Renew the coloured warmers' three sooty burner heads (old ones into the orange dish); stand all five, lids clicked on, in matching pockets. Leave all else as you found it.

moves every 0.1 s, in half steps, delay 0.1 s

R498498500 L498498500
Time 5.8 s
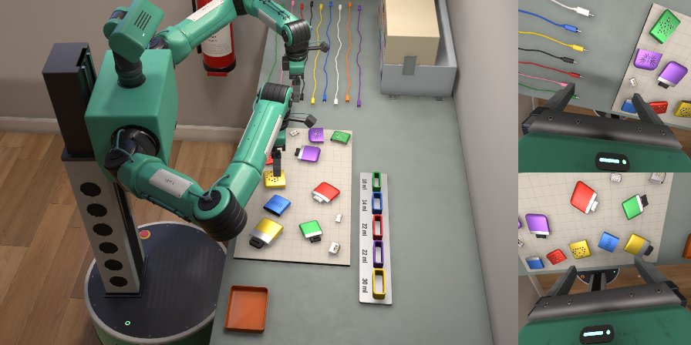C545 R500812580500600500499500400110e467770494 L517827681501600500498500400110e471786761

R498494500 L498494500
R498482500e502486502 L498482500e502486498
R498468500e502470502 L498466500e502470498
R496454499e502460502 L498454498e504460497
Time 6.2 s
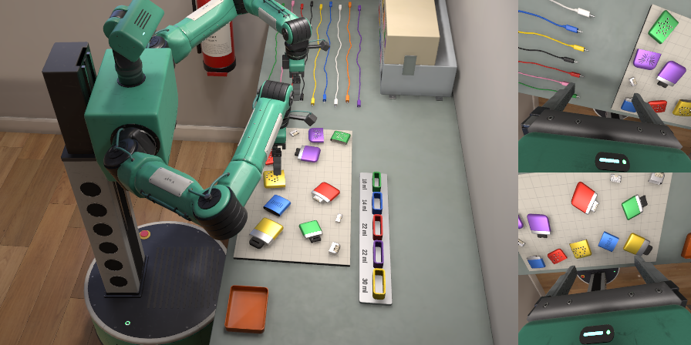C545 R500808580500600500499500400110e467767495 L517823681501600500498500400110e471783761

R496446499e502456502 L498446498e504454497
R498448500e502454502 L498448500e502454498
R498454500e502456502 L498452500e502456498
R498456500e502458502 L498456500e502458498
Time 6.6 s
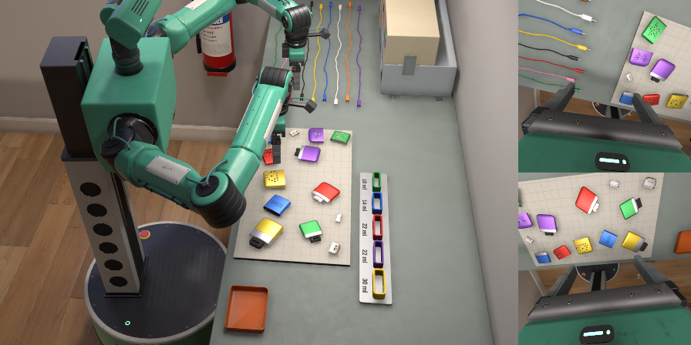C545 R500797580500600500499500400110e467757495 L517812681501600500498500400110e471773761

R498460498e502460502 L498458498e502460498
R498460498e502462502 L498460498e502462498
R498460500e502464502 L498460500e502462498
R498462500e502466502 L498464500e502466498
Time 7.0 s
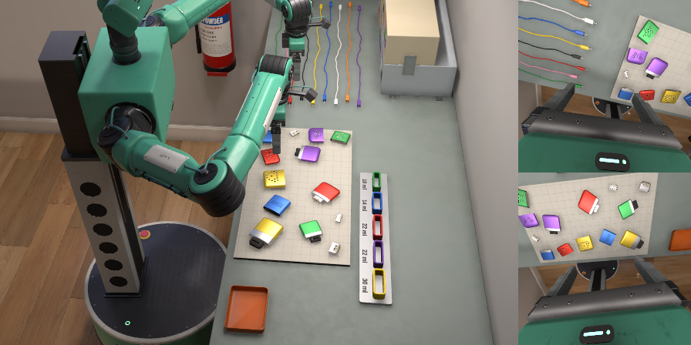C545 R500789580500600500499500400110e467750495 L517804681501600500498500400110e471766761

R498474500e502470500 L498474500e502472500
Re504484499 Le502484500
hold
hold
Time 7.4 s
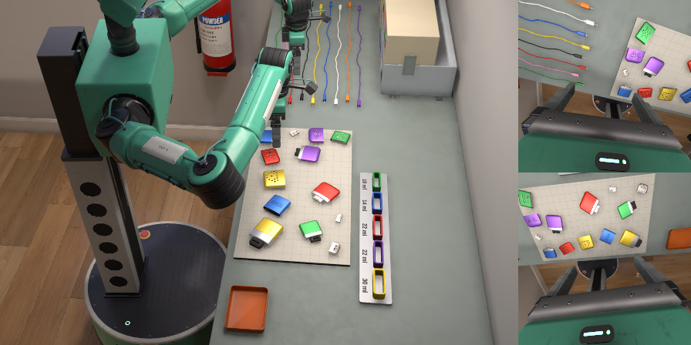C545 R500785580500600500499500400110e467744494 L517800681501600500498500400110e471760761

hold
hold
B501498499
B504489492
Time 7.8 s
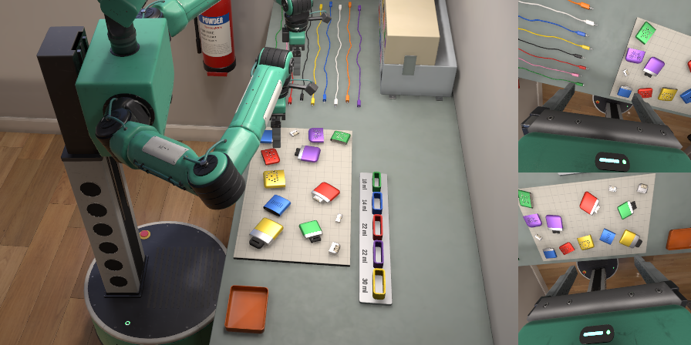C545 R500785580500600500499500400110e467744494 L517800681501600500498500400110e471760761

B508476482
R500500488 B512464473
B513461472
B511469477
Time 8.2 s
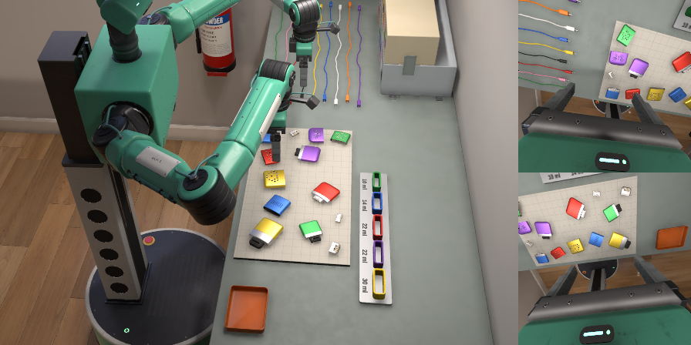C545 R501785562500600499493499400110e463744481 L524800662501600500492500400110e481760747

B506484488
hold
L494498523
hold
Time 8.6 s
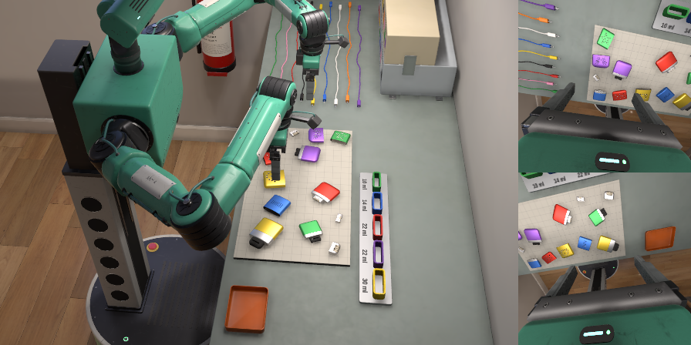C545 R500785554500600499490499400110e460743470 L527800652501600500490500401110e488760736

hold
hold
hold
hold
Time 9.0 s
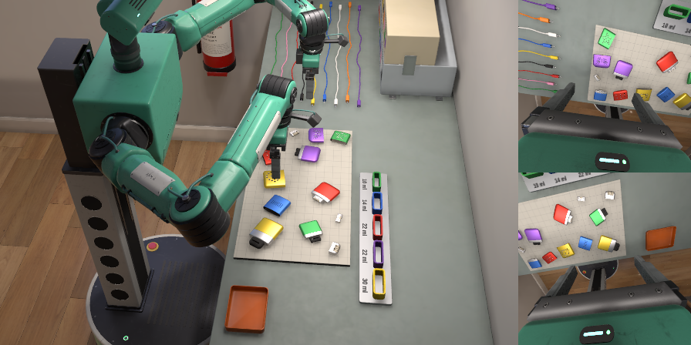C545 R501785551500600500490500401110e460744470 L527800650501600500489500401110e489760735

hold
hold
L493506485498508500475
L487514464494520503500
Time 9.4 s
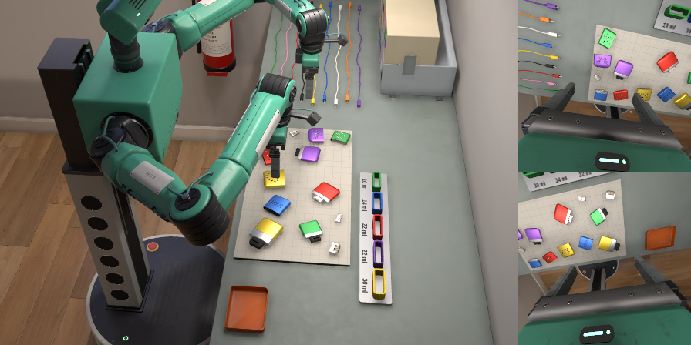C545 R501785552500600500490500400110e460744470 L527801650501600499487499401100e489760735

L477526437489538506500
L469536414485552507500
L462542401483558505500
L461546395478562504500e540532442
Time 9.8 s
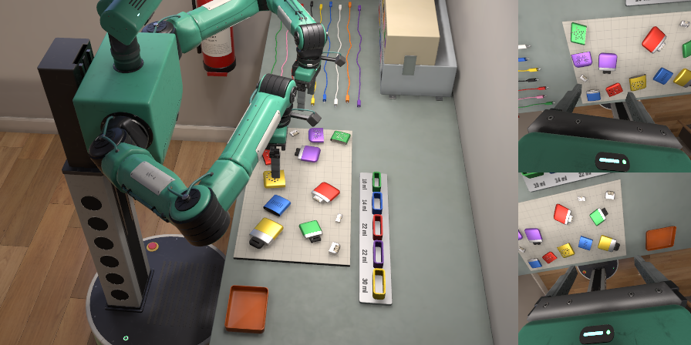C545 R501785552500600500490500400110e460744470 L521808633494599490454489412085e496766726

L463544395476562502500
L461544395476562500500
L461546395473562499500
L461548393473562497500
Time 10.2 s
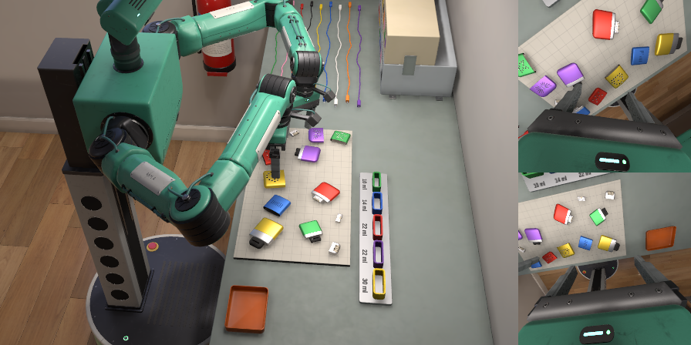C545 R501785552500600500490500400110e460744470 L513819610486596478419475447085e504775713

L463546397473560495500e525552435
L461546395470560493500e520556431
L461546395468558489500e516558428
L463546397467556488500e510560431
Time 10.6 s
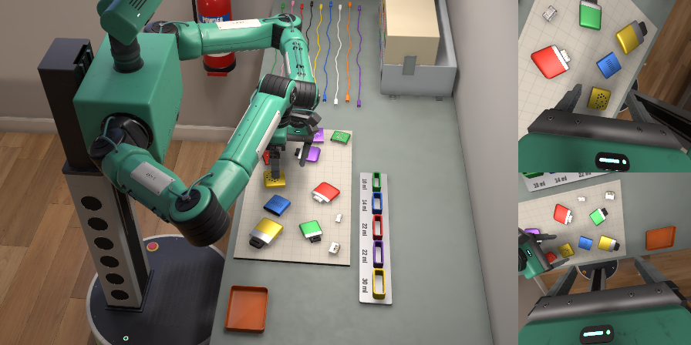C545 R501785552500600500490500400110e460744470 L506828589478592468405473487085e508784702

L463546397465558486500e505562426
L464544399465554486500e501560425
L464546399465552484500
L467542406467548484500
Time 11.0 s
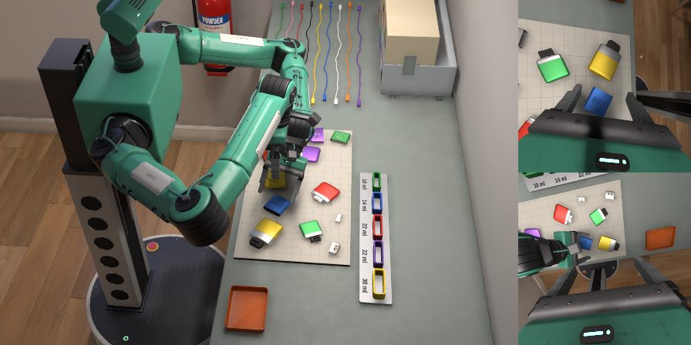C545 R501785552500600500490500400110e460744470 L497839564470584455409488539085e509800681

L476530431475534486500
L485518460484520491500
L493508483491510495500
hold
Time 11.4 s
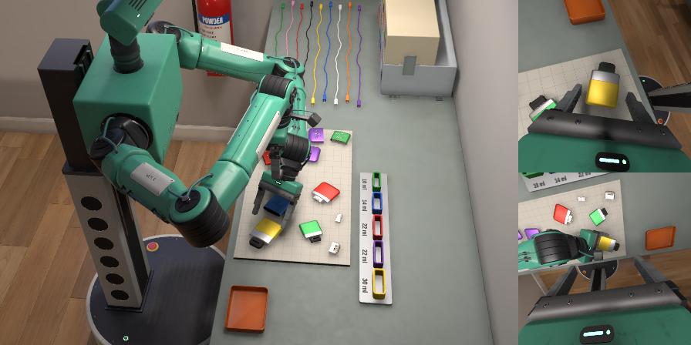C545 R501785552500600500490500400110e460744470 L493844553466580450417500556085e507807673

hold
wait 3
L497498505
L497496505
hold
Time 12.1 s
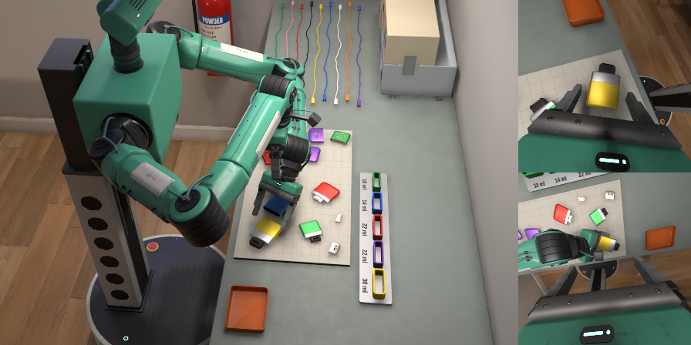C545 R501785552500600500490500400110e460744470 L494844553467580450417501556085e507807674

hold
hold
L496508501
L496518501
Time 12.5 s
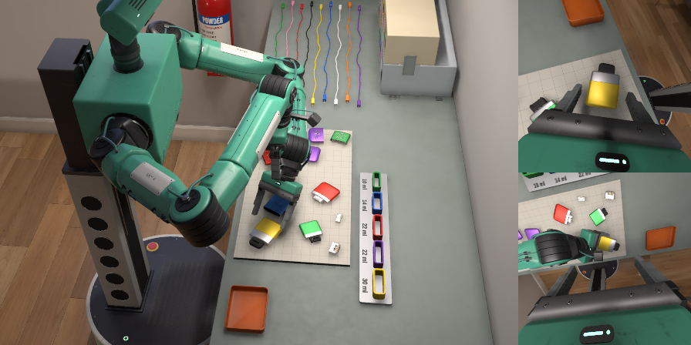C545 R501785552500600500490500400110e460744470 L493845553467580450417501556085e507807674

L496530501500500498500
L498536500
L498528502e496510501
L498514502
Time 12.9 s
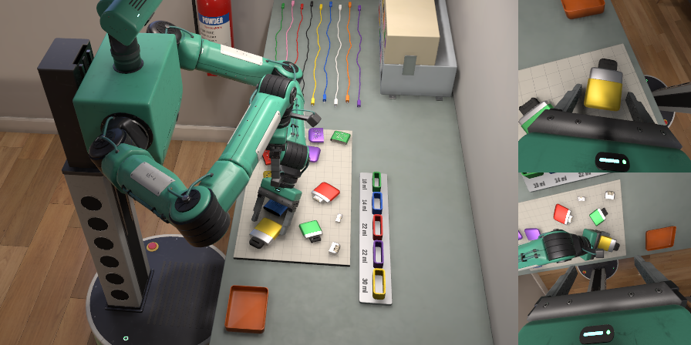C545 R501785552500600500490500400110e460744470 L493851553467580450417501556085e506810673

L498504502
hold
L498498502500500500460
L498498502500500500460
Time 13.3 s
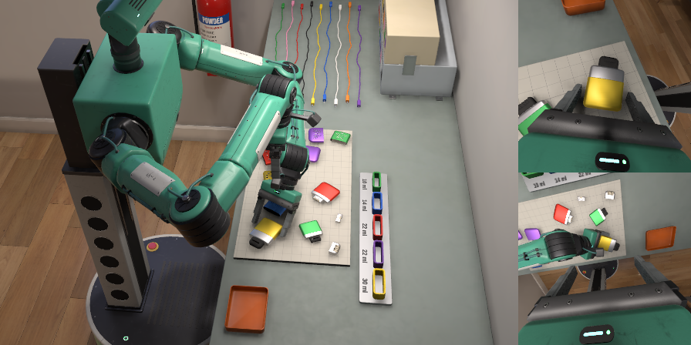C545 R501785552500600500490500400110e460744470 L493852553467580450417501556084e506810674

L498498502500500500460
L498498502500500500490
L498498502500500500490
L498498502500500500490
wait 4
L498488500
L496476503500496498500
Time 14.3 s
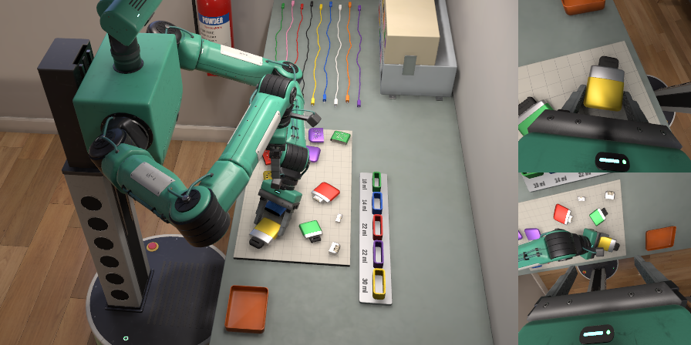C545 R501785552500600500490500400110e460744470 L493852553467580450417501556070e506810673

L497464505504484497500
R499500504500500500460 L498458511509468494500
R511510506500500498460 L497466515514446489500
R530524511499500496460 L497476519518428485500
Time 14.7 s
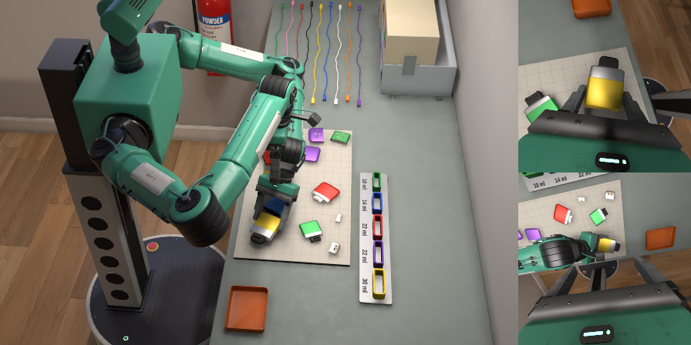C545 R501785552500600500490500400107e460744470 L493846554475582449411501545070e508805675

R558548518499500492469 L503482520514420485500
R581568524498500490500 L512482520505416485500
R592578528498500488500e549530534 L522484519497416482500
R597580530500500486500e550532540 L532482519492416479500
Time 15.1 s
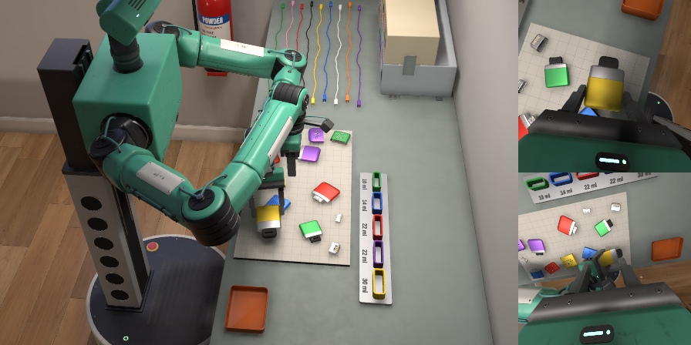C545 R515797556505600499490500400054e469750476 L495841558519587455402512481070e510800671

R596578528500500486500e548532542 L544482517486416478500
R592580526498500486500e546536543 L555482515479418475500
R575578523498500488500 L570482514473420472500
R552570517498500490500 L578482515468426469500
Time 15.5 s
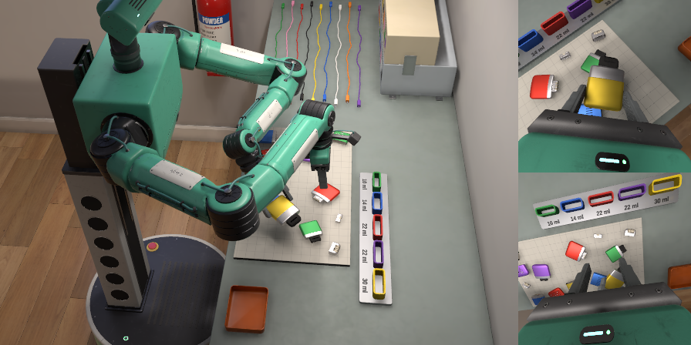C545 R536815562514599498490499400054e479757485 L505837561558575468435519427070e508805663

R524550510 L581484512464432468500
R503530506 L579486510462440468500
R498512502 L561488510469454473500
R498502502 L540492507480472481500
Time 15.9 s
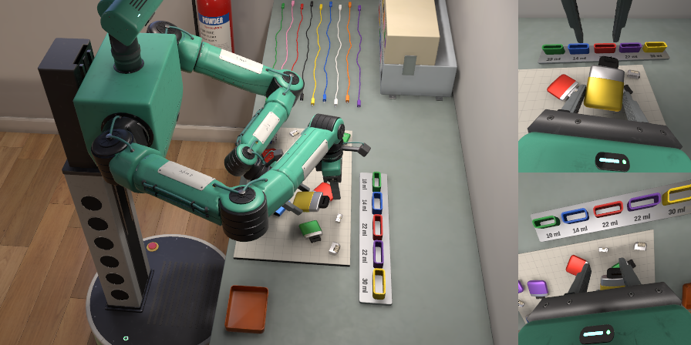C545 R541825563517599498490499400054e481761487 L521835563582555484476507403070e506810660

L519496505490488490500
hold
hold
hold
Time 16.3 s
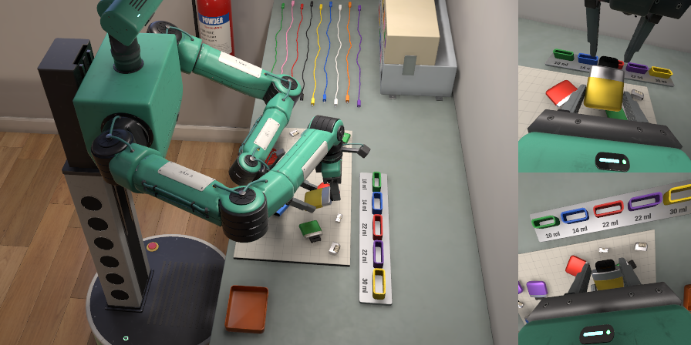C545 R541825563517598498490499400054e481761487 L526834564588546490489499401070e504812658

hold
hold
R496498503
R496496503
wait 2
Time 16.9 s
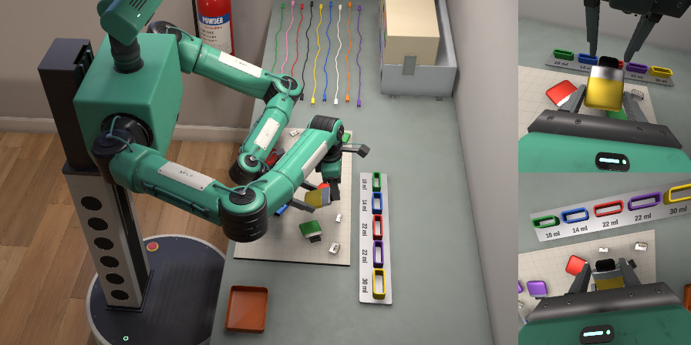C545 R540825563517598498490500400054e481761486 L526834564588547490489499401070e504812658

hold
R496504503
R496510503
R496516503
R498520502
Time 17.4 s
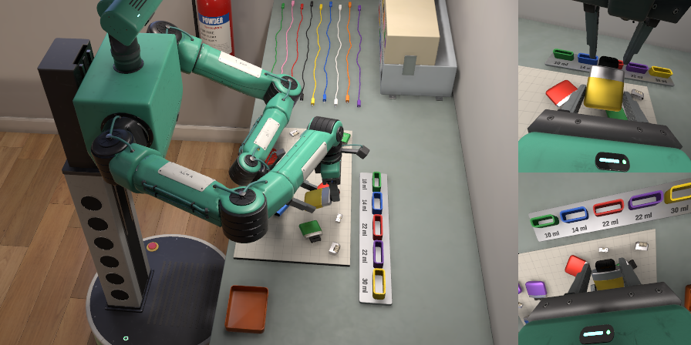C545 R540827563517598498490499400054e481762486 L526834564588547490489499401070e504812658

R498516502
R498508502
hold
hold
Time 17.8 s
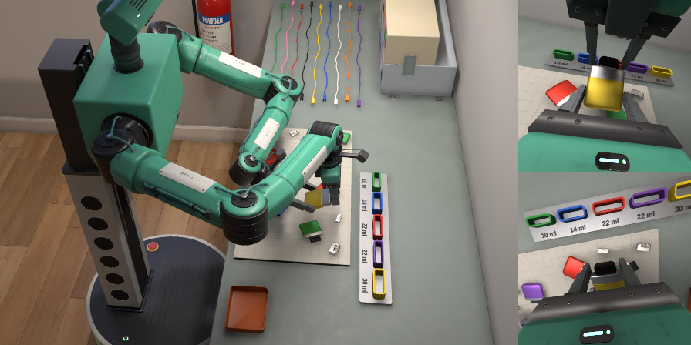C545 R540830563517598498490500400054e481764487 L526834564588547490489499401070e504812658

R498498502500500500460
R498498502500500500460
R498498500500500500460
R498498502500500500490
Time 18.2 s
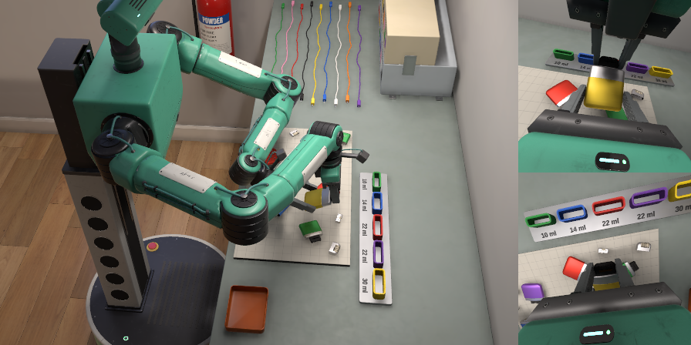C545 R540830563517599498490500400039e481764486 L526834564588547490489499401070e504812658

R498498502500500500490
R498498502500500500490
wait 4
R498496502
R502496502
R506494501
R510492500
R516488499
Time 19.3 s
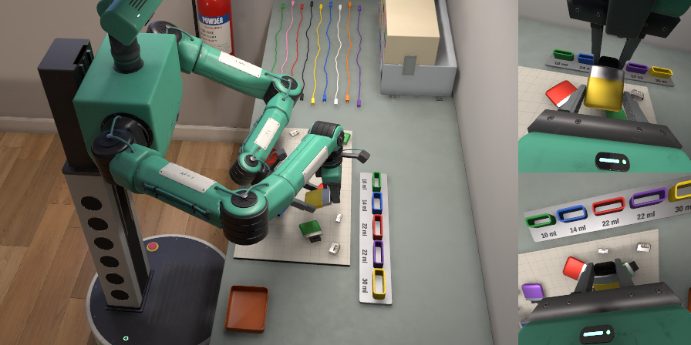C545 R541830563516599498490500400039e481763487 L527833564588546490489499401070e504812658

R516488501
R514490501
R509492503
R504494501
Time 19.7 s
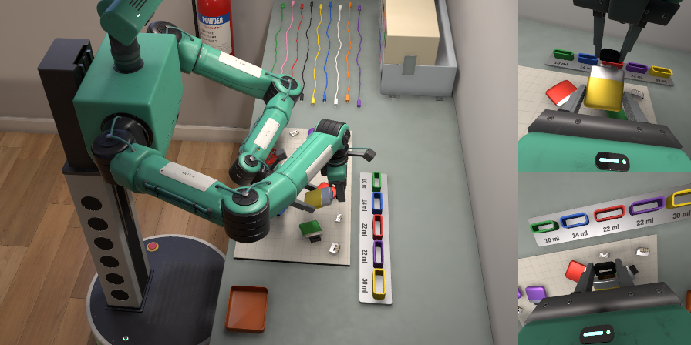C545 R545828563517599498490500400039e482763488 L526834564588547490489499401070e504812658

hold
hold
hold
R502490500500502498507
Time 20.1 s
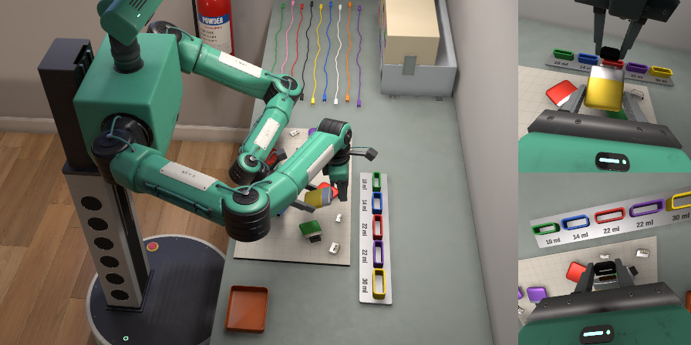C545 R545828563517599498490500400039e482763488 L526834564588547490489499401070e504812658

R505482491500508498500
R495480470502528500500
R480486445504550499500
R461498420508572499500
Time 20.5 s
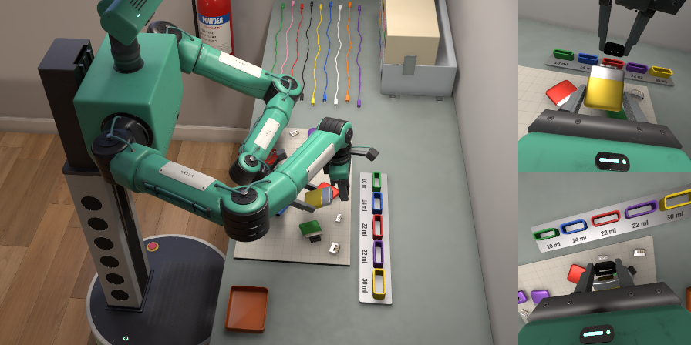C545 R545825558517598496475501403039e479762484 L527834564588547490489499401070e504812658

R447510406509588496500e441504433 L498498500
R440516401507596495500e435508432
R440516405507596495500e434510439
R441516407507596495500
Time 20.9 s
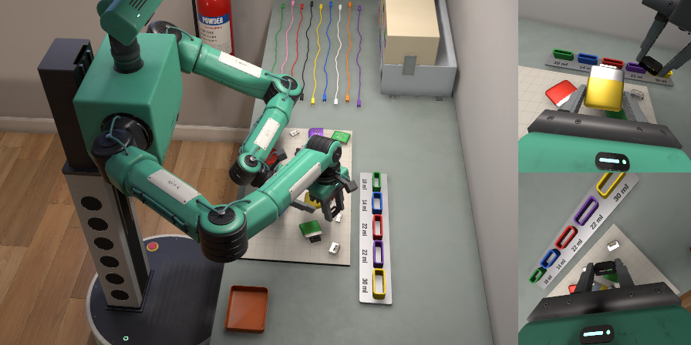C545 R534827537517598491421508439039e464763469 L526834563588547490489499401070e504812658

R442514411507596493500
R440516415506596489500
R439516419506596489500
R442514425506596487500e428512460
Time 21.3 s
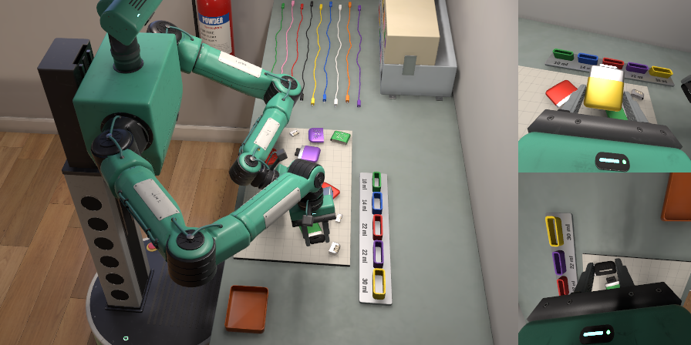C545 R522831518515598486402516506039e448767457 L527834564588547490489499401070e504812659

R443516429505598485500e434510469
R444516435505596485500e434512473 Le504494497
R445516441505594483500e437512477
R444514445503596481500
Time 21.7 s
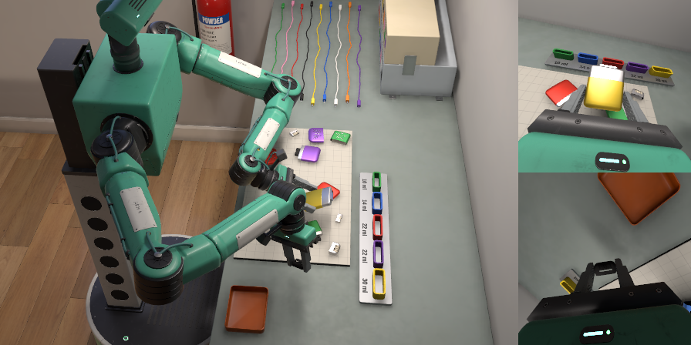C545 R510835502513597480433524570039e432769450 L527834564588546490489499401070e505811659

R445516451503596481500
R446516457504596479500
R446514461504594477500
R447514467502592475500
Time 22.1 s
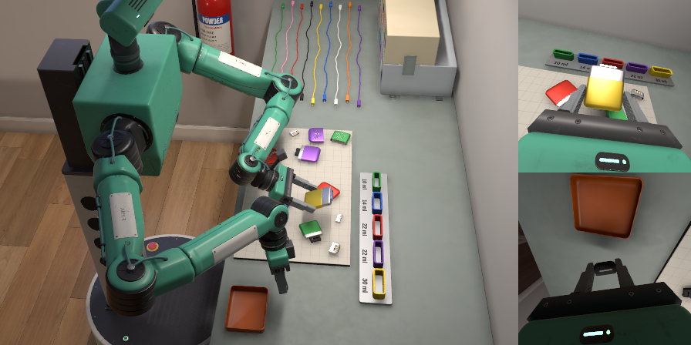C545 R498839491512596474499526597039e419772447 L527834564588547490489499401070e505812659

R448516469501594473500
R448516473501594473500
R447516475501594471500
R449514478501588471500
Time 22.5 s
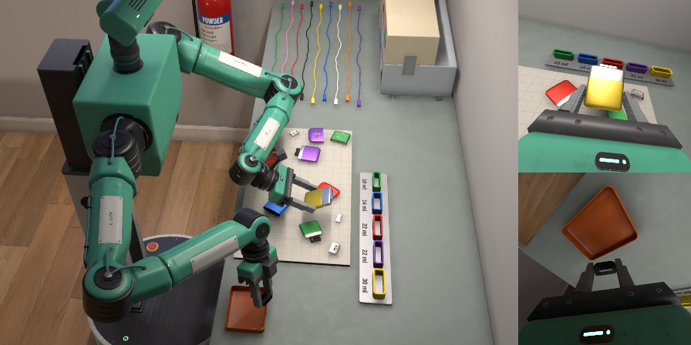C545 R487843484510594468567518572039e408774445 L527834564588547490489499401070e505812659

R454512482501582473500
R465510488500562480500
R479506494500540486500
R489500498499520492500
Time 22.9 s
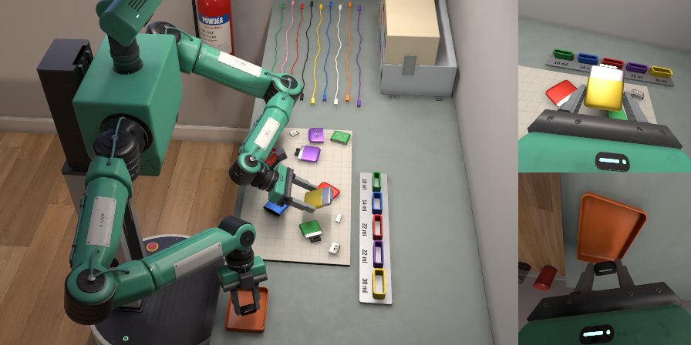C545 R479845480509593464595503531039e402774445 L526834564588547490489499401070e505812659

R496498501500506498500
R498498502
hold
R498500502
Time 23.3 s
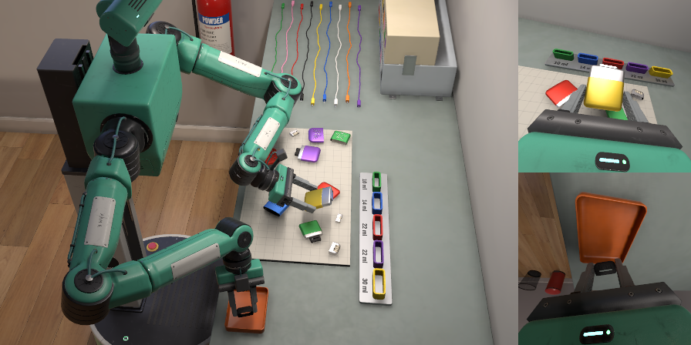C545 R478846480508593463597500523039e401774445 L527834564588547490489499401070e505812659

R496508503
R496520503
R496534501
R496540501e512500498
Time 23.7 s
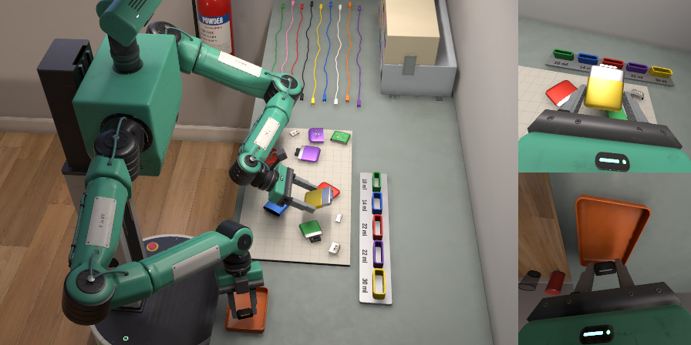C545 R478850480508593463597501523039e402775445 L527834564588547490489499401070e505812659

R498530502e512498498
R498516502500500498510
hold
L498496502
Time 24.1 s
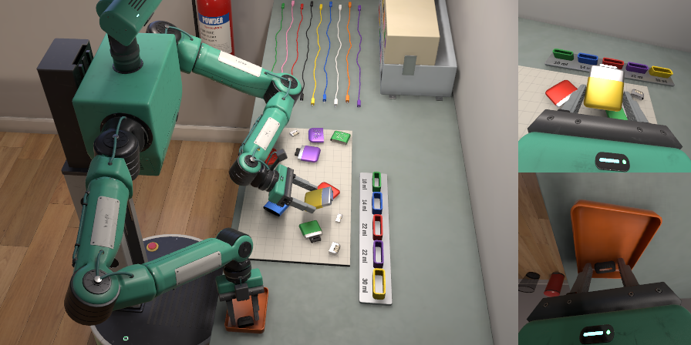C545 R478855480509593463597500523049e403775445 L527834564588547490489499401070e505811659

hold
hold
hold
R500486502
R500472502500498502500
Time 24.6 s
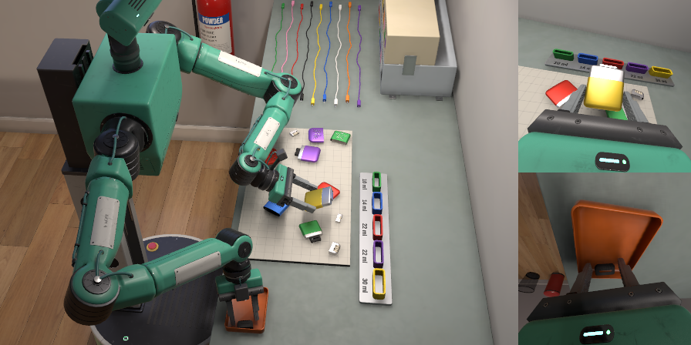C545 R478855480509593463597500523049e403775445 L527834564588547490489499401070e505811659

R506458509501488506500
R513454516502472512505
R527466528502450522500
R537484538504430532500
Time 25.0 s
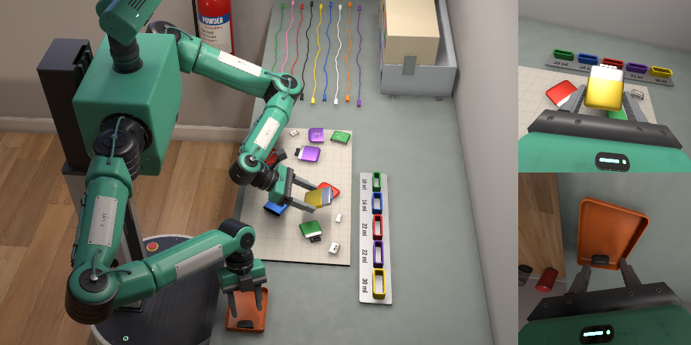C545 R480847482508594466592506538054e403774445 L526834564588547490489499401070e505811659

R547494545506418535500e576496507
R547496545506416535500
R547496547508412533500
R545498547510410531500
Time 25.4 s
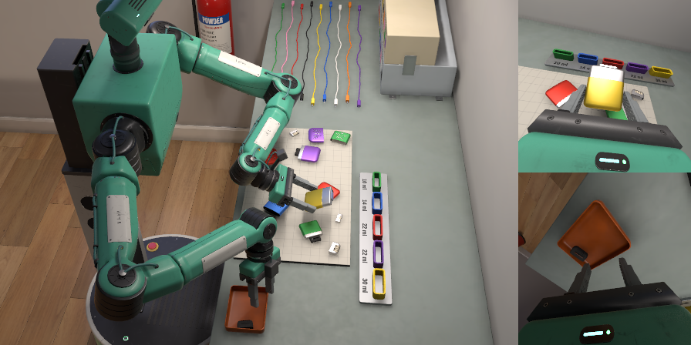C545 R492846492501596473542524588054e422774447 L527834564588547490489499401070e505811659

R545498547511410528500
R547498547513410528500e568492518
R547498547515408526500e567490523
R549496546516408524500
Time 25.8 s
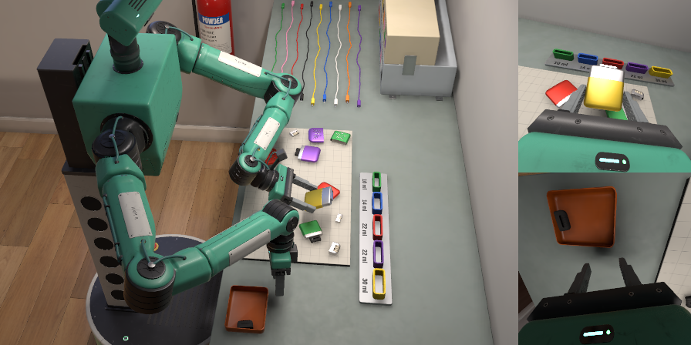C545 R502846502495598482472516595054e436772452 L527834564588547490489499401070e505811659

R547498547518410521500
R545498547518408519500
R545498547519408517500
R547498547521408515500e556500531
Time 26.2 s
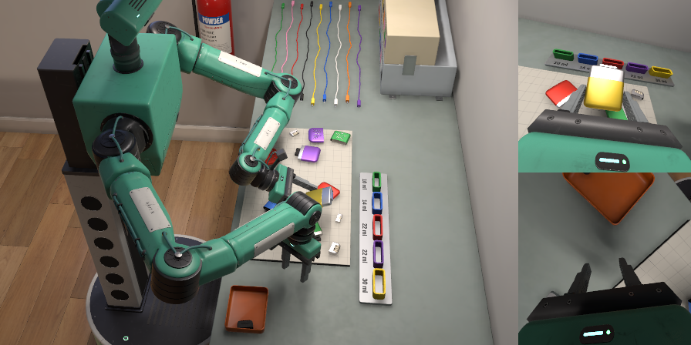C545 R512846512490599490417497556054e449773458 L527834564588547490489499401070e505811658

R547498547522408512500e557500535
R547498547522408512500e555502535
R547498547524408510500
R547498547526408508500
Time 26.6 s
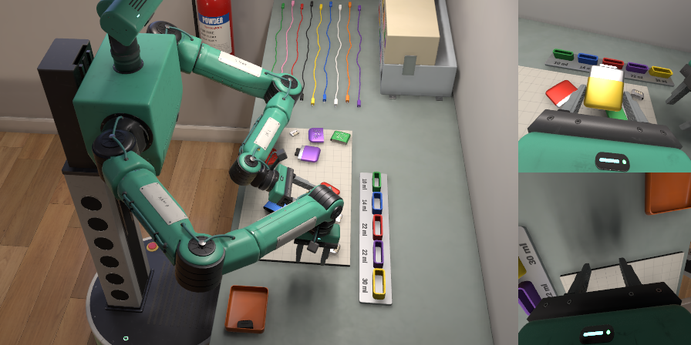C545 R523846522484599498402484488054e460773465 L527834564588547490489499401070e505812658

R545498545527410505500
R545498547529410503500
R545498545529412501500
R542498541526420499500
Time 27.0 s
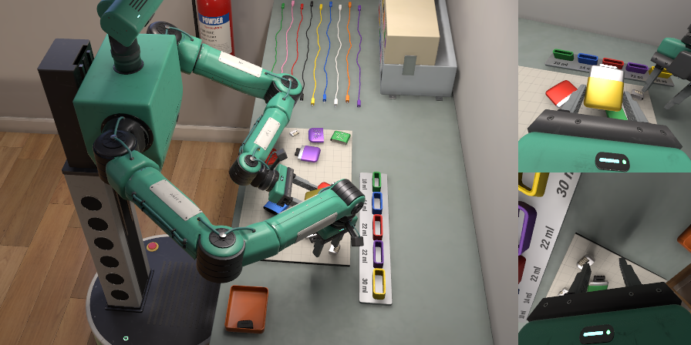C545 R533846531479597507432490428054e470777473 L527834564588547490489499401070e505812658

R530498531520440498500
R518498521514460498500e520506523
R508496511508480499500e510500512
Re508500509
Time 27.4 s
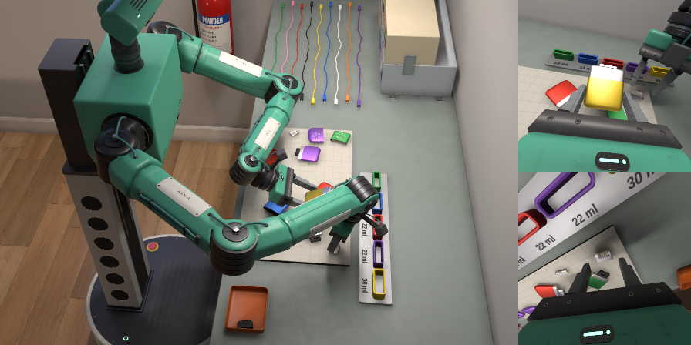C545 R538846536476597511459500409054e475778478 L527834564588547490489499401070e505811658

hold
hold
R496508501500498500500
R496520499500496500500
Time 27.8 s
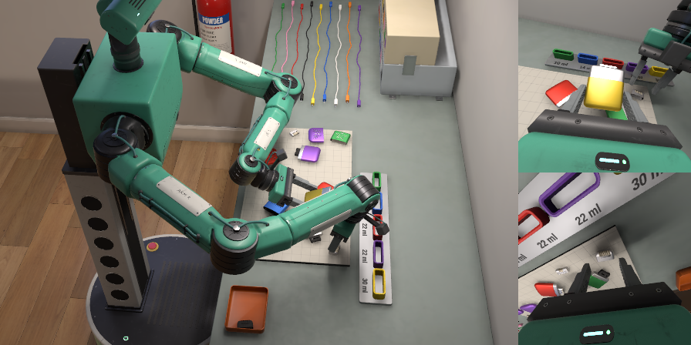C545 R538847536476596511460500409054e475779478 L527834564588547490489499401070e505811658

R498532498498494500500
R498536500498492498500
R498526500
R498514500
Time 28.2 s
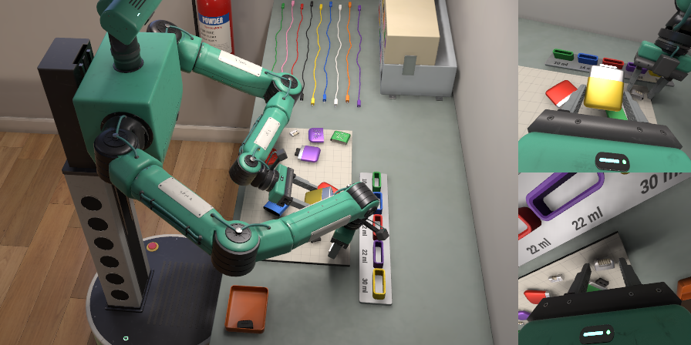C545 R538854535476597509464500407054e475781479 L527834564588547490489499401070e505811658

R498504502
R498500502
R498498502500500500483
hold
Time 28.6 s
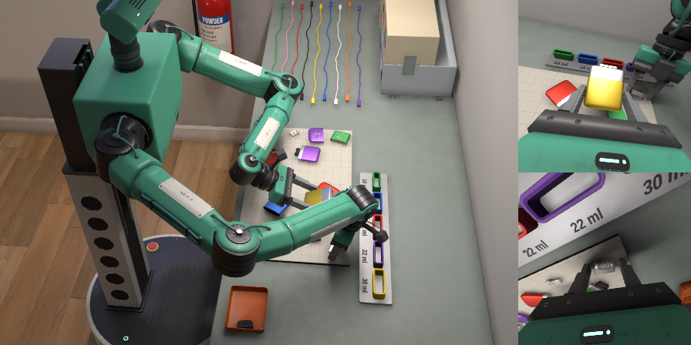C545 R538855535476597509464500407054e475782479 L527834564588547490489499401070e505811658

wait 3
R498498502500500500497
hold
hold
R498486502
R498472500
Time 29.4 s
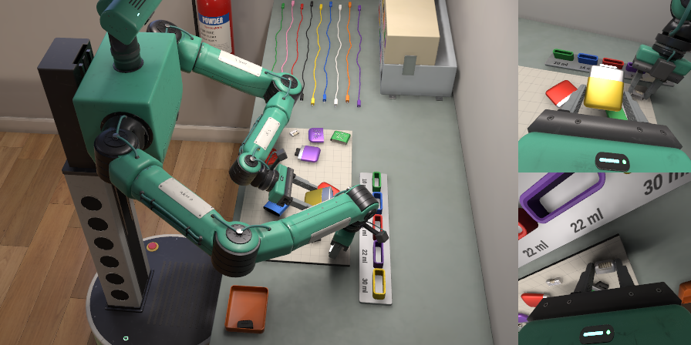C545 R538855535476597509464500407039e475782479 L527834564588547490489499401070e505811658

R499456492499498494500
R501446484498494488500
R504444477497490482500
R506450479496488476500
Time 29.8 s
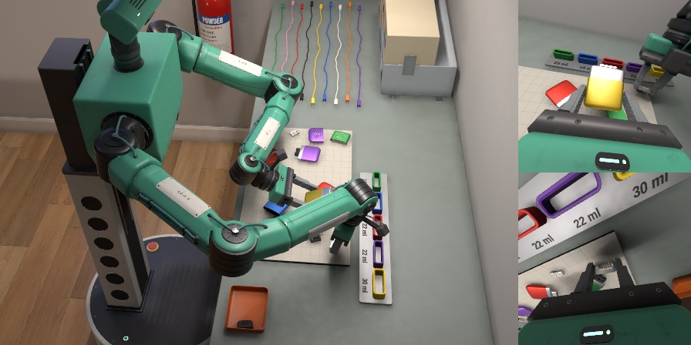C545 R539845533482598508467501406039e472777475 L527834564588547490489499401070e505811658

R509454496495486474500
R513452518493484475500
R517452552493484475500e515472514 Le502500500
R518452580493486475500
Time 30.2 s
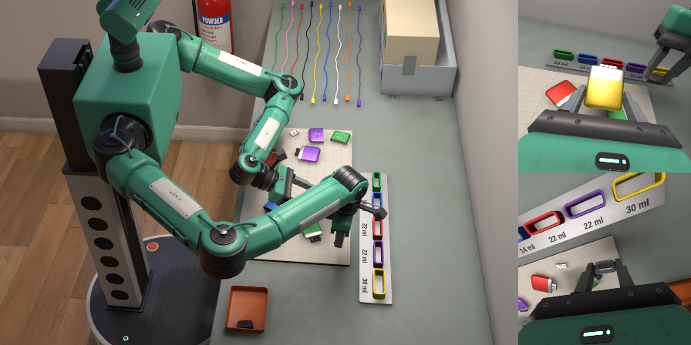C545 R542835533500600503478503403039e470771473 L527834564588547490489499401070e505811658

R520454604492486475500
R519458617492486477500
R504476605493490483500
R489492577496494487500
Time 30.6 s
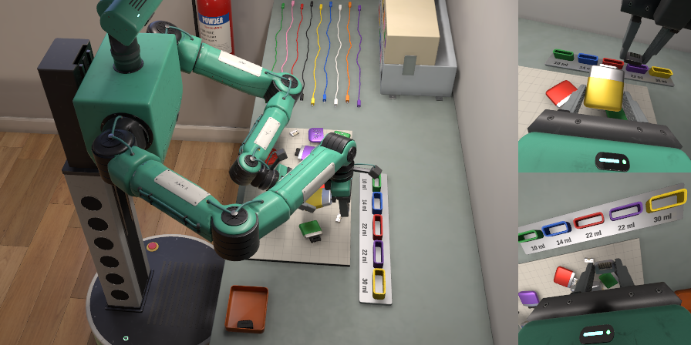C545 R546827556517598499488501401039e480767484 L527834564588547490489499401070e505811658

R483504540499496492500
R480510516
hold
hold
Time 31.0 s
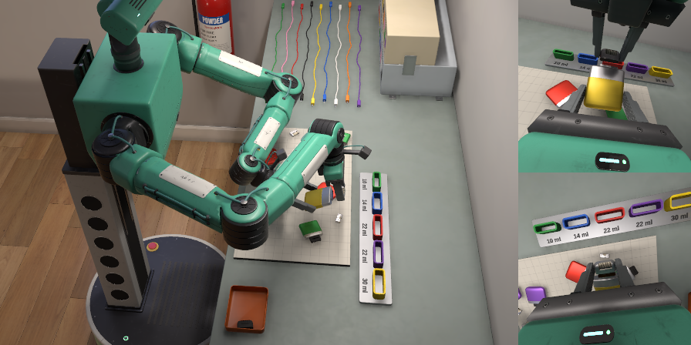C545 R543828563522598498491500400039e481768486 L527834564588547490489499401070e505811658

R498498502
hold
R496498501500500500490
R494498501500500500490
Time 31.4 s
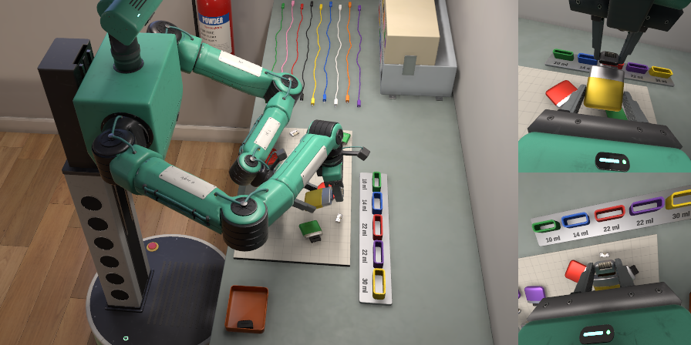C545 R543828563522598498490500400039e481768486 L527834564588547490489499401070e505811658

R492500503500500500490
R491502504
R489502504
R486502502
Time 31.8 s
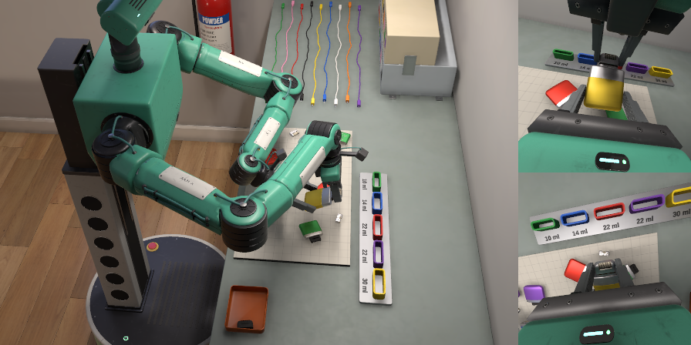C545 R541829563522598498491500400039e480768485 L527834564588547490489499401070e505811658

R486504502
R487504504
R483504505
R481506505
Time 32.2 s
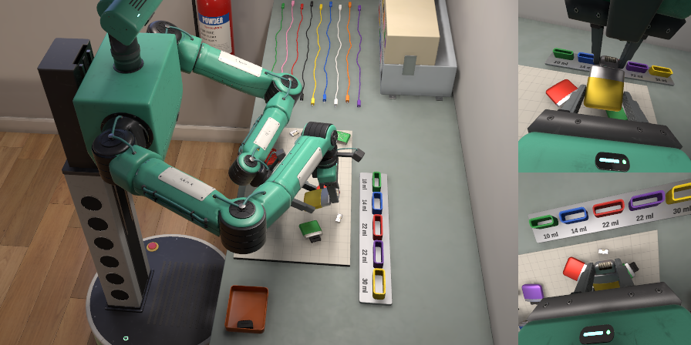C545 R539829563523597498490500400039e480768484 L526834564588547490489499401070e505811658

R479508506
R479508506
R481508505
hold
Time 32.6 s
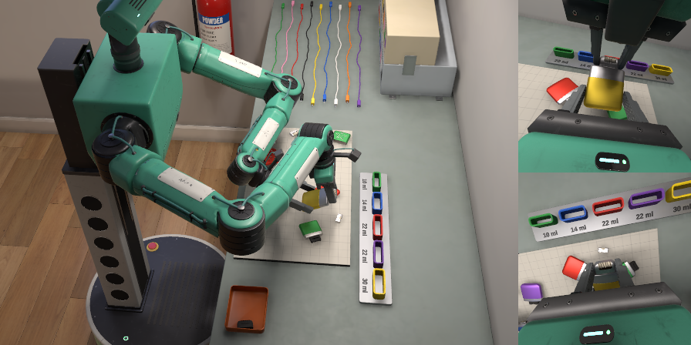C545 R538830563524597498490500400039e479768484 L525834564587548490488500401070e505811658

R483506505
hold
hold
R489506504
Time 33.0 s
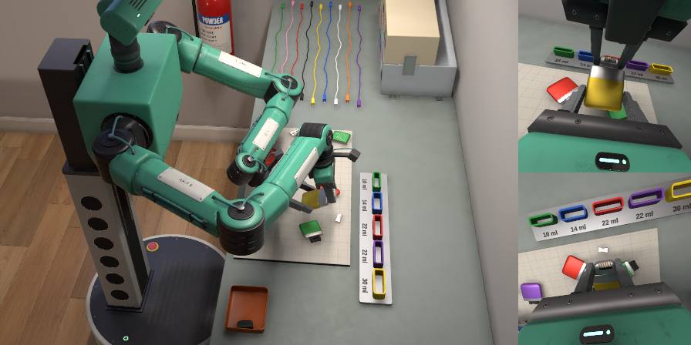C545 R538830563524597498490500400039e479768483 L525834564587548490488500401070e505812658

R492504503
R501500504
R507498503
R507496503
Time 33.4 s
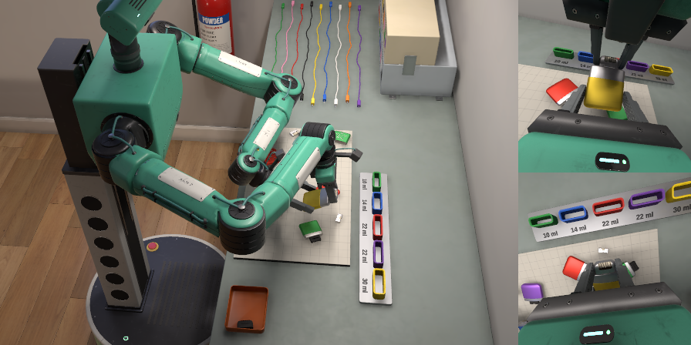C545 R539829563522597498490500400039e480768484 L526834564587548490489500401070e505811658

R506496501
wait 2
R500498502
hold
R500498502498500498540
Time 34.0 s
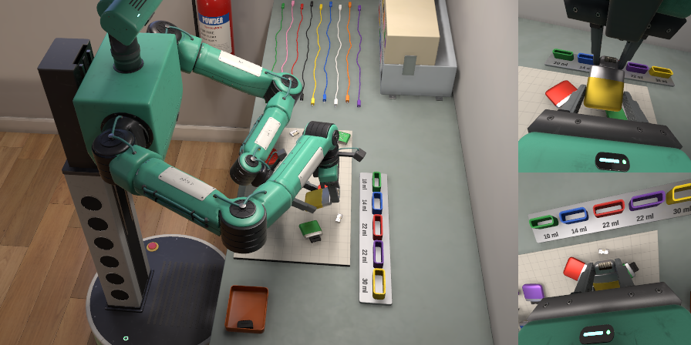C545 R540829563522598498490500400039e480768485 L527834564588547490489499401070e505811658

hold
R498498502500500500500
hold
hold
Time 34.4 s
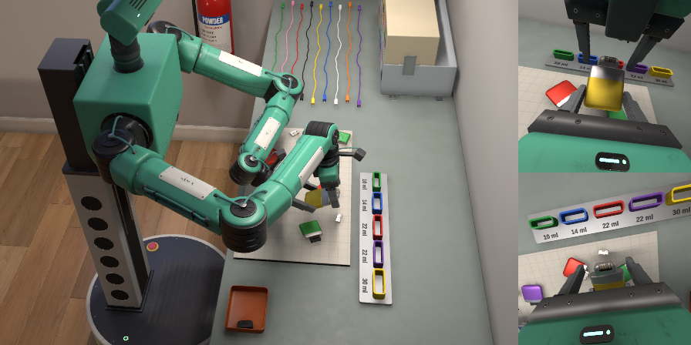C545 R540829563522598497490500400079e480768485 L527834564588547490489499401070e505811658

R494500503501500506500
R489504504501500516500
R483506505503500526500
R476510504504500534500e513506518 Le500500502
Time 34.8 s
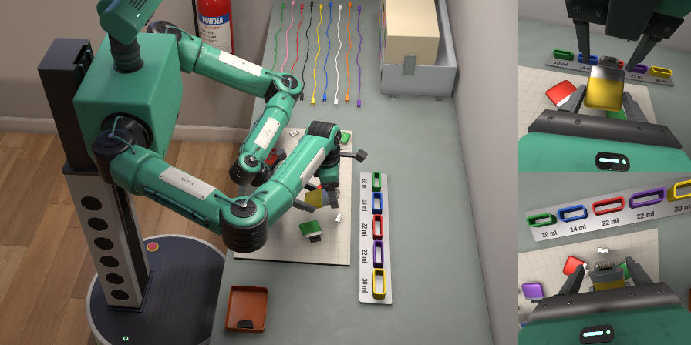C545 R539830564514599498490500400079e482769486 L527834564588547490489499401070e505811658

R474512503505500538500
R474510505505500538500
R474510505503500538500
R476510504503500538500
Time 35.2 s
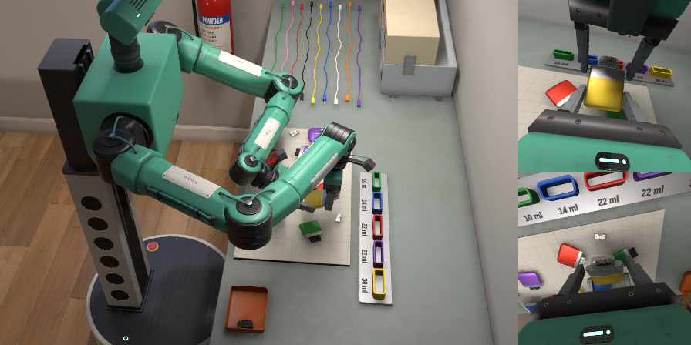C545 R534833564486599502490500400079e484772491 L527834564588547490489499401070e505811658

R481508505503500530500
R485504505503500520460
R491500504502500510460
R496498501498500502460
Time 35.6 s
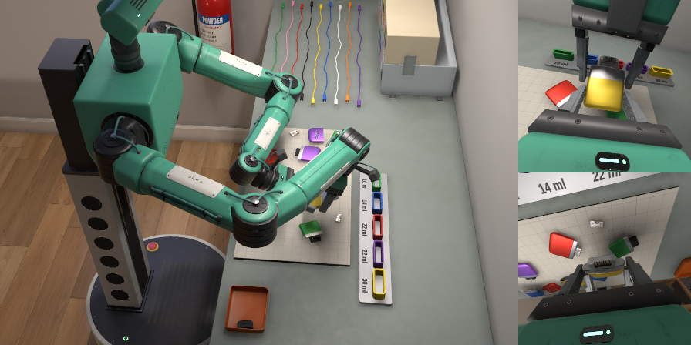C545 R531834564466594504490500400070e486774494 L527834564588547490489499401070e505811658

R496498503498500500490
R496498503500500500490
R498498502500500500490
hold
hold
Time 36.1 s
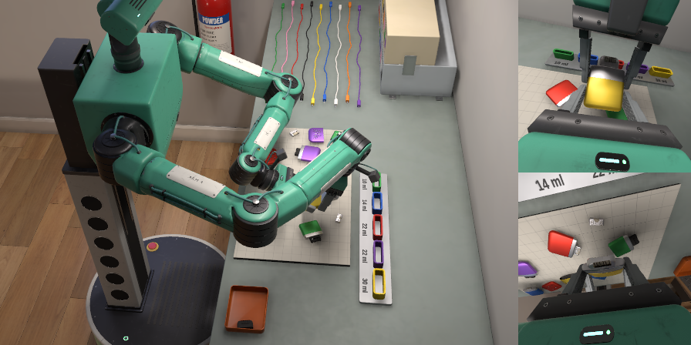C545 R530834564466594503490500400070e486774494 L526834564588547490489499401070e505811658

R496498503
hold
hold
L498498502500500500514
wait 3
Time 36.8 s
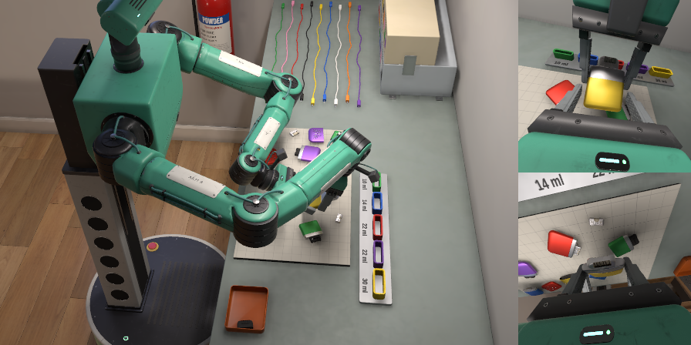C545 R530834564466594503490500400070e486774494 L527834564588547490489499401084e505811658

hold
R506492501 L490494502
R516484497 L482490503502500500500
R527478483499500492500 L476490500505508505500
R537476467499500482500 L473494497508520513487
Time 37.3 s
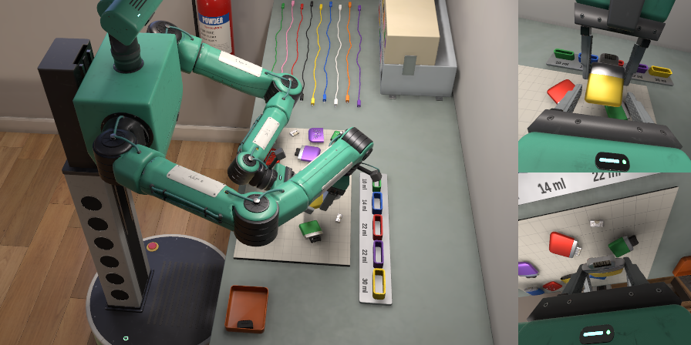C545 R532833564466594503490500400070e487774494 L525833564588547490489500401084e505811658

R540482442496500466500 L482504491516536520500
R537492420494500454500 L493514485521550525500
R536498406495500448500e439486421 L501520484521560529500
R535500402495500446500 L501524482519566527500e515464560
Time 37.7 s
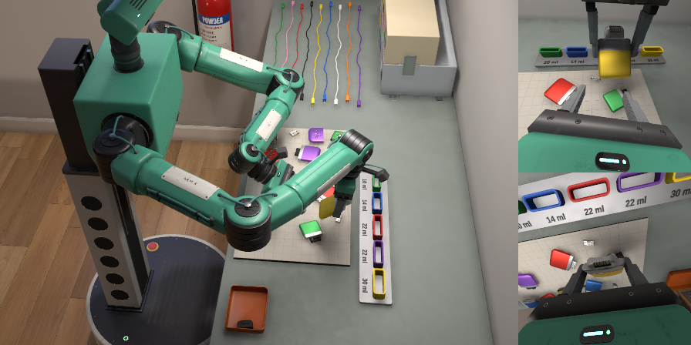C545 R542830549493600500490500400070e477769481 L522835561573563472458509410071e508807667

R536502404492500445500 L501526482514568524500e512462555
R536502404494500444500 L503524483512570522500
R534502407495500446500 L503524483507566519500
R536502404494500444500 L503520483503562516500
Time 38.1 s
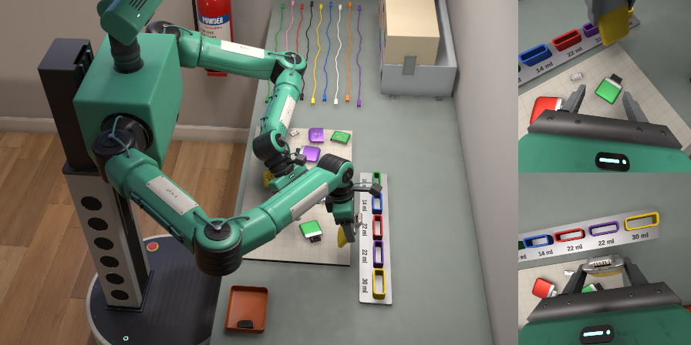C545 R550831528534594497490500400070e461771465 L522840557541577451418507443071e510799677

R537504408493500446500 L502514489500546510500
R536504416494500452500 L501506496497530507500
R542504438496500466500 L500502500
R546506461498500478500 L500500502500504500500
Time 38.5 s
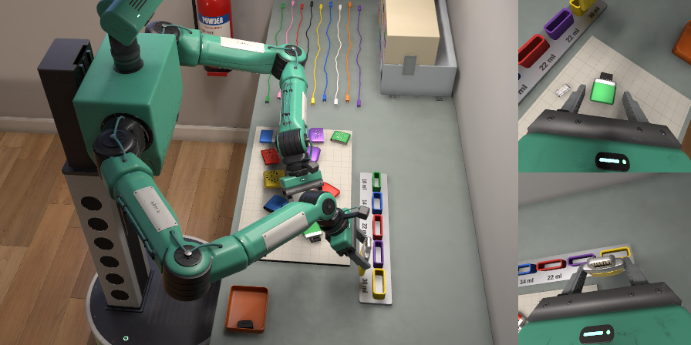C545 R559833509566575494491500400070e448776457 L523843554519579442405501470071e510798679

R538506483 L498500502500502500500
R523504494499502496500
R510500500
hold
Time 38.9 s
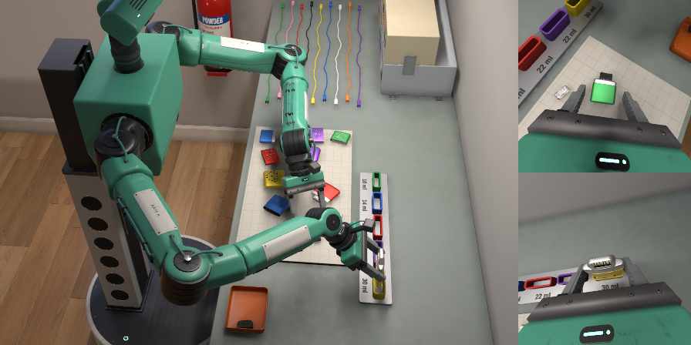C545 R566834505571570493490500400070e450778459 L523844554518579442404501471071e510798679

hold
hold
R498504502 L498508502
R499510504 L498518502
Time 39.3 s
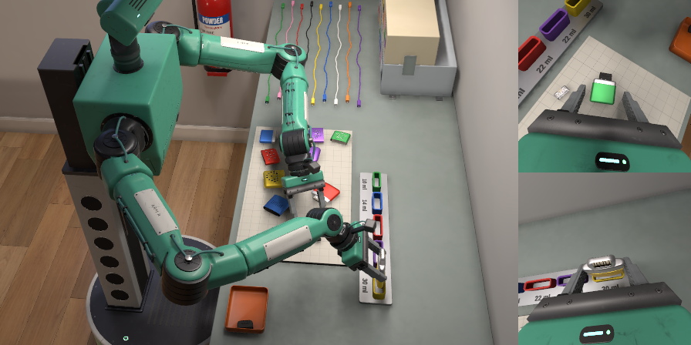C545 R566834505571570493490500400070e450778459 L523844554518579442404501471071e510798679

R497520505 L496530501
R496526503 L496536501
R498528500 L498530502e497510494
R498524502 L500514502
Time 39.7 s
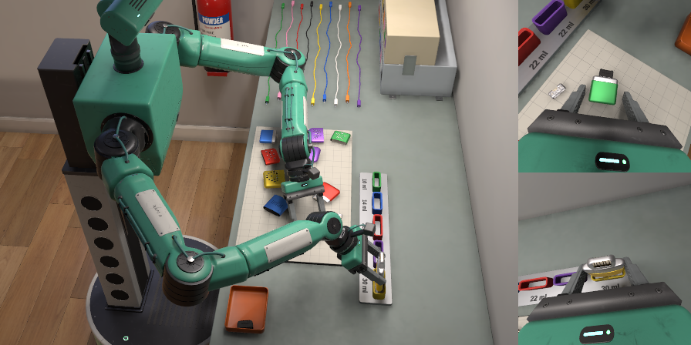C545 R566840505571570493490500400070e451780459 L523851554518579442404500471071e509802679

R498516502 L498504502
R498508502
hold
R496500503
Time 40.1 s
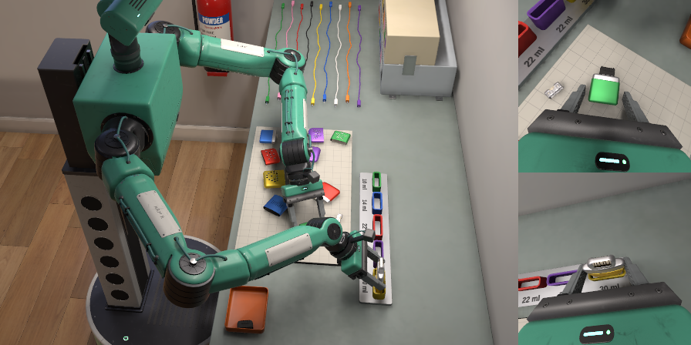C545 R566843505571570493490500400070e451782459 L523852554518579442404501471071e509802679

hold
L498498502500498500460
L498498502500500500460
L498498500500500500460
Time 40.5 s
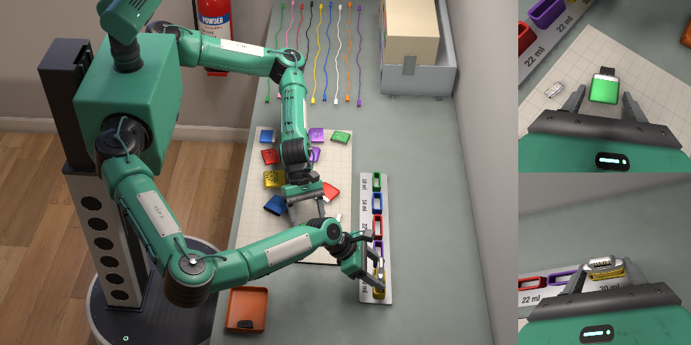C545 R566843505571570493490500400070e451782459 L523852554518579442404501470056e509802679

L500498502500500500490
L498498502500500500490
L498498502500500500490
hold
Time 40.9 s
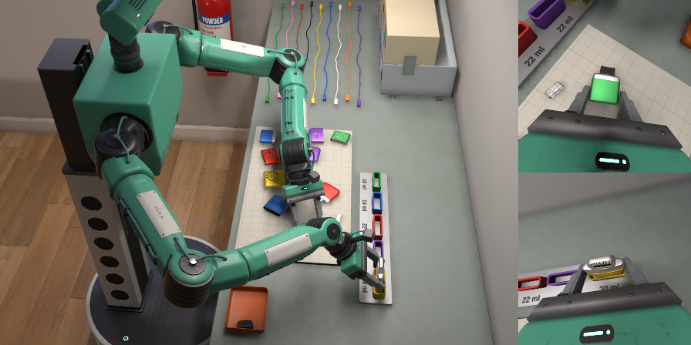C545 R566843505571570493490500400070e451782459 L523852554518580442404501471056e509802679

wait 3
R498500502498500502510
R498500502498500502509
hold
hold
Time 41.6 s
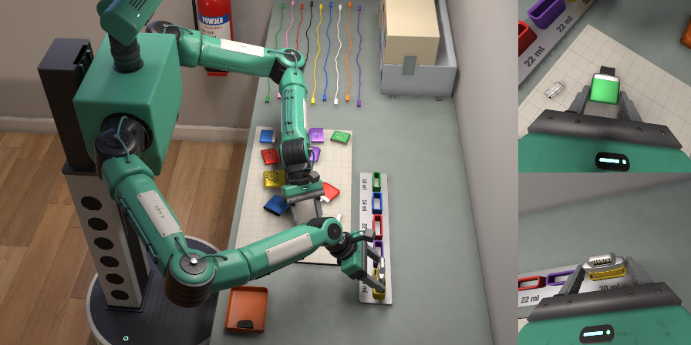C545 R566843505570571493490499400079e451782460 L523852554518580442404500471056e509802679

R492492503 L498492502
R487484504 L498480502
R475472508 L497468515497492496500
R460460513 L495458540497482492500
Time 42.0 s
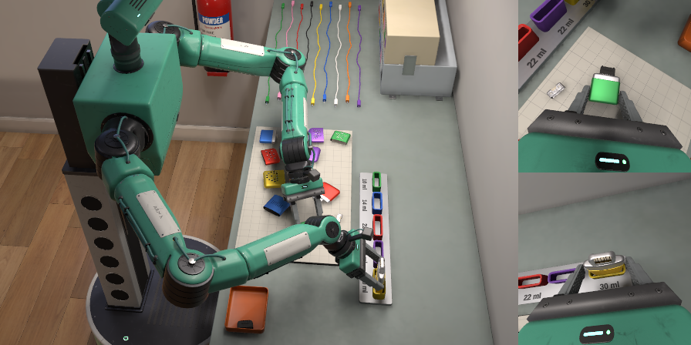C545 R564841506570571493490499400079e449780458 L523849555520579442405501468056e509801680

R453456535503502506500 L490454569492468489500
R455462565506504511500e516480507 L489462597487452484500
R460472592507508515465e540482521 L488470616482444481500
R461478611505510519500 L487472624478442480500
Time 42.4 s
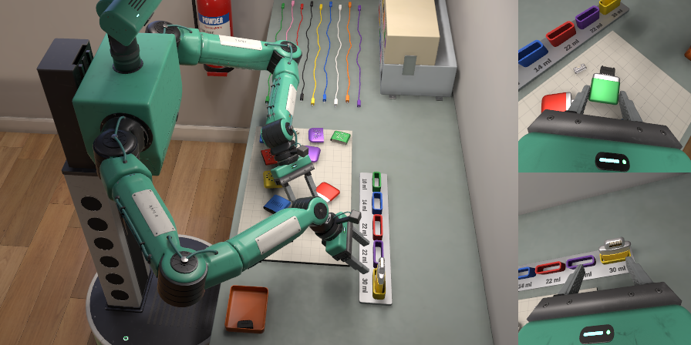C545 R555834515566575493488502401079e448777458 L521841571542572445417506444056e506803691

R462482618506510523500 L487474622476444478500
R462482620508510523500 L488472616473448476500e441554578
R462482618508512521500 L489476597476456478500e448542562
R462482616508512521500 L492486568483470485500e463528541
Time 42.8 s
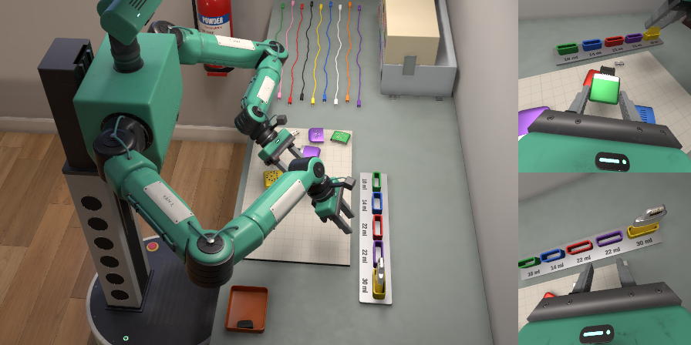C545 R546829543551586492478504403044e466774470 L518835598575551457449502414056e492816713

R462484618506512523500 L494494538490484492500e478516524
R464482618506512523500 L499498514495494497500
R464482618506512521500
R462482618506512521500 L498498500
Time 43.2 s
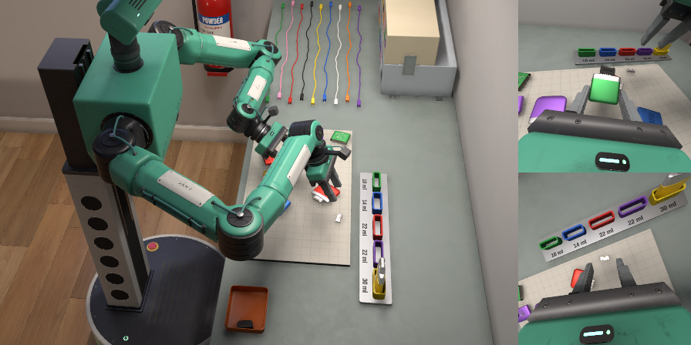C545 R538826569535593492468504405044e482772487 L518834603579546461456500410056e489818716

R462482616506512521500
R460484617504512522500
R465492600503510518500
R471508578502508514500
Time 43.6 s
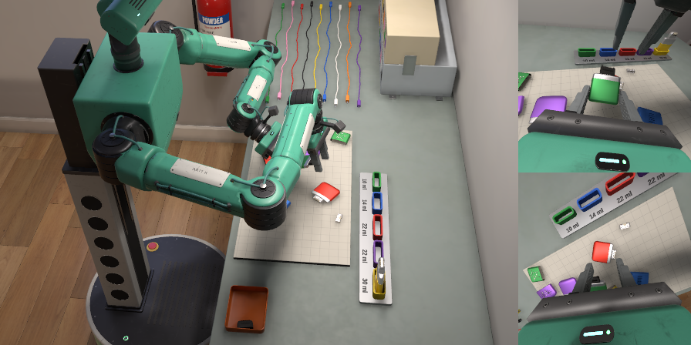C545 R530823593520598492459501409044e493772508 L518834604579546461456500410056e489818716

R480520548501506508500
R487522521503502504500
R492514503
R495506497
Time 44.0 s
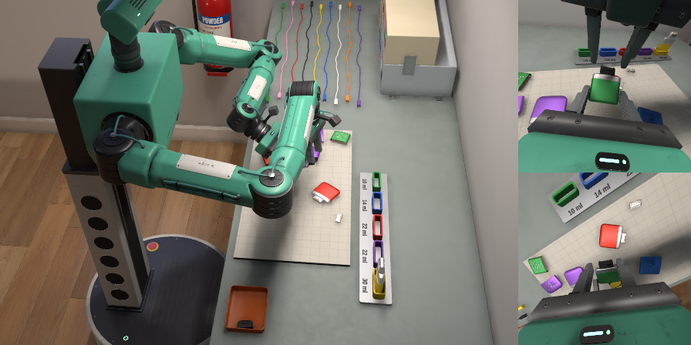C545 R527827600515599493457500410044e496774514 L518834604579546461456500410056e489818716

hold
hold
hold
hold
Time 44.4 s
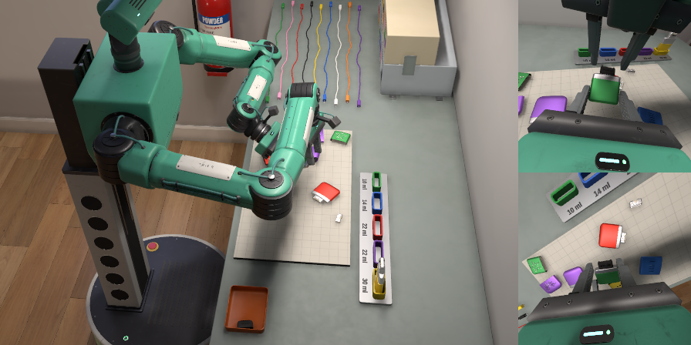C545 R527828600516599493457500410044e495775513 L518834604579546461456500410056e489818716

hold
R499498496 L497500496
L497500494
hold
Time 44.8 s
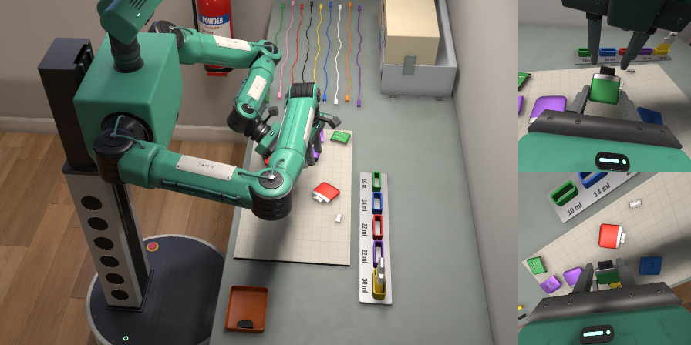C545 R527828599516599493457500410044e495775513 L518834603579546461456500410056e489818716

hold
hold
hold
hold
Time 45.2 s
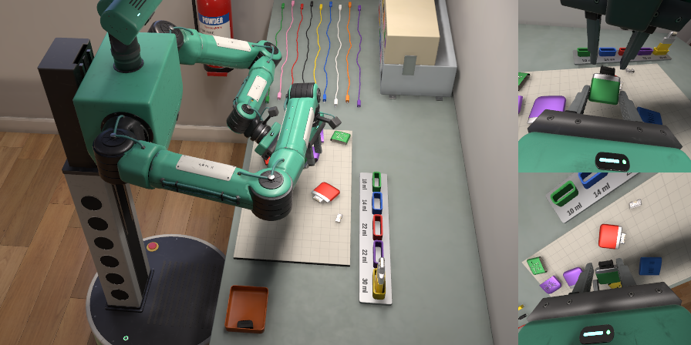C545 R527828599516599493457500410044e495775513 L518834603579546461456500410056e489818715

hold
hold
hold
hold
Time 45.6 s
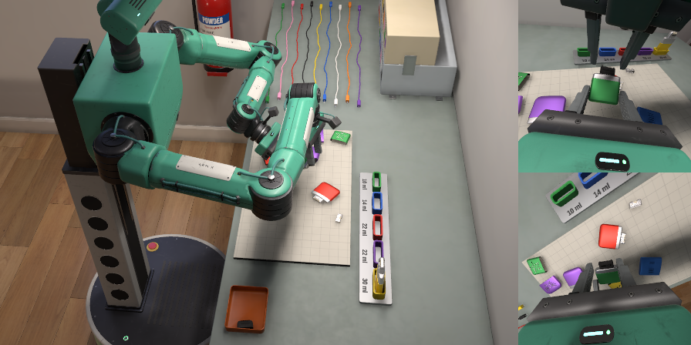C545 R527827599516599493457500410044e495775513 L518834603579546461456500410056e489818715

R498504498
R498510498
R497516496498500500500
R497520496
R500516498
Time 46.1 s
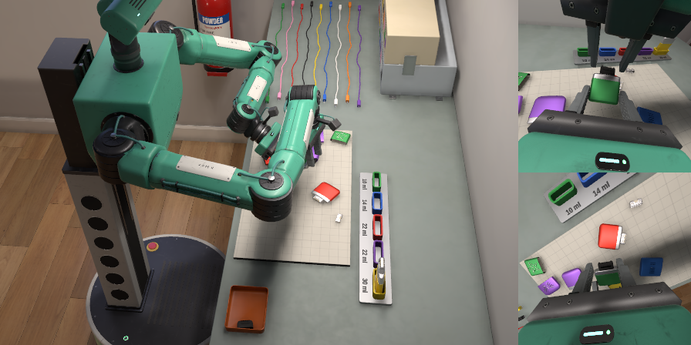C545 R527830599515599492457499410044e495776513 L518834603579546461456500410056e489818715

R500508498
hold
hold
R498498500500500500460
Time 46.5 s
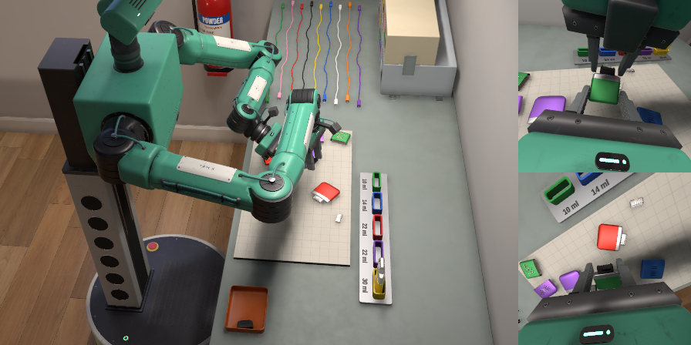C545 R527832599515599492457499410044e495777513 L518834603579546461456500410056e489818715

R498498500500500500460
R498498498500500500460
hold
hold
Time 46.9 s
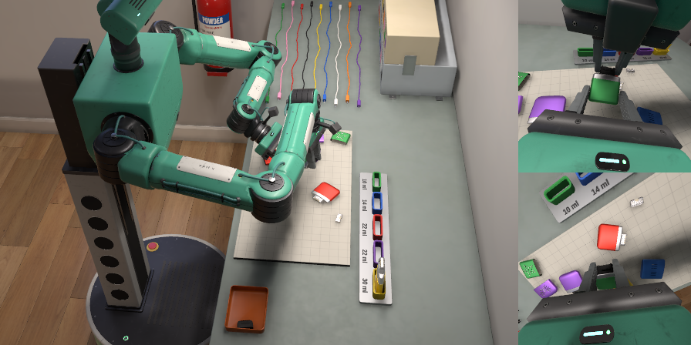C545 R527832599515599492457499410029e495777513 L518834603579546461456500410056e489818715

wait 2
R502496498
R506494497
R509492494
R515490491
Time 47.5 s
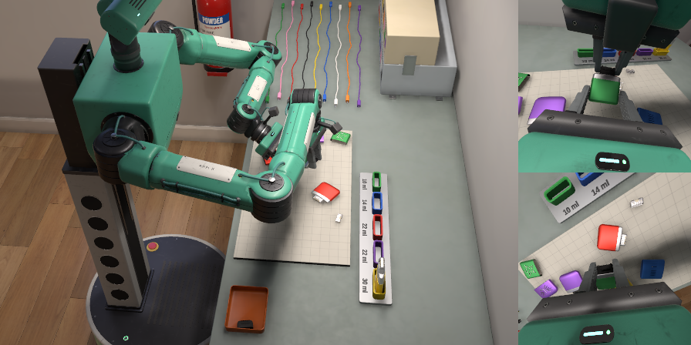C545 R528832599515599492457499410029e495777513 L518834603580546461456500410056e490818715

R518488489
R513490492
R507492495
R502496498
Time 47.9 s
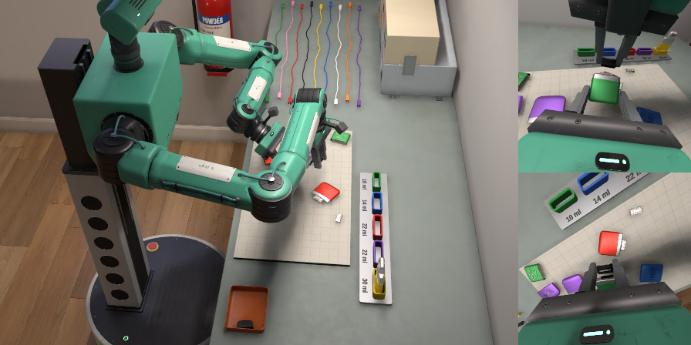C545 R532830597515599492457499410029e495776512 L518834603579547461456500410056e489818715

hold
R498498498
hold
R498496498500500500507
R501490496502502498500
R504484487502506498500
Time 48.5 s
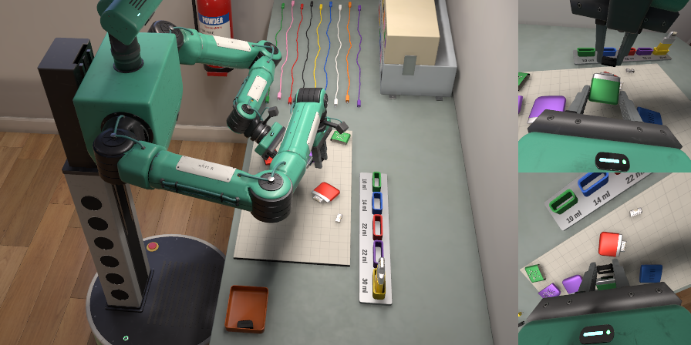C545 R532829596516598492457500410030e495775512 L518834603579546461456500410056e489818715

R498482464504522497500
R485488440507542495500
R467500415512560490500
R452514399514574487500
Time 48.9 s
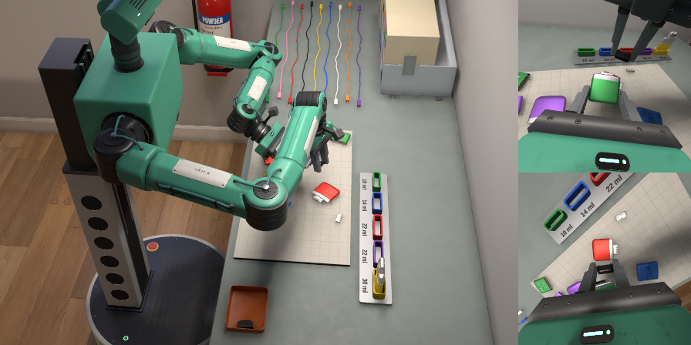C545 R530828585518598493433507426030e490776500 L518834603579546461456500410056e489818715

R446518392516582487500
R444520392518584489500
R445520394518582489500
R445522396520582488500
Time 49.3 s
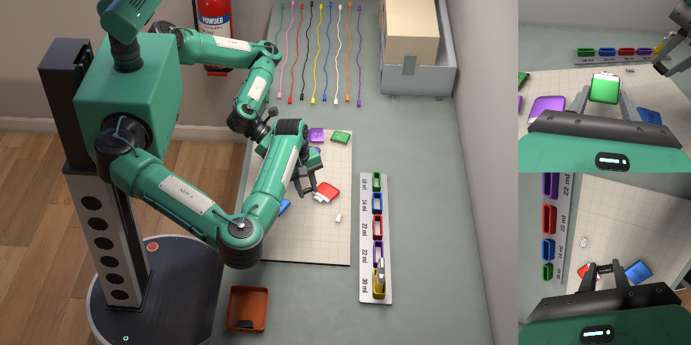C545 R520831564522597494406520473030e478780483 L518834603579547461456500410056e489818715

R447520398520582488500
R447520396520582488500e392510418
R445520398522580488500
R445520396524580488500
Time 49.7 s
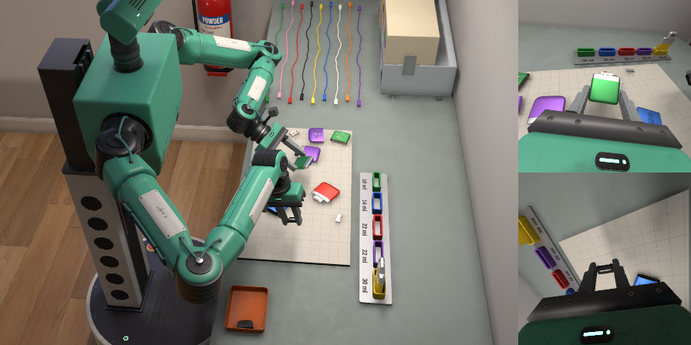C545 R507837538528596494414528543030e449784459 L518834603579547461456500410056e489818716

R445520396525580490500
R447520398527580489500
R445520398527580489500
R445518398526578487500
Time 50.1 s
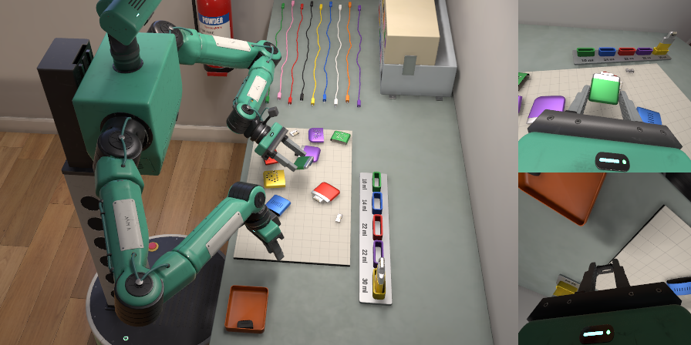C545 R497841518532595495450521584030e426783449 L518834603579547461456500410056e489818716

R448520402527576489500
R453518409527570489500
R466512433519550493500
R477506459511532496500
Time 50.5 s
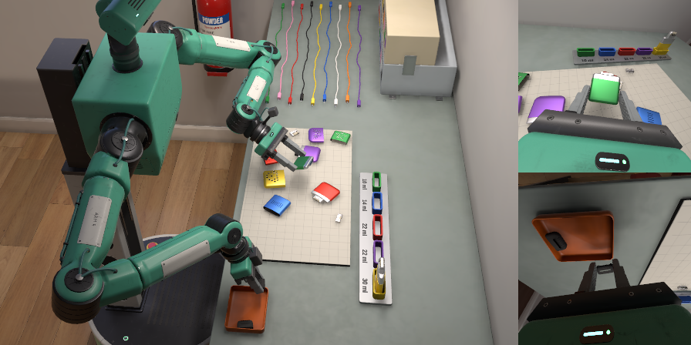C545 R486845496537593495506503600030e393772446 L518834603579546461456500410056e489818716

R489502484506516499500
hold
hold
hold
hold
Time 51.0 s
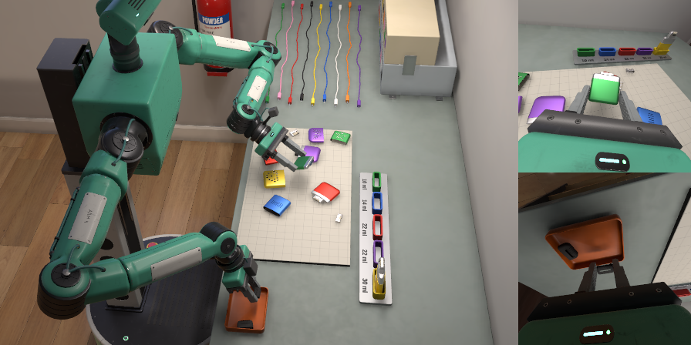C545 R485846494537593495513500599030e390771446 L518834603579547461456500410056e489818716

hold
R499498504
R499498506
hold
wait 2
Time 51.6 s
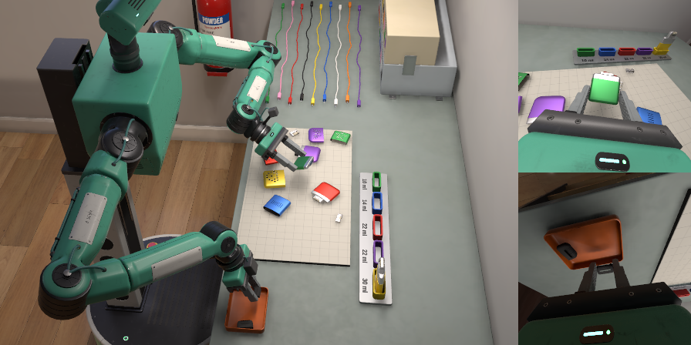C545 R485846494537593495513500599030e390771446 L518834603579547461456500410056e489818716

R498508502
R498522502
R500536500500502500500
R500542500
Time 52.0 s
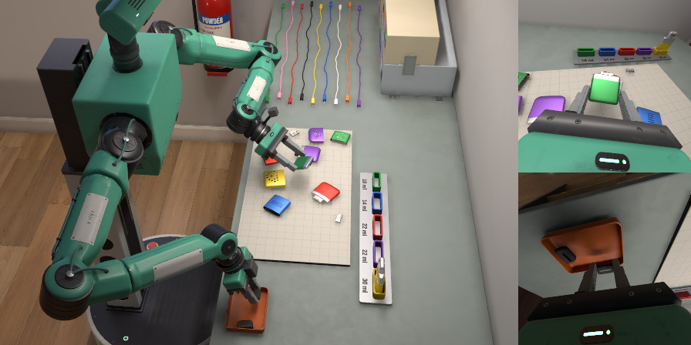C545 R485851494537593495513500599030e392772446 L518834603579547461456500410056e489818716

R498532502
R498516502500500498510
R498506502500500500509
R498500502500500500500
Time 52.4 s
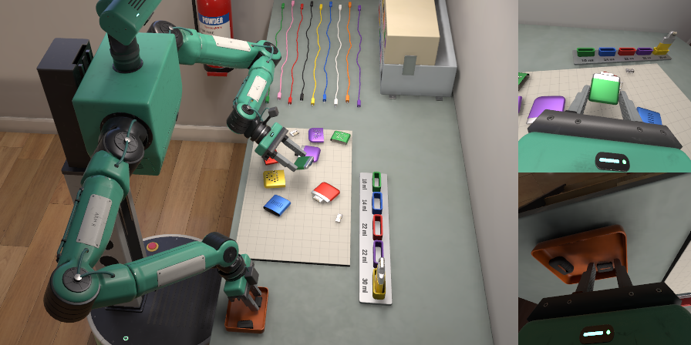C545 R485856494537593495513500599039e393773445 L518834603579547461456500410056e489818716

hold
R498498500
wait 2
R498486502 L499498504500490500500
R499470504 L499498506500480500500
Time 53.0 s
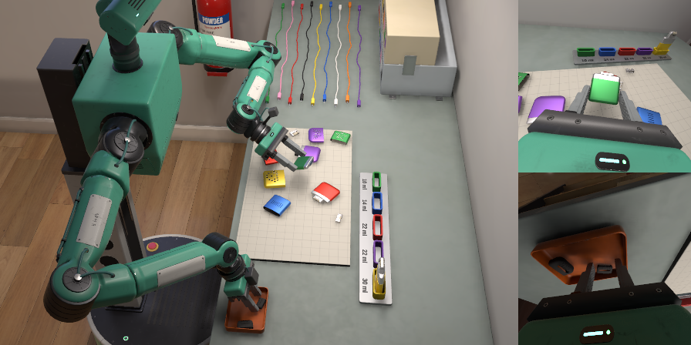C545 R485856494537593495513500599039e393773445 L518834603580547461457500410056e490819714

R507446515498494502500 L499498506500468500500
R516428532496486503505 L498498511500458500500e513534427
R529420558495476505500 L498498511500462500500
R541420580492468510500e595528497 L499498506500474498500
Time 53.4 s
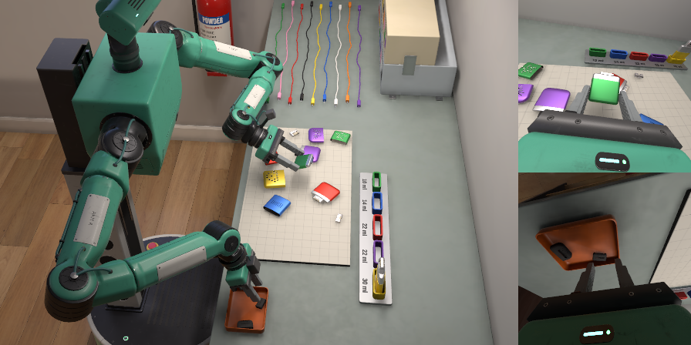C545 R487843499536593496507502600044e397774445 L518834604586547482480499402056e492826702

R547420595492464510500 L499498504500486498500
R547424595492462510500 L499498504
R543430594492462510500
R543432594494462509500 L496498503500500500500
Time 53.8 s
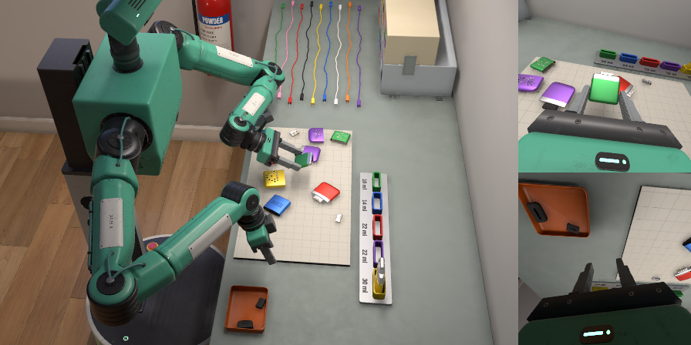C545 R498827518529596499478508597044e425779449 L518834605588546490489500401056e492827699

R541436596495462509500e630494544
R539440597495460509500e625484553
R538446597495460507500
R536452597495460507500
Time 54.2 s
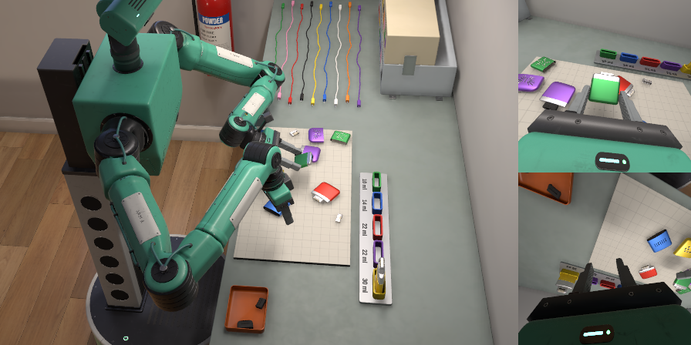C545 R507814538522597502451509586044e452777459 L518834605588547490489500401056e492827698

R532460598497460507500
R527468597497462507500
R525474597497460507500
R523480597499460506500
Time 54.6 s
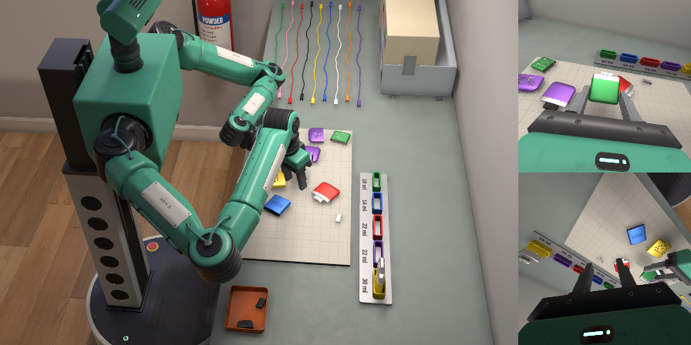C545 R514806559516599505427508567044e472774476 L518834605588546490489500401056e492827698

R519490596501460506500
R517496596501460504500
R513506595501462504500
R510512600503460506500e549500579
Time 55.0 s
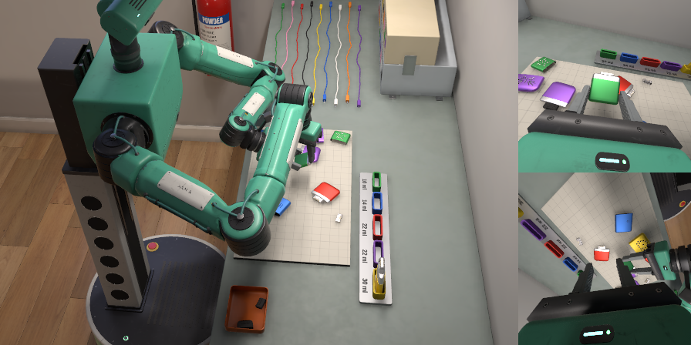C545 R518804580509599509409505542044e486773493 L518834605588546490489500401056e492827698

R507522598503460506500e542508578
R505528597503460504500 L498498500
R501536597505460503500
R497540598504460501500
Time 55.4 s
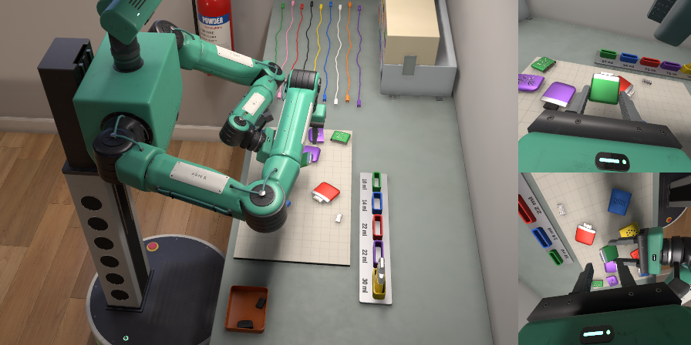C545 R520809599502599512401500517044e493775506 L518834605588546490489500401056e492827698

R495548598506460501500
R493554599507460503500
R492560601507460503500
R489562599506462501500
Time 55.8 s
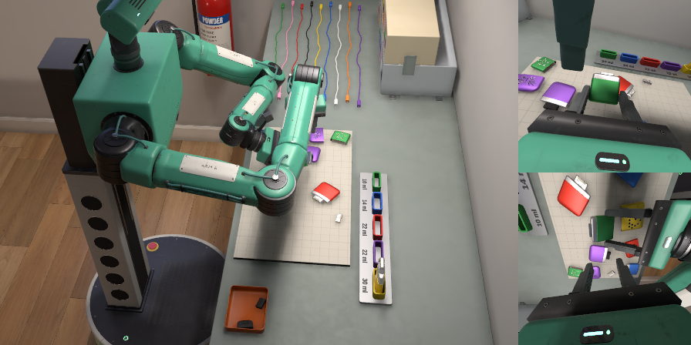C545 R519821624495599515402498482044e499783529 L518834605588547490489499401056e492827698

R487568598508462501500
R487570598511460502500
R486570594511462502500
R487566588510466500500
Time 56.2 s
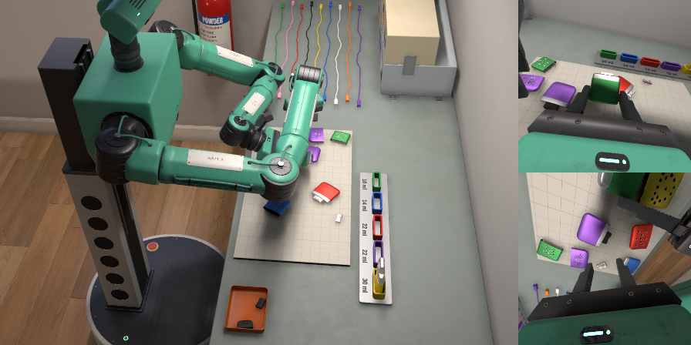C545 R517836645488597519411498454044e499792548 L518834605588547490489499401056e492827698

R489550565508474499500
R491530540504484499500
R495514517502492500500
hold
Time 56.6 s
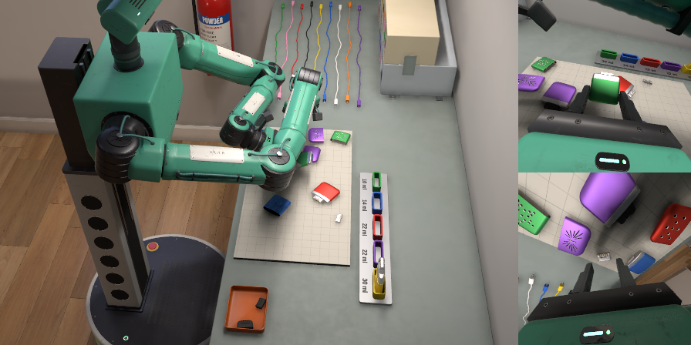C545 R515846658484597520420499440044e497795557 L518834605588547490489499401056e492827698

hold
hold
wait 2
R499498496
R499498494
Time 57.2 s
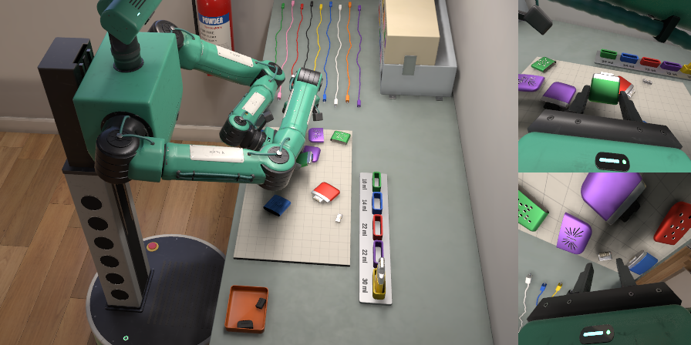C545 R515846658484597520421500439044e497796558 L518834605588546490489499401056e492827698

hold
R497498496
hold
hold
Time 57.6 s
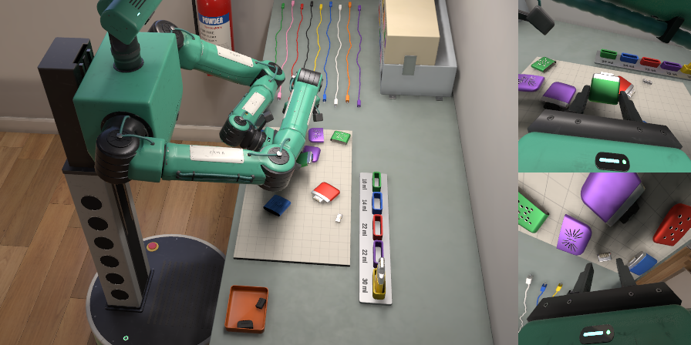C545 R515846658484597520421500439044e497796557 L518834605588547490489499401056e492827698

R498506498
R496518499500502500500
R496530499
R498536498502502500500
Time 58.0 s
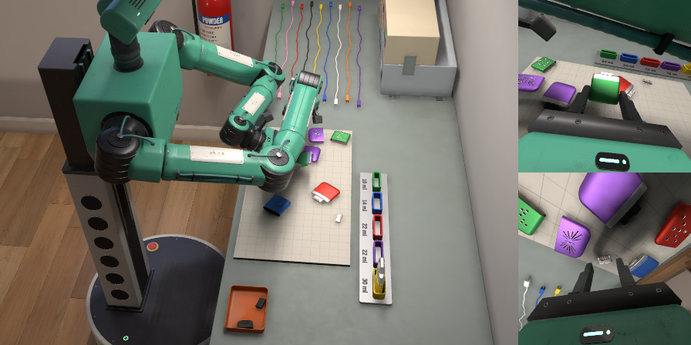C545 R515850658484597520420500440044e496798557 L518834605588547490489499401056e492827698

R498528498502502500500
R498516498
hold
hold
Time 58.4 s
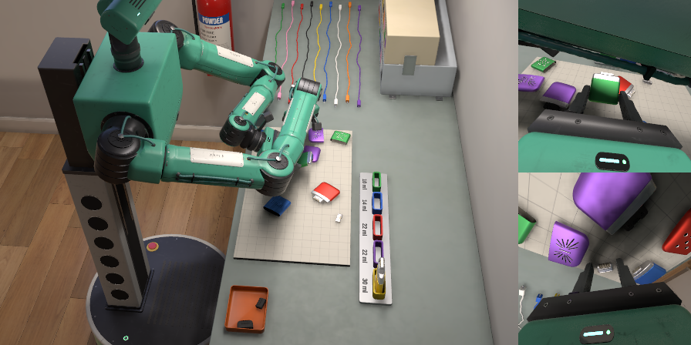C545 R515855658484596521420500440044e496800557 L518834605588547490489499401056e492827698

R498498498500500498483
hold
hold
hold
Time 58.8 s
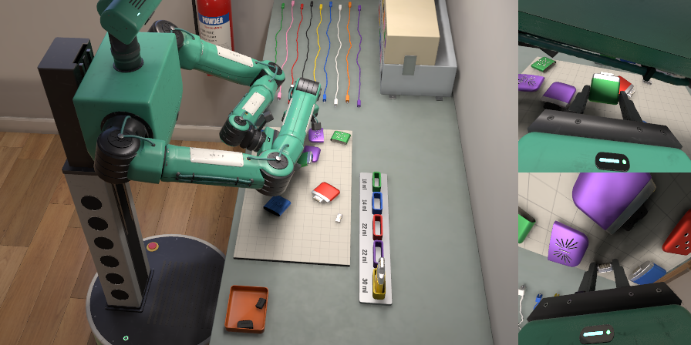C545 R514855658485597521420501440030e496800557 L518834605588546490489499401056e492827698

hold
R498498498500500500496
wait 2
R498486498
R503472493
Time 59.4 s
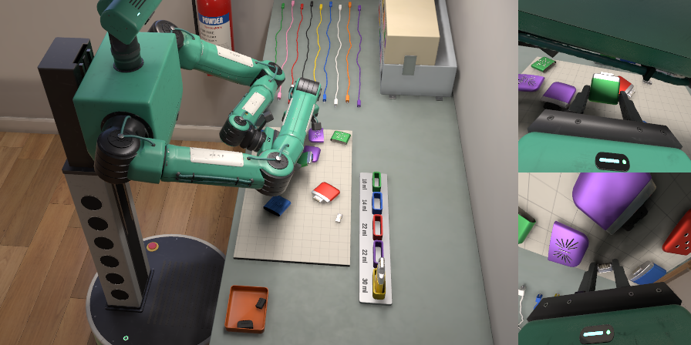C545 R514854658485597521420500440030e496800557 L518834605588547490489499401056e492827698

R524458477499492494500
R547452457498484490500
R572454434495476485500
R589460417494468479500
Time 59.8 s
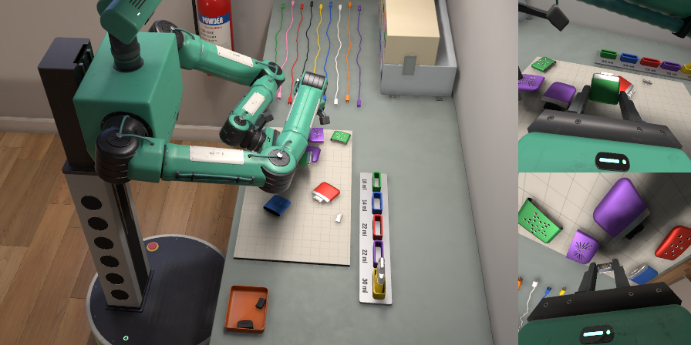C545 R525845649490598518427505432030e498792552 L518834605588546490489499401056e492827698

R586464412492464477500
R573464410490464477500
R554462413488464480500
R532464417488466480500
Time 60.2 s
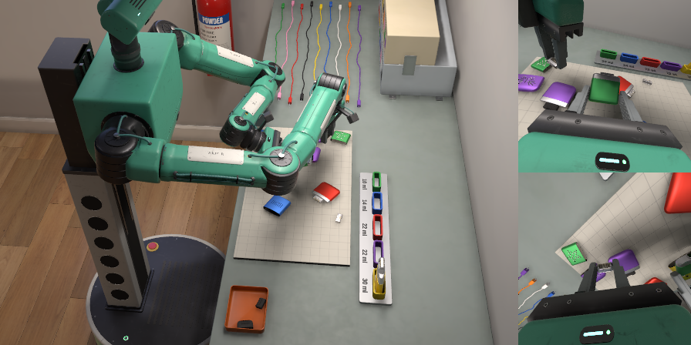C545 R541838631502599510449510414030e500783541 L518834605588547490489499401056e492827698

R514464416486464480500
R494466420487464482500e494474434
R476466423485464482500e489476429
R463468427485466484500
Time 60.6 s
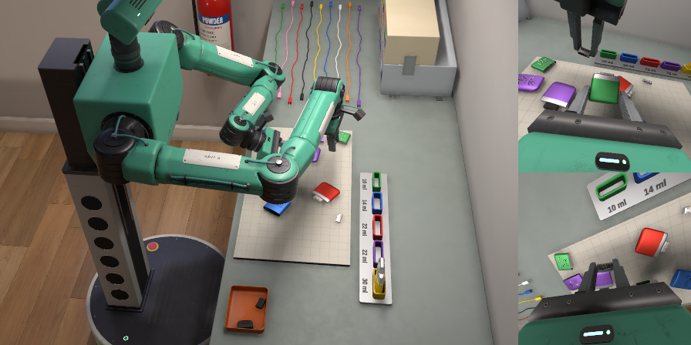C545 R541830613515599503476506403030e499777525 L518834605588547490489499401056e492827698

R453482443486474488500
R451498462488482492500
R460508483
R475510496498498500500
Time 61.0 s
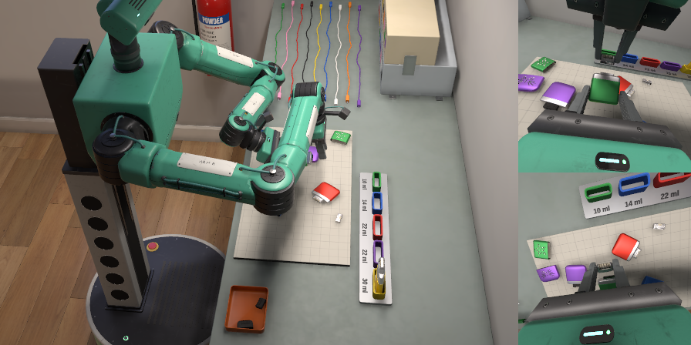C545 R532829604522598498490500400030e496774516 L518834605588546490489499401056e492827698

R486508500
hold
hold
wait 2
R498500502
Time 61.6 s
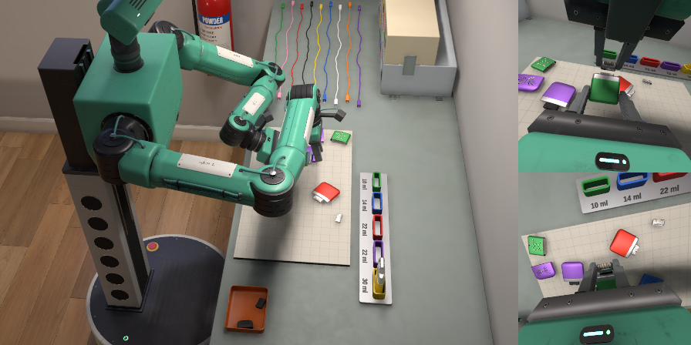C545 R531830605521598498490500400030e496774515 L518834605588546490489499401056e492827698

hold
hold
hold
R494500499500500500490
R492500499
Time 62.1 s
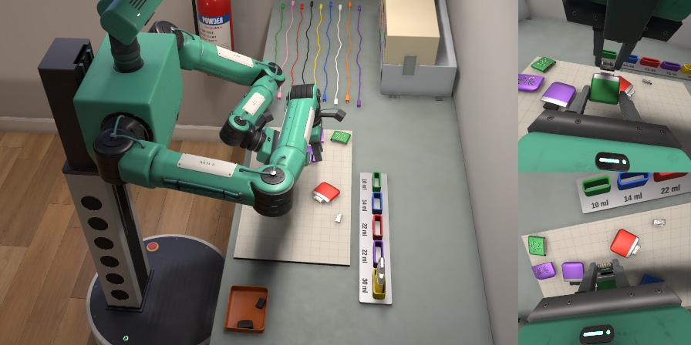C545 R531830605521598498490500400030e496774516 L518834605588547490489499401056e492827698

R490502500
R488504500
R486504500
R486502502
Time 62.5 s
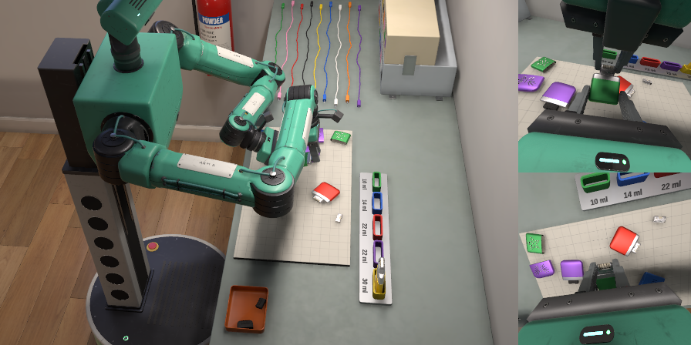C545 R528831605521598498490500400029e496775515 L518834605588547490489499401056e492827698

R486504502
R482504501500498500500
R480506502
R478506502
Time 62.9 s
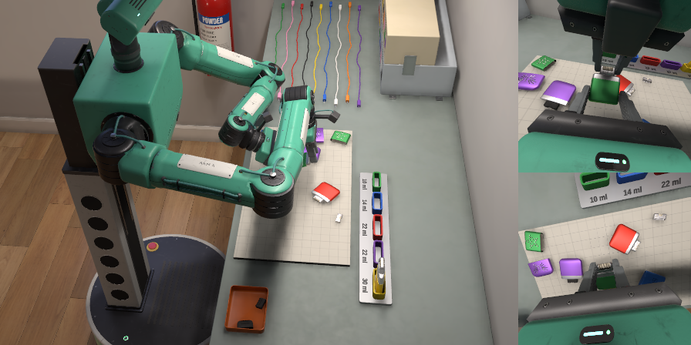C545 R527832605523597498490500400029e496775515 L517835605587548490489500401056e492828698

R478508504
R478508504
hold
hold
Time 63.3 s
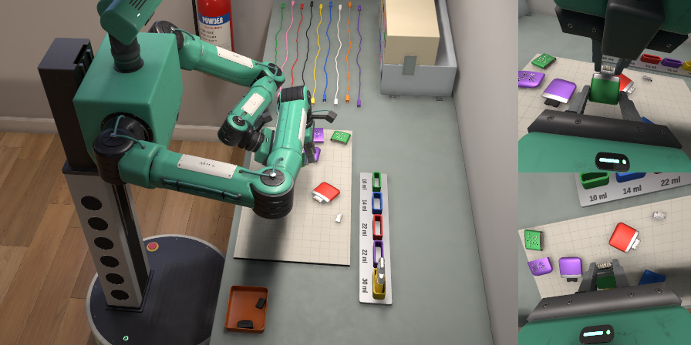C545 R526832605524597498490500400029e496775515 L516835605587549490489500401056e492828698

hold
R488506502
R492504501
R498502502
R504500501
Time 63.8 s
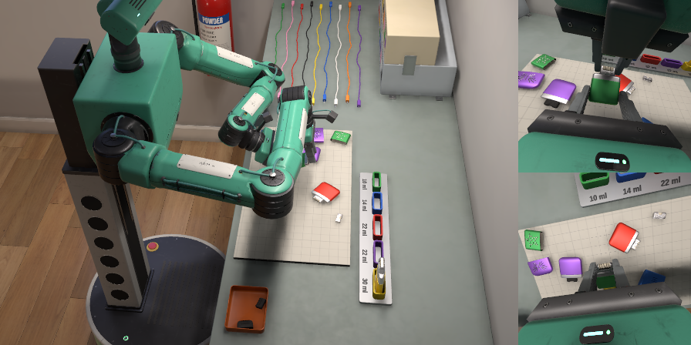C545 R527832605523597498491500400029e496775515 L517835605587548490489500401056e492828698

R506498501
R506498499
R504498499
hold
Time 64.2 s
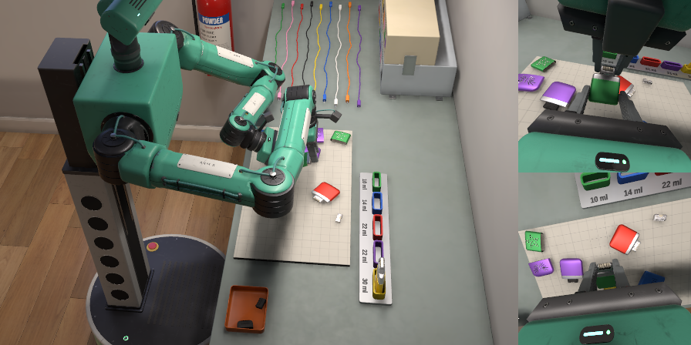C545 R528831605521598498491500400029e496775515 L518834605588547490489499401056e492827698

hold
R498500500500500500536
hold
hold
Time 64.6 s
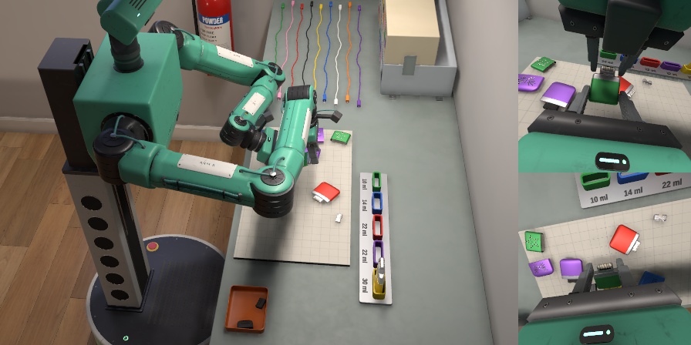C545 R528832605521598498491500400055e496775515 L518834605588546490489499401056e492827698

hold
hold
R496500499501500508500
R490502500503500520500
R486506500504500536500
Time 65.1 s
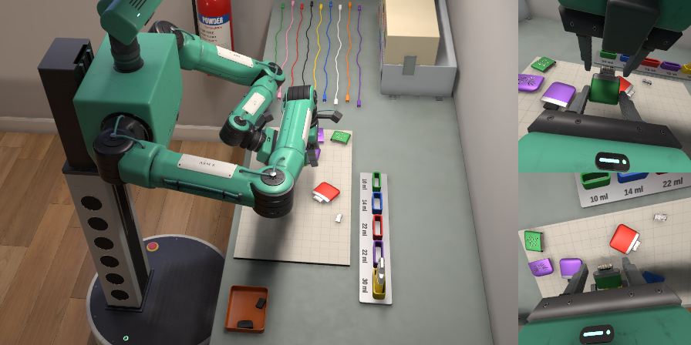C545 R528832605519598498491500400065e496775515 L518834605588546490489499401056e492827698

R482510501504500546500
R480510502505500550500
R480510502505500550500
R484508503505500540500
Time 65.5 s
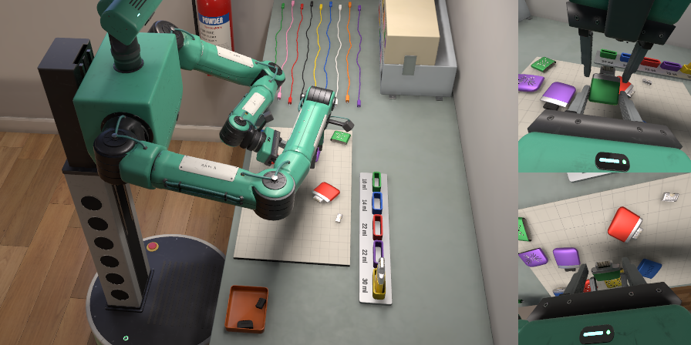C545 R524834605483598502491500400065e497782520 L518834605588547490489499401056e492827698

R488506500503500526460
R492500499502500512460
R496498501501500504460
R498498500500500500490
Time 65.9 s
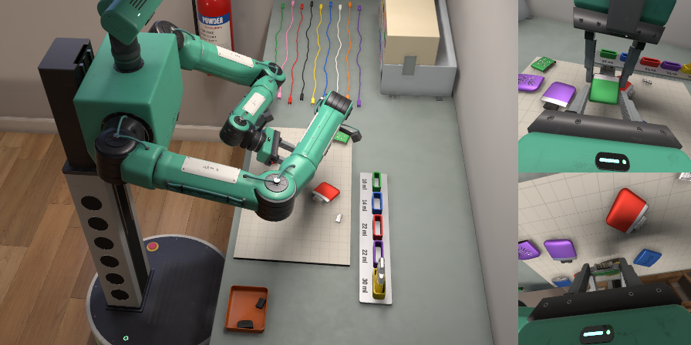C545 R523835606466594503491500400055e497785521 L518834605588547490489500401056e492827698

R498498500500500500490
R498498500500500500490
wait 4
L498498498500500500514
hold
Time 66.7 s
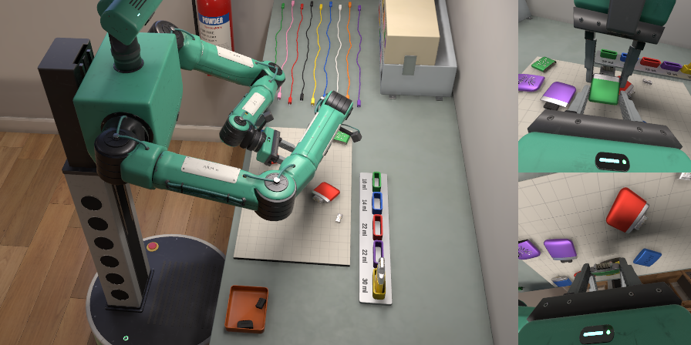C545 R523835606466594503491500400055e497784522 L518834605588547490490499401056e492827698

hold
hold
R502496498 L494496501
R510488498 L486492502
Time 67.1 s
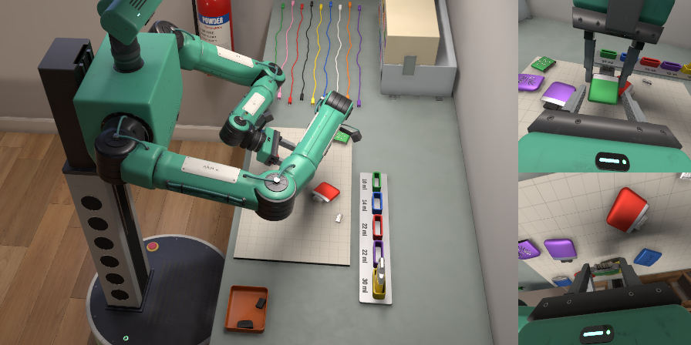C545 R523835606466594503491500400055e497784522 L518834605588547490490499401070e492827698

R524480496499500496500 L484490515493500505500
R540476495498500488500 L488488537482500513500
R552482493497500474500 L508496570464498527500e453488614
R559490491497500460500 L534506600447496542500e420466669
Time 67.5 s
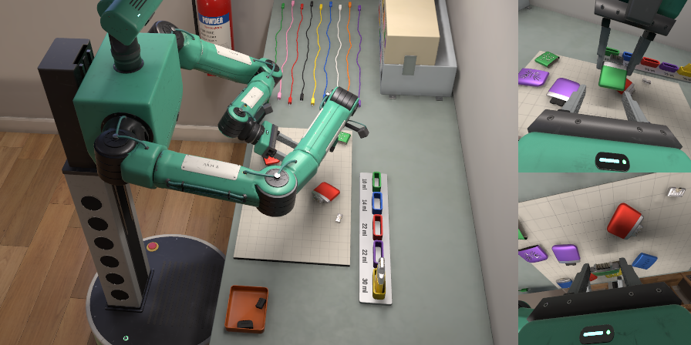C545 R531832605475597502491500400055e498780523 L517833613582554484491484402070e487827710

R563498491495502450500 L549514615438492554500e397442687
R563502491495500446500 L554516612438488562500e398424660
R565504486494500444500 L557514602441482567500e416422621
R566504484494500444500 L555512584447480570500
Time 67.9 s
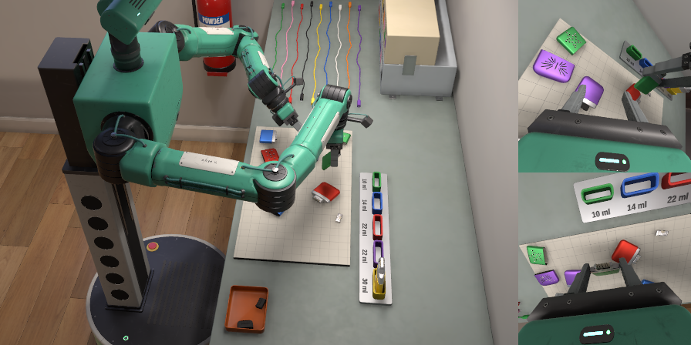C545 R546832603514599498491500400055e497775519 L529836637556573460516444419070e466813745

R566504484494500444500 L555514567454480575500
R565506488494500444500 L553514549461478578500
R565504488495500446500 L548516532468476581500
R565504488495500448500 L546516516475476586500
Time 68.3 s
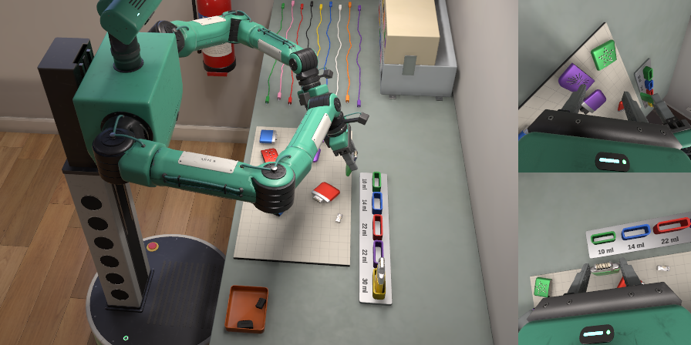C545 R560834601552585494491499400055e497774517 L541840650519580443562445444070e466808747

R561506489497500458500 L543514503482480584500
R557508490499500472500 L541512493488482581500
R547508492499500484500 L533512490496484570500
R530506495 L521508492500490547500
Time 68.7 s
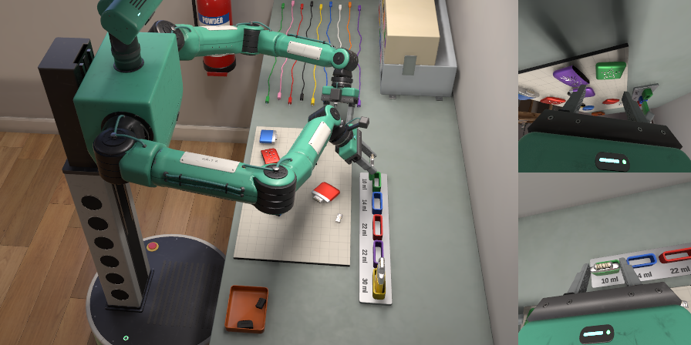C545 R573836599570571493491500400055e497776519 L550843649480573435590488459070e480812732

R514502498 L509502496503494526500
R504498497 L502498498502496510500
L498498498
hold
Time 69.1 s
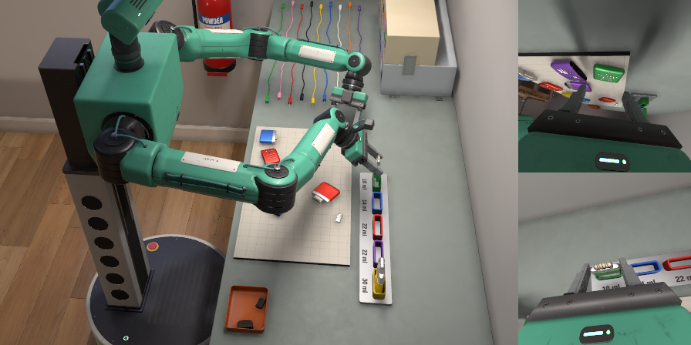C545 R576836599571570493491500400055e497777520 L552844649473571434592499461070e484812729

hold
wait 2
R497496496
hold
hold
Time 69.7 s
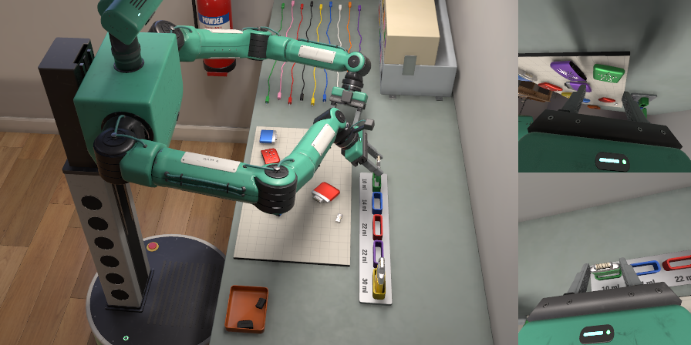C545 R576836598571571493491500400055e497777520 L552844649473571435592499461070e484812729

R498498498
hold
L498500498
R498504498500500502500 L498508498
R498510498501500504500 L500518498
R498520498501500504500 L500530498
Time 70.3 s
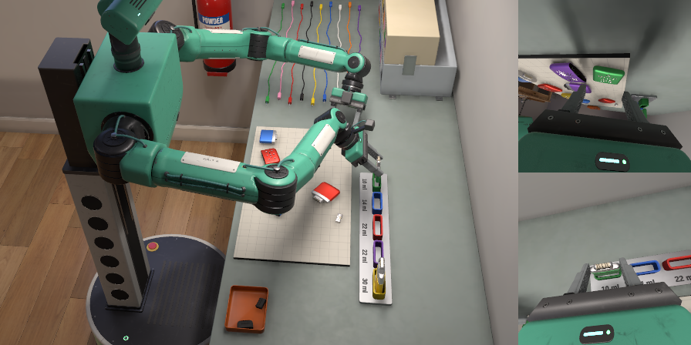C545 R576837598569572493491500400055e497777520 L552846649473571435592499461070e484813728

R498526498 L498536498
R498530498500500502500 L498528498
R496526499 L498514498
R496516499
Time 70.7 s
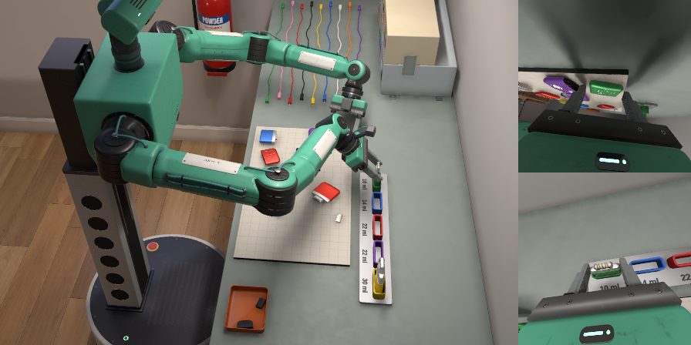C545 R576843598568573493490500400055e497780521 L552852649473571435592499461070e483815727

R496508499
hold
hold
L498498500500500500460
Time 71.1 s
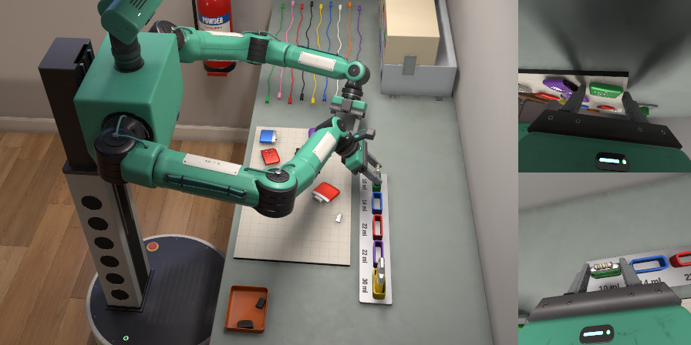C545 R576845598568573493491500400055e497781521 L552853649473571435592499461070e483816727

L498498500500500500460
L498498498500500500460
L498498498500500500490
L498498498500500500490
L498498498500500498490
hold
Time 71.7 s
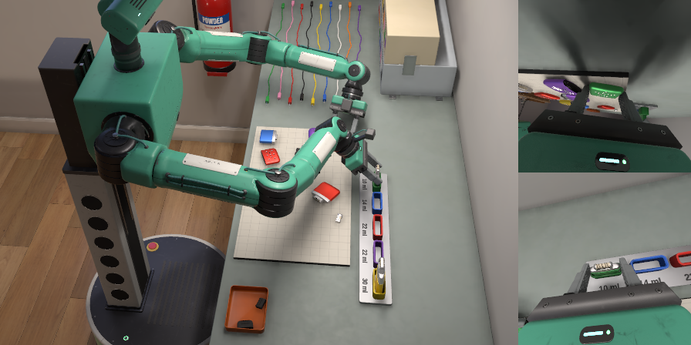C545 R576845598568573493491500400055e497781521 L552853649473571434592499461056e483816727

hold
hold
hold
R496498499500500500510
hold
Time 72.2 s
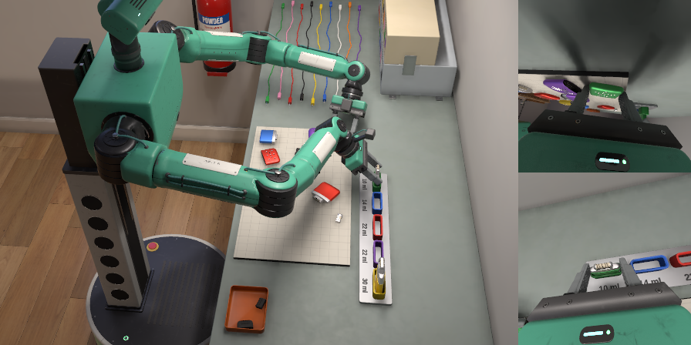C545 R576845598568573493491500400057e497781521 L552853649473571434592499461056e483816727

R498498498
hold
R494494499
R486486500
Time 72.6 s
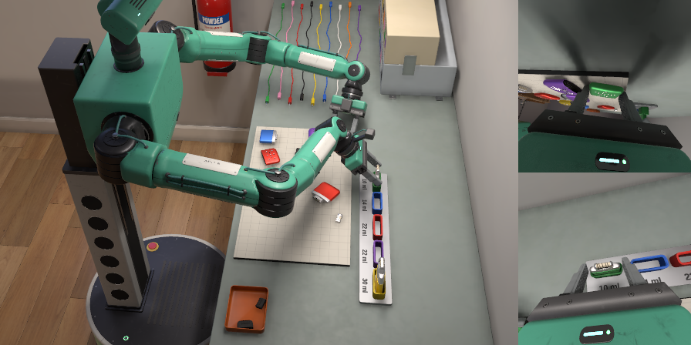C545 R575845599568573493491500400065e497781521 L552853649473571434592499461056e483816727

R474472501502502500500
R460460501506506499500
R445458502518518499500 L498492498
R436468503536534496500e489524473 L497482496e508490499
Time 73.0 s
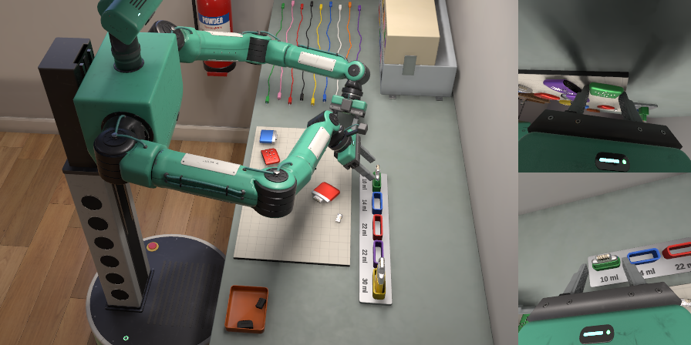C545 R569839599569573494487503401065e497779518 L552853649473571434592499461056e483816727

R430480504552550495520 L500468490503502491500e509484503
R427490503562562495500 L506456477504508475500e509482503
R423494503570568494500 L512452455506516454500
R423498503570568494500 L519458434511522435500
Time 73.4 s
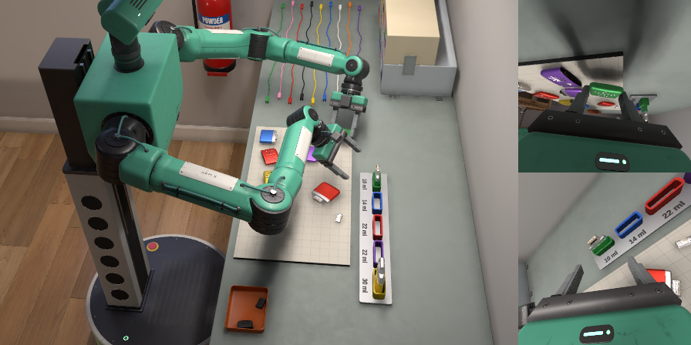C545 R554835600569573496451542423085e494787512 L553846646480575437590488457056e484813728

R423500503570570496500 L523464421517528422500
R425502503570570496500e475576498 L524466419524534419500
R426506505570568496500e487532494 L526466418531536421500
R426510505570568496500e501488492 L524466417537536424500
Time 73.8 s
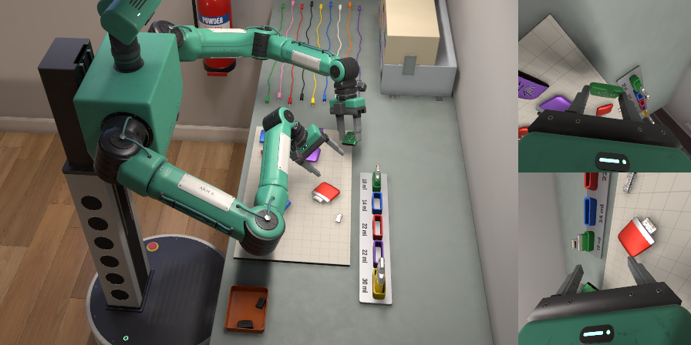C545 R535835601569572499428569496085e488804509 L560837627519586452553450431056e490808723

R424512505571570498500e509468494 L523466415546536427500
R424516505571568500500e510468498 L524466417553534432500
R422518506573568499500e509474505 L526466416558534435500
R424520505573568499500e510478510 L528468420561532442500
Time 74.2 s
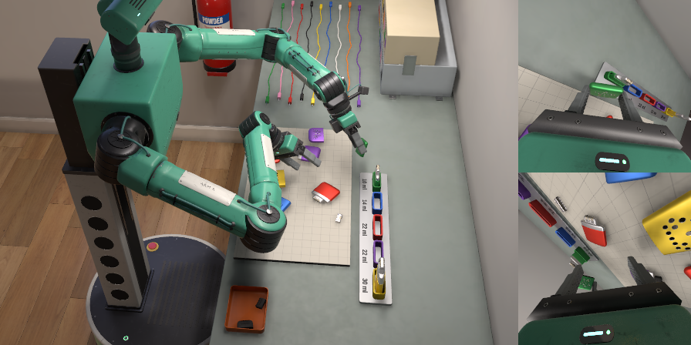C545 R521838602570571502441557557085e490799509 L564831611549582472512462408056e499803712

R424524507571568502500e511484516 L531478432557524453500
R426524507569566502500e510492521 L536490451543516468500
R438520507559556502500e507498519 L536500471525508483500
R458514505539538503500e506496513 L527506489
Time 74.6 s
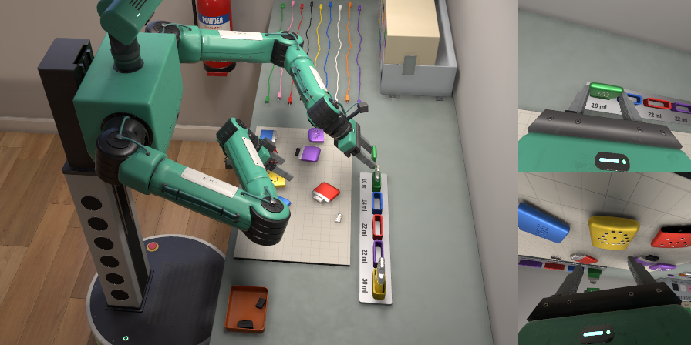C545 R504844604571570504484510598085e492796513 L573828597570571492490499401056e509794691

R476508504523520502500e503496508 L514506498500502498500
R488502502e502494500
Re500498498
hold
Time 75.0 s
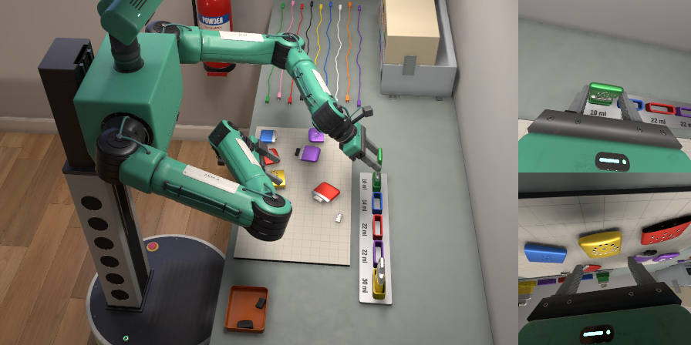C545 R501845604571571505493500600085e493795515 L575829597571570491488500401056e509795690

R500498500500502500500
R500498500
hold
hold
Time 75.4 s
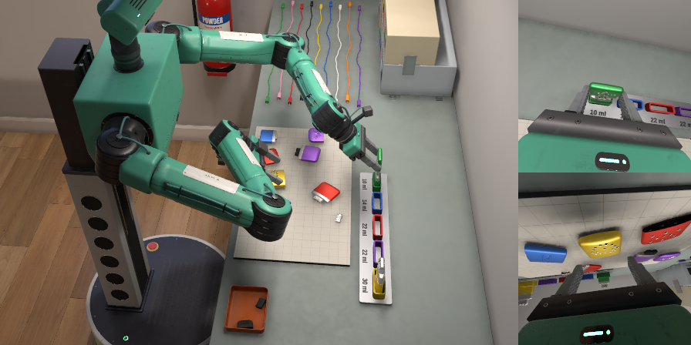C545 R501845604571571505494500600085e493796515 L575829597571570491489499401056e509795690

L498498500
R498498502
hold
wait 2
R496508501e502494500 L498502500
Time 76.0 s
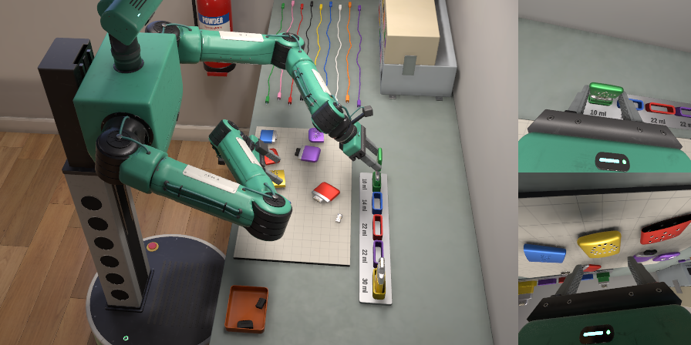C545 R501845605571571505494500600085e493796515 L575829597571570491489499401056e509795691

R496520501e505488503 L498508500
R498530500e505486507 L498516500
R498536500e508482509 L498522500
R498528500e508482509 L498524500
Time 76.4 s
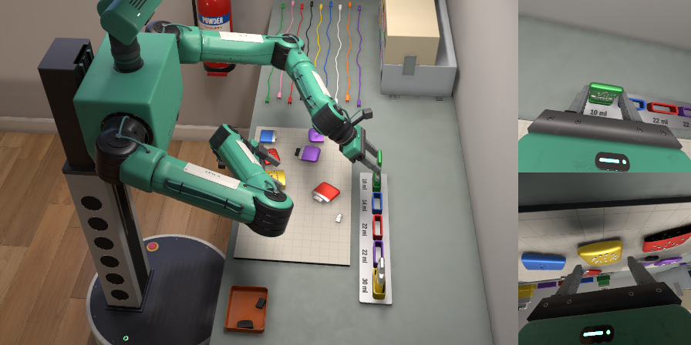C545 R501851605571571505494500600085e494793518 L575833597571570492489499401056e508796691

R498516498e505484507 L496524501
Re504486501 L496520499
R498500500 L498516500
L498510500
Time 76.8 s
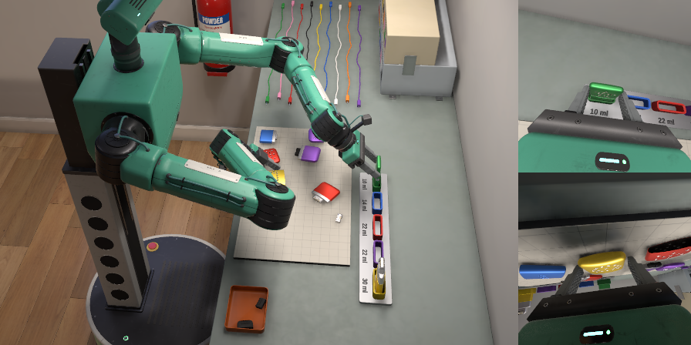C545 R501854605571571505494500600085e495790519 L575837597571570491489499401056e508799690

L498506500
hold
hold
R498498500500500500460
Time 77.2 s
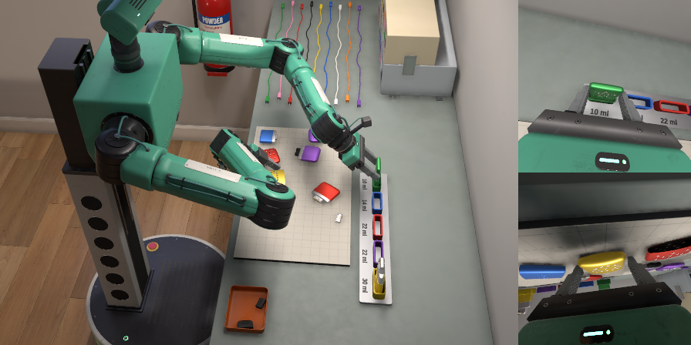C545 R501854605570571505494500600085e495790519 L575839597571570492489499401056e508799690

R498498500500500500460
R498498498500500500460
R498498498500500500490
R498498500500500500490
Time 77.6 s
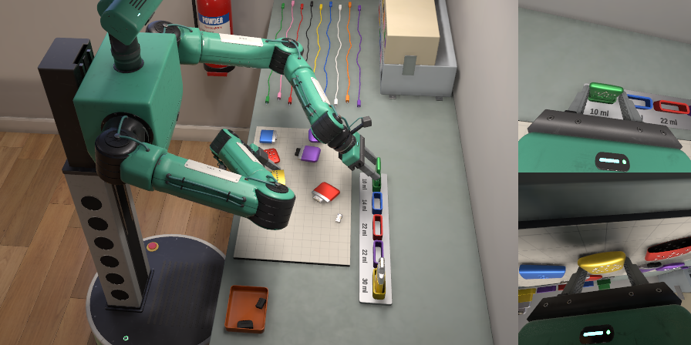C545 R501854605570571505494500600070e495790519 L575838597571570491489499401056e508799690

R498498500500500500490
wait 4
L498498500500498500510
L498498500500498500509
hold
hold
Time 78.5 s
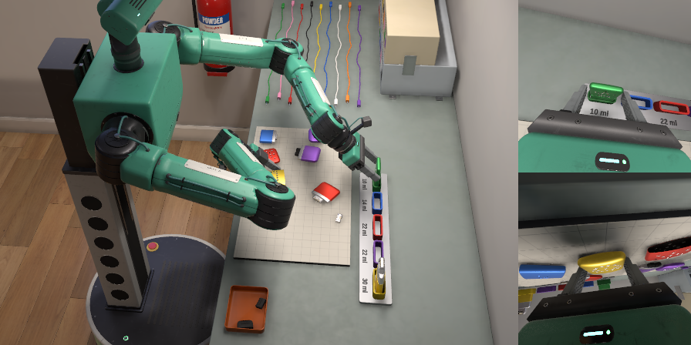C545 R501854605570571505494500600070e495790519 L575838597571570492489499401065e508800690

R498494500 L494494499
R498484500 L486488500
R504470489492492499500 L474476505502502500500
R515456469480482500500 L463464507504504501500
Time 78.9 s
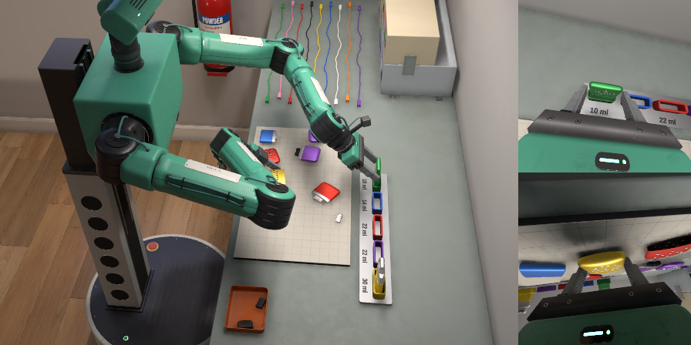C545 R501852605570571505493500600070e495790519 L574838597571570492489499401065e508799690

R531454444465468498500 L455464510516514507500e505468515
R545460419449452499500 L454478514531530515500e508454513
R556466401439442499500e464368423 L457492522545548523518
R556468395433438500500e453370427 L462504527554562529500
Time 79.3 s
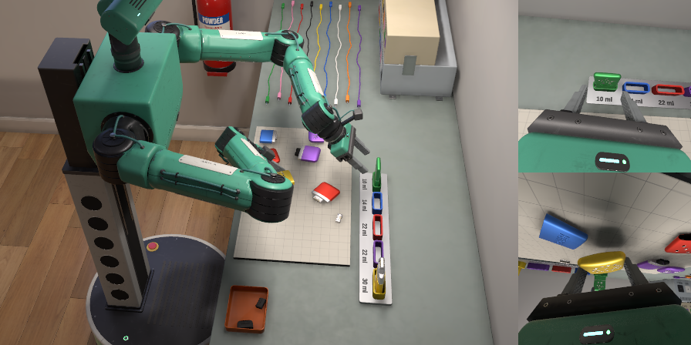C545 R509843591570571503465530589070e491764504 L564832600564577493473514405066e509790695

R556470395433438500500e443388429 L462510529555570533500
R558470394433438500500e434434416 L462512529549574534500
R559468396433438500500e428478403 L463510531543576535500
R556470395433438500500e424502404 L463510531539580536500
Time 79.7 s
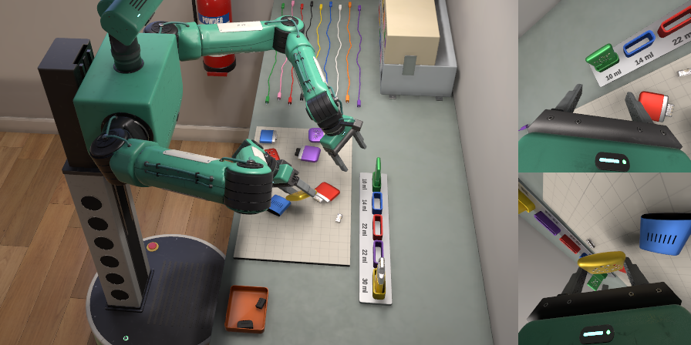C545 R522837568570571501434564539070e477748486 L556834606541591498425533443083e509780698

R556472395433438502500e424512414 L462512529533582537500
R559470396431438502500e425516422 L463510531527582538500
R559468398431436502500e435504444 L463510531519584539500
R559468398431436502500e441492456 L463512533514586542500
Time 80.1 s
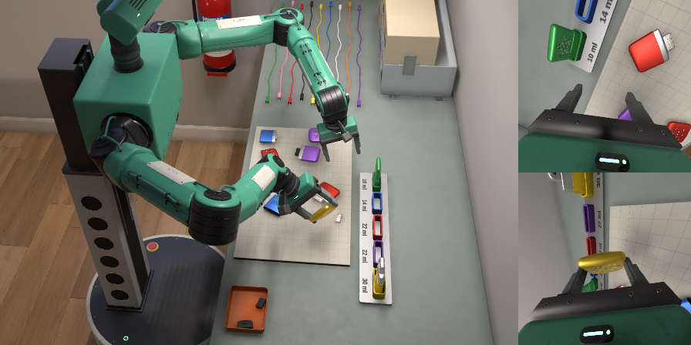C545 R536831545570571498431567472070e461749469 L549837613515599503401514505083e509777699

R556468403434438504500e455474475 L463510533509584541500
R556470403434440504500e465474484 L463510531503584540500
R556470405436442503500e471488485 L465510531495582541500
R556472405436440505500e476510482 L465510533490582544500
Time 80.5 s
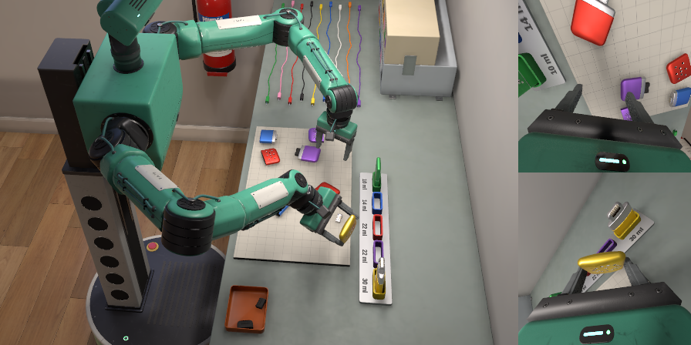C545 R547825525570571496452543423070e453745464 L542839618490599508419488557083e509778699

R556478415442448506500e487526484 L465510533483582544500
R554490436458462503500e505534493 L463510531477580545500
R546500463474476501500e516530501 L463510533474578545500e499522496
R532504486488488500500e519524507 L465510533469572544500e501504494
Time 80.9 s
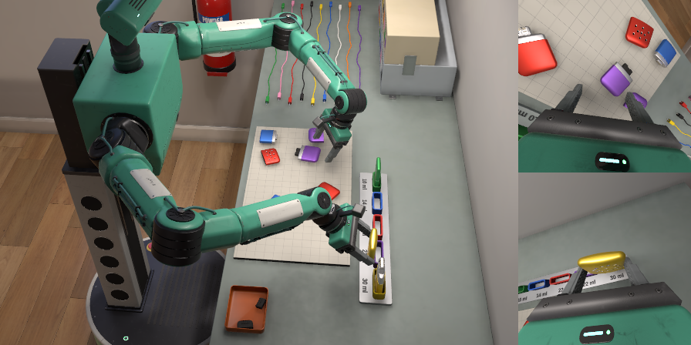C545 R561822506570571494487504401070e450751461 L533842626460591512481479596083e508784700

R518504497e518518507 L470508528470560540500e505492491
R506502501 L479504520479542528500e504492489
R498498502 L488502510486522515500e503492493
L493500505493508505500
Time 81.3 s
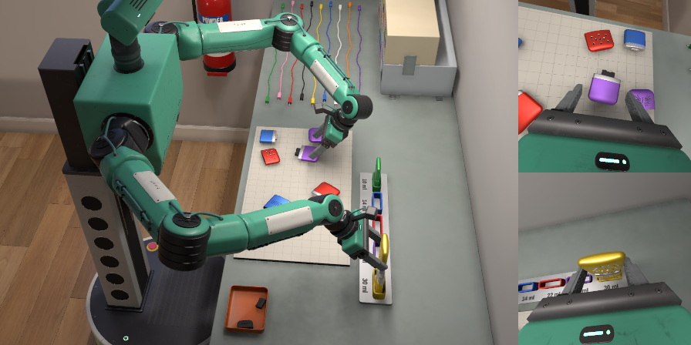C545 R565823505570571494491500400070e451753461 L528844630443581515523498597083e509782699

hold
L498498502500500500500
L500498502
hold
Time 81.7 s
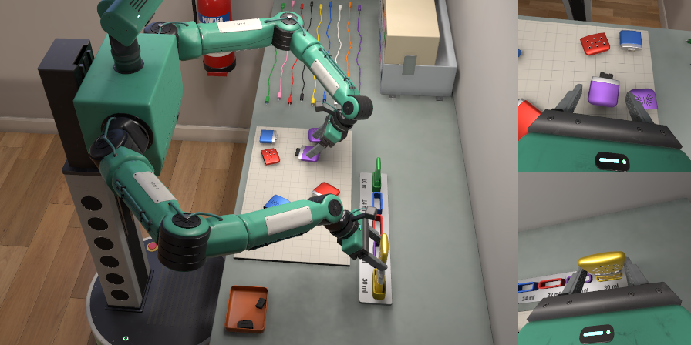C545 R565823505570571494491500400070e451753461 L528844631443581515525500597083e509782700

hold
hold
R497496505 L497498505
hold
hold
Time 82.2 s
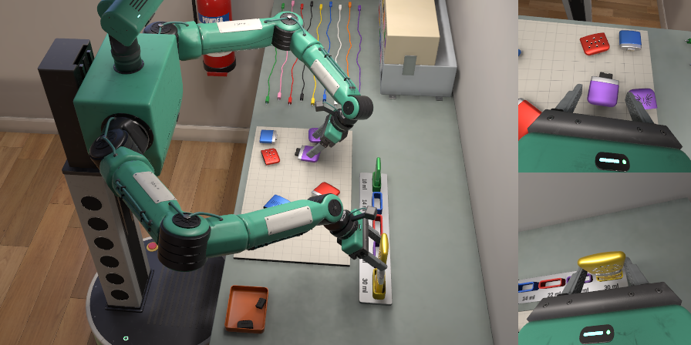C545 R565823505570571494491500400070e451753461 L528844631443581515525500597083e509782700

hold
R498502500 L498508500
R498506500 L498520500
R500514502 L498532502
R500520502 L498536502500502500500
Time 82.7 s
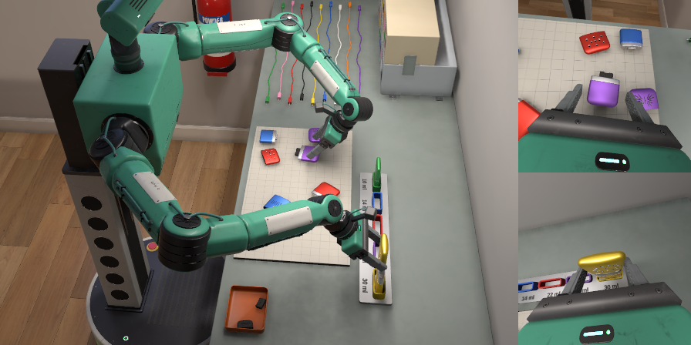C545 R565824505570571494491500400070e452754461 L528847631443581515525500597083e508784699

R498522502 L498528502
R498522502 L498514500
R496522503 L498504500
R496520501
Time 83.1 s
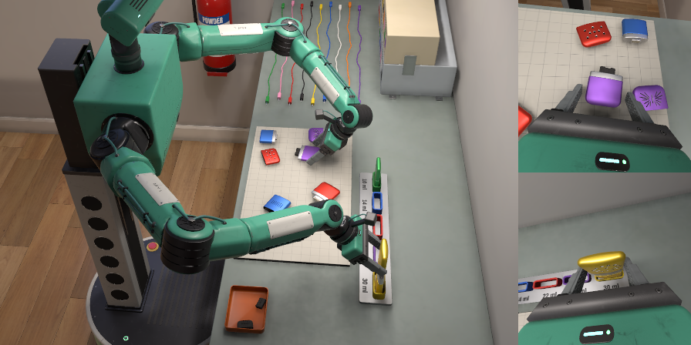C545 R565830505570571494491500400070e453757462 L528852631442580515526500597083e508786698

R498516500
R498514502
R498512502
R498512502
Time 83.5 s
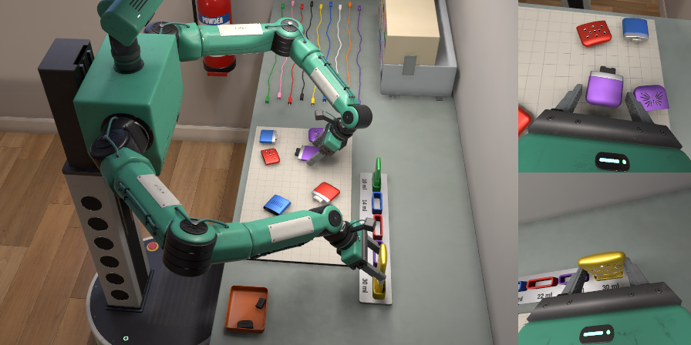C545 R565834505570571494491500400070e454759462 L528852631443580515526500597083e508787698

R498512502
R496512503
R496510503
R498504500
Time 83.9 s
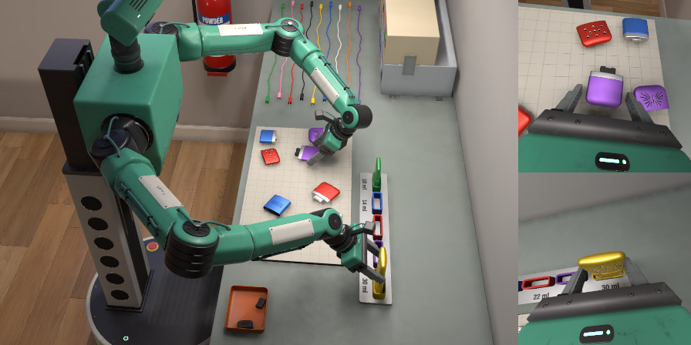C545 R565837505570571494491500400070e455760462 L528852631443580515526500597083e508786698

hold
hold
R498498502
L498500502500500500460
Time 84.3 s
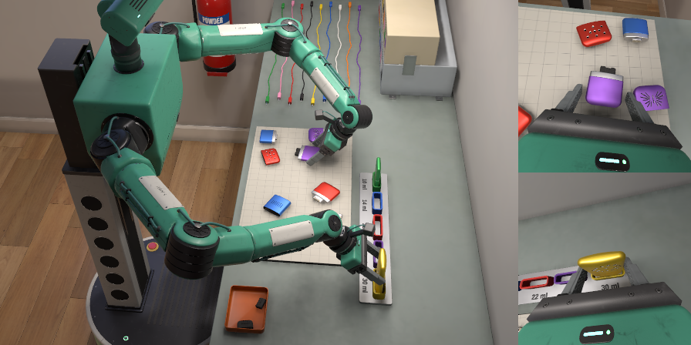C545 R565838505570571494491501400070e455760462 L528852631443580515526500597083e508786698

L498500502500500500460
L498498502500500500460
L498498502500500500490
L498498502500500500490
L498498500500500500490
hold
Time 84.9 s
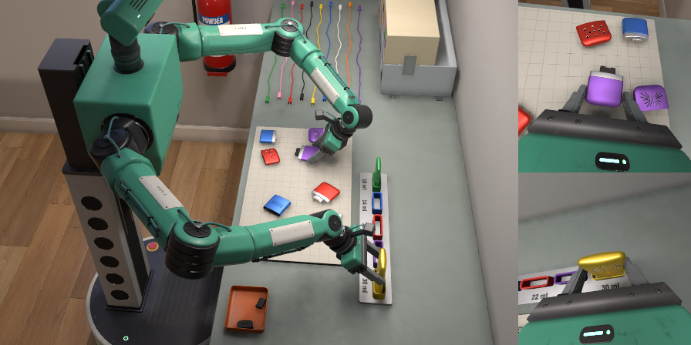C545 R565838505570571494491501400070e455761462 L528853631442580515526500597068e508787698

hold
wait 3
R498498502500500500510
R498498502500500500509
hold
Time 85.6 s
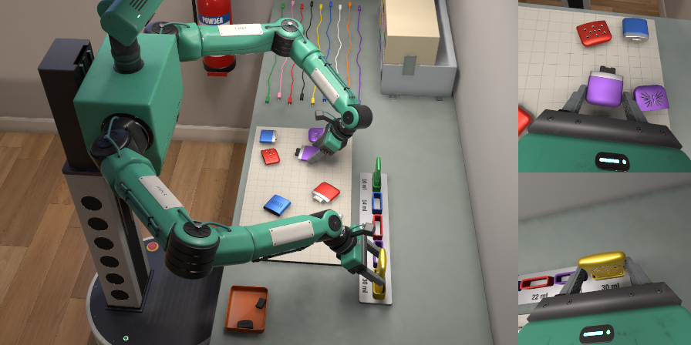C545 R565838505570571494491501400079e455761462 L528853631442580515526500597068e509787698

hold
R492494501 L496492503
R486486502 L496484503
R475474507e489488494 L498472500503492493500
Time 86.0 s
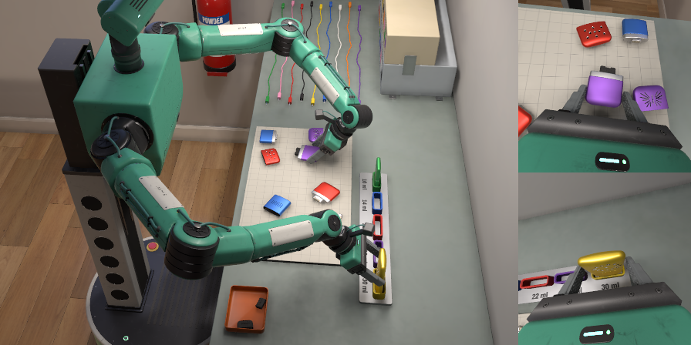C545 R564837505570571494491501400079e454760461 L528851631442580515526500597068e508786699

R462462513e482476493 L500462498511482484500
R459458534501500504500e492474499 L499464494519466472500
R464466563500500510500 L498476490526448461500
R474476592500500514467 L502484487526434451500e496456521
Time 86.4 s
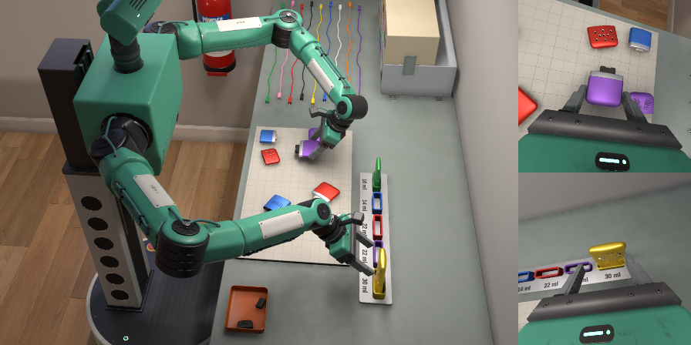C545 R557829512568573494491500400079e451755461 L528844629456589514499484599068e508778703

R481486611501500518500 L502490487523428449500e495456519
R485488621502500520500 L500490488518424450500
R484488625502500520500 L500488486511422449500
R481488623502500520500e574474576 L500488486503420451500
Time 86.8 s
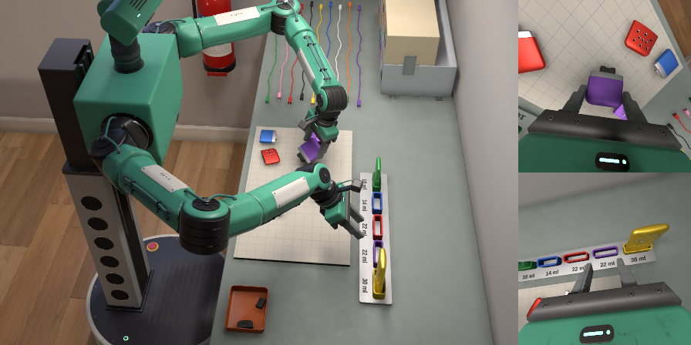C545 R553827534558581494490500400046e462750469 L529843627482598510447481583068e507772706

R481488621503500520500e569474579 L500488486498420452500
R483488623503500520500 L501488486492418453500
R483490621502500520500 L501488486486420454500
R483490621501498518500 L501490486478422455500
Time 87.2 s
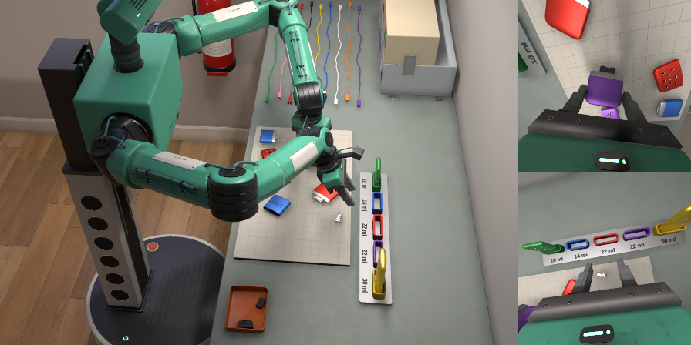C545 R549825563544590495490500400046e479744490 L529840623518598505406516530068e505767710

R483488621503498518500 L499490484472420454500
R483488619503500520500e549498595 L500488486466424457500
R483488619502500520500e544498600 L501486486460428458500
R483490621501500518500e541506602 L501488486452428458500
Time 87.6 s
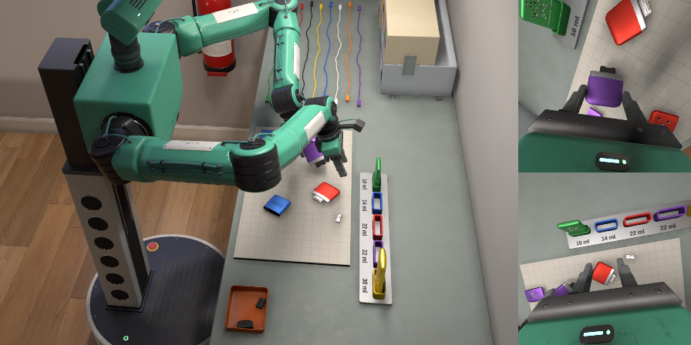C545 R546822590530595497491500400046e490743511 L530838619548588499417545469068e505772711

R484492617503500518500e536516599 L501488486446432461500
R483500600503500516500e528520587 L501488484440438462500
R485512574502500512500e520522568 L501488484436442461500
R488522545501500508500 L499488484435446463500
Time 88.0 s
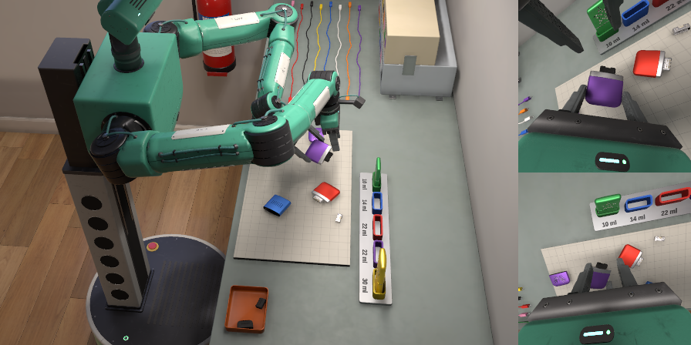C545 R543823610519598498490499400046e495745526 L530836617570571494452541422068e504781711

R491520518 L499488484433454465500
R494514501 L500490486442466472500
R495506497 L499492492458478481500e487542498
L499494494476488488500
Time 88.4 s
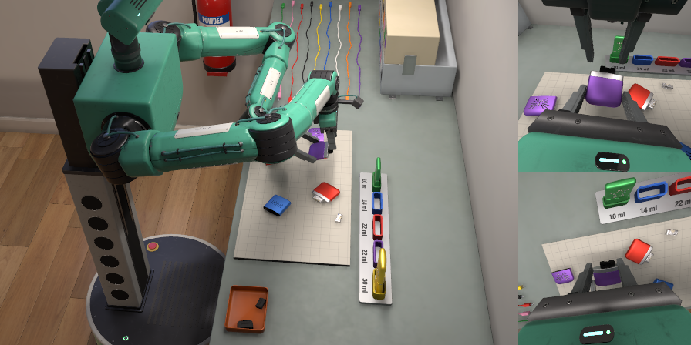C545 R542827614517599498490500400046e497748532 L531834614586550490485506401068e501798710

hold
hold
hold
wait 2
R497498496
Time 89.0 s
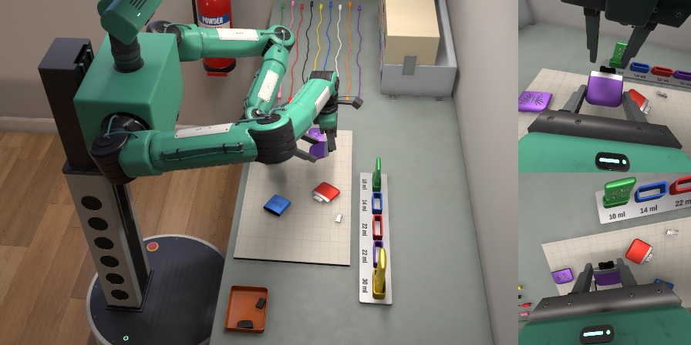C545 R542827614517599498490500400046e497748532 L531834614588546490489500401068e501801710

R499498494 L497498496
hold
hold
hold
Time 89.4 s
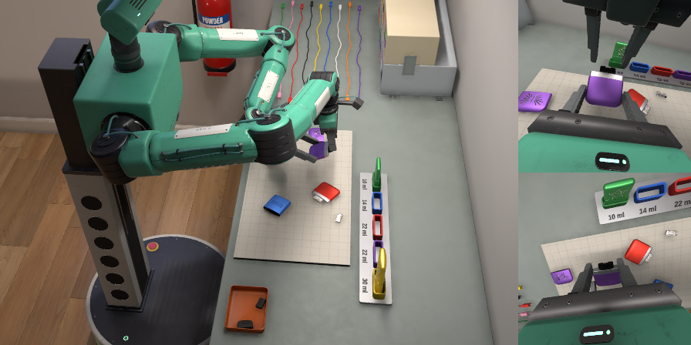C545 R542827614517599498490500400046e497748531 L531834614588546490489500401068e501801710

R496504499
R496510499
R498516498
R500520498
R500516498
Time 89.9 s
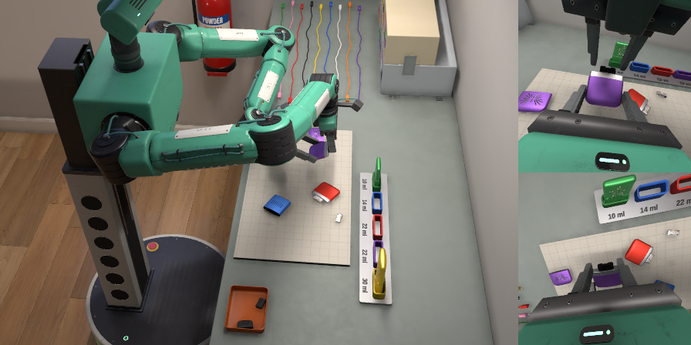C545 R542830614517599498490500400046e497750532 L531834614588546490489500401068e501801710

R498508498
hold
hold
R498498498502500500460
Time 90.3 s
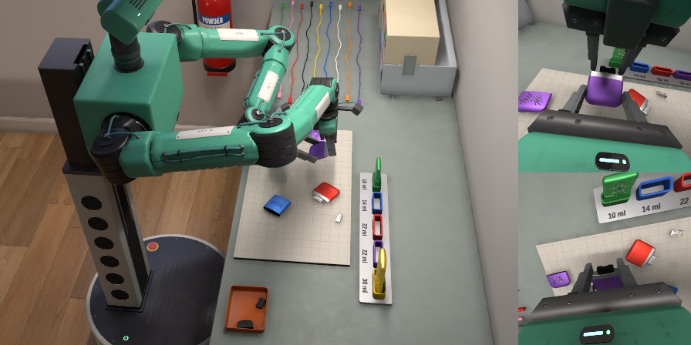C545 R542832614517599498490500400046e498751532 L531834614588546490489500401068e501801710

R498498498502500500460
R498498498500500500460
L498496498500498498500
hold
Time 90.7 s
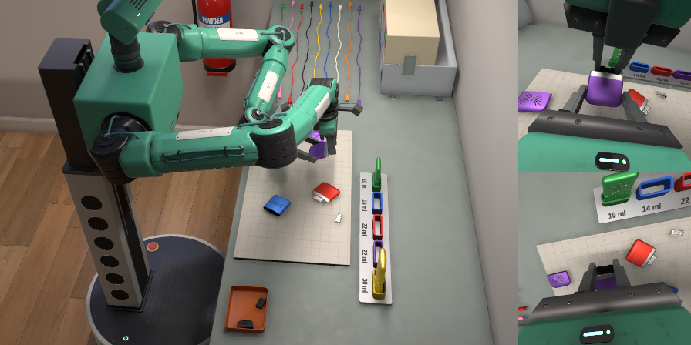C545 R542832613517599499490500400031e498751531 L531834614588546490489500401068e501801710

hold
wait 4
R500498498
R502496498
R506494497
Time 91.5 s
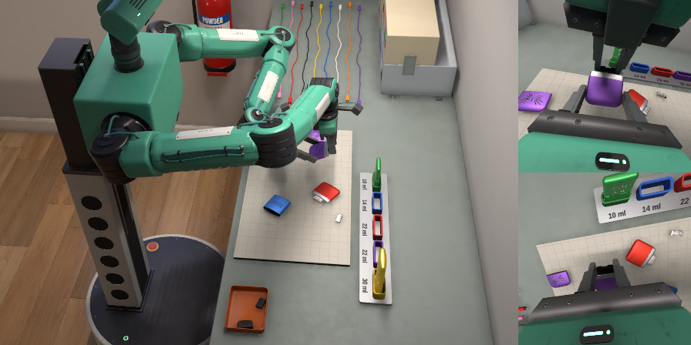C545 R542832613517599498491500400031e497751531 L531834614588546490489500401068e501801709

R510494498 L496498501500500500500
R516490497
R516490497
R513490496 L498500498
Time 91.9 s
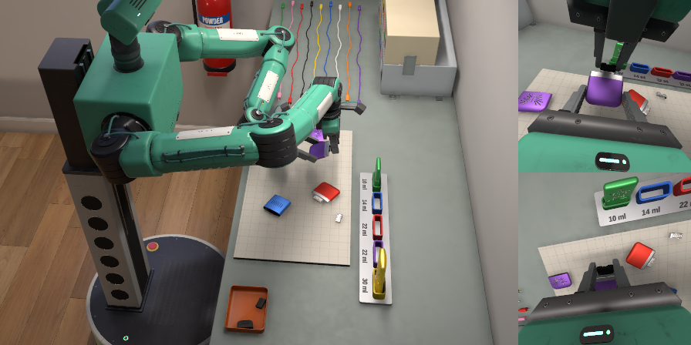C545 R545830613517599498490500400031e498751532 L531834614588546490489500401068e501801709

R509492496
hold
hold
hold
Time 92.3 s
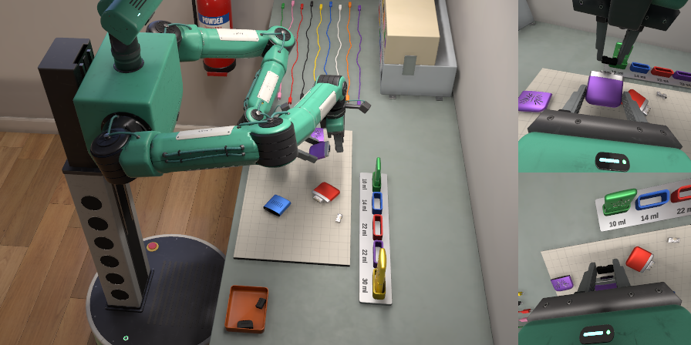C545 R547829613517599498490500400031e498751532 L531834614588546490489500401068e501801709

R501490496500502500507
R504482489502506500500
R496482468504524497500
R482486444506544497500
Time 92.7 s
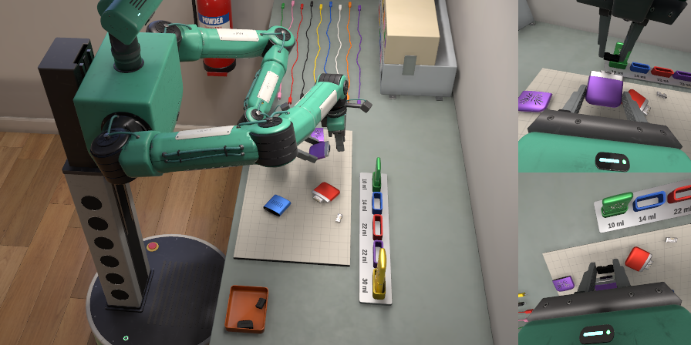C545 R547827610517598498482501402031e497750529 L531834614588546490489499401068e501801709

R461498420507564495500
R444510402511578494500e470474414
R435516396513584494500
R435516396513588494500 L498496498
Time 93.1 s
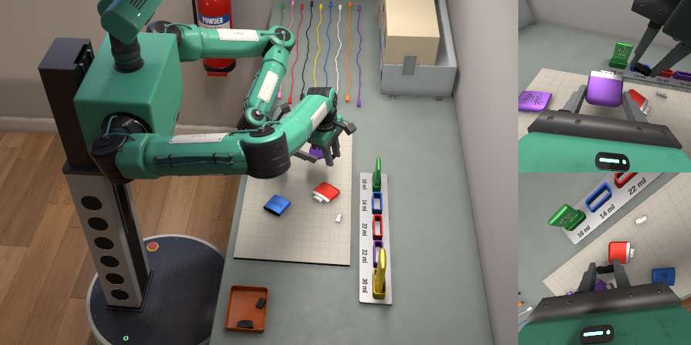C545 R537829590520598496434510425031e491744512 L531834614588546490489500401068e501801709

R435516396513586492500
R435518396515586491500
R437516397514586489500
R437516397514586489500e445508418
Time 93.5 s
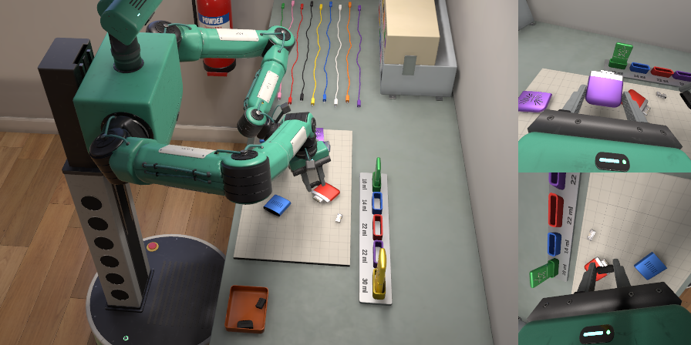C545 R523832568523597492404521482031e480744491 L531834614588546490489500401068e501801709

R435518398516586489500e436512416
R435518400516586489500
R435518398516586487500
R435518400516584487500
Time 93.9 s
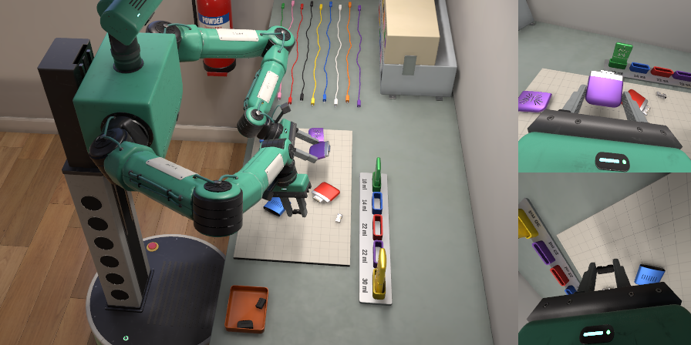C545 R510837546526596489415528545031e464748472 L531834613588546490489500401068e501801709

R435518400518584487500e402538420
R437516399518584485500e391540424
R437516399520584484500e371564423
R435518400520584484500e360574433
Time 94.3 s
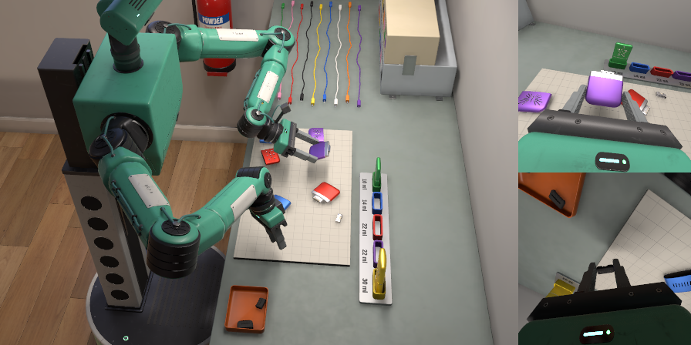C545 R497840524528595486463524590031e438759454 L531834613588546490489500401068e501801709

R435518400519584482500e353562449
R438516401519582482500e350548466
R440516405519578482500e351542482
R444514412519574482500
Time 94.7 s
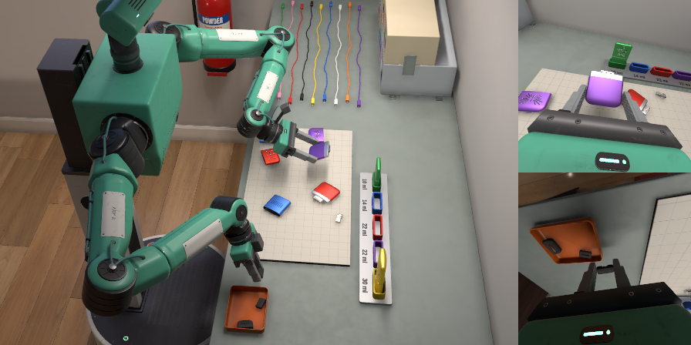C545 R483844501531594483525510596031e404771445 L531834613588546490489500401068e501801709

R458510436514554487500
R473508460507534493500
R489502482503516495500
hold
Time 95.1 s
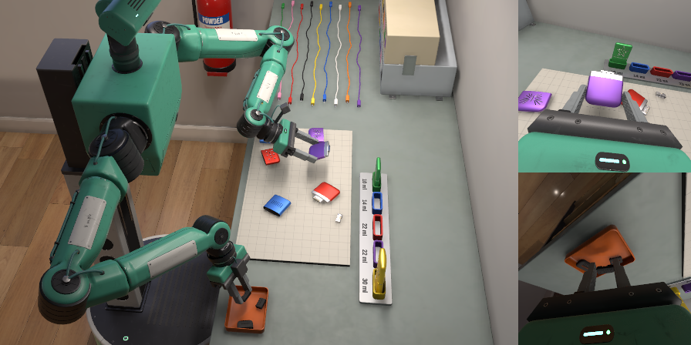C545 R477846491532593481552500586031e388775446 L531834613588546490489500401068e501801710

hold
hold
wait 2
R499498504
R499498506
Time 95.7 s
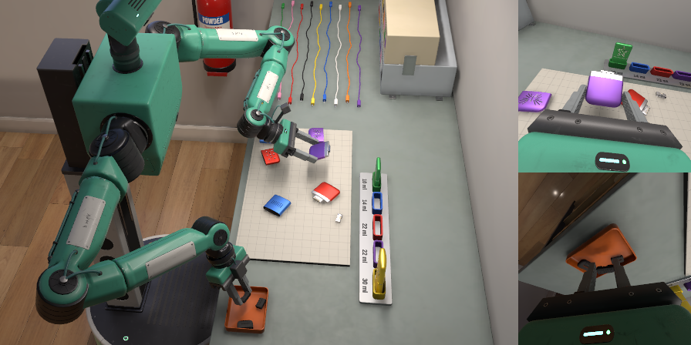C545 R477846491532593481552500586031e388776446 L531834613588546490489500401068e501801709

hold
hold
hold
R498508500
R498520500
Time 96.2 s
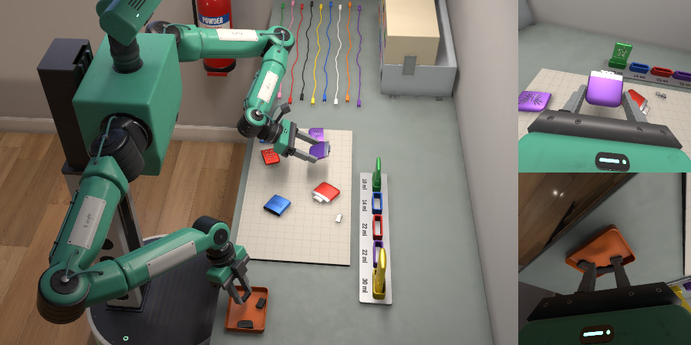C545 R477847492532593481552500586031e388775446 L531834613588546490489500401068e501801709

R498532502
R498538502
R498530502
R498516500500500500510
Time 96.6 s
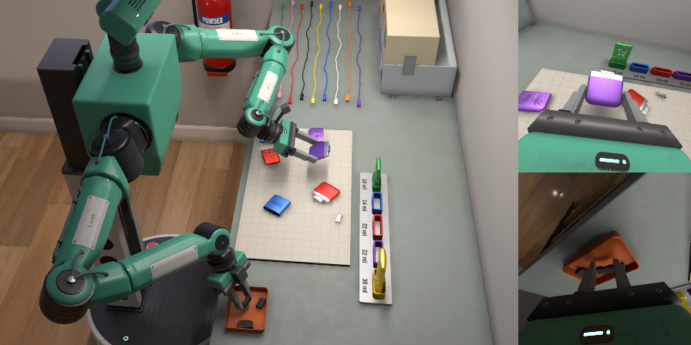C545 R477853492532593481552500586031e391775446 L531834613588546490489500401068e501801709

R498504502
hold
hold
hold
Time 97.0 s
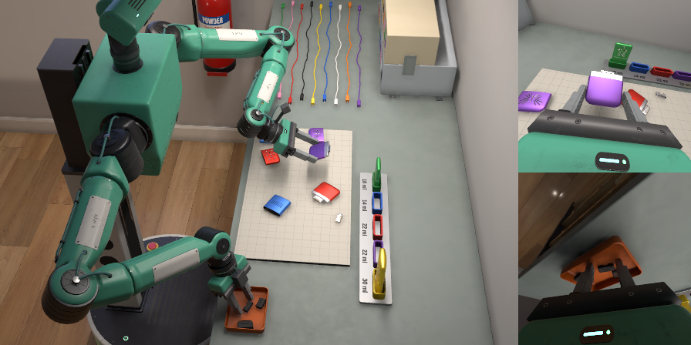C545 R477856492532593481552500586041e392775446 L531834613588546490489500401068e501801709

hold
R498484500
R500470502498498500500
R508460513495486505500
R519454525492472512504
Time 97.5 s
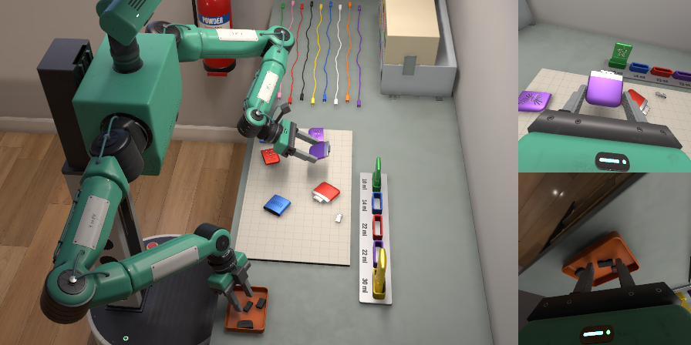C545 R478850493531593481548502588041e392774446 L530834613588546490489500401068e501801709

R538466542489448520500
R553484558486428527500
R561494568485416529500
R561498570487410529500
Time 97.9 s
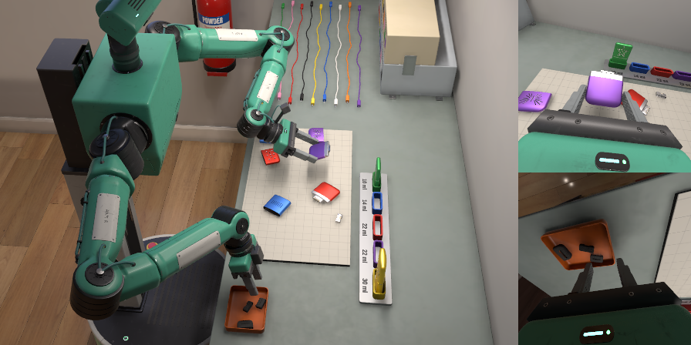C545 R489846504523596485499516599045e415769446 L531834613588546490489500401068e501801709

R561496570489408528500
R561496570493408528500
R564496572496406525500e618472548
R563498570498406525500e611474553
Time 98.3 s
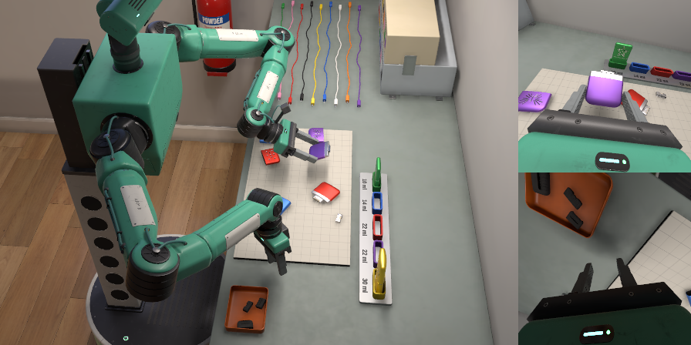C545 R502846519510599491433514573045e441763454 L531834613588546490489500401068e501801709

R563498570500406522500e601482555
R564498572504406522500e596492560
R564498572507406519500e588502562
R563498570509406519500e580504563
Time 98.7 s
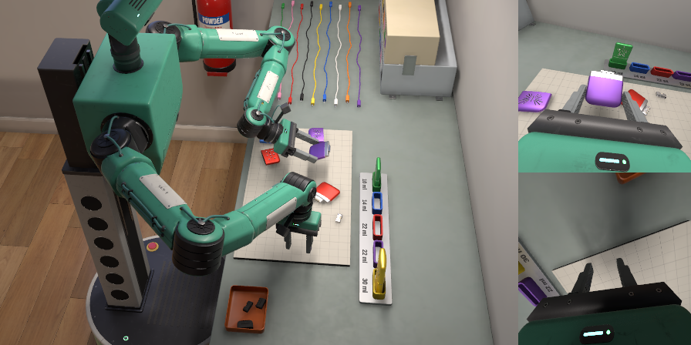C545 R517846534498600496401499512045e462761467 L531834613588546490489500401068e501801709

R561498568513406516500e577512568
R563498570517406515500e571520569
R564498572519406515500e567528571
R563498570521406513500e567530580
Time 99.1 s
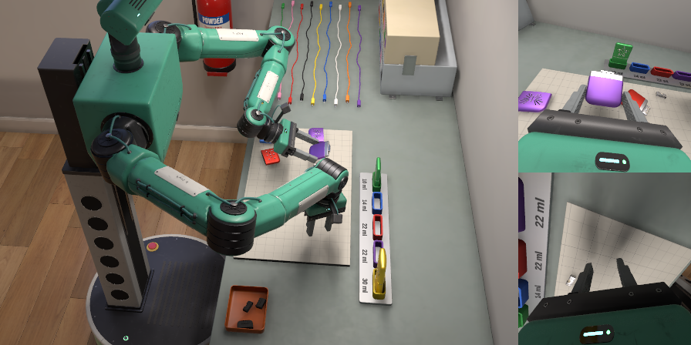C545 R531846549486599502418489444045e478764482 L531834613588546490489500401068e501801709

R559498567522410510500
R554500566524416508500
R539498548519438505500
R523498528513460502500
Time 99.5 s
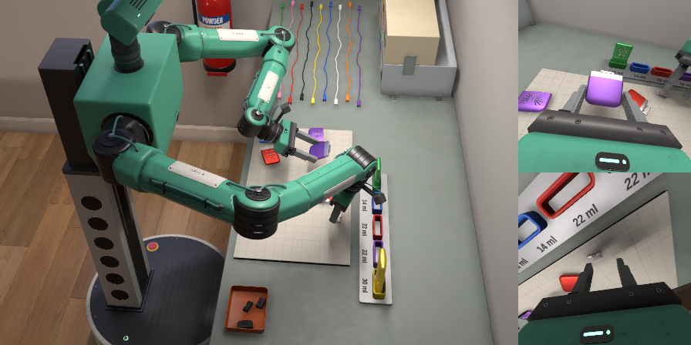C545 R543847563476597506464497407045e488771497 L531834614588546490489500401068e501801709

R510498512506482501500
R503498504502494500500
hold
hold
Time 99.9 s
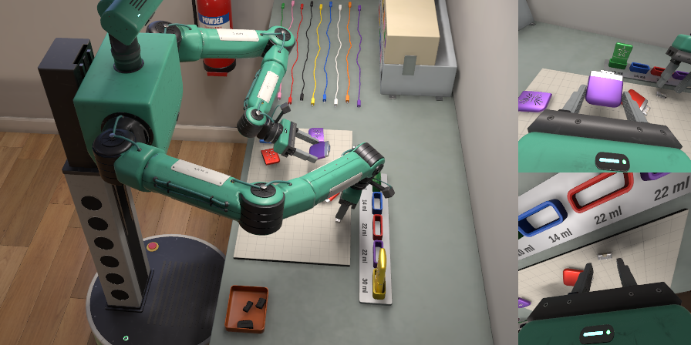C545 R544847564475597507472500404045e490772500 L531834614588546490489500401068e501801709

hold
hold
R498498498
R497498496
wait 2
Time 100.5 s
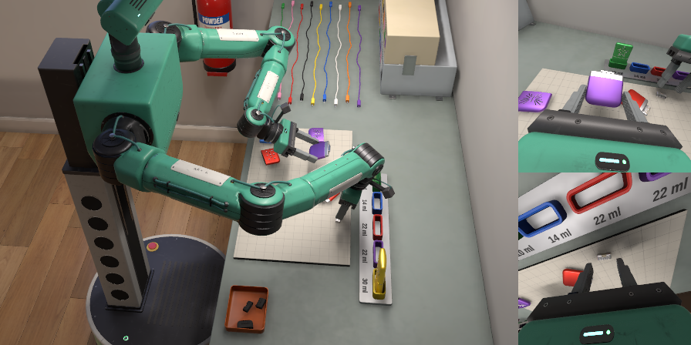C545 R544847564475597507472500404045e489772499 L531834614588546490489500401068e501801709

hold
R498508500500502500500
R500520500500504500500
R500532500500504500500
R500536500500504500500
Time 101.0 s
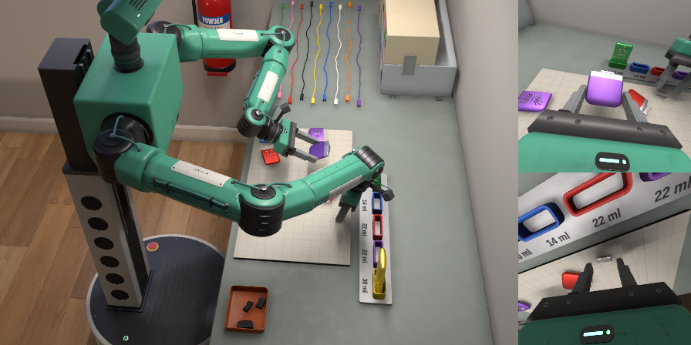C545 R545851564475597508470500405045e490774500 L531834614588546490489500401068e501801709

R498528500
R498514500
R498506500
hold
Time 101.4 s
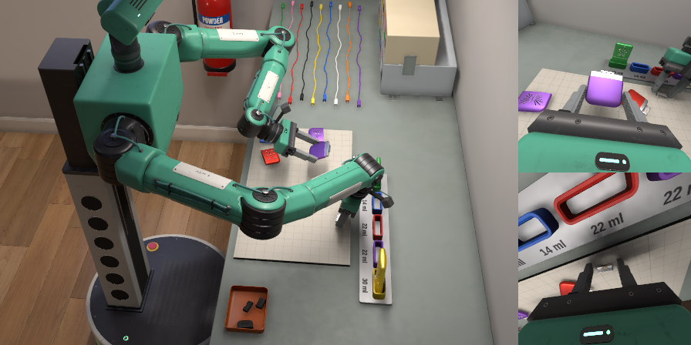C545 R545855564475597508469500405045e490776500 L531834614588546490489500401068e501801709

hold
R498498500500502500484
hold
hold
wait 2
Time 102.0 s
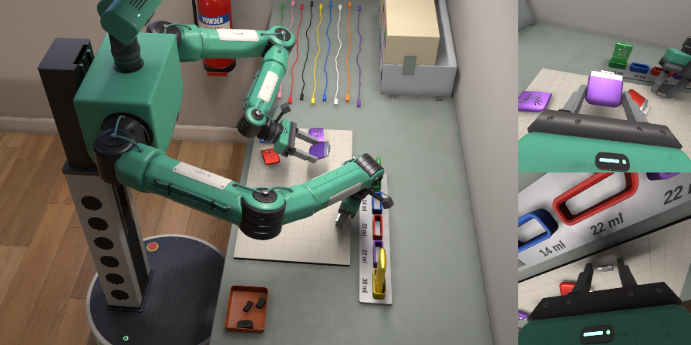C545 R545855564475597508468500405045e490776500 L531834614588546490489500401068e501801709

hold
hold
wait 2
R498498498500500500497
hold
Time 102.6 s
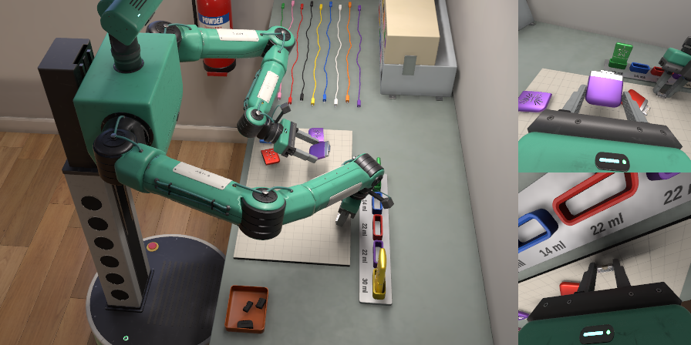C545 R545855564475597508468500405032e490776500 L531834614588546490489500401068e501801709

hold
hold
R498486502
R497472507500498498500
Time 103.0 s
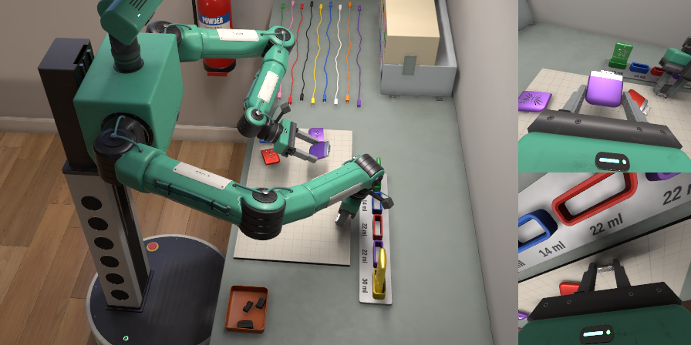C545 R545854564475596508468500405031e490776500 L531834614588546490489500401068e501801709

R498456525499496492500e506470509
R503444550500494486500
R506438582498490476500
R508442604495486470500
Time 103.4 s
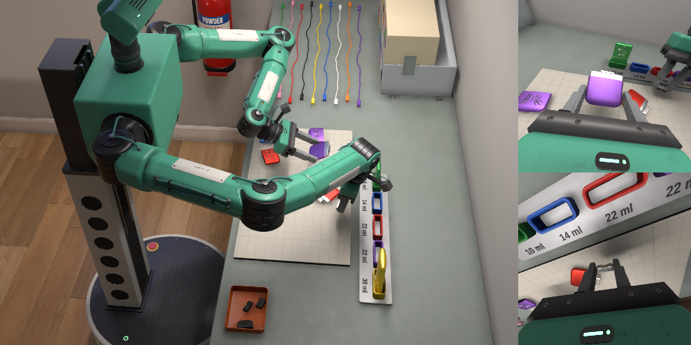C545 R546845571482598507471502404031e491771502 L531834613588546490489500401068e501801709

R508442616492486469500
R508446616492486469500
R508446614494484467500
R505450609492486469500e517458586
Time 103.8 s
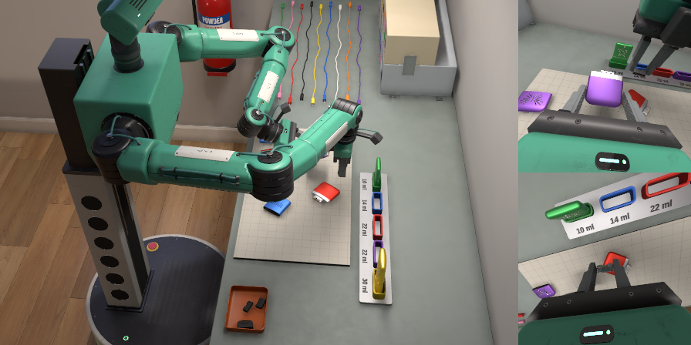C545 R548832599509600500485502401031e496759520 L531834614588546490489500401068e501801709

R493468587494490477500e510468567
R483488562497492482500e506482548
R479502528
R479508508500498498500
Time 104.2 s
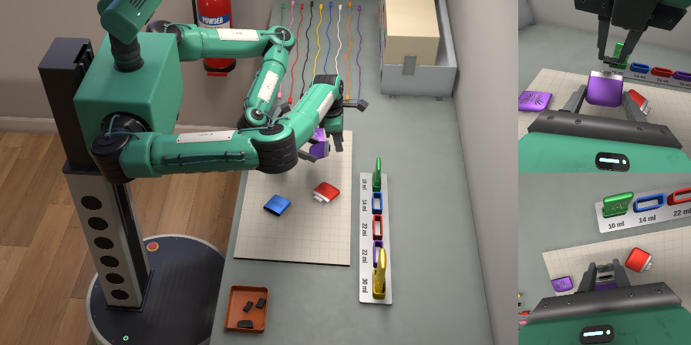C545 R546828613522598498490500400031e498754530 L531834614588546490489499401068e501801709

R486508500
R494502499
hold
hold
R496500499500500500490
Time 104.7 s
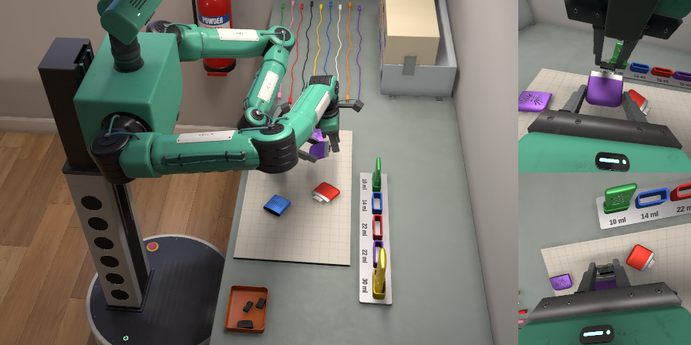C545 R544830614522598498491500400031e498754530 L531834614588546490489500401068e501801709

R492500499
R490502500
R487502498
R487502498
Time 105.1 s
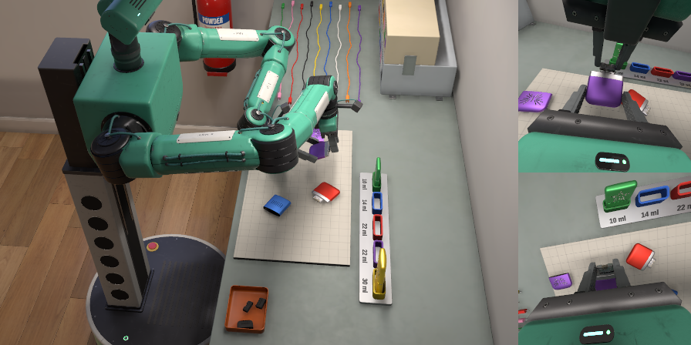C545 R543830614522598498491500400031e498754530 L531834614588546490489500401068e501801709

R486502500
R486504500500500502500
R482504501
R480506502
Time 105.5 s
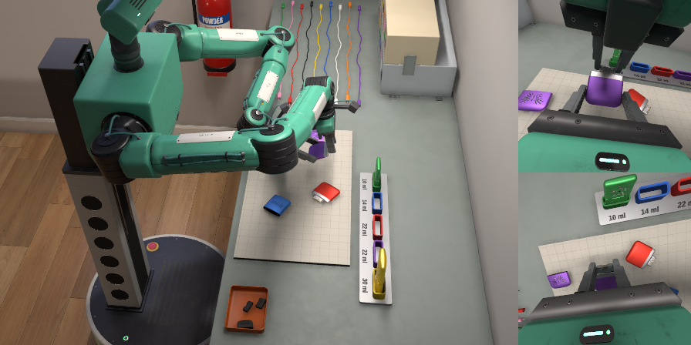C545 R541831614522598498491500400031e498754530 L530834614588546490489500401068e501801709

R478506502
R478506502
R480508502
R482508501
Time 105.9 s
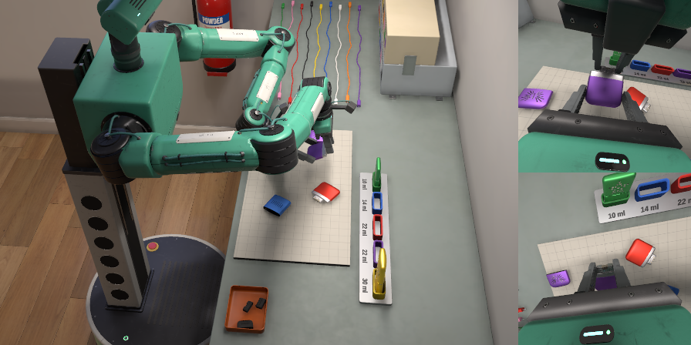C545 R539831614523597498491500400031e498754529 L529834614587548490489500401068e501801709

hold
hold
R486506502
R492504501
R498500500
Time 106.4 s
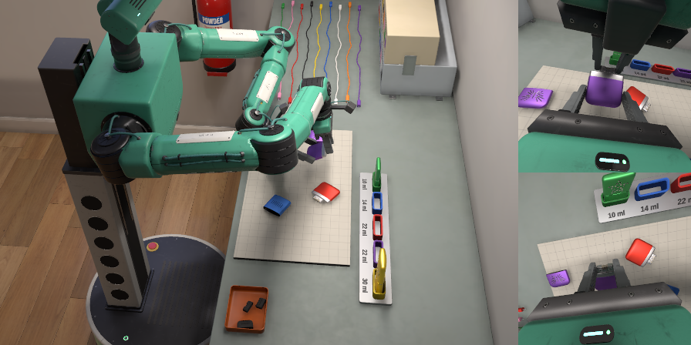C545 R540831614523597498491500400031e498754529 L529834614587548490489500401068e501801709

R504498499
R506498499
R506498499
hold
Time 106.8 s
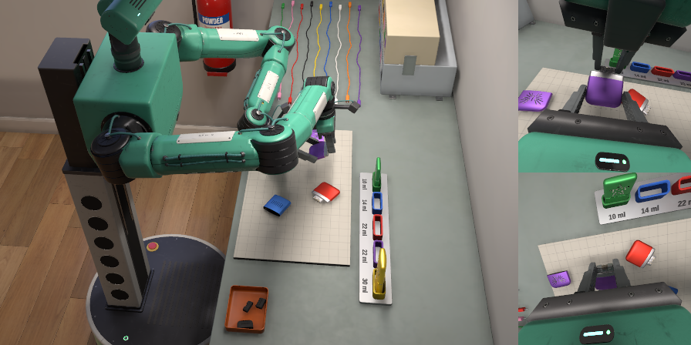C545 R541831614521598498491500400031e498754530 L531834614588547490489500401068e501801709

R502498498
R500498498
hold
R500498498500500498540
R500498498500500498540
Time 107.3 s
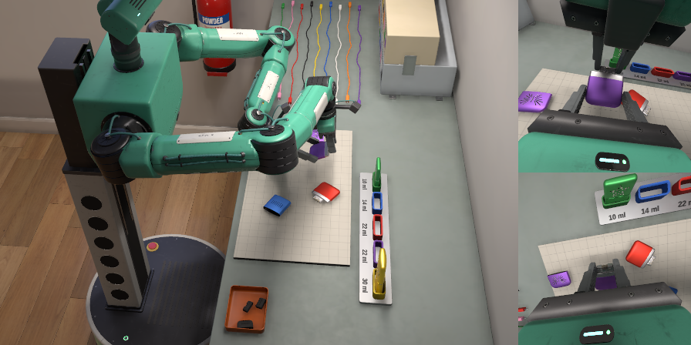C545 R542831614521598498491500400041e498754530 L531834614588546490489500401068e501801709

R498498498500500498536
hold
hold
hold
R498498500500500502500
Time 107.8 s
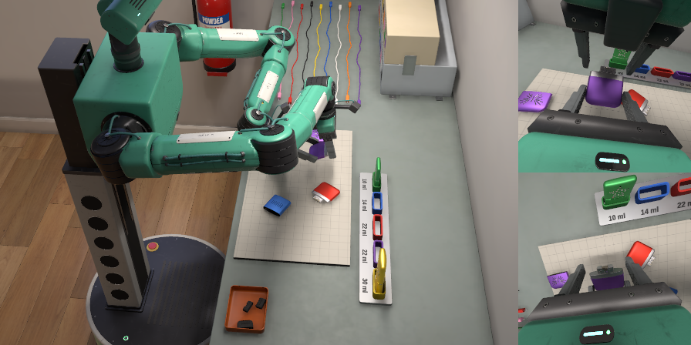C545 R542831614521598498491500400077e498754530 L531834614588546490489500401068e501801709

R494502501502500510500
R490504500504500522500
R484508499504500536500
R480510500504500546500
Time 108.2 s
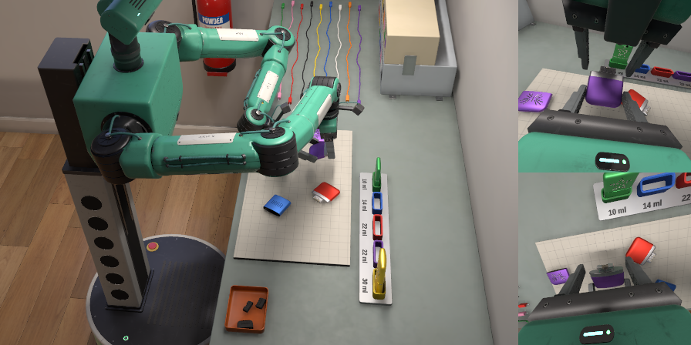C545 R540832614506600499491500400077e499758531 L531834614588546490489500401068e501801709

R476512502505500550500
R476512502504500548500
R480510500505500540500
R486504500503500528460
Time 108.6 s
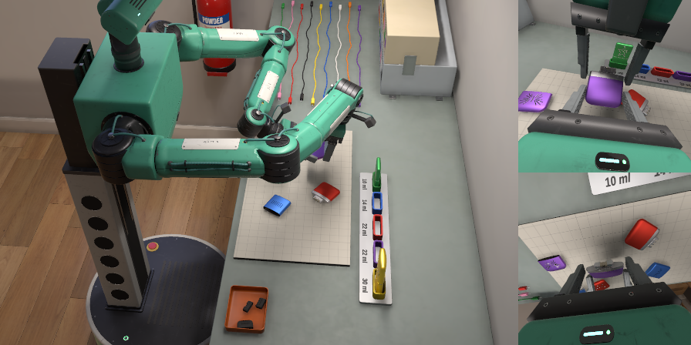C545 R536835614471596503491500400077e500768536 L531834614588546490489500401068e501801709

R492500499502500514460
R496500499501500504460
R496498499500500500490
R496498499500500500490
R496500499500500500490
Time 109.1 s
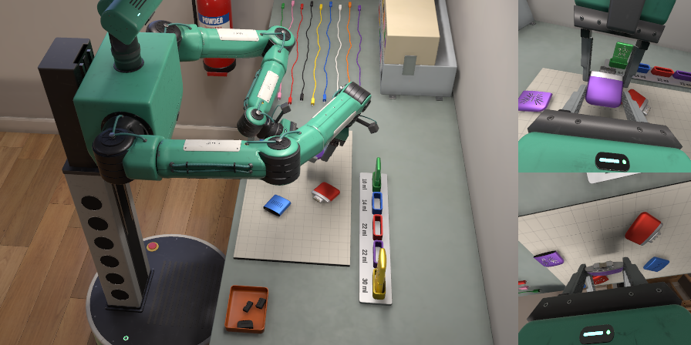C545 R535835614465594503491500400068e500770537 L530834614588546490489500401068e501801709

R498500498
L500498498
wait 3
L498498498500500498514
hold
L498498498
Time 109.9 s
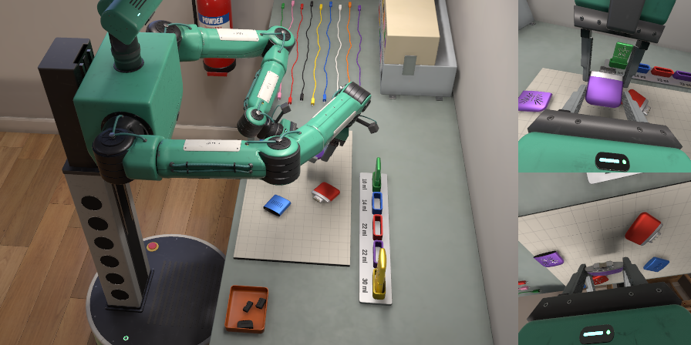C545 R535835614465594503491500400068e500770537 L531834614588546490489499401082e501801709

hold
R502492498 L494496499
R509486496 L486492500
R520480486499500496500 L474488505501500506500
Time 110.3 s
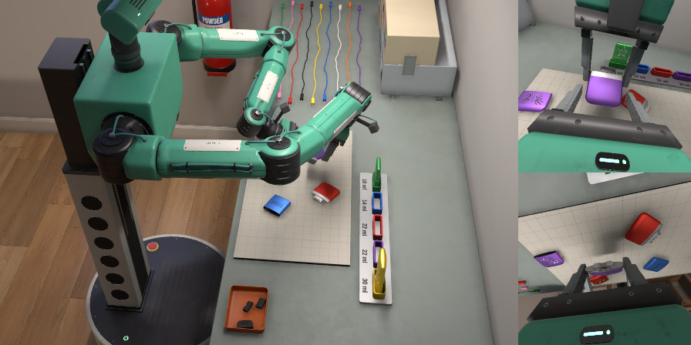C545 R536834614465594503491500400068e500770538 L530833614588546490489499401082e501801709

R531476470500500488500 L462488513503500516500
R536480441498500478500 L459494523503500530492e494484523
R533490409496500466500 L462502529504500544500e490478534
R529496389497500458500 L466508535505500552500e487474539
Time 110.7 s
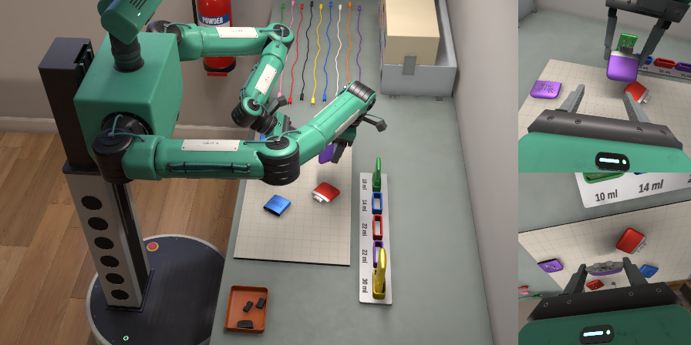C545 R544831602481598501491499400068e499764527 L522832619577564491489499401074e499798714

R526498382496500456500 L466512537506500556500
R525502378494500454500e458472388 L467512540506500558500
R525502380494500454500e453474397 L469512540506500558500
R526502382496502454500 L469512540506500558500
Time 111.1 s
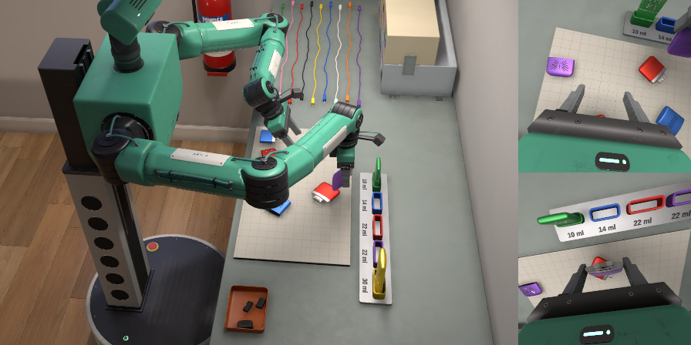C545 R550831576515599498491500400068e490757502 L515835627544590495489499401074e496794723

R526502384496502454500 L467512540506500556500
R526502382494500454500 L467514540506500556500
R524502382494500456500 L467514540506500558500
R526502384494500456500 L467514540506500558500
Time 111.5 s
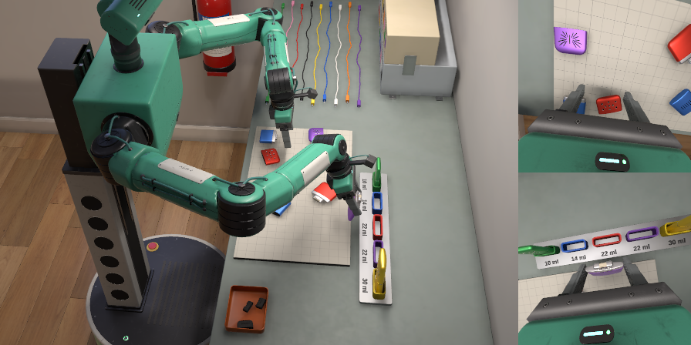C545 R556832551547588495491500400068e476758481 L509839636503600499489499401074e492793728

R529502387494500456500 L467512540508500557500
R532504407496500464500 L467512540508500557500
R540506438498500476500 L467512540506500558500e496504503
R541508466498500486500 L467514542506500556500e500492502
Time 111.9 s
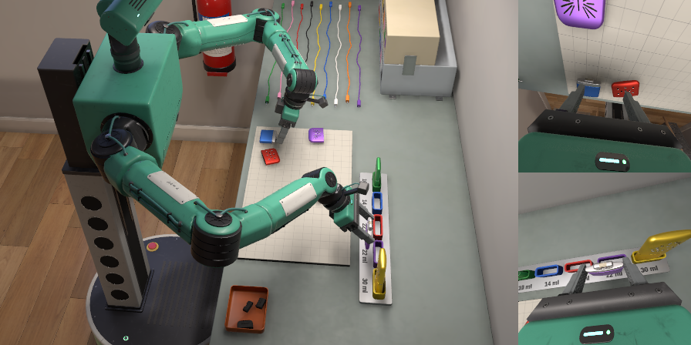C545 R564834531568573494491500400068e466764470 L502842645460592503490499401074e490795730

R532506486 L469512542505500554500e502492500
R516502497500500498500 L475508533506500544500e506490497
L482506524504500532500e509482494
R498496500 L488502512503500518500e509482494
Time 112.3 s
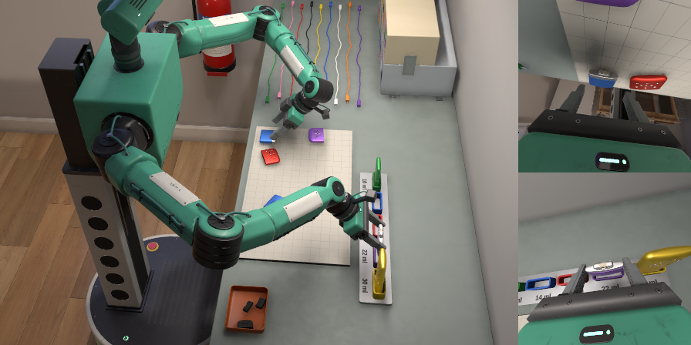C545 R569835529570571493491500400068e467765471 L497844652432573506490499401074e490792731

hold
L496500501
hold
R498498500
hold
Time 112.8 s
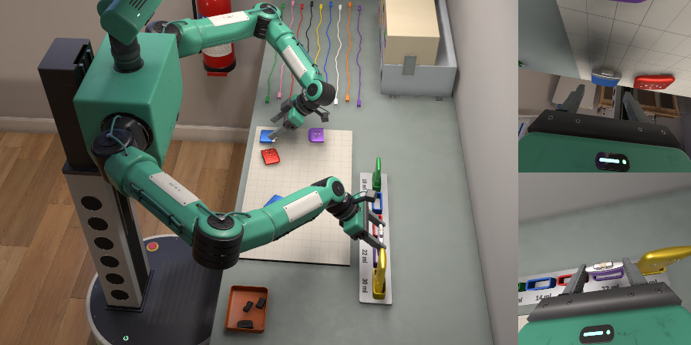C545 R569835529570571493491500400068e467765471 L496844653430571507490500401074e491791730

hold
L498498502
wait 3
R498502500 L498508500
R496510501500500502500 L498520500
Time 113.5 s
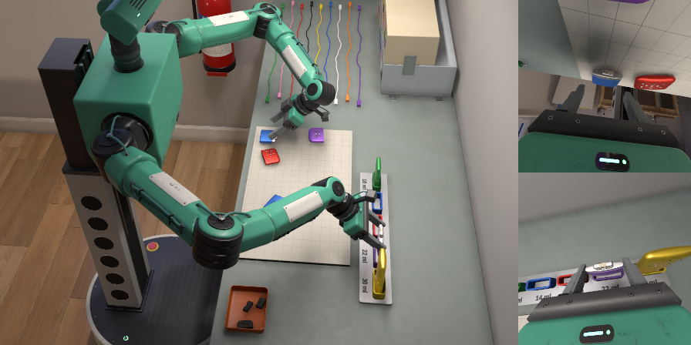C545 R569835529570571493491500400068e467765471 L496845653430571507490500401074e491791730

R496520501 L498532500
R498526500500500502500 L498536500
R498530500e512510510 L498528500
R496526501 L498514498
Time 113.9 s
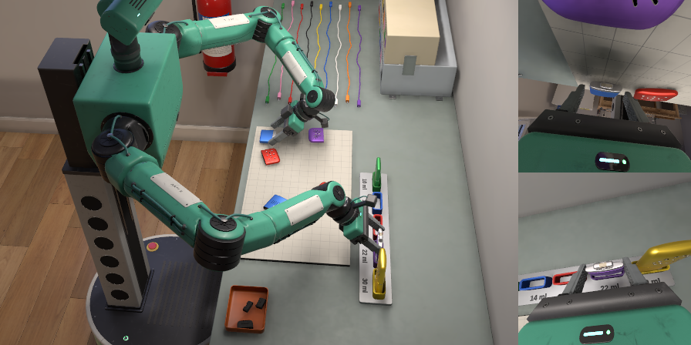C545 R569841529569572494491500400068e468767472 L496852653430571507490500401074e491794730

R496516501 L498506498
R498508500 L498502500
hold
hold
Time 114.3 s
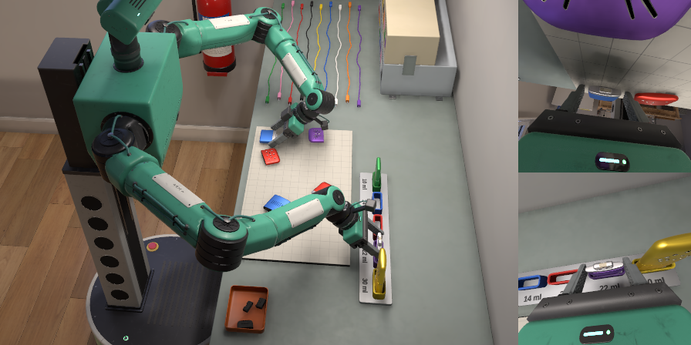C545 R569844529569572494491500400068e469768472 L496853653430571507490500401074e491795729

hold
L498498500500500500460
L498498500500500500460
L498498500500500500460
L498498500500500500490
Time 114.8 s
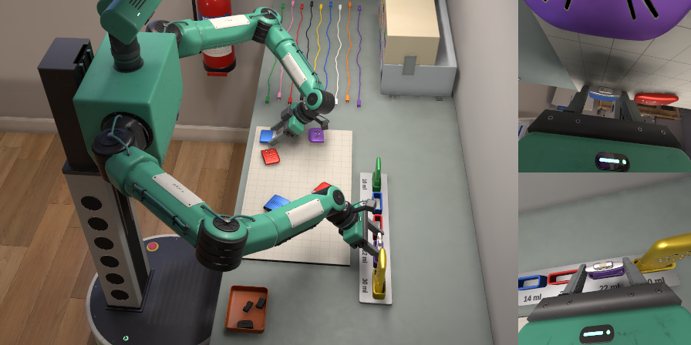C545 R569844529569572494491500400068e469768472 L496853653430571507490500401060e491795729

L498498500500500500490
L498498500500500500490
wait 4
R498498498498500500510
R498498498498500500509
R498498500500500500500
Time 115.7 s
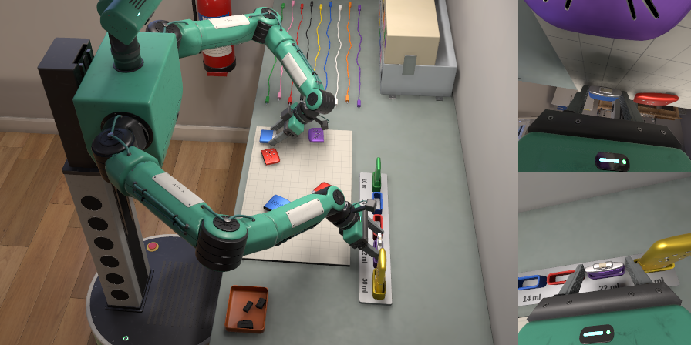C545 R569844529569572493491499400077e469768472 L496853653430571507490500401060e491795729

hold
R494494501 L498492500
R486488502 L500482498
R476474502 L508470488499500494500
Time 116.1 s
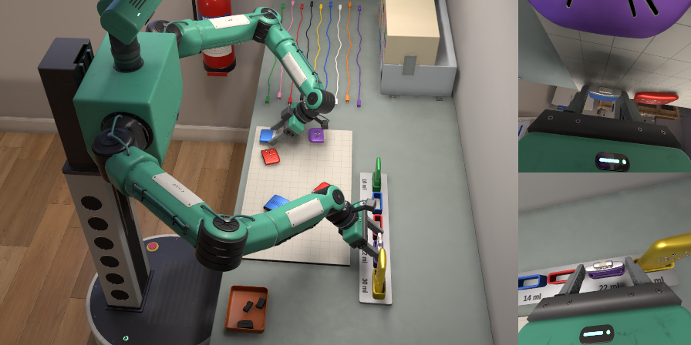C545 R568843530569572493491499400077e468768472 L496851653430571507490500401060e491794729

R464462504 L521462472497502484500
R464460504 L542464450497502470500
R472470503 L564472428496500456500
R484484501 L576480413495498450500
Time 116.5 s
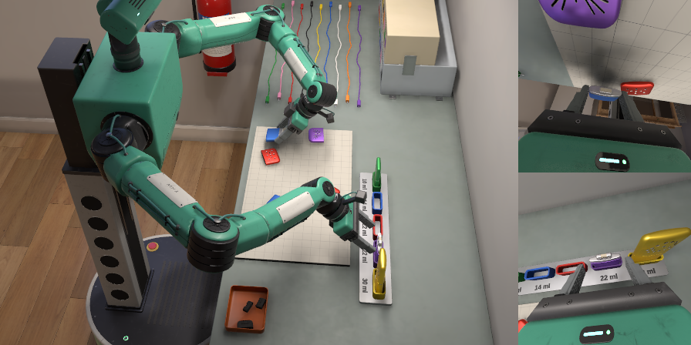C545 R561836530569572493491499400077e465765469 L503845645443582506489500401060e494791726

R492494501 L581484408493500446500
L583486408492500445500e538476438
L581484408492500445500e536474437
L581484408494500444500e533478433
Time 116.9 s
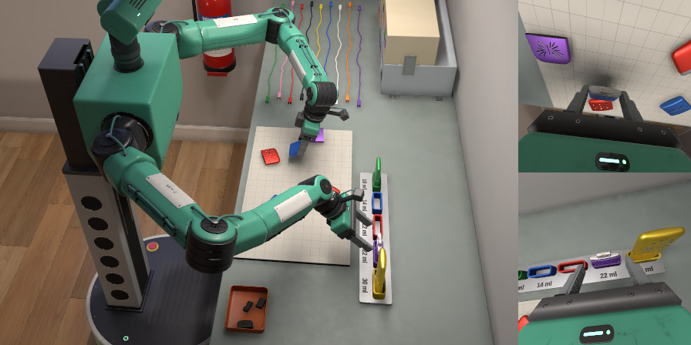C545 R560835530569572493491499400077e464764468 L521842625478598502489500401060e502786714

L581484408494500444500e530480430
R498498500 L581484408494500444500e528484426
L579486409493500446500e524486427
L582486410493500446500
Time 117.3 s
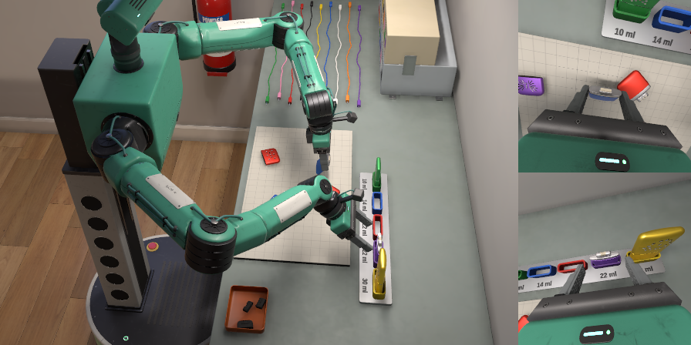C545 R560835530569572493491499400077e463764468 L541838602523597497489500401060e510780695

L582484410494500444500
L580486413494500444500
L580486415493500446500
L577492429494500456500e505510426
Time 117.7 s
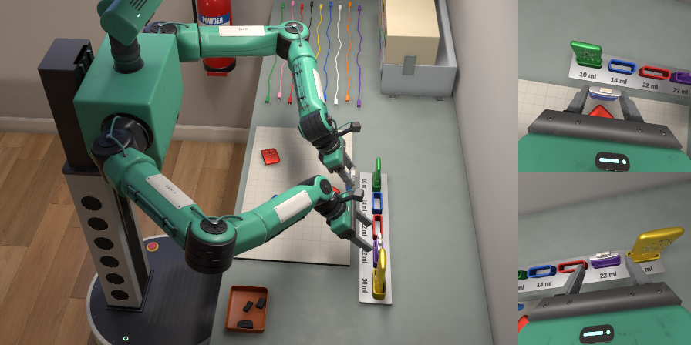C545 R560835530569572493491499400077e463764468 L557835585555583494489500401060e513780682

L571500451497500470500e502504443
L556504474497502482500
L539506491
L520504500500500498500
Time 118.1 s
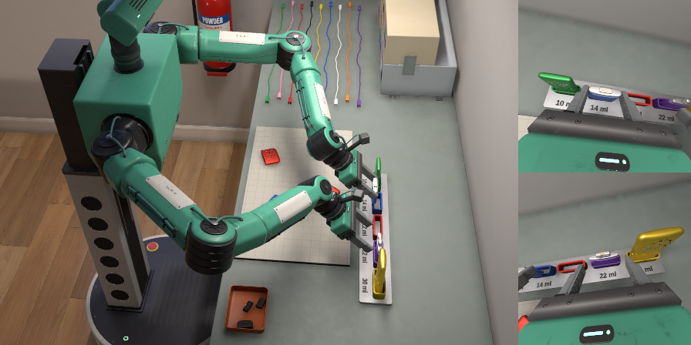C545 R560835530569572493491499400077e463764468 L571835575570571492488500401060e513781670

hold
hold
hold
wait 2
R499498504 L499498504
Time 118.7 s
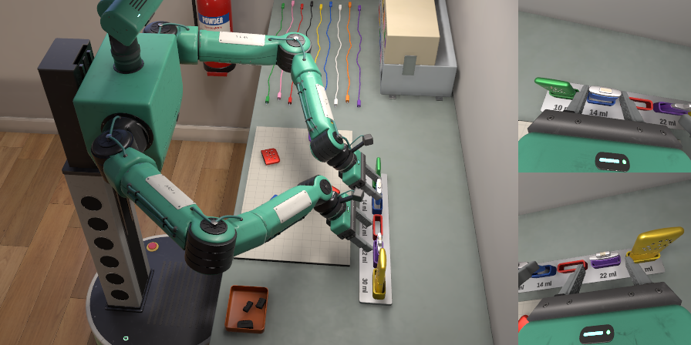C545 R560835530569572493491499400077e463764468 L573836575570571492489500401060e513782669

L499498504
hold
hold
L496504503
L496510503
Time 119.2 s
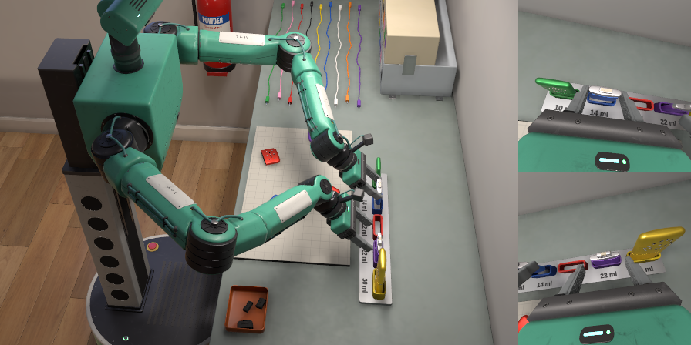C545 R560835530569572493491499400077e464764468 L573836575570571492489500401060e513782669

L497520505
L498526502
L498530502
L496526503
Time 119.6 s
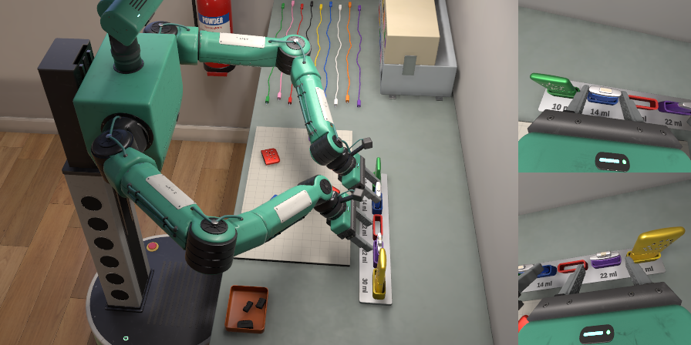C545 R560835530569572493491499400077e464764468 L573841575570571492489500401060e513785669

L496516503
L496508503
hold
hold
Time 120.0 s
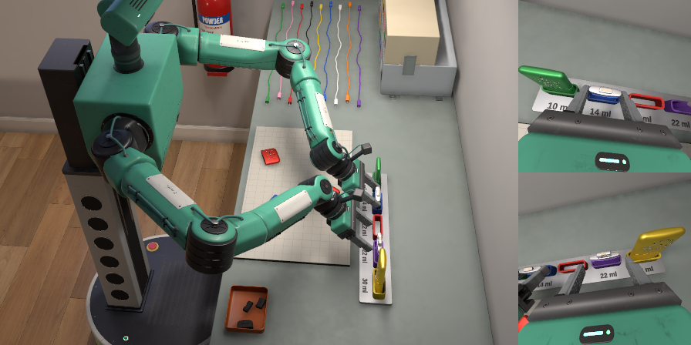C545 R560835530569572493491499400077e464764468 L573845575571570492489500401060e513787669

hold
L496498503500500502510
L496498503500500502509
hold
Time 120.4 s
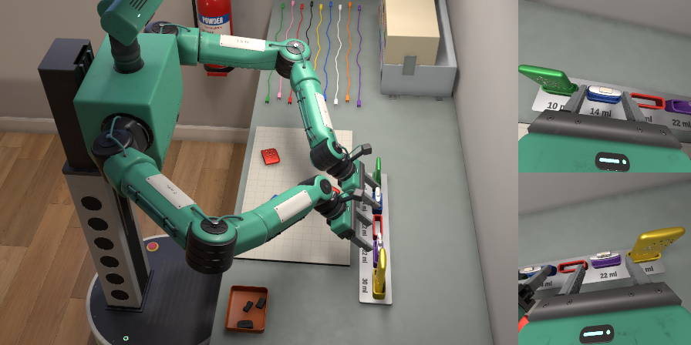C545 R560835530569572493491499400077e464764468 L572845575570571492489500401069e513787669

hold
L494494503
L486486502e501490504
L475472508e502482512
L464460516e502476524
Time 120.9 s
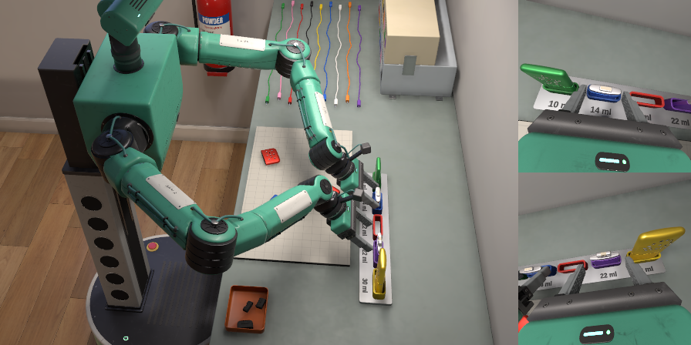C545 R560835530569572493491499400077e464764468 L571843575570571492489500401069e513785670

R496498513504504499506 L468462538
R493498528512514498500 L482472572
R487502555526528497500 L498486602e490490595
R481504589542542495500 L507494621e483492609
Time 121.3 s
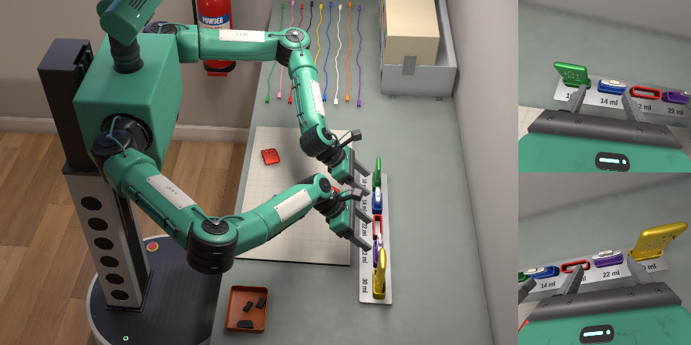C545 R559835534569572493483506402083e466767470 L566836586570571492489500401069e512781685

R477506610554552493500 L511498628e475490612
R474508618558558494500 L513500630e467490613
R473508621560562493500 L513498628e460494609
R473508621562562493500 L513498628e454490606
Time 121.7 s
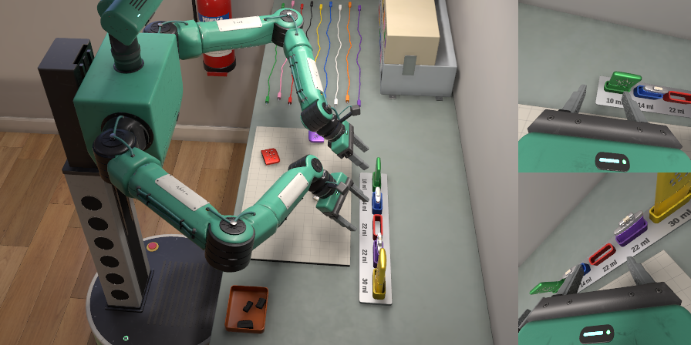C545 R555837557569572494449543426083e477778481 L568836614570571492489500401069e505779710

R473508621562560493500 L513498628e450490596
R473510621562560493500 L513498628e445492591
R475508620560560493500 L510498626e440496586
R473510621562562493500 L511498628e435496583
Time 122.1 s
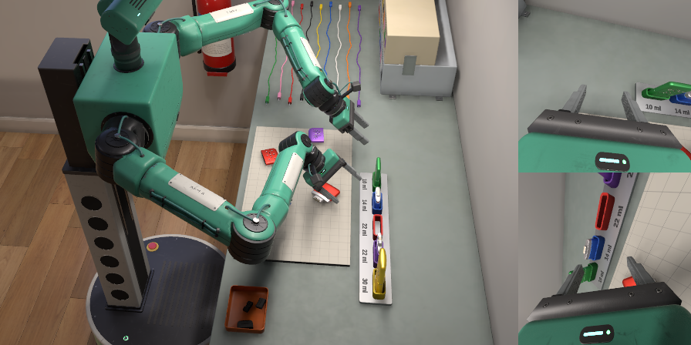C545 R549839584569572496429568482083e487794500 L572836642570571492489500401069e492777731

R472510619560560493500 L512498624e438490572
R472510619562560495500e525552609 L512498624e437490566
R473506621562560495500e532506610 L512496624e435492558
R472506619562560495500e532480610 L511496620e440492551
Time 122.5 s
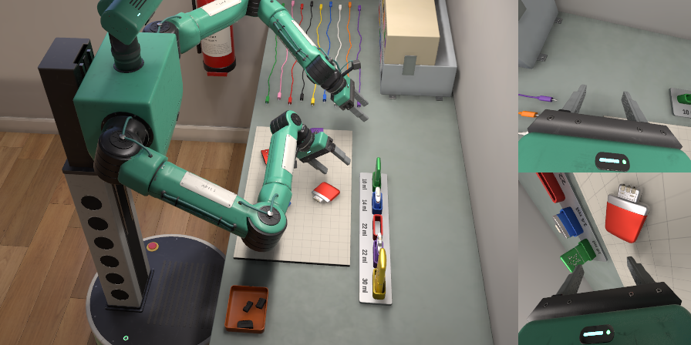C545 R544841607570572496434565538083e491805517 L574836666570571492489500401069e481775743

R472508619562560495500e528472611 L510498600e453494535
R474508618562560495500e521472616 L506498566e469496522
R474508616560560495500e513470618 L502496536
R475506612560558497500e505468617
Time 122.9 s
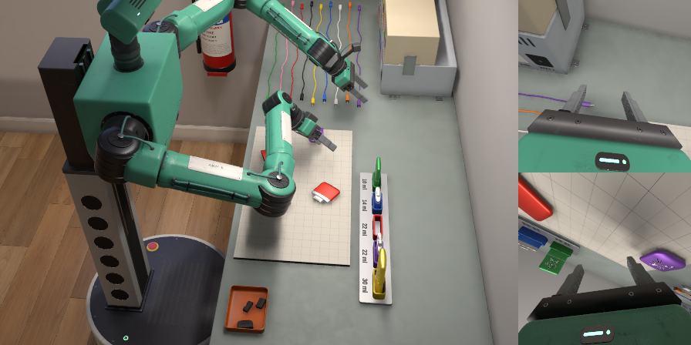C545 R538843634570571497465538586083e497800541 L576836688570571492489500401069e470774752

R478504593550548497500e497478596 L498498500
R483502564536532498500e491500565
R489502532520518498500
R496500511
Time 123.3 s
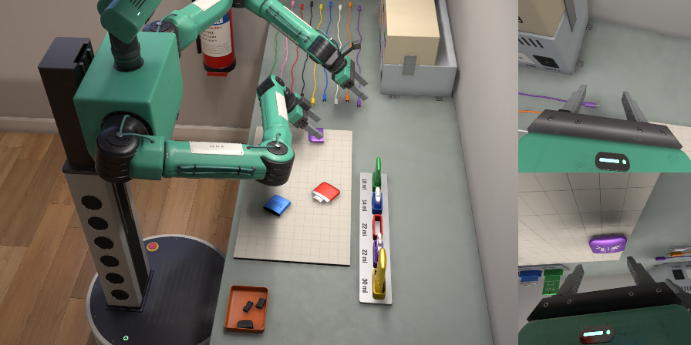C545 R534845655571571498501502600083e496797563 L577836690570571492489500401069e469774753

hold
hold
R498496498502500500500
hold
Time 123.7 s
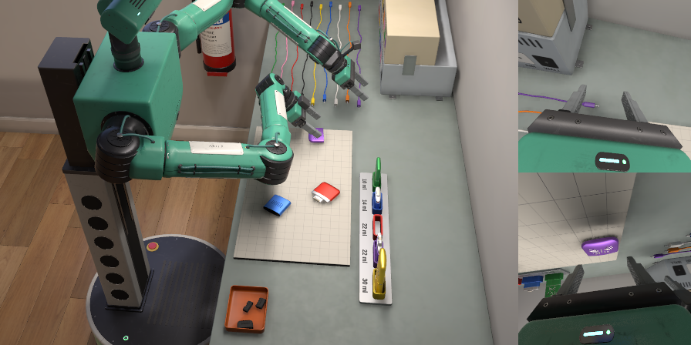C545 R534845656571571498502500600083e496797563 L577836690570571492489500401069e469774753

R497498496
hold
hold
R497498496 L497496494
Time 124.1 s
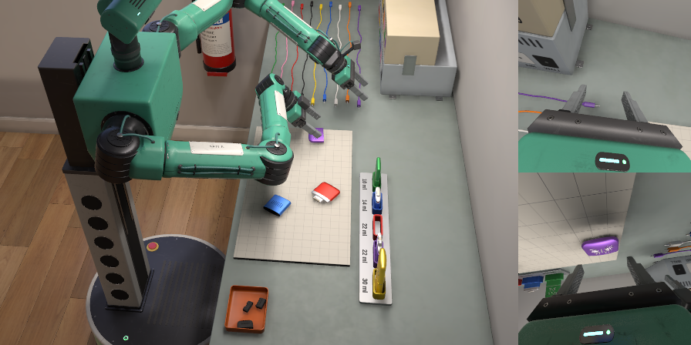C545 R534845655571571499502500600083e496797563 L577836690570571492489500401069e469774753

R497498494
L497496494
hold
R498498498
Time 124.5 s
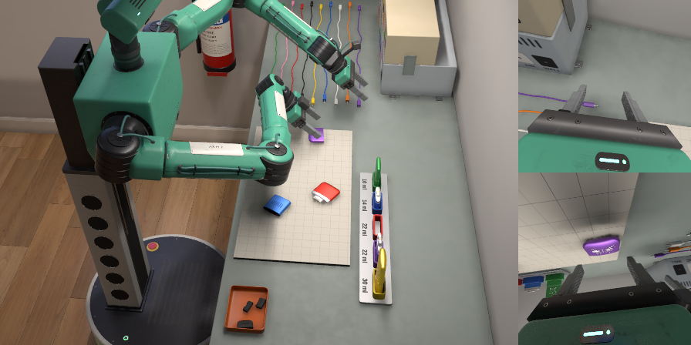C545 R534845655571571499502500600083e496797563 L577836689570571492489500401069e470774753

hold
R498504498
R498514498
R498526498
R498534498
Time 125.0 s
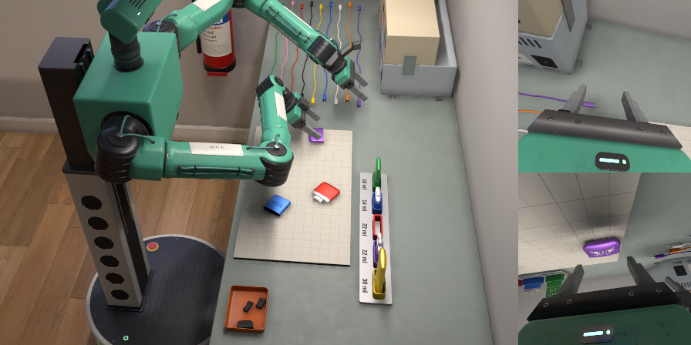C545 R534847655571571499502500600083e495799563 L576836689570571492489500401069e470774753

R498532498
R498520498
R498508498
R498502498
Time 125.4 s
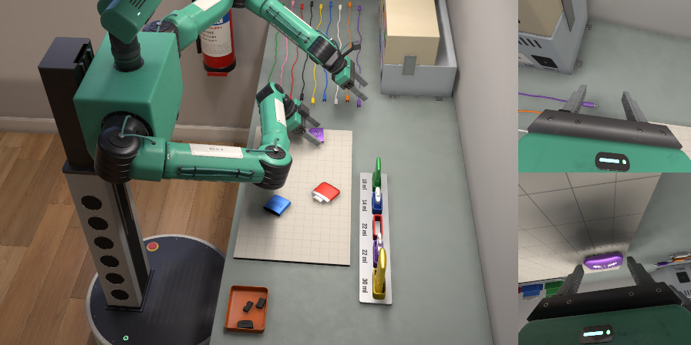C545 R534853655571571499502500600083e494801563 L577836689570571492489500401069e470774753

R498500498500500500460
R498498498500500500460
R498498498500500500460
R498496498500500500490
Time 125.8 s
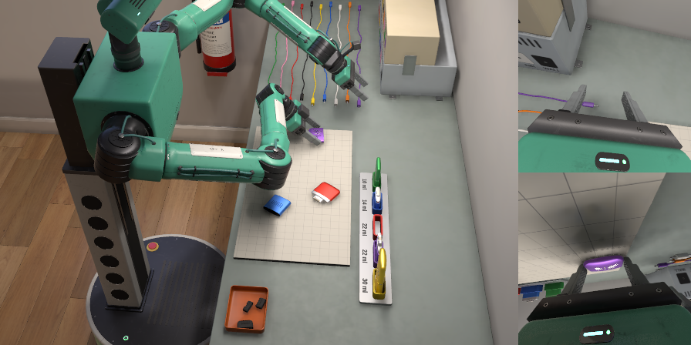C545 R534854655571571499502500600068e494801563 L576836689570571492489500401069e470774753

R498496498500500500490
R498498498500500500490
hold
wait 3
R497486496 L489498484494498503506
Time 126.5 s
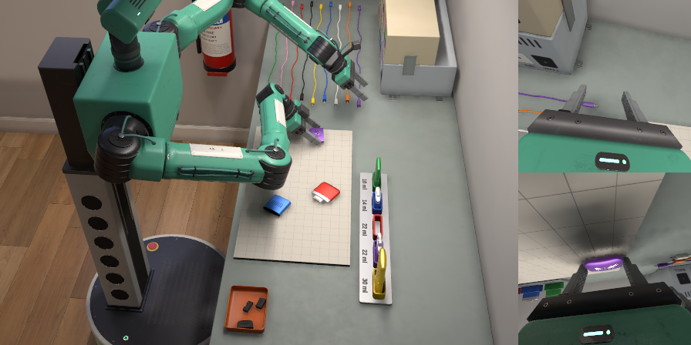C545 R534854655570571498502500600068e494801563 L576836689570571492489500401069e470774753

R499474492498498500500 L476498466487496508500
R504464475488488500500 L457500439481494518500
R508458452476478500500 L443502417474490525500
R514462420462462501500 L434504402469488530500e524500484
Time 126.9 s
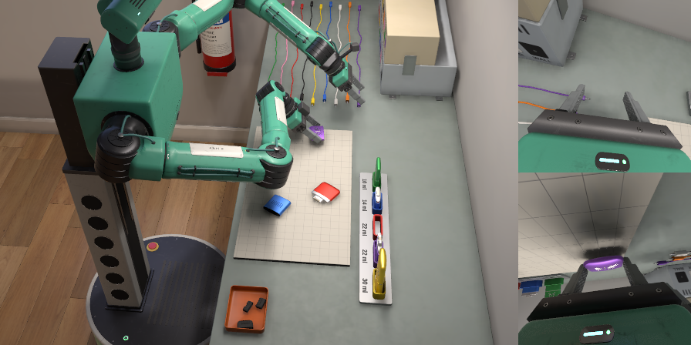C545 R534848652571571498496507600068e497795558 L570837680563576486493488401075e472774751

R520472397450450503500 L431504398469488532500e527496481
R524478382442444504500 L429504395470488536500
R523478378440444503500 L429506397472486535500
R521478380440444503500e498410407 L430506401474484537500
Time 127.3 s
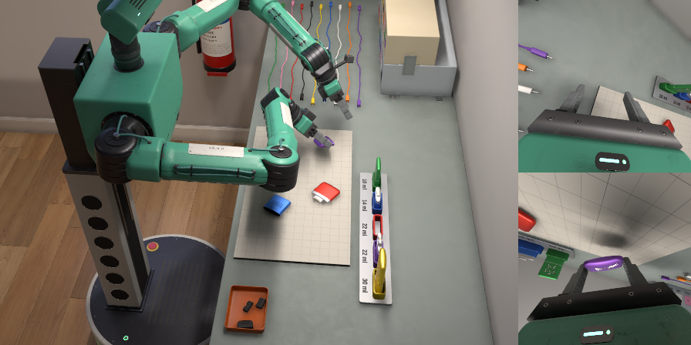C545 R539843629571571498461542582068e500779537 L555838658545585473509465407075e478775746

R522478382440442505500e489408415 L429504399474484537500
R523478380440442505500e480414412 L429504397476486539500
R523478378440442505500e473418417 L429504395479486540500
R524480382440442505500e467418427 L431504398481484540500
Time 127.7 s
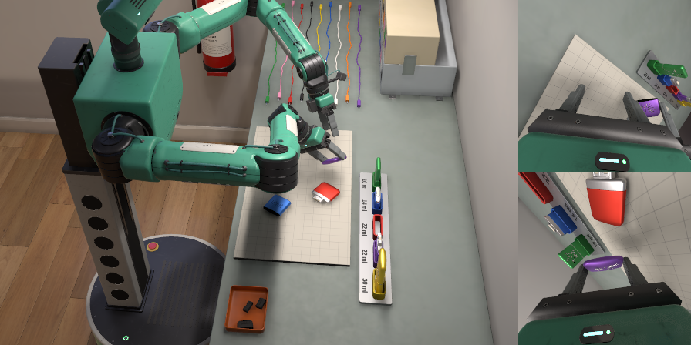C545 R545838603571571496434568532068e496759518 L540840636524589461531455416075e487777738

R524478382438442505500e462420434 L431506398483484542500e545518445
R522478382440444505500e459424438 L429504399485484541500e547520443
R521476380440442505500e453444431 L429504397487484543500e544524437
R522480382440442507500e450488413 L429506399489486543500e539530432
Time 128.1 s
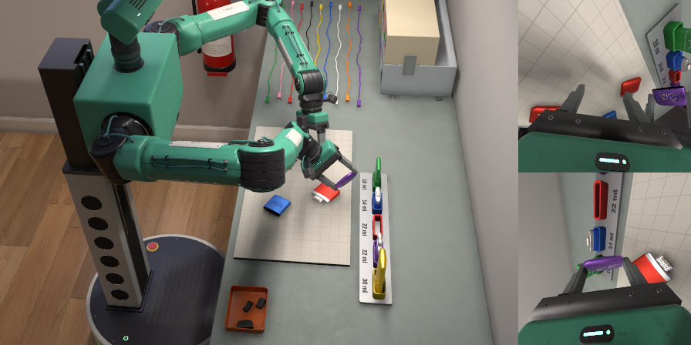C545 R550834577571571495432566469068e487743503 L525841613501587451555459427075e496781726

R523480380440442507500e448518400 L429504399490486544500e540534430
R523480380440442505500e442532401 L429504397492486546500e534538427
R524480382438442505500e440524413 L429504399494488544500e531538421
R522480386440444505500e442524425 L432506404497488543500
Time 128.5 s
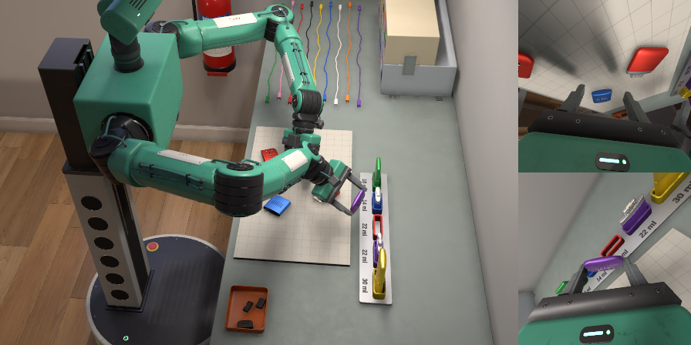C545 R555831555570571495451543424068e477746486 L512842594480582445572474436075e502786714

R524482396444446506500e449520440 L438504412499490541500
R530492419458460503500e469524463 L452502433497492531500
R537500447472474501500e491522485 L469502461499496518500
R532508474484486501500 L485500484499498508500
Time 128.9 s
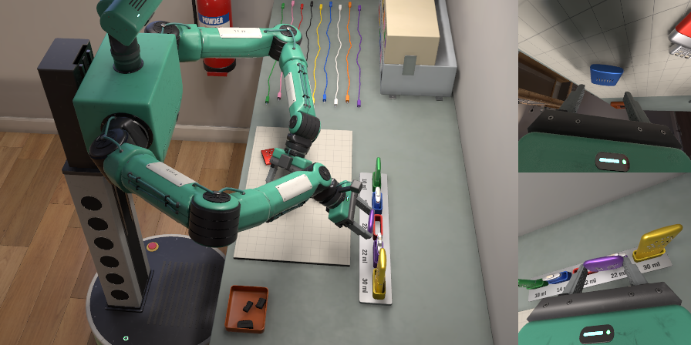C545 R563828531570571494486505401068e466752472 L499844574461572442581497442075e507794697

R521506494 L495498497
R509502503
hold
hold
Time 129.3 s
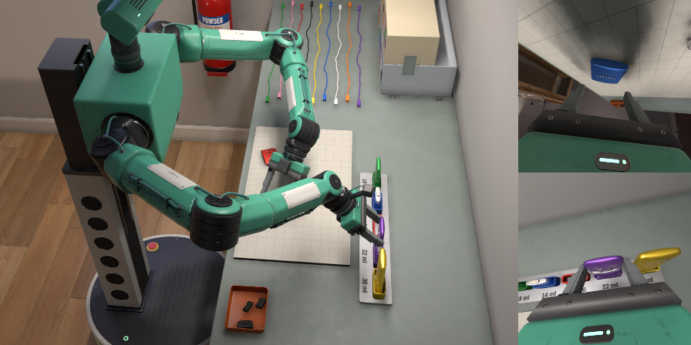C545 R567830529570571493490500400068e467752473 L498844573460571442582499442075e507795696

hold
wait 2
R499498504 L499498504
R499496506 L499500506
hold
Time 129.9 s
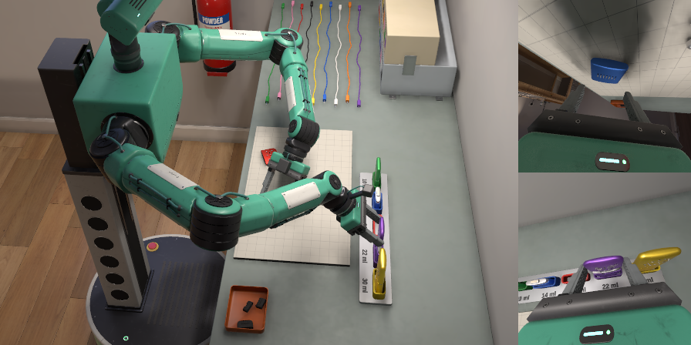C545 R567830529570571493490500400068e467752473 L498844573460571442582499442075e507795697

hold
hold
R498502502 L498508502
R498506502 L498518502
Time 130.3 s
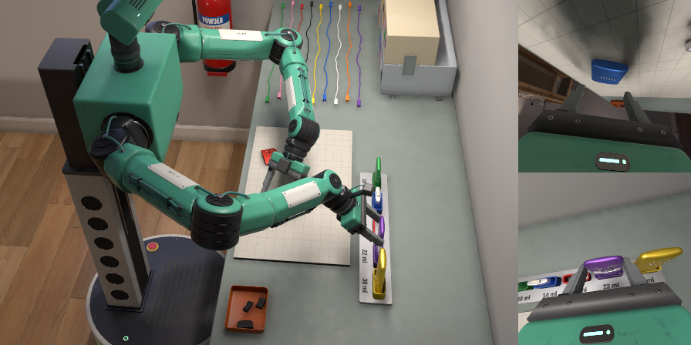C545 R567830530570571493490500400068e467753473 L498844573460571442582499442075e507795697

R496514503 L498530502
R496520501 L498536500
R498522500 L498530500
R498518500 L498514500
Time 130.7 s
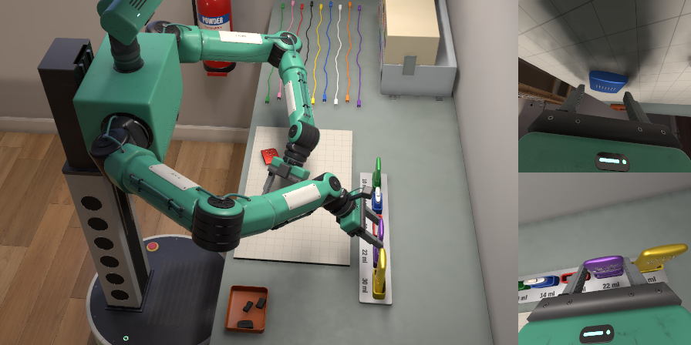C545 R567834530570571493490500400068e468755473 L498851573460571442582499442075e506799696

R496518503 L496504503
R498514502 L496500503
R498508502
R498504502
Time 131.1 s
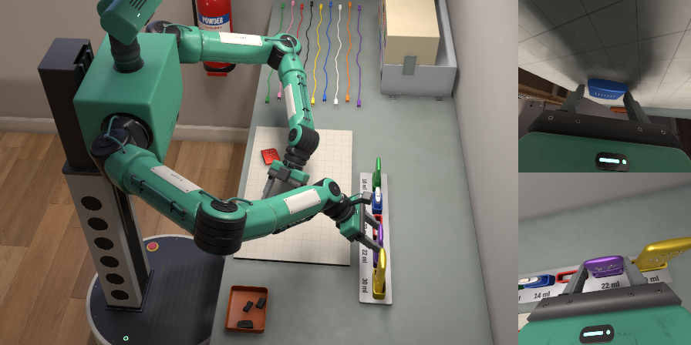C545 R567837530570571493490500400068e469757474 L498853573460571442582499442075e506800696

hold
hold
R496498501 L498498500500500500460
L498498500500500500460
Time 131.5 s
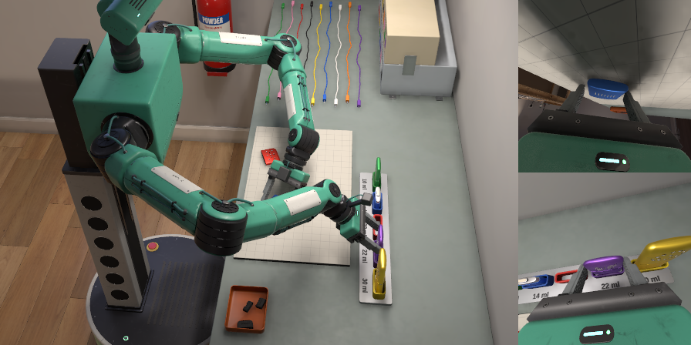C545 R567838530570571493490500400068e469757474 L498853573460571442582499442075e506800696

L498498502500500500460
R498498502 L498498502500500500490
L498498502498500500490
L498498500498500500490
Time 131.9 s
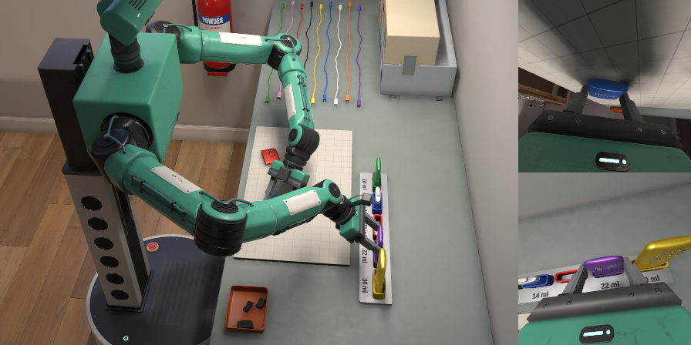C545 R567838530570571493490500400068e469758474 L498853573460571442582499442060e506800697

L498498502500500500500
hold
hold
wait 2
R498498502500498500510
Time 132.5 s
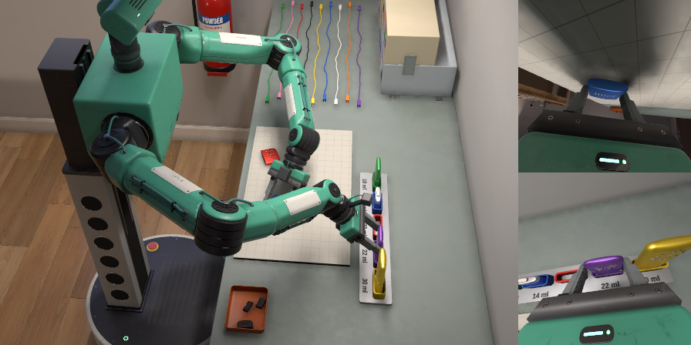C545 R567838530570571493490500400068e469758474 L498852573460571442582499442060e506800697

R498498502500498500509
hold
hold
R494494501 L498492500
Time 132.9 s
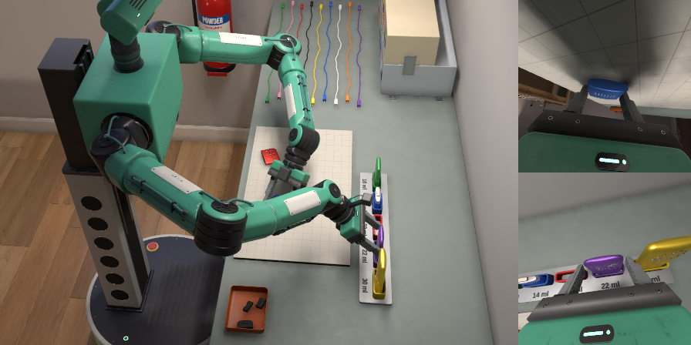C545 R567838530570571494491500400078e469758474 L498852573460571442582499442060e506800697

R486486502 L498482500
R476474504 L511470502500502490500
R464462504 L531458503499506474500
R462462505 L560458504502512453500
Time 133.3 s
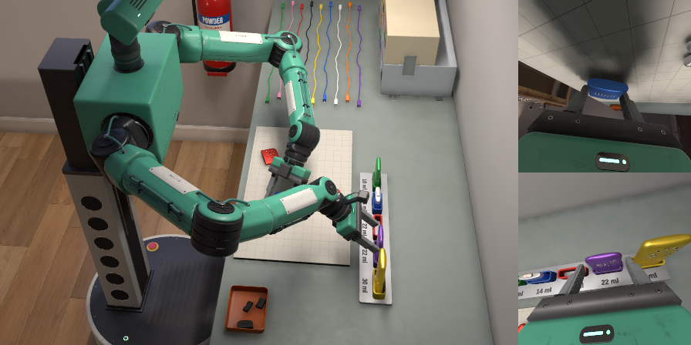C545 R562833530570571494491500400077e466755471 L501847573465574442580491441060e507795697

R470472505 L584466505505518434500e518424489
R484484503 L600472505511524423500e519418478
R492494501 L607474505516526420500e516420467
L607474505523528423500e513424461
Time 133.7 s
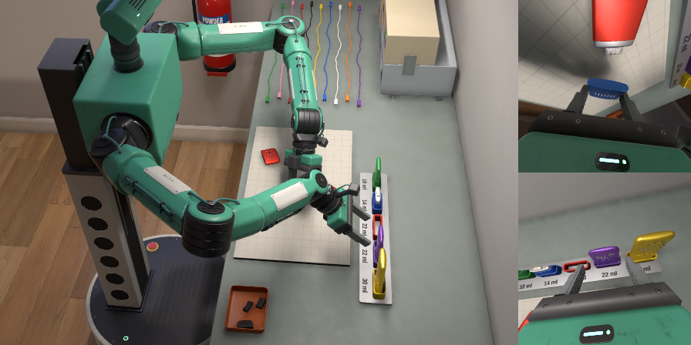C545 R558830531570571494491500400077e463753469 L522841574500587451555459427060e511778692

Re507496507 L609472505529530424500e508430454
R498496502 L607474505536530427500e508436444
L607474505542528428500e506438432
L603476506547526433500e503446424
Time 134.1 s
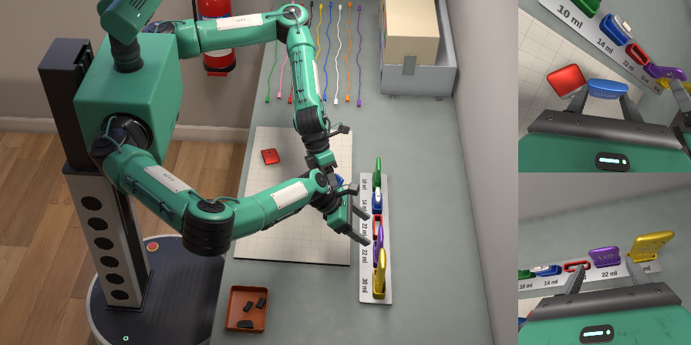C545 R558830531570571494491500400077e463753470 L545835575540586470513462408060e513763681

L605476506552524438500e499452417
L598484505548520449500e498470421
L586494501538514463500e498490431
L565502501524506477500
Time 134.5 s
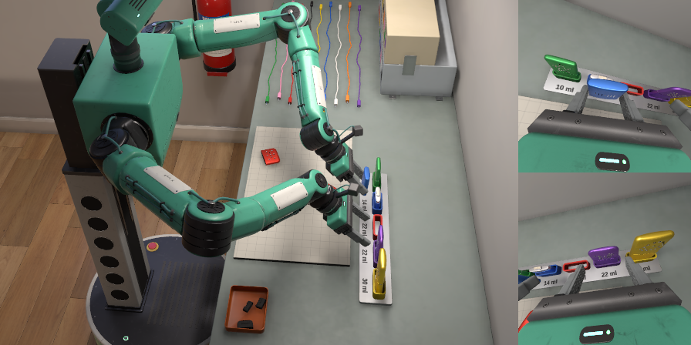C545 R558830530570571494491500400077e463753470 L567832575568573489489495401060e512756666

L539508501
L519508503
hold
hold
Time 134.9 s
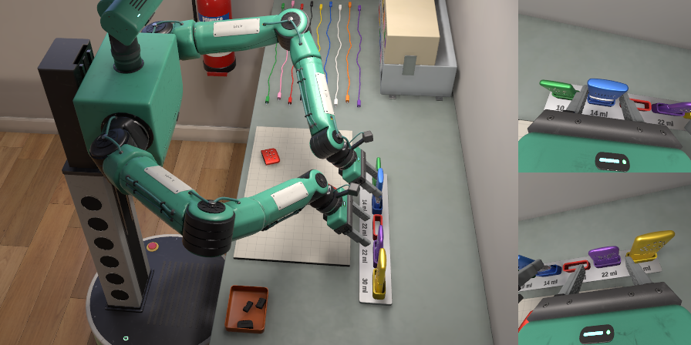C545 R558830531570571494491500400077e463753470 L573833575571570492489500401060e512757663

hold
hold
hold
L498504502
L498508502
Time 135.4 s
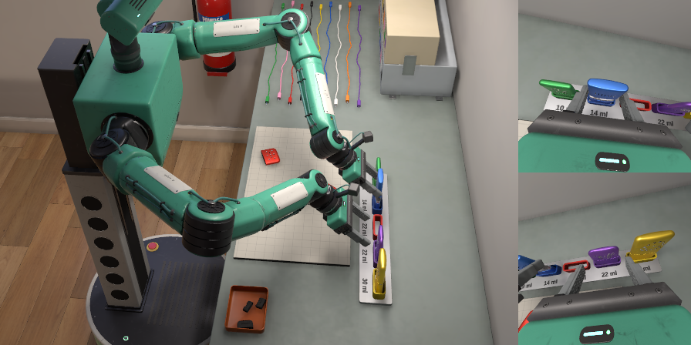C545 R558830531570571494491500400077e463753470 L573834575571570492489500401060e512758662

L496514503500502500500
L496518503
L498518502
L498514502
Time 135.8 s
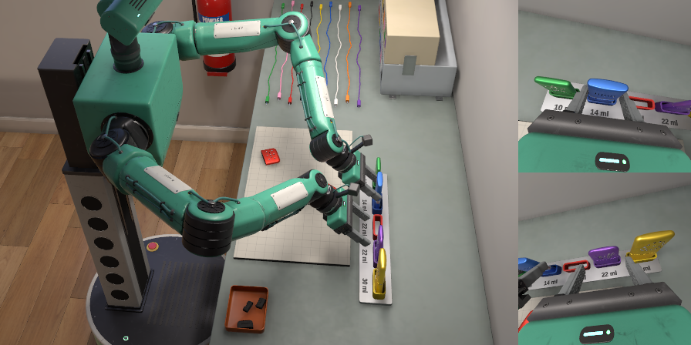C545 R558830531570571494491500400077e463753470 L573838575570571492488500401060e513761662

L498510502
L498506502
Le499498494
hold
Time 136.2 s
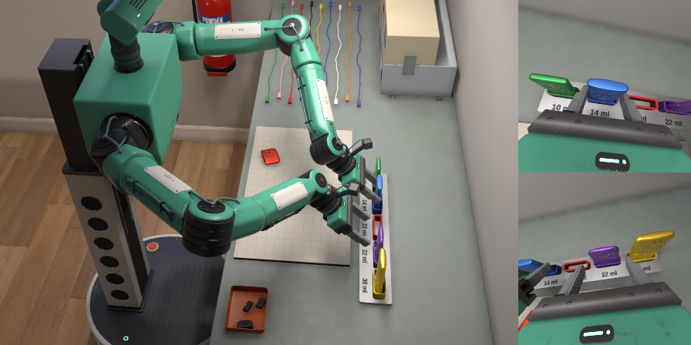C545 R558830531570571494491500400077e463753470 L573840575571570492488500401060e513762662

hold
hold
L498498502500500502510
L498498502500500500508
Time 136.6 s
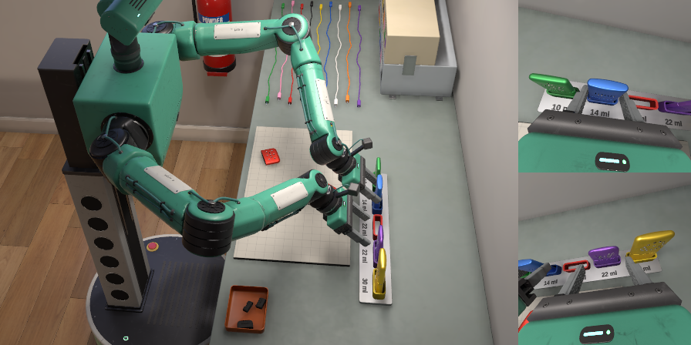C545 R558830531570571494491500400077e463753470 L573840575570571492488500401069e513761662

hold
L496498503500500500500
R499498504502502500505 L496496503
R494500513512508500500 L491490504
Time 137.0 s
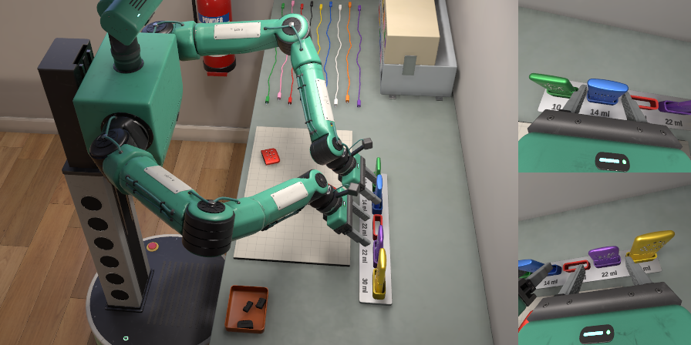C545 R558830531570571494491501400078e463753470 L573840575570571492488500401068e513761662

R486504527527518501500 L481482505
R478510549549532503500 L465468508498498502500
R470516570570544506500 L450460515497498509500
R465520579581552510500 L435472532494498521500e498474545
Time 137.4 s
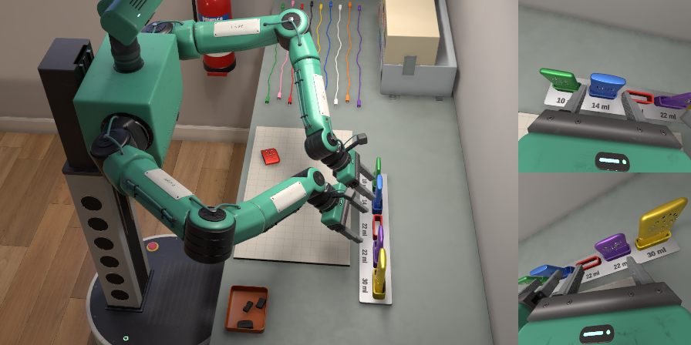C545 R554832540568573504468534411082e464760468 L566834577568573492489499401068e512756666

R466520583584556514500 L421490547490498536514e497484565
R466520583582556518500 L413504560488496549500e496498582
R466522583581556524500 L409512569487494555500e494512590
R466522583580556528500 L407516571488492559500e490524595
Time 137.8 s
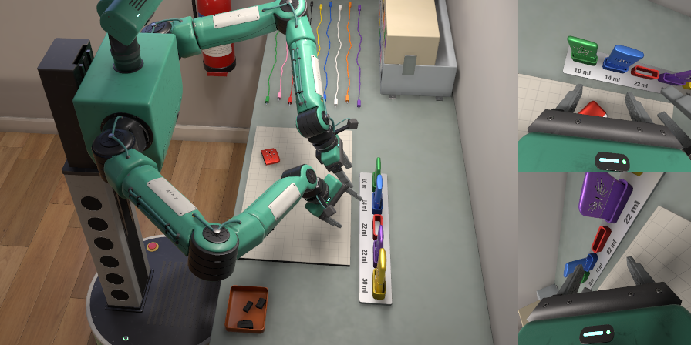C545 R547837558562575522433566467082e465774469 L548834588542590487494488401082e511754683

R464520584577556533500 L405518570490492561500e487528590
R464520584576556537500 L405516570493492562500e486534580
R466520581574554540500 L407516569493492562500e483540576
R466520581571554544500 L405518572495492562500
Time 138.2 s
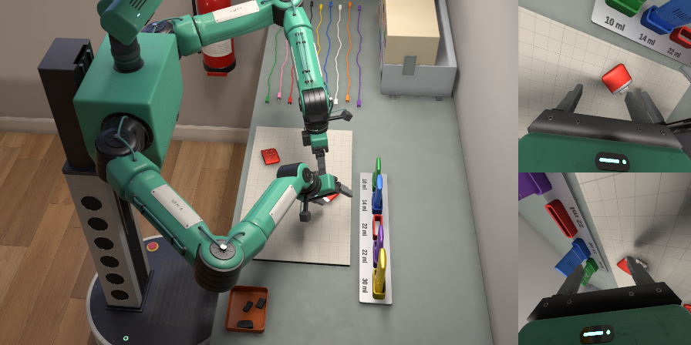C545 R539842576554574541416543534082e466789472 L528838603500598482507482402082e508761702

R469518575563550544500 L405516570499492561500
R476514557547538536500 L405518570501492563500
R484508535529522523500e505528515 L405516570503492560500e477546551
R491502518514510512500e506510509 L408516567504494558500e477542545
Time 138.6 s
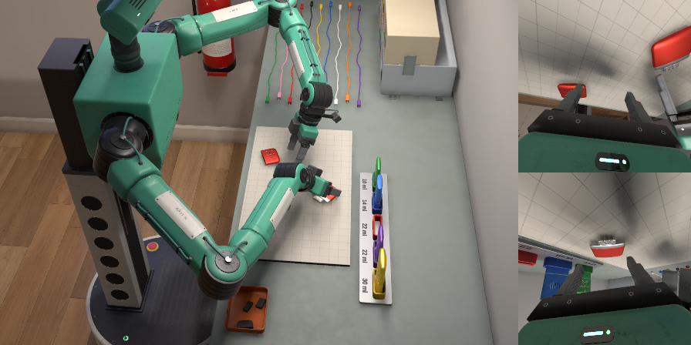C545 R535845588548571551424505565082e467799476 L510841617463591481519487403082e504769712

Re503504504 L415514562506496556500e478544538
L435510546504496544500e484536525
L459506530503498528500
L478504514502500514500
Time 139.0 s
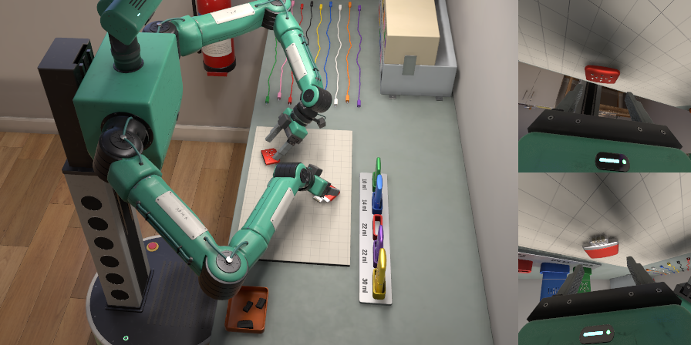C545 R534845589547571553425500567082e467800476 L494844629433572481525498403082e499777722

hold
L498500500
hold
hold
L498498500
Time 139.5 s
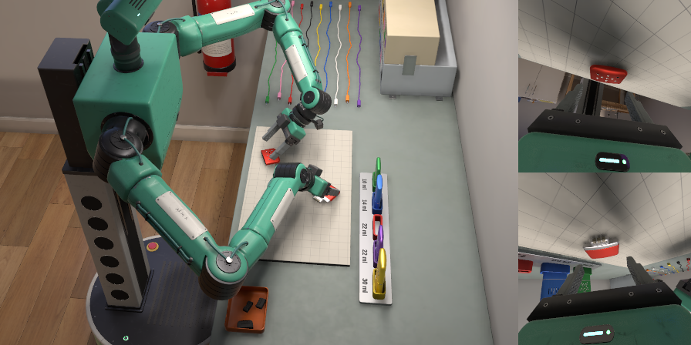C545 R534845589547571553425500567082e467800476 L493844629432571482525499403082e499778722

hold
R498498498 L498498498
hold
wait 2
R498508500 L498508500
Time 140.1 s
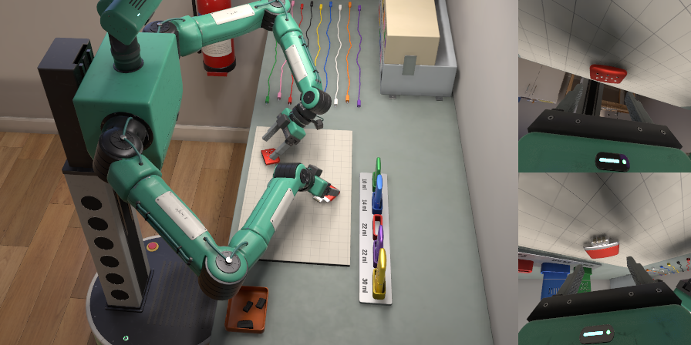C545 R534845589547571553425500567082e467800476 L493844629432571482525499403082e499778722

R498520500 L498518498
R498532500 L498530498
R498536500 L498536500
R498528500 L496530501
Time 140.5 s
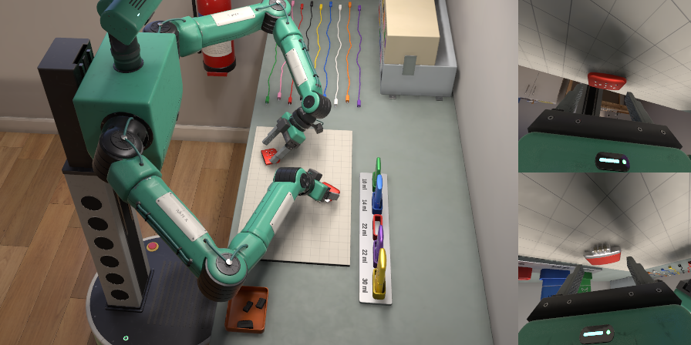C545 R534851589547571553425500566082e466804477 L493851629432571482525499403082e499781721

R498514500 L498516500
hold
R498500498
R498498498500500500460 L498498498500500500460
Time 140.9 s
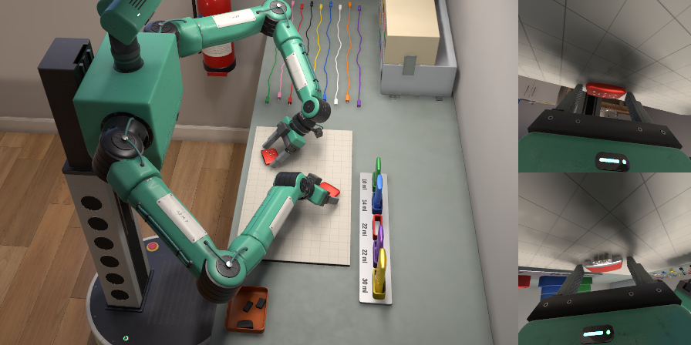C545 R534853589547571553425500567082e466805477 L493853629432571482525499403082e499782721

R498498500500500500460 L498498500500500500460
R498498500500500500460 L498498500500500500460
R498498500500500498490 L498498500500500500490
R498498500500500498490 L498498500500500500490
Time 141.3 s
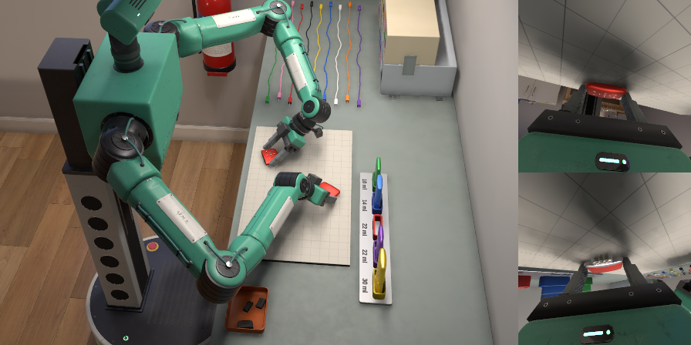C545 R534854589547571553425500567067e466805477 L493853629432571482525499403068e499782721

R498498500500500500490 L498498500500500500490
hold
hold
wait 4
R498488500 L498486500
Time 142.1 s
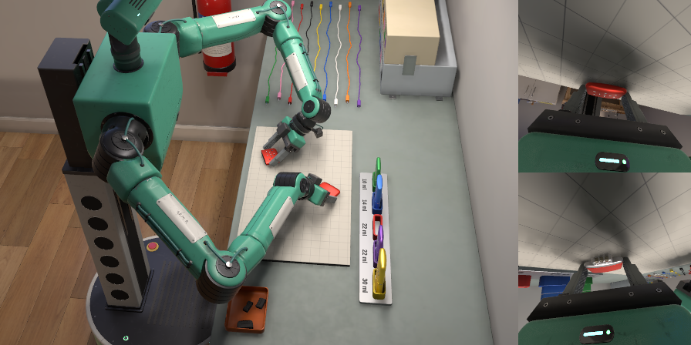C545 R534854589547571553425500567067e466805477 L493853629432571482525499403068e499782721

R500474498498498498500e508480497 L498472500
R506462489486488488500e513462496 L498466500
R515458479473478476500e515452495 L498468500
R523466468455464465500e518444497 L498480500
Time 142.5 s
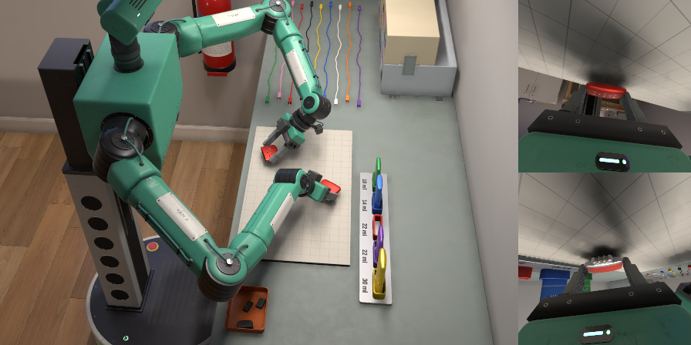C545 R535848587548571550422509562067e468798476 L493847629432571482525499403068e499779722

R531474458439454456500e520436498
R535480455433448455500e521432502
R536480453430446458500 L498498500
R536480453426446462500
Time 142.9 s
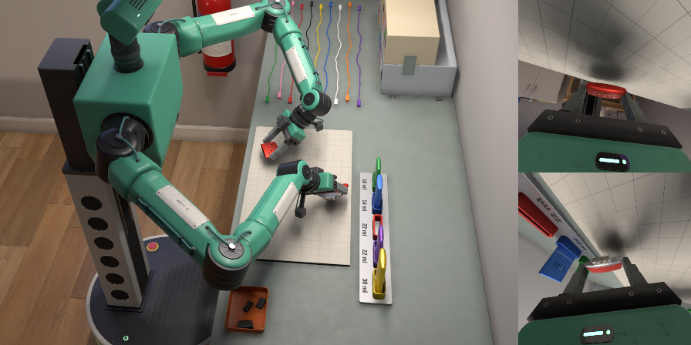C545 R543843578557574536418554517067e471784476 L493846629432571482525499403068e499779722

R534480453423446467500
R534480453422446471500e524428518
R534480453420446476500e523424524
R536480453419444480500e521424529
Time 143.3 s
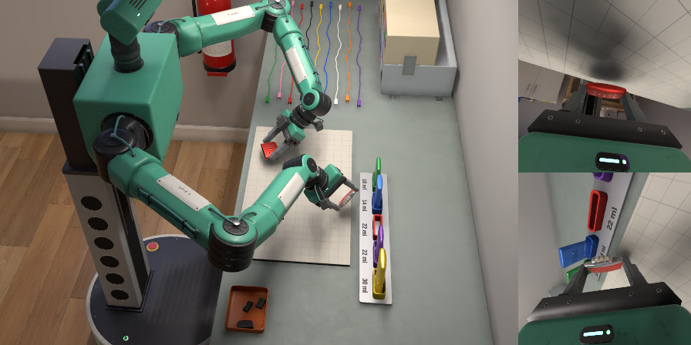C545 R551839568564575518440563451067e475769479 L493846629432571482525499403068e499779722

R536480453418446484500e520428531
R535482455421448488500e521436539
R535484459426454493500e519438539
R541490466442466496500
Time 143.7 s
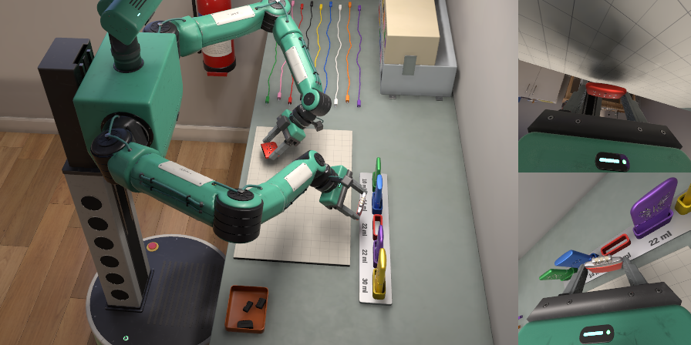C545 R559836558569572501476524406067e479754486 L493846629432571482525499403068e499779722

R547496477461478499500
R538504487482490501500
R526504495
R510502498
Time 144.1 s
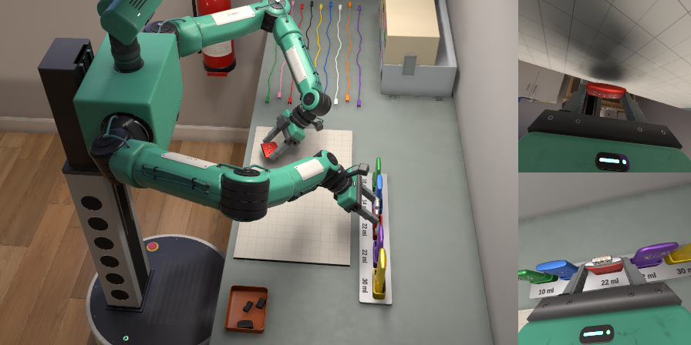C545 R568836554570571493490500400067e482751491 L493846629432571482525499403068e499779722

hold
hold
R496498501500500498500
hold
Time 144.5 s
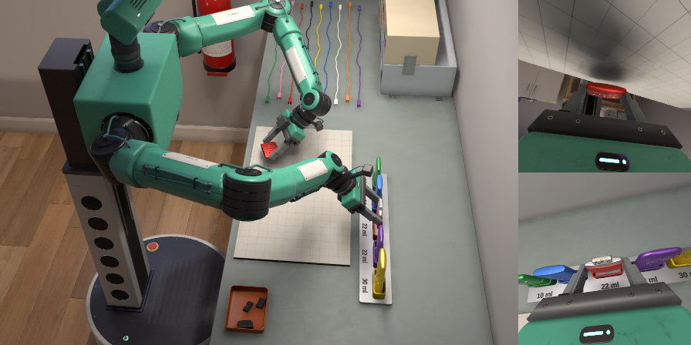C545 R569836553570571493490500400067e482751491 L493846629432571482525499403068e499779722

R498498500
hold
R496502501
R496510501
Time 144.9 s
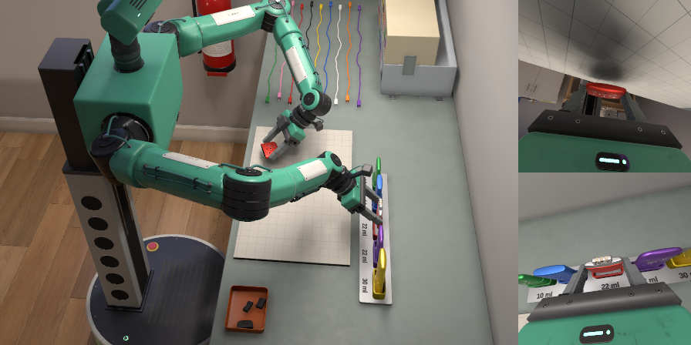C545 R569837553570571493490500400067e482752491 L493846629432571482525499403068e499779722

R496520501
R496528499500500502500
R498530498
R498526500
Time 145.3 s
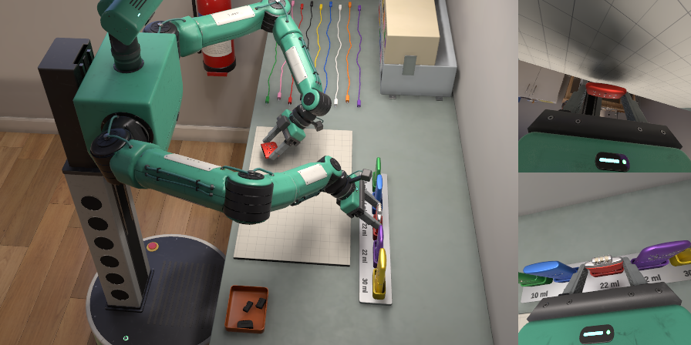C545 R569842553570571493490500400067e483755492 L493846629432571482525499403068e499779722

R496520501
R496508501
R496502501
hold
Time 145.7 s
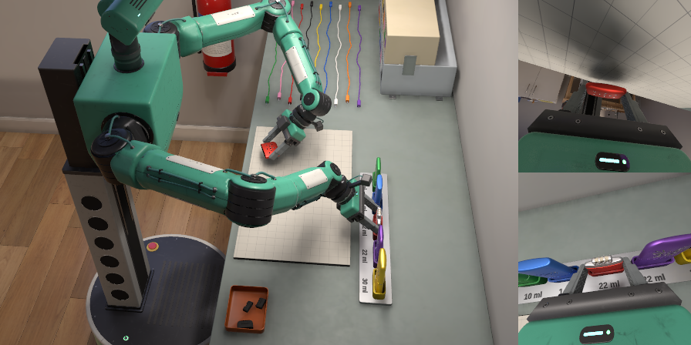C545 R569846553570571493490500400067e484757492 L493846629432571482525499403068e499779722

hold
hold
R496498501500500500510
R496498501500500500509
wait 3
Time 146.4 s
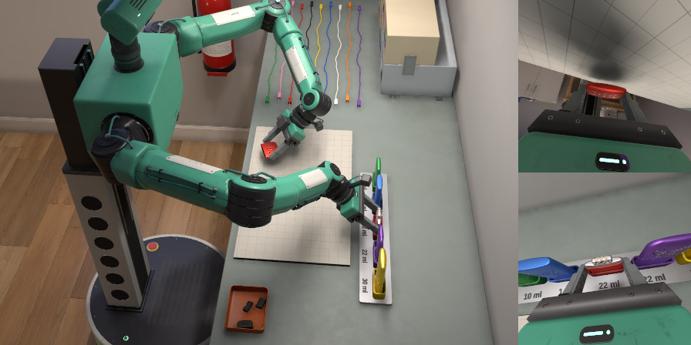C545 R569846554570571493490500400076e484758492 L493846629432571482525499403068e499779722

hold
R494492499 L505496491499500494500
R486484500 L517494479498500488500
R471472497 L535488459498502476500e519476470
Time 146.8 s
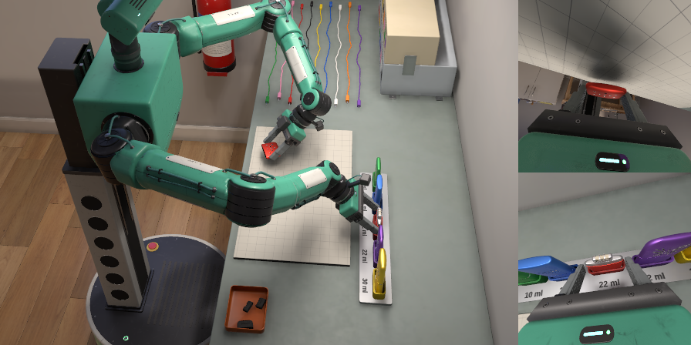C545 R568844554570571493490500400076e483757491 L495845627435574481525497403068e499778721

R454458492 L558480435497504460500e530460450
R440450470 L574476416495504448500e534458437
R431456441e438490426 L579474409496504446500e532456427
R428460415e416502407 L581472406498506443500e530452419
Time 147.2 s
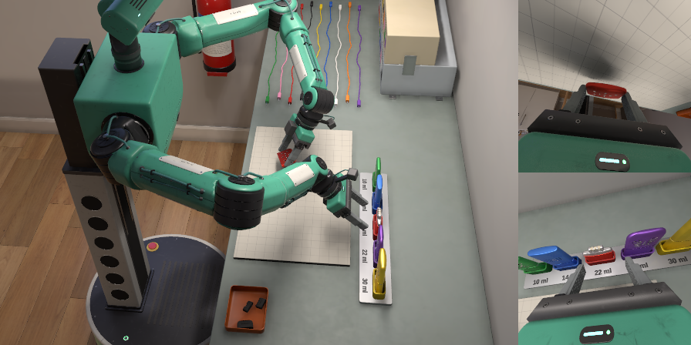C545 R556835547570571493490500400076e474751481 L510841611462591481519487403068e506769708

R425468400e399514400 L581474406498508443500e525454414
R425468398e385522403 L583474408500508443500e523454411
R427468399e379522414 L586474410502506443500e518456405
R438474415e390528432 L586474410502506443500e513458400
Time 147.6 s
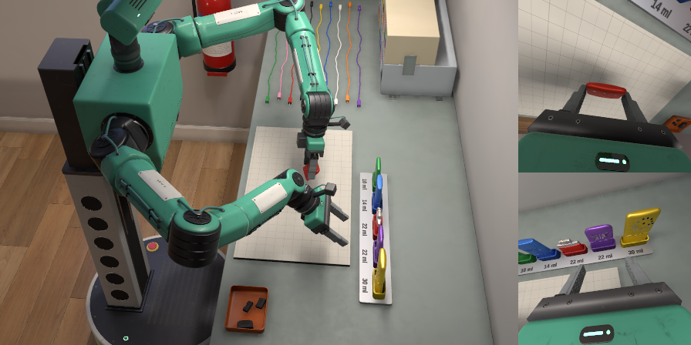C545 R542829528570571493490500400076e456754464 L526836593496598482508483402068e510761694

R455480443e419528455 L586474410504508442500e508460395
R476488470 L586474410508508444500
R492494489 L584474412510506443500
R498498500 L584474414510506443500
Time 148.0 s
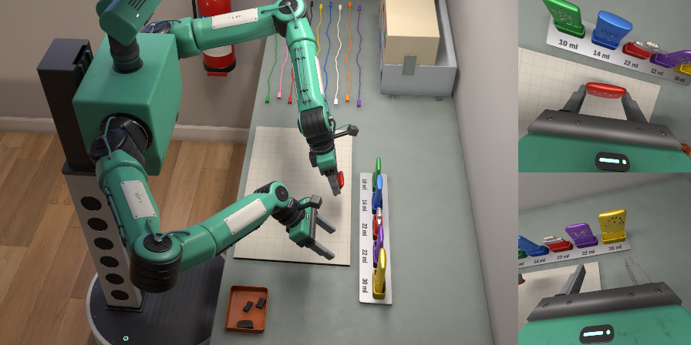C545 R534826516570571493490500400076e437759453 L547830570540591487495488401068e511751665

L584474412511506445500e483492379
L578482423510504454500e480504390
L571492443508502464500e483518416
L557502468504502477500
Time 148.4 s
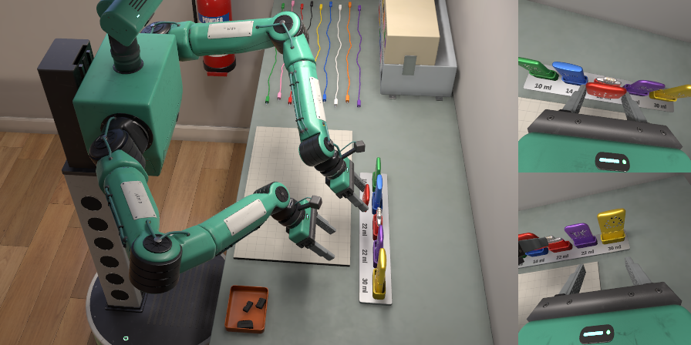C545 R534826516570571493490500400076e437759453 L562827554565575491489497401068e509750647

L541506489
L523508502
hold
hold
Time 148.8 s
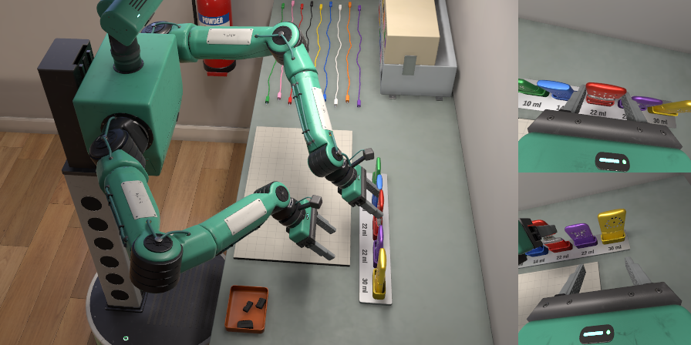C545 R534826517570571493490500400076e437759453 L570828551570571491489499401068e508754640

hold
hold
hold
L499498504
R499496504
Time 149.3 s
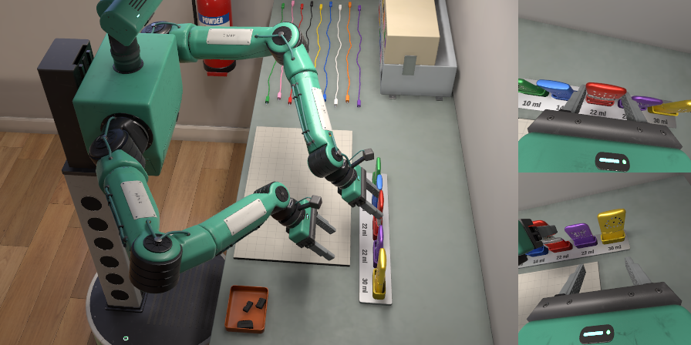C545 R534826517570571493490500400076e437759453 L570828551570571492489499401068e508755640

hold
hold
hold
L496502503
L496506503
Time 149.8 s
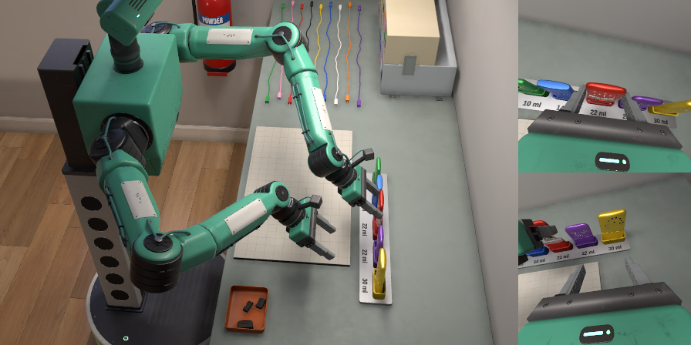C545 R534825517570571493490500400076e437759453 L570828551570571492489499401068e508755640

L496514503502500500500
L499520504
L498522502
L498518502
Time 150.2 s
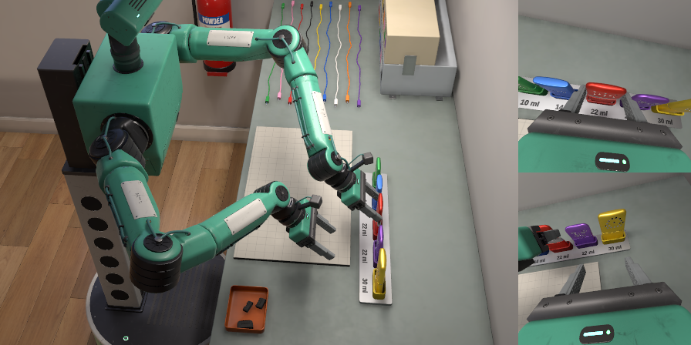C545 R534825517570571493490500400076e437759453 L570832552570571492489500401068e508757639

R498498502 L498516502
L499514504
L499510504
L498506502e498506490
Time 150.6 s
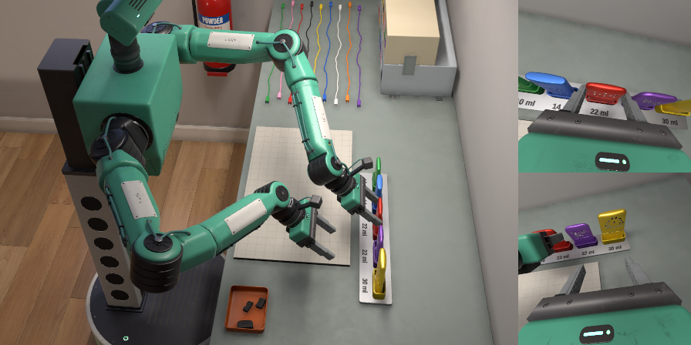C545 R534825517570571493490500400076e438759453 L570836552570571492489500401068e508760639

hold
hold
hold
L496498503498500500510
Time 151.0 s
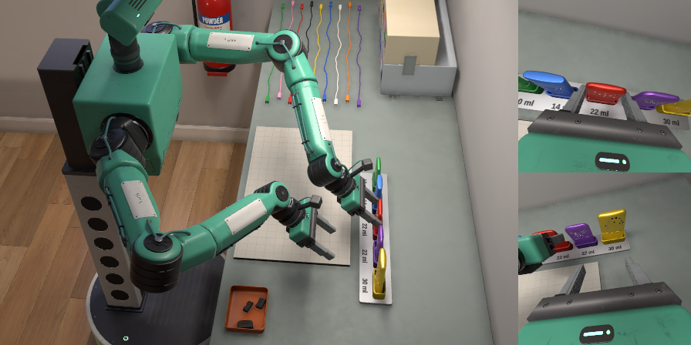C545 R534825517570571493490500400076e438759453 L570837551570571492489500401068e508760638

L496498503498500500508
R500498500500500502460 L496496503
R513494496502500510460 L492490503
R534490488502500520460 L485482505
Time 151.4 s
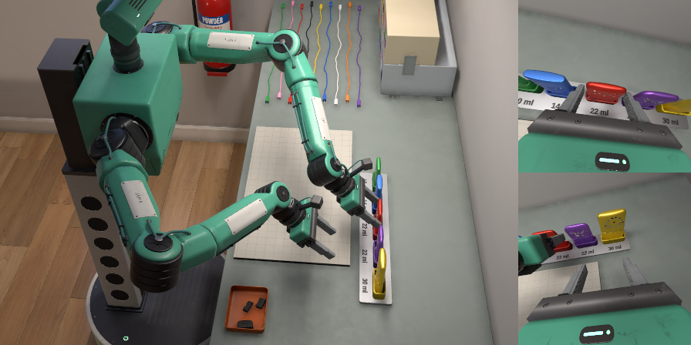C545 R536825516568573493490500400047e438758454 L569836552570571492489500401076e508759639

R563486477502500536467e556476531 L473470507
R584482469505500552500e579474545 L463462507
R590480468506500556500e598476562 L468468506
R586478470505500554500 L476478504
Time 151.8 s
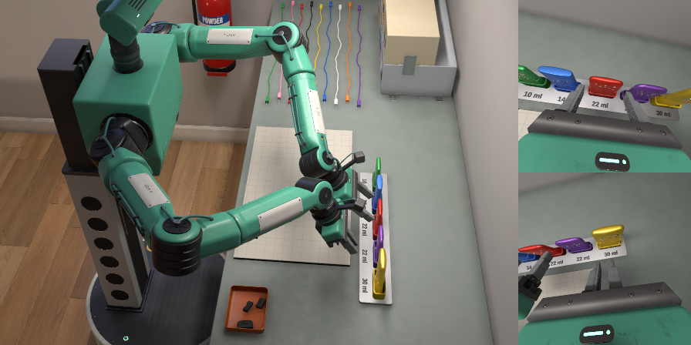C545 R553822509539592495490499400014e454752463 L563830552570571492489500401076e508753641

R571482477506500546500 L487486504
R552484483506500533500
R527492489501500518500 L496496503
R508494497499500506500
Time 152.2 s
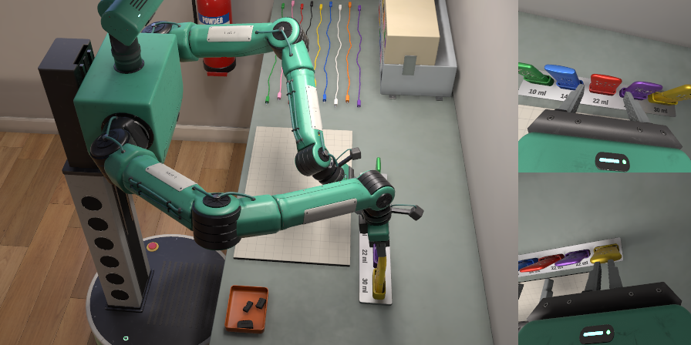C545 R565820505514599499491500400014e469752475 L561828553570571492489500401076e508752642

hold
hold
R498500500
R500506502
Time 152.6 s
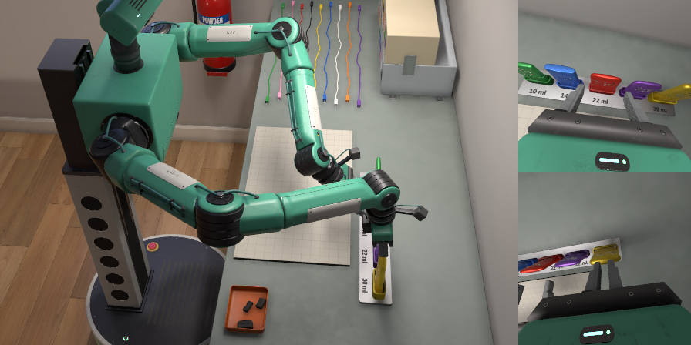C545 R565820505513599498491500400014e469752475 L561828553570571492489500401076e508752642

R500514502
R498520502
R498524502
R498524502
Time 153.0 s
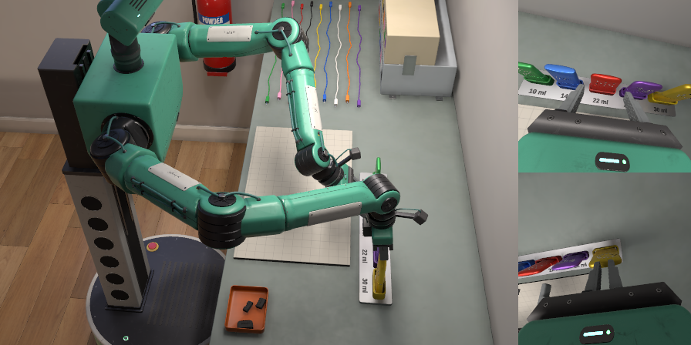C545 R565825505514599498491500400014e470754476 L561828553570571492489500401076e508752642

R498520502
R498524502
R498530500
R500534500
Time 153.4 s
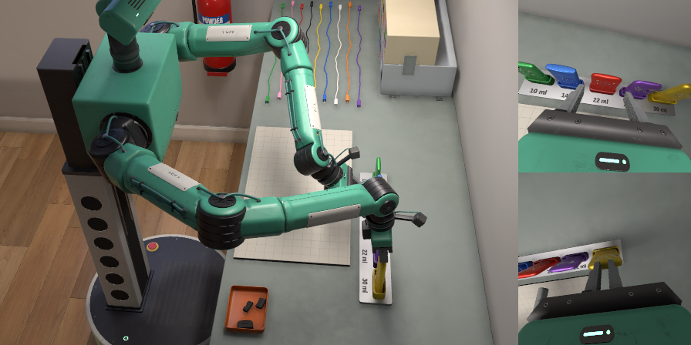C545 R565826505515599498490499400014e471755476 L561828553570571492489500401076e508752642

R498536500
hold
hold
R496528501 L502500500
R496516503
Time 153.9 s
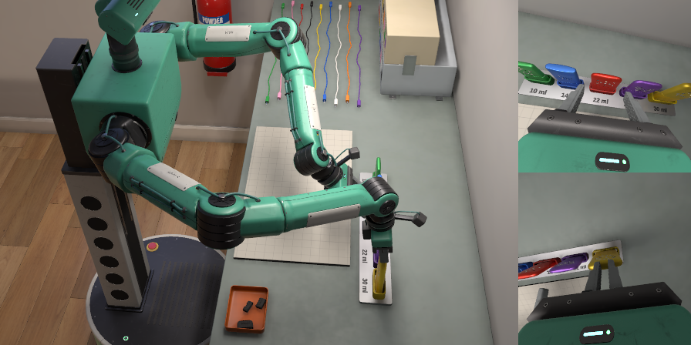C545 R566826505515599498490499400014e471755476 L561828553570571492489500401076e508752641

R497496507
R497478519e506486509
R500470547e514480520
R501472575
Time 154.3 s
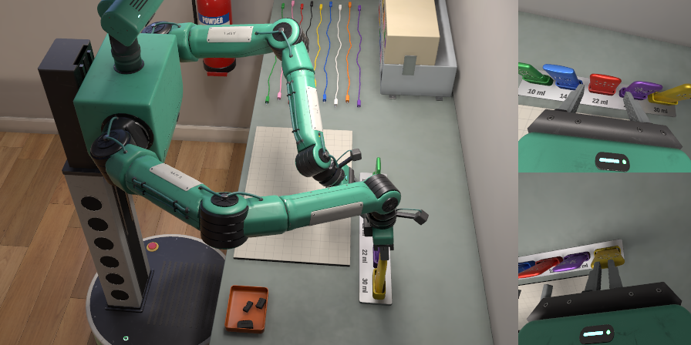C545 R566823509514599498491500400014e472752478 L562829552570571492489500401076e508752642

R504488589
R507504588
R507522572
R502530546
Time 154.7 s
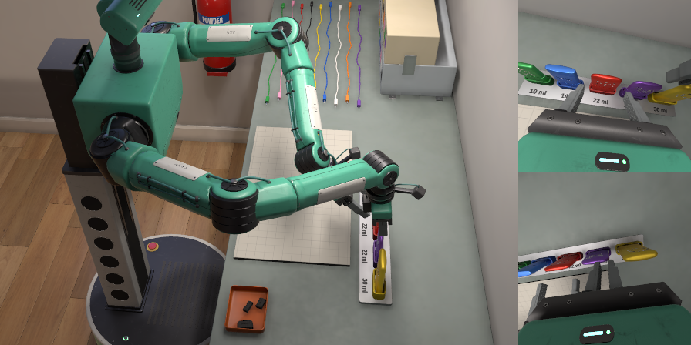C545 R568824527513599498491499400014e478752485 L561828553570571492489500401076e508752642

R498532525
R497530509
R498524502
R500520500
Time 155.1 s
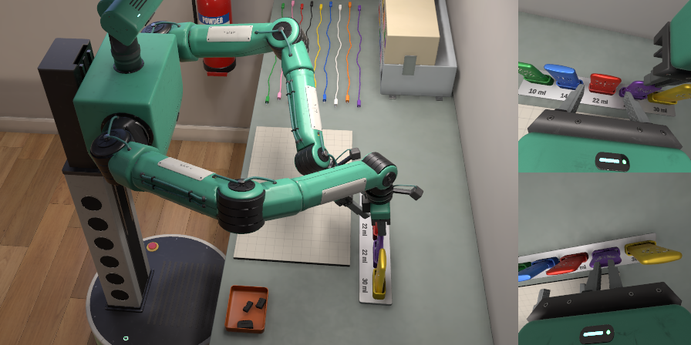C545 R568830530514599498490500400014e480755486 L561828552570571492489500401076e508752642

R498522502
R498530502e508512509
R498534500
R498534500
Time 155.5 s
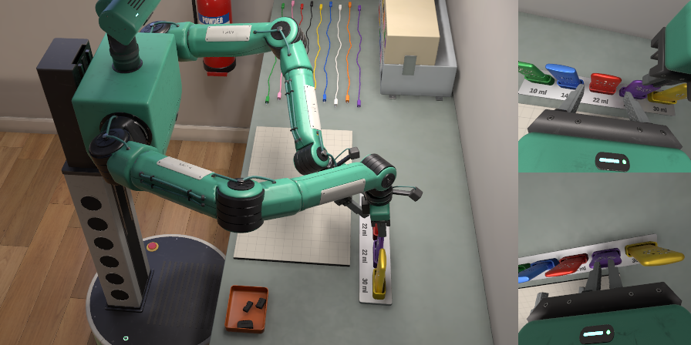C545 R568830530515599498490500400014e480755487 L561828553570571492489500401076e508752642

R498536500
hold
hold
hold
R494526501
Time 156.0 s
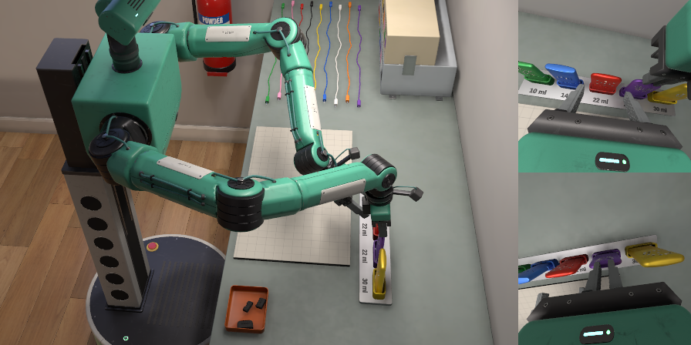C545 R568830530515599498490500400014e480755487 L561828553570571492489500401076e508753641

R494514503
R494494509
R496476523
R499466551
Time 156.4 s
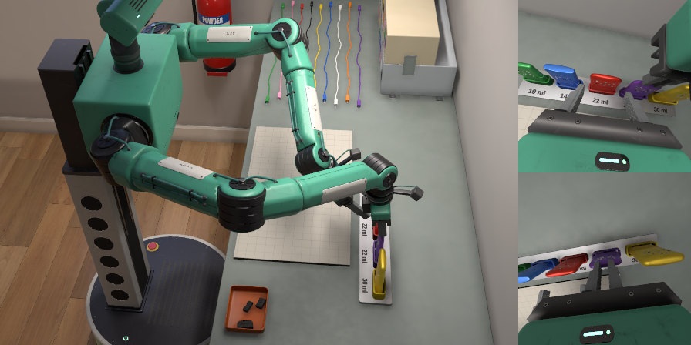C545 R568829531513599498490500400014e480754488 L562829552570571492489500401076e508752642

R501470577
R504488589
R507506588
R505520562e528508546
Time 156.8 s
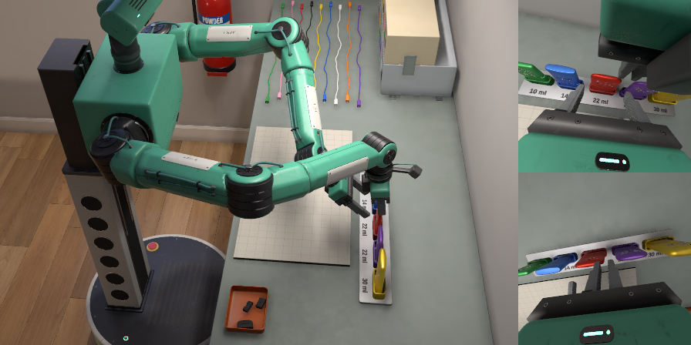C545 R569826549513599498491499400014e486753497 L561828553570571492489500401076e508752642

R502524534
R499522514
R497520507
R498522502
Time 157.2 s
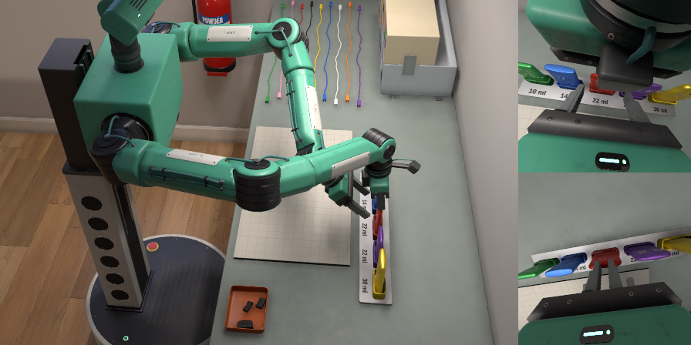C545 R570830553514599498490500400014e488753501 L561828552570571492489500401076e508752642

R500530502
R500534502
R498534500
R496536501
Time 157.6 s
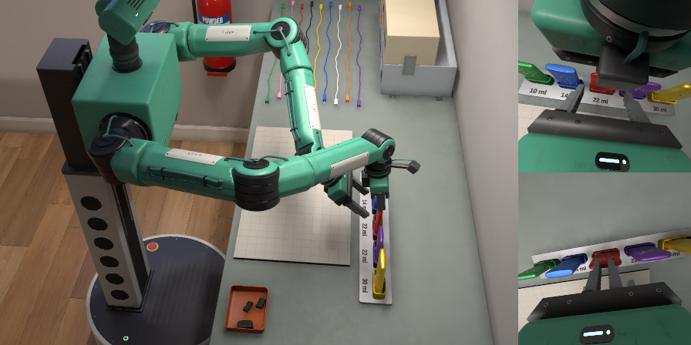C545 R570830553515599498490500400014e489754501 L561828553570571492489500401076e508752641

hold
hold
R496526501 L494508503
R496514501 L485516505
R496494503 L472526515e502504502
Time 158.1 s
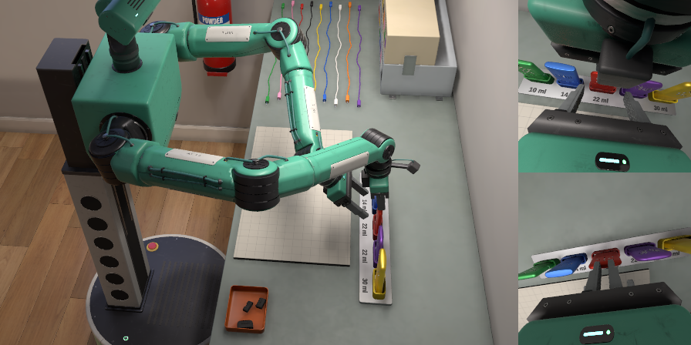C545 R570830553514599498490500400014e489754501 L560829553570571492489500401076e508753641

R495474507 L461530529e504500513
R498462521 L460518562e510488543
R498466535 L468502593e513480573
R500482547 L474492616e511472594
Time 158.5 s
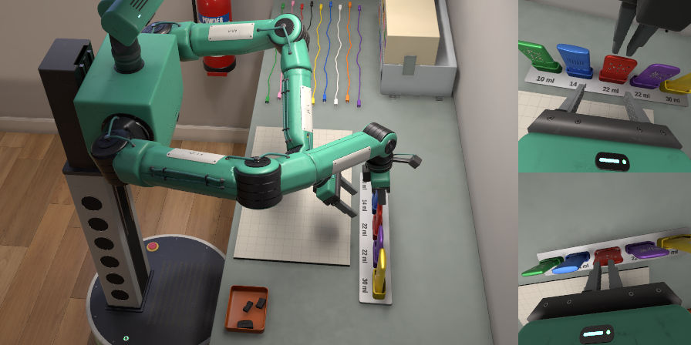C545 R570825557514599498491500400014e489751503 L552834565570571492489500401076e509750651

R503496552 L479490624e506472603
R505500554 L482490625e500474606
R505498552 L482488625e493474609
R503498552 L482488625e487478612
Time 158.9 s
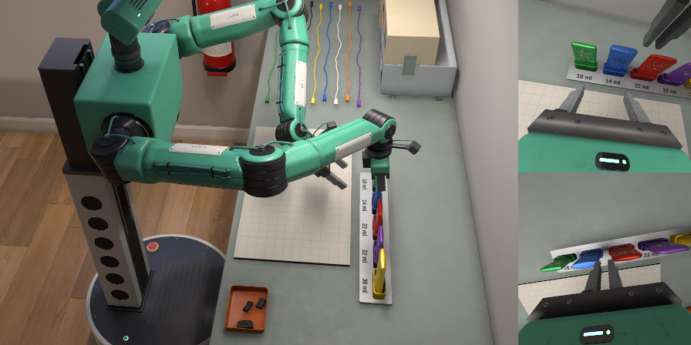C545 R572825568513599498491500400014e492751511 L548832592570571491488499401076e509743675

R501498549 L481488623e481484611
R501500538 L480488625e476510628
R500500524 L480490625e468522638
L483490619e458534640
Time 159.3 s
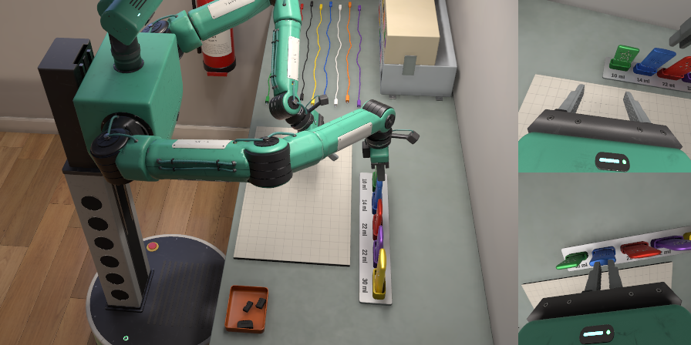C545 R572825576514599498490499400014e495752517 L544830618570571491488499401076e504743702

L483490611e450536629
R498498498 L484492582e456534597
R498498498 L491494550e469532564
L496498521e487524529
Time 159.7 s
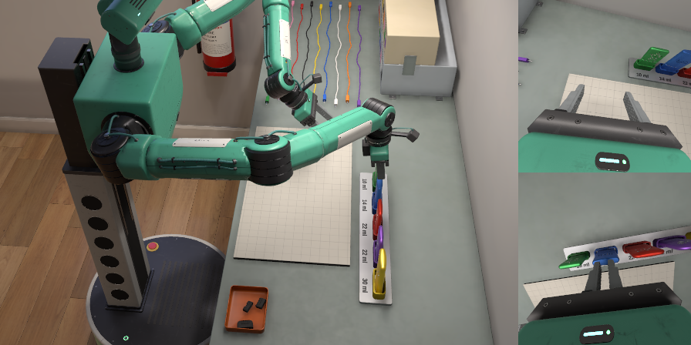C545 R572824577514599498490499400014e495752518 L541828637570571491488499401076e494750725

L499498504
hold
L498498498
hold
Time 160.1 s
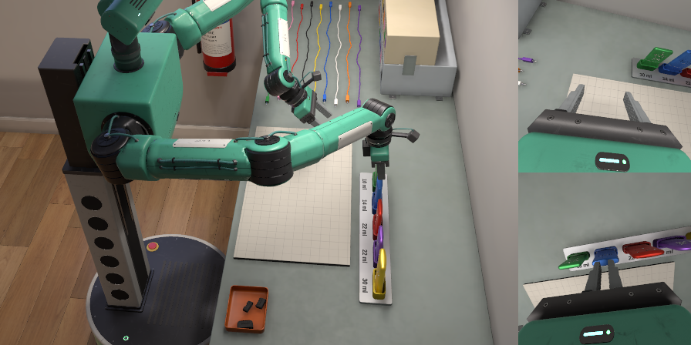C545 R572825577514599498491500400014e495752518 L542828638570571492489500401076e493751727

hold
hold
R497498496 L497498496
hold
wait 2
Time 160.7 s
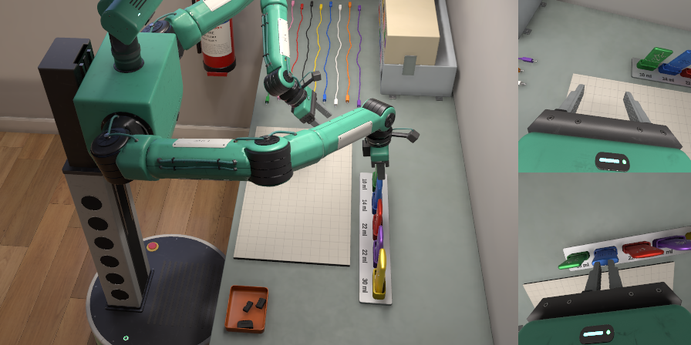C545 R572825576514599498491500400014e495752517 L542828638570571492489500401076e493751726

R496506499
R496514499
R498522498
R498526500
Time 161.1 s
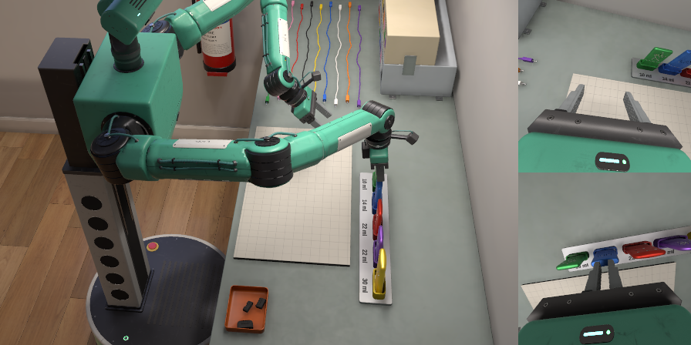C545 R572827576514599498491500400014e495753517 L541828638570571492489500401076e493751726

R498524500
R498520498 L498498498
R498522498
R498528498
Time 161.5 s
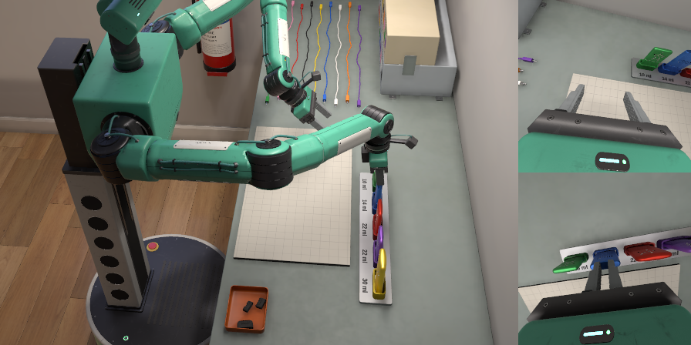C545 R572830577514599498491500400014e495755518 L541828638570570492489500401076e493751726

R500532498
R500534498
hold
hold
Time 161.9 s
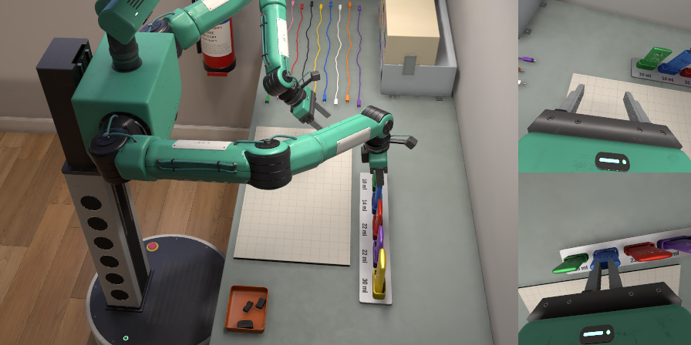C545 R572831577514599498490500400014e496756518 L541828638570570492489500401076e494751726

R498524498
R498512498
R499492506
R497474519
R501468549
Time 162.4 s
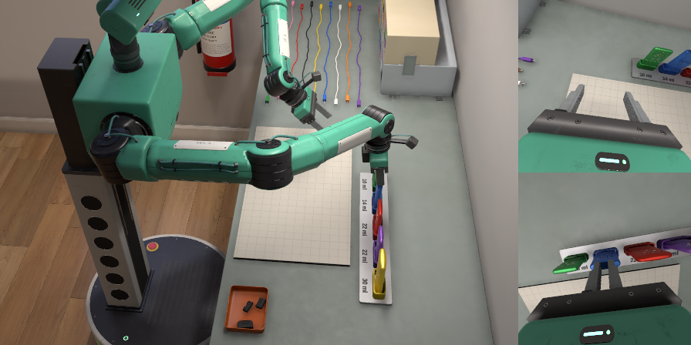C545 R573830577513599498491499400014e496755518 L542829638570571492489500401076e493751726

R503478575
R503498585e518510580
R505516576e516520576
R505528550e510522555
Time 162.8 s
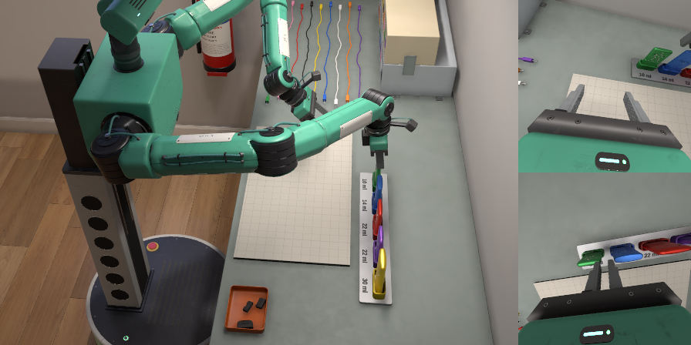C545 R574827593513599498491499400014e499756534 L541828638570571492489499401076e493751726

R500532522e507526529
R499526504e502522510
R498522498 L497498496
R497522496
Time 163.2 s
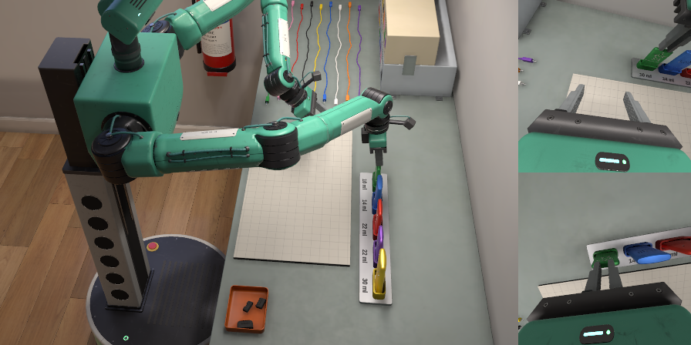C545 R575833598514599498491500400014e499758537 L542828638570571492489500401076e493751726

R497530496
R499534496
R500534498
R500536498
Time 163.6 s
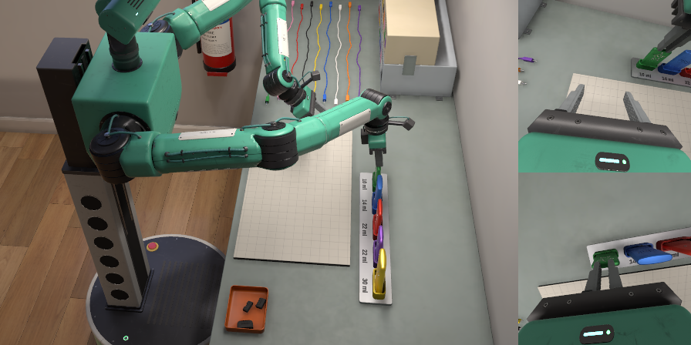C545 R575833598515599498490500400014e500759538 L541828638570570492489500401076e494751726

R497536496
hold
hold
R495528497
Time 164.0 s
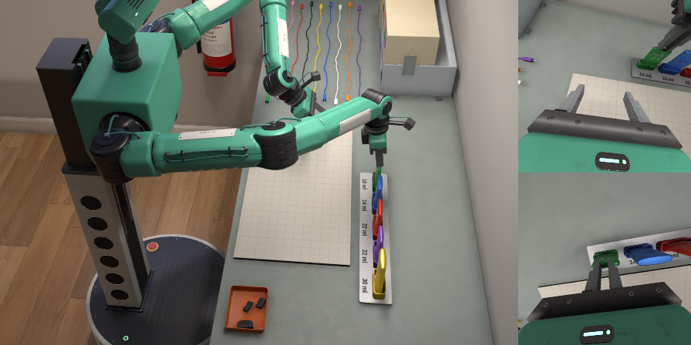C545 R575833599515599498490500400014e500759538 L541828638570571492489500401076e494751726

R495518497
R491498494500502502500
R482476489500504502500
R463454474500512500500
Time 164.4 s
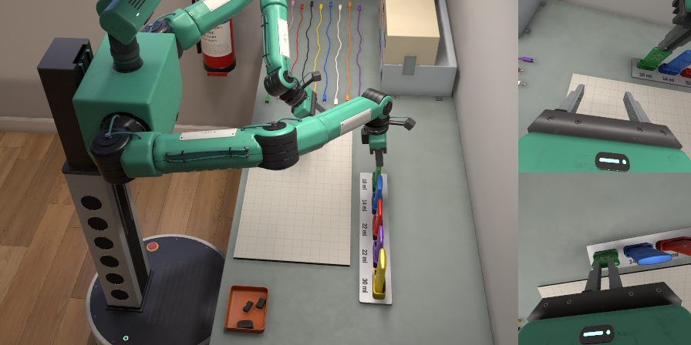C545 R574833598514599498489499401014e499757536 L542829638570571492489499401076e493751726

R440438460502522500540
R423436447500528500540
R414440440500532500540
R412442438500534500540e458436424
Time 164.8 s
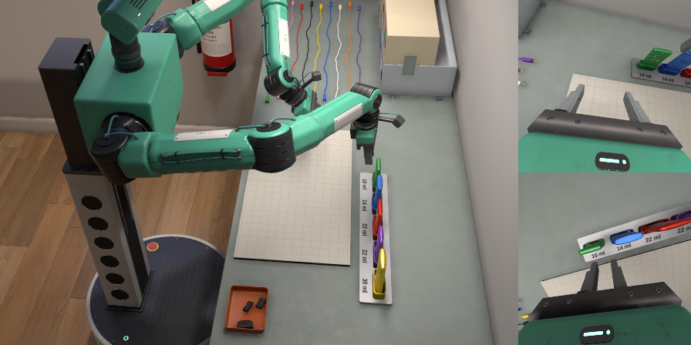C545 R561821589514599496473499404045e493744519 L541828638570571492489500401076e493751726

R412444438498534500526
R412442438498534500500
R412442438500534498500
R414444440500532498500
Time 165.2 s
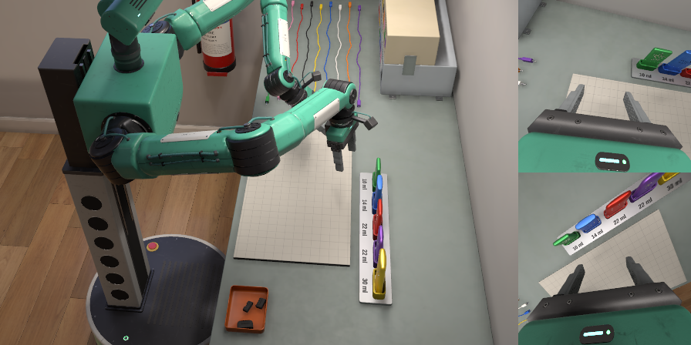C545 R543808576514599492450500414080e482732503 L542828638570571492489499401076e493751726

R419450443498530500500
R440462458498524500500e459470463
R463474474498514500500
R481486487500508500500
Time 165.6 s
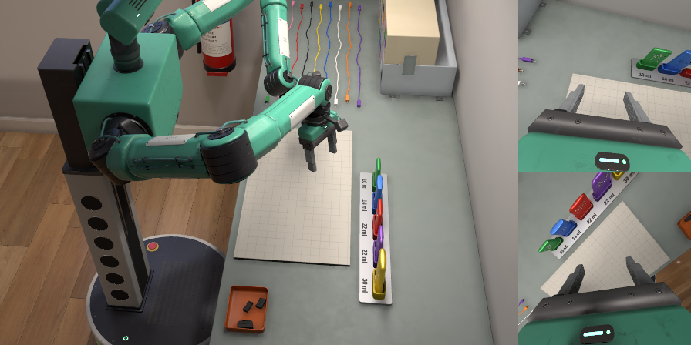C545 R529799566513598488434500425080e472725494 L541828637570571492489500401076e493751726

hold
hold
hold
hold
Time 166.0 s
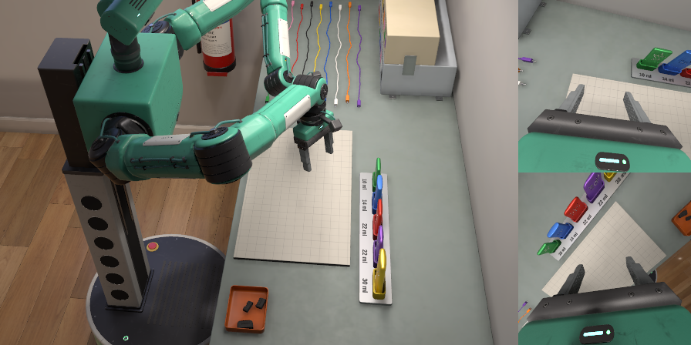C545 R527798565513598488432500427080e472725493 L542828638570571492489500401076e493751726

hold
hold
hold
hold
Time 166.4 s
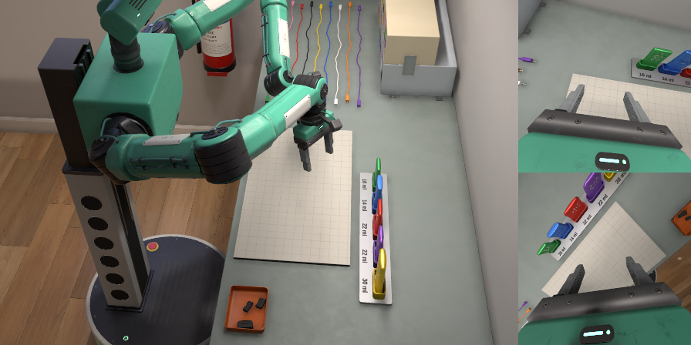C545 R527798565513598488432500427080e472725493 L542828638570571492489500401076e493751726

hold
hold
hold
hold
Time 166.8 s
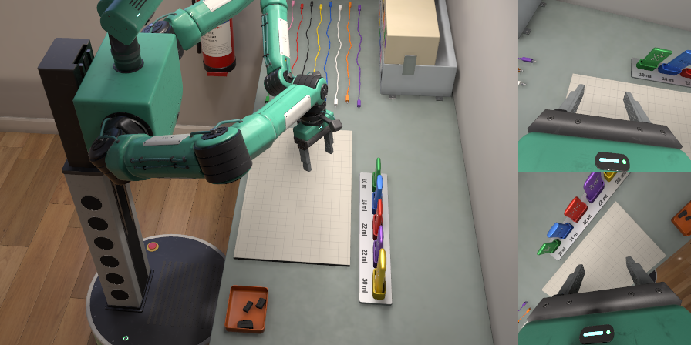C545 R527798565513598488432500427080e472725493 L542828638570571492489500401076e493751726

done
